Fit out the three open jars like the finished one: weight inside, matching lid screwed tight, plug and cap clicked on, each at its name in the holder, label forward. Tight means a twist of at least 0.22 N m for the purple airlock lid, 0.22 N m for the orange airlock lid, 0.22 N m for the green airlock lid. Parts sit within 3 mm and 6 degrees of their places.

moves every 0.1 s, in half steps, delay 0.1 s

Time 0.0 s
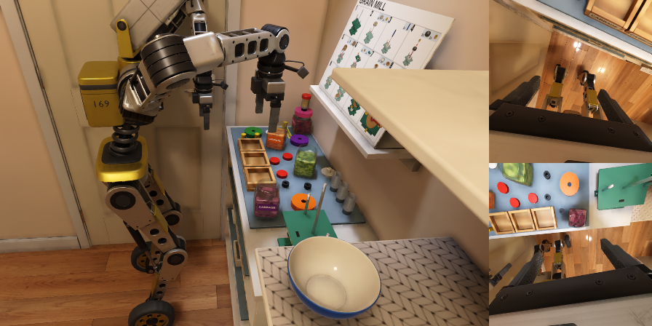C534 R516596448500600500525500403110e463544399 L464643535500600500525500403110e448534580

hold
B500500498
B500500494
B500500487
B500500480
B500500474
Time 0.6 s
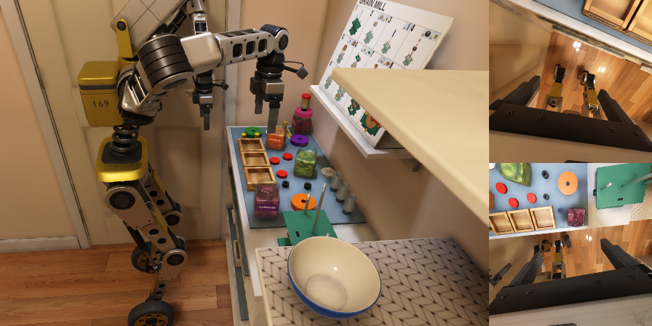C534 R515596446500600500523500403110e461544398 L465643534500600500523500403110e449534580

R499500498 B500500468
B500500461
B500500455
B500500450
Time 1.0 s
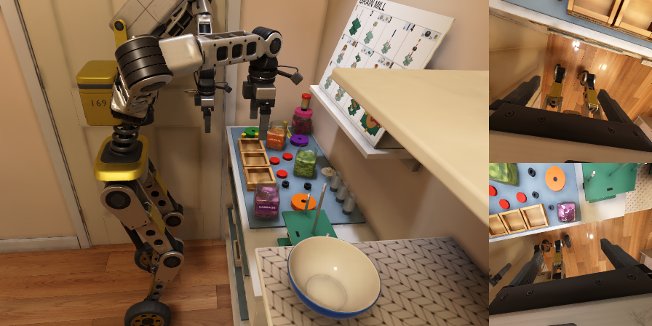C534 R510596436500600500514500401110e451545393 L468643528500600500514500401110e456534575

B500500445
R499500498 B500500440
L501500497 B500500435
B500500431
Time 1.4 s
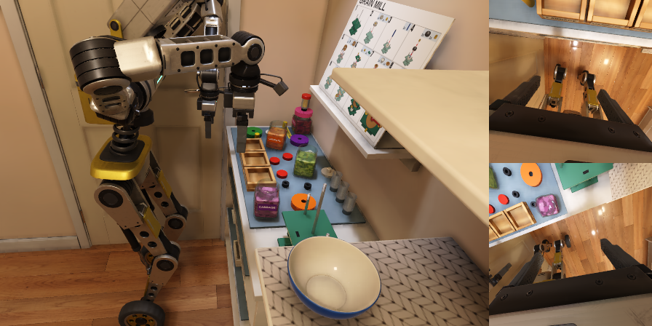C534 R498596419500600500498500400110e433545387 L472643518500600500498500400110e468534566

B500500428
B500500424
B500500421
B500500418
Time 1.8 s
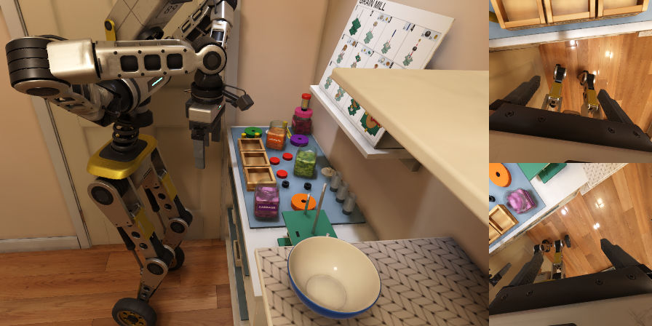C534 R478596401500600500477500403110e408545383 L474643502500600500477500403110e481534550

B500500417
B500500415
B500500414
B500500414
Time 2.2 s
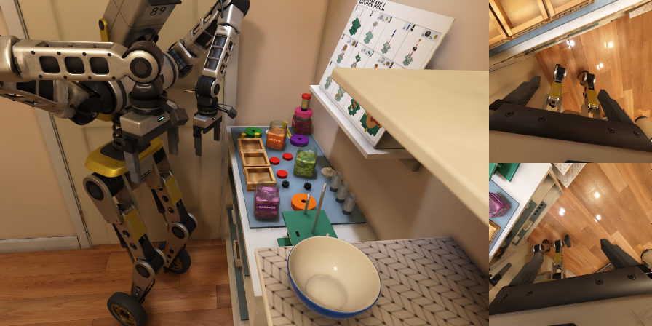C534 R451596386500600500453500412110e379545385 L472643485500600500453500412110e491534530

B500500414
B500500414
B500500415
B500500417
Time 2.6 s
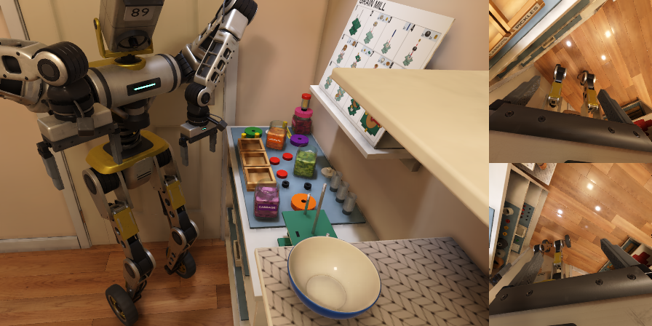C534 R421596377500600500432500426110e351545396 L466643468500600500432500426110e495534506

B500500420
B500500422
B500500425
B500500428
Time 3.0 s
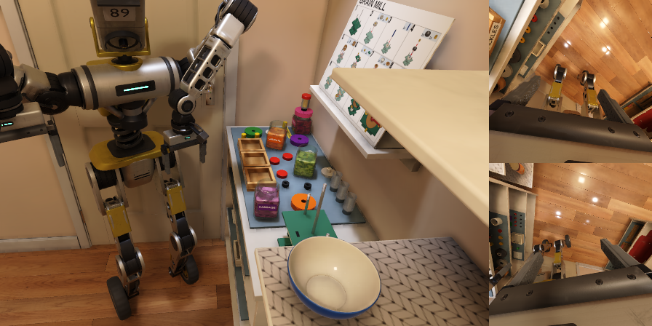C534 R387596378500600500415500447110e322545416 L455643453500600500415500447110e493534479

B500500432
B500500436
B500500441
B500500447
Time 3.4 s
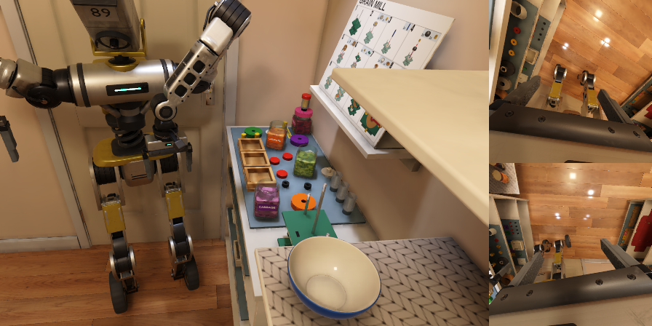C534 R366596382500600500407500463110e311545429 L446643444500600500407500463110e489534466

B500500452
R502500499 B500500457
L501500502 B500500463
B500500469
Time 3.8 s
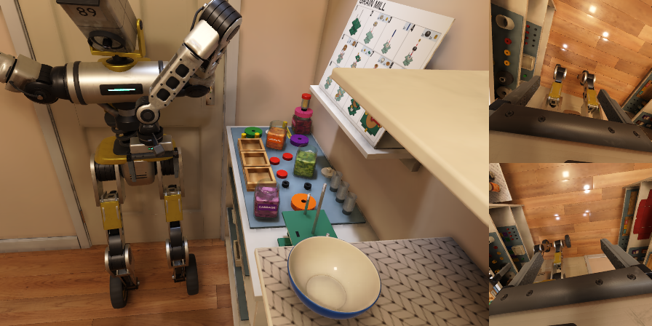C534 R347596390500600500402500479110e300545446 L436643438500600500402500479110e482534452

B500500476
B500500482
R502500499 L502500499 B500500489
B500500495
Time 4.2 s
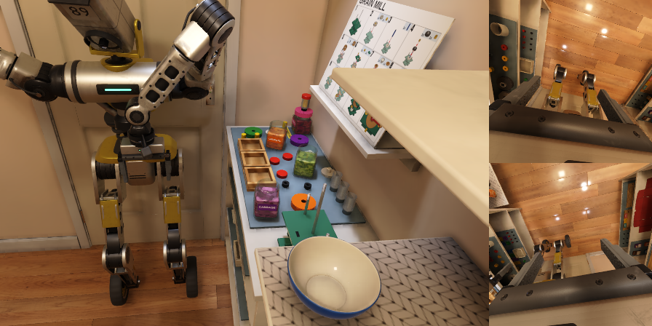C534 R340596394500600500401500485110e297545452 L433643437500600500401500485110e479534448

B506500499
B516500500
B529500500
B541500500
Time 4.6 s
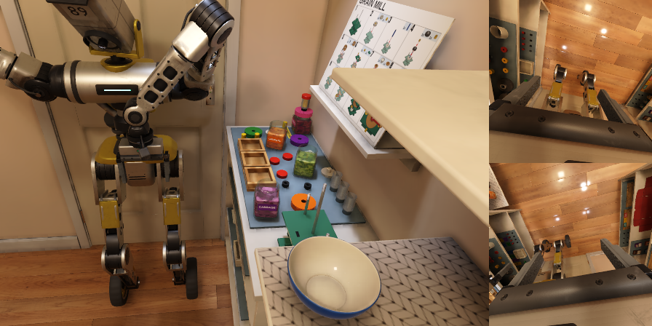C534 R340596392500600500401500486110e297544450 L433643434500600500401500486110e479534445

B551500500
B558500499
B563500499
B565500500
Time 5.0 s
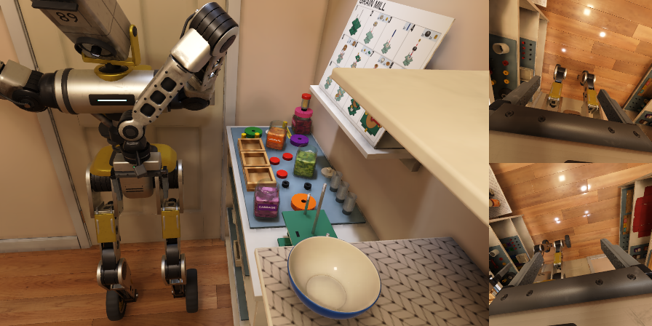C534 R343596368500600500401500486110e301545423 L436643410500600500401500486110e483534418

B564500500
B561500500
B555500499
B547500499
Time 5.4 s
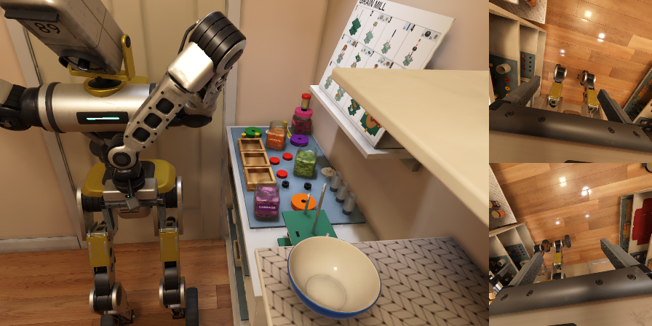C534 R347596344500600500401500486110e304544402 L439643386500600500401500486110e486534397

B537500500
B526500500
B513500500
B503500503
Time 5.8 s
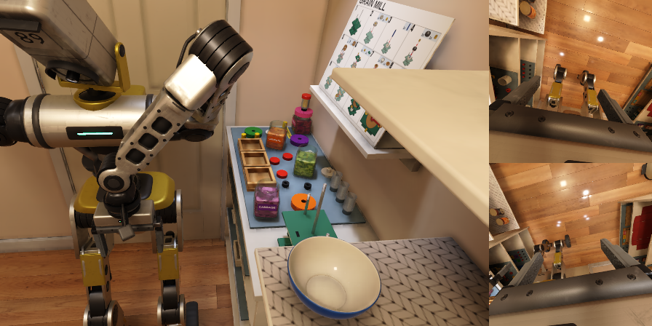C534 R349596327500600500401500486110e306544386 L442643369500600500401500486110e488534380

B499500510
B499500519
R503500498 B500500530
L502500499 B501500540
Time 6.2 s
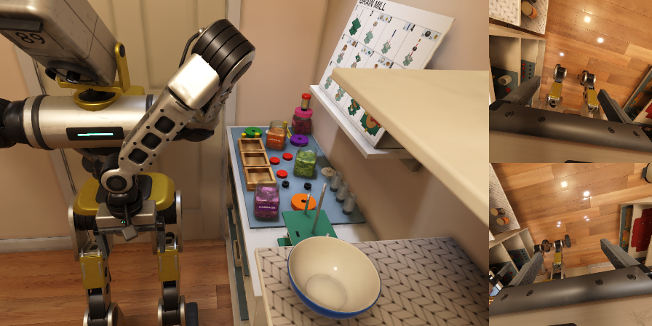C534 R353596325500600500402500482110e309544380 L444643370500600500402500482110e491534384

B501500548
B501500556
B500500563
R502500499 B500500569
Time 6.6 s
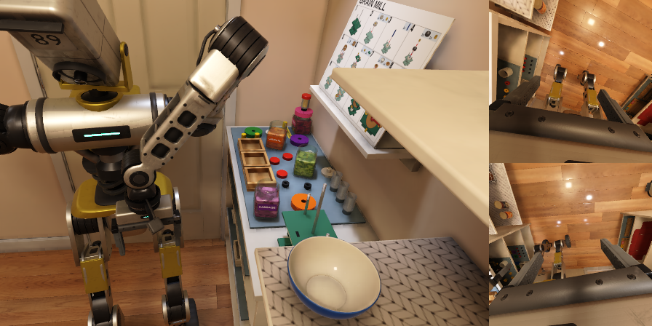C534 R368596317500600500405500470110e316544368 L452643374500600500405500470110e496534393

L501500502 B500500574
B500500578
B500500580
B500500581
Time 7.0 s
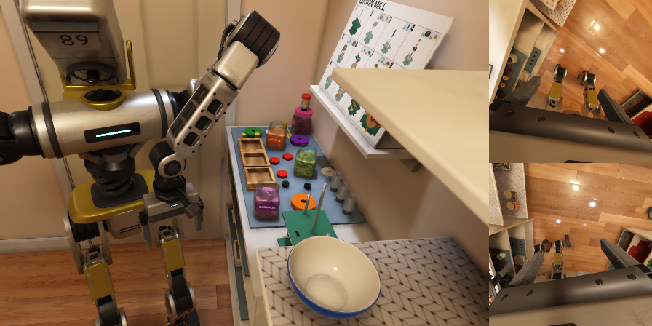C534 R394596310500600500414500450110e333544348 L464643384500600500413500450110e503534412

B500500581
B500500580
B500500578
B500500574
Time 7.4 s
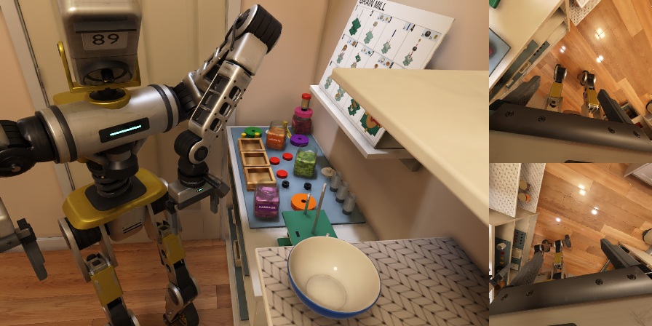C534 R424596309500600500428500431110e355544331 L474643397500600500428500431110e505534434

B500500569
B500500563
B500500556
B500500548
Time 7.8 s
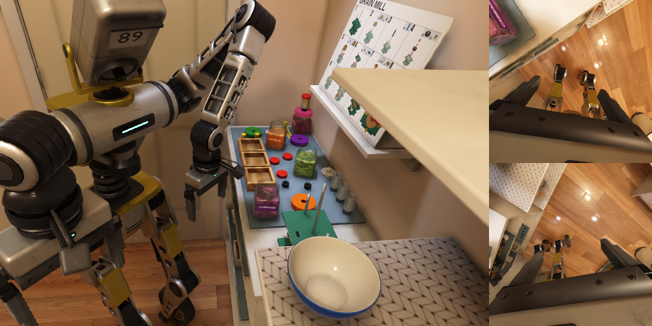C534 R449596314500600500444500417110e378544321 L480643411500600500444500417110e503534453

B500500540
L499500498 B500500531
R497500499 B500500520
B500500510
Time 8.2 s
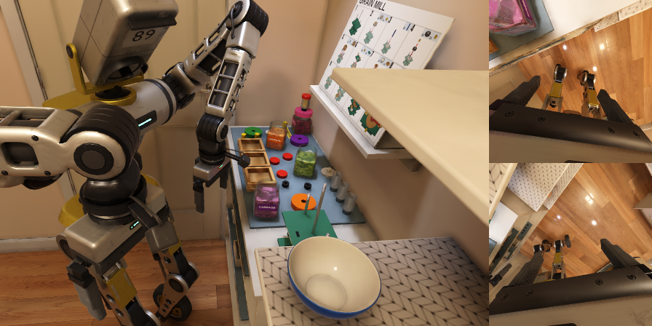C534 R464596319500600500455500411110e392544318 L482643419500600500455500411110e500534464

hold
R499500498
hold
hold
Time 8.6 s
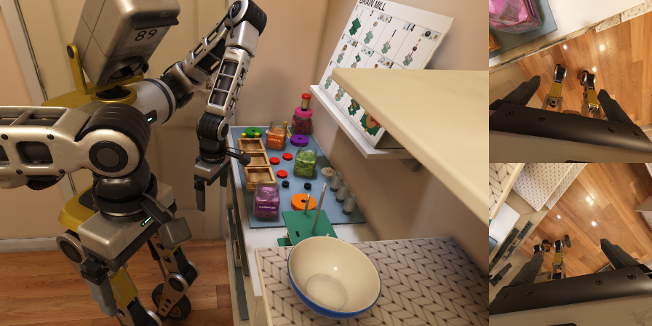C534 R465596320500600500456500410110e393544317 L482643420500600500456500410110e499534465

L502500503500500500484
L519496521
L538494544e531520577
L559492564e548546621
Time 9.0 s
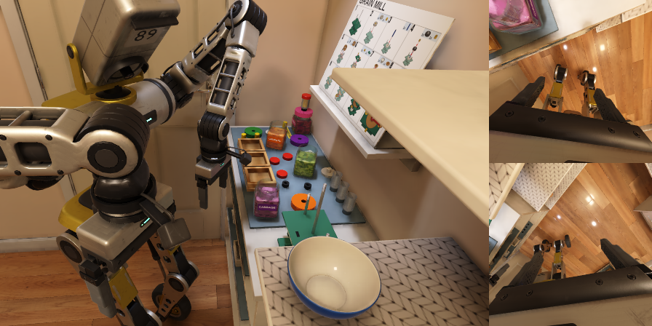C534 R465596320500600500456500410110e393544317 L484643422500600500456500410094e500534468

L573492576e547568649
L580492579e529580655
L582494578501498497500e509590649
L586494578496486486500e486594640
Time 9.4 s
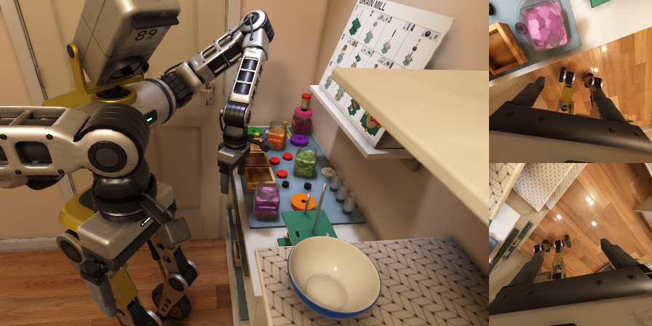C534 R465596320500600500456500410110e393544317 L498641437499600499456499410094e508547497

L591494574492472477500e470600629
L594494575490462466500e456600612
L597494575491456461500e450596592
L600492576493454457500e450584570
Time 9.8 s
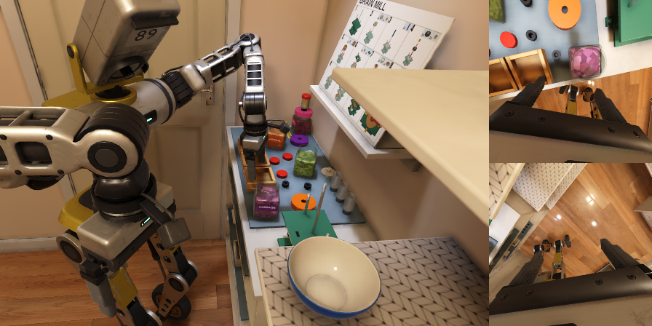C534 R465596320500600500456500410110e393545317 L517640453515599495473499404094e502569525

L599492579498454456500e458572549
L596492578499460462500e462554537
L595492579502468470500
L592494579502482482500
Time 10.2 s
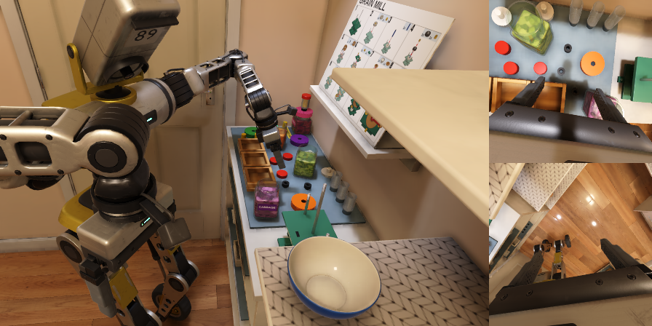C534 R465596320500600500456500410110e393544317 L537639470543590502504500400094e492584538

L588496576
L583500577
L578502576
L560504566
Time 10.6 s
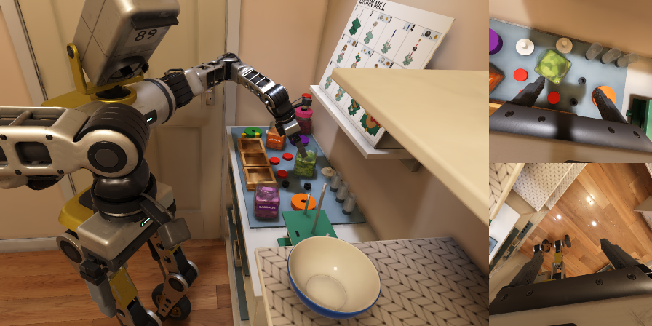C534 R465596320500600500456500410110e393544317 L558638489549587506512500401094e485589542

L538506551
L517506530
L505502508
hold
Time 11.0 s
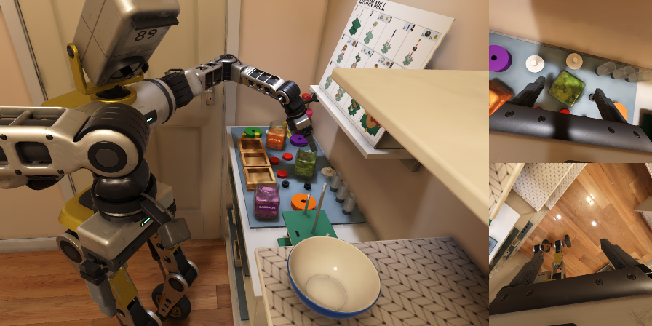C534 R465596320500600500456500410110e393544317 L565639498549587506512500401094e484590543

hold
hold
hold
L500522500
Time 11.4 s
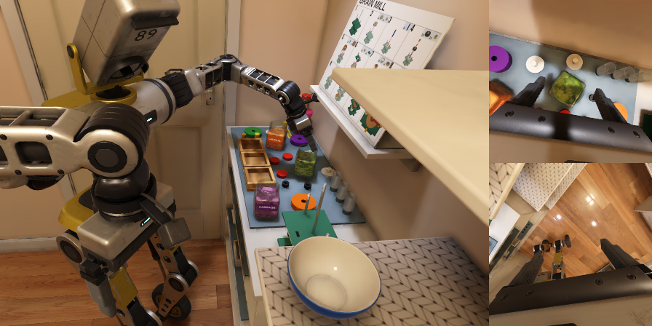C534 R465596320500600500456500410110e393544317 L565639498550587506512500401094e484590543

L503544501
L501554502
L500546500
L500528500
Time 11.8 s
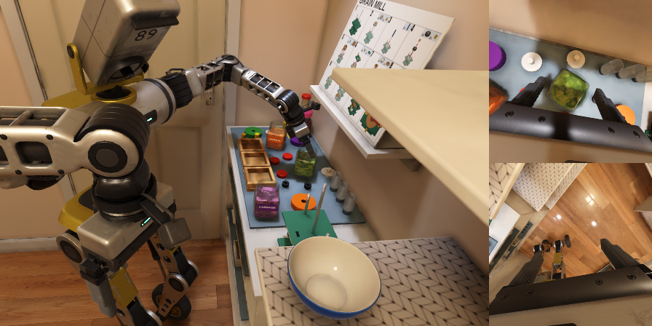C534 R465596320500600500456500410110e393544317 L565648498549587506512500401094e485590542

hold
hold
hold
L500498500500500500460
L500500500500500500460
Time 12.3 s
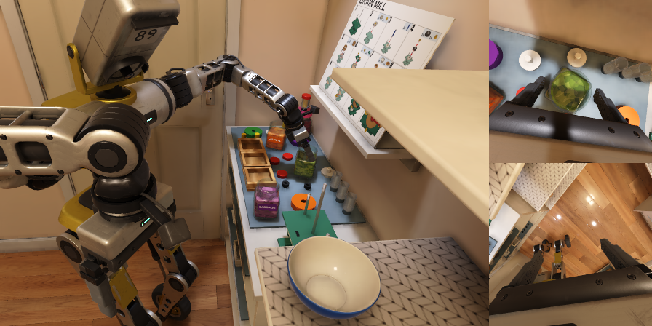C534 R465596320500600500456500410110e393544317 L565650498550587506512500401094e485590542

L500500500499500498460
L499500498497500499460
L499500498498500501490
L499500498500500500490
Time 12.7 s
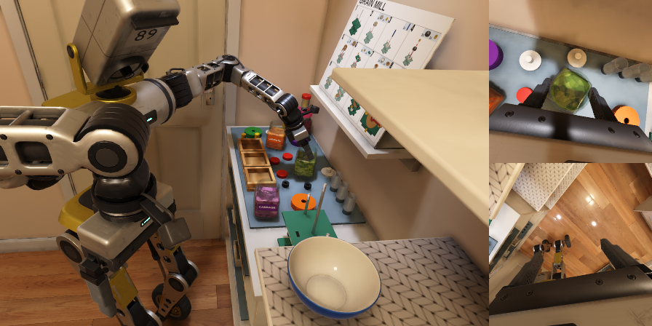C534 R465596320500600500456500410110e393544317 L565650498550587506512500401072e485590542

L497490495499492498490
L491474489497482499500
L485458484499466498500
L474454481500450500500
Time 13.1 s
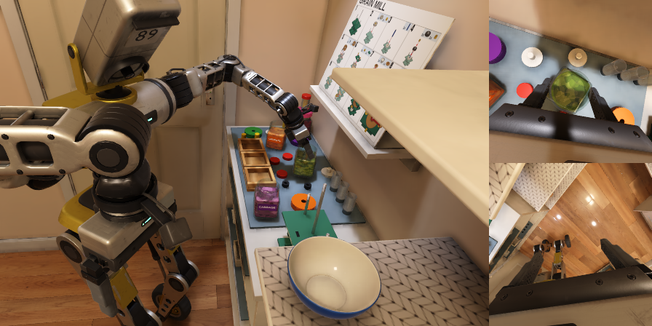C534 R466596320500600500456500410110e393544317 L564647497549587510521500402072e486589542

L468456480499442498500
L466462481499440498500
L463470483501438497500e542472466
L462478486500438500500e541472464
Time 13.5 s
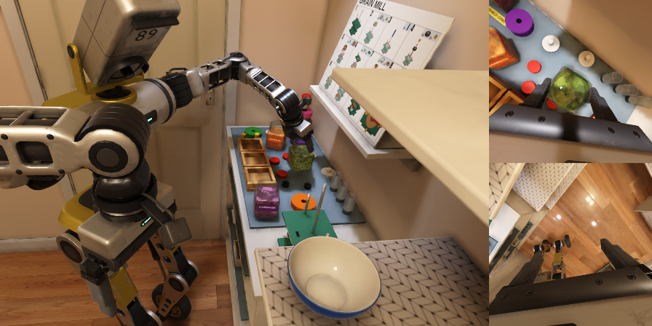C534 R465596320500600500456500410110e393544317 L557640493540587529560500420072e493585537

L464480488500438500500e536472464
L464482488500438500500
L462484486501438497500
L461486487501438497500
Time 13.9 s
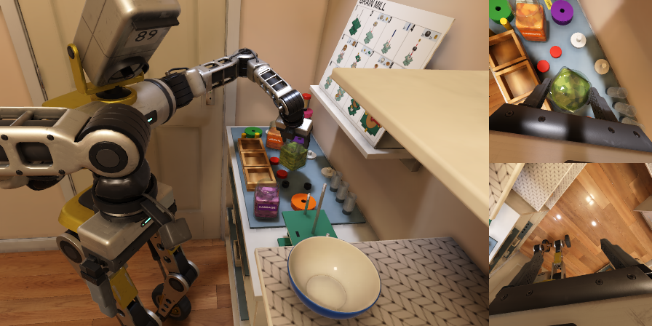C534 R465596320500600500456500410110e393545317 L549636490522587544589500455072e501580530

L461490487500438500500
L462490489500438500500
L462492489500438500500
L462492486501440497500
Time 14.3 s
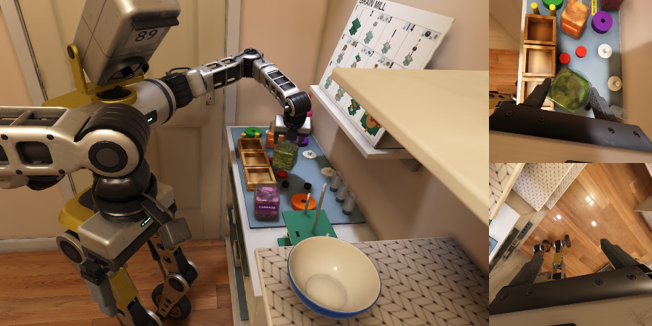C534 R466596320500600500456500410110e393545317 L541635488500587550600500500072e506578524

L462492486502440499500
L465494487500438500500e506498491
L465494487500438500500e500496500
L465496487502438499500e496496505
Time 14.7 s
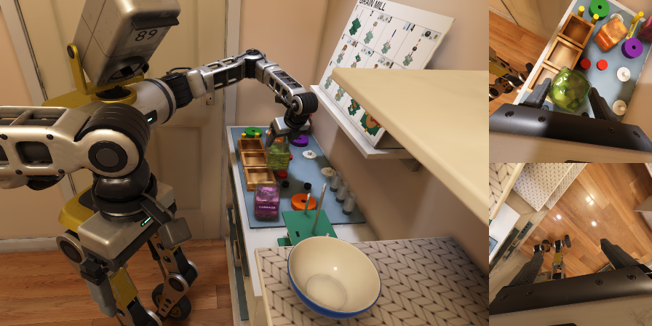C534 R465596320500600500456500410110e393544317 L533634485478587545590500544072e508578522

L467496486502438499500
L470498486500438500500
L470498486500440500500
L471498488500440500500
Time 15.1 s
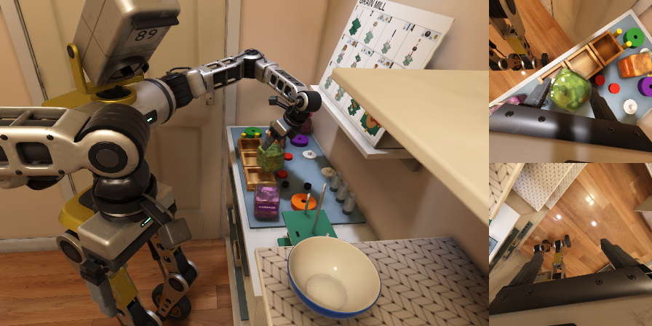C534 R465596320500600500456500410110e393544317 L526634482460587531561500579072e507578523

L472498487500438500500
L475500488500438500500
L476502489502440499500
L479502490502440499500
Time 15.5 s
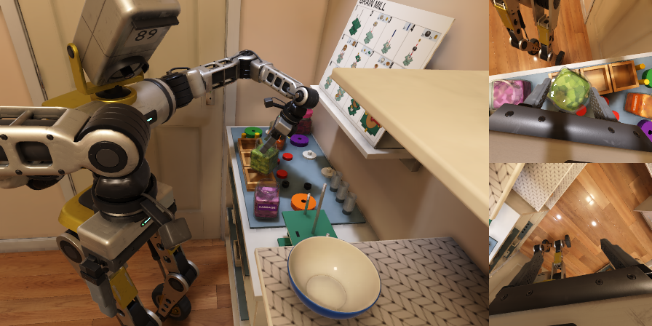C534 R465596320500600500456500410110e393544317 L520634479451587510520500598072e502581529

L483502489501438502500
L488502493499438503500
L493504497500442500500
L499504498500448500500
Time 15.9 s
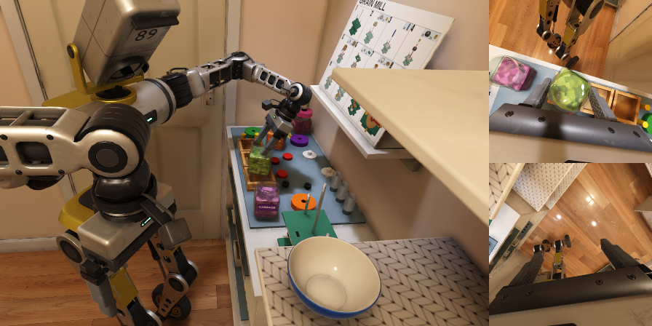C534 R465596320500600500456500410110e393544317 L517636478451586488475500597072e495585536

L506504501500462500500
L512504507500480500500
L511504510
hold
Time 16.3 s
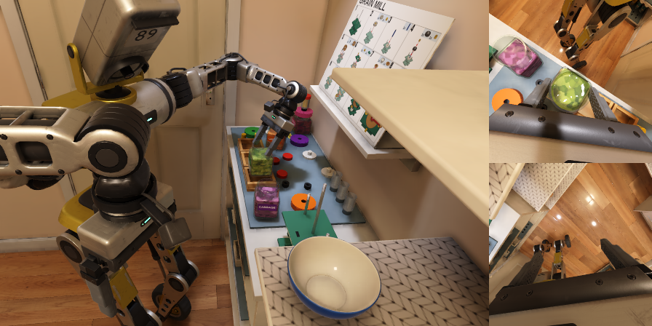C534 R465596320500600500456500410110e393544317 L518637478456587477453500588072e489587540

hold
hold
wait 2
L499506498500498500500
L499518498
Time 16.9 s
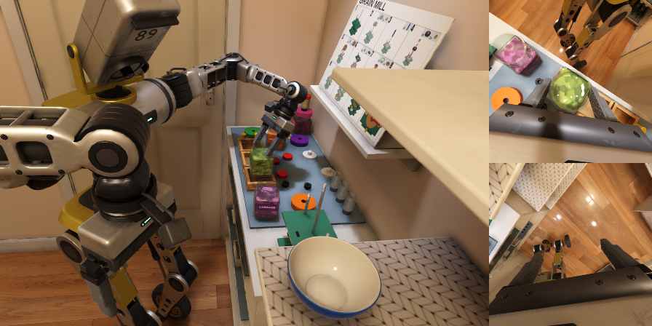C534 R465596320500600500456500410110e393544317 L519638479456587477452500588072e489587540

L499530498498498501500
L500534500
L500530500
L500522500
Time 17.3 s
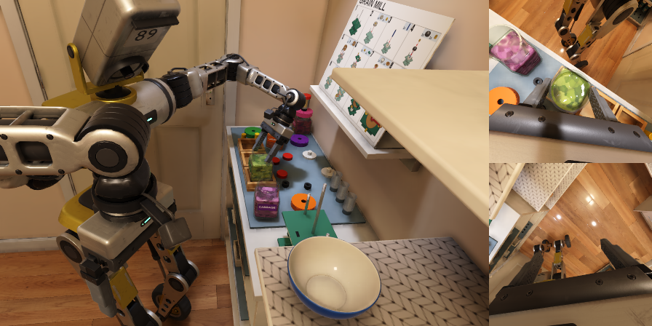C534 R465596320500600500456500410110e393544317 L518645479456586476452500588072e489588540

L500508500
hold
hold
L500498500
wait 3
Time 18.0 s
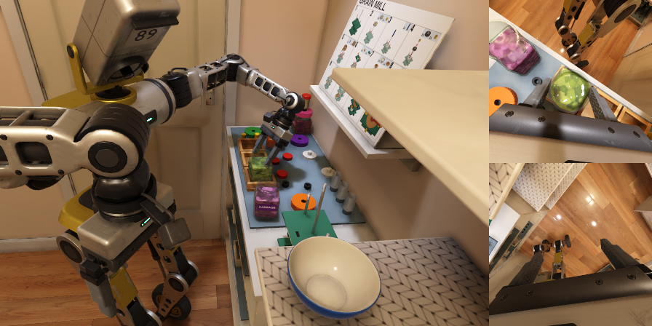C534 R465596320500600500456500410110e393544317 L518647479456586475452500588072e489588540

L500496500
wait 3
L500496500500500500522
L500500500
hold
hold
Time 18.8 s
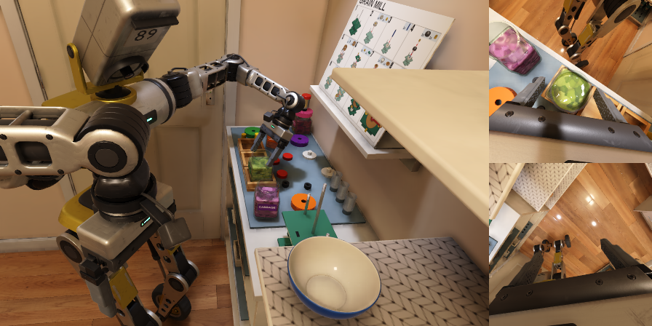C534 R465596320500600500456500410110e393544317 L518646478456586475452500588094e489588540

hold
L500488500
L500468500
L494454483504494495500
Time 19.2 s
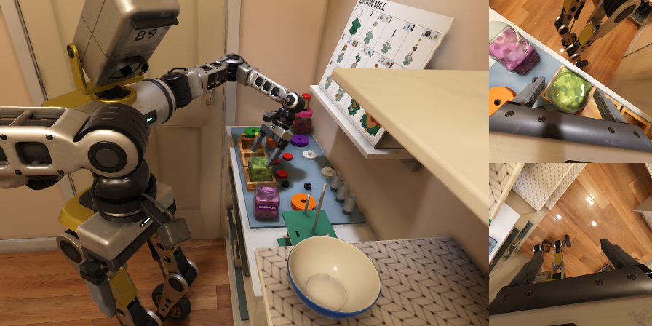C534 R465596320500600500456500410110e393544317 L518646479456586476452500588094e489588540

L485450459510484489500
L489460436514470481500
L501478418520460475500
L512494411523454473500
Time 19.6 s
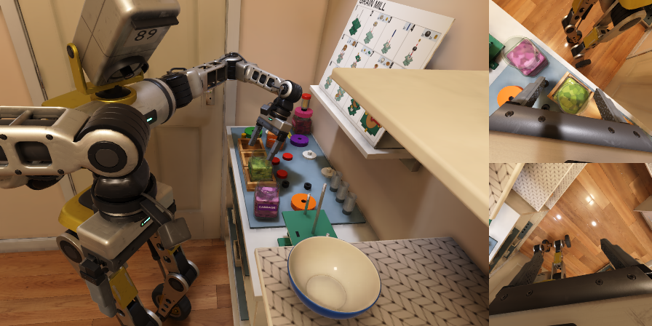C534 R465596320500600500456500410110e393544317 L517636471466591477442499581094e490587539

L516504411526452474500
L520510413528452477500e577458421
L519514416529452479500e581452397
L518518429525462484500
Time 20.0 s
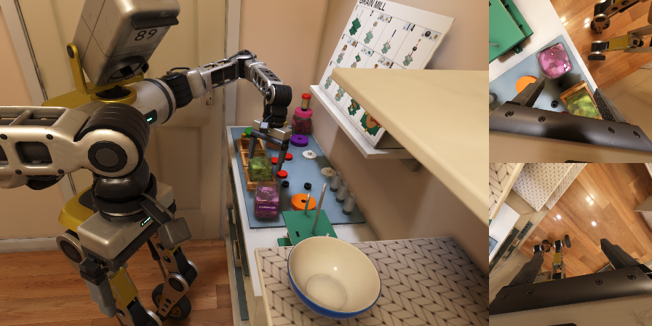C534 R465596320500600500456500410110e393544317 L520636452490599488418499557094e504580527

L512520449515476490500
L506516472507488496500
L502508489
hold
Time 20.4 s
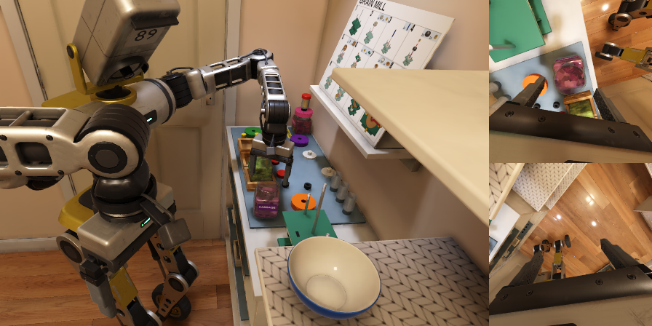C534 R465596320500600500456500410110e393544317 L523640440500600501408500540094e514575511

hold
hold
L499522503
L501544504498498501500
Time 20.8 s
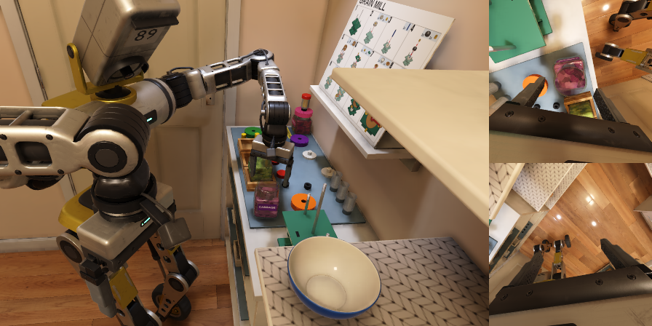C534 R465596320500600500456500410110e393544317 L523641440500600500408500540094e514575511

L501554504
L501546502
L500528500
hold
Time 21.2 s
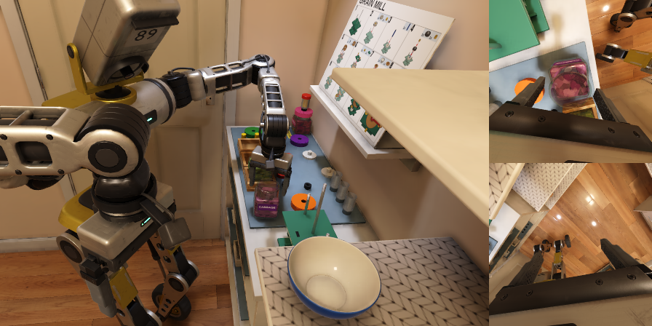C534 R465596320500600500456500410110e393544317 L523651441499600500408500539094e515580511

hold
hold
L500500500500500500460
L500500500500500500460
L500500500500500500460
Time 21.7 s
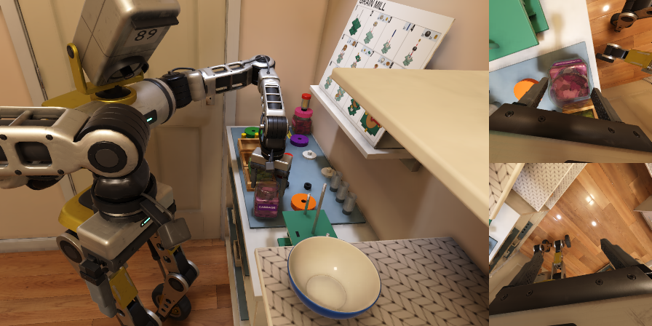C534 R465596320500600500456500410110e393544317 L523651441500600500408500539071e515580511

L500500500500500500490
L499486503500502500490
L499460506500502500490
L498426511499506498500
L494400520501514497500e478466529
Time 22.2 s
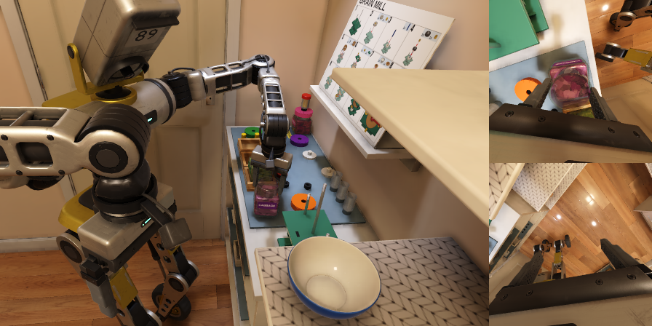C534 R466596320500600500456500410110e393544317 L523646442499600500408499540072e514578513

L495392532499522498500e471466536
L492396543500528500500
L490406559500536500500
L489416571500544500500
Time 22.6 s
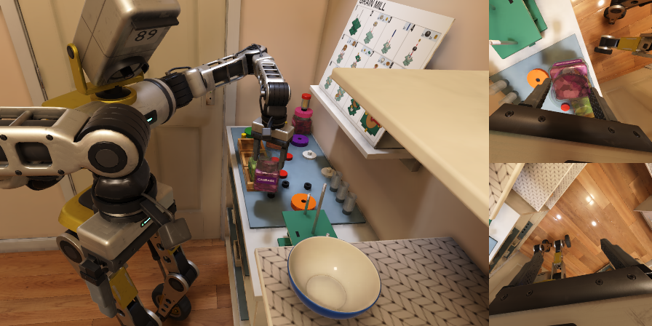C534 R465596320500600500456500410110e393544317 L521627448500600500415500553072e509573519

L490432583500550500500
L488450596499554498500
L489470605499558498500
L490486609502558499500
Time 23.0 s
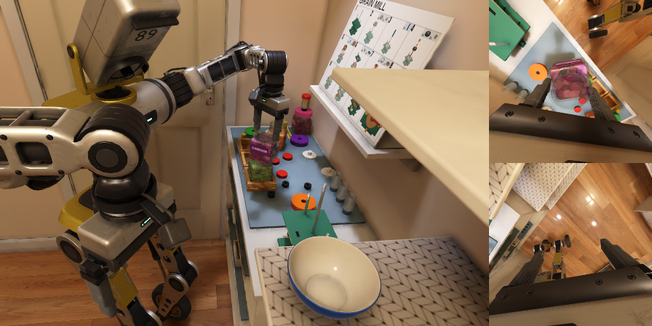C534 R465596320500600500456500410110e393544317 L519613465500600500439500579072e498576532

L490502609502556499500
L489514607500554500500
L489526605500552500500
L491534604501548502500e410542534
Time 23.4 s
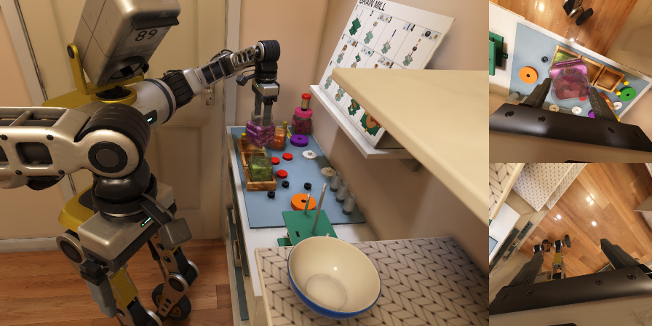C534 R465596320500600500456500410110e393544317 L517613488501600499476501597072e482589544

L493540603501544502500e403522530
L492546601502540499500e397504524
L494552597502536499500e400490519
L495556594500532500500e414476511
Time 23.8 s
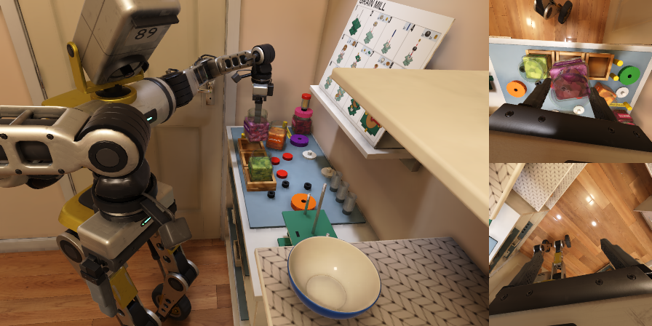C534 R465596320500600500456500410110e393544317 L515623509500600499509501600072e461595550

L495554587500524500500e431466504
L497550576502514499500e450472499
L497540557e468488499
L499526534e483498499
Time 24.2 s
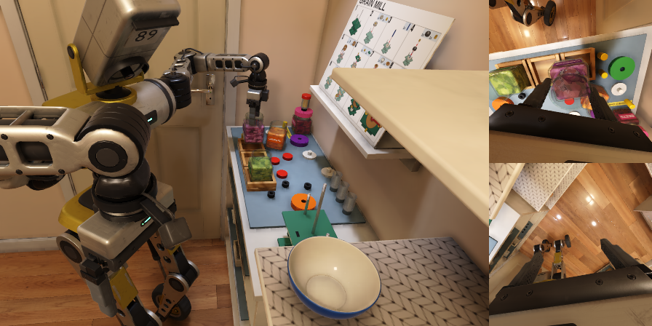C534 R465596320500600500456500410110e393544317 L513635528500600499527501596072e446589551

L499512517e494502499
hold
hold
hold
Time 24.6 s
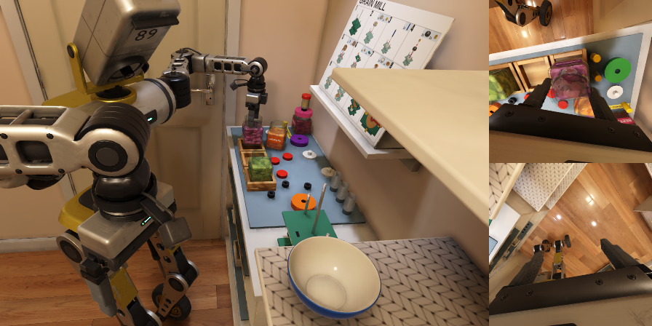C534 R465596320500600500456500410110e393544317 L513639533500600500527500596072e443589551

hold
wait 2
L498506501
L498518501
L496528501501498502500
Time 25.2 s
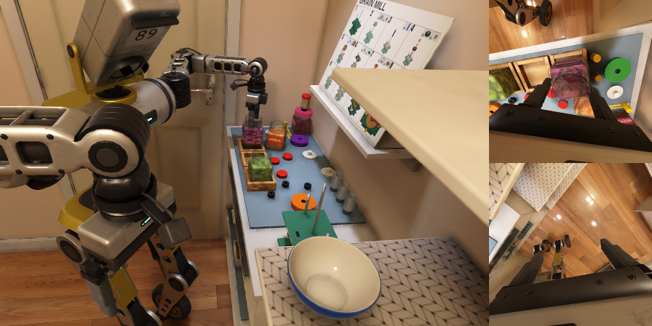C534 R465596320500600500456500410110e393544317 L513640533501600500527500596072e443589551

L499530498
L499526498
L500518500
L500508500
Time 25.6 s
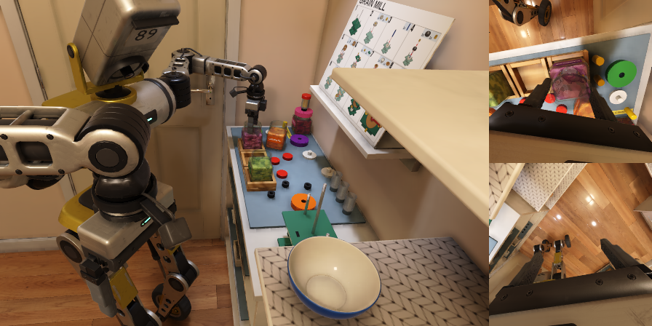C534 R465596320500600500456500410110e393544317 L513647533500600500526500597072e443589551

hold
hold
L499502498500500500522
hold
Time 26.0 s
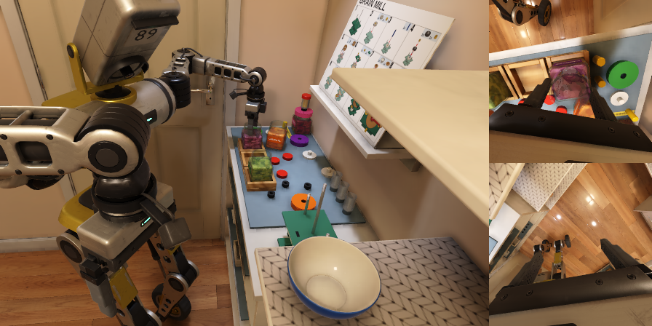C534 R465596320500600500456500410110e393544317 L513648533500600500526500597072e444589551

hold
hold
L498496501
L498478501e496504501
L504460502499502498500e500504500
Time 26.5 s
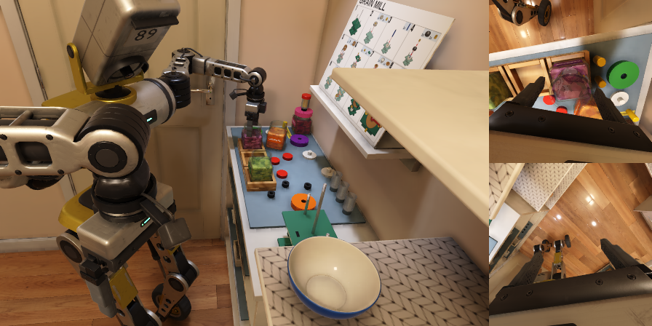C534 R465596320500600500456500410110e393544317 L513647533500600500526500597094e443589551

L528450506498506497500e520502501
L554450513498514494500e542502502
L572468527496526491500
L578488540494534487500
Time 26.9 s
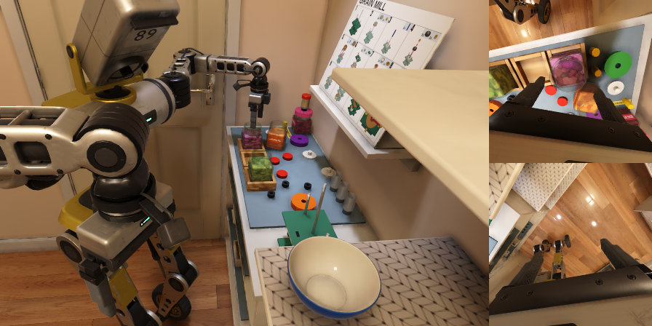C534 R465596320500600500456500410110e393544317 L519638534502600499531500595094e447590551

L578504547493538485500
L575512542492538484500
L562516529494528487500
L546516515497518492500
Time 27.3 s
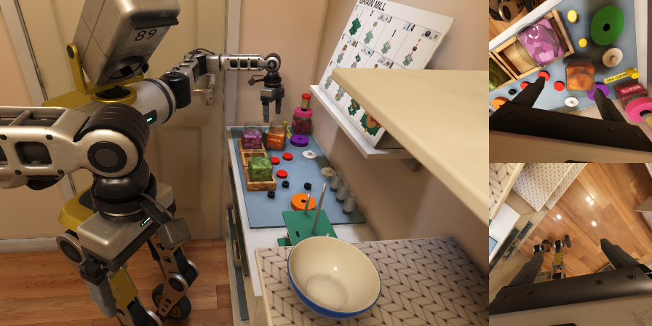C534 R465596320500600500456500410110e393544317 L537638544512599491557501582094e459590551

L525510505
hold
hold
hold
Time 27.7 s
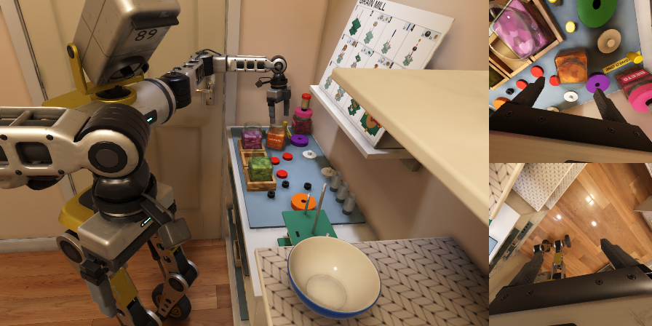C534 R465596320500600500456500410110e393544317 L541640545514599489562500579094e462589550

hold
L499524503
L499546503499500498500e497508499
L499554503e500510500
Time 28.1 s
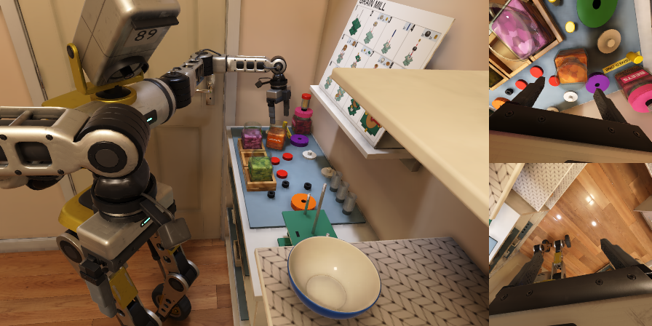C534 R465596320500600500456500410110e393544317 L541642545514599489562500579094e461589550

L501546502
L500528500
hold
hold
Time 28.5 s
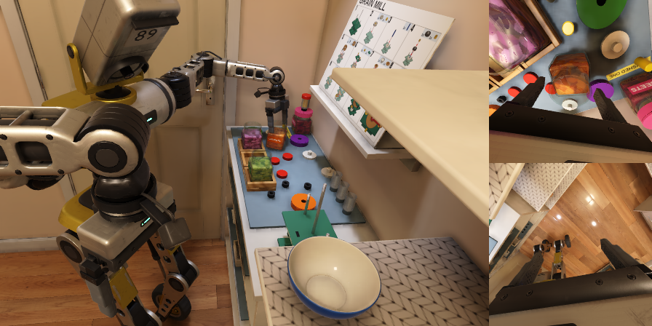C534 R465596320500600500456500410110e393544317 L541651546514598489562500579094e461591550

hold
L498500501500500500460
L500500500500500500460
L500500500500500500460
L500500500500500500490
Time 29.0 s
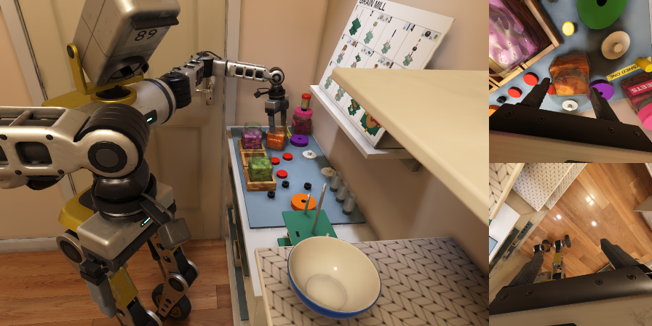C534 R465596320500600500456500410110e393544317 L541651546514598489562500579071e461591550

L501496502500502500490
L505472504500506500490
L512442507500512500500
L512410500500524500500
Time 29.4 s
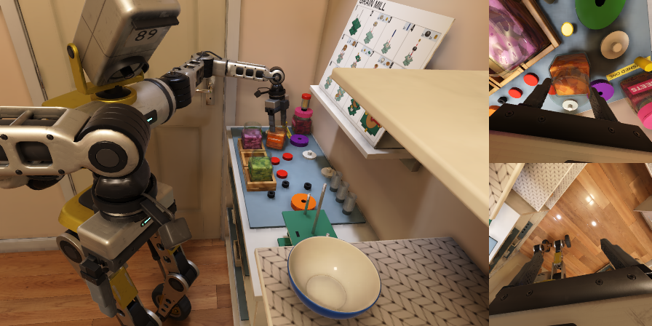C534 R466596320500600500456500410110e393544317 L541650546514598489563500578072e462590550

L505390490500536500500
L492388469500548500500e520502494
L477400450500558500500
L466418434499562498500
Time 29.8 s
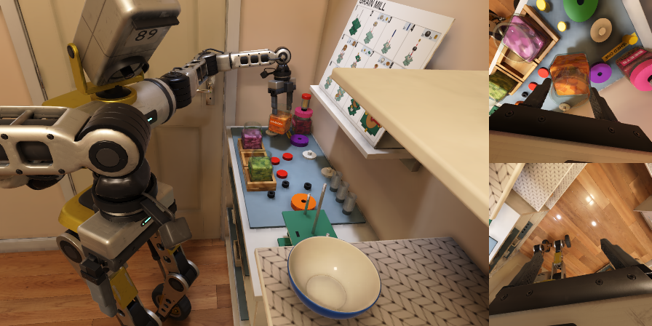C534 R465596320500600500456500410110e393544317 L542629544510599486580501559072e466590549

L457434423499562498500
L448454417500562500500
Re500500500 L442472411500562500500e483482504
L440496408500558500500e474474505
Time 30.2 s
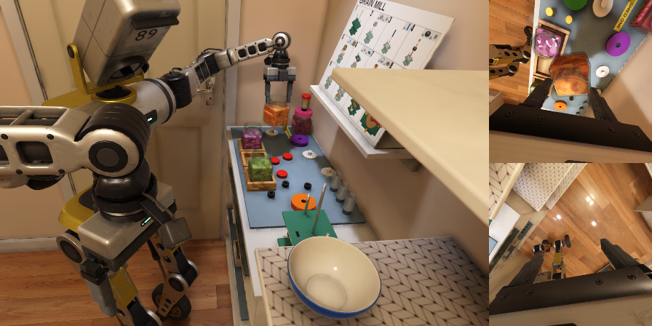C534 R465596320500600500456500410110e393544317 L534615529503599483598500518072e467589549

L437520410500552500500e473484506
L443550423500538500500
L452574441498522501500
L466584462
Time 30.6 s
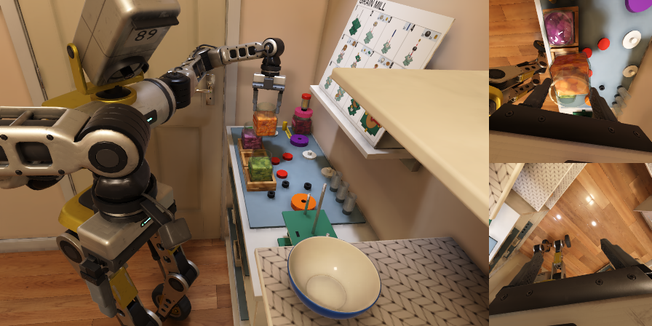C534 R465596320500600500456500410110e393544317 L521620511497599484598500481072e461586550

L477582484
L487560494
L493534500
L498512501500500500500
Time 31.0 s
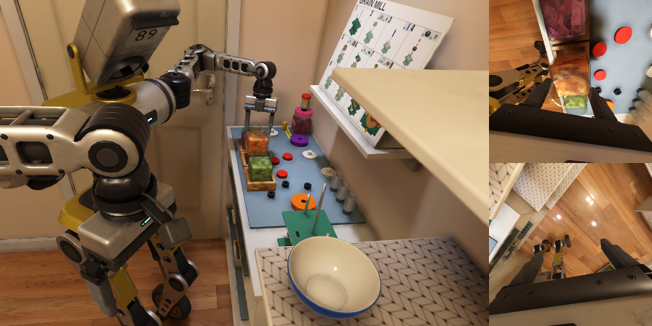C534 R465596320500600500456500410110e393544317 L516637506496598483597500478072e456585551

hold
hold
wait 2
L499508498
L501520497
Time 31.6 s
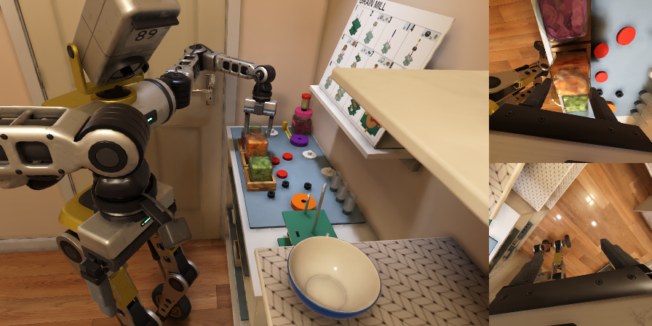C534 R465596320500600500456500410110e393544317 L516639506496598483597500478072e456584551

L502530499
L501532502
L498526501
L500518500e503506501
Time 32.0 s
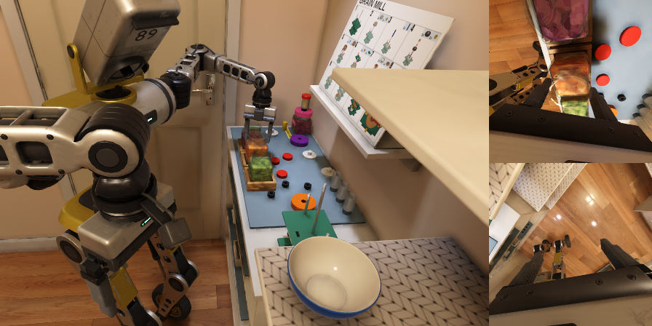C534 R465596320500600500456500410110e393544317 L516645506496598483597500478072e456584551

L499508498
hold
hold
hold
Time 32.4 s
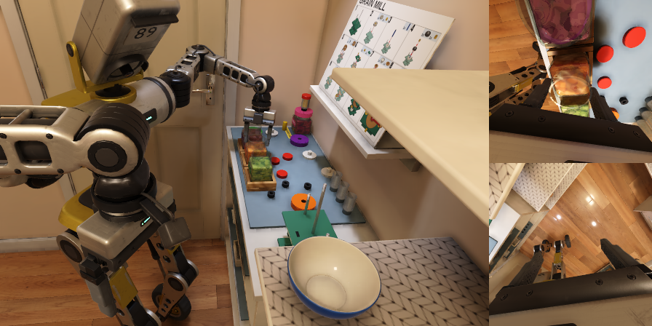C534 R465596320500600500456500410110e393544317 L516648506496598483597500477072e457585551

L500496500
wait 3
L500500500500500500512
hold
L500498500
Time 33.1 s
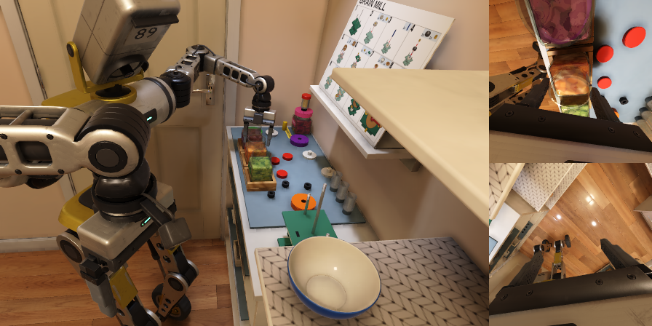C534 R465596320500600500456500410110e393544317 L516647506496598483597500478084e457585551

L500480500
L499456498
L499460498
L500482500
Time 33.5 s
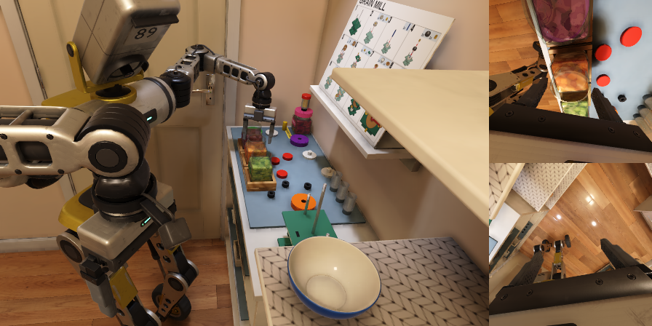C534 R465596320500600500456500410110e393544317 L516642505496599483597500477084e456585551

hold
hold
L506486520502502499460
L514474543503502498460
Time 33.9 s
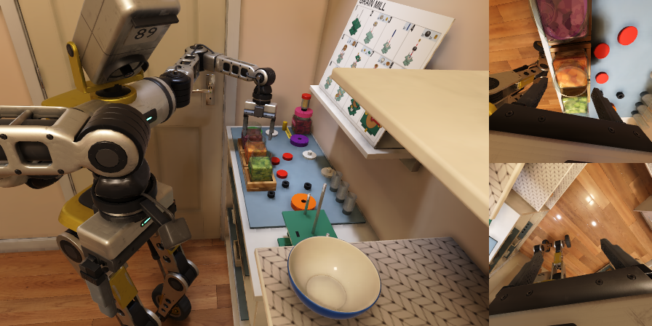C534 R465596320500600500456500410110e393544317 L516640506496599483597500477084e456585551

L522472571508504497460
L530480590512506497489e500502500
L535492601517508496500e504502499
L536502603517508494500e504502499
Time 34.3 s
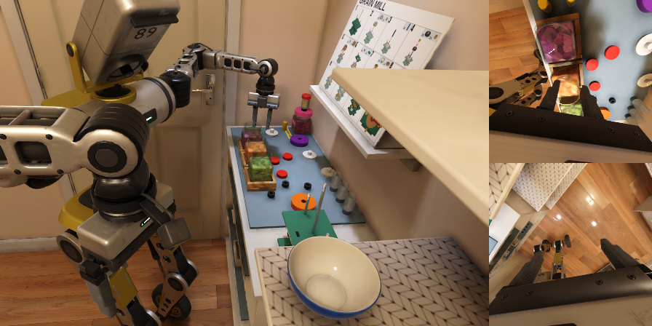C534 R465596320500600500456500410110e393544317 L521635519497599489597500475039e455584551

L533514602517508494500
L534522600516508495500
L533532598517510496500
L534540597517508494500
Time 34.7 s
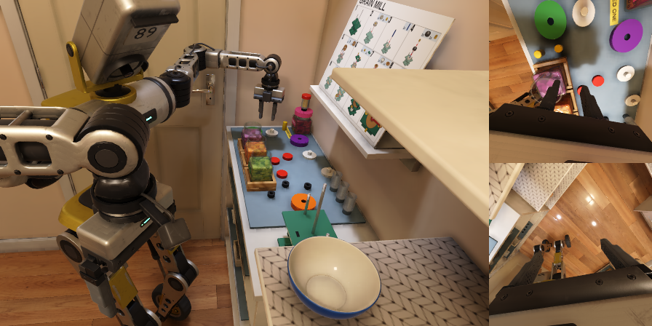C534 R465596320500600500456500410110e393544317 L528638541501600500595499469039e456584551

L532548594516508495500
L531554587514508496500e524506496
L529562581513506494500e524512496
L527566571510504493500
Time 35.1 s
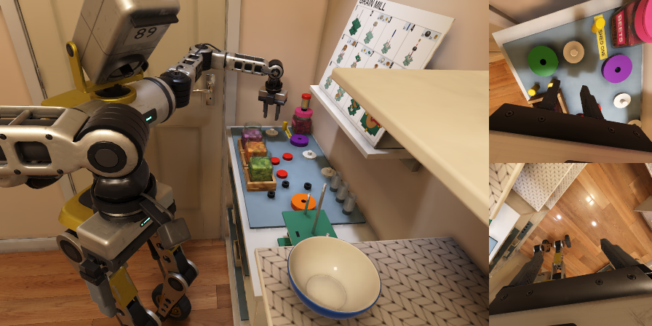C534 R465596320500600500456500410110e393544317 L535649563504599511593500462039e462585550

L519560555507504496500
L512548537
L508526519
L503508505502500499500
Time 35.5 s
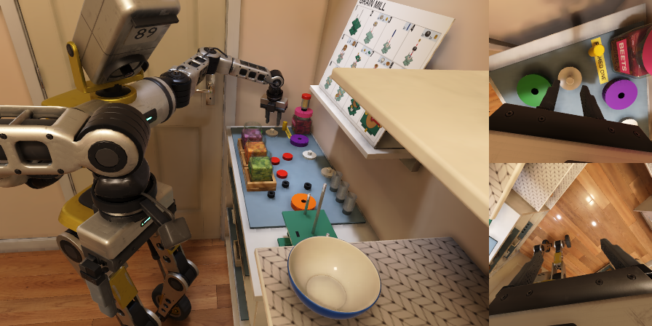C534 R465596320500600500456500410110e393544317 L538660573507599515592500461039e467586549

hold
hold
hold
L500518500
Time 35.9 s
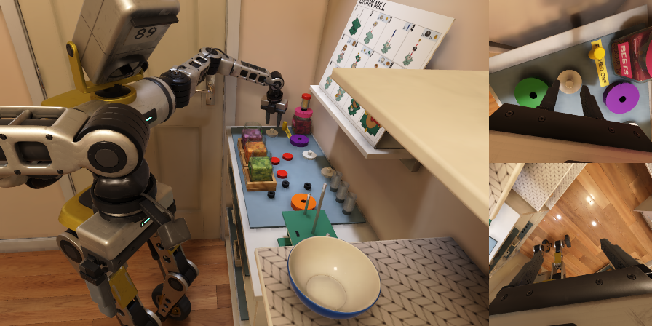C534 R465596320500600500456500410110e393544317 L539661574507599516592500460039e467586549

L501536502500498500500
L501542502
L500536500
L498520501
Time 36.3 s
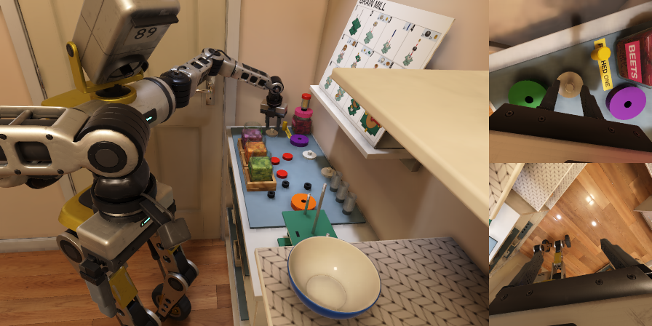C534 R465596320500600500456500410110e393544317 L539667574507599516592500461039e470586549

L500506500
hold
hold
L500500500501500502460
hold
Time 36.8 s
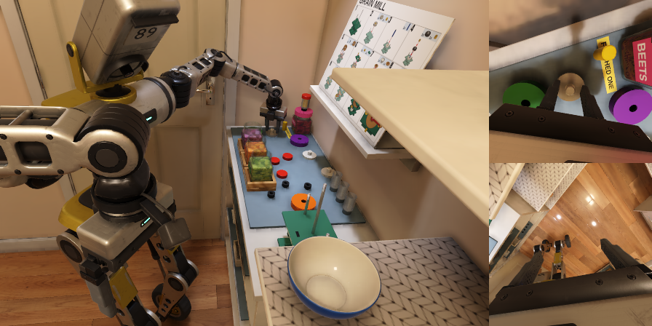C534 R465596320500600500456500410110e393544317 L539669574507599516592500461039e471587548

L500500500500500500500
hold
L499496498
L493476490
L484450479
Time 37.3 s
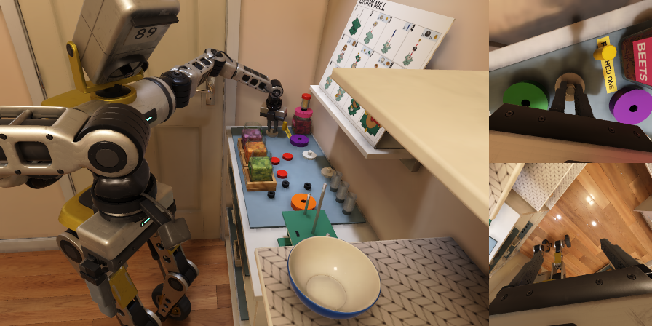C534 R465596320500600500456500410110e393544317 L539669574507599516592500461016e471587548

L474426467e447490513
L466414455e441490512
L462410446e439488509
L459412441e444488505
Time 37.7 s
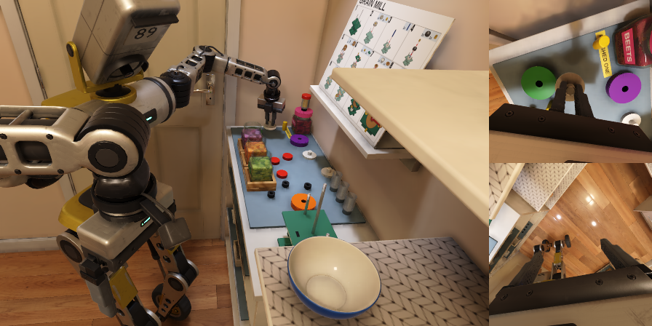C534 R465596320500600500456500410110e393544317 L533653566507598516592500461016e457584551

L456418436e452490503
L454426430e460488500
L453440421e464492500
L450456416e468498499
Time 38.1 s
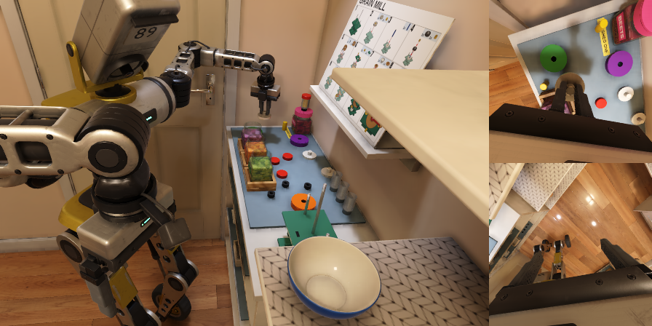C534 R465596320500600500456500410110e393544317 L524636552507598517592500461016e447581551

L454480418498502501500
L460504428
L473516451
L485518474
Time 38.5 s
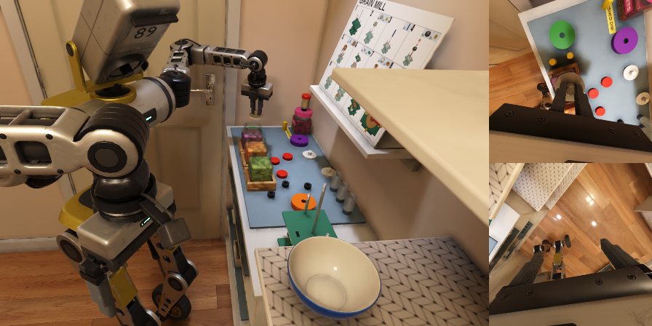C534 R465596320500600500456500410110e393544317 L515633536507598516592500460016e443581551

L493512490
hold
hold
hold
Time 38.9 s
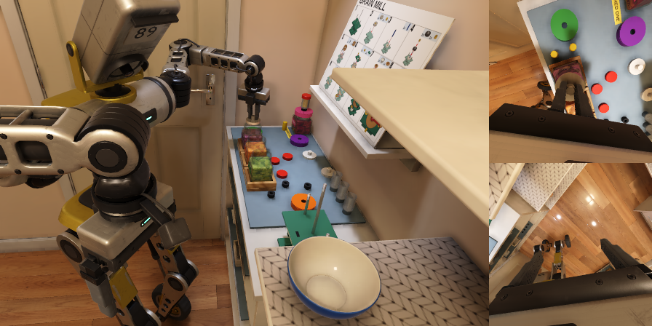C534 R465596320500600500456500410110e393544317 L513635534507599516592500460016e442581551

hold
L500510500
L500522500
L501532502
L500534500e504504499
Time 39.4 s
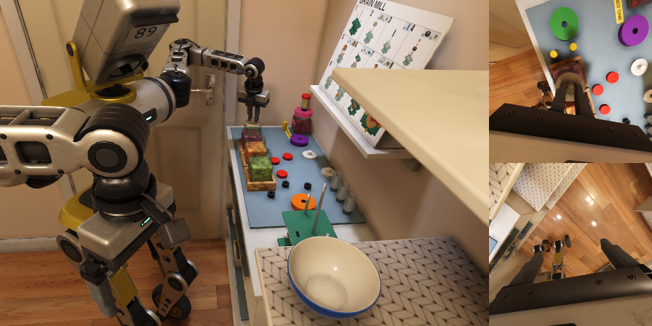C534 R465596320500600500456500410110e393544317 L513638534507598516592500461016e442581551

L500532500e503510501
L500530500e504504499
L500524500e504500499
L500516500
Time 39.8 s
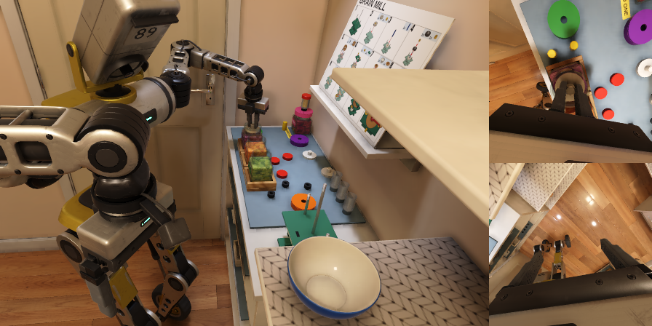C534 R465596320500600500456500410110e393544317 L513645534506598516592500460016e443581551

hold
L500502500
hold
hold
L500500500500500500512
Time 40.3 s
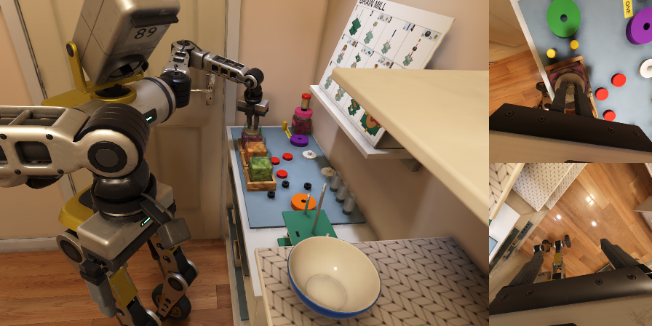C534 R465596320500600500456500410110e393544317 L513646534507598516592500460016e443581551

hold
hold
hold
L502488499
L503466498
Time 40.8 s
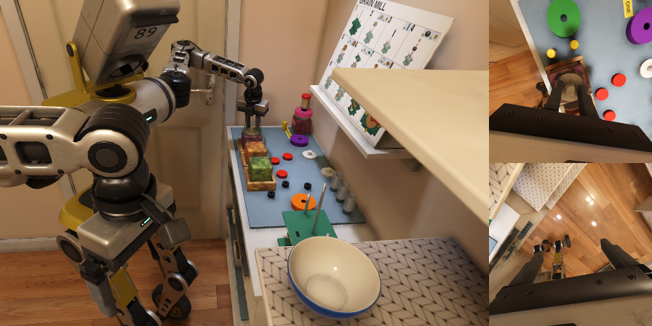C534 R465596320500600500456500410110e393544317 L513646534507598516592500461028e443581551

L522450493496494501500
L555446486491482504500
L581466488483470506500
L592500498474458507500
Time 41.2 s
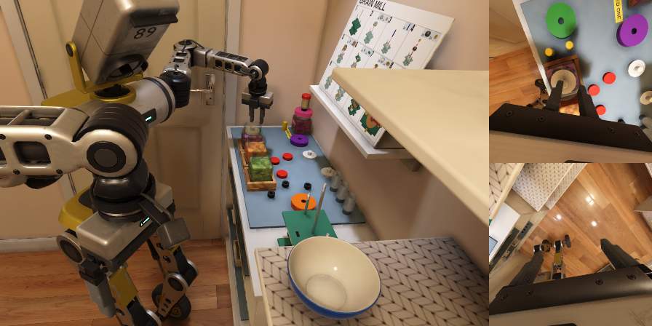C534 R465596320500600500456500410110e393544317 L521636532504599512595500469028e454582551

L588530510468452506500
L583550518468452502500
L580562517471454500500
L580566510475458497500
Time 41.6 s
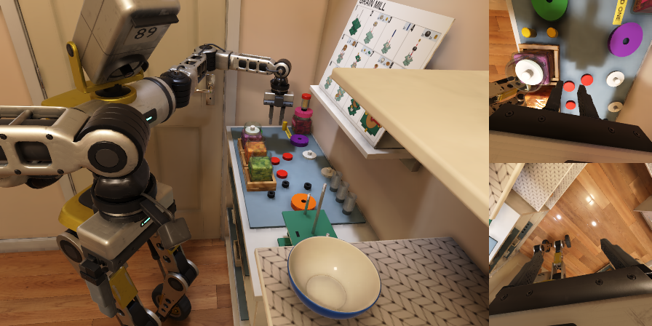C534 R465596320500600500456500410110e393544317 L540643534500599489600500502028e470585548

L584564500476464496500
L588558493480468494500
L592548483484472494500
L594536472488478493500
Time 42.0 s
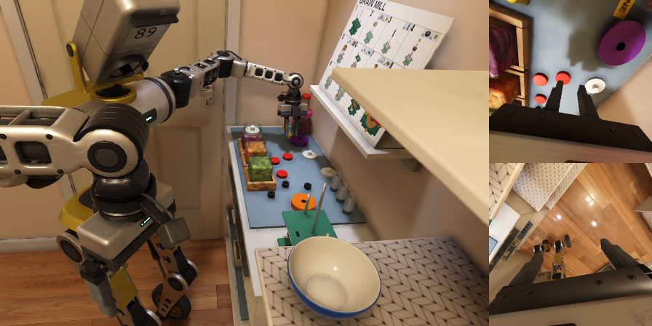C534 R465596320500600500456500410110e393544317 L556654534506596474597501526028e482587544

L584526467492486495500
L564516470495492496500
L540506481
L517502494
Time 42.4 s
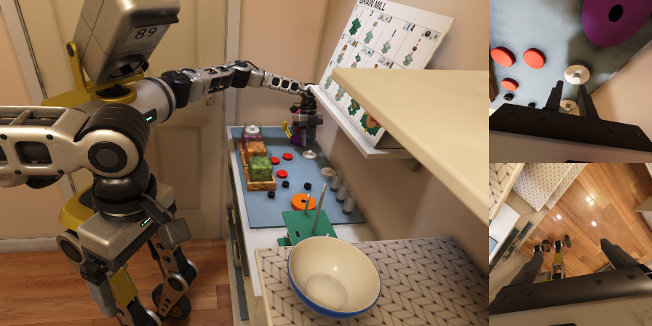C534 R465596320500600500456500410110e393544317 L574660527512594468593501537028e498593533

L504500499
hold
hold
hold
L499518503500498500512
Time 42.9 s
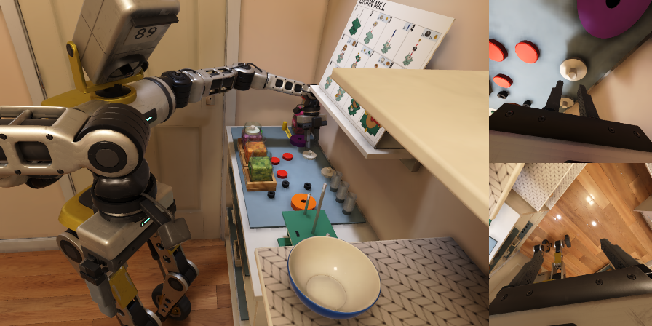C534 R465596320500600500456500410110e393544317 L575660527512594469593500537028e499593532

L501536504
L501542504e511508488
L501536502
L502520499
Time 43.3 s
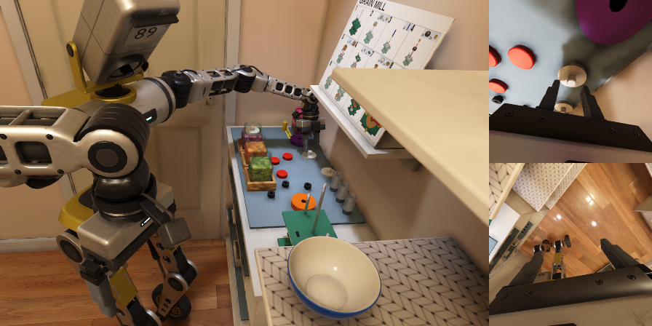C534 R465596320500600500456500410110e393544317 L575666527512594469593500538040e500595531

hold
L500500500
hold
L500500500500500500460
hold
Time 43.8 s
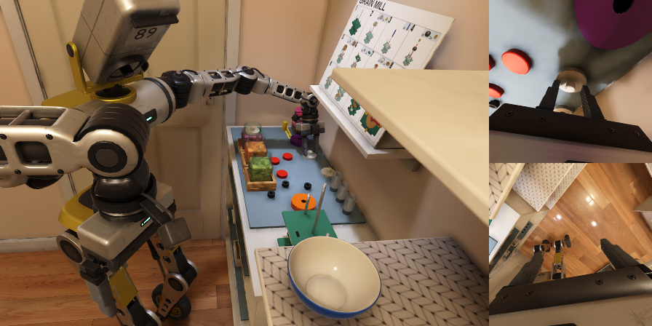C534 R465596320500600500456500410110e393544317 L575669527513594469593500538040e501595530

hold
hold
L497496499
L484482505
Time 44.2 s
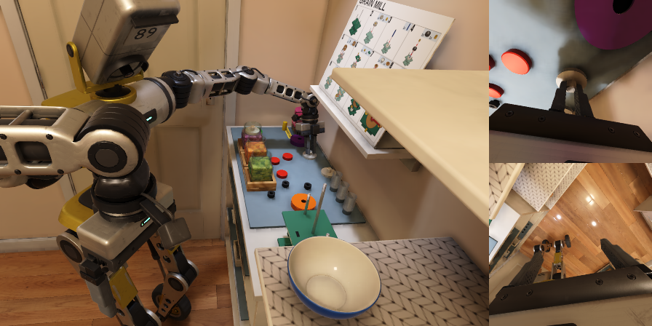C534 R465596320500600500456500410110e393544317 L575669527513594469593500538016e501595530

L468464514
L448448522499502498500
L430438529
L421436530500504500500
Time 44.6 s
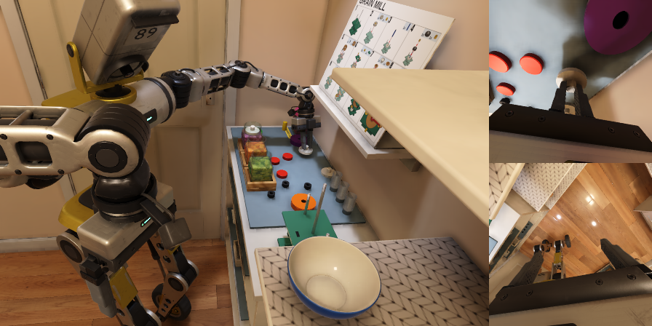C534 R465596320500600500456500410110e393544317 L569662530513594469593500537016e493591537

L419436526
L418436520498504501500
L417436516498506501500
L416436510498506501500
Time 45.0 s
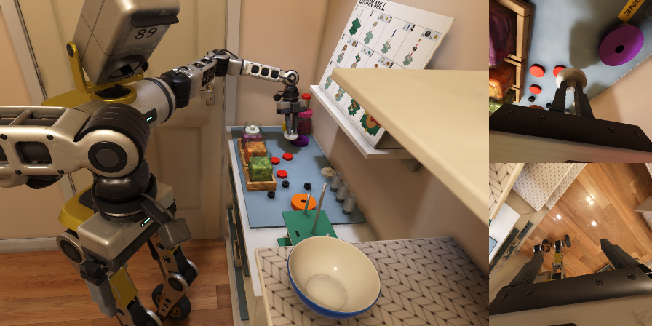C534 R465596320500600500456500410110e393544317 L552648535513594468594499535016e473586547

L416438502499508503500e420490516
L414440489499510503500e421492511
L416446474498512501500e423496507
L422456450498514501500
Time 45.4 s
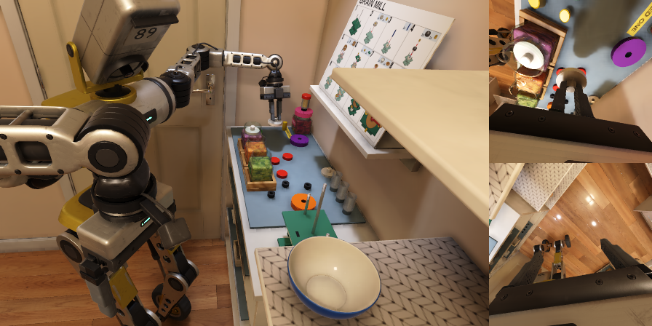C534 R465596320500600500456500410110e393544317 L531634535510594468596499529016e451583551

L434470428498516501500
L451492410498516501500
L468508404498516501500
L483518411498514501500e514502500
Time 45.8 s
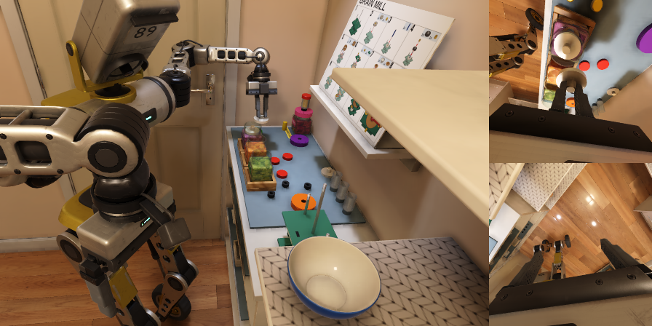C534 R465596320500600500456500410110e393544317 L520629522507594467598499520016e444582551

L491524427498510501500e520510501
L493520452500506500500e514506500
L494514473
hold
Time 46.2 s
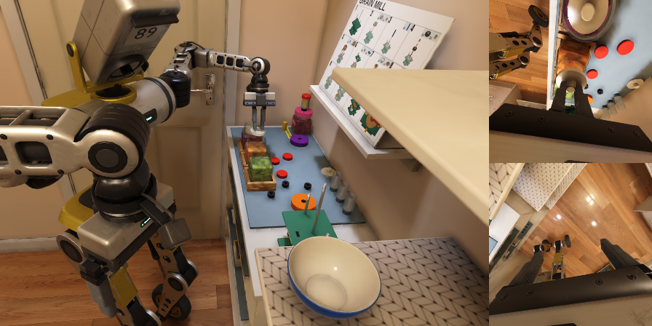C534 R465596320500600500456500410110e393544317 L517633506504594466599500512016e447583551

hold
L500500500
hold
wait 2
L501510502
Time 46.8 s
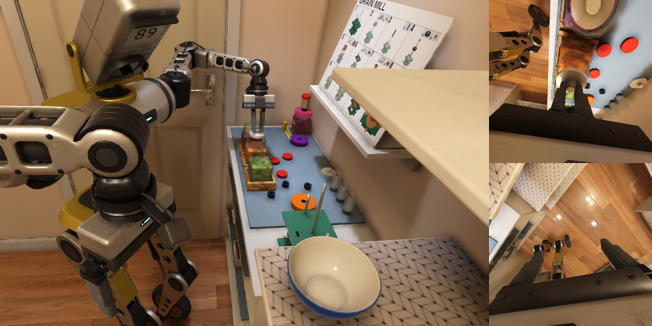C534 R465596320500600500456500410110e393544317 L516634505504594466599500512016e447583551

L501522502498500501500
L501532502
L500536500
L499534498
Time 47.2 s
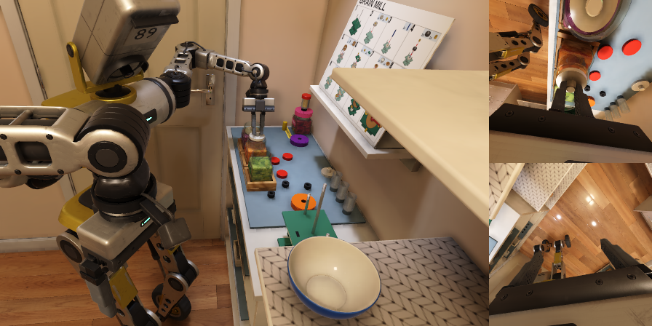C534 R465596320500600500456500410110e393544317 L516638505504594466599500512016e448583551

L500530500
L500522500
L500516500
L500508500
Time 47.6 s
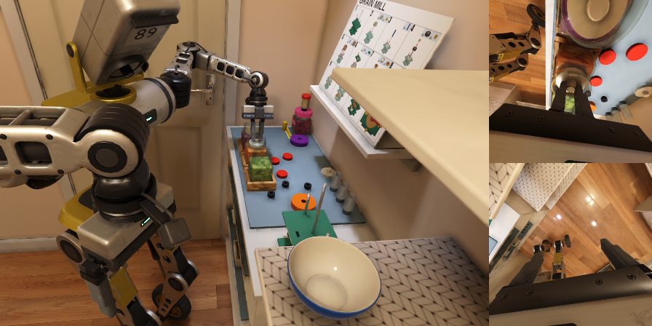C534 R465596320500600500456500410110e393544317 L516645505504594466599500512016e448582551

hold
L500502500
hold
L500502500500500500512
hold
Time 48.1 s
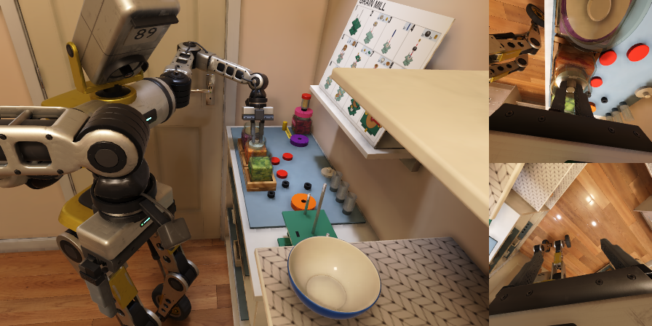C534 R465596320500600500456500410110e393544317 L516646505504594465599500512028e449582551

hold
hold
L500496500
L502476499
L508454497500494500500
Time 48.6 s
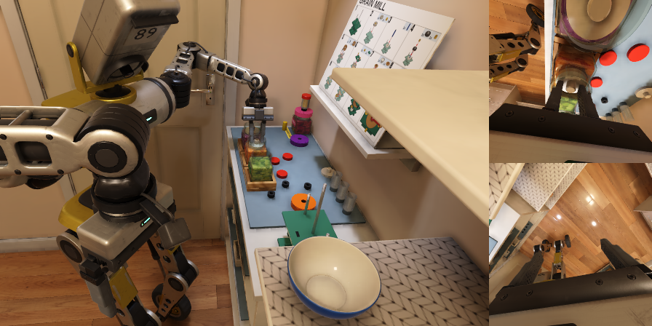C534 R465596320500600500456500410110e393544317 L516645505504594466599500512028e448582551

L531446489494474499500e506506501
L556454483488454496500e519512500
L570484476485442495500
L576514474484438494500
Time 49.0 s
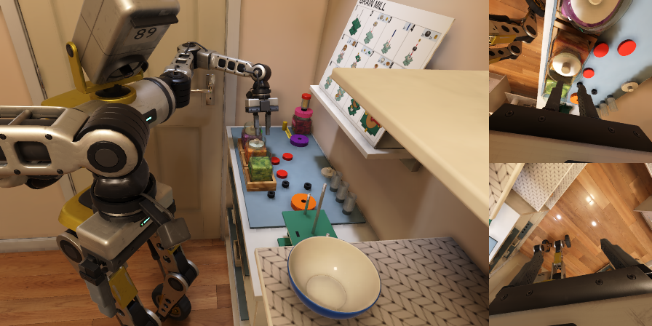C534 R465596320500600500456500410110e393544317 L523636503512592463596500529028e450583551

L580536472485436491500
L586546475488436489500
L588550478490440488500
L592552483490444488500
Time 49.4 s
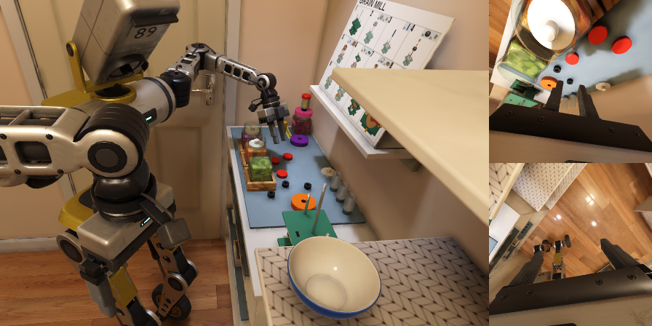C534 R465596320500600500456500410110e393544317 L540642498534587464572500569028e458583551

L595550488491450487500
L598548493494454487500
L599544498496460491500
L599536502496464491500
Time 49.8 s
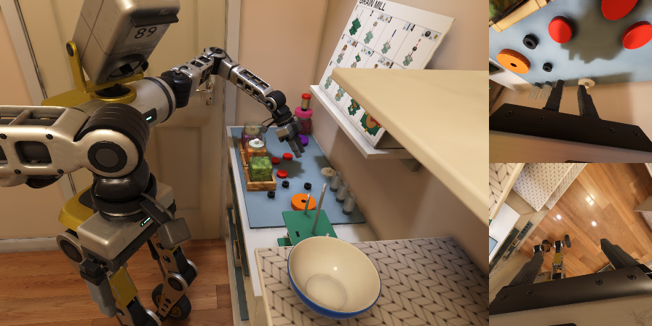C534 R465596320500600500456500410110e393544317 L563653495554581477538501593028e479587545

L601530508499470491500
L598524511500474493500
L581516511501482494500
L557508511501488497500
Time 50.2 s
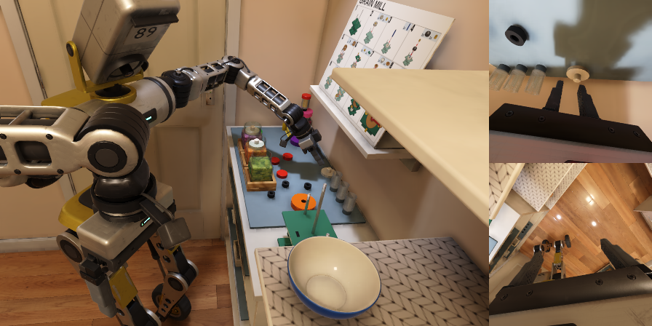C534 R465596320500600500456500410110e393544317 L584659496562578488518501598028e493592537

L530502506
hold
L501500502502500499500
hold
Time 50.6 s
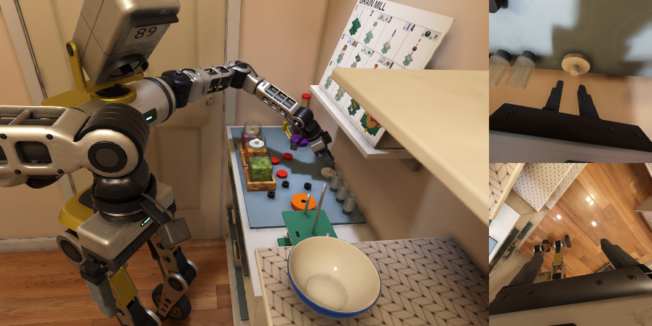C534 R465596320500600500456500410110e393544317 L589659497563577490514501599028e495592535

hold
hold
L501520504500500500512
L502536506499500498500
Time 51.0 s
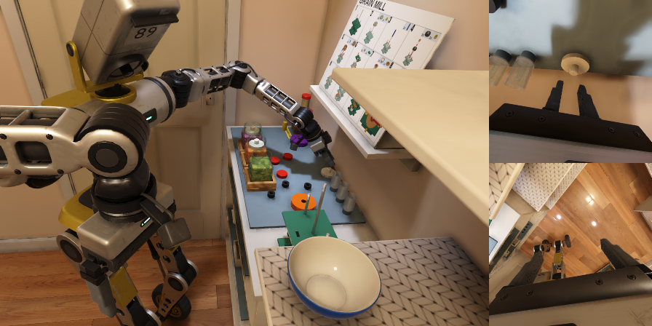C534 R465596320500600500456500410110e393544317 L589660498563577491514500599028e495592535

L501542504
L499536503
L500522500
L499508498
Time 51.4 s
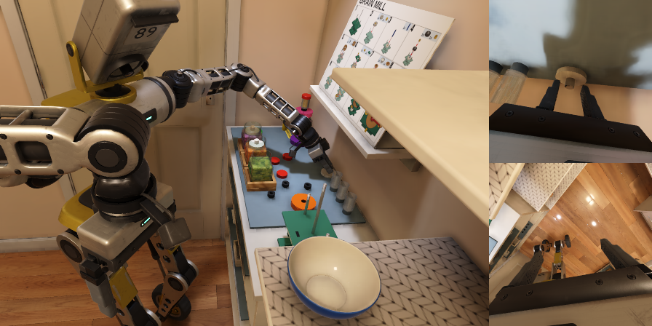C534 R465596320500600500456500410110e393544317 L589668498564576490514500599040e497595534

hold
hold
L500500500500500500460
hold
hold
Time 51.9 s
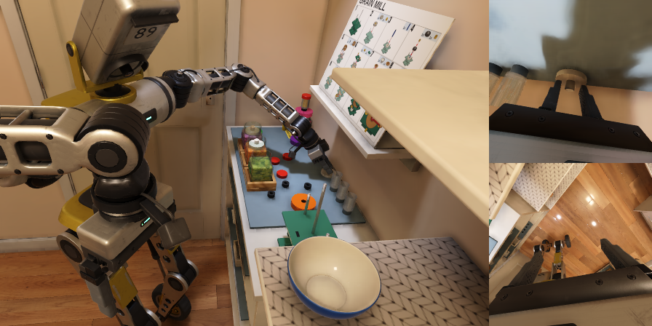C534 R465596320500600500456500410110e393544317 L589668498564576490514500599017e497595534

hold
L498498501
L486482500
L469464496502500499500
L445448493
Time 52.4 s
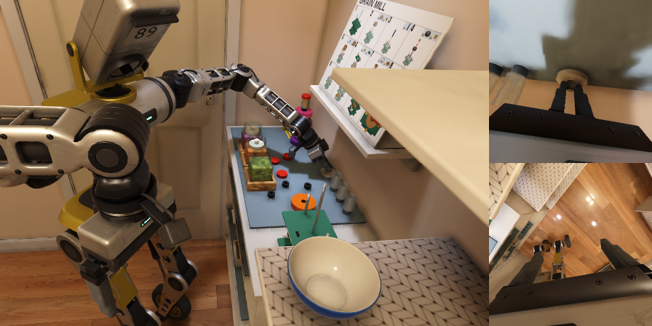C534 R466596320500600500456500410110e393544317 L588667498564577491514500599016e496594535

L427440490
L417438490500502500500
L415440486501506502500
Re498500501 L413442483499520503500e425482535
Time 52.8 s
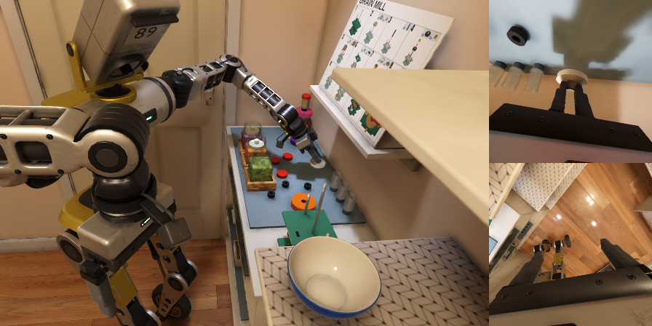C534 R465596320500600500456500410110e393544317 L574655497564576491515499599016e484588543

L410444480498538501500
L411448477498552501500
L414454475500562500500
L422462475500568500500e436486511
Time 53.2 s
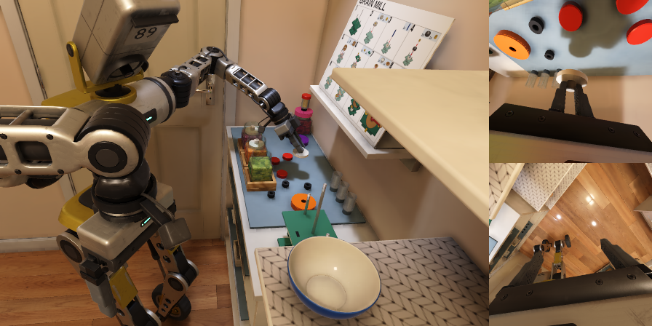C534 R465596320500600500456500410110e393544317 L553642492558577473543499590016e463583550

L430468476500568500500e448498508
L437474477498568501500e469508504
L440478477498570501500e481512503
L445480478499570498500e498518501
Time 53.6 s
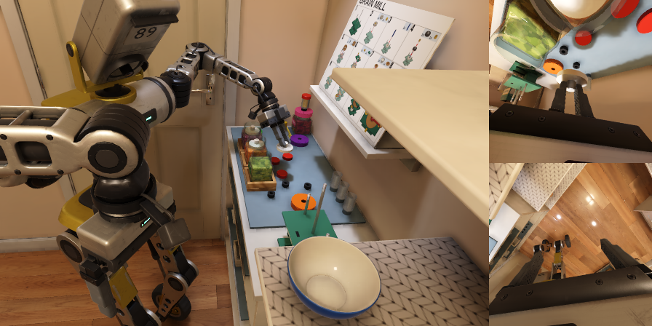C534 R465596320500600500456500410110e393544317 L538636487538577449580500559016e455583551

L446484480499568498500
L449488481498568501500
L452494481498566501500
L459496481500556500500
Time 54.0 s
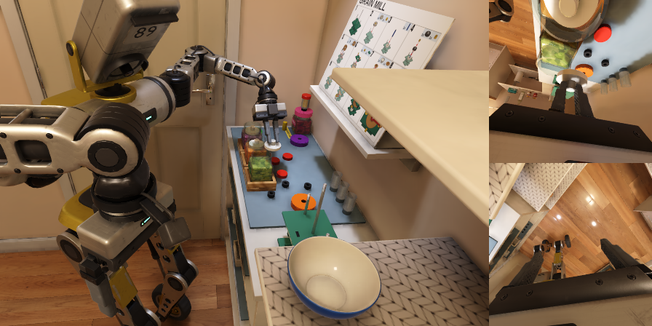C534 R465596320500600500456500410110e393543317 L528633483513577437598500519016e457586551

L465500482500544500500
L476502482500526500500
L485506484
hold
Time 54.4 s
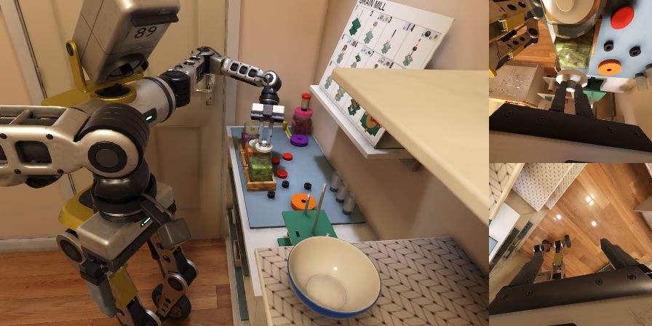C534 R465596320500600500456500410110e393543317 L520633479492576436599499487016e462586550

hold
hold
hold
hold
L500512500
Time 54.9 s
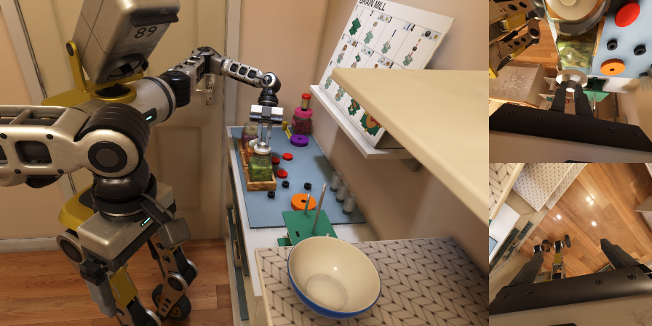C534 R465596320500600500456500410110e393543317 L519633478491577436599500486016e462586550

L499524498
L499532498
L500534500
L501534502
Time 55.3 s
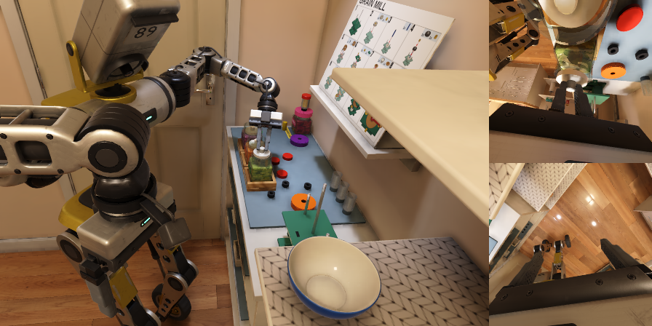C534 R465596320500600500456500410110e393543317 L519640478491576436599500486016e463586550

L500532500
L500524500e504506499
L500516500e504508499
L500508500
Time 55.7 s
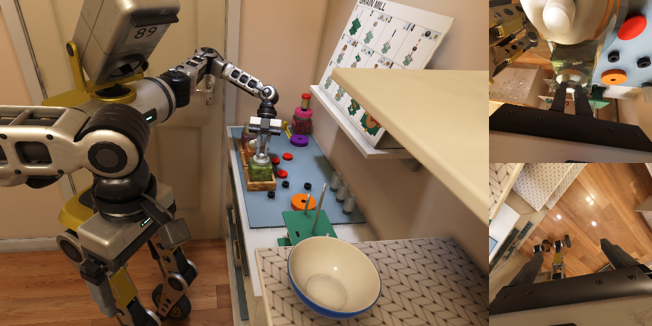C534 R465596320500600500456500410110e393544317 L519645478492577436599500486016e464586550

hold
L500502500501500502500
hold
hold
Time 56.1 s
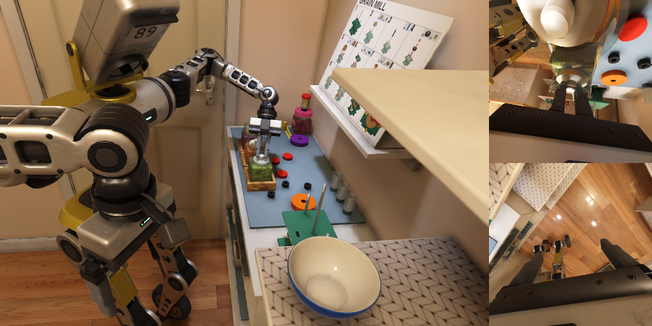C534 R465596320500600500456500410110e393543317 L519645478491576436599500486016e464587550

L500502500500500500512
hold
L500502500
hold
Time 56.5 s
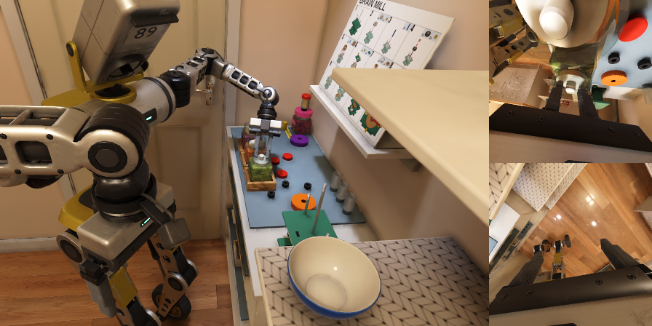C534 R465596320500600500456500410110e393544317 L519645478491576436599500486028e464587550

L500496500
L500478500
L500460500
L500468500
hold
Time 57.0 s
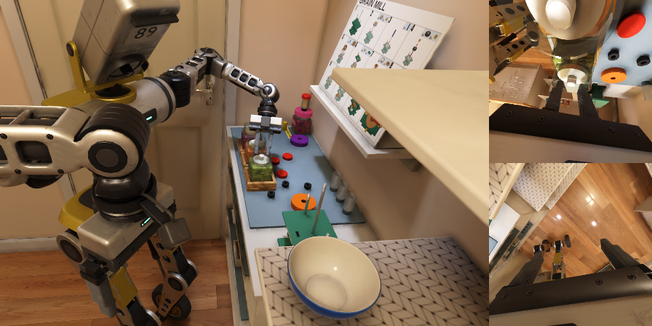C534 R465596320500600500456500410110e393544317 L519641478491576436599500486028e464586550

hold
hold
L515484483506492498540
L532470465513480498540
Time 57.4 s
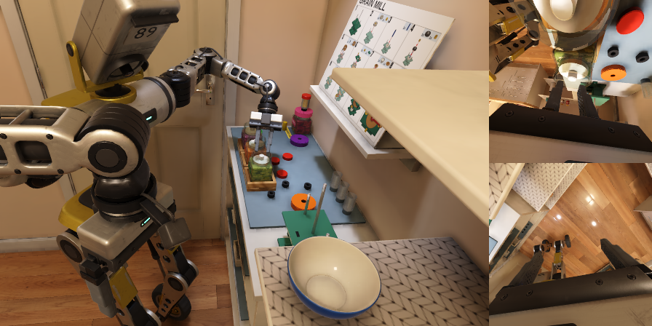C534 R465596320500600500456500410110e393544317 L520639478491577436599500487031e463586550

L553480446526464500540
L570504435534450501535
L578528433537442505500
L574546438536440508500
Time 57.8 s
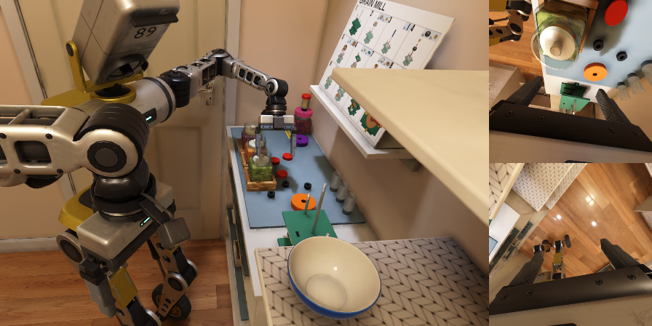C534 R465596320500600500456500410110e393544317 L532637466507588453599500515103e476586546

L569562445536442512500
L565572450536442515500
L563578457534442519500e599522395
L555578464530444521500e582520392
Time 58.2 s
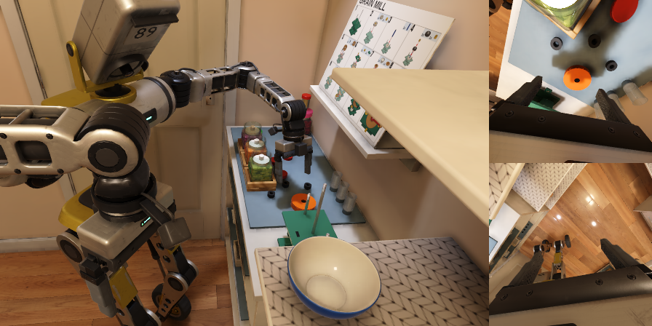C534 R465596320500600500456500410110e393544317 L547651454511598482584500555103e502591529

L544562476525452520500e559520407
L529546486518464517500e538514430
L516524495508480509500e518506465
L506508498
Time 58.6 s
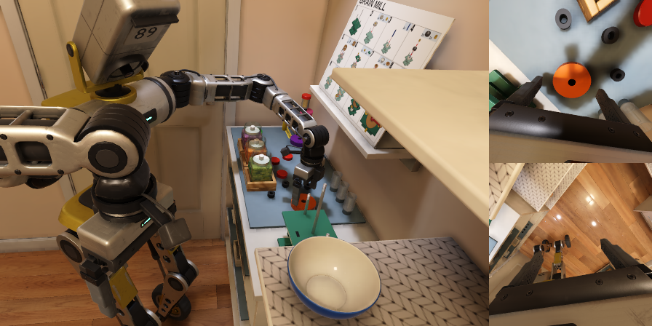C534 R465596320500600500456500410110e393544317 L555663449500600500562500578103e516595509

hold
hold
hold
L501518504
L500536507501500502500
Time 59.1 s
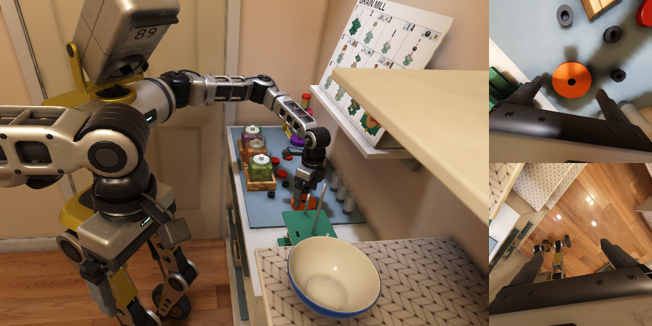C534 R465596320500600500456500410110e393544317 L555663449500600500562500579103e516595509

L499544506
L501538502500500500500
L502522499
L500508500
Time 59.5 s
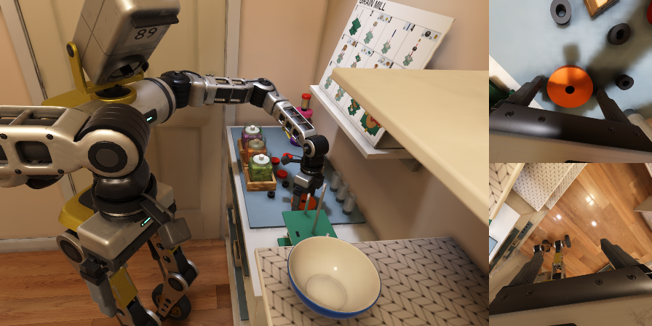C534 R465596320500600500456500410110e393544317 L556671450500600500562500579103e516598508

hold
hold
L500500500500500500460
L500500500500500500460
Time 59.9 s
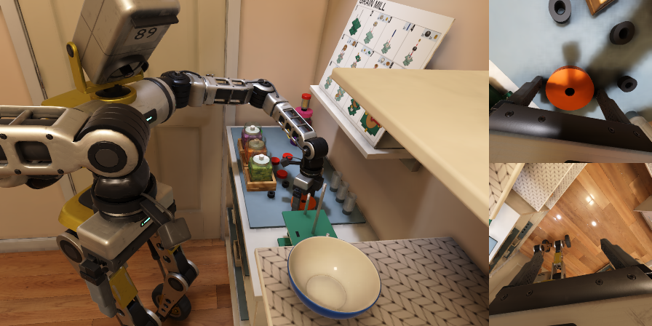C534 R465596320500600500456500410110e393544317 L556672450500600500562500579083e516599508

L500500500500500500460
L500500500500500500490
L490488499500498500490
L476468499500494500490
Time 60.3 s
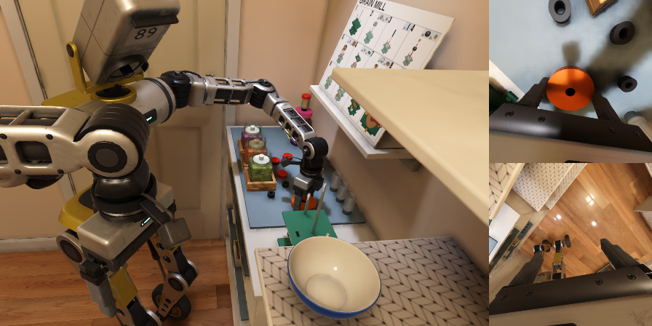C534 R465596320500600500456500410110e393544317 L555672450500600500562500579080e516599508

L459444503500486500500
L443428511500472500500
L438416521500460500500
L440412529500452500500
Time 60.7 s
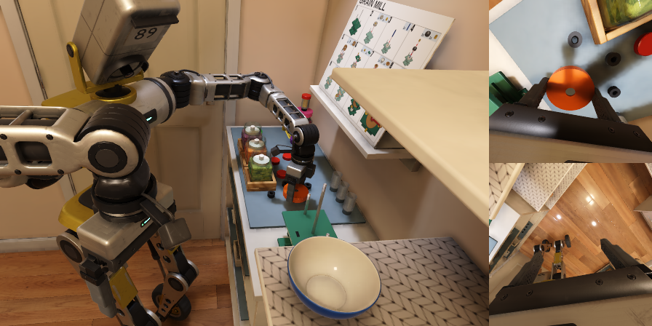C534 R465596320500600500456500410110e393544317 L546659452500600500549500587080e514595514

L446410538501446502500
L451412546499442503500
L455416556499438503500
L457420562500434500500
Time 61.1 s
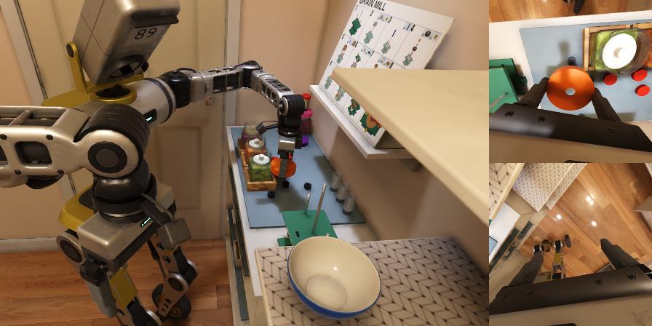C534 R465596320500600500456500410110e393544317 L533638462500600500505500600080e504588528

L459428569501430502500
L463440579501430502500
L466456587501430502500
L468476595500430500500
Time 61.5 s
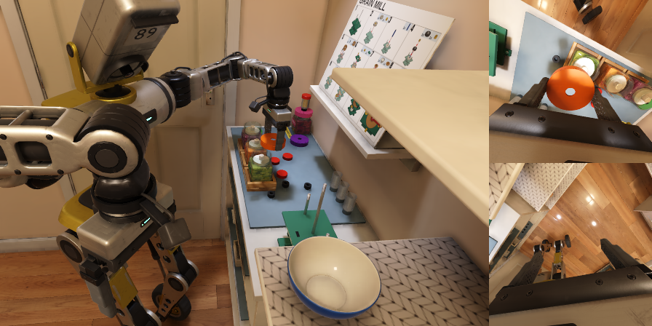C534 R465596320500600500456500410110e393544317 L526626476501600500461500592080e494586536

L469500599500434500500
L471526598501442502500
Re502500499 L474544588501454502500e405512533
L480554572500468500500
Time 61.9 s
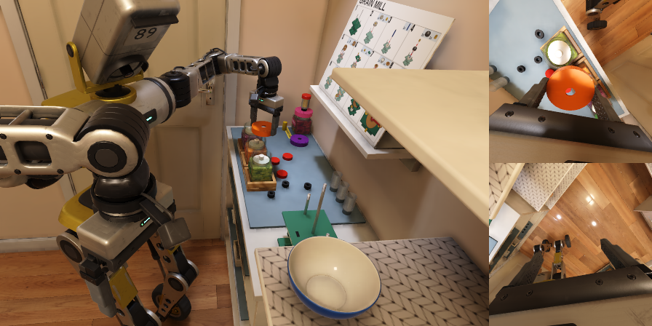C534 R465596320500600500456500410110e393544317 L519628496500600500424500565080e474587547

L486548552500480500500
L490534533500490500500
L495518515500496500500
hold
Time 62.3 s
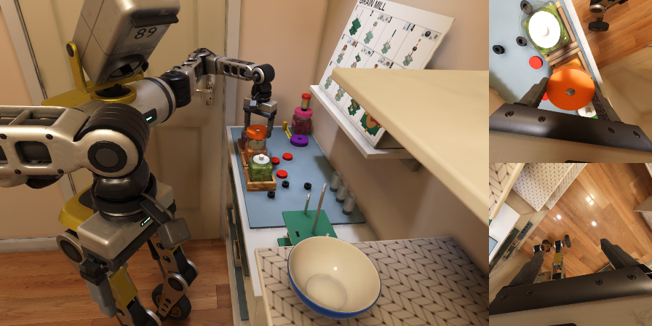C534 R465596320500600500456500410110e393544317 L516637506500600500416500555080e460588551

hold
hold
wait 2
L502512499
L501522497
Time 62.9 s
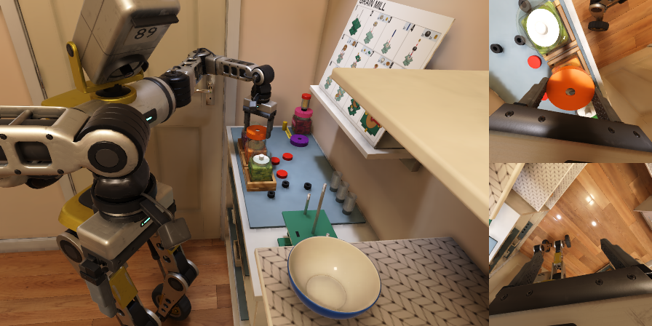C534 R465596320500600500456500410110e393544317 L516638506500600500416500554080e460588551

L499526498502500499500
L499524498
L500520500
L500514500
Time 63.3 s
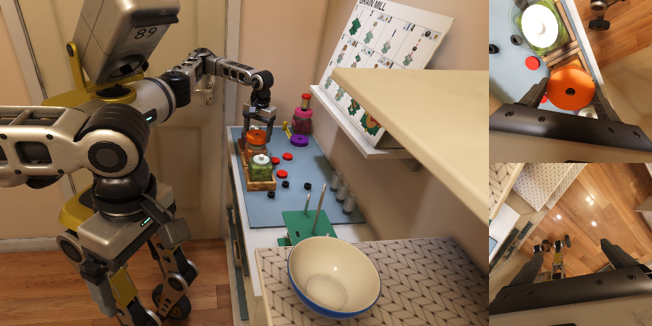C534 R465596320500600500456500410110e393544317 L516642506500600501416500554080e460588551

hold
L500502500
hold
hold
L500502500500516500500
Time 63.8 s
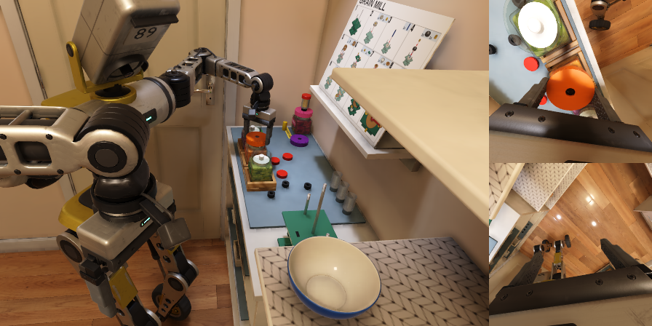C534 R465596320500600500456500410110e393544317 L516644506500600500416500554080e460587551

L500502500498536501500
L500502500498564501500e503504501
L500502500500588500500
L500502500500600500500
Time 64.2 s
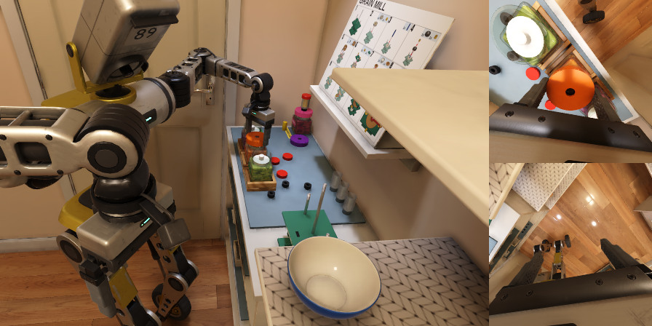C534 R465596320500600500456500410110e393544317 L516644506500600500439500579080e460588551

Re499500498 L500502500501604502500e500502500
L500502500500604500500
L500502500500604500500
L500502500500602500500e501500502
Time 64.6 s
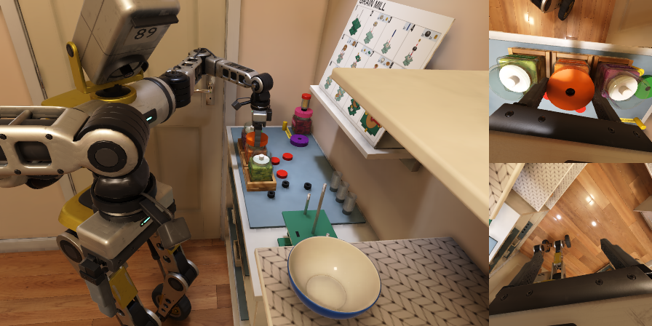C534 R465596320500600500456500410110e393544317 L516644506500600500510500599080e459588551

L501502502500602500500
L501502502500604500500
L501502502502604499500e503500501
L501502502502602499500
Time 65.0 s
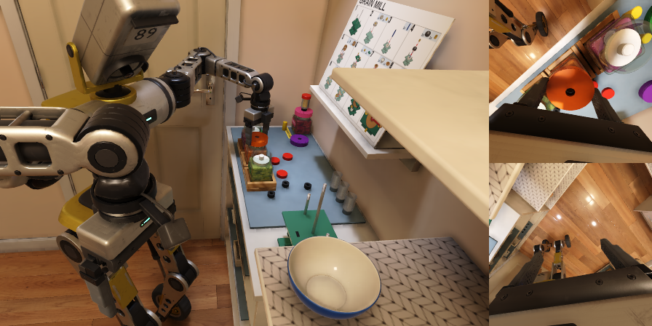C534 R465596320500600500456500410110e393544317 L516644506500600500576500565080e459587551

L501502502502602499500
L501502502502604499500e501502502
L501502502502604499500
L501502502502602499500
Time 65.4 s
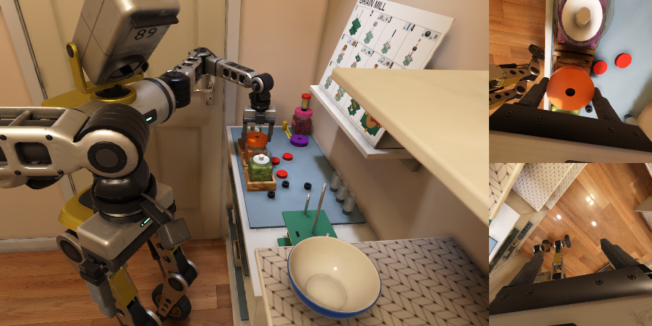C534 R465596320500600500456500410110e393544317 L516644506500600500600500495080e459587551

L501502502502602499500e501500502
L503502501500604500500
L502502499500604500500
L502502499499602498500e499502503
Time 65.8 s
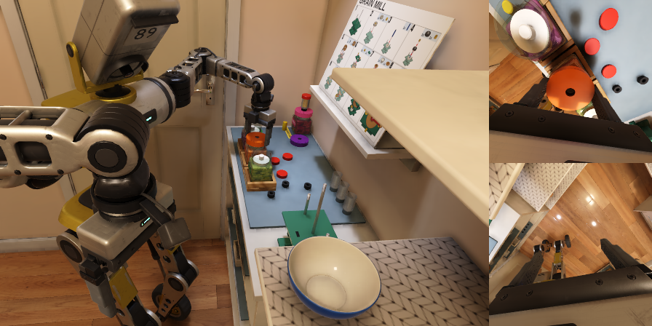C534 R465596320500600500456500410110e393544317 L517645506500600500569500428080e460587551

L502502499500602500500
L500502500500604500500
L500502500499604498500e498502501
L500502500500602500500
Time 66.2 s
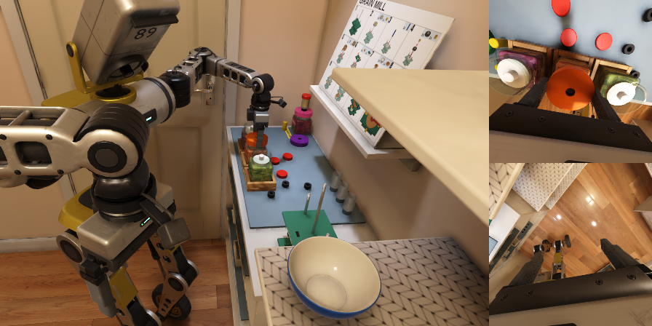C534 R465596320500600500456500410110e393544317 L517645506500600500491500400080e460587551

L500502500500596500500
L500502500500562500500
hold
hold
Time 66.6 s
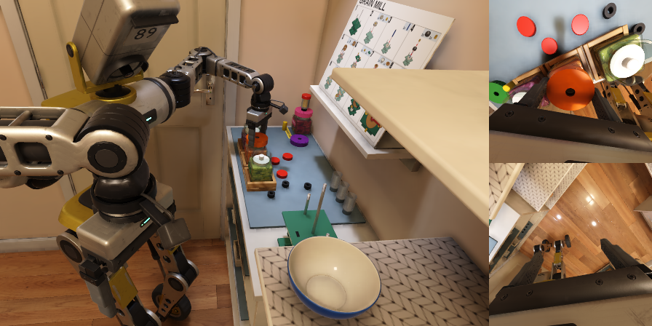C534 R465596320500600500456500410110e393544317 L517645506500600500448500415080e460587551

hold
L501502502500500500512
hold
hold
hold
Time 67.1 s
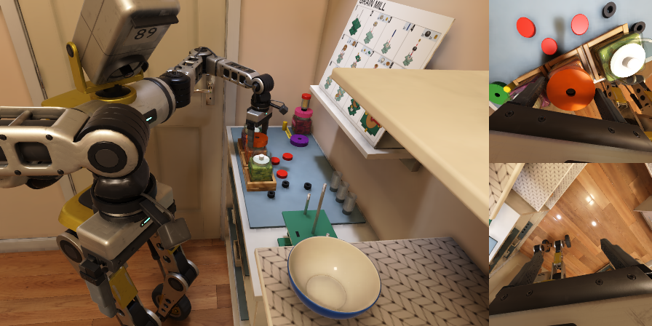C534 R465596320500600500456500410110e393544317 L517645506500600500448500415092e460587551

L499498498500492500500
L500498500500476500500
L500500500500452500500e501506502
L500500500500422500500
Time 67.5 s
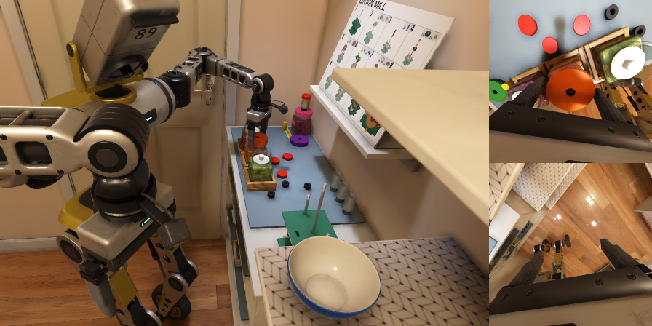C534 R465596320500600500456500410110e393544317 L517645506500600500454500411092e460587551

L500500500499404498500
L500500500499398498500e498500501
L500500500500396500500
L500500500498396501500e501502502
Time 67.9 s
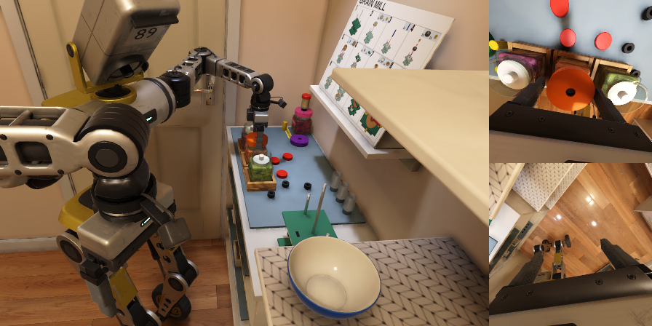C534 R465596320500600500456500410110e393544317 L517645506501600500517500402092e460587551

L498500501498396501500
L498500501500396500500e498502501
L498500501500396500500
L500500500500396500500e501502502
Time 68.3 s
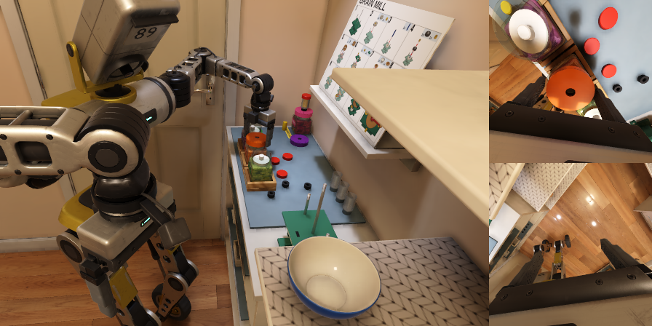C534 R465596320500600500456500410110e393544317 L516645506500600500581500441092e460587551

L500500500500420500500
L500500500500460500500
hold
hold
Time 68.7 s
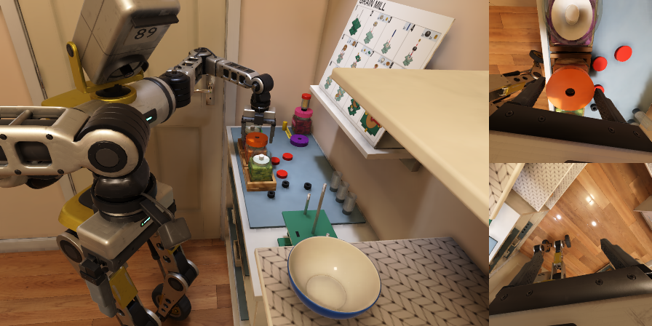C534 R465596320500600500456500410110e393544317 L516645506500600500600500493092e460587551

L500500500500502500460
L500500500500500500460
L500500500500500500460
L500500500500500500490
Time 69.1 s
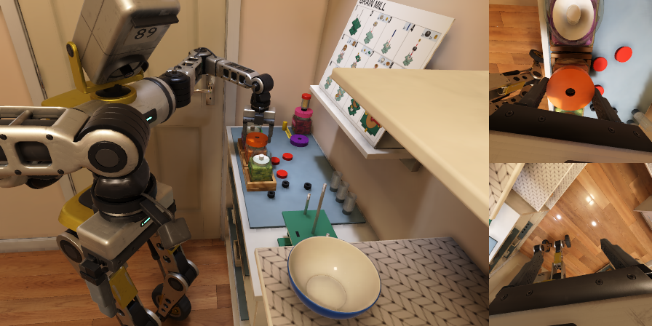C534 R465596320500600500456500410110e393544317 L516645506500600500600500493080e459587551

L500500500500504500490
L500500500500516500490
L500500500500532500500
L500500500500556500500e501502502
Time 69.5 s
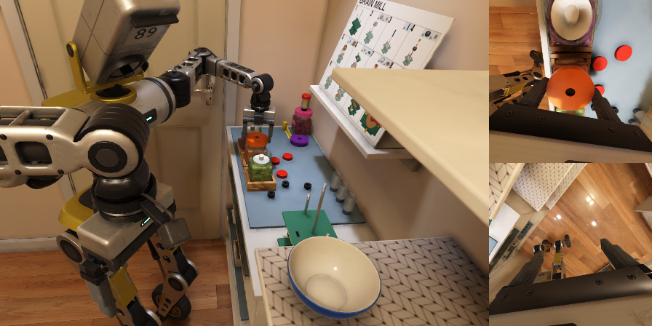C534 R465596320500600500456500410110e393544317 L516645506500600500599500488080e459587551

L500502500500574500500
L500502500500584500500
L499502498500586500500e501502502
L499502498500586500500
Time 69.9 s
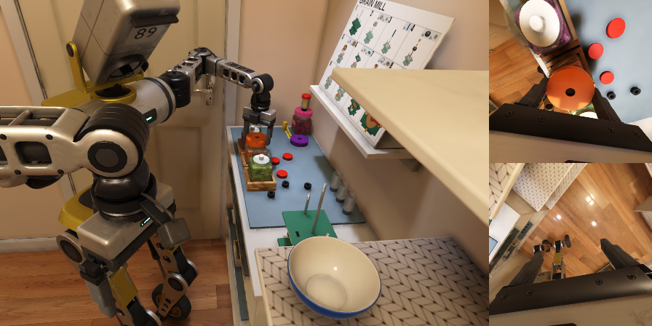C534 R465596320500600500456500410110e393544317 L516645506500600500582500442080e460587551

L499502498500584500500
L499502498500584500500e501500502
L499502498500582500500
L499502498500564500500
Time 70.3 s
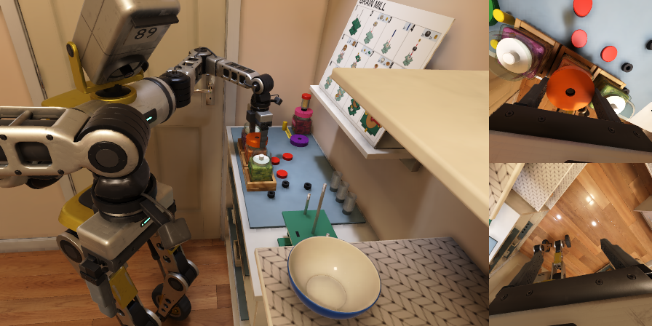C534 R465596320500600500456500410110e393544317 L517645506500600500533500406080e460587551

L500500500500544500500
L500500500500530500500
L500500500500524500500
L500500500500518500500
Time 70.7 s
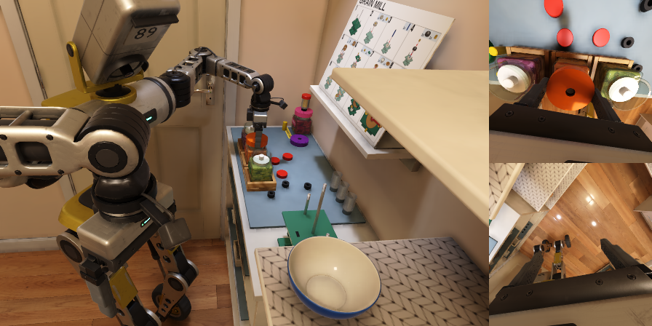C534 R465596320500600500456500410110e393544317 L517645506500600500498500400080e460587551

L500500500500512500500e499506503
L500500500500508500500
L500500500500508500500
L500500500500508500500
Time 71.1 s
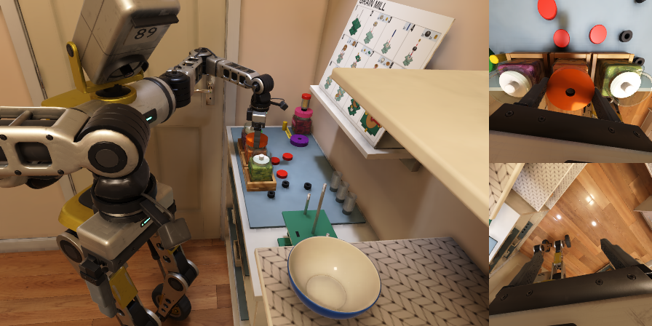C534 R465596320500600500456500410110e393544317 L517645506500600500490500401080e460587551

L498500501500510500500
L497500499500514500500
L497500499500520500500
L500500500500500500500
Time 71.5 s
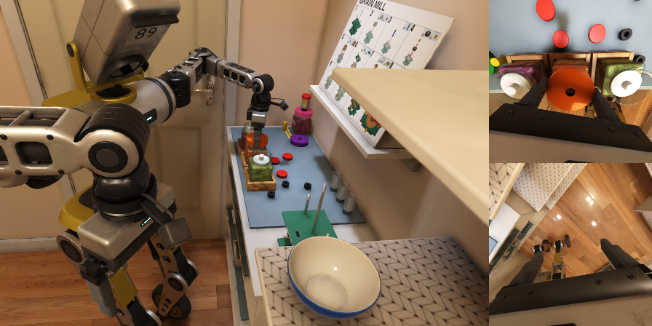C534 R465596320500600500456500410110e393544317 L517645506500600500487500401080e460587551

hold
hold
hold
hold
L500500500500498500516
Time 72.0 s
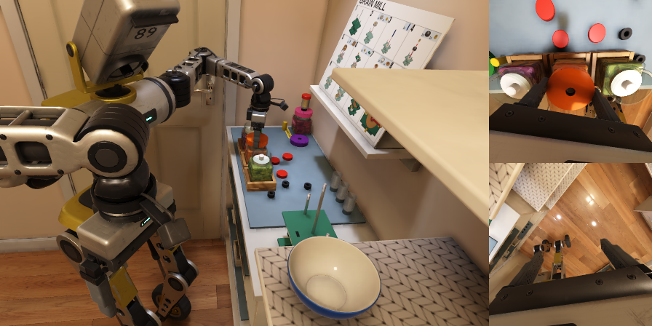C534 R465596320500600500456500410110e393544317 L517645506500600500486500401080e460587551

hold
L500500500500500500500
hold
L501494502
L507472503500496500500
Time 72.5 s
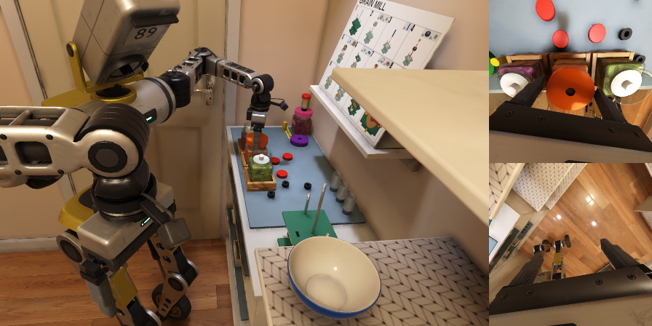C534 R465596320500600500456500410110e393544317 L517645506500600500486500401096e460587551

L518452510501486497500
L546456530499464496500
L570474552501442494500
L580500567500432493500e528502496
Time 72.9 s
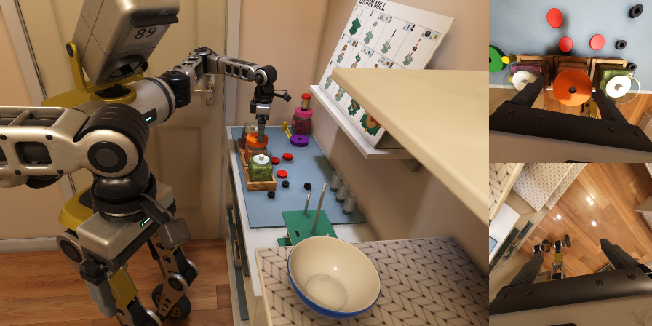C534 R465596320500600500456500410110e393544317 L521637509502600500499500400096e461587550

L577522574502432492500e526504495
L573536579505434492500e526502495
L568544580505434492500e533500493
L567550578505436492500e538500489
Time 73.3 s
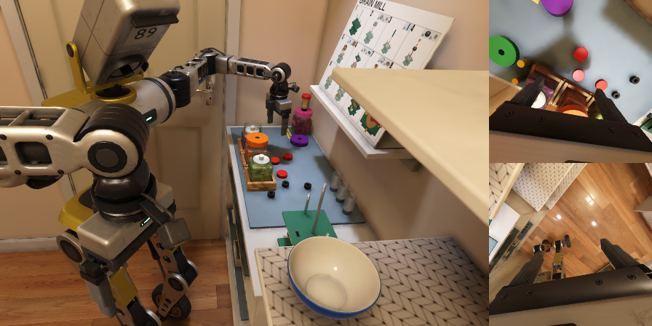C534 R465596320500600500456500410110e393544317 L538640525506600503547500412096e467587549

L566554579506438494500e545502485
L566556579507438496500
L566556576507438496500
L569554572507440496500
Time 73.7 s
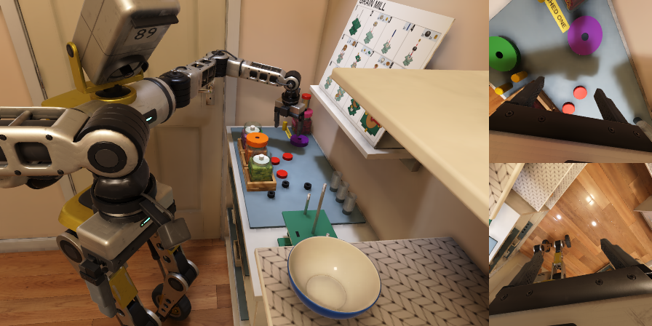C534 R465596320500600500456500410110e393544317 L552651541506599509582500443096e477588546

L566548569507446496500
L558536553508456497500
L546524537506468498500
L526512519503484498500
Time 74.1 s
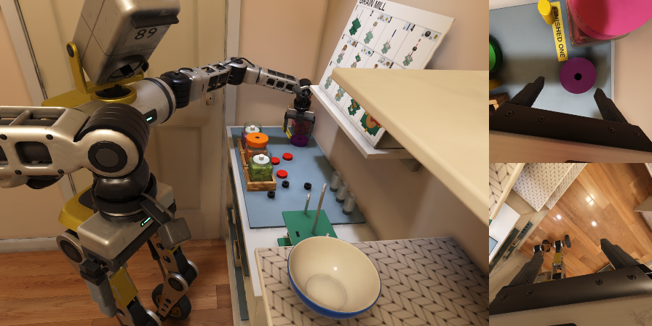C534 R465596320500600500456500410110e393544317 L566661556503599516598500482096e497592534

hold
L501500502502500499500
L500500500
hold
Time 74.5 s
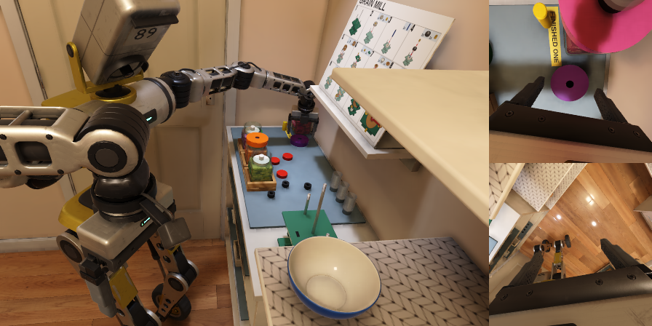C534 R465596320500600500456500410110e393544317 L568662558503599517599500487096e498592533

hold
L500502500500500500508
L501520502
L499538503
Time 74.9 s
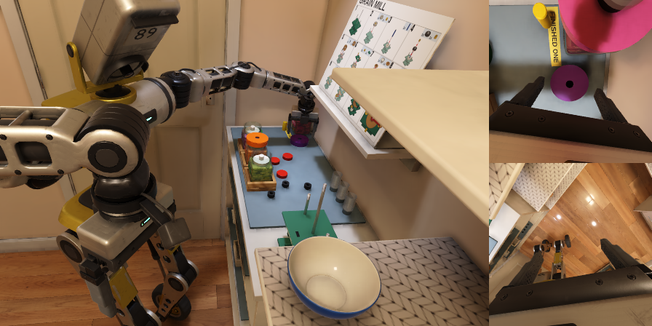C534 R465596320500600500456500410110e393544317 L568663558503598517599500487104e498592533

L499544503
L500536500
L502522499
hold
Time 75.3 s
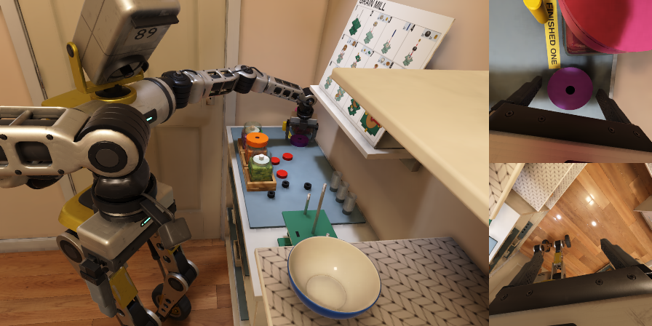C534 R465596320500600500456500410110e393544317 L568671558503598517599500486104e501596530

hold
hold
L498500501500500500460
L500500500500500500460
L500500500500500500460
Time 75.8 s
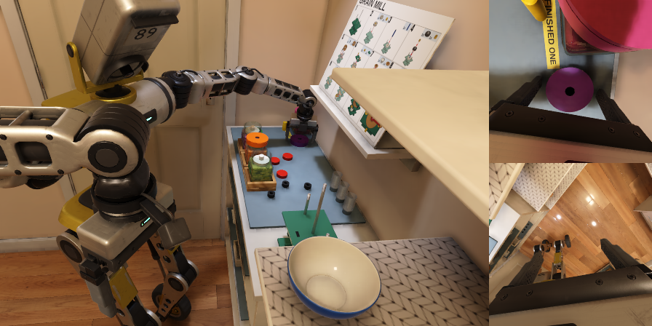C534 R465596320500600500456500410110e393544317 L568672558503598517599500486086e501596530

L499500498500500500490
L496484498500498500490
L493458497500494500490
L481430493500482500500
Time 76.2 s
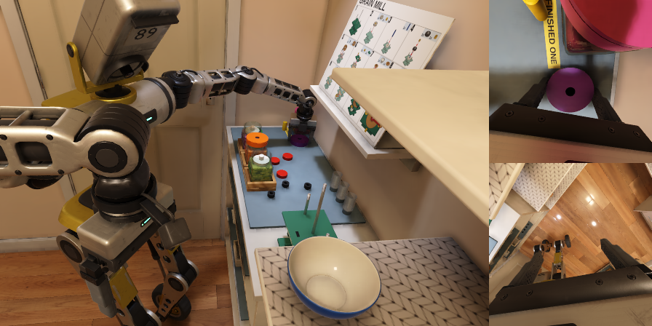C534 R465596320500600500456500410110e393544317 L568669558502598517599500488081e499594532

L459414488498462501500
L435412485498446501500
L420420480500438500500
L411432477501432502500
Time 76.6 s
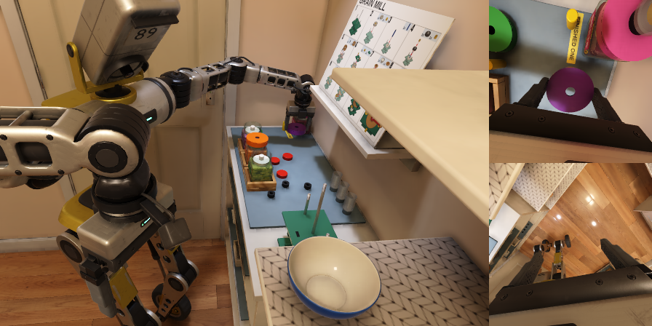C534 R465596320500600500456500410110e393544317 L558652555498599517598500517081e486588542

L404440474499430503500
Re502500499 L399448470498428501500e425504532
L397456467498426501500e425508527
L397466462498426501500e423510521
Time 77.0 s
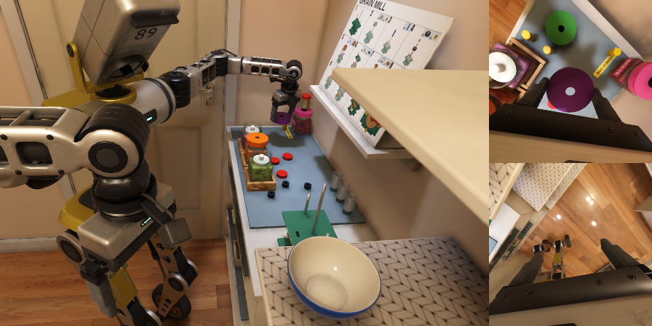C534 R465596320500600500456500410110e393544317 L538639549490599514577499564081e469588549

L399474458499428503500e424496519
Re500500500 L407486453498432501500e429480513
L423500448497440502500e439466506
L447510451497458502500e459474503
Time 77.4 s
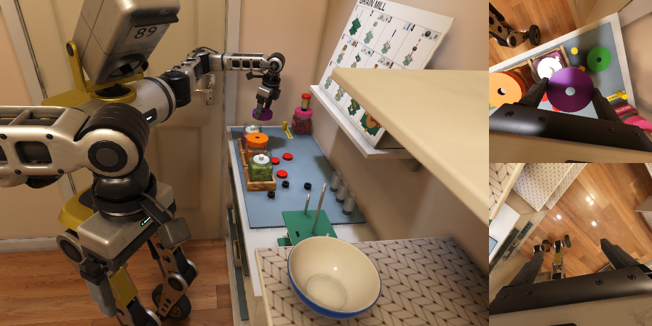C534 R465596320500600500456500410110e393544317 L520635541485599508541499591081e457587551

L473512463498480501500e486486500
L490512478
hold
hold
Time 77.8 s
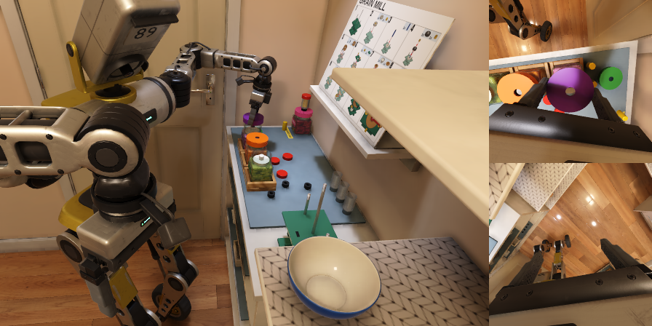C534 R465596320500600500456500410110e393544317 L512637533484599504523500597081e452583551

hold
hold
hold
L501512502501500502500
L501522502
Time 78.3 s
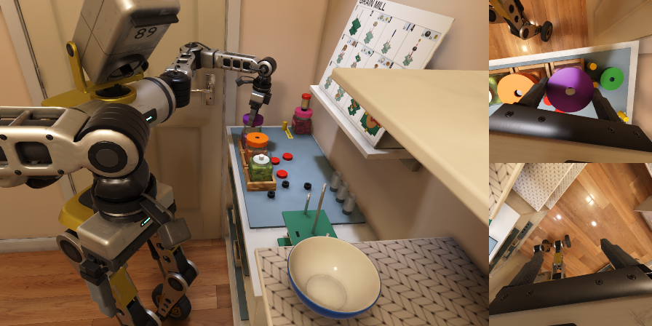C534 R465596320500600500456500410110e393544317 L512637533484599504523500597081e452583551

L502526499
L502524499
L500520500
L500514500
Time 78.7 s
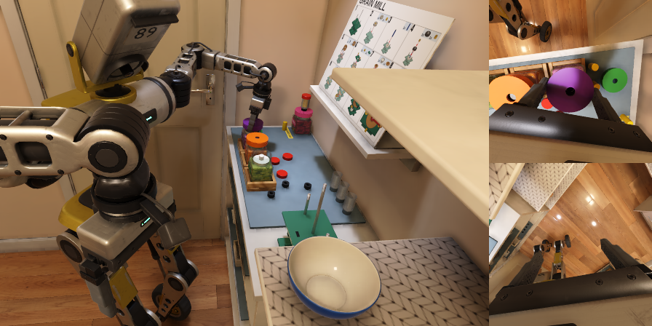C534 R465596320500600500456500410110e393544317 L512643533483598504523500597081e453583551

hold
hold
hold
L501502502500516500500
L501502502500532500500
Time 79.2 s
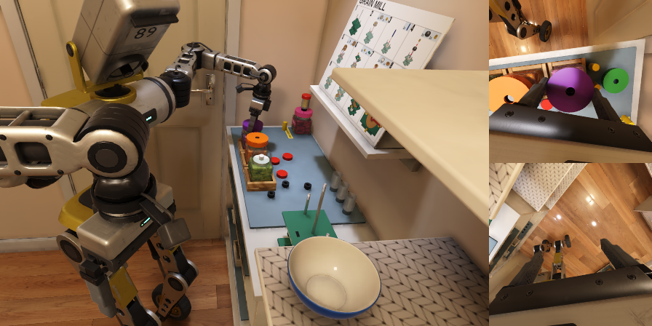C534 R465596320500600500456500410110e393544317 L512644533483598504523500597081e453583551

L503502501500538500500
L503502501500538500500e500502500
L501502502500538500500
L501502502500540500500
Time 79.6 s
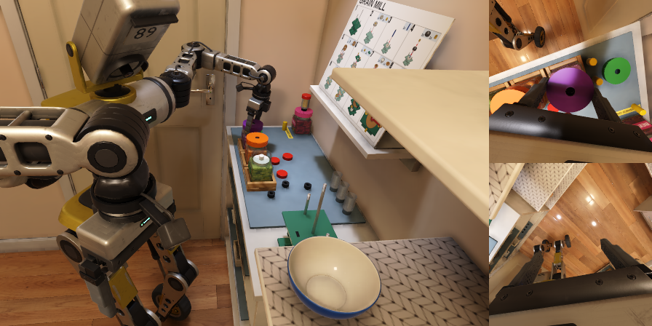C534 R465596320500600500456500410110e393544317 L512644533485598509549500587081e453583551

L503502501500540500500
L503502501500538500500
L503502501500538500500e496502501
L503502501500538500500
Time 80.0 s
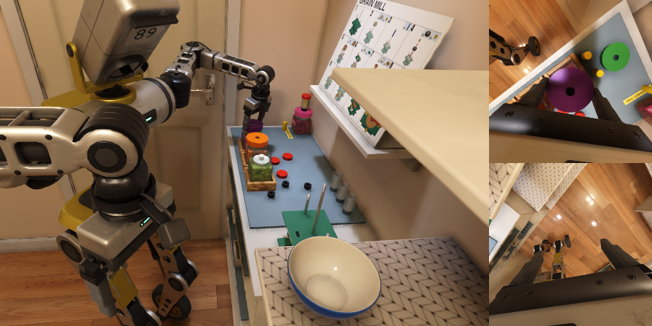C534 R465596320500600500456500410110e393544317 L512644534487598512569500573081e452582551

L501502502500538500500
L501502502500540500500
L503502501500540500500
L503502501500538500500e491504501
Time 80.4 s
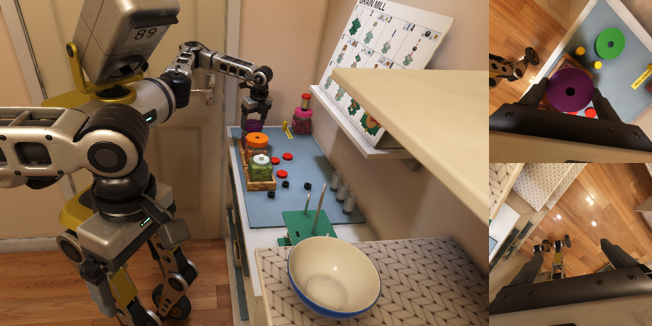C534 R465596320500600500456500410110e393544317 L513644534491598515586500551081e451582551

L503502501500538500500
L503502501500536500500
L501502502500524500500
hold
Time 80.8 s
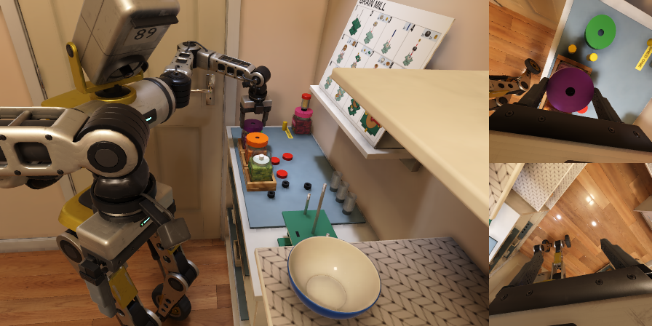C534 R465596320500600500456500410110e393544317 L513644534496598517597500526081e449582551

hold
L500502500501500502511
hold
hold
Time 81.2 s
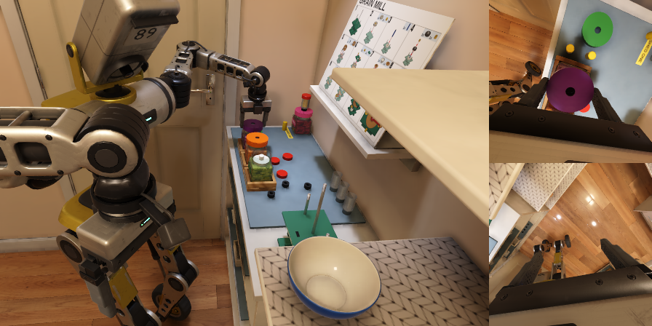C534 R465596320500600500456500410110e393544317 L513644534496598517598500522092e449582551

hold
L500500500500498500500
L500500500499484498500
L500500500497466499500
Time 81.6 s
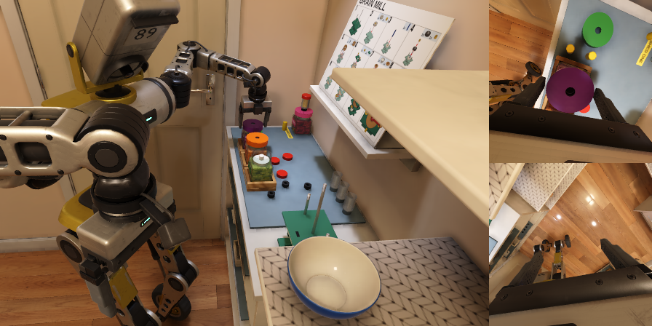C534 R465596320500600500456500410110e393544317 L513644534495598517597500524092e449582551

L497500499497450499500e507504500
L498500497497438499500
L499500498496432498500
L499500498498432497500e503510501
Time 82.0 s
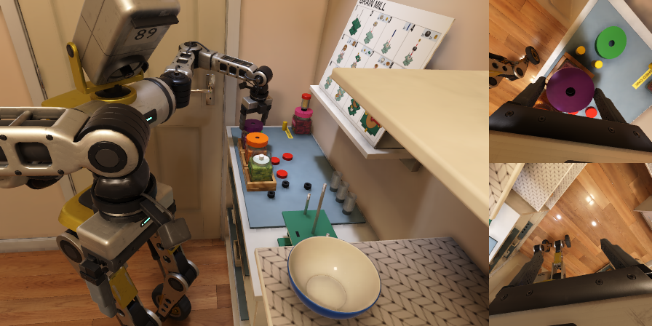C534 R465596320500600500456500410110e393544317 L513644534490599512581501559092e450582551

L499500498498432497500
L499502496498432497500
L499502498499432498500
L499500498499432498500
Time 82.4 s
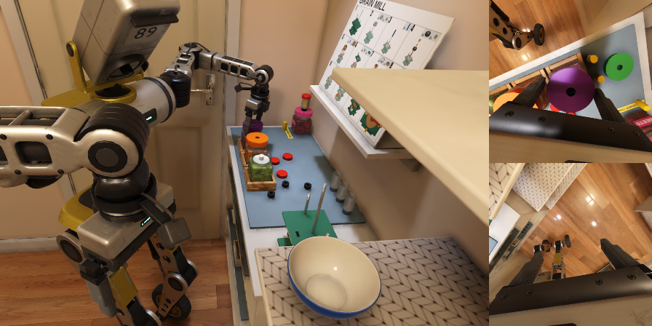C534 R465596320500600500456500410110e393544317 L512644533488599505542500591092e450583551

L501500497499432496500e493504500
L501500497499432496500
L502500499499432496500
L502500499501432497500e493502500
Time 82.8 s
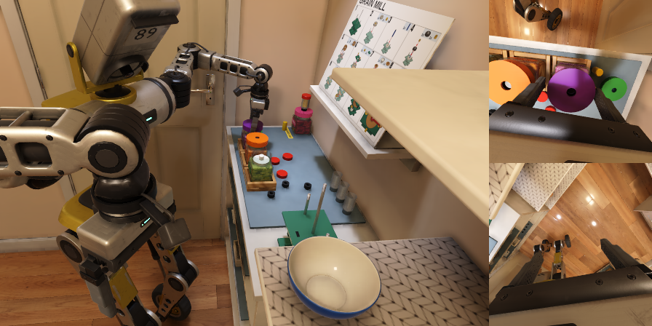C534 R465596320500600500456500410110e393544317 L512644533489599499493500600092e449584551

L502500499501432497500
L500500500501432497500
L500500500502432496500e486502500
L502500499503434498500
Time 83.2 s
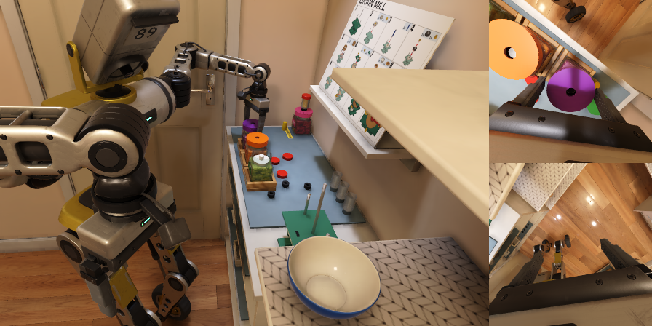C534 R465596320500600500456500410110e393544317 L513644533493600495445501584092e447583551

L502500499502434499500
L502500499502432499500e488500500
L501500502503432498500
L501500502503432498500
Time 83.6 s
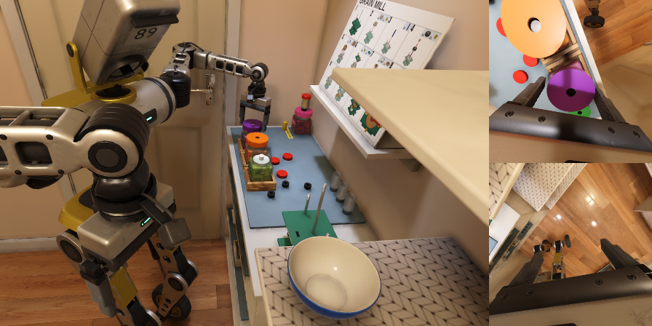C534 R465596320500600500456500410110e393544317 L513644532497600494412500547092e445583551

L501500502504432499500e493498500
L501500502503432501500
L500500500503432501500
L500500500503432501500e496496501
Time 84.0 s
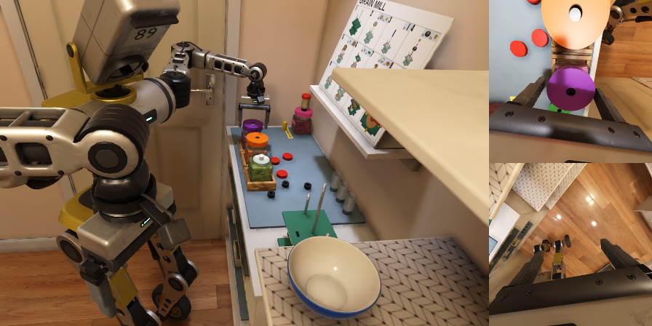C534 R465596320500600500456500410110e393544317 L513644533500600497400500499092e443583551

L500500500504432499500
L501500502503434501500
L501500502503446501500e503502501
L500500500501460502500
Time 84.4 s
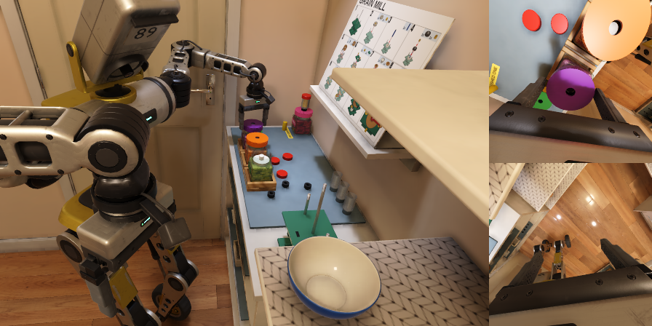C534 R465596320500600500456500410110e393544317 L513644533501600499412500452092e443582551

L500500500500480500500
L500500500500494500500
L500500500
hold
L500500500500500500460
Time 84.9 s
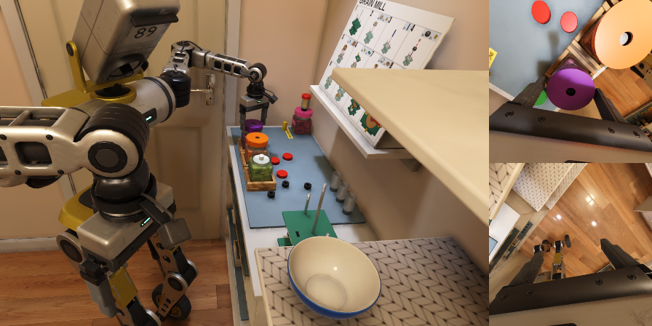C534 R465596320500600500456500410110e393544316 L513644533501600500419500441092e443582551

L500500500500500500460
L500500500500500500460
L500500500500500500490
L500500500500502500490
L500500500501516502490
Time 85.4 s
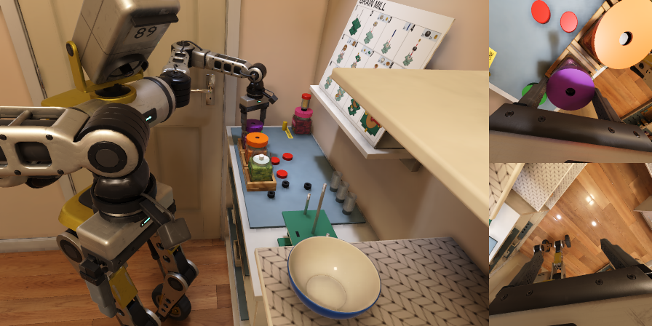C534 R465596320500600500456500410110e393544316 L513644533501600500420500441081e443582551

L500500500501534502500
L500500500501562502500e503506501
L500500500501586502500
L498500501501598502500
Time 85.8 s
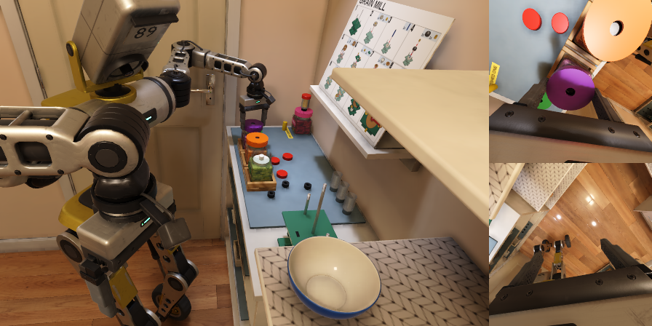C534 R465596320500600500456500410110e393544317 L513644533500600500404500471081e444583551

L497500499501602502500e500500500
L497500499501602502500
L497500499501600502500
L498500501501600502500e498502501
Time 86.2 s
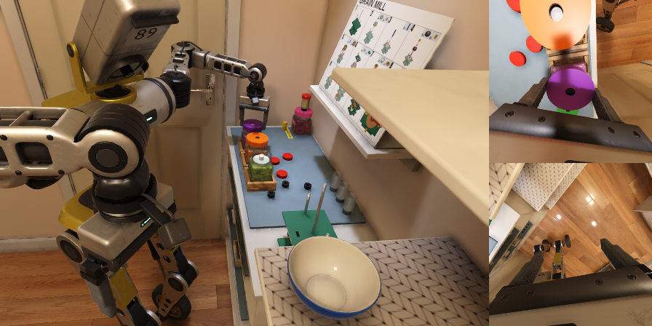C534 R465596320500600500456500410110e393544317 L513644533500600500406500535081e443583551

L498500501501602502500
L498500501501602502500
L498500501502600499500e502502499
L498500501502600499500
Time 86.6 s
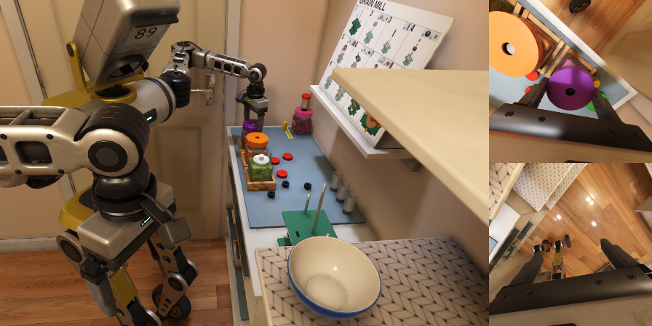C534 R465596320500600500456500410110e393544317 L513645533500600500463500593081e443583551

L498500501502600499500e502502499
L500500500502602499500
L500500500502602499500e500506500
L500500500502600499500
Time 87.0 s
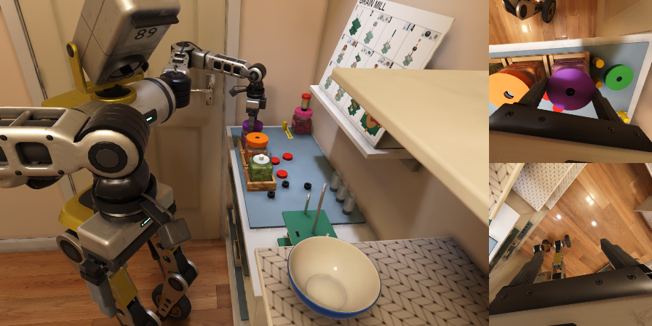C534 R465596320500600500456500410110e393544317 L513645533500600500526500596081e443583551

L500500500502600499500
L500500500500602500500e500500500
L500500500500602500500
L500500500500600500500e498508501
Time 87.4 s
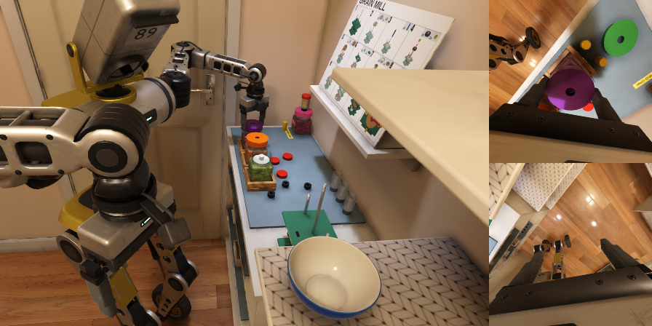C534 R465596320500600500456500410110e393544317 L513645533500600500585500553081e443583551

L500500500500600500500
L501500502500600500500
L501500502500600500500e500500500
L500500500499600498500
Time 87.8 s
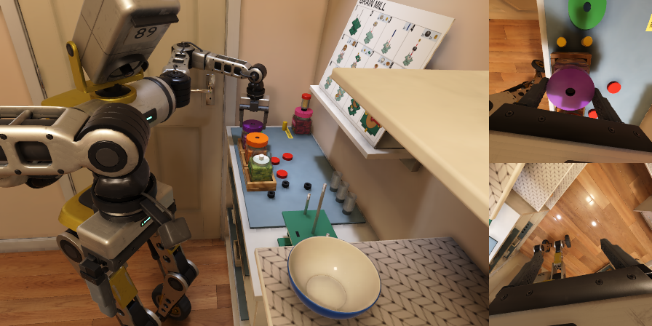C534 R465596320500600500456500410110e393544317 L513645533500600500596500473081e444583551

L500500500499602498500e496508501
L500500500500602500500
L500500500500596500500
L500500500500572500500
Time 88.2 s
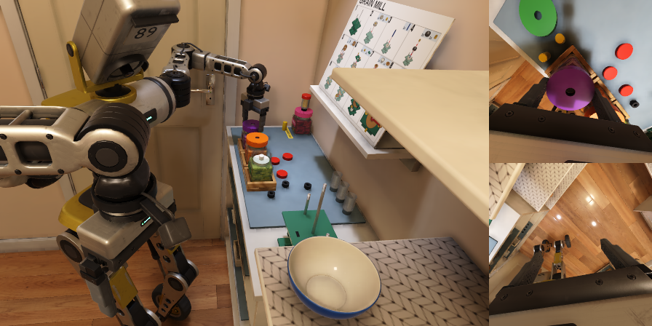C534 R465596320500600500456500410110e393544317 L513645533500600500560500420081e444584551

L500500500498548501500e498508501
L500500500498532501500
L500500500500522500500
L498500501500516500500
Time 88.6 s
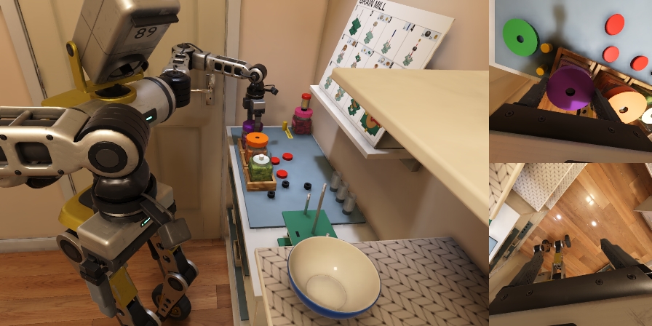C534 R465596320500600500456500410110e393544317 L513645533500600500523500403081e444584551

L498500501500512500500
L498500501500510500500
L500500500498508501500
L500500500498508501500
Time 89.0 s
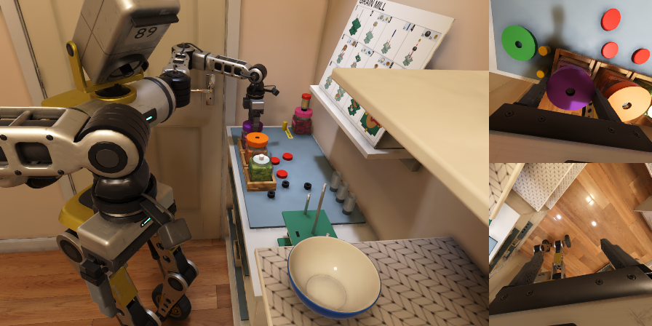C534 R465596320500600500456500410110e393544317 L513645533500600500517500401081e444584551

L500500500500508500500
L498500501500508500500
L498500501500510500500
L500500500500500500500
hold
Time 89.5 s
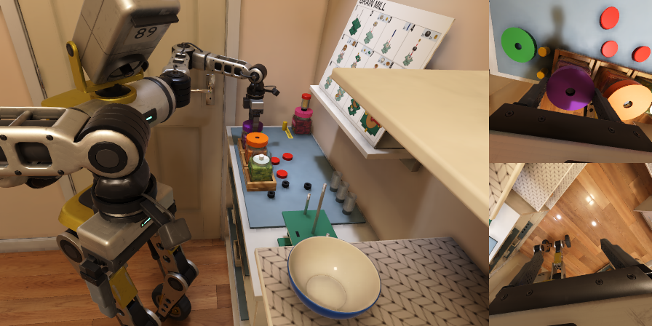C534 R465596320500600500456500410110e393544317 L513645533500600500515500401081e444584551

hold
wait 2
L500500500500500500515
hold
L500500500
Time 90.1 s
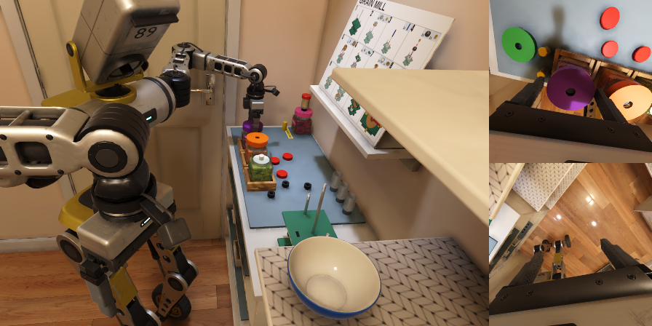C534 R465596320500600500456500410110e393544317 L513645533500600501515501401096e444584551

hold
L500498500
L497478502497496499500
L495454508497490499500
L494448523500468500500
L495458539500446500500e487502499
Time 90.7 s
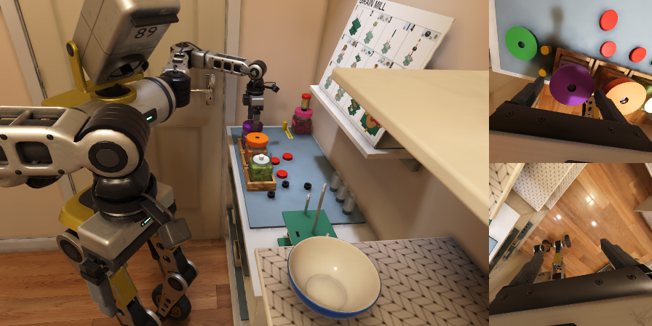C534 R465596320500600500456500410110e393544317 L513639534500600499520499402096e442583551

L502474551500434500500
L512490554500432500500
L516504554500432500500
L519514555500434500500
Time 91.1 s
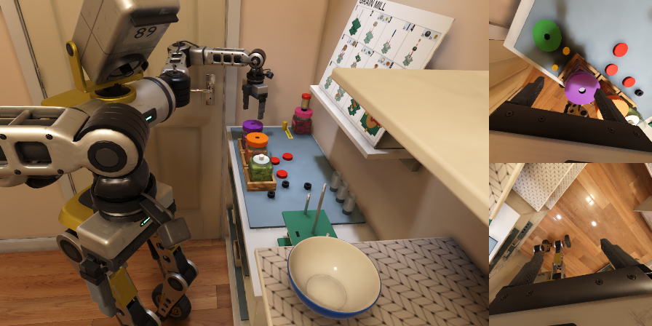C534 R465596320500600500456500410110e393544317 L514634545500600499564499423096e442582551

L520526556500434500500e516506502
L520536556500432500500e523510502
L515550557502432499500e520506501
L511564557503434501500e517508501
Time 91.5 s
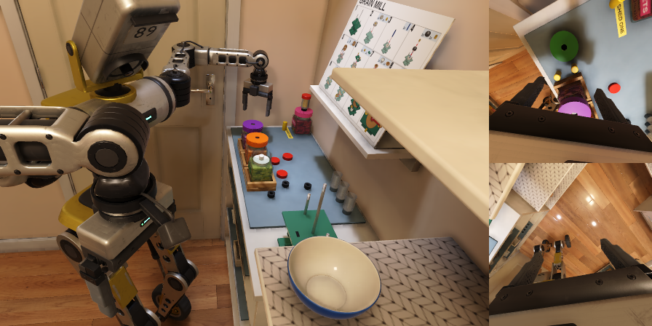C534 R465596320500600500456500410110e393544316 L517639556500600499590499457096e445583551

L504576554502440499500e523512502
L498586549500448500500e517514501
L492576536500462500500
L491556523502476499500
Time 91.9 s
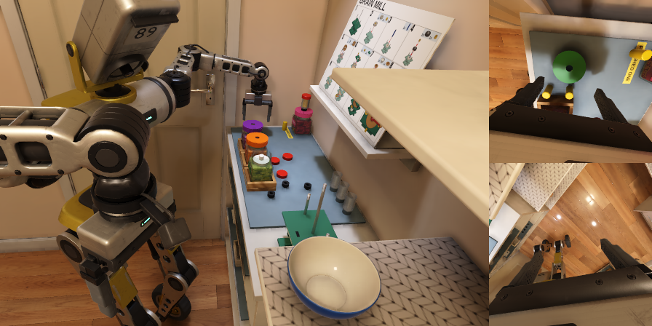C534 R465596320500600500456500410110e393544317 L518657568500600500600500505096e450586551

L495530510
L498510504
L500502500500500500500
hold
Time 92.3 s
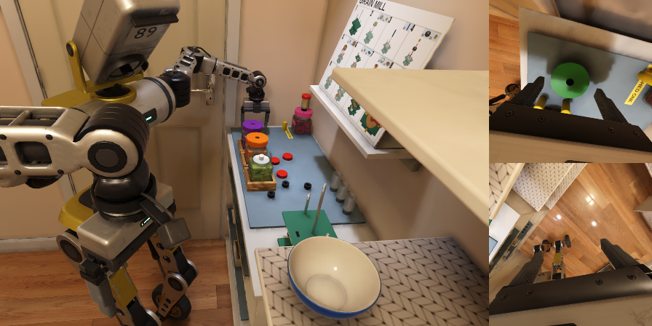C534 R465596320500600500456500410110e393544317 L517663570500600500599500512096e450586551

hold
L499518498500500500508
L497536499
L500542500
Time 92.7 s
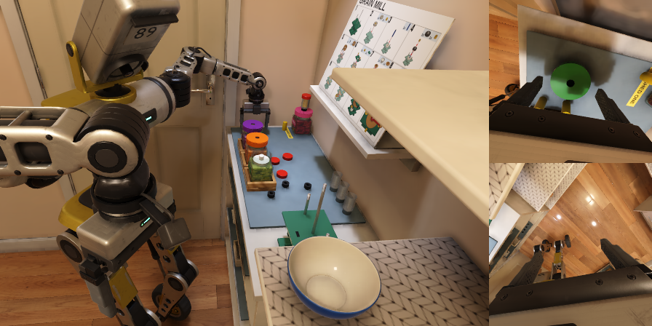C534 R465596320500600500456500410110e393544317 L517666570500600500599500512104e451587551

L500536500
L500522500
hold
hold
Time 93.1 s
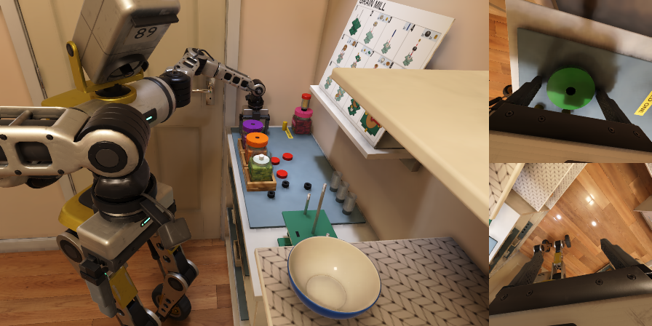C534 R465596320500600500456500410110e393544317 L517672570500600500599500512104e453588551

hold
L500500500500500500460
L500500500498500501460
L500500500500500500460
L500500500500500500490
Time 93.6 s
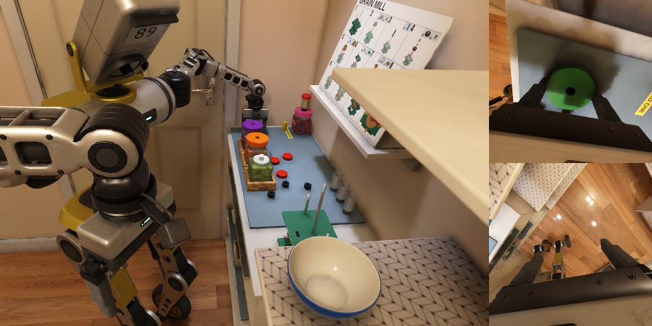C534 R465596320500600500456500410110e393544317 L517672570500600500599500512081e453588551

L500486500500498500490e493504500
L502462499500494500490e485498503
Re500500500 L501434494500484500500e481490500
Re498500501 L501410487499474503500e478484500
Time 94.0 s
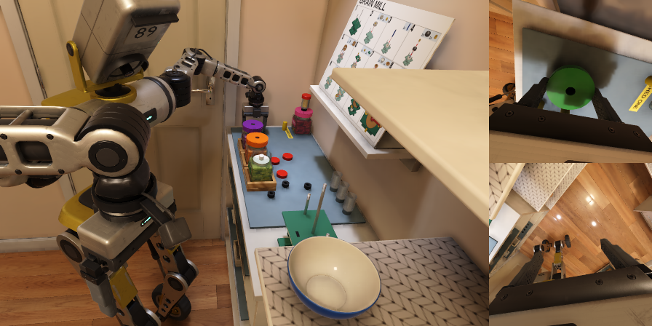C534 R465596320500600500456500410110e393544317 L517667570500600500599500516081e452588551

L501400476498464501500
L501402461500454500500
L501410447500446500500
L501420432498438501500e490492499
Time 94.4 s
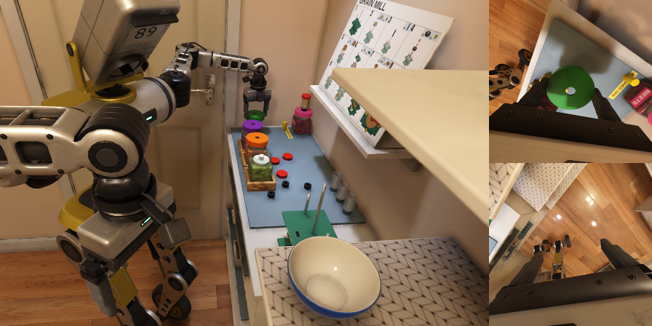C534 R465596320500600500456500410110e393544317 L517646564500600500590500544081e447584551

L502434422498434501500
L502450415500432500500
L500464409500432500500
L503472405498432501500
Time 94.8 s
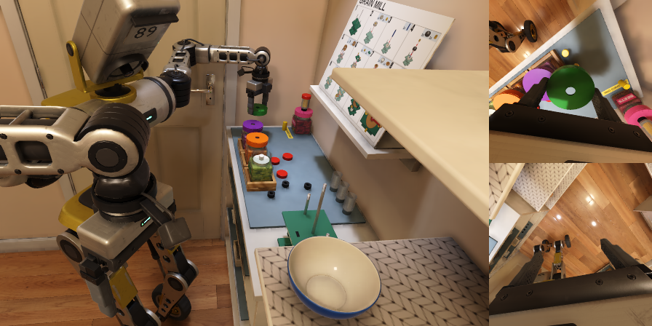C534 R465596320500600500456500410110e393544317 L518632544500600500554500584081e446581551

L503482402497430499500e522500500
L503490398499430498500e531502499
L502498396500432500500e536504500
L501504395498432501500e547504498
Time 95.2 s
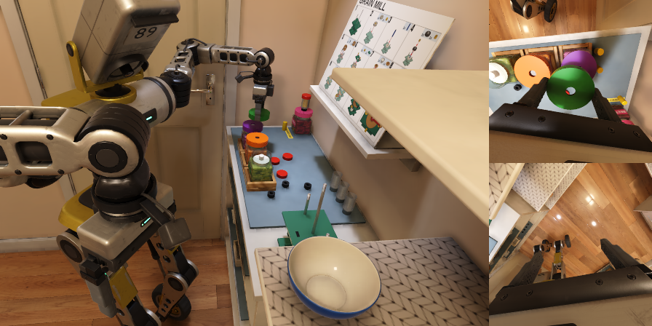C534 R465596320500600500456500410110e393544317 L518629523501600500507500600081e452581551

L502510394498434501500e557506496
L502512394500438500500
L502518394499440498500
L503522395497444499500
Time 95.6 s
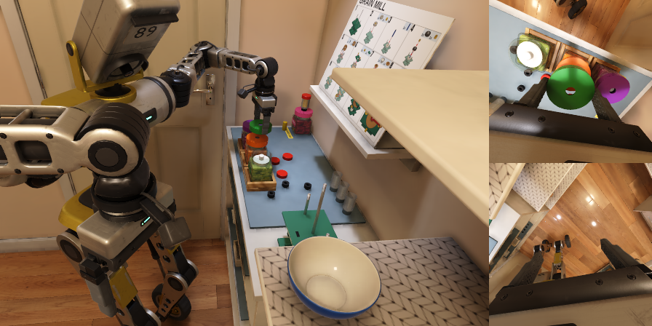C534 R465596320500600500456500410110e393544317 L519631503500600501467499595081e462582550

L503522402498450501500
L504522414500460500500
L501518435500470500500
L500512460499482498500
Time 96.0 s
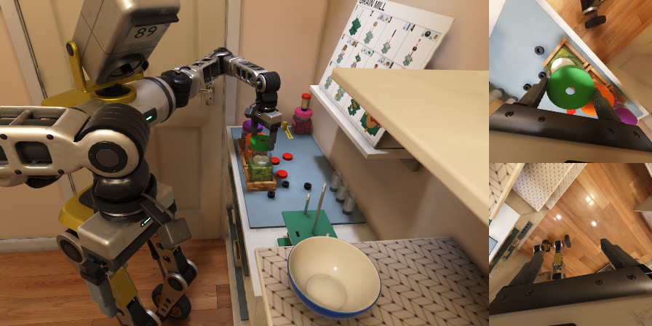C534 R465596320500600500456500410110e393544317 L519636483500600501438500579081e480585545

L501506480499490498500
hold
hold
L500500500
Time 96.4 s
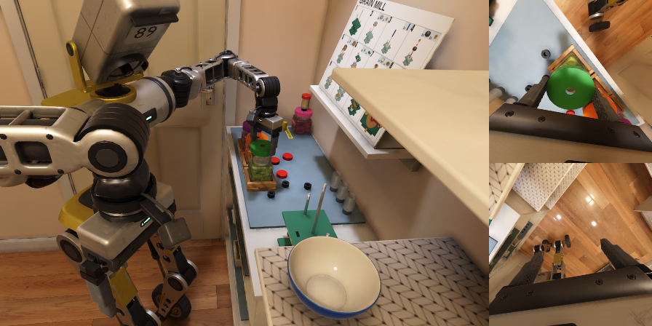C534 R465596320500600500456500410110e393544317 L520637479501600500433501575081e485586542

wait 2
L498512501499500503500
L499524503
L501526502
L500522500
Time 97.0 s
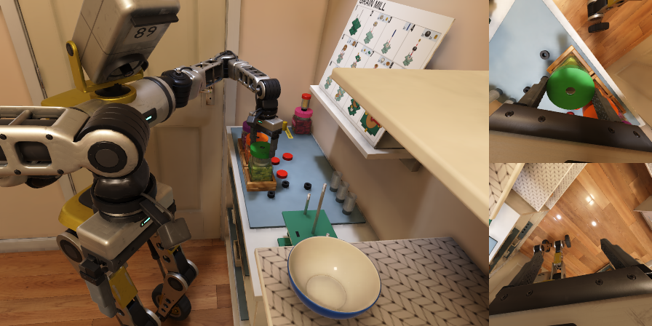C534 R465596320500600500456500410110e393544317 L519640479500600500433500574081e485586542

L500518500
L500514500
hold
hold
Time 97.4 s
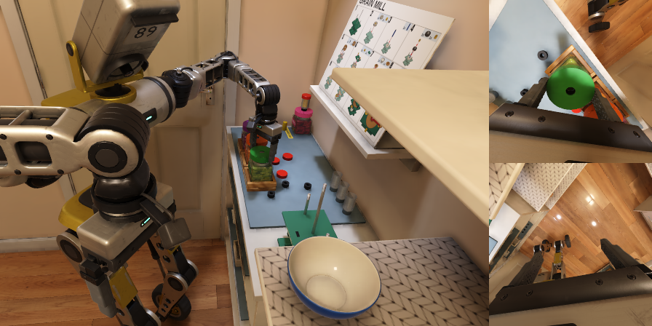C534 R465596320500600500456500410110e393544317 L520644479500600500433500574081e485587542

hold
L500504500500516500500
L500504500499536498500
L500504500499566498500
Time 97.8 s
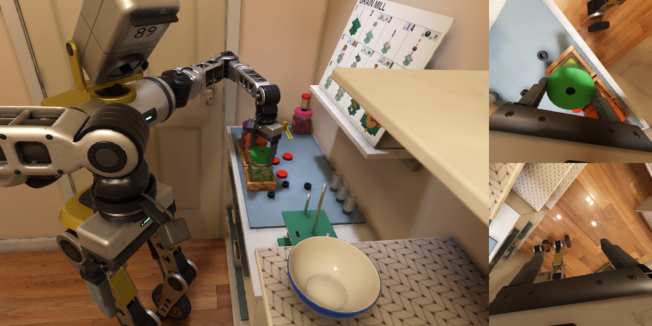C534 R465596320500600500456500410110e393544317 L520644479500600500439500579081e485587542

L500504500500592500500
L500504500500604500500
L500504500500606500500
L500504500500608500500
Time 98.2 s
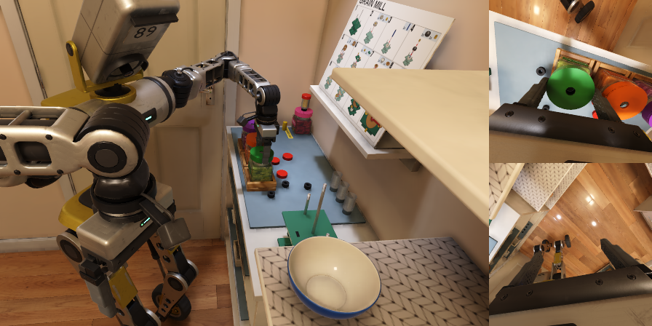C534 R465596320500600500456500410110e393544317 L520644479500600500500500600081e485587542

L500504500500608500500
L498504501500606500500
L498504501500606500500
L498504501500608500500
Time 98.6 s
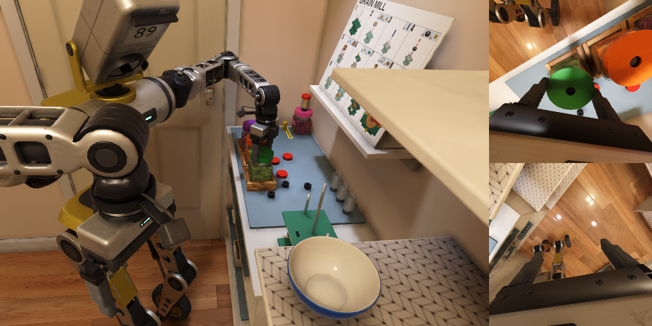C534 R465596320500600500456500410110e393544317 L520644479500600500570500571081e485587542

L498504501500608500500
L498504501500608500500
L498504501500608500500
L498504501500606500500
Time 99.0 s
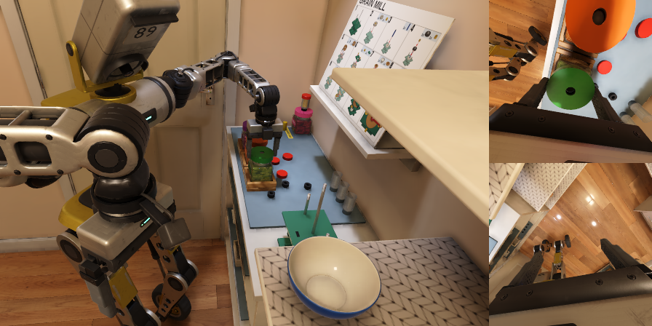C534 R465596320500600500456500410110e393544317 L520644479500600500599500511081e485587542

L498504501500606500500
L499504503501608502500
L499504503500608500500
L499502503500606500500
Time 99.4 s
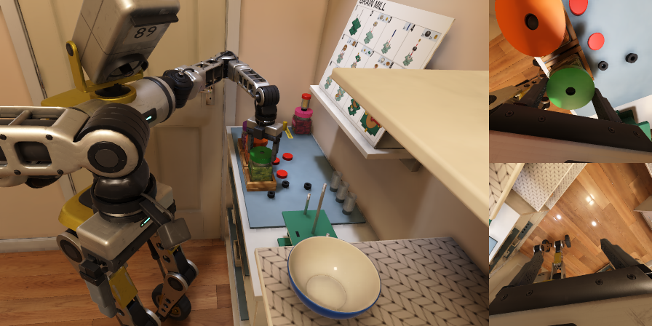C534 R465596320500600500456500410110e393544317 L520644479500600500578500438081e485587542

L499504503502606499500
L501504502502608499500
L501502502502608499500
L501502502500606500500
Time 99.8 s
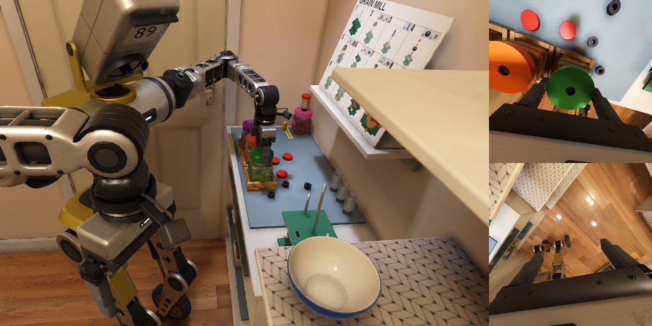C534 R465596320500600500456500410110e393544317 L519644479500600500502500400081e484586543

L501502502502606499500
L501502502502606499500
L501502502502600499500
L501502502502562499500
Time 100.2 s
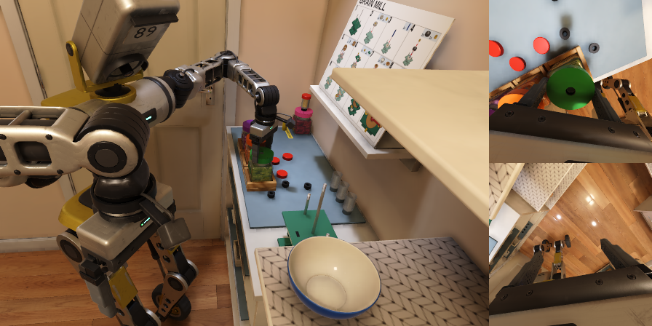C534 R465596320500600500456500410110e393544317 L519645479500600499439500421081e484586543

L501502502502524499500
hold
hold
L501502502502498499511
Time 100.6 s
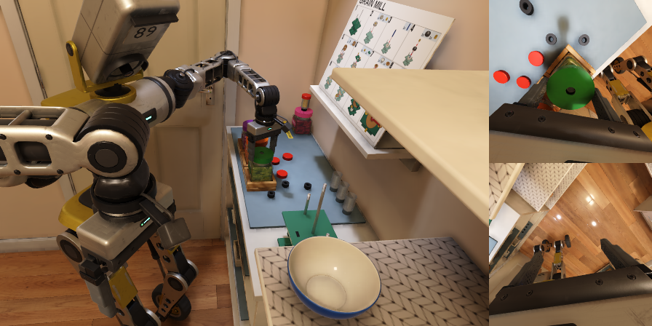C534 R465596320500600500456500410110e393544317 L519645479500600499419500442081e484586543

hold
hold
hold
L499500498500498500500
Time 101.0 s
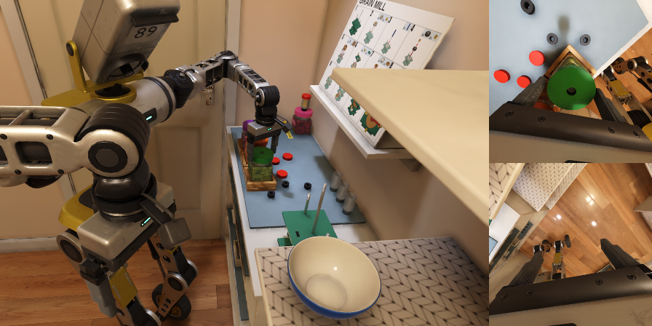C534 R465596320500600500456500410110e393544317 L520645480500600500419500441092e484586543

L500500500500486500500
L500500500500466500500
L500500500500438500500
L500500500500416500500
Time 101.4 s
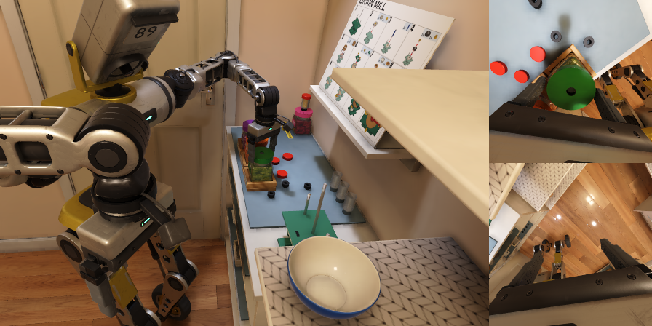C534 R465596320500600500456500410110e393544317 L520645480500600500431500428092e484586543

L498500501500406500500
L498500501500404500500
L499500498500404500500
L499500498500404500500
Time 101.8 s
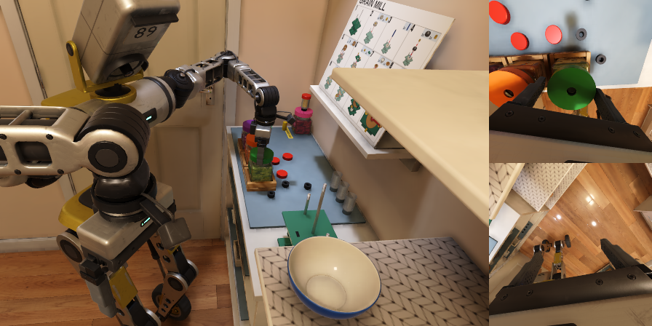C534 R465596320500600500456500410110e393544317 L519645480500600500492500400092e484586543

L500500500500404500500
L498500501500402500500
L500500500498402501500
L499500498498410501500
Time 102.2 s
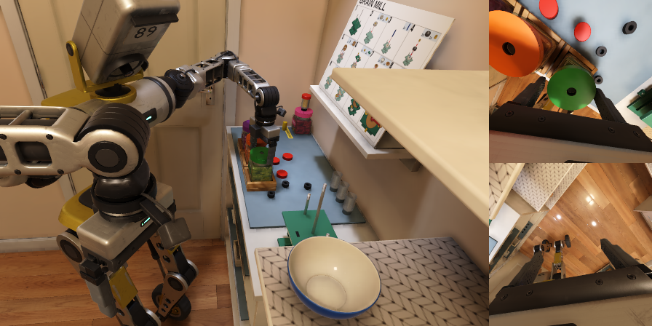C534 R465596320500600500456500410110e393544317 L519645480500600501560501420092e485586542

L500500500500444500500
L500500500500480500500
hold
L500500500500500500500
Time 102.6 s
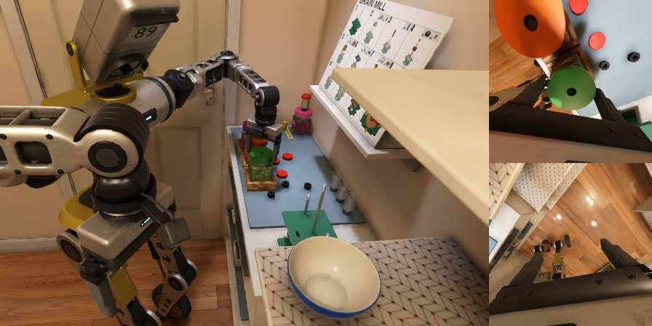C534 R465596320500600500456500410110e393544317 L519645479499600500583501444092e485586543

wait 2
L500500500500500500460
L500500500500500500460
L497502499500500500460
L497500499500500500490
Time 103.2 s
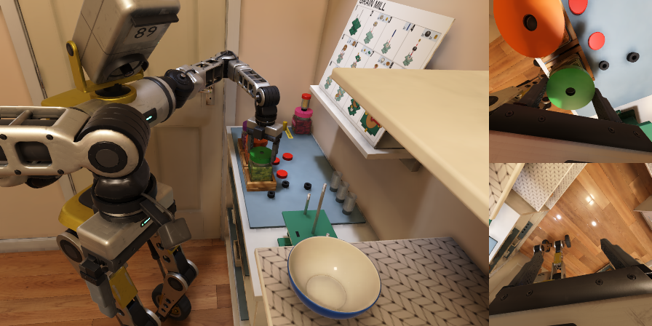C534 R465596320500600500456500410110e393544317 L519645479500600500583500445081e485586542

L498500501500504500490
L498500501500516500490
L498500501500534500500
L498502501500562500500
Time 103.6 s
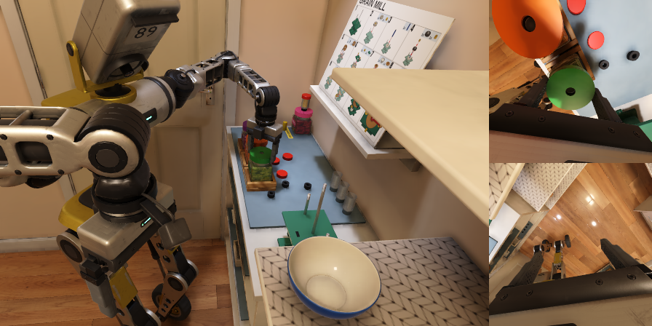C534 R465596320500600500456500410110e393544317 L519645479500600500581500441081e485586542

L498502501500588500500
L501502502500600500500
L501502502500604500500
L501502502499604498500
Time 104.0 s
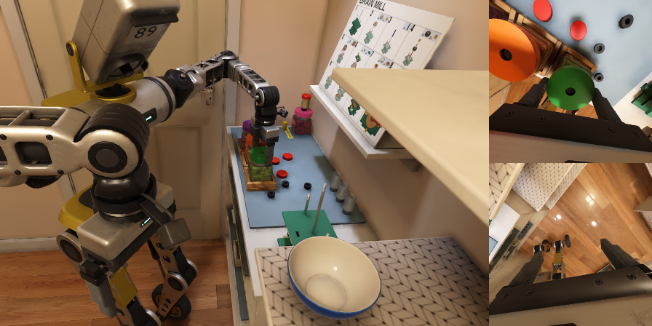C534 R465596320500600500456500410110e393544317 L519645479499600500527500404081e485586542

L501500502499596498500
L500500500499572498500
L500500500500548500500
L500500500500532500500
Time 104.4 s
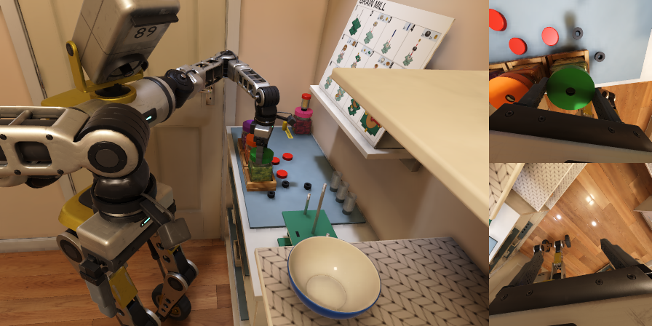C534 R465596320500600500456500410110e393544317 L519645480500600500471500404081e484586543

L500500500500524500500
L500500500500516500500
L500500500500512500500
L500500500500510500500
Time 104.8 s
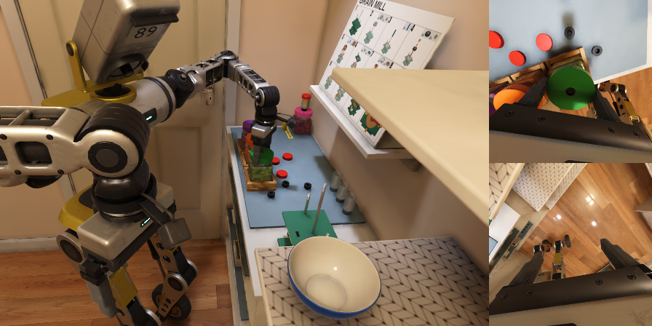C534 R465596320500600500456500410110e393544317 L520645480500600500454500411081e485586542

L500500500500508500500
L500500500500508500500
L500500500500508500500
L500500500498508501500
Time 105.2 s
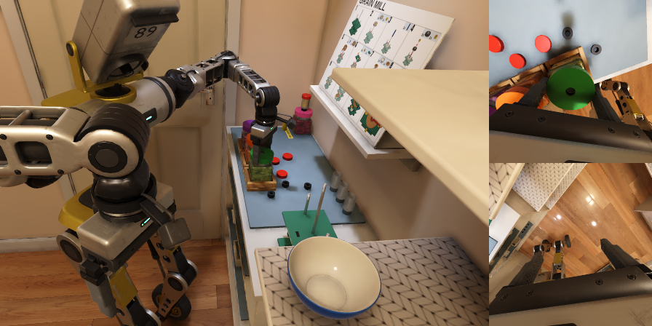C534 R465596320500600500456500410110e393544317 L520645480500600500451500413081e485586542

L500500500497510499500
L499500498497512499500
L500500500500500500500
hold
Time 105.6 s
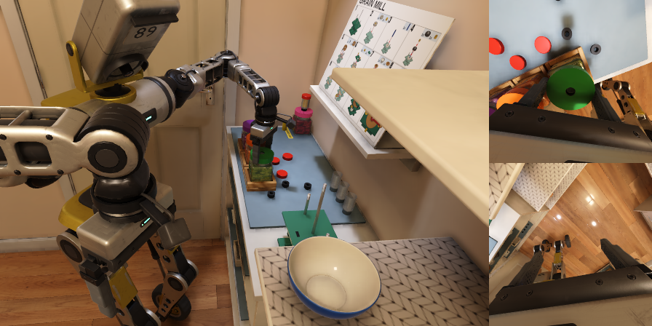C534 R465596320500600500456500410110e393544317 L520645480501600500449500414081e484586543

hold
hold
hold
L500500500501500502511
hold
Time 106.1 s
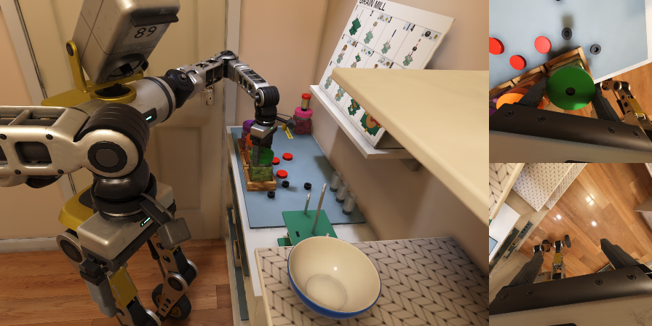C534 R465596320500600500456500410110e393544317 L520645480501600500449501414084e485586542

L500498500
L500482500
L500466500
L500474500498500501500
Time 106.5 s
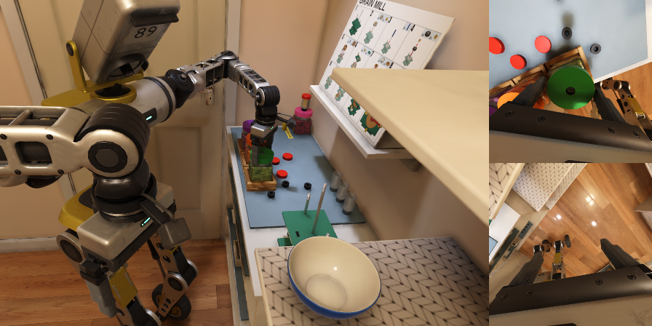C534 R465596320500600500456500410110e393544317 L520644479500600500449500414092e485586542

L500490500
hold
hold
L504484481503506501460
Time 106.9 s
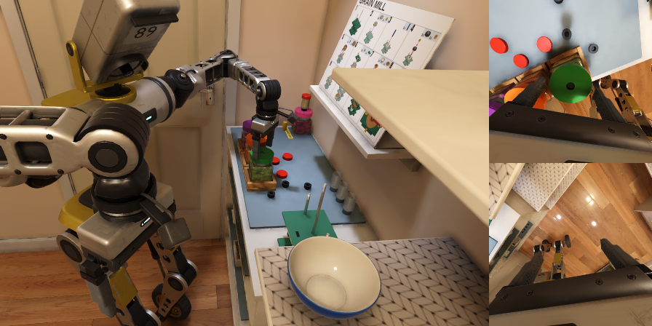C534 R465596320500600500456500410110e393544317 L520640480500600500449500414092e484586543

L512472456505512504460
L526478433507524507471
L536498419509534511500
L535536425510536512500
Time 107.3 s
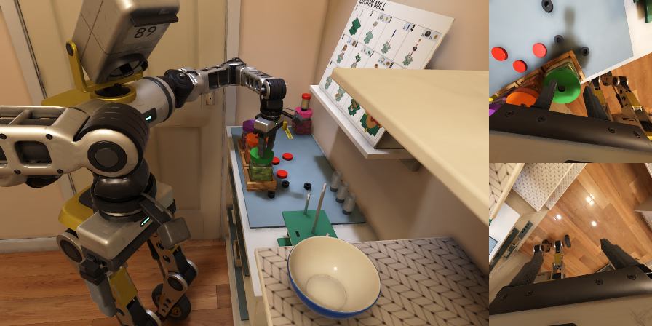C534 R465596320500600500456500410110e393544317 L523636471497600503441501419048e496593535

L528572444509532511500e550534434
L516596470509526506500e524522463
L508600490507520503500
L500588500504512502500
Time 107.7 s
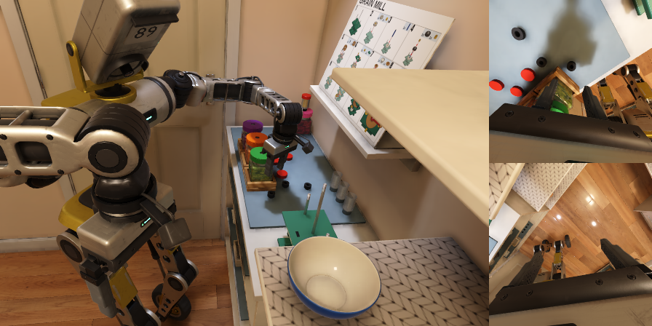C534 R465596320500600500456500410110e393544317 L529649459491599512424501435048e508603520

L498564504501506502500
L498534504
hold
hold
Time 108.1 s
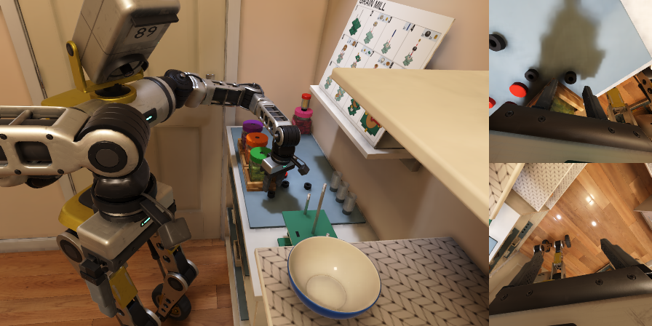C534 R465596320500600500456500410110e393544317 L529663459490598514420500440048e508607519

hold
hold
L501514502
L501530504
L499536503
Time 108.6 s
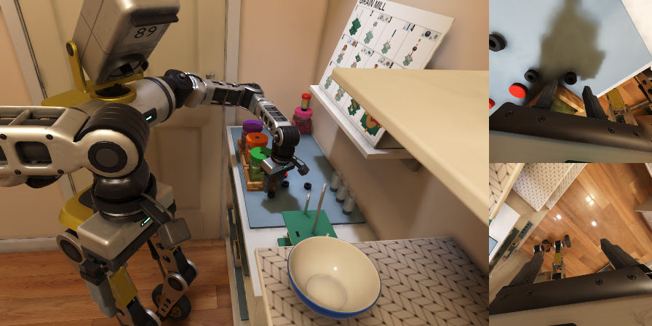C534 R465596320500600500456500410110e393544317 L529664460490599514420501440048e507607519

L500530500
L502516499
L500506500
hold
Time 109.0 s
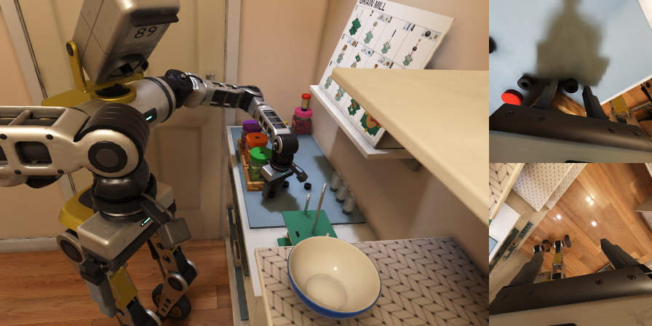C534 R465596320500600500456500410110e393544317 L529670460490599514420501440048e507609519

hold
L500500500501500502460
L500500500501500502460
L500500500500500500460
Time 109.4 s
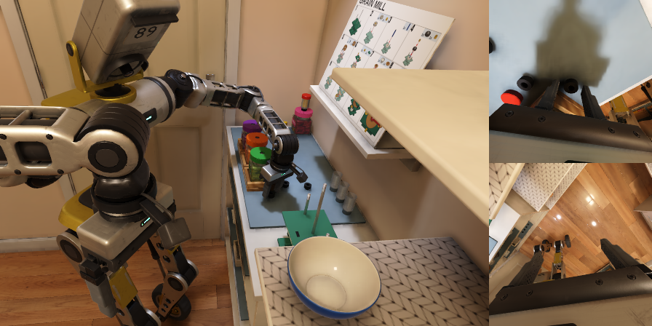C534 R465596320500600500456500410110e393544317 L529670460489598514420500440028e507609519

L500498500500500500490
L500496500498500501490
L502476496498498501490
L506452494500494500500
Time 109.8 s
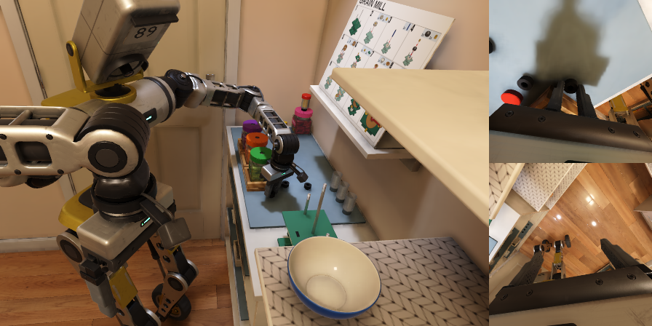C534 R465596320500600500456500410110e393544317 L529669460489598514420499440024e507609519

L510424493500488500500
L512408500500480500500
L509402511500472500500
L504404524501466502500e498458518
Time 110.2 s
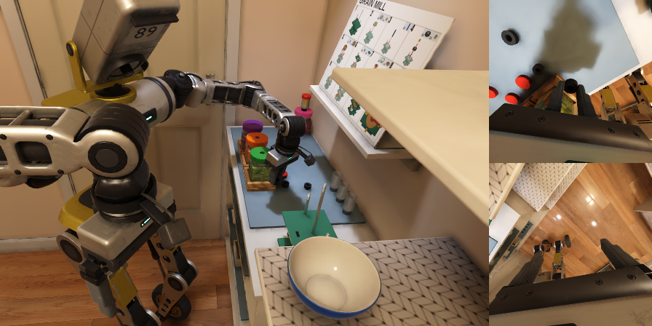C534 R465596320500600500456500410110e393544317 L531652459488599512428500431024e508605519

L495412544501456502500e483450537
L489424560500448500500e466456553
L481442574500444500500e449460564
L476460585500440500500
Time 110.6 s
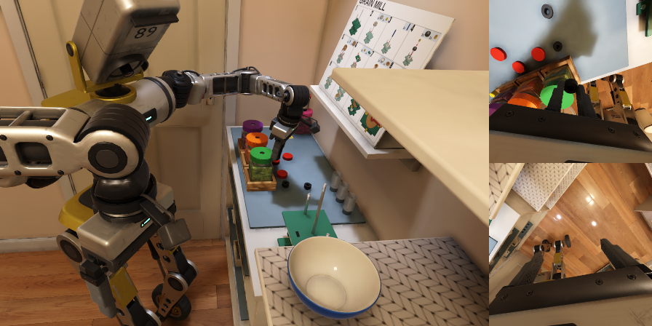C534 R465596320500600500456500410110e393544317 L529633472484599507460500408024e502593529

L471478591498440501500
L467490593499440503500
L467500593501440502500
L468510590500442500500
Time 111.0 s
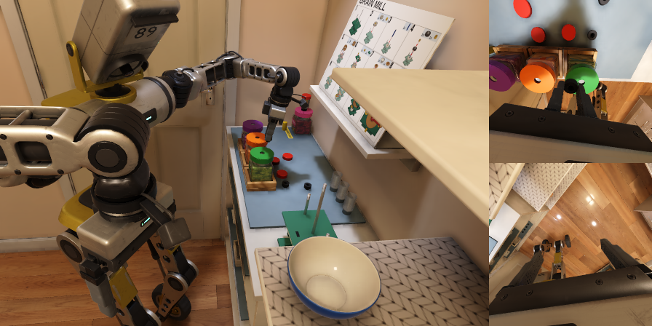C534 R465596320500600500456500410110e393544317 L523630489482598499498499400024e487587541

L469516577500450500500
L473516561500458500500
L483514540503472501500
L490508521500484500500
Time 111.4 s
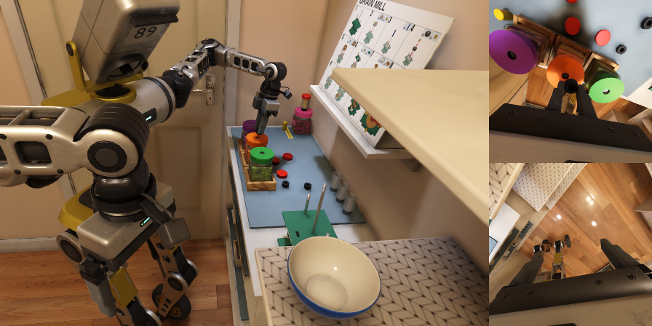C534 R465596320500600500456500410110e393544317 L517633504484598493533499406024e468578549

L495504508500494500500
hold
hold
L500500500
hold
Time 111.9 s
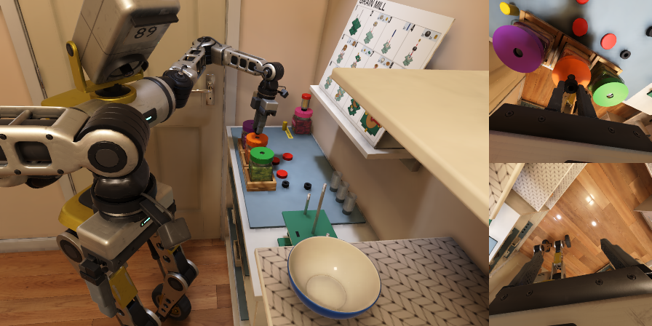C534 R465596320500600500456500410110e393544317 L516634506484598493537499407024e464577549

hold
L500512500
L500524500
L500526500
L501520502503500501500
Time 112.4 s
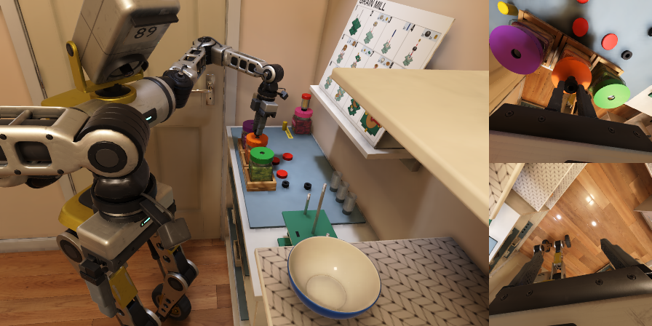C534 R465596320500600500456500410110e393544317 L516637506484598493537499407024e464577549

L502518499
L500520500500500500500
L500522500
L500526500
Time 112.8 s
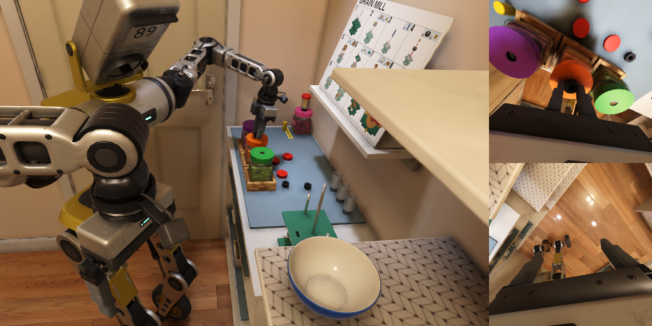C534 R465596320500600500456500410110e393544317 L516640506484599494537500407024e465577549

hold
L500524500
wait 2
L500516500
L500510500
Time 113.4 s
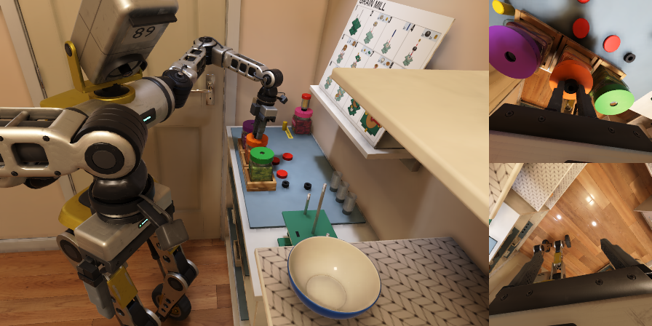C534 R465596320500600500456500410110e393544317 L516640506484599494538500407024e465577549

L500504500
L500498500
hold
hold
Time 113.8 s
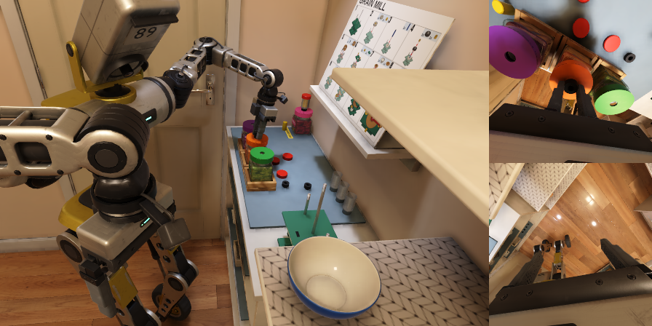C534 R465596320500600500456500410110e393544317 L516640506484598493538500407024e465577549

hold
L500498500500502500524
hold
hold
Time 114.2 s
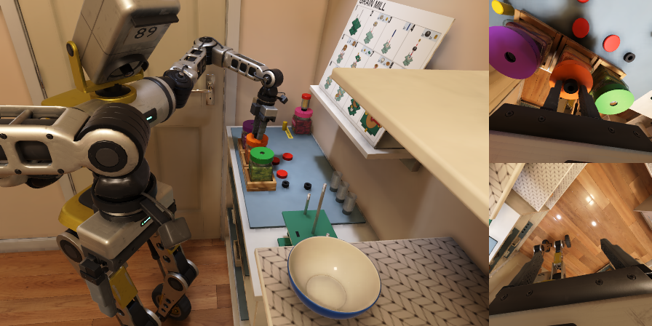C534 R465596320500600500456500410110e393544317 L516640506484598493537499407046e465577549

hold
L500496500
L511476498
L525458491
L549464468
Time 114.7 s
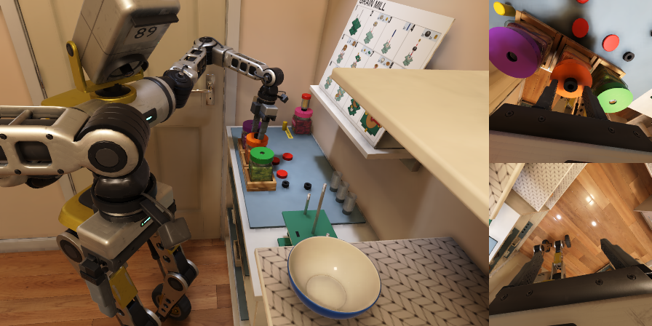C534 R465596320500600500456500410110e393544317 L517638506484598493537500407048e465577549

L566486447
L566524433501500502500
L556554428
L544574428
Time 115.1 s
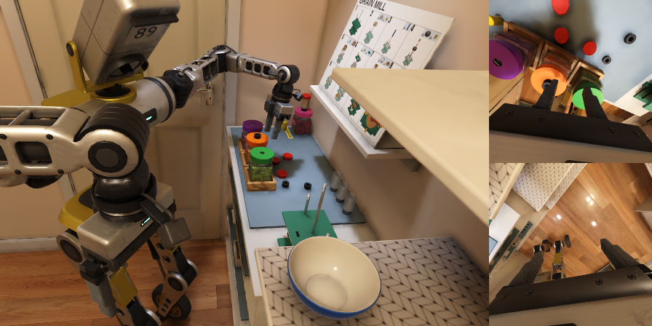C534 R465596320500600500456500410110e393544317 L529635496483598493537500407048e481584544

L539580432
L536584438
L535584444
L529572453
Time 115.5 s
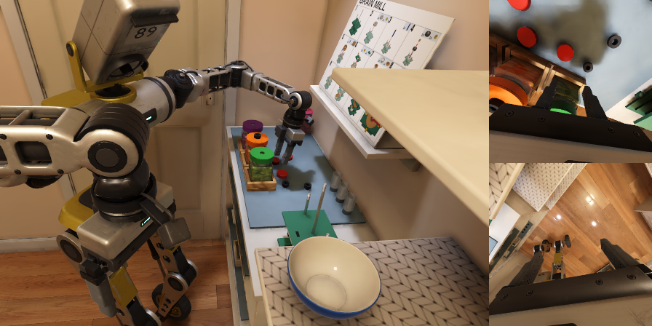C534 R465596320500600500456500410110e393544317 L538651482483598494537501407048e495594535

L520554465
L511528483
hold
hold
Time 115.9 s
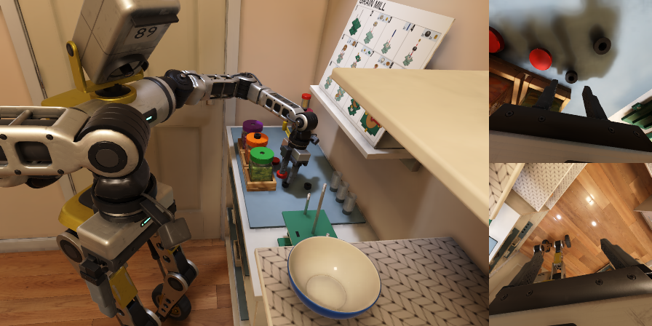C534 R465596320500600500456500410110e393544317 L542663474483598494537500407048e501601528

hold
hold
L501514502
L502528503499500498500
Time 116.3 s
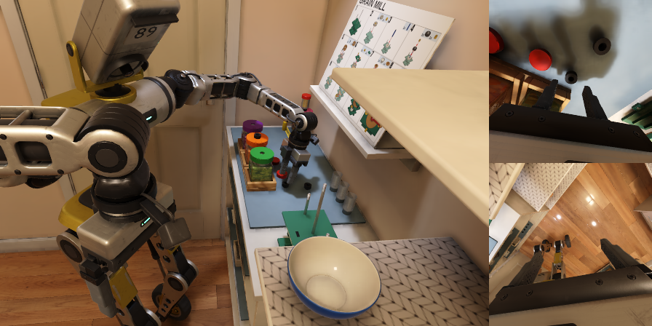C534 R465596320500600500456500410110e393544317 L542663474483598494537500407048e501601529

L501534502
L500530500
L500518500
hold
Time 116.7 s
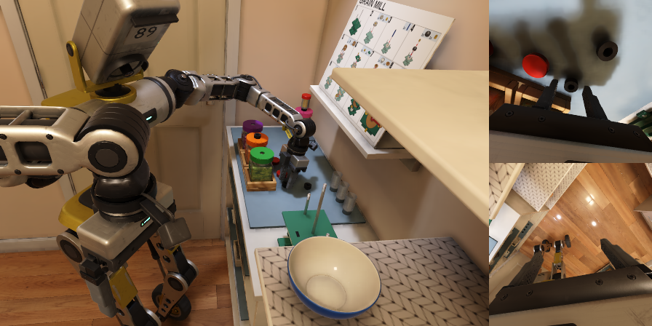C534 R465596320500600500456500410110e393544317 L543670475484598493537500407048e501603528

hold
hold
L500500500500500500460
L500500500500500500460
L500500500500500500470
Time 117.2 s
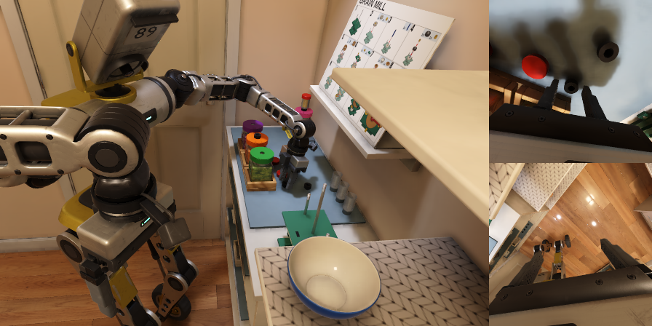C534 R465596320500600500456500410110e393544317 L543670475484598493537500407030e501603528

hold
L497484499
L493458500
L489428502502498499500
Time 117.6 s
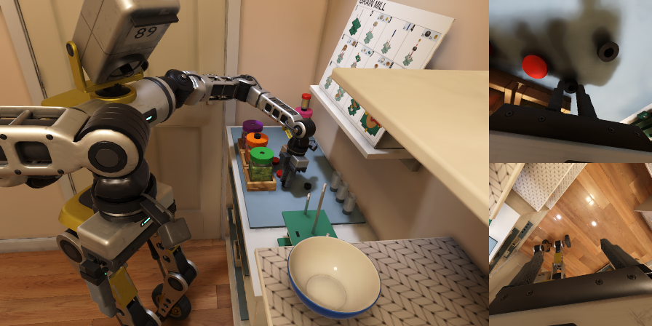C534 R465596320500600500456500410110e393544317 L542668475484598493537500407024e500601529

L485406503
L484392501
L486390500
L472400501
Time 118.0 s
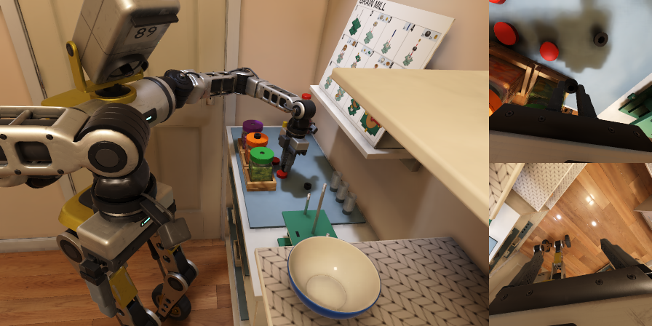C534 R465596320500600500456500410110e393544317 L539647475485599494538500407024e499596532

L448418508
L428448514
L421484518
L432510516
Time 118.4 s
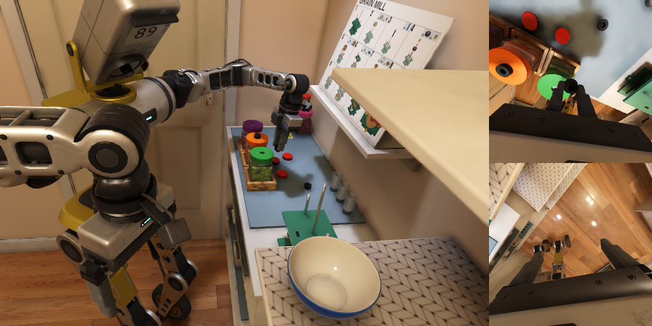C534 R465596320500600500456500410110e393544317 L530632476485599494538500407024e495591536

L454514511
L477508505
L492504503
L498502501
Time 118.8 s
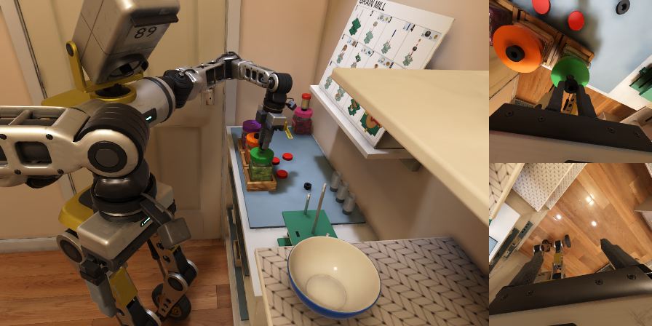C534 R465596320500600500456500410110e393544317 L519634479485599494538500407024e487587541

hold
hold
hold
L501510502498500501500
L502520503
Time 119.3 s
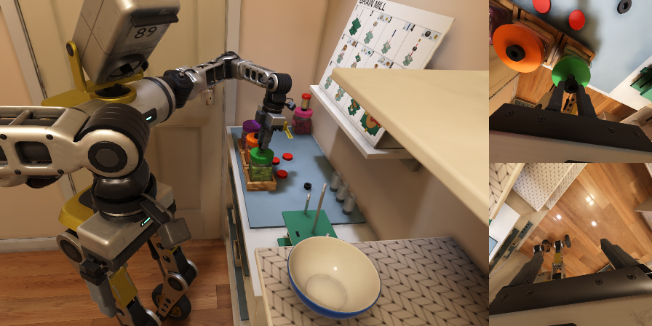C534 R465596320500600500456500410110e393544317 L519634479484599494538500407024e487587541

L502524503
L501520502
L500518500
L499518498
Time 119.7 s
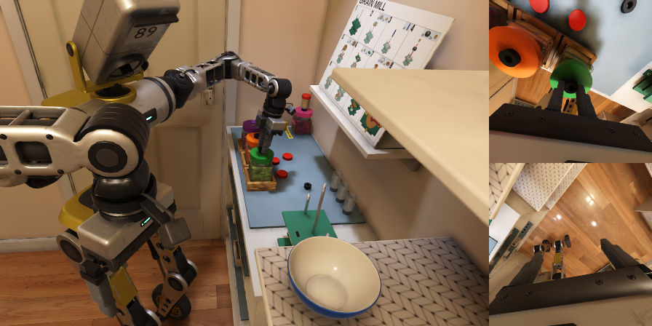C534 R465596320500600500456500410110e393544317 L519639479484598493538500407024e486587542

L500518500
L500522500
L500524500
hold
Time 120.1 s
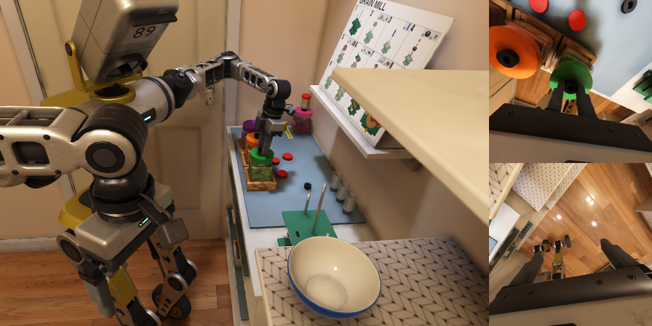C534 R465596320500600500456500410110e393544317 L519640479485599493538499407023e486587542

hold
L500514500501500502500
L500508500
L500502500
L500498500501500502500
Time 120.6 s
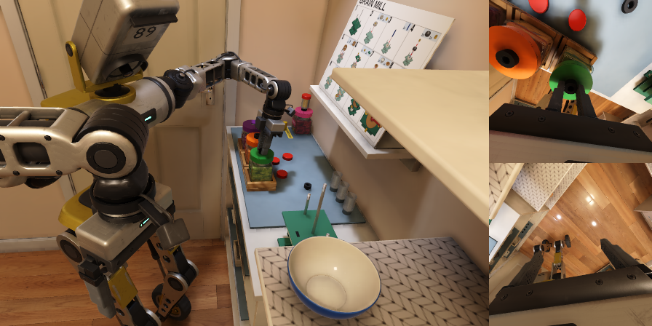C534 R465596320500600500456500410110e393544317 L519640479484599493538500407023e486587542

L500496500
hold
hold
L500500500500500500500
hold
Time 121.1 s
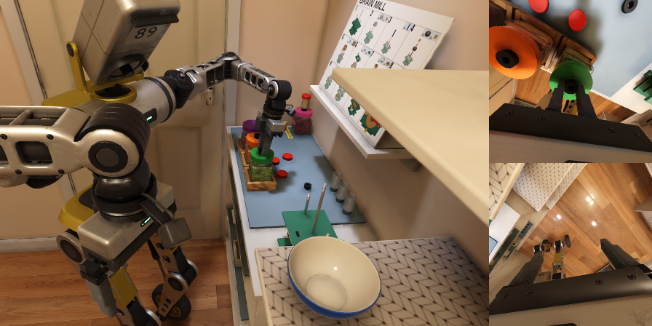C534 R465596320500600500456500410110e393544317 L519640479484598493538500407023e486587542

hold
hold
L500500500500500500525
hold
hold
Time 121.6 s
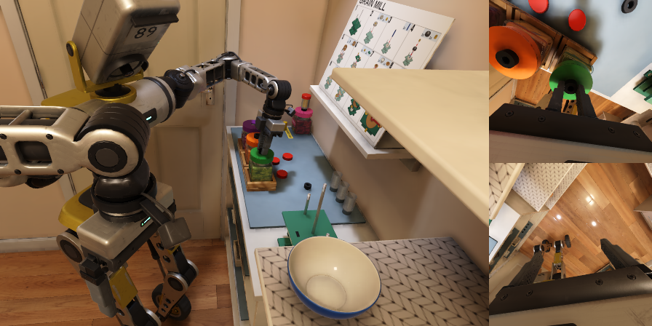C534 R465596320500600500456500410110e393544317 L519640479484599493538500407035e486587542

hold
L500498500
L510482501501500502500
L524462504
L556470502503500493500
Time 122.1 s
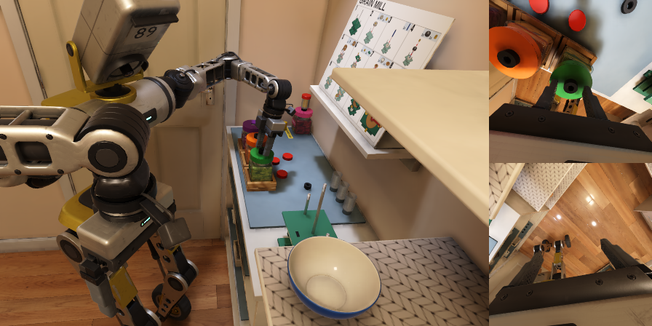C534 R465596320500600500456500410110e393544317 L520638479484598493538500407048e487587541

L589498497506500484500
L603532490514500470500
L600558485519500456500
L588574481517502460500
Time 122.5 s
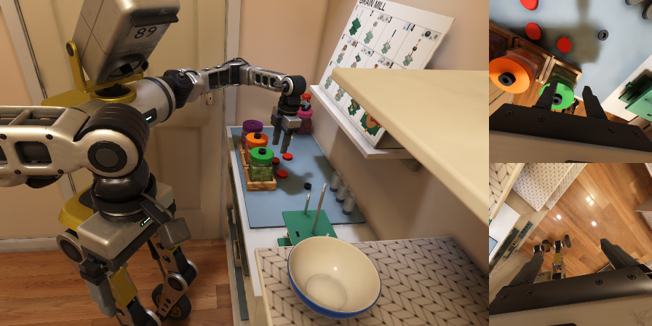C534 R465596320500600500456500410110e393544317 L536637479495600499538500407048e495592536

L578582478510502475500
L572586479504500488500
L567586482
L557574489
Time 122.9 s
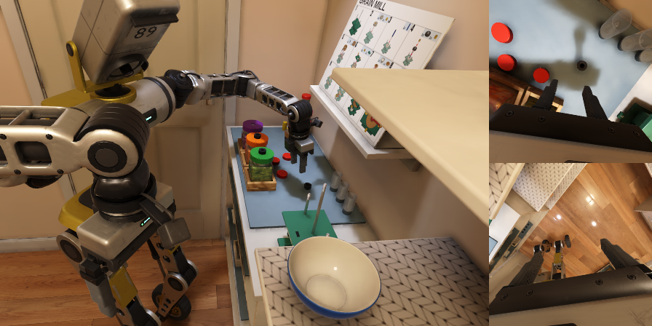C534 R465596320500600500456500410110e393544317 L554654475514599507538501407048e502600528

L546556497
L528532499
L510512501
hold
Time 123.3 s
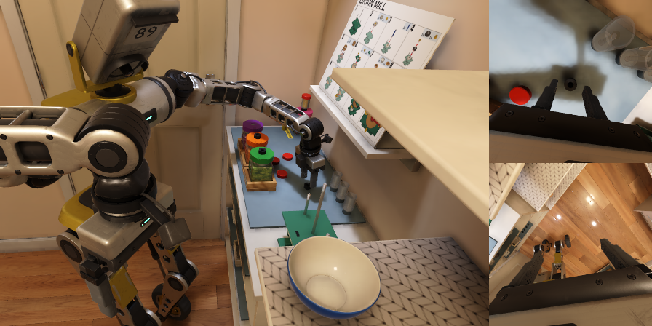C534 R465596320500600500456500410110e393544317 L564666473515599507538501407048e506606521

hold
L500500500
hold
hold
L503516501499500498500
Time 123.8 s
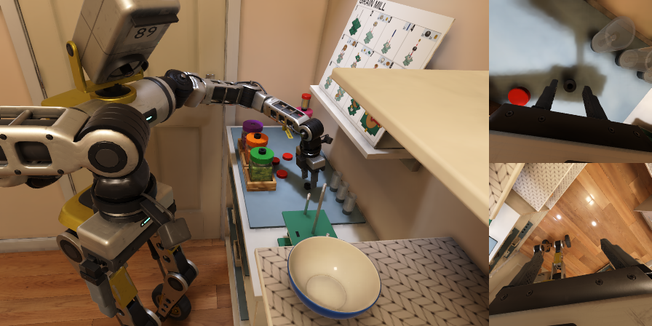C534 R465596320500600500456500410110e393544317 L564666473515599507538501407048e506606522

L503530501
L501524502499502498500
hold
hold
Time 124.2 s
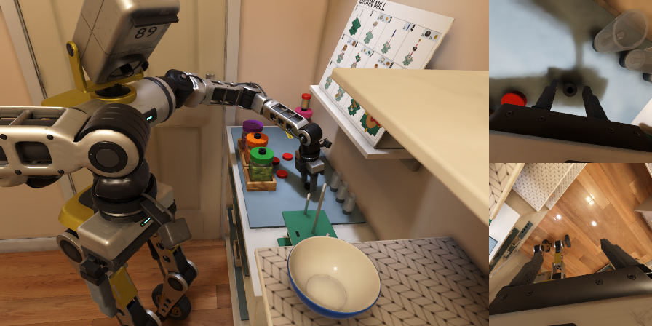C534 R465596320500600500456500410110e393544317 L564670474516598506537500407048e505607522

hold
L500500500500500500460
L500500500500500500460
L500500500500500500461
hold
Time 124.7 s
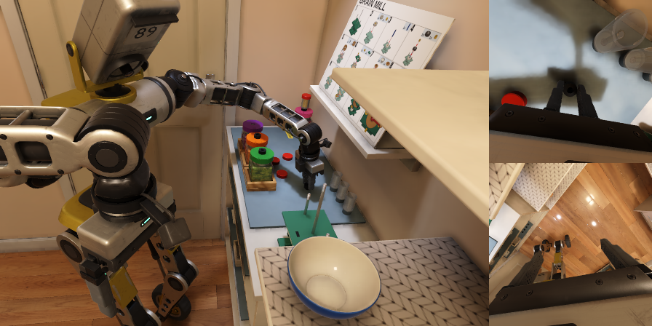C534 R465596320500600500456500410110e393544317 L564670474517598506537500407025e505607522

L498496501
L490480514500498500500
L480460528500496500500
L464446547500492500500
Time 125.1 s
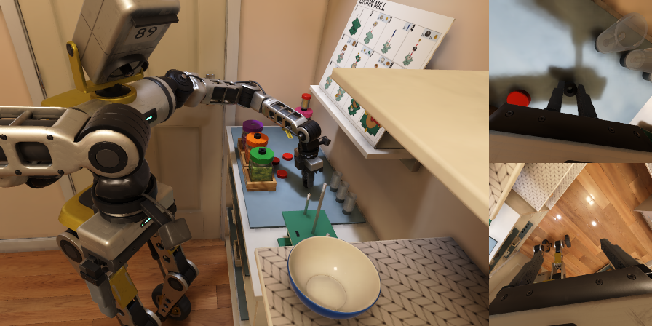C534 R465596320500600500456500410110e393544317 L563667476517598506538500407024e504606523

L453438564501486502500
L447436573501482502500
L445436574498480501500
L445440576498476501500
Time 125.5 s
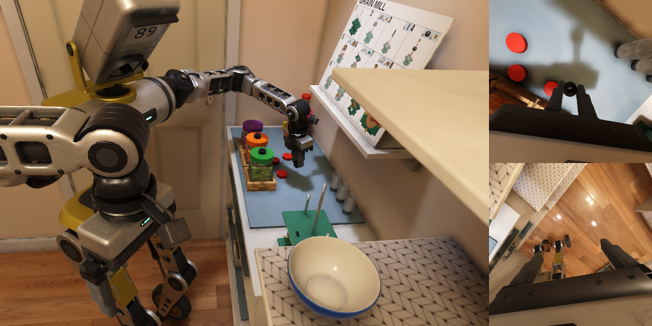C534 R465596320500600500456500410110e393544317 L553654489516598508547500412024e496596535

L443444578501472502500
L441448579501470502500
L440450580500466500500e416442533
L438456581498462501500
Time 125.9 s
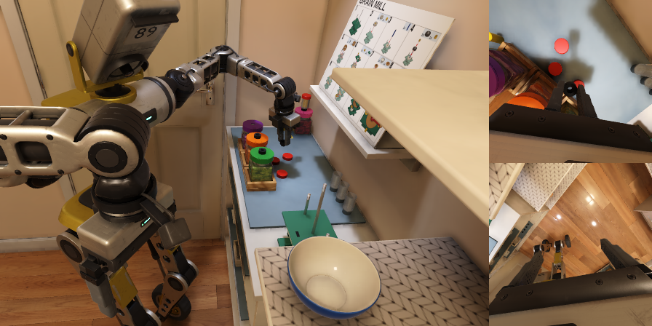C534 R465596320500600500456500410110e393544317 L538641508514598512567500426024e475579546

L435462580499460503500
L432468582501458502500
L431476581500456500500
L433488570500464500500e413466499
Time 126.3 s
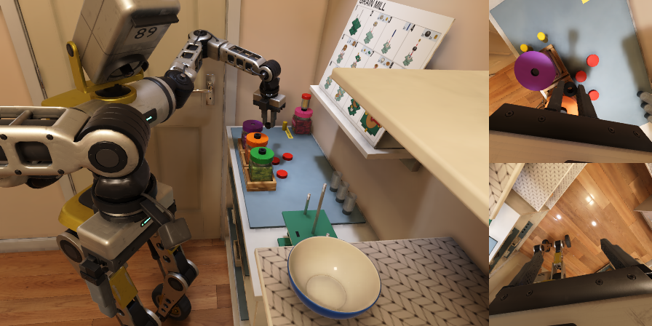C534 R465596320500600500456500410110e393544317 L524634525509599515587499450024e455568549

L439500556501474502500e428480496
L456506536501486502500
L473508517
L487506506
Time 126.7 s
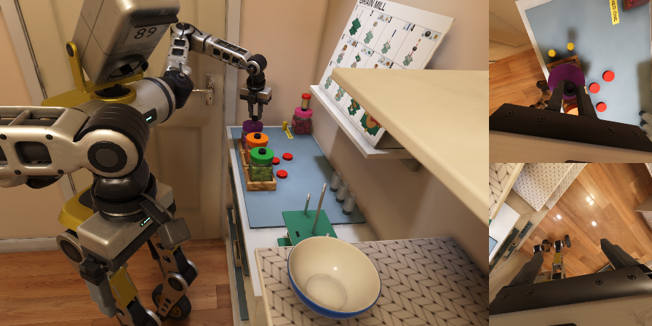C534 R465596320500600500456500410110e393544317 L514634533507599516592500461024e445565548

hold
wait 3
L501508502
L502518503
L502522503
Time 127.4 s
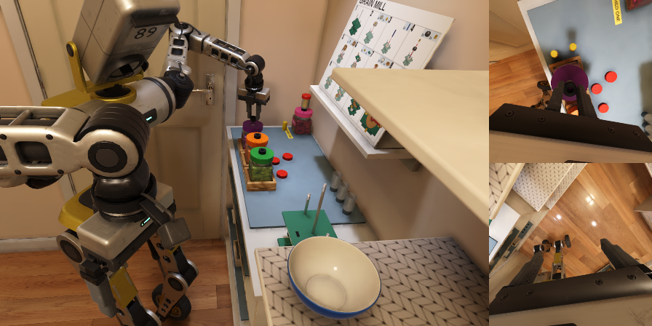C534 R465596320500600500456500410110e393544317 L513635534507598516592500461024e443565548

L501520502
L500520500
L500518500
L500518500
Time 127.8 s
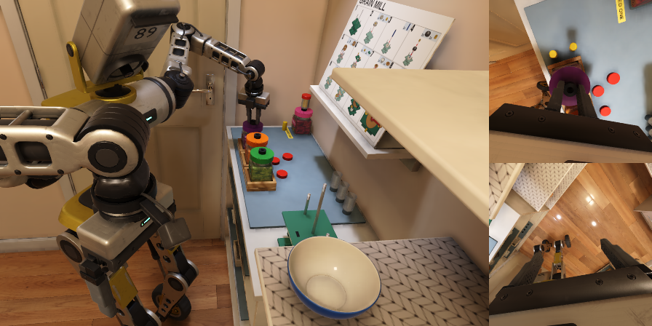C534 R465596320500600500456500410110e393544317 L514639534507599516592500461024e444565548

L500522500
hold
hold
hold
L500526500
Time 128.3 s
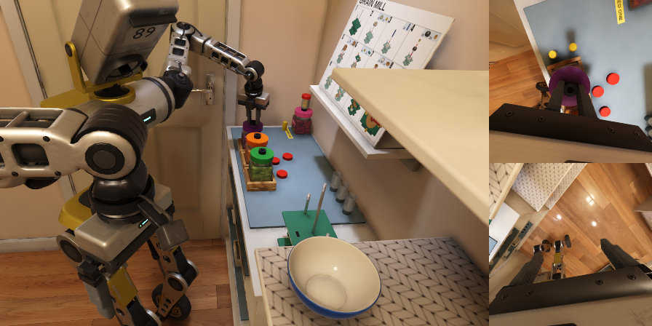C534 R465596320500600500456500410110e393544317 L514639534507598517592500461024e445565548

L500528500
hold
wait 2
L500518500498500504500
L500510500
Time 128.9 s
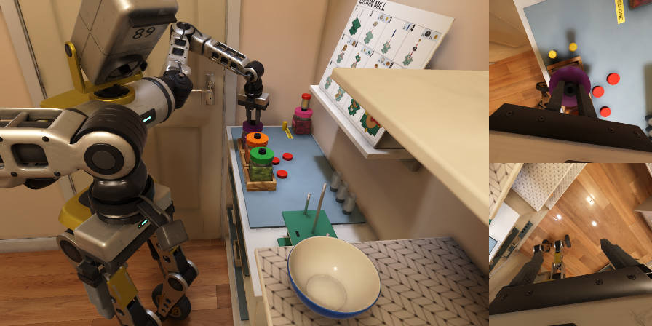C534 R465596319500600500456500410110e393544317 L514640534507598517592500461024e445565548

L500502500499500503500
L500496500
hold
hold
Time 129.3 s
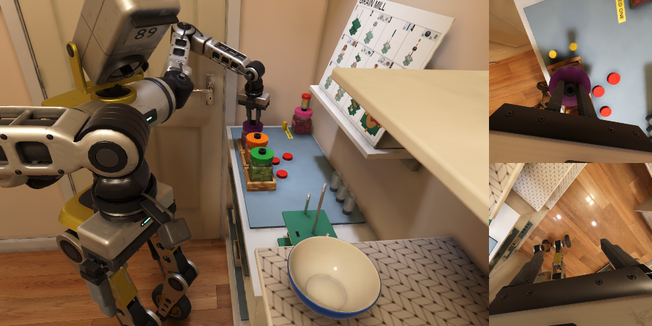C534 R465596320500600500456500410110e393544317 L514640534506598516592501461024e445565548

hold
L500500500
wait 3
L500500500500500500522
hold
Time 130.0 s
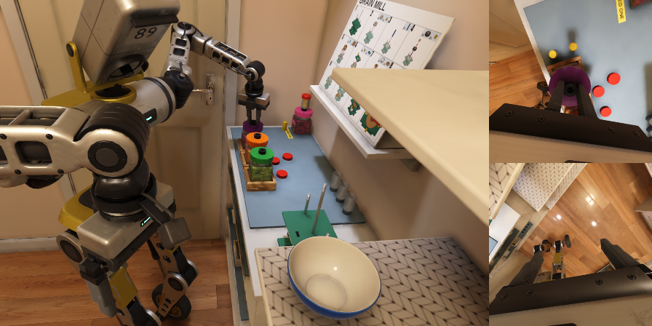C534 R465596320500600500456500410110e393544317 L514640534506598516592501461025e445565548

hold
hold
L501492494
L507470486
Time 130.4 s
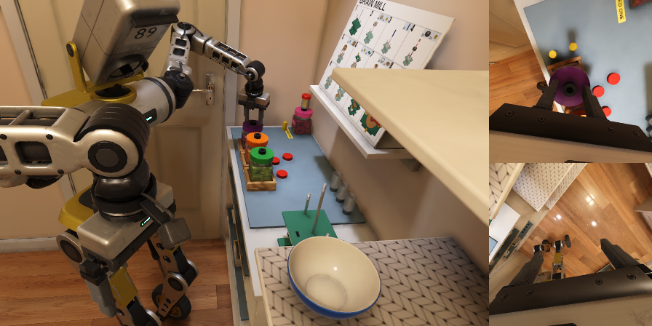C534 R465596320500600500456500410110e393544317 L514639534506598516592500461046e445565548

L523458469502506499500
L547468443508520497500
L567488423515532493500
L577504417515536490500
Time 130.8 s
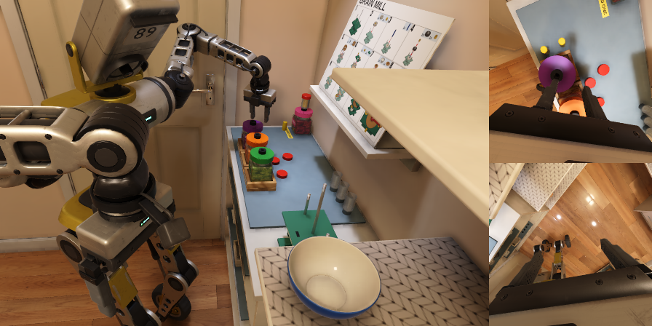C534 R465596320500600500456500410110e393544317 L521632525510598519588501452046e451566548

L577510417514538489500
L578514418516538487500
L580518417515538486500
L582522418512536485500
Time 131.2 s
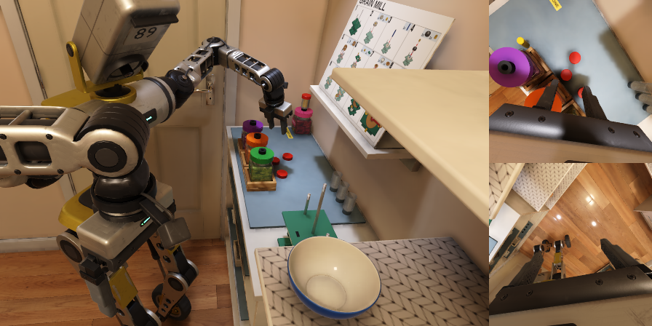C534 R465596320500600500456500410110e393544317 L538635507524594526571501430046e473576547

L581522419510536486500
L581522419509536485500
L581522419508536483500e564560449
L581524419508534483500
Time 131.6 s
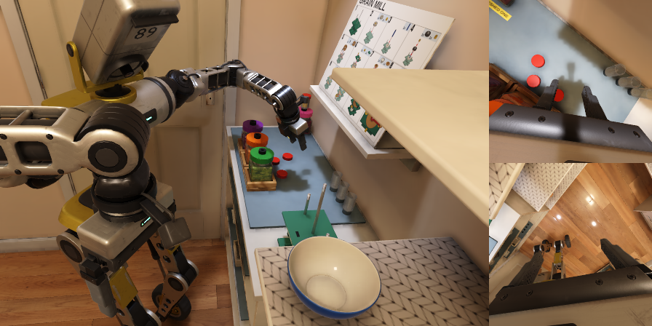C534 R465596320500600500456500410110e393544317 L555640490540588524551500414046e491593538

L584522419506534484500
L584524419505532485500
L585524421505532485500
L586524423505530485500
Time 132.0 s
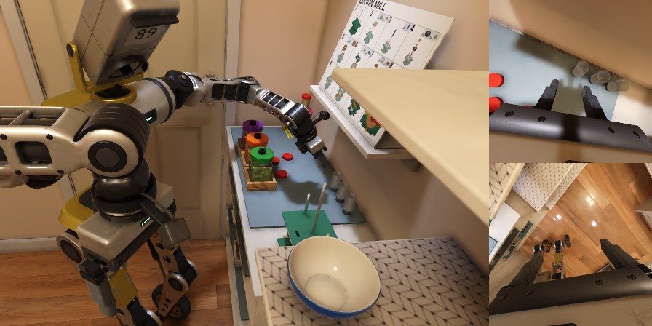C534 R465596320500600500456500410110e393544317 L575645471556581516526501403046e505606522

L580520432503524486500
L566516447501516490500
L546512465499510496500
L523504485
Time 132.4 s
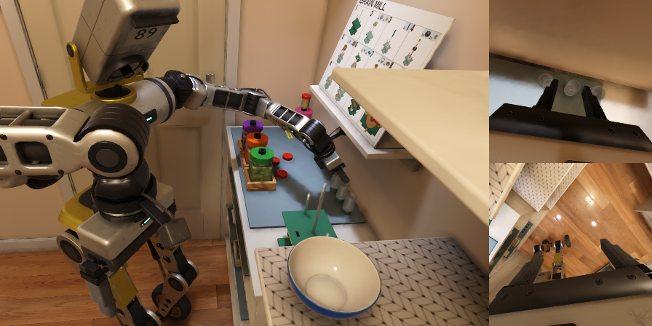C534 R465596320500600500456500410110e393544317 L589649459563577509513501401046e511610511

L505500497499502498500
hold
hold
hold
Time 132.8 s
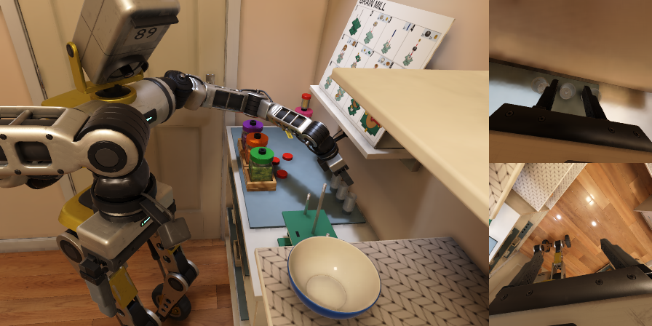C534 R465596320500600500456500410110e393544317 L590649458563577508512501401046e511610511

L501524502
L501546504499500498500
L501554504
L501546502
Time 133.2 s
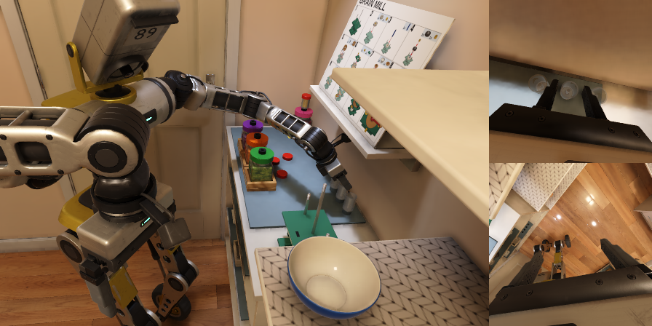C534 R465596320500600500456500410110e393544317 L590655459564576508512500401046e511612511

L502526499
hold
hold
L498500501
L500500500500500500481
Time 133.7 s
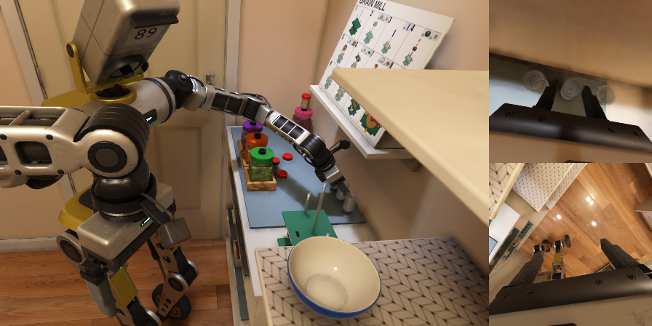C534 R465596320500600500456500410110e393544317 L590660459564576508512500401046e510614511

L500500500
hold
hold
L500496500
L496474501500500500494
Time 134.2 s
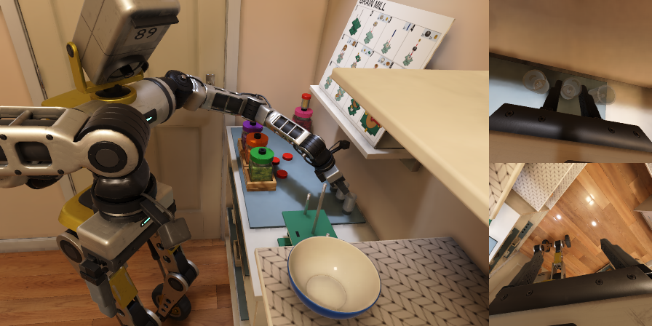C534 R465596320500600500456500410110e393544317 L590660459564576508512500401033e510614511

L488446503
L464428514
L443420525
L432420535
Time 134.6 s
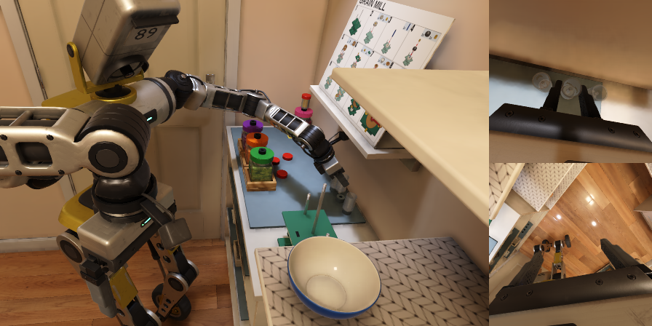C534 R465596320500600500456500410110e393544317 L587650460564576508512500401033e509610515

L428424540
L426428548
L427432552
L427438560
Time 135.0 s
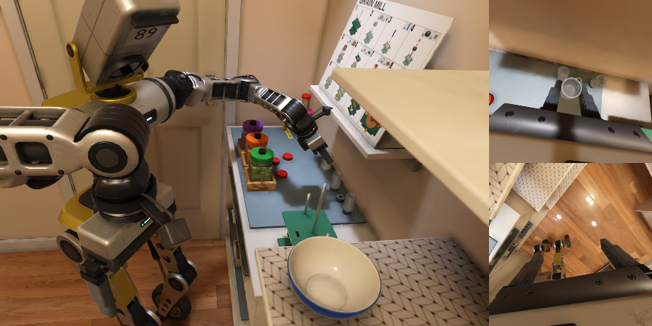C534 R465596320500600500456500410110e393544317 L572634468564576508512500401033e502601527

L425446565
L426452570499498503500
L426456574499492503500
L426462581500472500500
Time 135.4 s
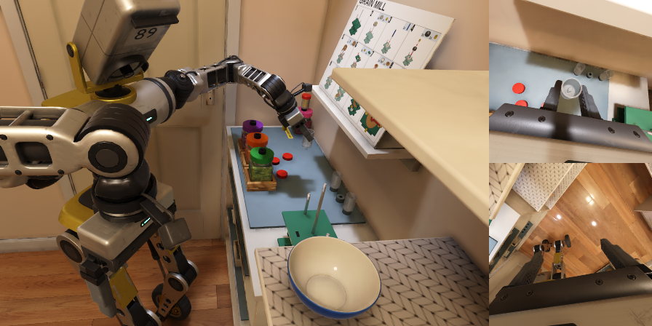C534 R465596320500600500456500410110e393544317 L556622482564576508513500401033e488588541

L426470584500450500500
L431480581500436500500
L438486576500428500500
L444494568501426502500
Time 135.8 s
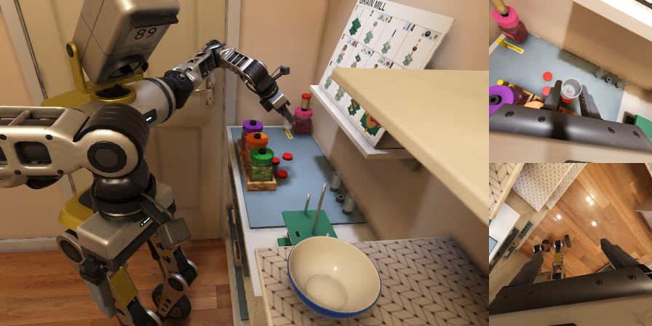C534 R465596320500600500456500410110e393544317 L540615499559576527542500409033e473578547

L449498554499430503500
L463502538500442500500
L474502526500456500500e518496491
L479504519500464500500e511476491
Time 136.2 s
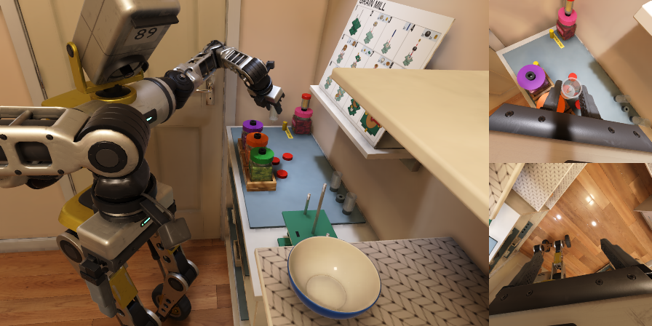C534 R465596320500600500456500410110e393544317 L530614510539577551580500440033e476579546

L479504516500464500500e506460491
L477504515500460500500e509454485
L475506514500454500500e511452483
L473510510500450500500e516456480
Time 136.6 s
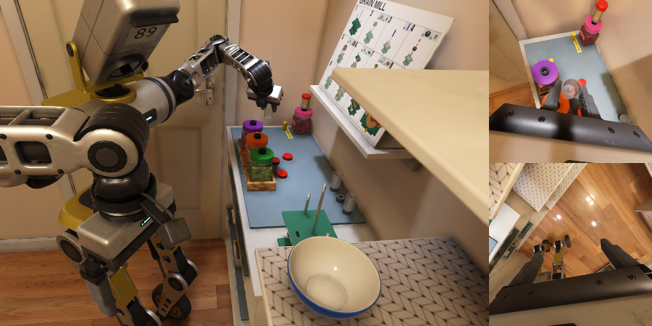C534 R465596320500600500456500410110e393544317 L525615514523577560594500465033e477572544

L471514502500442500500e524456475
L470518494498434501500e529450467
L474522479498436501500e535444455
L483522466500444500500e539440446
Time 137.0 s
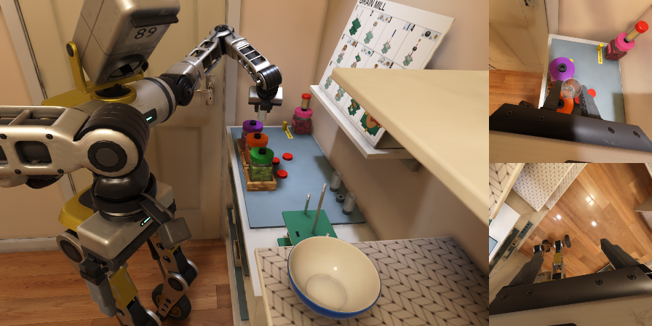C534 R465596320500600500456500410110e393544317 L519618515496577564600500507033e482562539

L490518466500462500500e533454452
L494512473500478500500e523474469
L497506485e511488483
hold
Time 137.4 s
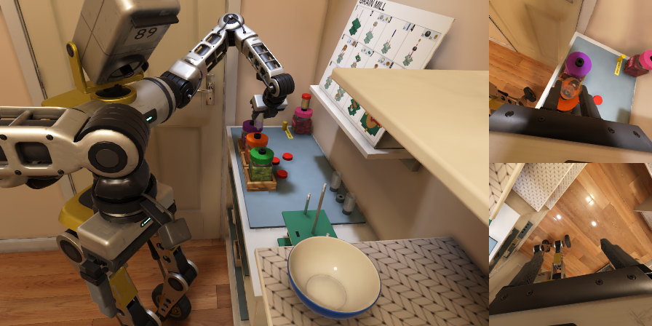C534 R465596320500600500456500410110e393544317 L516621508477577560593500536033e489552529

hold
hold
L500500500500500500500
L500500500
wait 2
L500512500e503498498
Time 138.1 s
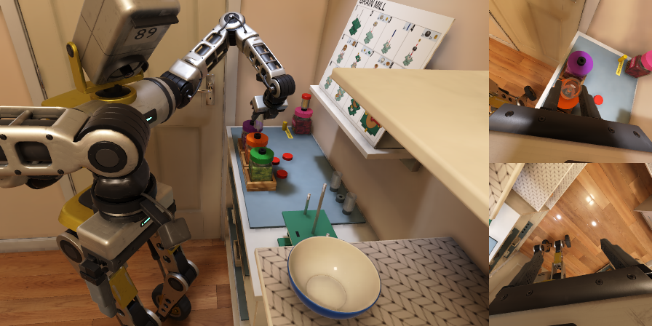C534 R465596320500600500456500410110e393544317 L516622507476577560593500537033e490552528

L498522501e506494491
L498526501e508492487
L500524500e508492487
L500524500
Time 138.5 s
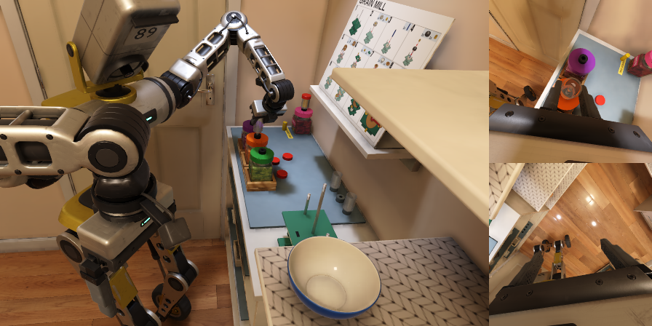C534 R465596320500600500456500410110e393544317 L516626507476577560593500537033e491551527

L500522500
L500514500
hold
hold
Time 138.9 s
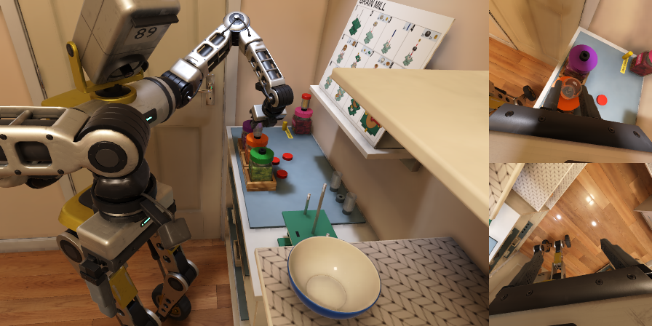C534 R465596320500600500456500410110e393544317 L516629507476576560593500537033e493551525

L500500500
hold
hold
hold
L500500500500500500523
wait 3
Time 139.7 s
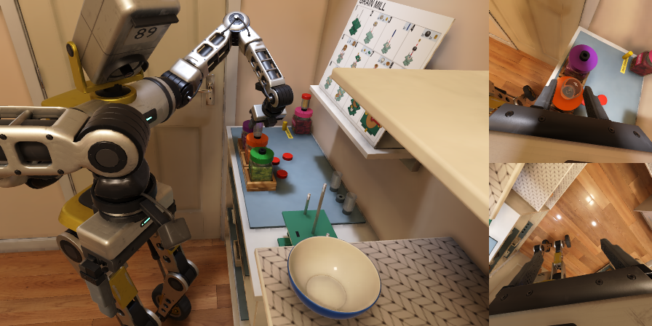C534 R465596320500600500456500410110e393544317 L516629507477577560593500537056e493551525

L500490500
L500466500e484474494
L511446495500510500500e480454480
L540446484500534500500e489458472
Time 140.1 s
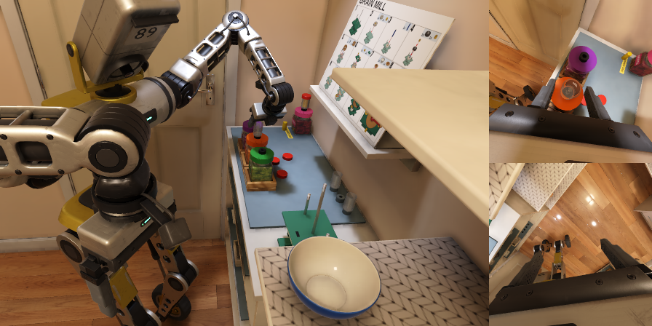C534 R465596320500600500456500410110e393544317 L516625507477577560593500536056e490546524

L567464471500556500500e508474468
L581492457500568500500e525490465
L586518449500570500500e539508468
L587538443500570500500e543518467
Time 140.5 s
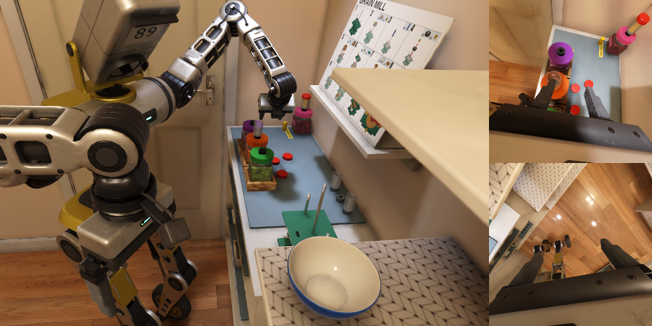C534 R465596320500600500456500410110e393544317 L528619502499577564600500502056e492543518

L588548441500570500500e542518466
L588554438500570500500
L588556438499570498500
L591560441499570498500
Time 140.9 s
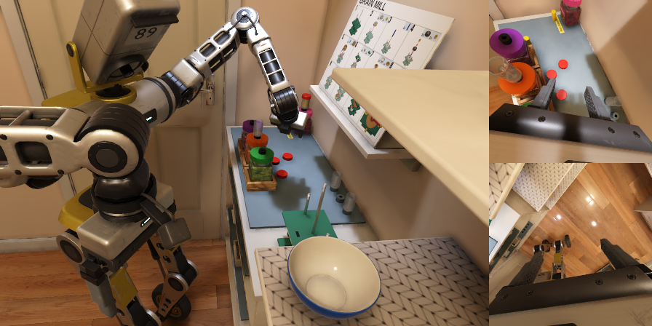C534 R465596320500600500456500410110e393544317 L547628489530576557588501453056e501546511

L591562446497568499500
L592562450498566501500
L593558456500564500500
L597556466499564498500
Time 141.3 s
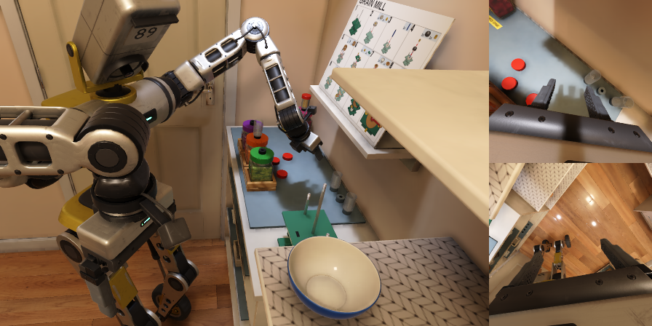C534 R465596320500600500456500410110e393544317 L566641477553577536555501416056e508553506

L592548481497556499500
L574532497497542499500
L552516507499528498500
L526506507
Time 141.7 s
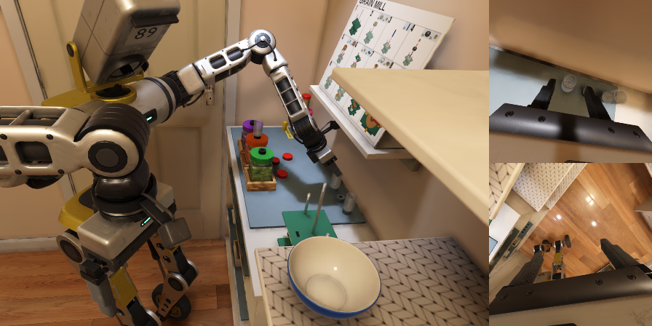C534 R465596320500600500456500410110e393544317 L585650473563577512518500402056e513560505

hold
hold
L500500500500500500500
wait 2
L501520502
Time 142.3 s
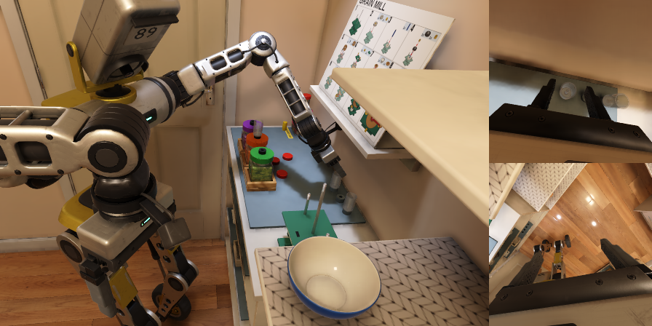C534 R465596320500600500456500410110e393544317 L588651473564577508512500401056e513561505

L502538503498500501500
L501544502
L501538502
L500522500
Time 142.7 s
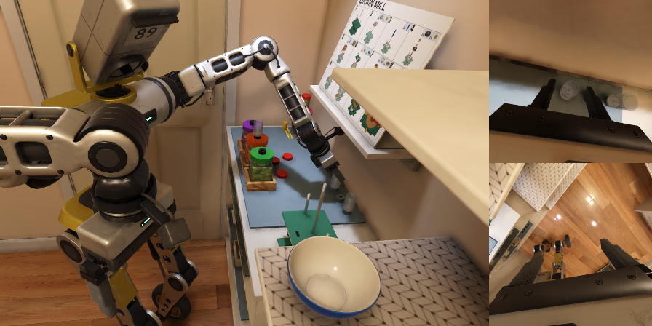C534 R465596320500600500456500410110e393544317 L589657474563577508512500401056e515565504

hold
hold
hold
L500500500500500500472
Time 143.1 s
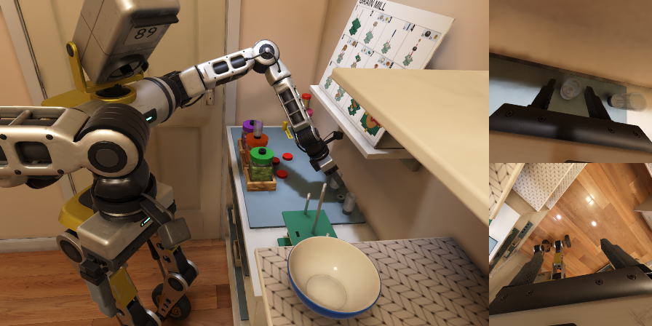C534 R465596320500600500456500410110e393544317 L589660474563577508512500401056e516567504

hold
hold
hold
L497486502
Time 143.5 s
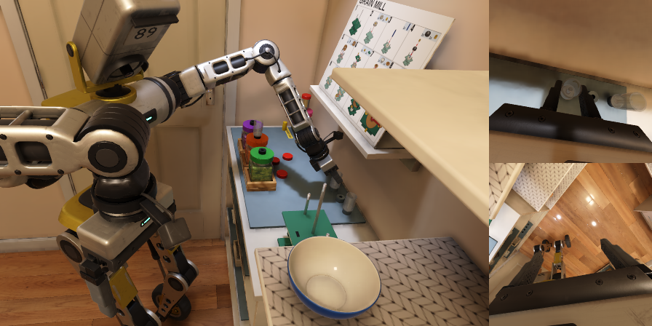C534 R465596320500600500456500410110e393544317 L589660474563577508512500401033e516567504

L494460506500496500494
L482438524500484500500
L460432552502466499500e465462542
L442432569502452499500
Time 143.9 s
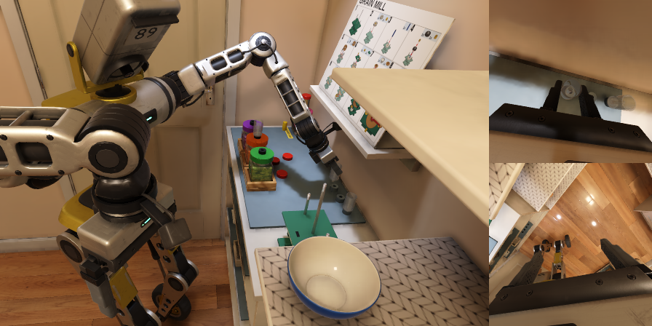C534 R465596320500600500456500410110e393544317 L586651477563577513520500402033e513562506

L430438576500442500500
L423442576500436500500
L416448576501432502500
L411454577503430501500
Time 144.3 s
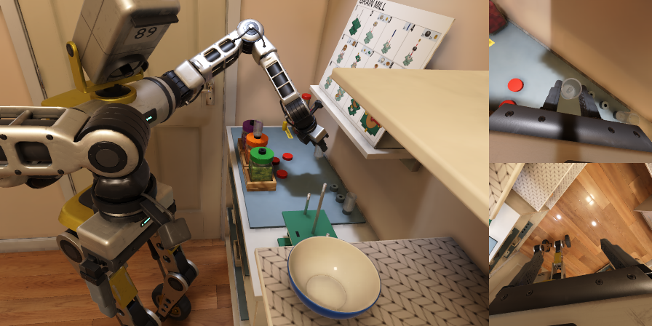C534 R465596320500600500456500410110e393544317 L568636495550577540564499423033e502553517

L409458576503428501500
L406460575500426500500
L405462574500426500500
L401468572501426502500
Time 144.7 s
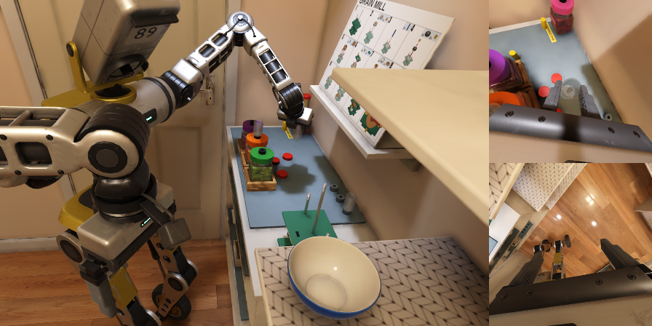C534 R465596320500600500456500410110e393544317 L551629508527577558591499459033e496551522

L400470570503426501500
L399472568503426501500
L398476567501426502500
L404482562501438502500
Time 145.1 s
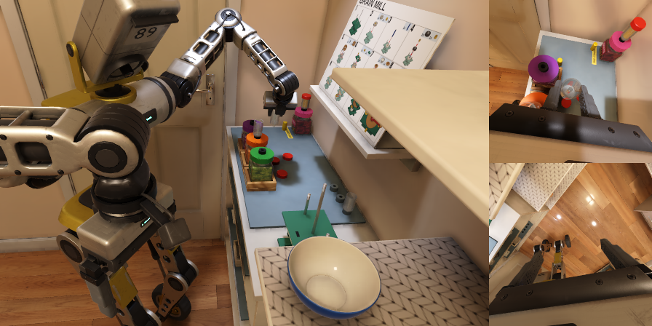C534 R465596320500600500456500410110e393544317 L527622524489577563598500517033e483549532

L416488557503458501500
L436496544503478501500
L464504528500490500500
L485506514
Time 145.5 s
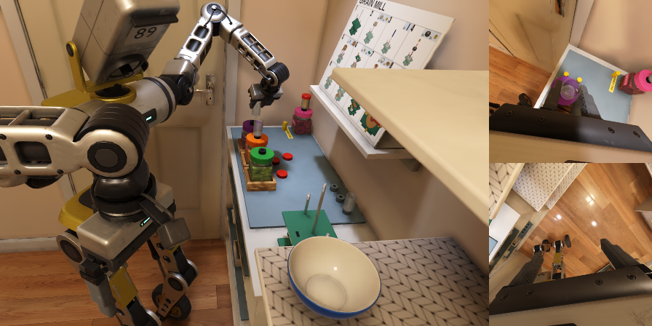C534 R465596320500600500456500410110e393544317 L514621533476576560593500536033e473547534

L497502507
L499500503
hold
hold
hold
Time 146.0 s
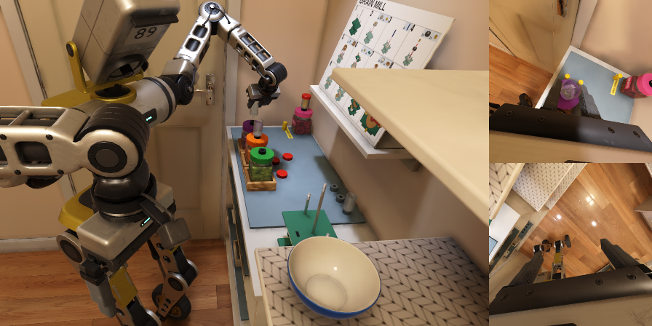C534 R465596320500600500456500410110e393544317 L513622534476577559593500537033e471546535

L500510500
L500522500
L500526500
L500524500502500499500
L500524500
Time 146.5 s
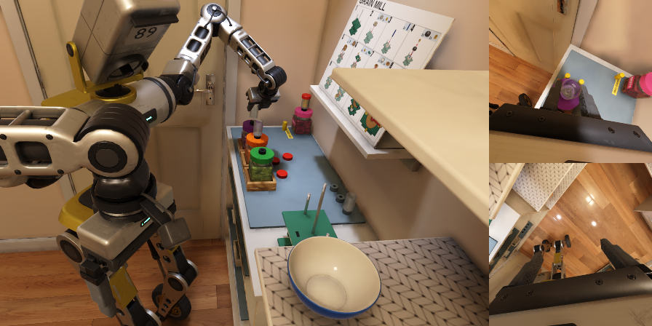C534 R465596320500600500456500410110e393544317 L513626534476577560593500537033e474548535

L500522500
L500514500
hold
hold
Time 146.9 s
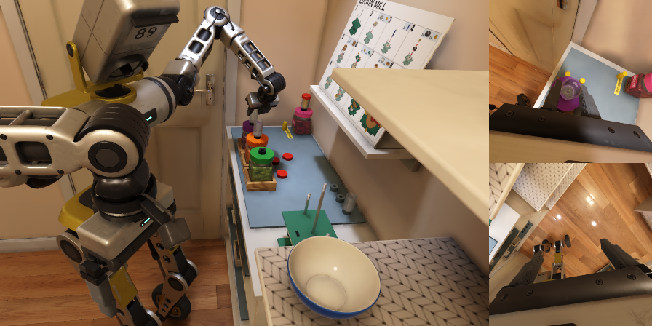C534 R465596320500600500456500410110e393544317 L513629534476576560593500537033e475550536

L500500500
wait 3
L500500500500500500513
hold
hold
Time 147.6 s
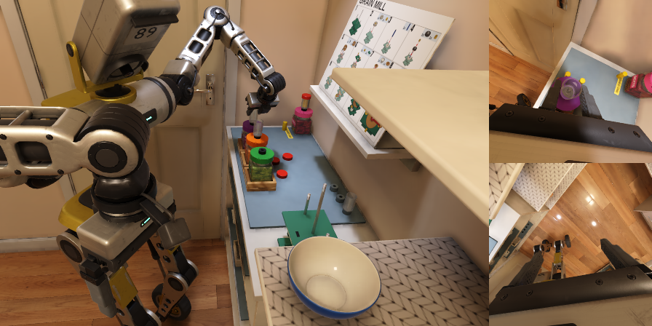C534 R465596320500600500456500410110e393544317 L513629534476576560593500537046e475550536

hold
L500490500
L500468500
L502450511494502499500
L502446537483506496500
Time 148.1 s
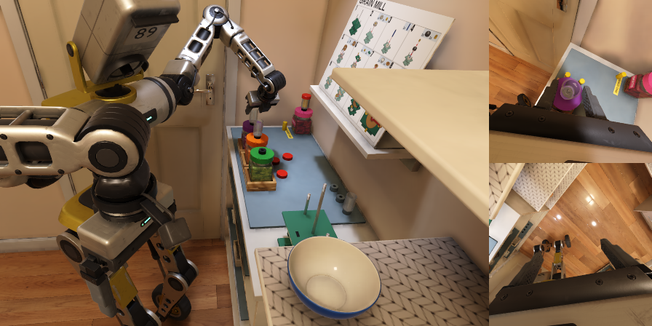C534 R465596320500600500456500410110e393544317 L513627534476576560593500537046e474548535

L508464557470510491500
L524498566454514485500
L534532564443516482500
L537558557440518484500
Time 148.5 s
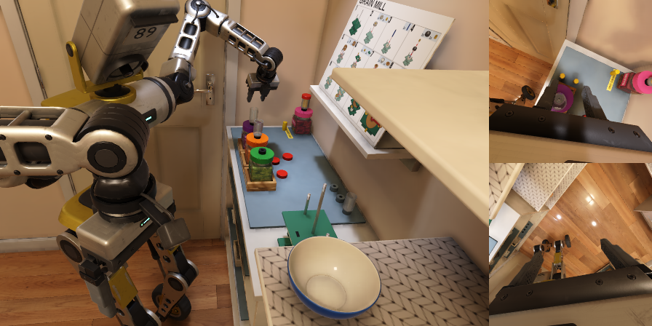C534 R465596320500600500456500410110e393544317 L516621546488591539596500529046e455548540

L533576543444518487500
L523590528449518488500
L511598514458514491500
L499600503467512493500
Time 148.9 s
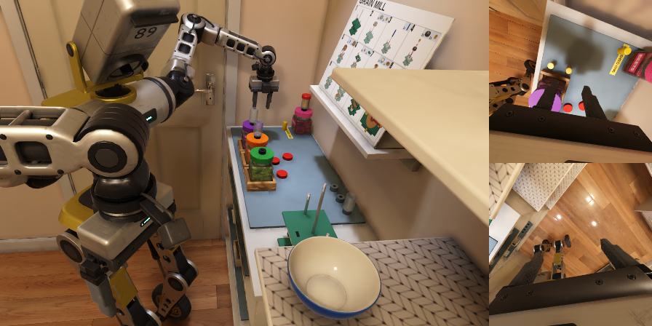C534 R465596320500600500456500410110e393544317 L522635554499600504598500519046e453559546

L493592493476508496500
L489572490484506498500
L490548492492504498500
L495522496
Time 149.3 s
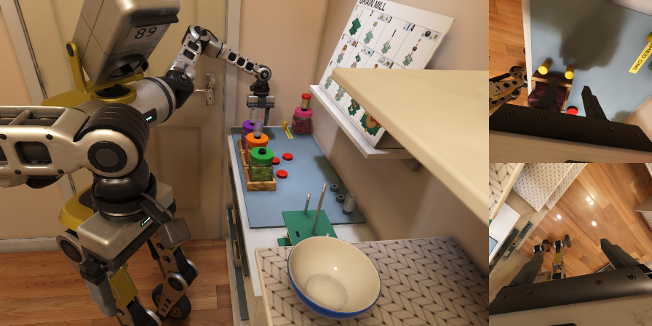C534 R465596320500600500456500410110e393544317 L521654553502599484599500512046e456568548

L499506498
hold
hold
hold
L498514501499498503497
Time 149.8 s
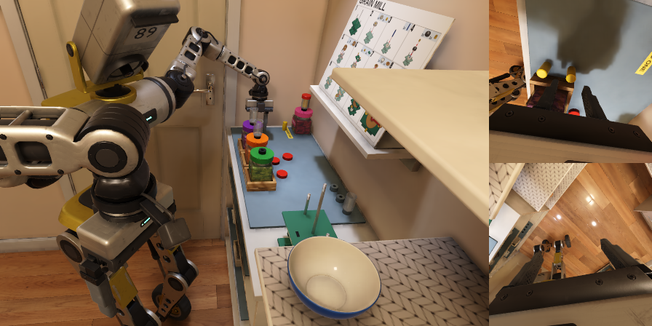C534 R465596320500600500456500410110e393544317 L520657553503598483599499512046e457569549

L498526501
L498532501
L500528500
L500516500
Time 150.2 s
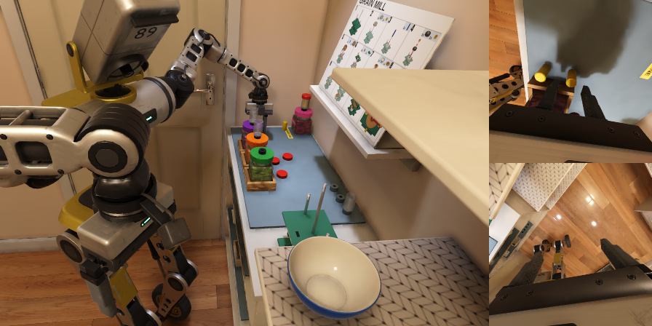C534 R465596320500600500456500410110e393544317 L520662553501598482599501512043e459571549

hold
hold
L500500500500500500472
hold
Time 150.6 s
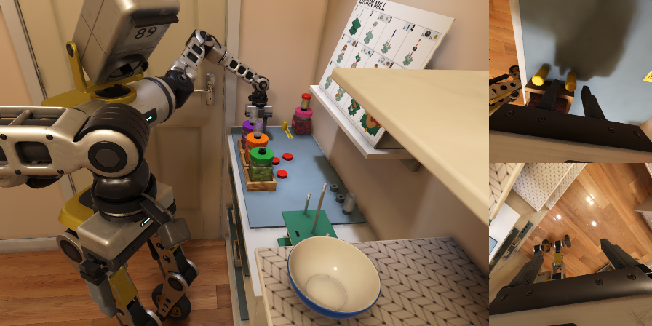C534 R465596320500600500456500410110e393544317 L520664553502598483599501512040e460571549

hold
hold
L500496500
L499474498500500500495
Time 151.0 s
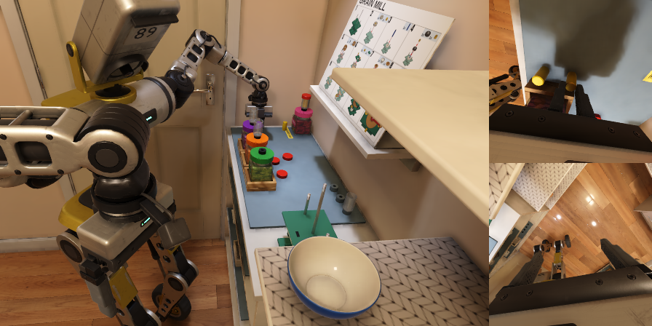C534 R465596320500600500456500410110e393544317 L520663553502598482599501512020e460571549

L496444498
L492416495501500497500e460472497
L490398492e453468494
L489392490500502500500e458466491
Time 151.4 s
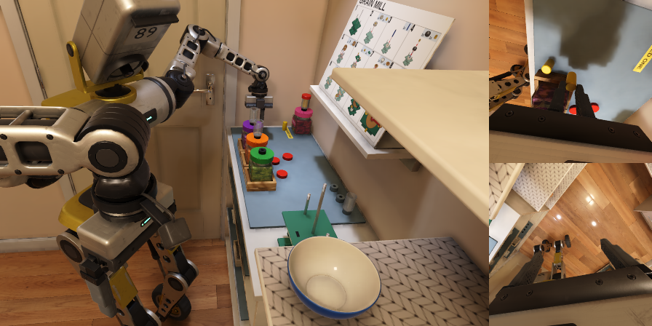C534 R465596320500600500456500410110e393544317 L519647552503599483599499512020e452565548

L490392488498506501500e467470490
L489392483498508501500e472472490
L487394477498510501500
L484398465500516500500
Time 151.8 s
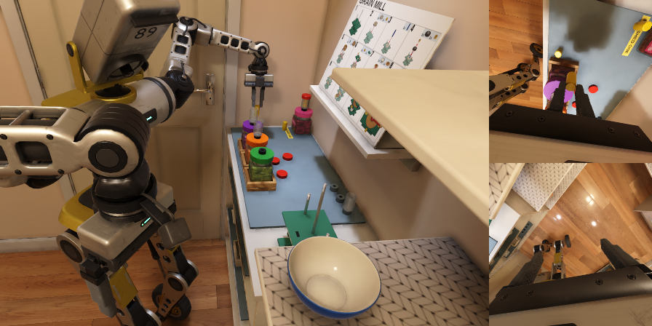C534 R465596320500600500456500410110e393544317 L517627549502598483600500508020e447560546

L484408453500524500500
L485440440500528500500
L489474436498526501500
L493498449498516501500
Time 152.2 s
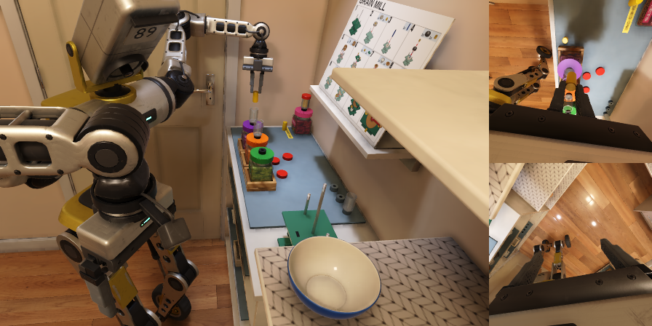C534 R465596320500600500456500410110e393544317 L513610538499599483600499491020e442555544

L496508469
L498508487
hold
L500502500500500500500
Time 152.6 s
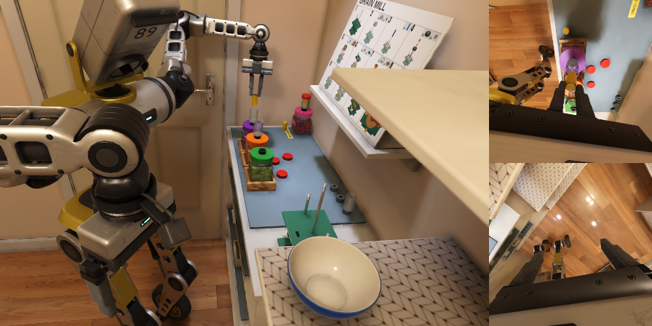C534 R465596320500600500456500410110e393544317 L513611533498598483599500486020e442555544

hold
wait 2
L502510499
L503522498
L503536498
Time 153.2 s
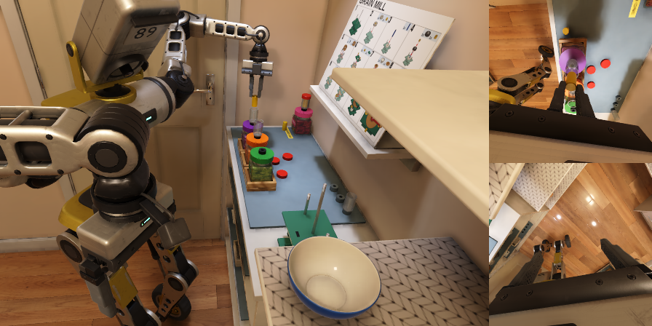C534 R465596320500600500456500410110e393544317 L513614532498598483599500486020e442556544

L500542500
L500542500
L500536500
L500522500
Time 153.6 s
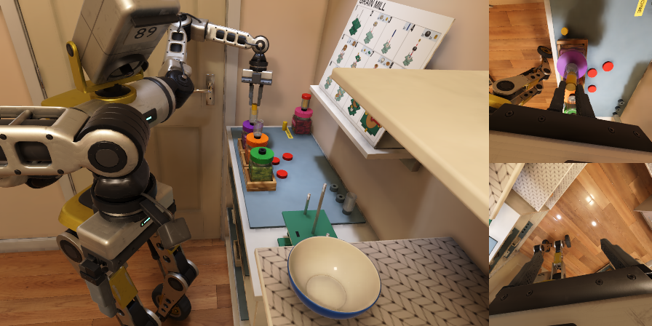C534 R465596320500600500456500410110e393544317 L513622532498598483599500486020e443557545

L500508500
hold
hold
L500500500500500500536
hold
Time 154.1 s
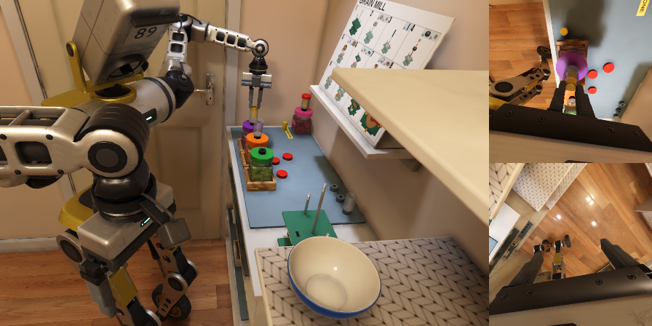C534 R465596320500600500456500410110e393544317 L513623532498598483599500486020e443557545

hold
hold
L505494490494502502500
L515482469485504503500
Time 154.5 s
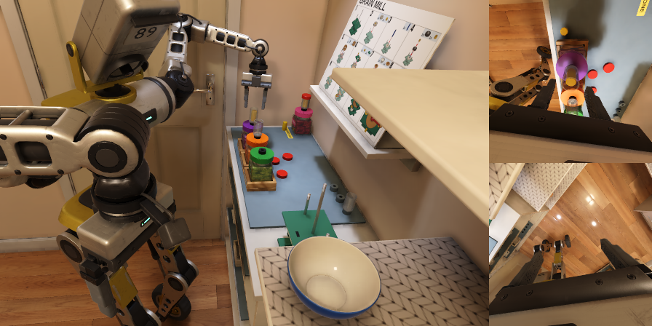C534 R465596320500600500456500410110e393544317 L513623532498598482599500486056e443557545

L529472443473508506500
L540468419462510508500
L548466405461510509500
L547466400462510508500
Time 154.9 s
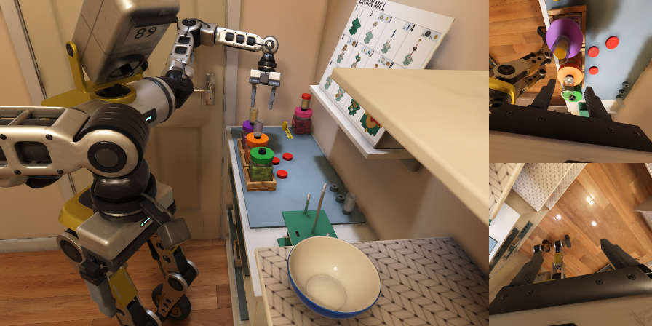C534 R465596320500600500456500410110e393544317 L520617519492592462598500480056e451562547

L544466400471510507500
L544470402481510503500
L542478403496508501500
L540488404512508497500
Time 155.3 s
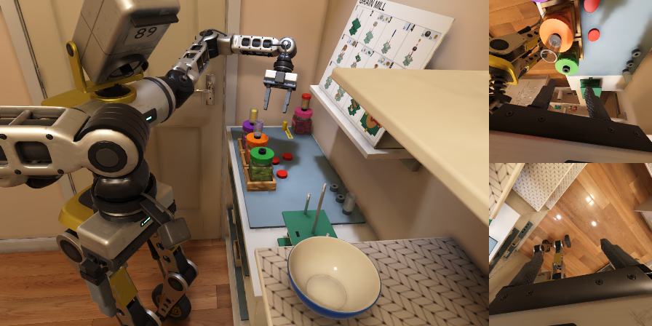C534 R465596320500600500456500410110e393544317 L531610495484584447596500472056e472573546

L537500414532508491500
L535514429548508483500e627614434
L534520447555508478500e607580426
L528518463550510477500e576526437
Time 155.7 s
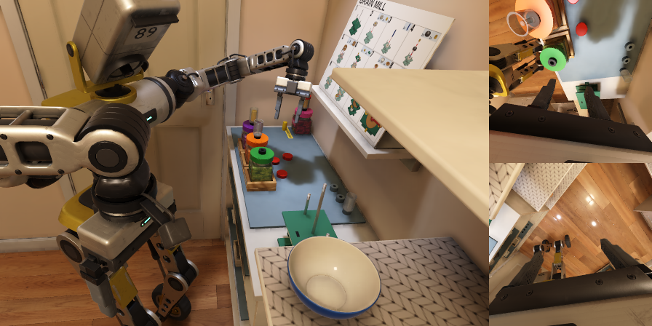C534 R465596320500600500456500410110e393544317 L538612481489595472594501466056e491590539

L521522474545510481500e548488457
L526530478546512479500e540470462
Re501498502 L535536477553518475500e543464456
Re498498504 L542540473555526471500e544468447
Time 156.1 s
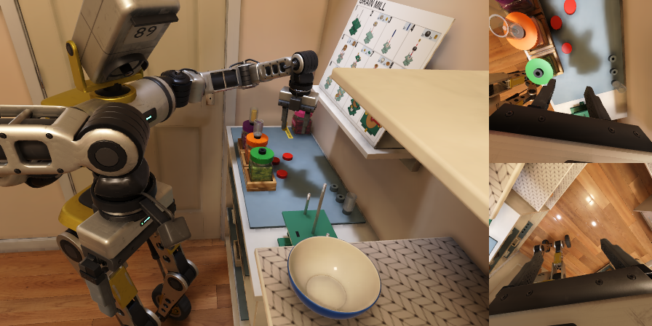C534 R465596320500600500456500410110e393544317 L544617475503600508591500459056e504591527

Re499500503 L550546470554530470500e541474442
L561552465546536468500e537480443
L571556459540544469500e531496449
L578558454530548473500e526510452
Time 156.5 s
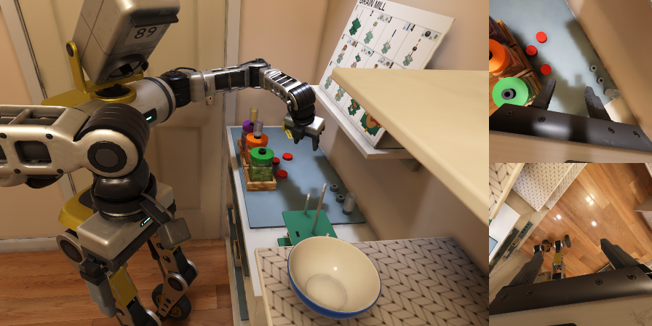C534 R465596320500600500456500410110e393543317 L558628467535584541576500435056e515585513

L582560449521552477500
L584558445512554482500
L583558444507554488500
L583556441502552496500
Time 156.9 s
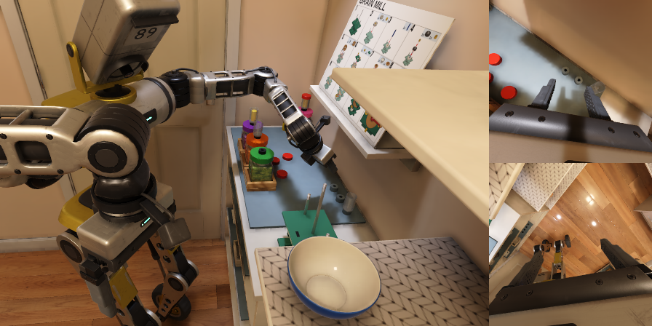C534 R465596320500600500456500410110e393544317 L573639457558574534550501413056e518588506

L582556442498550504500
L570548450495544508500
L554538462495534508500
L534524475496520505500
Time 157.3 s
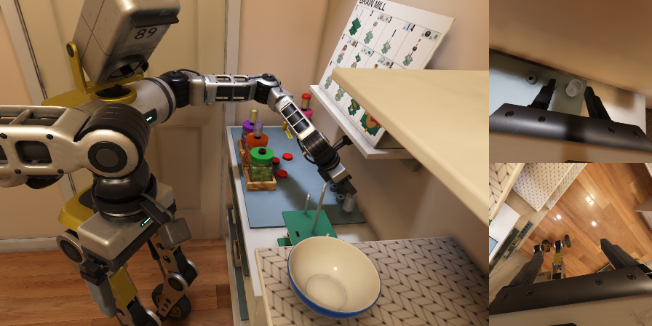C534 R465596320500600500456500410110e393544317 L589649446565575513518501402056e520592501

L513512491498508504500
L502504499
hold
hold
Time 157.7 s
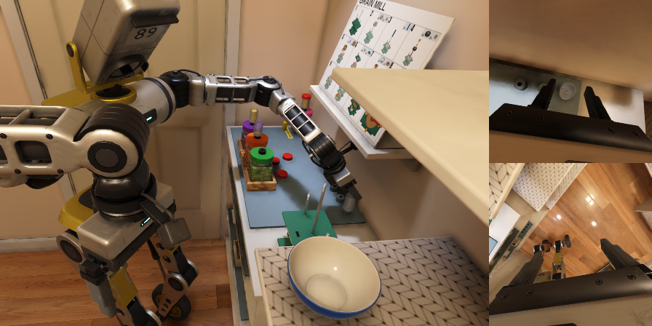C534 R465596320500600500456500410110e393544317 L592651443564577508512500401056e520593499

hold
L500504500
L499520503
L499536503
L499542503500502500500
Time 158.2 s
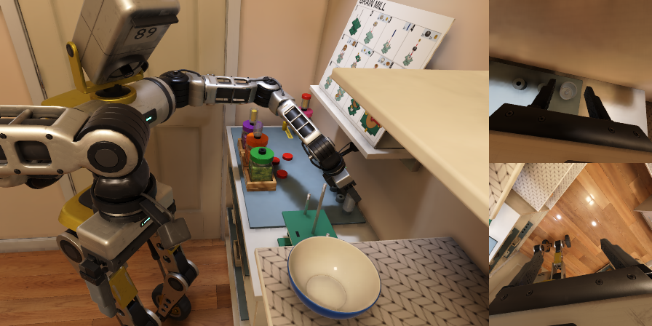C534 R465596320500600500456500410110e393544317 L592654444564577508513500401056e520594499

L501536502
L498522501
L500508500
hold
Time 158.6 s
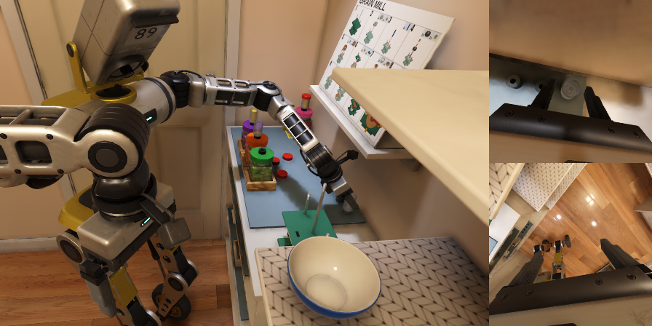C534 R465596320500600500456500410110e393544317 L592660444564577508512500401056e520597498

hold
L500500500500500500472
hold
hold
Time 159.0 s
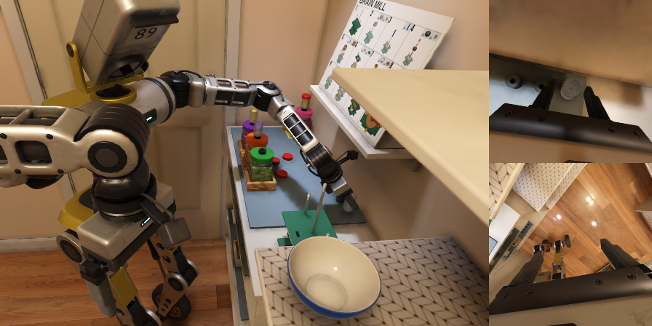C534 R465596320500600500456500410110e393544317 L592660444564577508512500401033e520597498

hold
L500496500
L497474502500498500494
L488450508499492498500
L460436523500478500500
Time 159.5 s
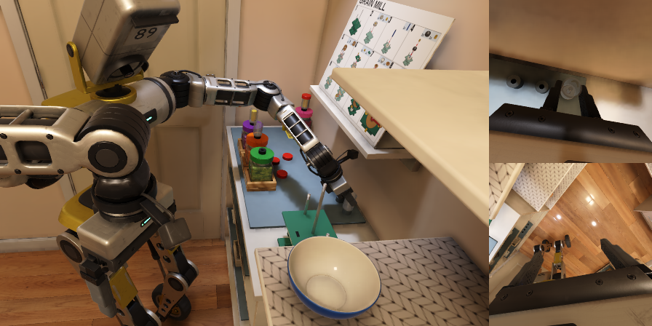C534 R465596320500600500456500410110e393544317 L592658444564577508512500401033e520596499

L435434540500466500500
L423432547500458500500
L418436551500454500500
L415438553501450502500
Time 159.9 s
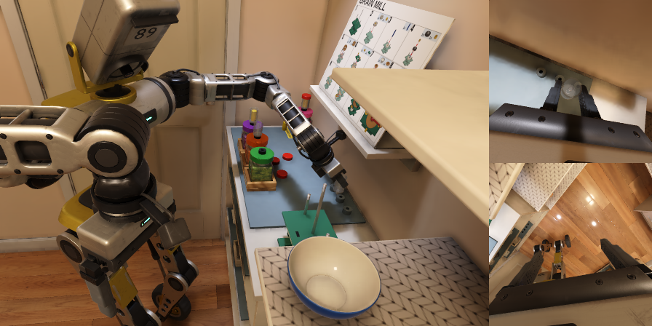C534 R465596320500600500456500410110e393544317 L580644451561576521533499406033e518591505

L414440551501448502500
Re502500499 L411442551501448502500e494474513
L411444551500448500500e494460509
L411448551500446500500e490444511
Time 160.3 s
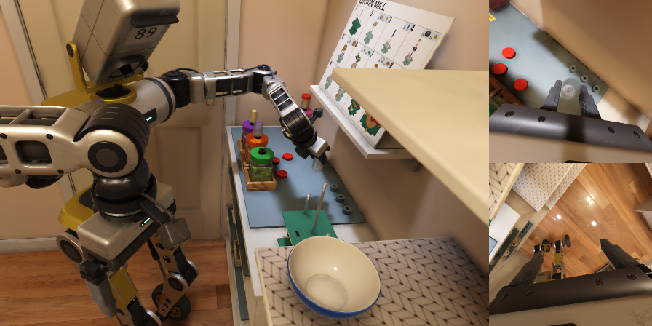C534 R465596320500600500456500410110e393544317 L562631462550577541564499423033e516586509

L411452546501446502500e487422506
L407454548501444502500e477402505
L403454549501438502500e468398506
L398464549501432502500e465416508
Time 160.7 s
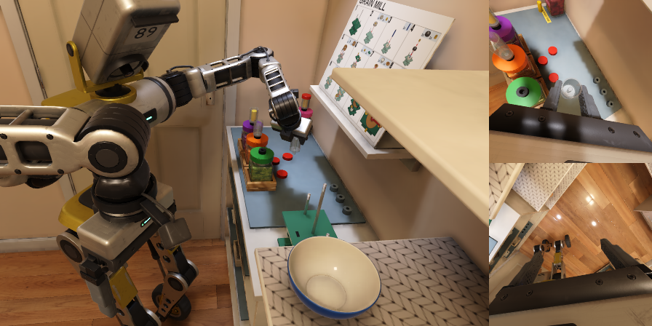C534 R465596320500600500456500410110e393543317 L543621472531576557588499453033e513570511

L400474544500430500500e465436513
L417498530500438500500e477460508
L443524515501450502500e494488499
L472534504501468502500e504504495
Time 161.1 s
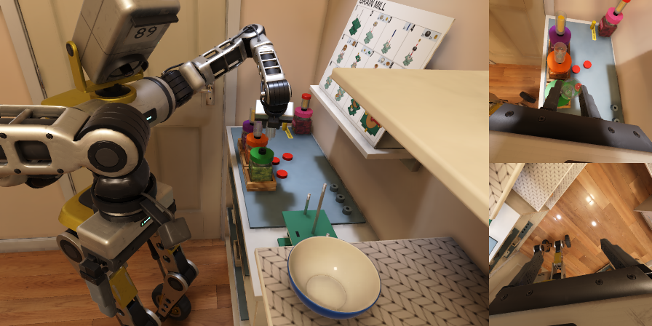C534 R465596320500600500456500410110e393543317 L523616481502577564600499499033e507557513

L492528498
L499516496
hold
hold
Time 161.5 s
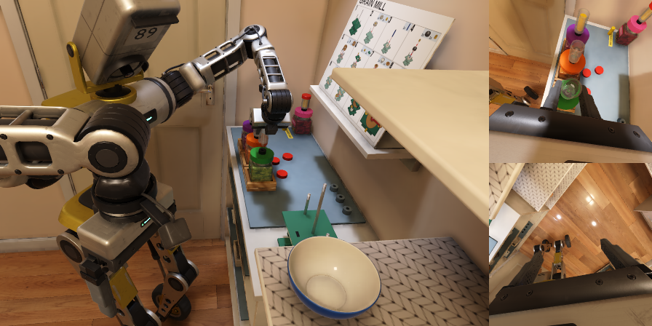C534 R465596320500600500456500410110e393544317 L519622481492576564599500513033e508558512

hold
hold
L503512501
L503522501498500501500
L503526501
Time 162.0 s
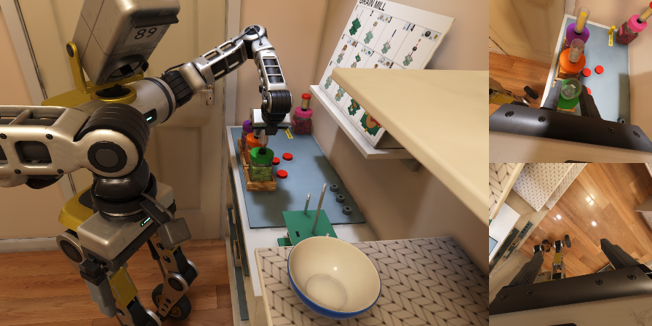C534 R465596320500600500456500410110e393544317 L519623481492576564599500512033e508558512

L500524500
L500524500
L500522500
L500514500
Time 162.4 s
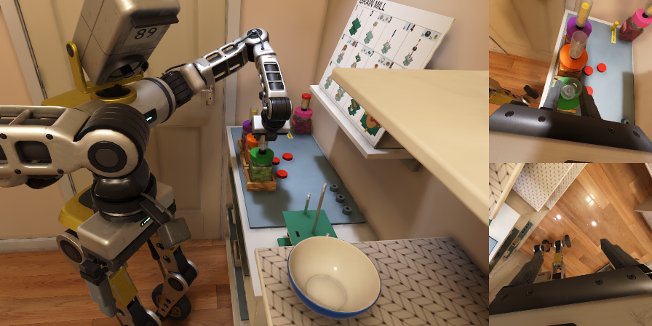C534 R465596320500600500456500410110e393544317 L520628481492577564599500513033e509560511

hold
hold
L500502500500500500513
hold
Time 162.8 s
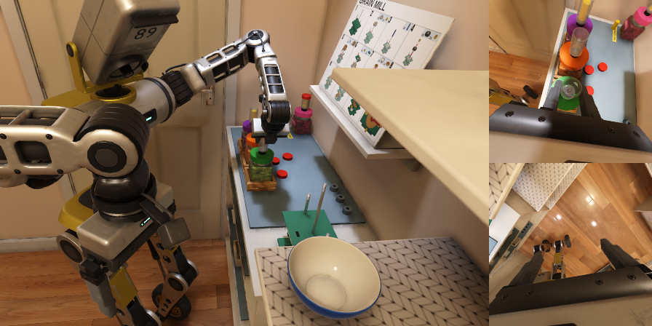C534 R465596320500600500456500410110e393544317 L520630481492577564599500513036e510561511

hold
hold
L500484500
L500458500
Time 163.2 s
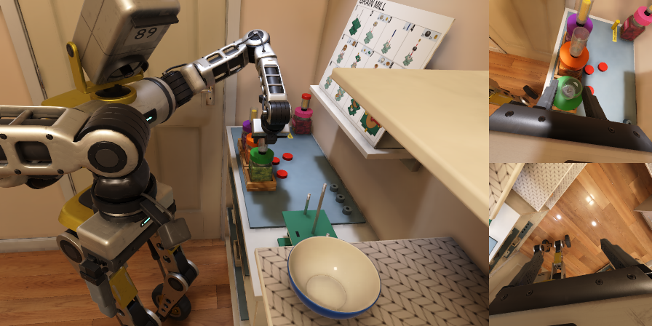C534 R465596320500600500456500410110e393544317 L520630481492576564599500513046e510561511

L503444491493488497500
L509448477480466494500e482484516
L514460477471448492500e479494530
L513476491469442489500e474512548
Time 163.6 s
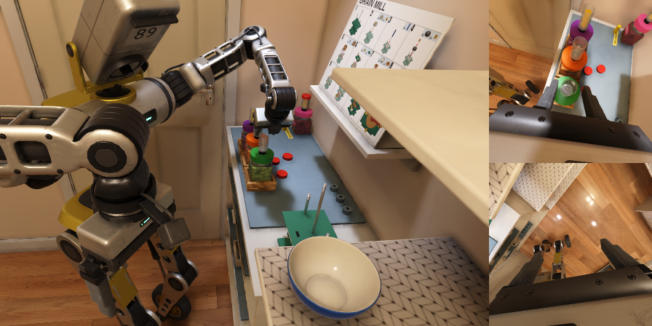C534 R465596320500600500456500410110e393544317 L521619478485583554596499528046e506558515

L511488510470440484500e467528562
L510494522471440481500
L511500528474440479500
L511504536476440475500e453580571
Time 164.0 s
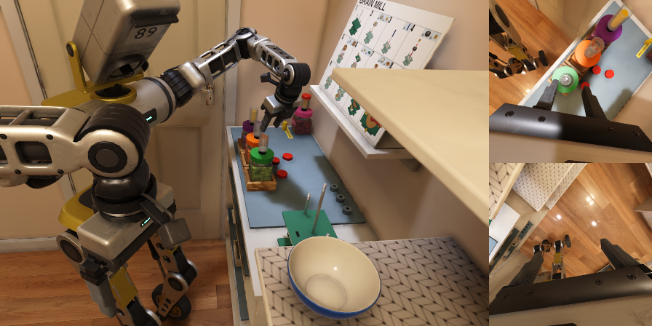C534 R465596320500600500456500410110e393544317 L523616480478594525574500567046e497567530

L514506543480442473500e448594567
L516510554483442470500
L516512561486440468500
L517514570488440467500
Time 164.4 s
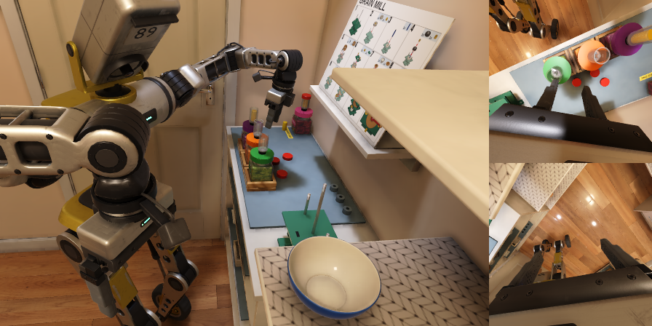C534 R465596320500600500456500410110e393544317 L526618488489599506543500590046e489582540

L519518581493440467500e429578527
L520522590498440468500e421556525
L519526600503444467500e416540521
L521528606505448471500e417524518
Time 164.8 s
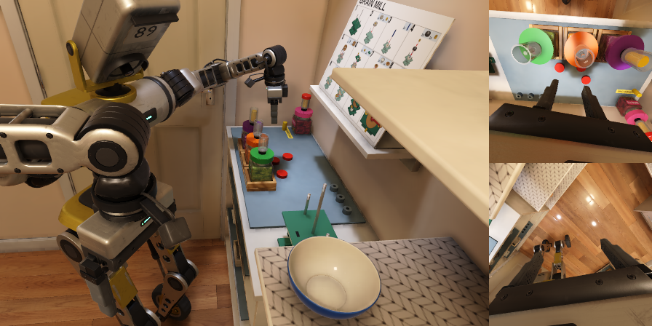C534 R465596320500600500456500410110e393543317 L530621505513599500499500600046e473599547

L522528607505456475500e422506515
L521530606507466481500
L520534604506478487500
L522536600
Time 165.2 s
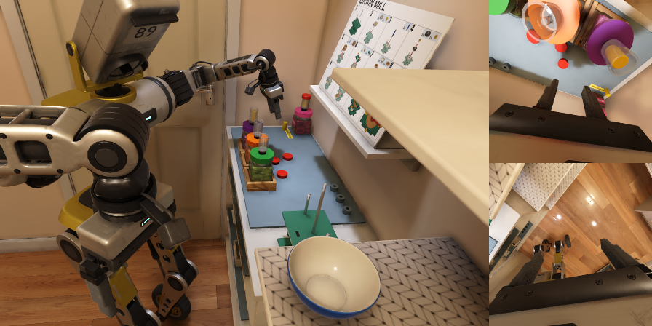C534 R465596320500600500456500410110e393543317 L534627528530595511466500594046e457602550

L522540600e486506500
L526542598e497506499
L527544597e504502499
L529544593e516498499
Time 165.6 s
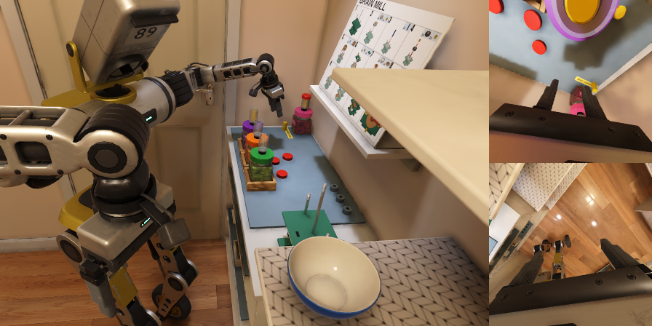C534 R465596320500600500456500410110e393544317 L539636550532594513462500592046e452603550

L533546591e528496499
L539548589e541494497
L545550583
L550552577
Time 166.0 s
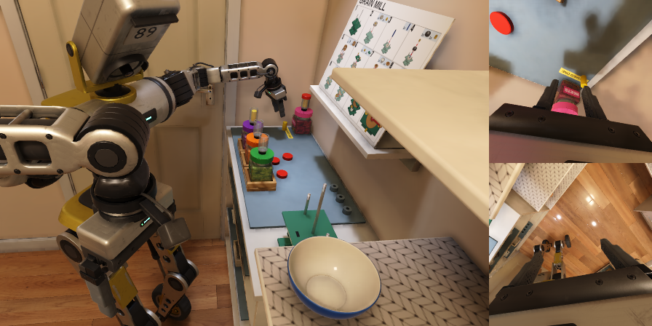C534 R465596320500600500456500410110e393544317 L546647573532594513462500593046e460602549

L550548565
L543538548
L530522531
L516506513
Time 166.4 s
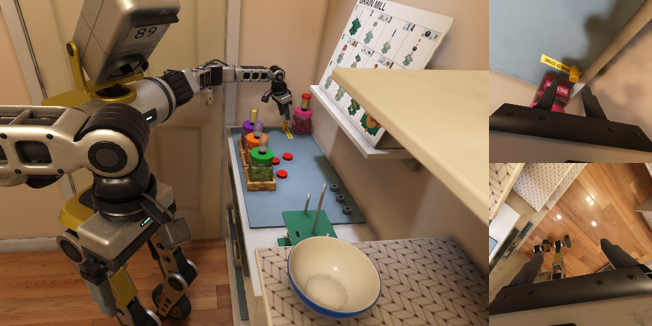C534 R465596320500600500456500410110e393544317 L554656585531594513462500593046e472597547

hold
hold
hold
hold
hold
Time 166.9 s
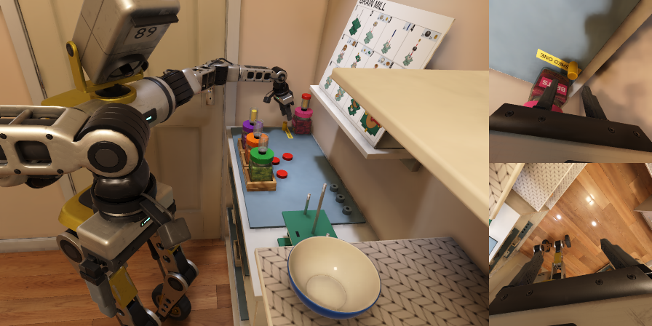C534 R465596320500600500456500410110e393544317 L556657587532594513462500593046e475596546

hold
L500514500500500500497
L501528502
L501532502
L500526500
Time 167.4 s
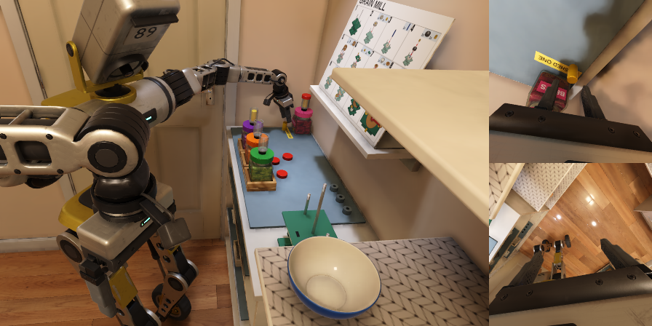C534 R465596320500600500456500410110e393544317 L556660587532594513462500593043e476595546

L500516500
hold
hold
hold
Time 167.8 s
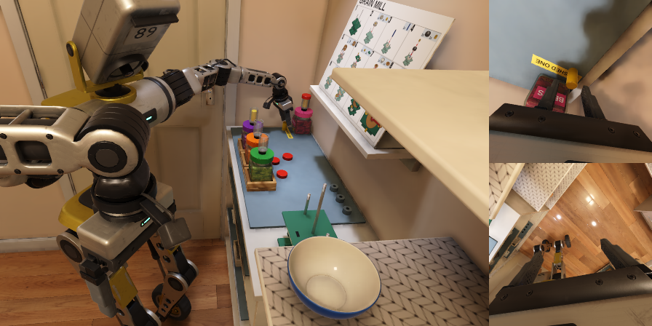C534 R465596320500600500456500410110e393544317 L556663587532594513462500593043e477595546

L500500500498500501472
hold
hold
hold
L498498497
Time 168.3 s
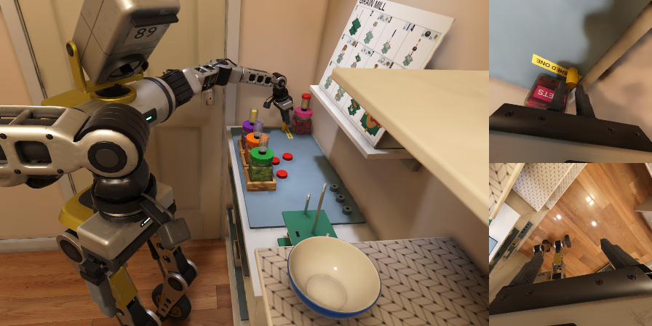C534 R465596320500600500456500410110e393544317 L556663587532594512463500593020e478595545

L492484484500496500494
L486466471500492500500
L475446454500486500500
L468432440500478500500
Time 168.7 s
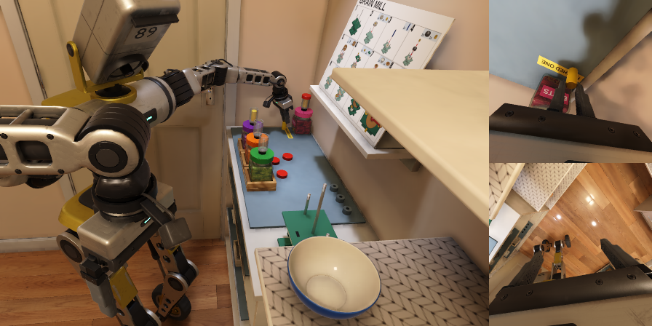C534 R465596320500600500456500410110e393544317 L554658582531594514459500591020e469597548

L466426436500472500500
L465426435500470500500e464508507
L465426435498468501500e476506504
L466424436498464501500e491504501
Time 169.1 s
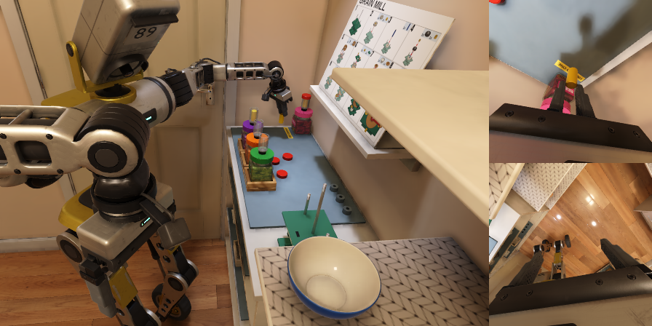C534 R465596320500600500456500410110e393544317 L548644571529594520444500583020e461598550

L464426437499462503500
L463426436498460501500
L463426436498456501500
L464428437497456502500e522470500
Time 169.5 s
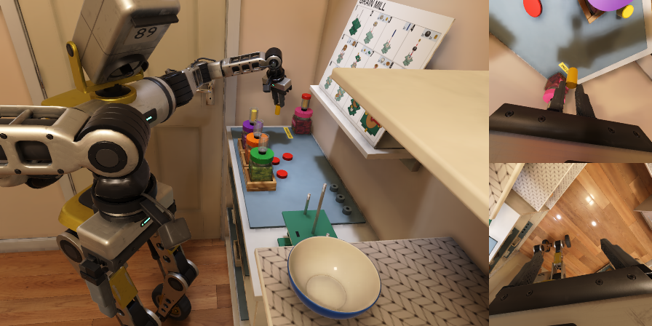C534 R465596320500600500456500410110e393544317 L540628557523594527423500564020e459598550

L470440446498462504500e522466500
L475454454499468503500e525468498
L479462461498470501500e521468499
Re500500500 L480466463498472501500e512456500
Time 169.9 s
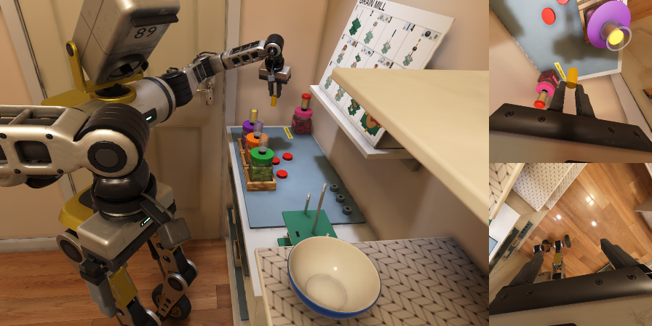C534 R465596320500600500456500410110e393544317 L533614546514594532408500539020e463592550

Re500498500 L480468463498472501500e504442499
L479470464498472501500e502440496
L480470465498472501500e501440494
L479470464500470500500e502440492
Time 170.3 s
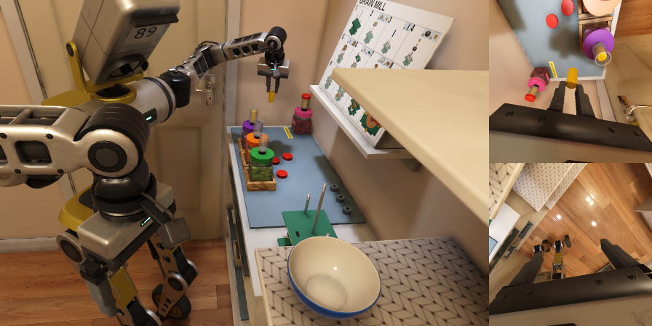C534 R465596320500600500456500410110e393544317 L528607537506594533401500517020e465578549

L474470450500464500500e506434487
L470472439500456500500e507428481
L466484429500452500500e509430477
L464506419498450501500e511432474
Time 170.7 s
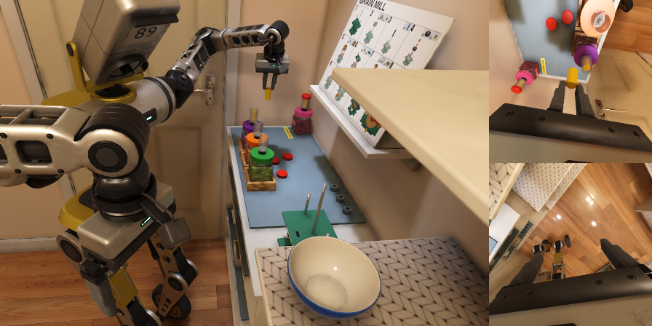C534 R465596320500600500456500410110e393544317 L523600526496594534401500488020e466564545

L465528418498456501500e512436471
L475546433497474499500e508444471
L486548452497490499500e505458475
L493536471e505474482
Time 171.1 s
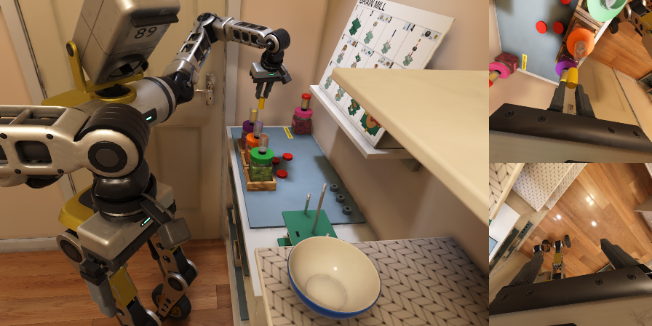C534 R465596320500600500456500410110e393543317 L517606512488594532407500464019e468554541

L497520485e503486491
hold
hold
hold
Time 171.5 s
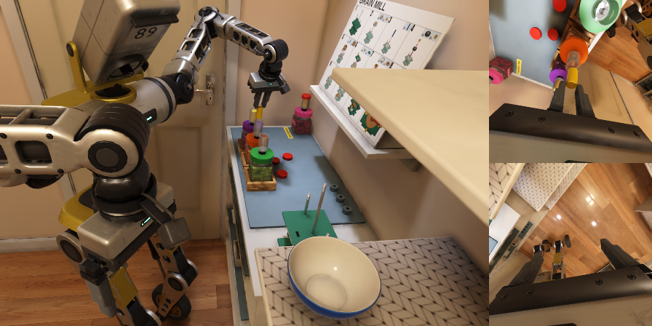C534 R465596320500600500456500410110e393543317 L516611508487594531407500463019e469550538

hold
hold
L501512502502498499500e502494496
L499524503503498501500e503490493
L499536503e505486490
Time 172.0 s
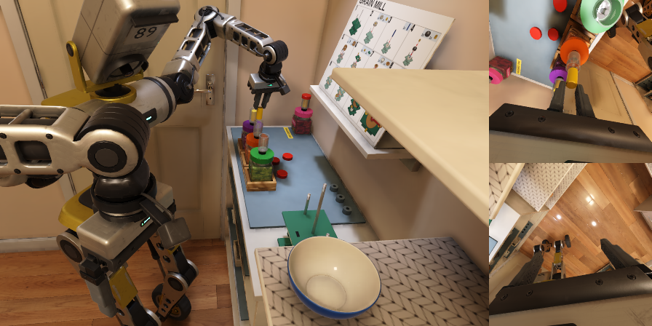C534 R465596320500600500456500410110e393543317 L516613508487594532407500462019e470549538

L500542500e507496496
L500544500e512506500
L500540500
L500524500
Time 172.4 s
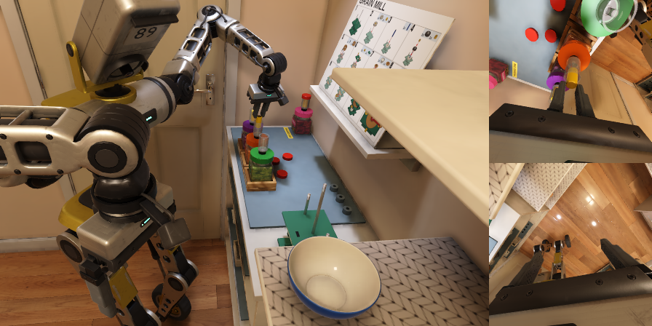C534 R465596320500600500456500410110e393544317 L516621508487594532407500462019e471549537

hold
hold
hold
L500500500500500500523
hold
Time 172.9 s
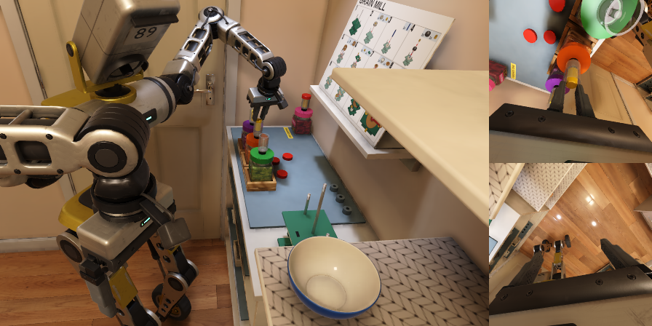C534 R465596320500600500456500410110e393544317 L516623508487594532407500462019e472550537

hold
hold
L498490508497502499500
L496472524493504497500
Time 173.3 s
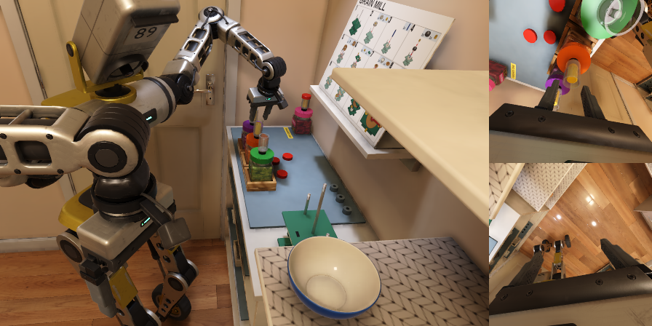C534 R465596320500600500456500410110e393544317 L516623508487594532407500462042e472550537

L492460546487506494500
L486460571477508491500
L483472587469512489500
L479490592465514490500
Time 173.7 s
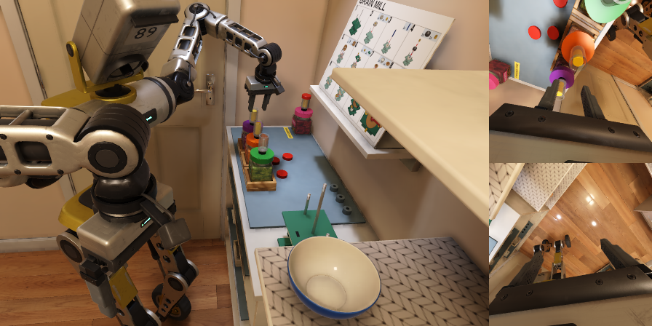C534 R465596320500600500456500410110e393544317 L514616517492597523406500466042e457548540

L480510590465516490500
L480532587465516490500
L481554577466514491500
L483572566468512495500
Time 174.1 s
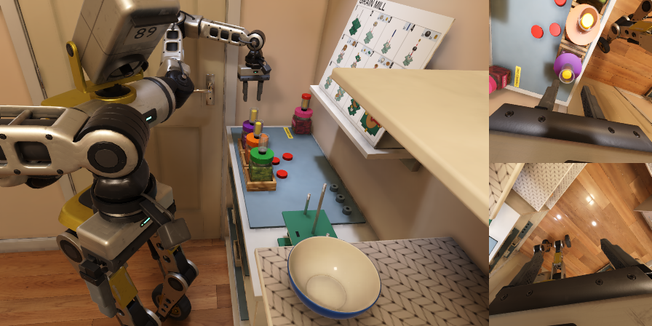C534 R465596320500600500456500410110e393544317 L510618537502600496403501476042e437556543

L485584550473512496500e495552518
L489594538479510497500e505554518
L492598524482508498500
L495602515486506497500
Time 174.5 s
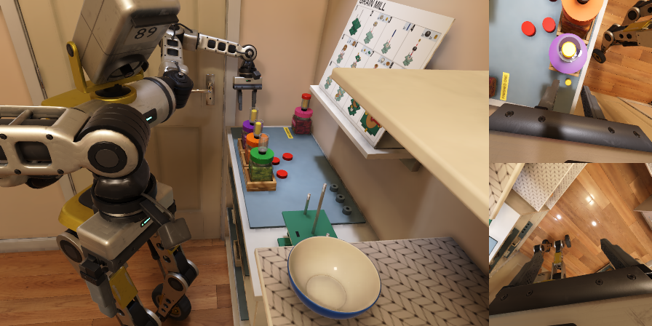C534 R465596320500600500456500410110e393543317 L506638549504596473401500485042e436570548

L497592507492504498500
L498572501494502499500
L499544498e510522505
L499518498500500500500
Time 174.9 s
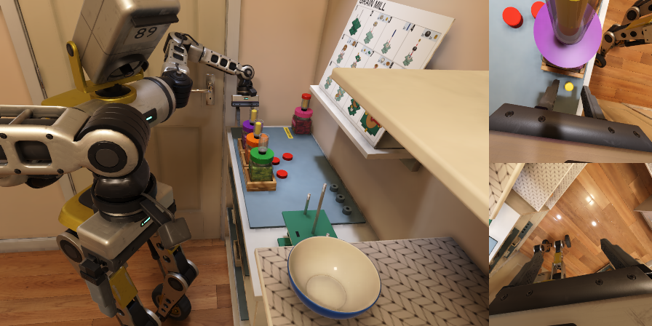C534 R465596320500600500456500410110e393544317 L506654550505594466401501488042e439575550

L500504500
hold
hold
hold
L498512501
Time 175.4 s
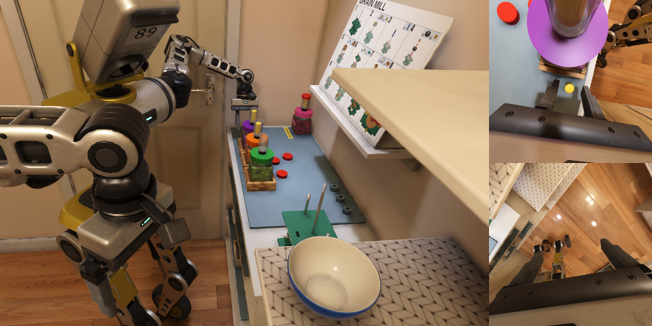C534 R465596320500600500456500410110e393544317 L506657550505594466401501488042e439577550

L497526502499502503500
L498532501
L501526502500500500500
L500514500
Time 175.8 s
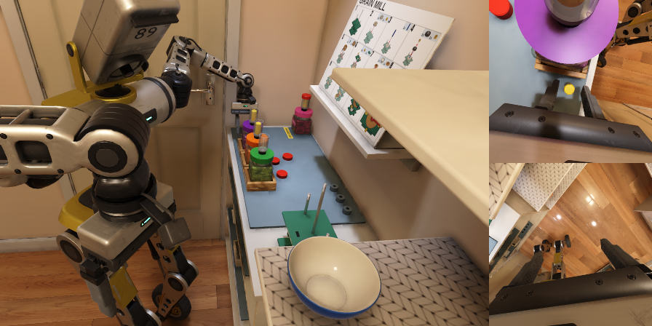C534 R465596320500600500456500410110e393544317 L505662550503594466401499489042e441578550

hold
L500502500
hold
L500500500500500500472
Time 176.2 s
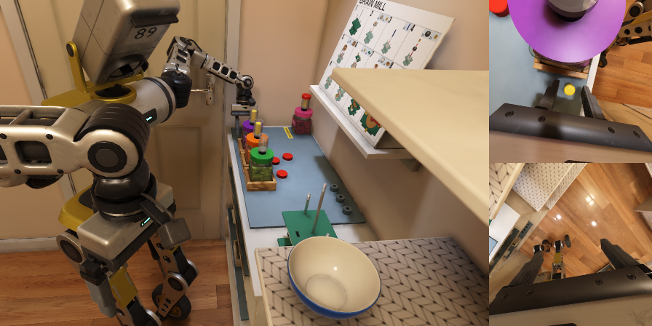C534 R465596320500600500456500410110e393544317 L505663550504594466401500488042e442578550

hold
hold
hold
L500496500
L497476499
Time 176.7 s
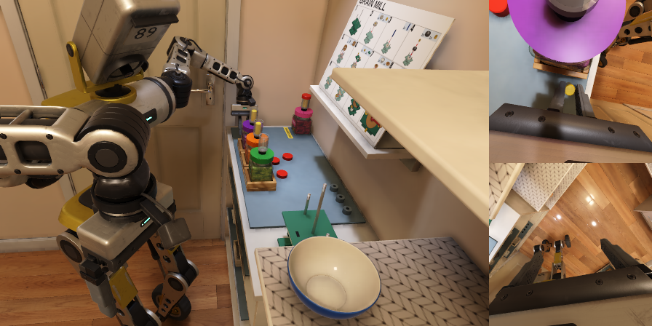C534 R465596320500600500456500410110e393544317 L505663550504594466401500488019e442578550

L491450497
L483424492e460474490
L481406489e454472487
L482400483500504500500e460468486
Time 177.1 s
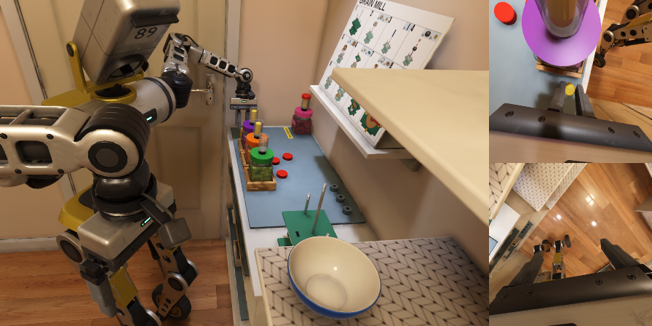C534 R465596320500600500456500410110e393544317 L503651549504594467401500488019e434573548

L484400475498508501500e467470486
L488402467498512501500
L491404461498516501500
L497408452498520501500
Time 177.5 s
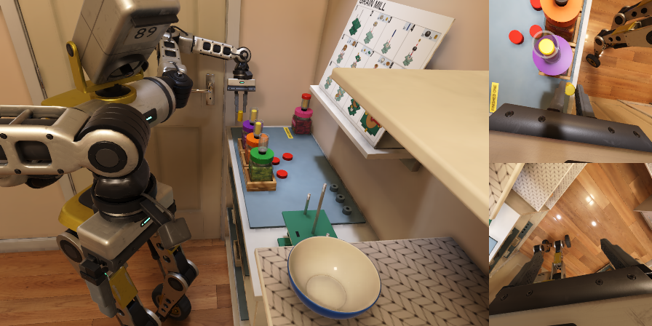C534 R465596320500600500456500410110e393543317 L500632544502594466400500493019e430568546

L503414443497522499500
L510422434497524499500
L514430426500526500500e528488503
L520442418500528500500
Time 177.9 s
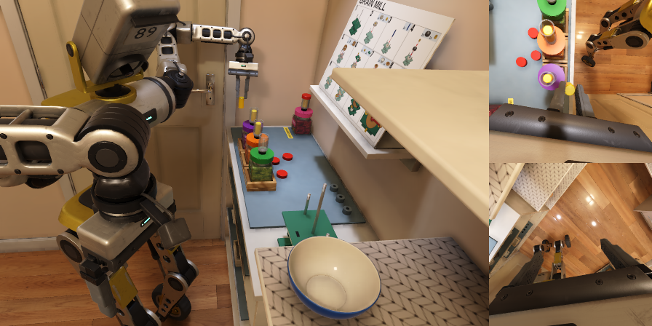C534 R465596320500600500456500410110e393543317 L500613533497594466400500509019e430562544

L526454412498528501500
L530468407498526501500
L533480404497524499500
L535492403499518498500
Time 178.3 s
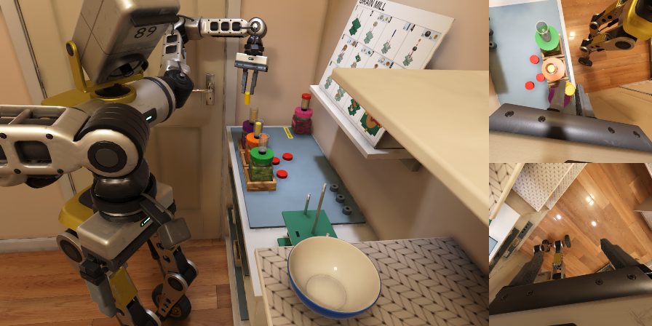C534 R465596320500600500456500410110e393543317 L506603514490594468404499529019e441560546

L535504403500514500500
L536518405e588522500
L537530409497502499500
L533534422
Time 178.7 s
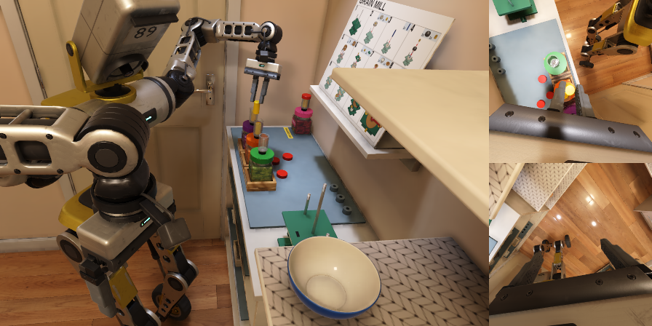C534 R465596320500600500456500410110e393543317 L513603494486594470408499539019e459562546

L525532436
L518526457
L510518475
hold
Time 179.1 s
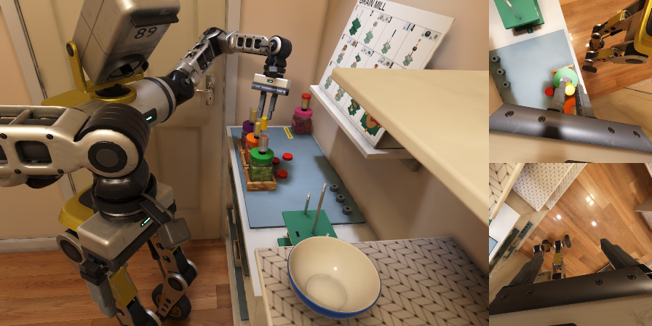C534 R465596320500600500456500410110e393543317 L519610480486594469408500539019e473569545

L501502497
hold
hold
hold
L500510500
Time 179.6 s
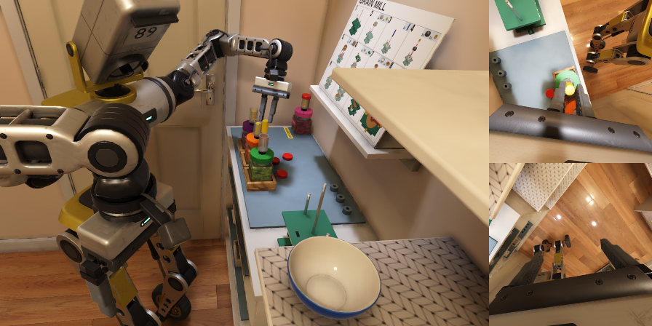C534 R465596320500600500456500410110e393543317 L519611478487594468408500539019e475570545

L500522500
L500536500
L500542500
L500542500
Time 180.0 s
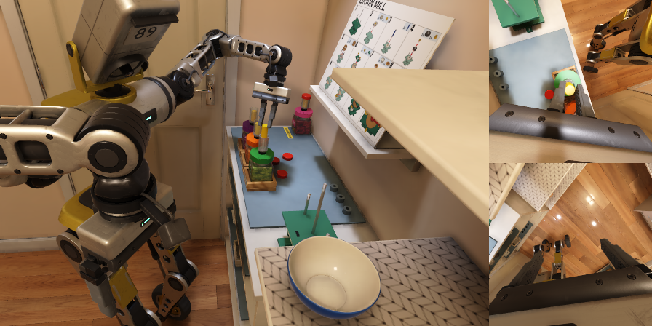C534 R465596320500600500456500410110e393543317 L519617478486594468408500539019e474569545

L500536500
L500522500
hold
hold
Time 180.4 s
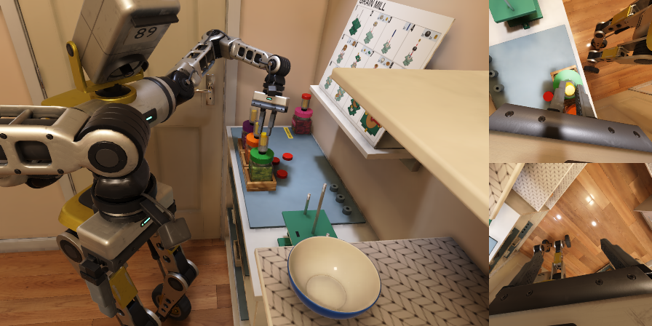C534 R465596320500600500456500410110e393543317 L519623478487594468408500539019e474569545

L500500500
L500500500500500500540
L500500500500500500540
L500500500500500500533
hold
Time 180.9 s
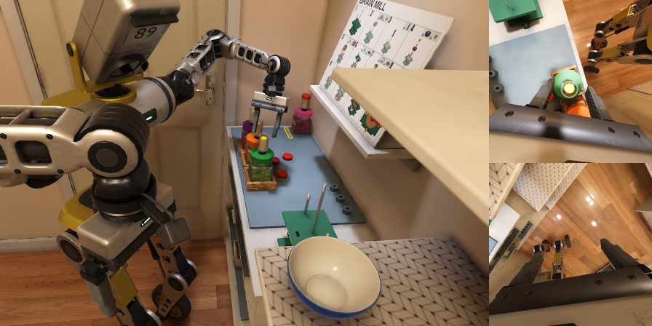C534 R465596320500600500456500410110e393543317 L519623478487594468408500539059e474569545

hold
hold
L502496503
L502480518
L503462538
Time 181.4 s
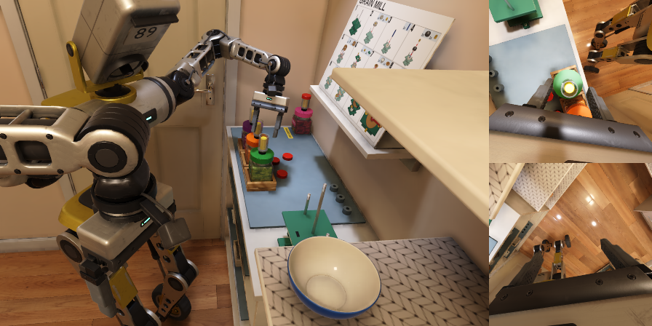C534 R465596320500600500456500410110e393543317 L519623479487594468408500539064e474569545

L506452565503510501500
L512454585506522498500
L521476598507534496500
L527508600508546495500
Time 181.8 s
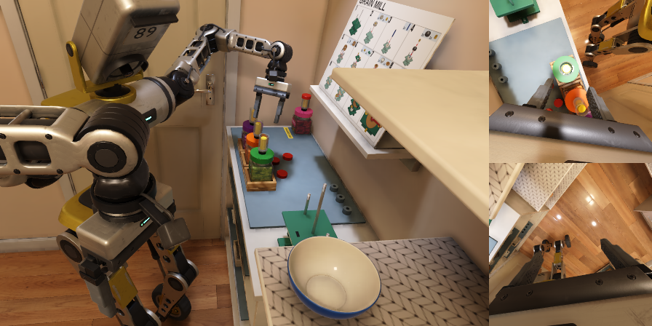C534 R465596320500600500456500410110e393543317 L521614491485595471411500546064e468565545

L531546585510552493500
L533578565509552492500
L534598545509546492500
L530606531507540493500
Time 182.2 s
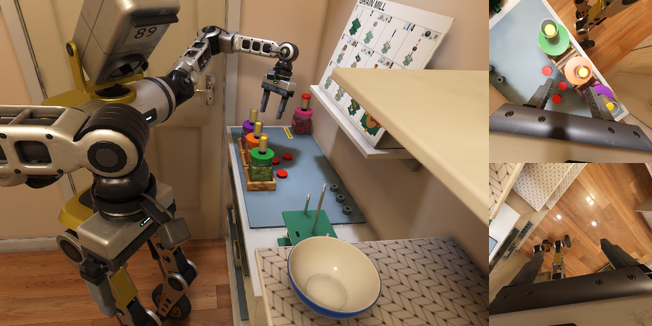C534 R465596320500600500456500410110e393544317 L527621509481597482432500574064e470567546

L526608519506534494500
L524608511505528492500
L521608503503522493500
L519604500502518496500
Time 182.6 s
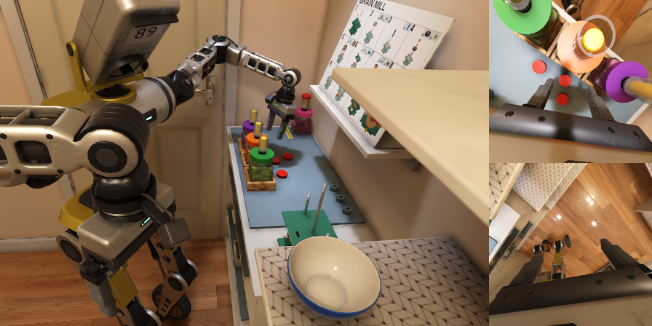C534 R465596320500600500456500410110e393544317 L533647514483598492455500590064e479577544

L515586497501512497500
L509564496501506497500
L505532497
L502510499
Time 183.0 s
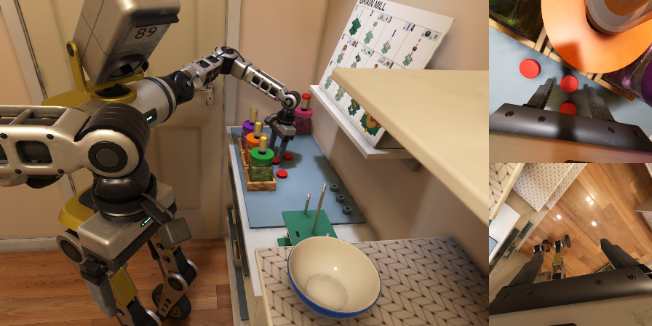C534 R465596320500600500456500410110e393544317 L536663514484598493463500593064e483583543

hold
hold
hold
L499516503
L499532506
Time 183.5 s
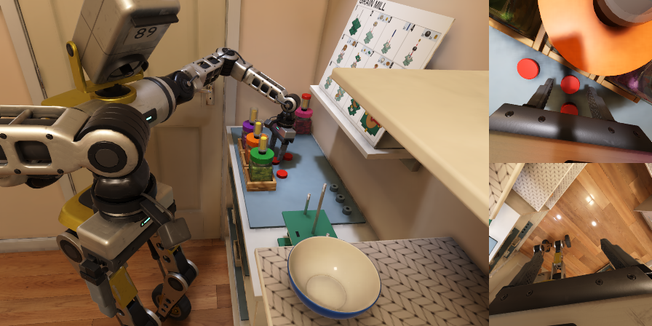C534 R465596320500600500456500410110e393543317 L536664514484599494462500593064e483584543

L499538503
L500532500
L499520498
hold
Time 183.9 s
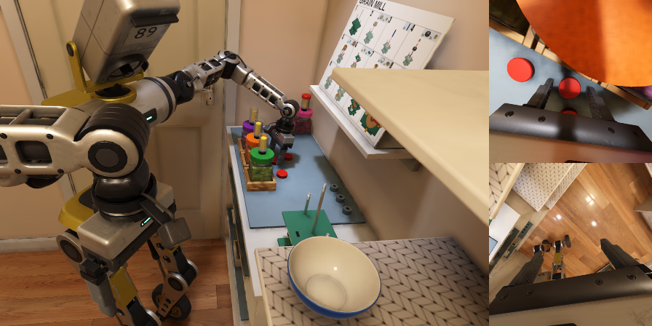C534 R465596320500600500456500410110e393543317 L536672514484599494462500593064e484587543

L500500500
hold
L500500500500500500460
L500500500500500500460
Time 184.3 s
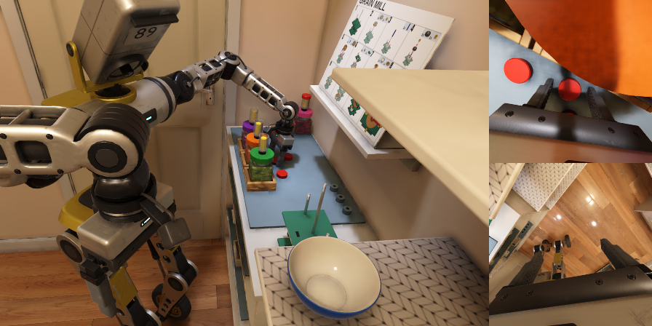C534 R465596320500600500456500410110e393543317 L536672514484599494462500593061e484587543

L500500500500500500460
L500500500500500500490
L500496500500500500490
L499474503500500500490
L499448503
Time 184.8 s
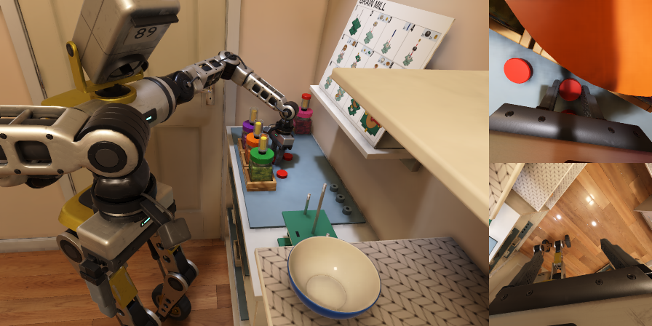C534 R465596320500600500456500410110e393543317 L536672514484599494462500593040e484587543

L496420505
L492404505
L488396508e466456510
L484396505e469466508
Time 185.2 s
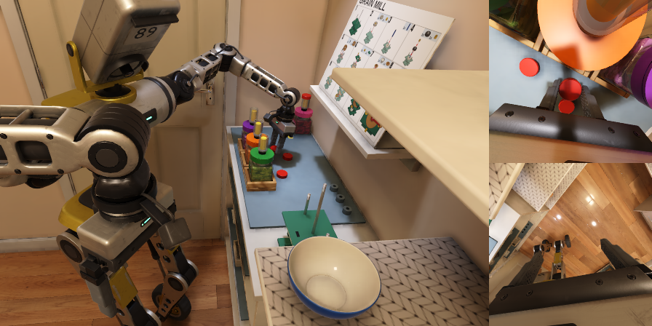C534 R465596320500600500456500410110e393543317 L535656515484599494462500593040e480579544

L481396503
L476398499
L468400495
L460404490
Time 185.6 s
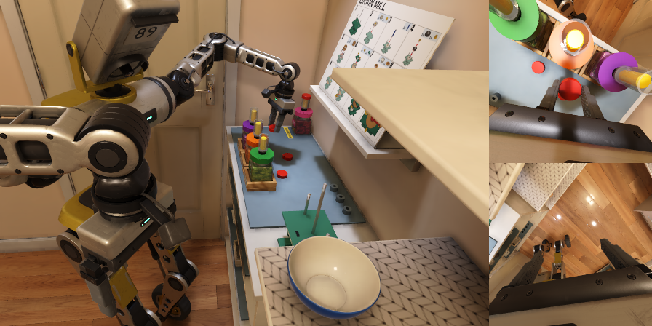C534 R465596320500600500456500410110e393543317 L530631516484599494462500593040e471569546

L449416481
L440434470
L445474464
L460510464
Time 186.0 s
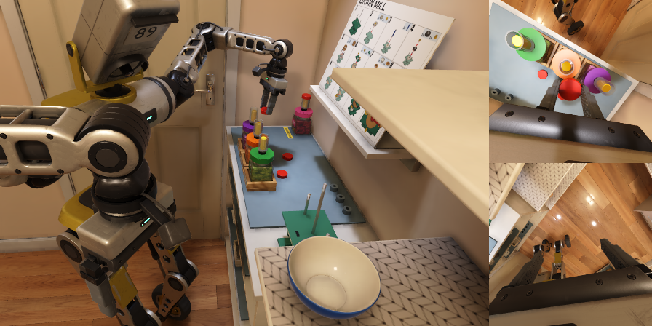C534 R465596320500600500456500410110e393543317 L521616512485599494462500593040e464563546

L481526474
L498524487
hold
L503506501
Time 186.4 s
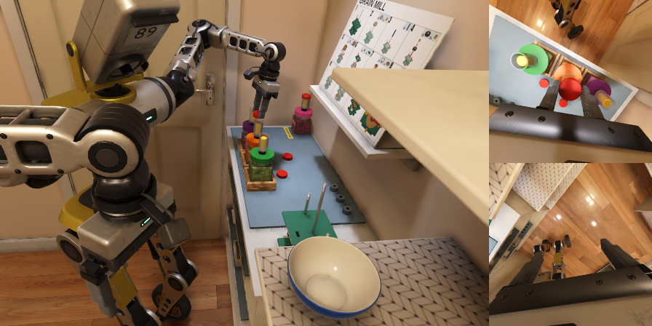C534 R465596320500600500456500410110e393543317 L516619506484598494462500593040e462562546

hold
hold
hold
L500508500
L502518499
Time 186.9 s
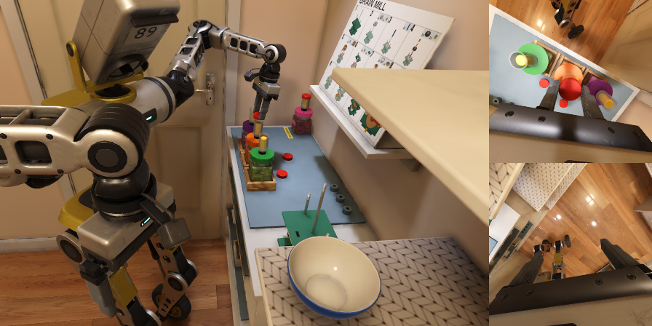C534 R465596320500600500456500410110e393543317 L516620506484599494462500593040e462562546

L502522499
L500522500
L500520500
L500522500500500500500
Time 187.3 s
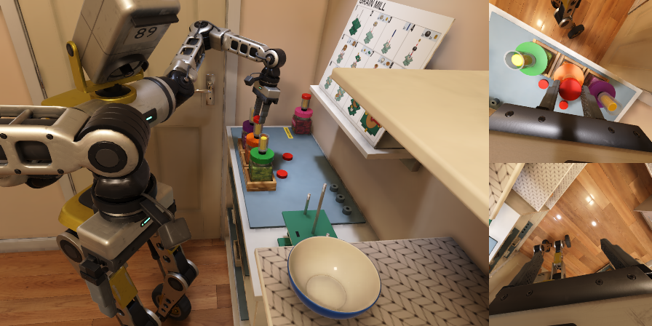C534 R465596320500600500456500410110e393543317 L516624506484598493462500593040e463562546

L500518500
L500522500
L500522500
hold
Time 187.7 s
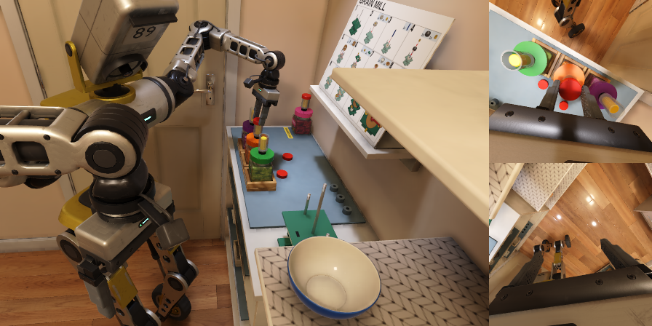C534 R465596320500600500456500410110e393543317 L516625506485599494462500593040e463562546

hold
L500516500
L500508500
L500504500
L500500500
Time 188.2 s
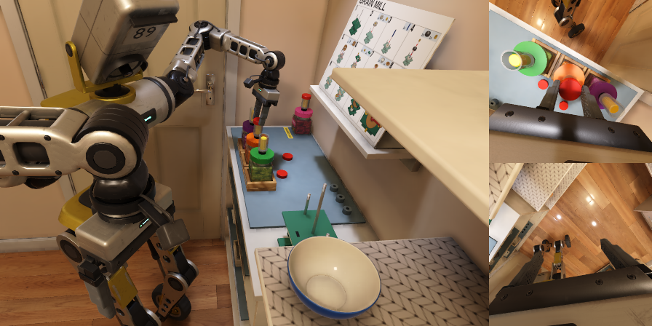C534 R465596320500600500456500410110e393544317 L516625506484599494462500593040e463563546

hold
hold
hold
L499500498500500500524
hold
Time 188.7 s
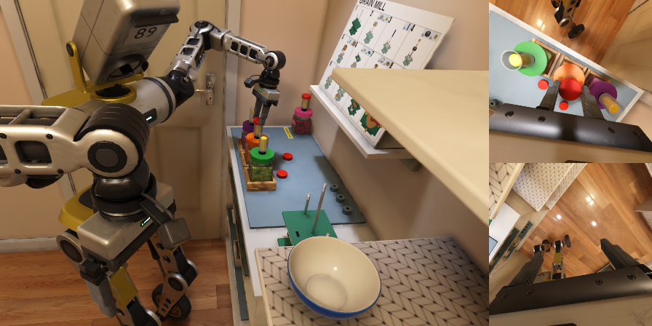C534 R465596320500600500456500410110e393543317 L516625506484599494462500593040e463563546

L500500500
hold
L506488501e504508502
L514468503500496500500
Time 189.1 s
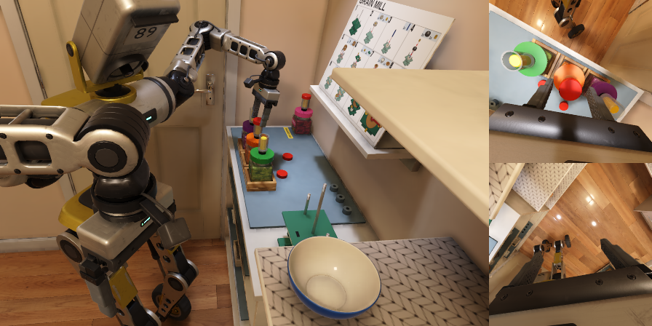C534 R465596320500600500456500410110e393543317 L516625506484599494462500593064e463562546

L533470514500482500500
L559494528498462501500
L569532536498448501500
L558568538500446500500
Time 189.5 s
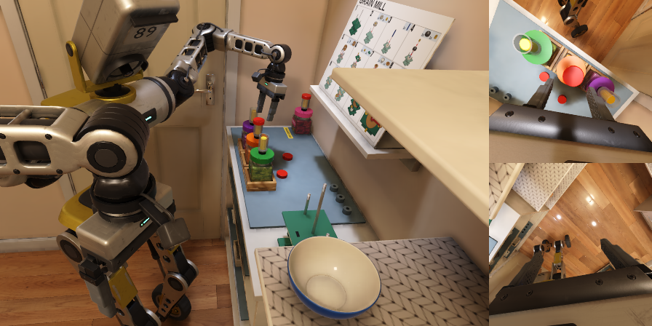C534 R465596320500600500456500410110e393543317 L525621510485598490445501584064e468566546

L545588535502448499500
L537596531502452499500
L535598528500458500500
L535598525500462500500
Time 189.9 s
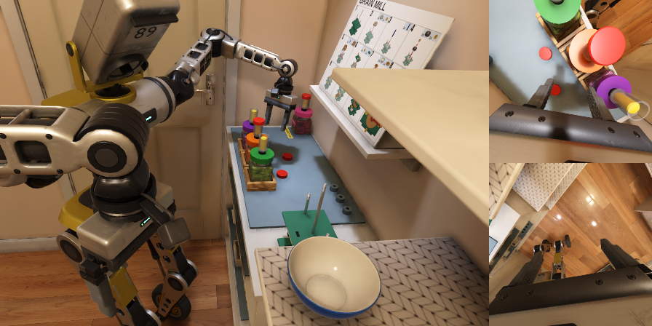C534 R465596320500600500456500410110e393543317 L534640517489598485419500558064e474570545

L543594522502470499500
L552588518502478499500
L556572513502486499500
L552546507
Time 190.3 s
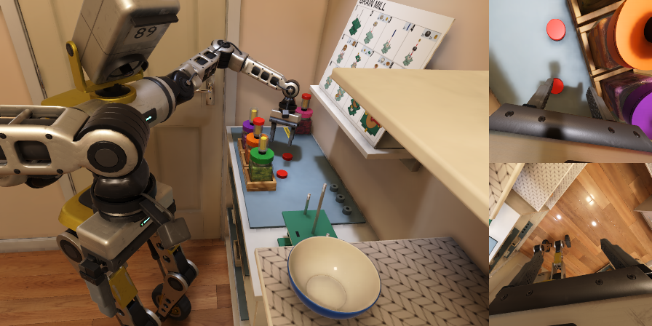C534 R465596320500600500456500410110e393543317 L544660522492598484409500540064e483583543

L539522501
L519506500
L504500499499500498500
hold
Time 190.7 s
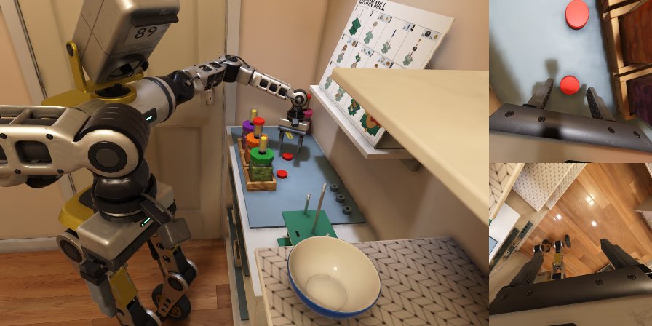C534 R465596320500600500456500410110e393543317 L551664522493598484408500539064e486590541

hold
hold
L499516503
L501534504503500501500
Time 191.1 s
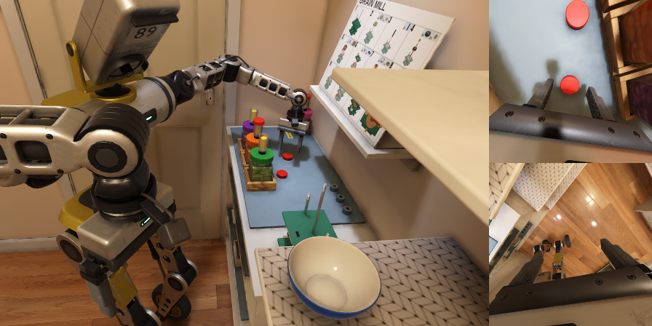C534 R465596320500600500456500410110e393543317 L551664522493598483408500539064e486589542

L499540503
L500534500
L500520500
hold
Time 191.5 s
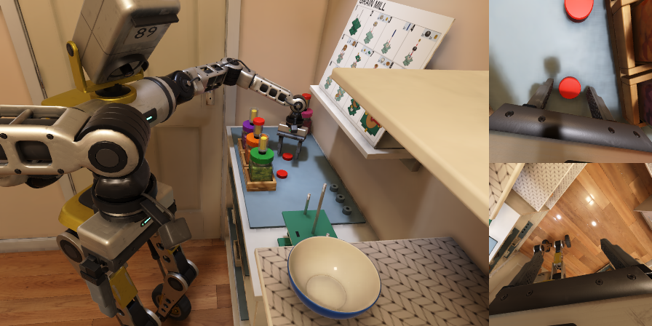C534 R465596320500600500456500410110e393543317 L551672523493599485408500539064e488593541

hold
hold
L500500500500500500460
L500500500500500500460
L500500500500500500460
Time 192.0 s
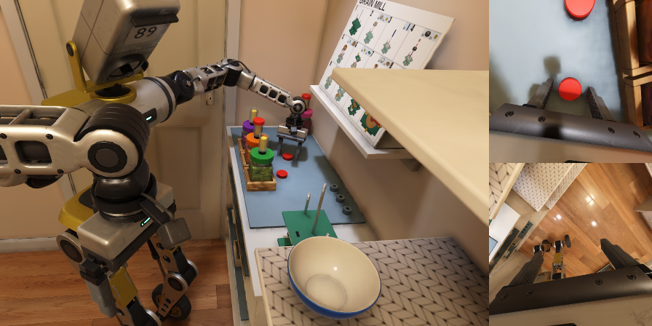C534 R465596320500600500456500410110e393543317 L551672523493599485408500539059e488593541

L500500500500500500490
L497486502500500500490
L492460505499500498490
L485430510
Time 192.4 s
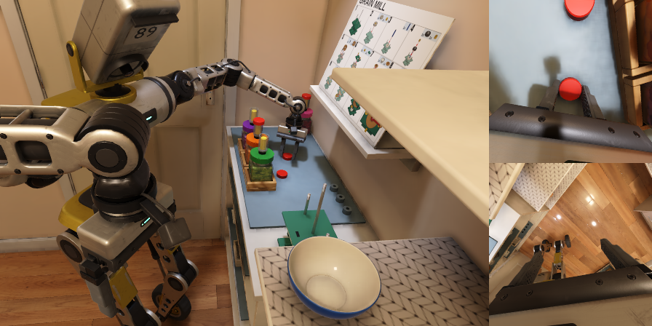C534 R465596320500600500456500410110e393543317 L551671523493599485408500539040e487592541

L477408513
L472398511
L468396506498502501500e458444513
L465396497
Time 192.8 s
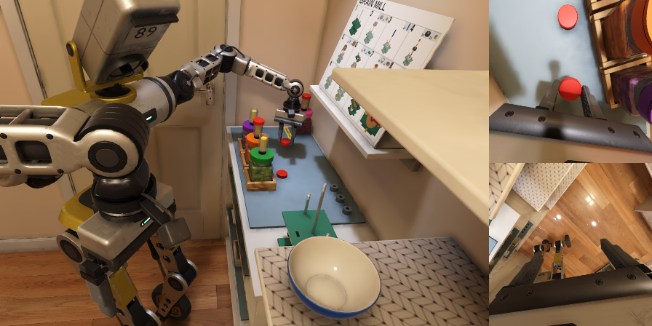C534 R465596320500600500456500410110e393543317 L545650526494599484408501539040e478576545

L459398488499504503500
L456404476501506502500
L453410464500508500500
L450420449498508501500
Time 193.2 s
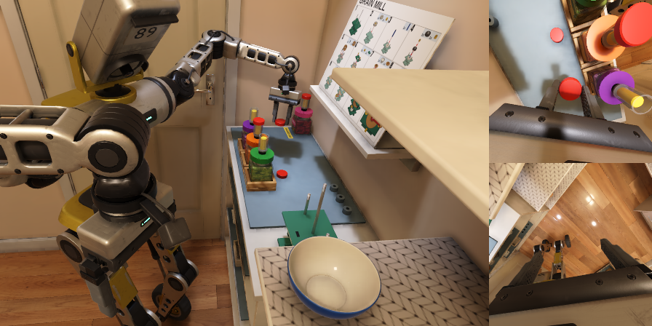C534 R465596320500600500456500410110e393544317 L538631523493599485409500542040e471568546

L447432434498510501500
L448450420498512501500e484492501
L451468410498512501500
L457484401498514501500
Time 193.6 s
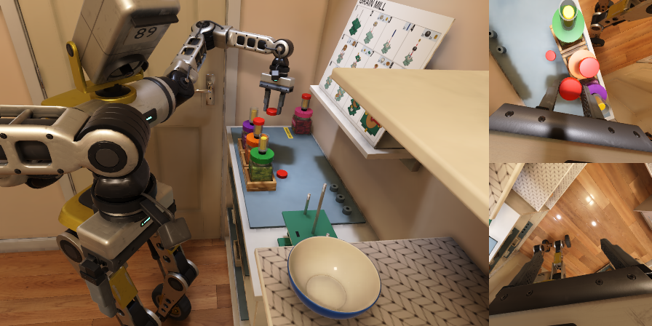C534 R465596320500600500456500410110e393543317 L527617509492599485412501548040e464563546

L462500398498514501500
L472512401498514501500
L485522412498512501500
L498524435498510501500
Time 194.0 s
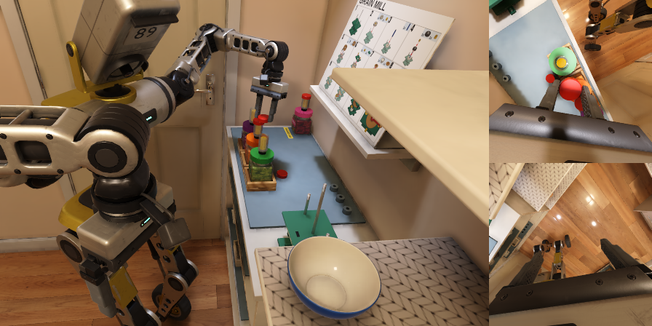C534 R465596320500600500456500410110e393543317 L519616488491599486418500557040e471566545

L508518461498508501500
L508510483
L506506494
hold
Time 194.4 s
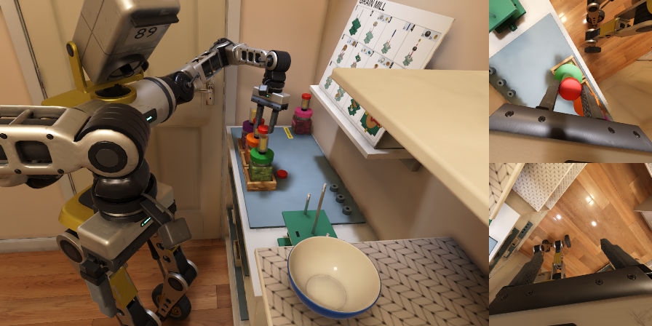C534 R465596320500600500456500410110e393544317 L519619479489598486421500562040e482578543

hold
hold
hold
L501510502
L502520503502500499500
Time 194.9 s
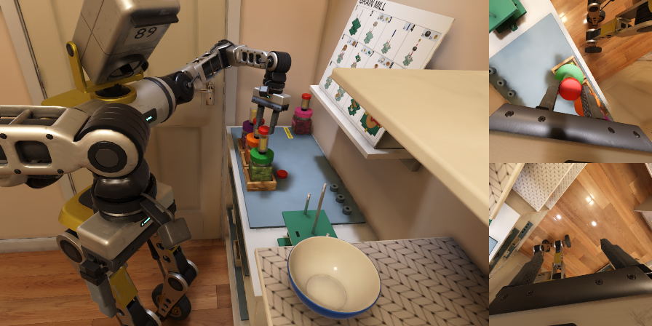C534 R465596320500600500456500410110e393544317 L519620479489598486421500562040e482577543

L499522503
L499522503
L500520500
L500520500
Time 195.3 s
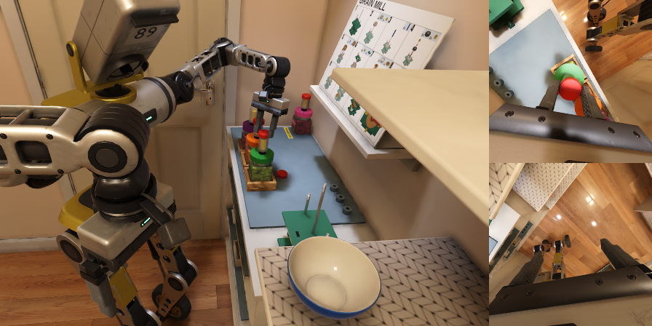C534 R465596320500600500456500410110e393544317 L520625479490599487421500562040e481575543

L500520500
L500524500
L500524500
hold
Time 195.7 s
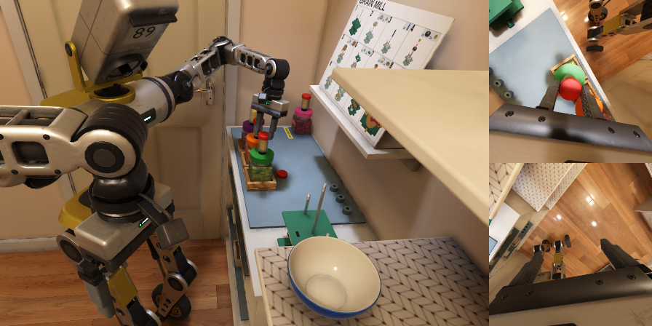C534 R465596320500600500456500410110e393543317 L519625479490599486421501562040e480575543

hold
L498516501
L498508501502500503500
L498504501
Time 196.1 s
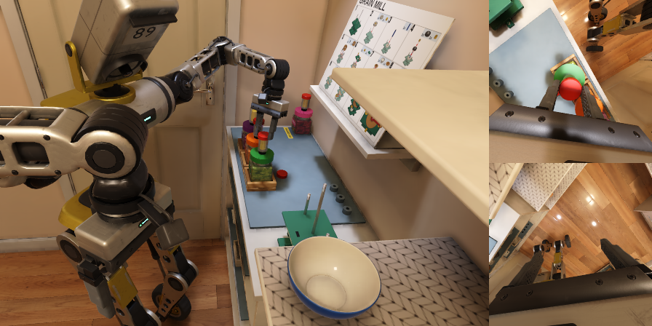C534 R465596320500600500456500410110e393544317 L519625479490599486421501562040e480575543

L498500501
hold
hold
L500500500501500502524
hold
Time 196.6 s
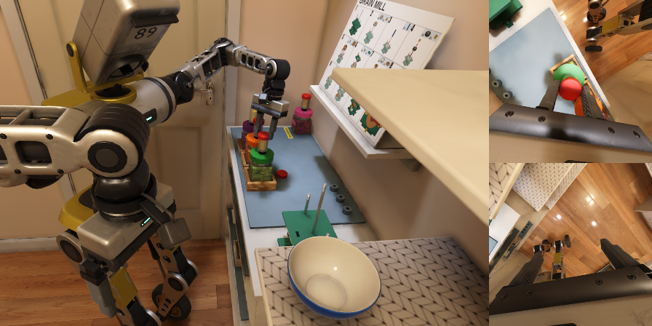C534 R465596320500600500456500410110e393544317 L519625479489599487421500562040e481576543

hold
hold
L500496500
L498476501502498496500
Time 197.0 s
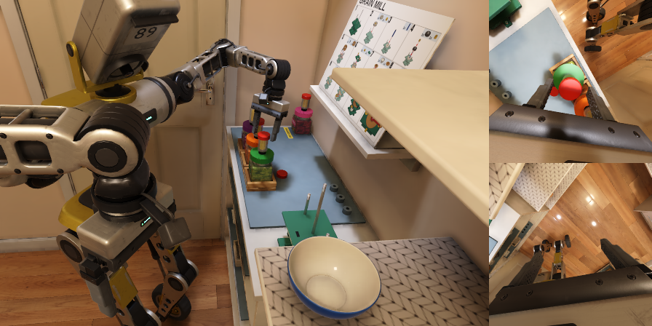C534 R465596320500600500456500410110e393544317 L519625479488598487421499562064e482577543

L496456501507494493500
L494452502512492490500e516512492
L495462503517490489500
L496466505518490488500
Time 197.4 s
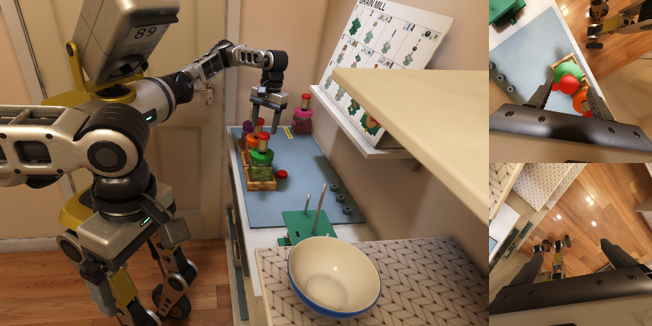C534 R465596320500600500456500410110e393544317 L519618479494599492419500559064e483578543

L497464502518490488500
L499464506518490488500
L518476524529488481500
L539492546538488478500
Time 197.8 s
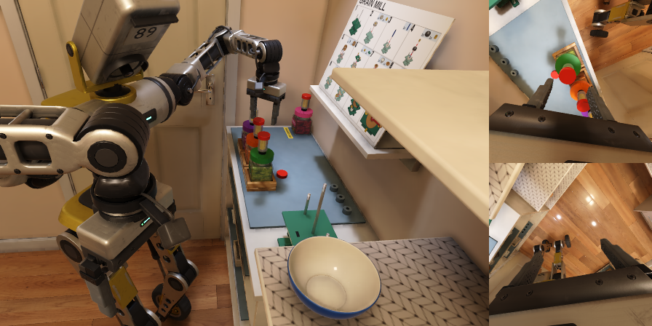C534 R465596320500600500456500410110e393544317 L518610480502600506415499552064e481563540

L554524553530494483500
L558558548513504491500
L554580539502512499500e518564520
L547588529495516503500
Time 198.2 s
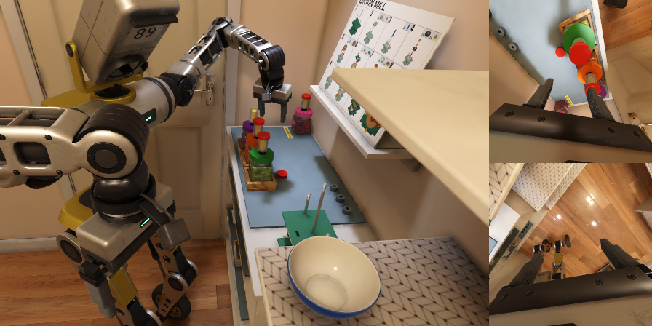C534 R465596320500600500456500410110e393544317 L528615490514596526413499549064e482559537

L543594518488520508500
L538598511482522512500
L531602504479524516500
L524602496476524518500
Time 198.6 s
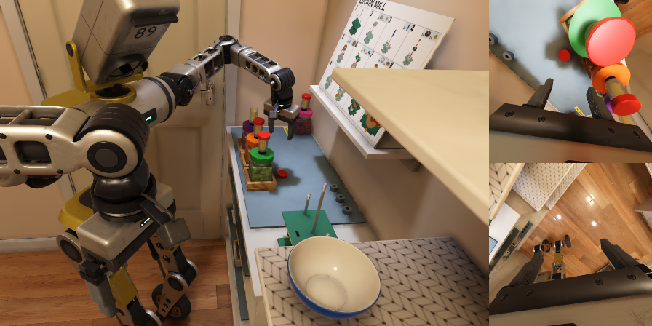C534 R465596320500600500456500410110e393543317 L537634495511598516420499560064e485574541

L517602489475526524500e508630497
L512598485474528526500e513644480
L506580480478524524500e513610472
L499558484484518520500
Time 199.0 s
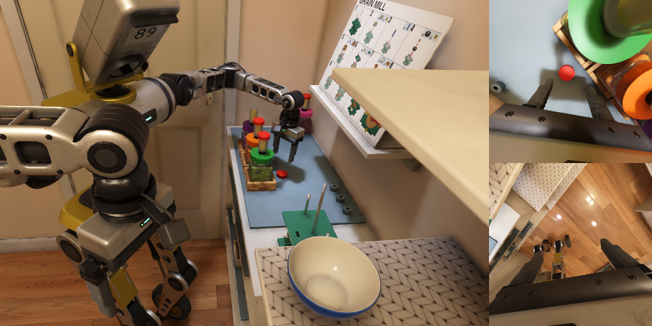C534 R465596320500600500456500410110e393544317 L541656494495600497433499574064e487600540

L498532489492510510500
L499512496497504502500
hold
L501498502
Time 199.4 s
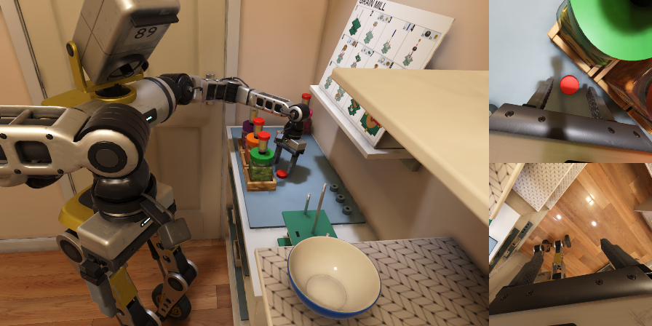C534 R465596320500600500456500410110e393543317 L541664491486598490440499580064e489609536

hold
hold
hold
Le503492501
Le505478504
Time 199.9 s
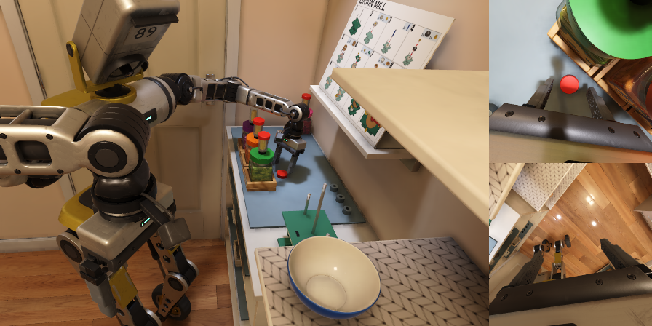C534 R465596320500600500456500410110e393543317 L541664491486599490440500580064e489609536

Le509462506
Le509460506
Le507470503
Le506474501
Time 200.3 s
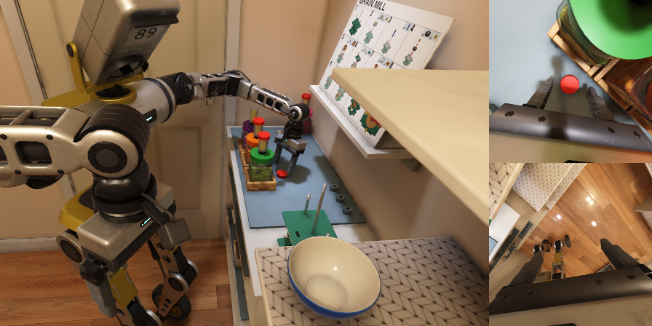C534 R465596320500600500456500410110e393544317 L541664491486599490440499580064e490602538

Le506474501
hold
Le504484499
hold
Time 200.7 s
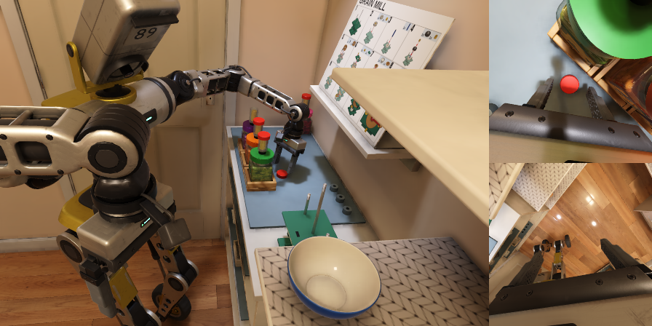C534 R465596320500600500456500410110e393544317 L541664491486599490440500580064e491598538

Le504486499
Le504486499
hold
Le504488499
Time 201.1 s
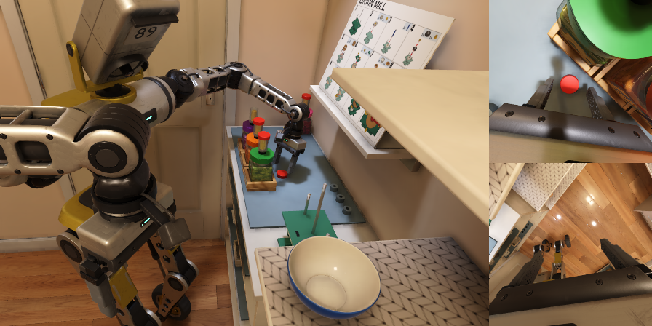C534 R465596320500600500456500410110e393543317 L541664491486599490440500580064e492594538

hold
Re501500502 Le503486498
hold
Le503488501
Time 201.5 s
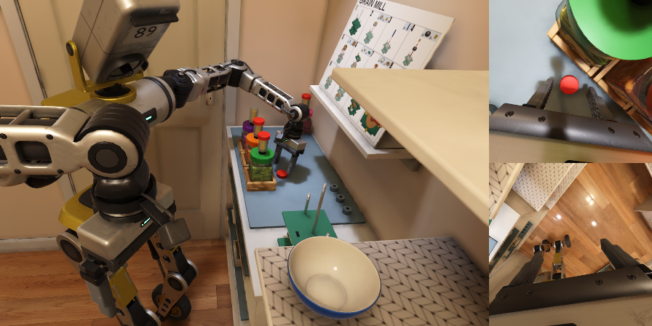C534 R465596320500600500456500410110e393543317 L541664491486599490440500580064e492592538

Re501504497
Re499506498 Le503488498
hold
Re498498501 Le505484497
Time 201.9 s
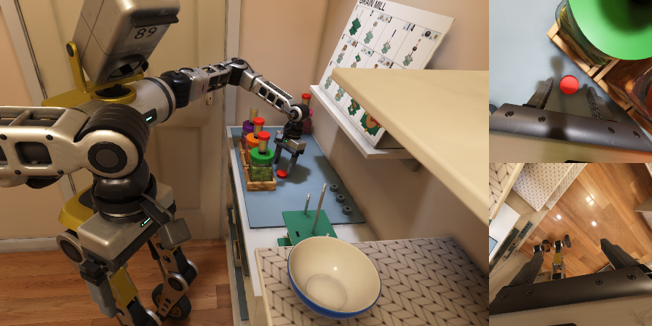C534 R465596320500600500456500410110e393544317 L541664491486599490440500580064e493590537

hold
Re500500500 Le505486497
hold
hold
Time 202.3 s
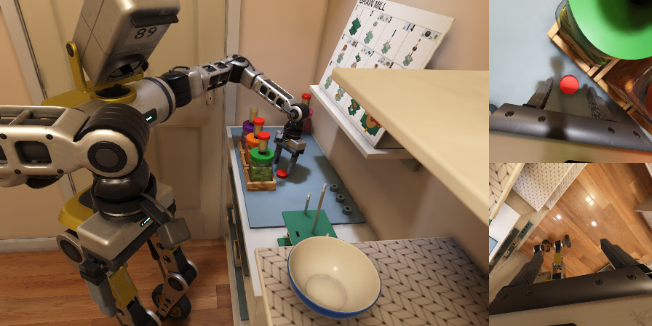C534 R465596320500600500456500410110e393544317 L541664491486599490440500580064e493588537

hold
hold
L500516500
L498534501
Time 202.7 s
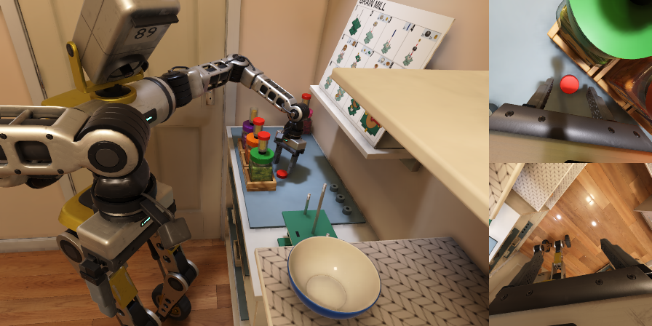C534 R465596320500600500456500410110e393544317 L541664491486599490440500580064e493587537

L499540503
L501534502
L500520500
hold
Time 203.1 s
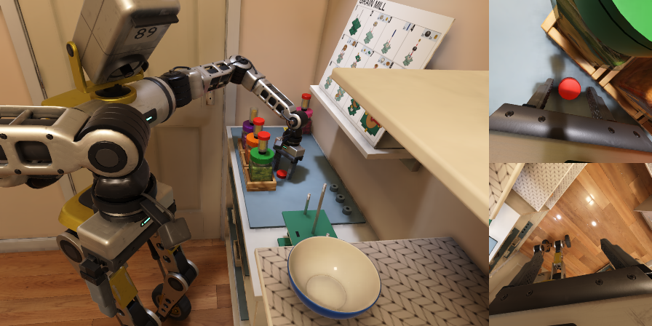C534 R465596320500600500456500410110e393544317 L541672492486598490440499580064e495588535

hold
hold
L500500500500500500460
L500500500500500500460
L500500500500500500460
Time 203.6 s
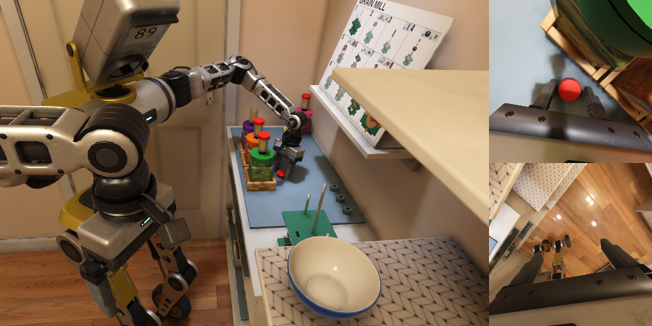C534 R465596320500600500456500410110e393544317 L541672492486599490440500580041e495588535

L500500500500500500490
L499488506500500500490
L495466515500500500490
L491442530
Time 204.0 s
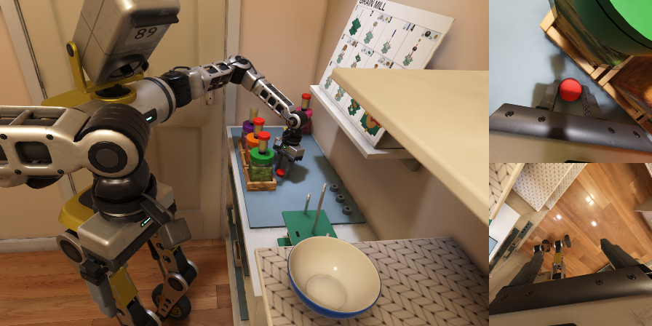C534 R465596320500600500456500410110e393544317 L541669493486599490440500580041e493588537

L486426548
L482416557
L480414558
L479414559
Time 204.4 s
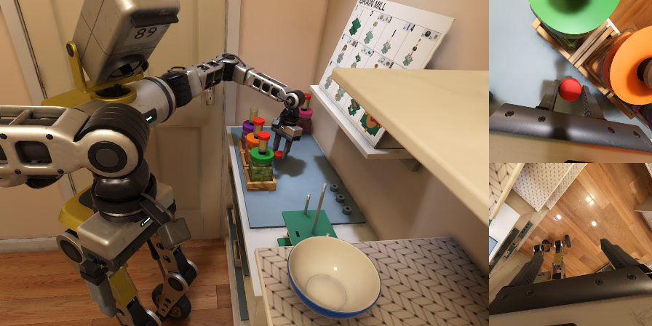C534 R465596320500600500456500410110e393544317 L537652504487599490440500580041e482589544

L477416560
L477416560
L477416560e472518509
L475420557e478514507
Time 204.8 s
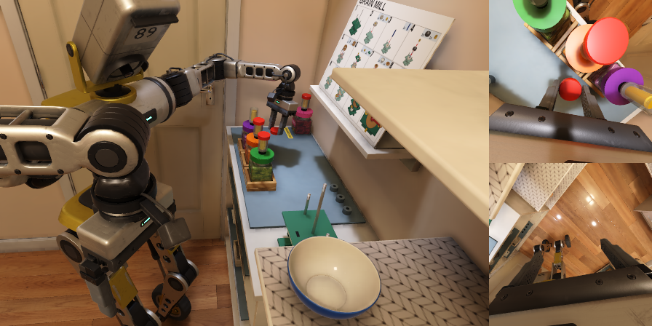C534 R465596320500600500456500410110e393544317 L533636515487599490440500580041e475591547

L474426555498500501500e477500508
L473432551e478478510
Re500500500 L475442545e475460509
Re500500500 L476452537e472452509
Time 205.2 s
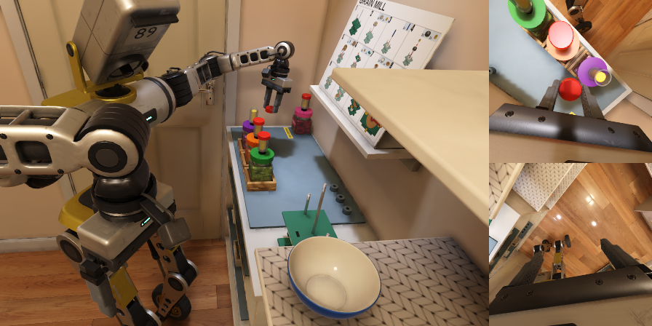C534 R465596320500600500456500410110e393544317 L527620527486598489440501580041e469591549

L475456535e470452505
L462464537e452458507
L443474537e435456506
L446506516e433458503
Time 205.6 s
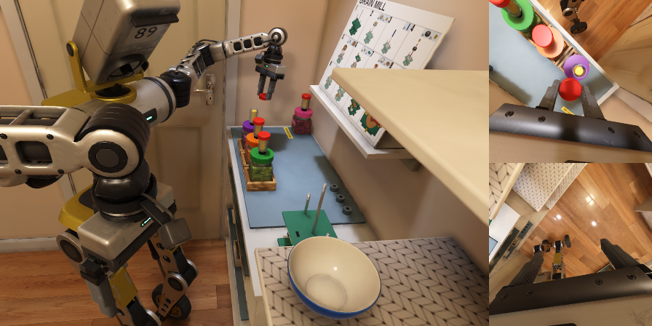C534 R465596320500600500456500410110e393544317 L520612535486598489440500580041e461582550

L465538490e447462499
L481546479e469470496
L492532484e483480496
L497516492
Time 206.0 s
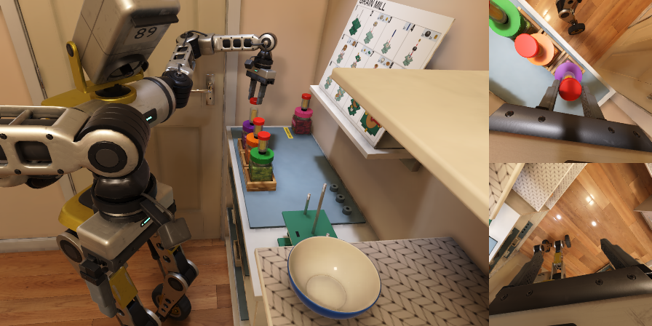C534 R465596320500600500456500410110e393544317 L513619533486598489440500580041e449573550

L499506498
hold
hold
hold
L500512500
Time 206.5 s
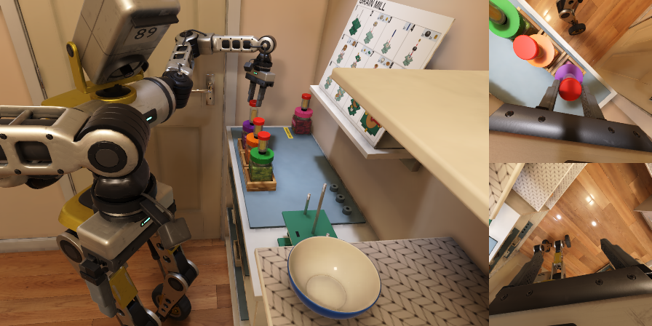C534 R465596320500600500456500410110e393544317 L512619533486598489440501580041e449573550

L500522500503500501500
L498524501
L500522500
L500520500
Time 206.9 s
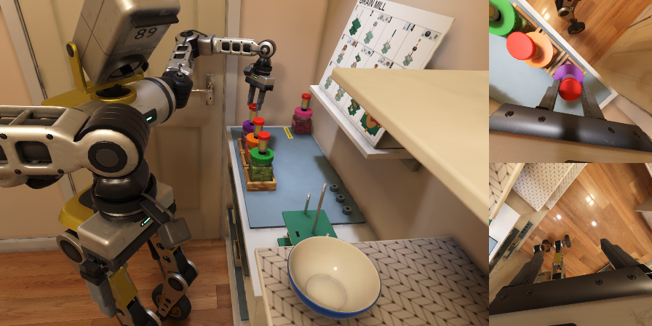C534 R465596320500600500456500410110e393544317 L512624533486598490440499580041e449573550

L500520500
L500520500
L500524500
L500524500
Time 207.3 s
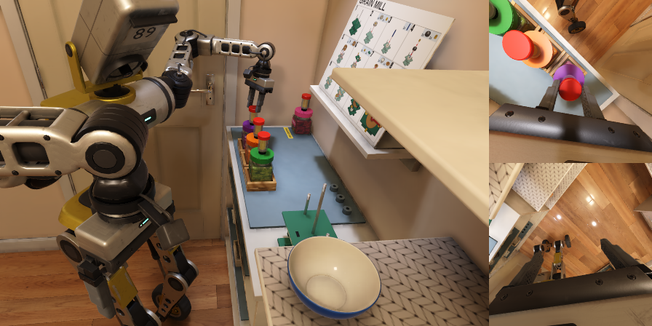C534 R465596319500600500456500410110e393544317 L512625533487599490440500580041e449573550

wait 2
L500516500
L500510500
L500504500
L500502500
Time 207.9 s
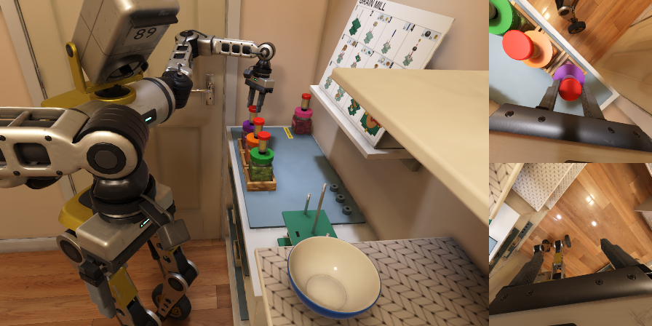C534 R465596320500600500456500410110e393544317 L512625533486599490440500580041e449573550

hold
hold
L499500498500500500525
hold
L500500500
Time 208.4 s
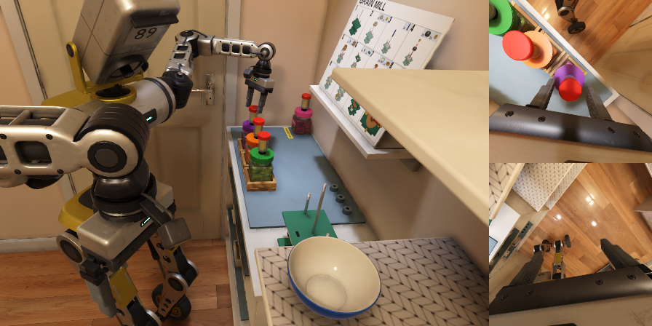C534 R465596320500600500456500410110e393544317 L512625532486599490440499580066e449572550

hold
L500498500
L500480500
L497460495
L489444479e492476495
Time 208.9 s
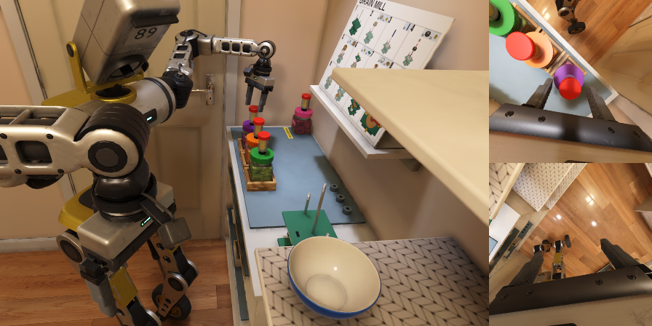C534 R465596320500600500456500410110e393544317 L512621532486599490440500580066e449572550

L479436461e485452488
L472440446e481450486
L471452440e480454484
L473474448497500499500e482468488
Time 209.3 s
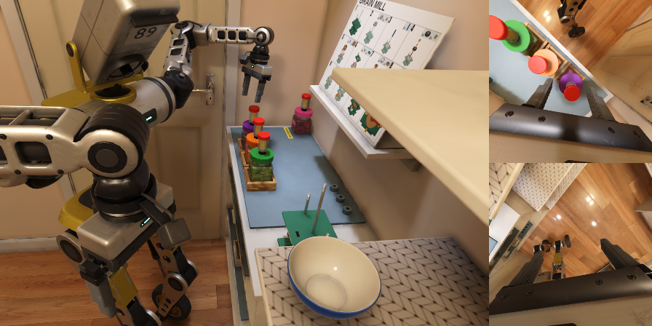C534 R465596320500600500456500410110e393544317 L508610523486599491440499580066e446565548

L481492460e490486495
L490500478
hold
hold
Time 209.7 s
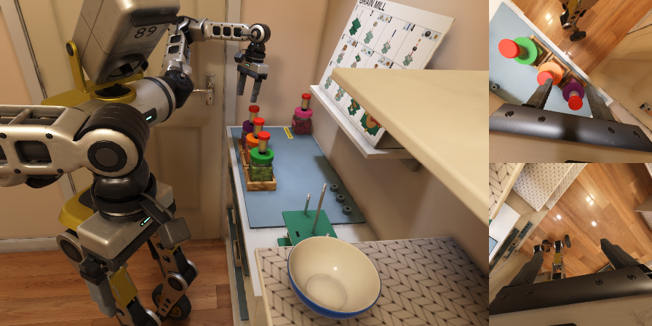C534 R465596320500600500456500410110e393543317 L504608516487599490440500580066e444560546

hold
hold
hold
hold
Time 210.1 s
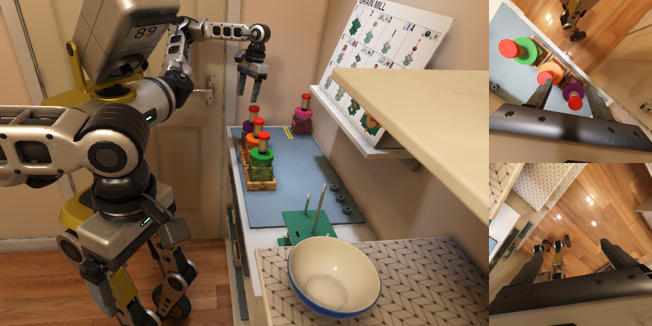C534 R465596320500600500456500410110e393544317 L504608516487599489440501580066e444560546

hold
hold
hold
hold
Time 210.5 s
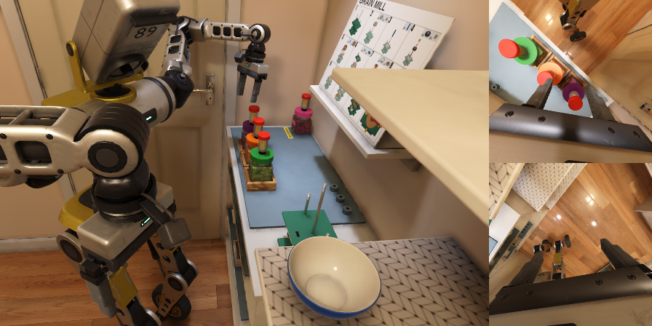C534 R465596320500600500456500410110e393544317 L504608516487599489440501580066e444560546

done
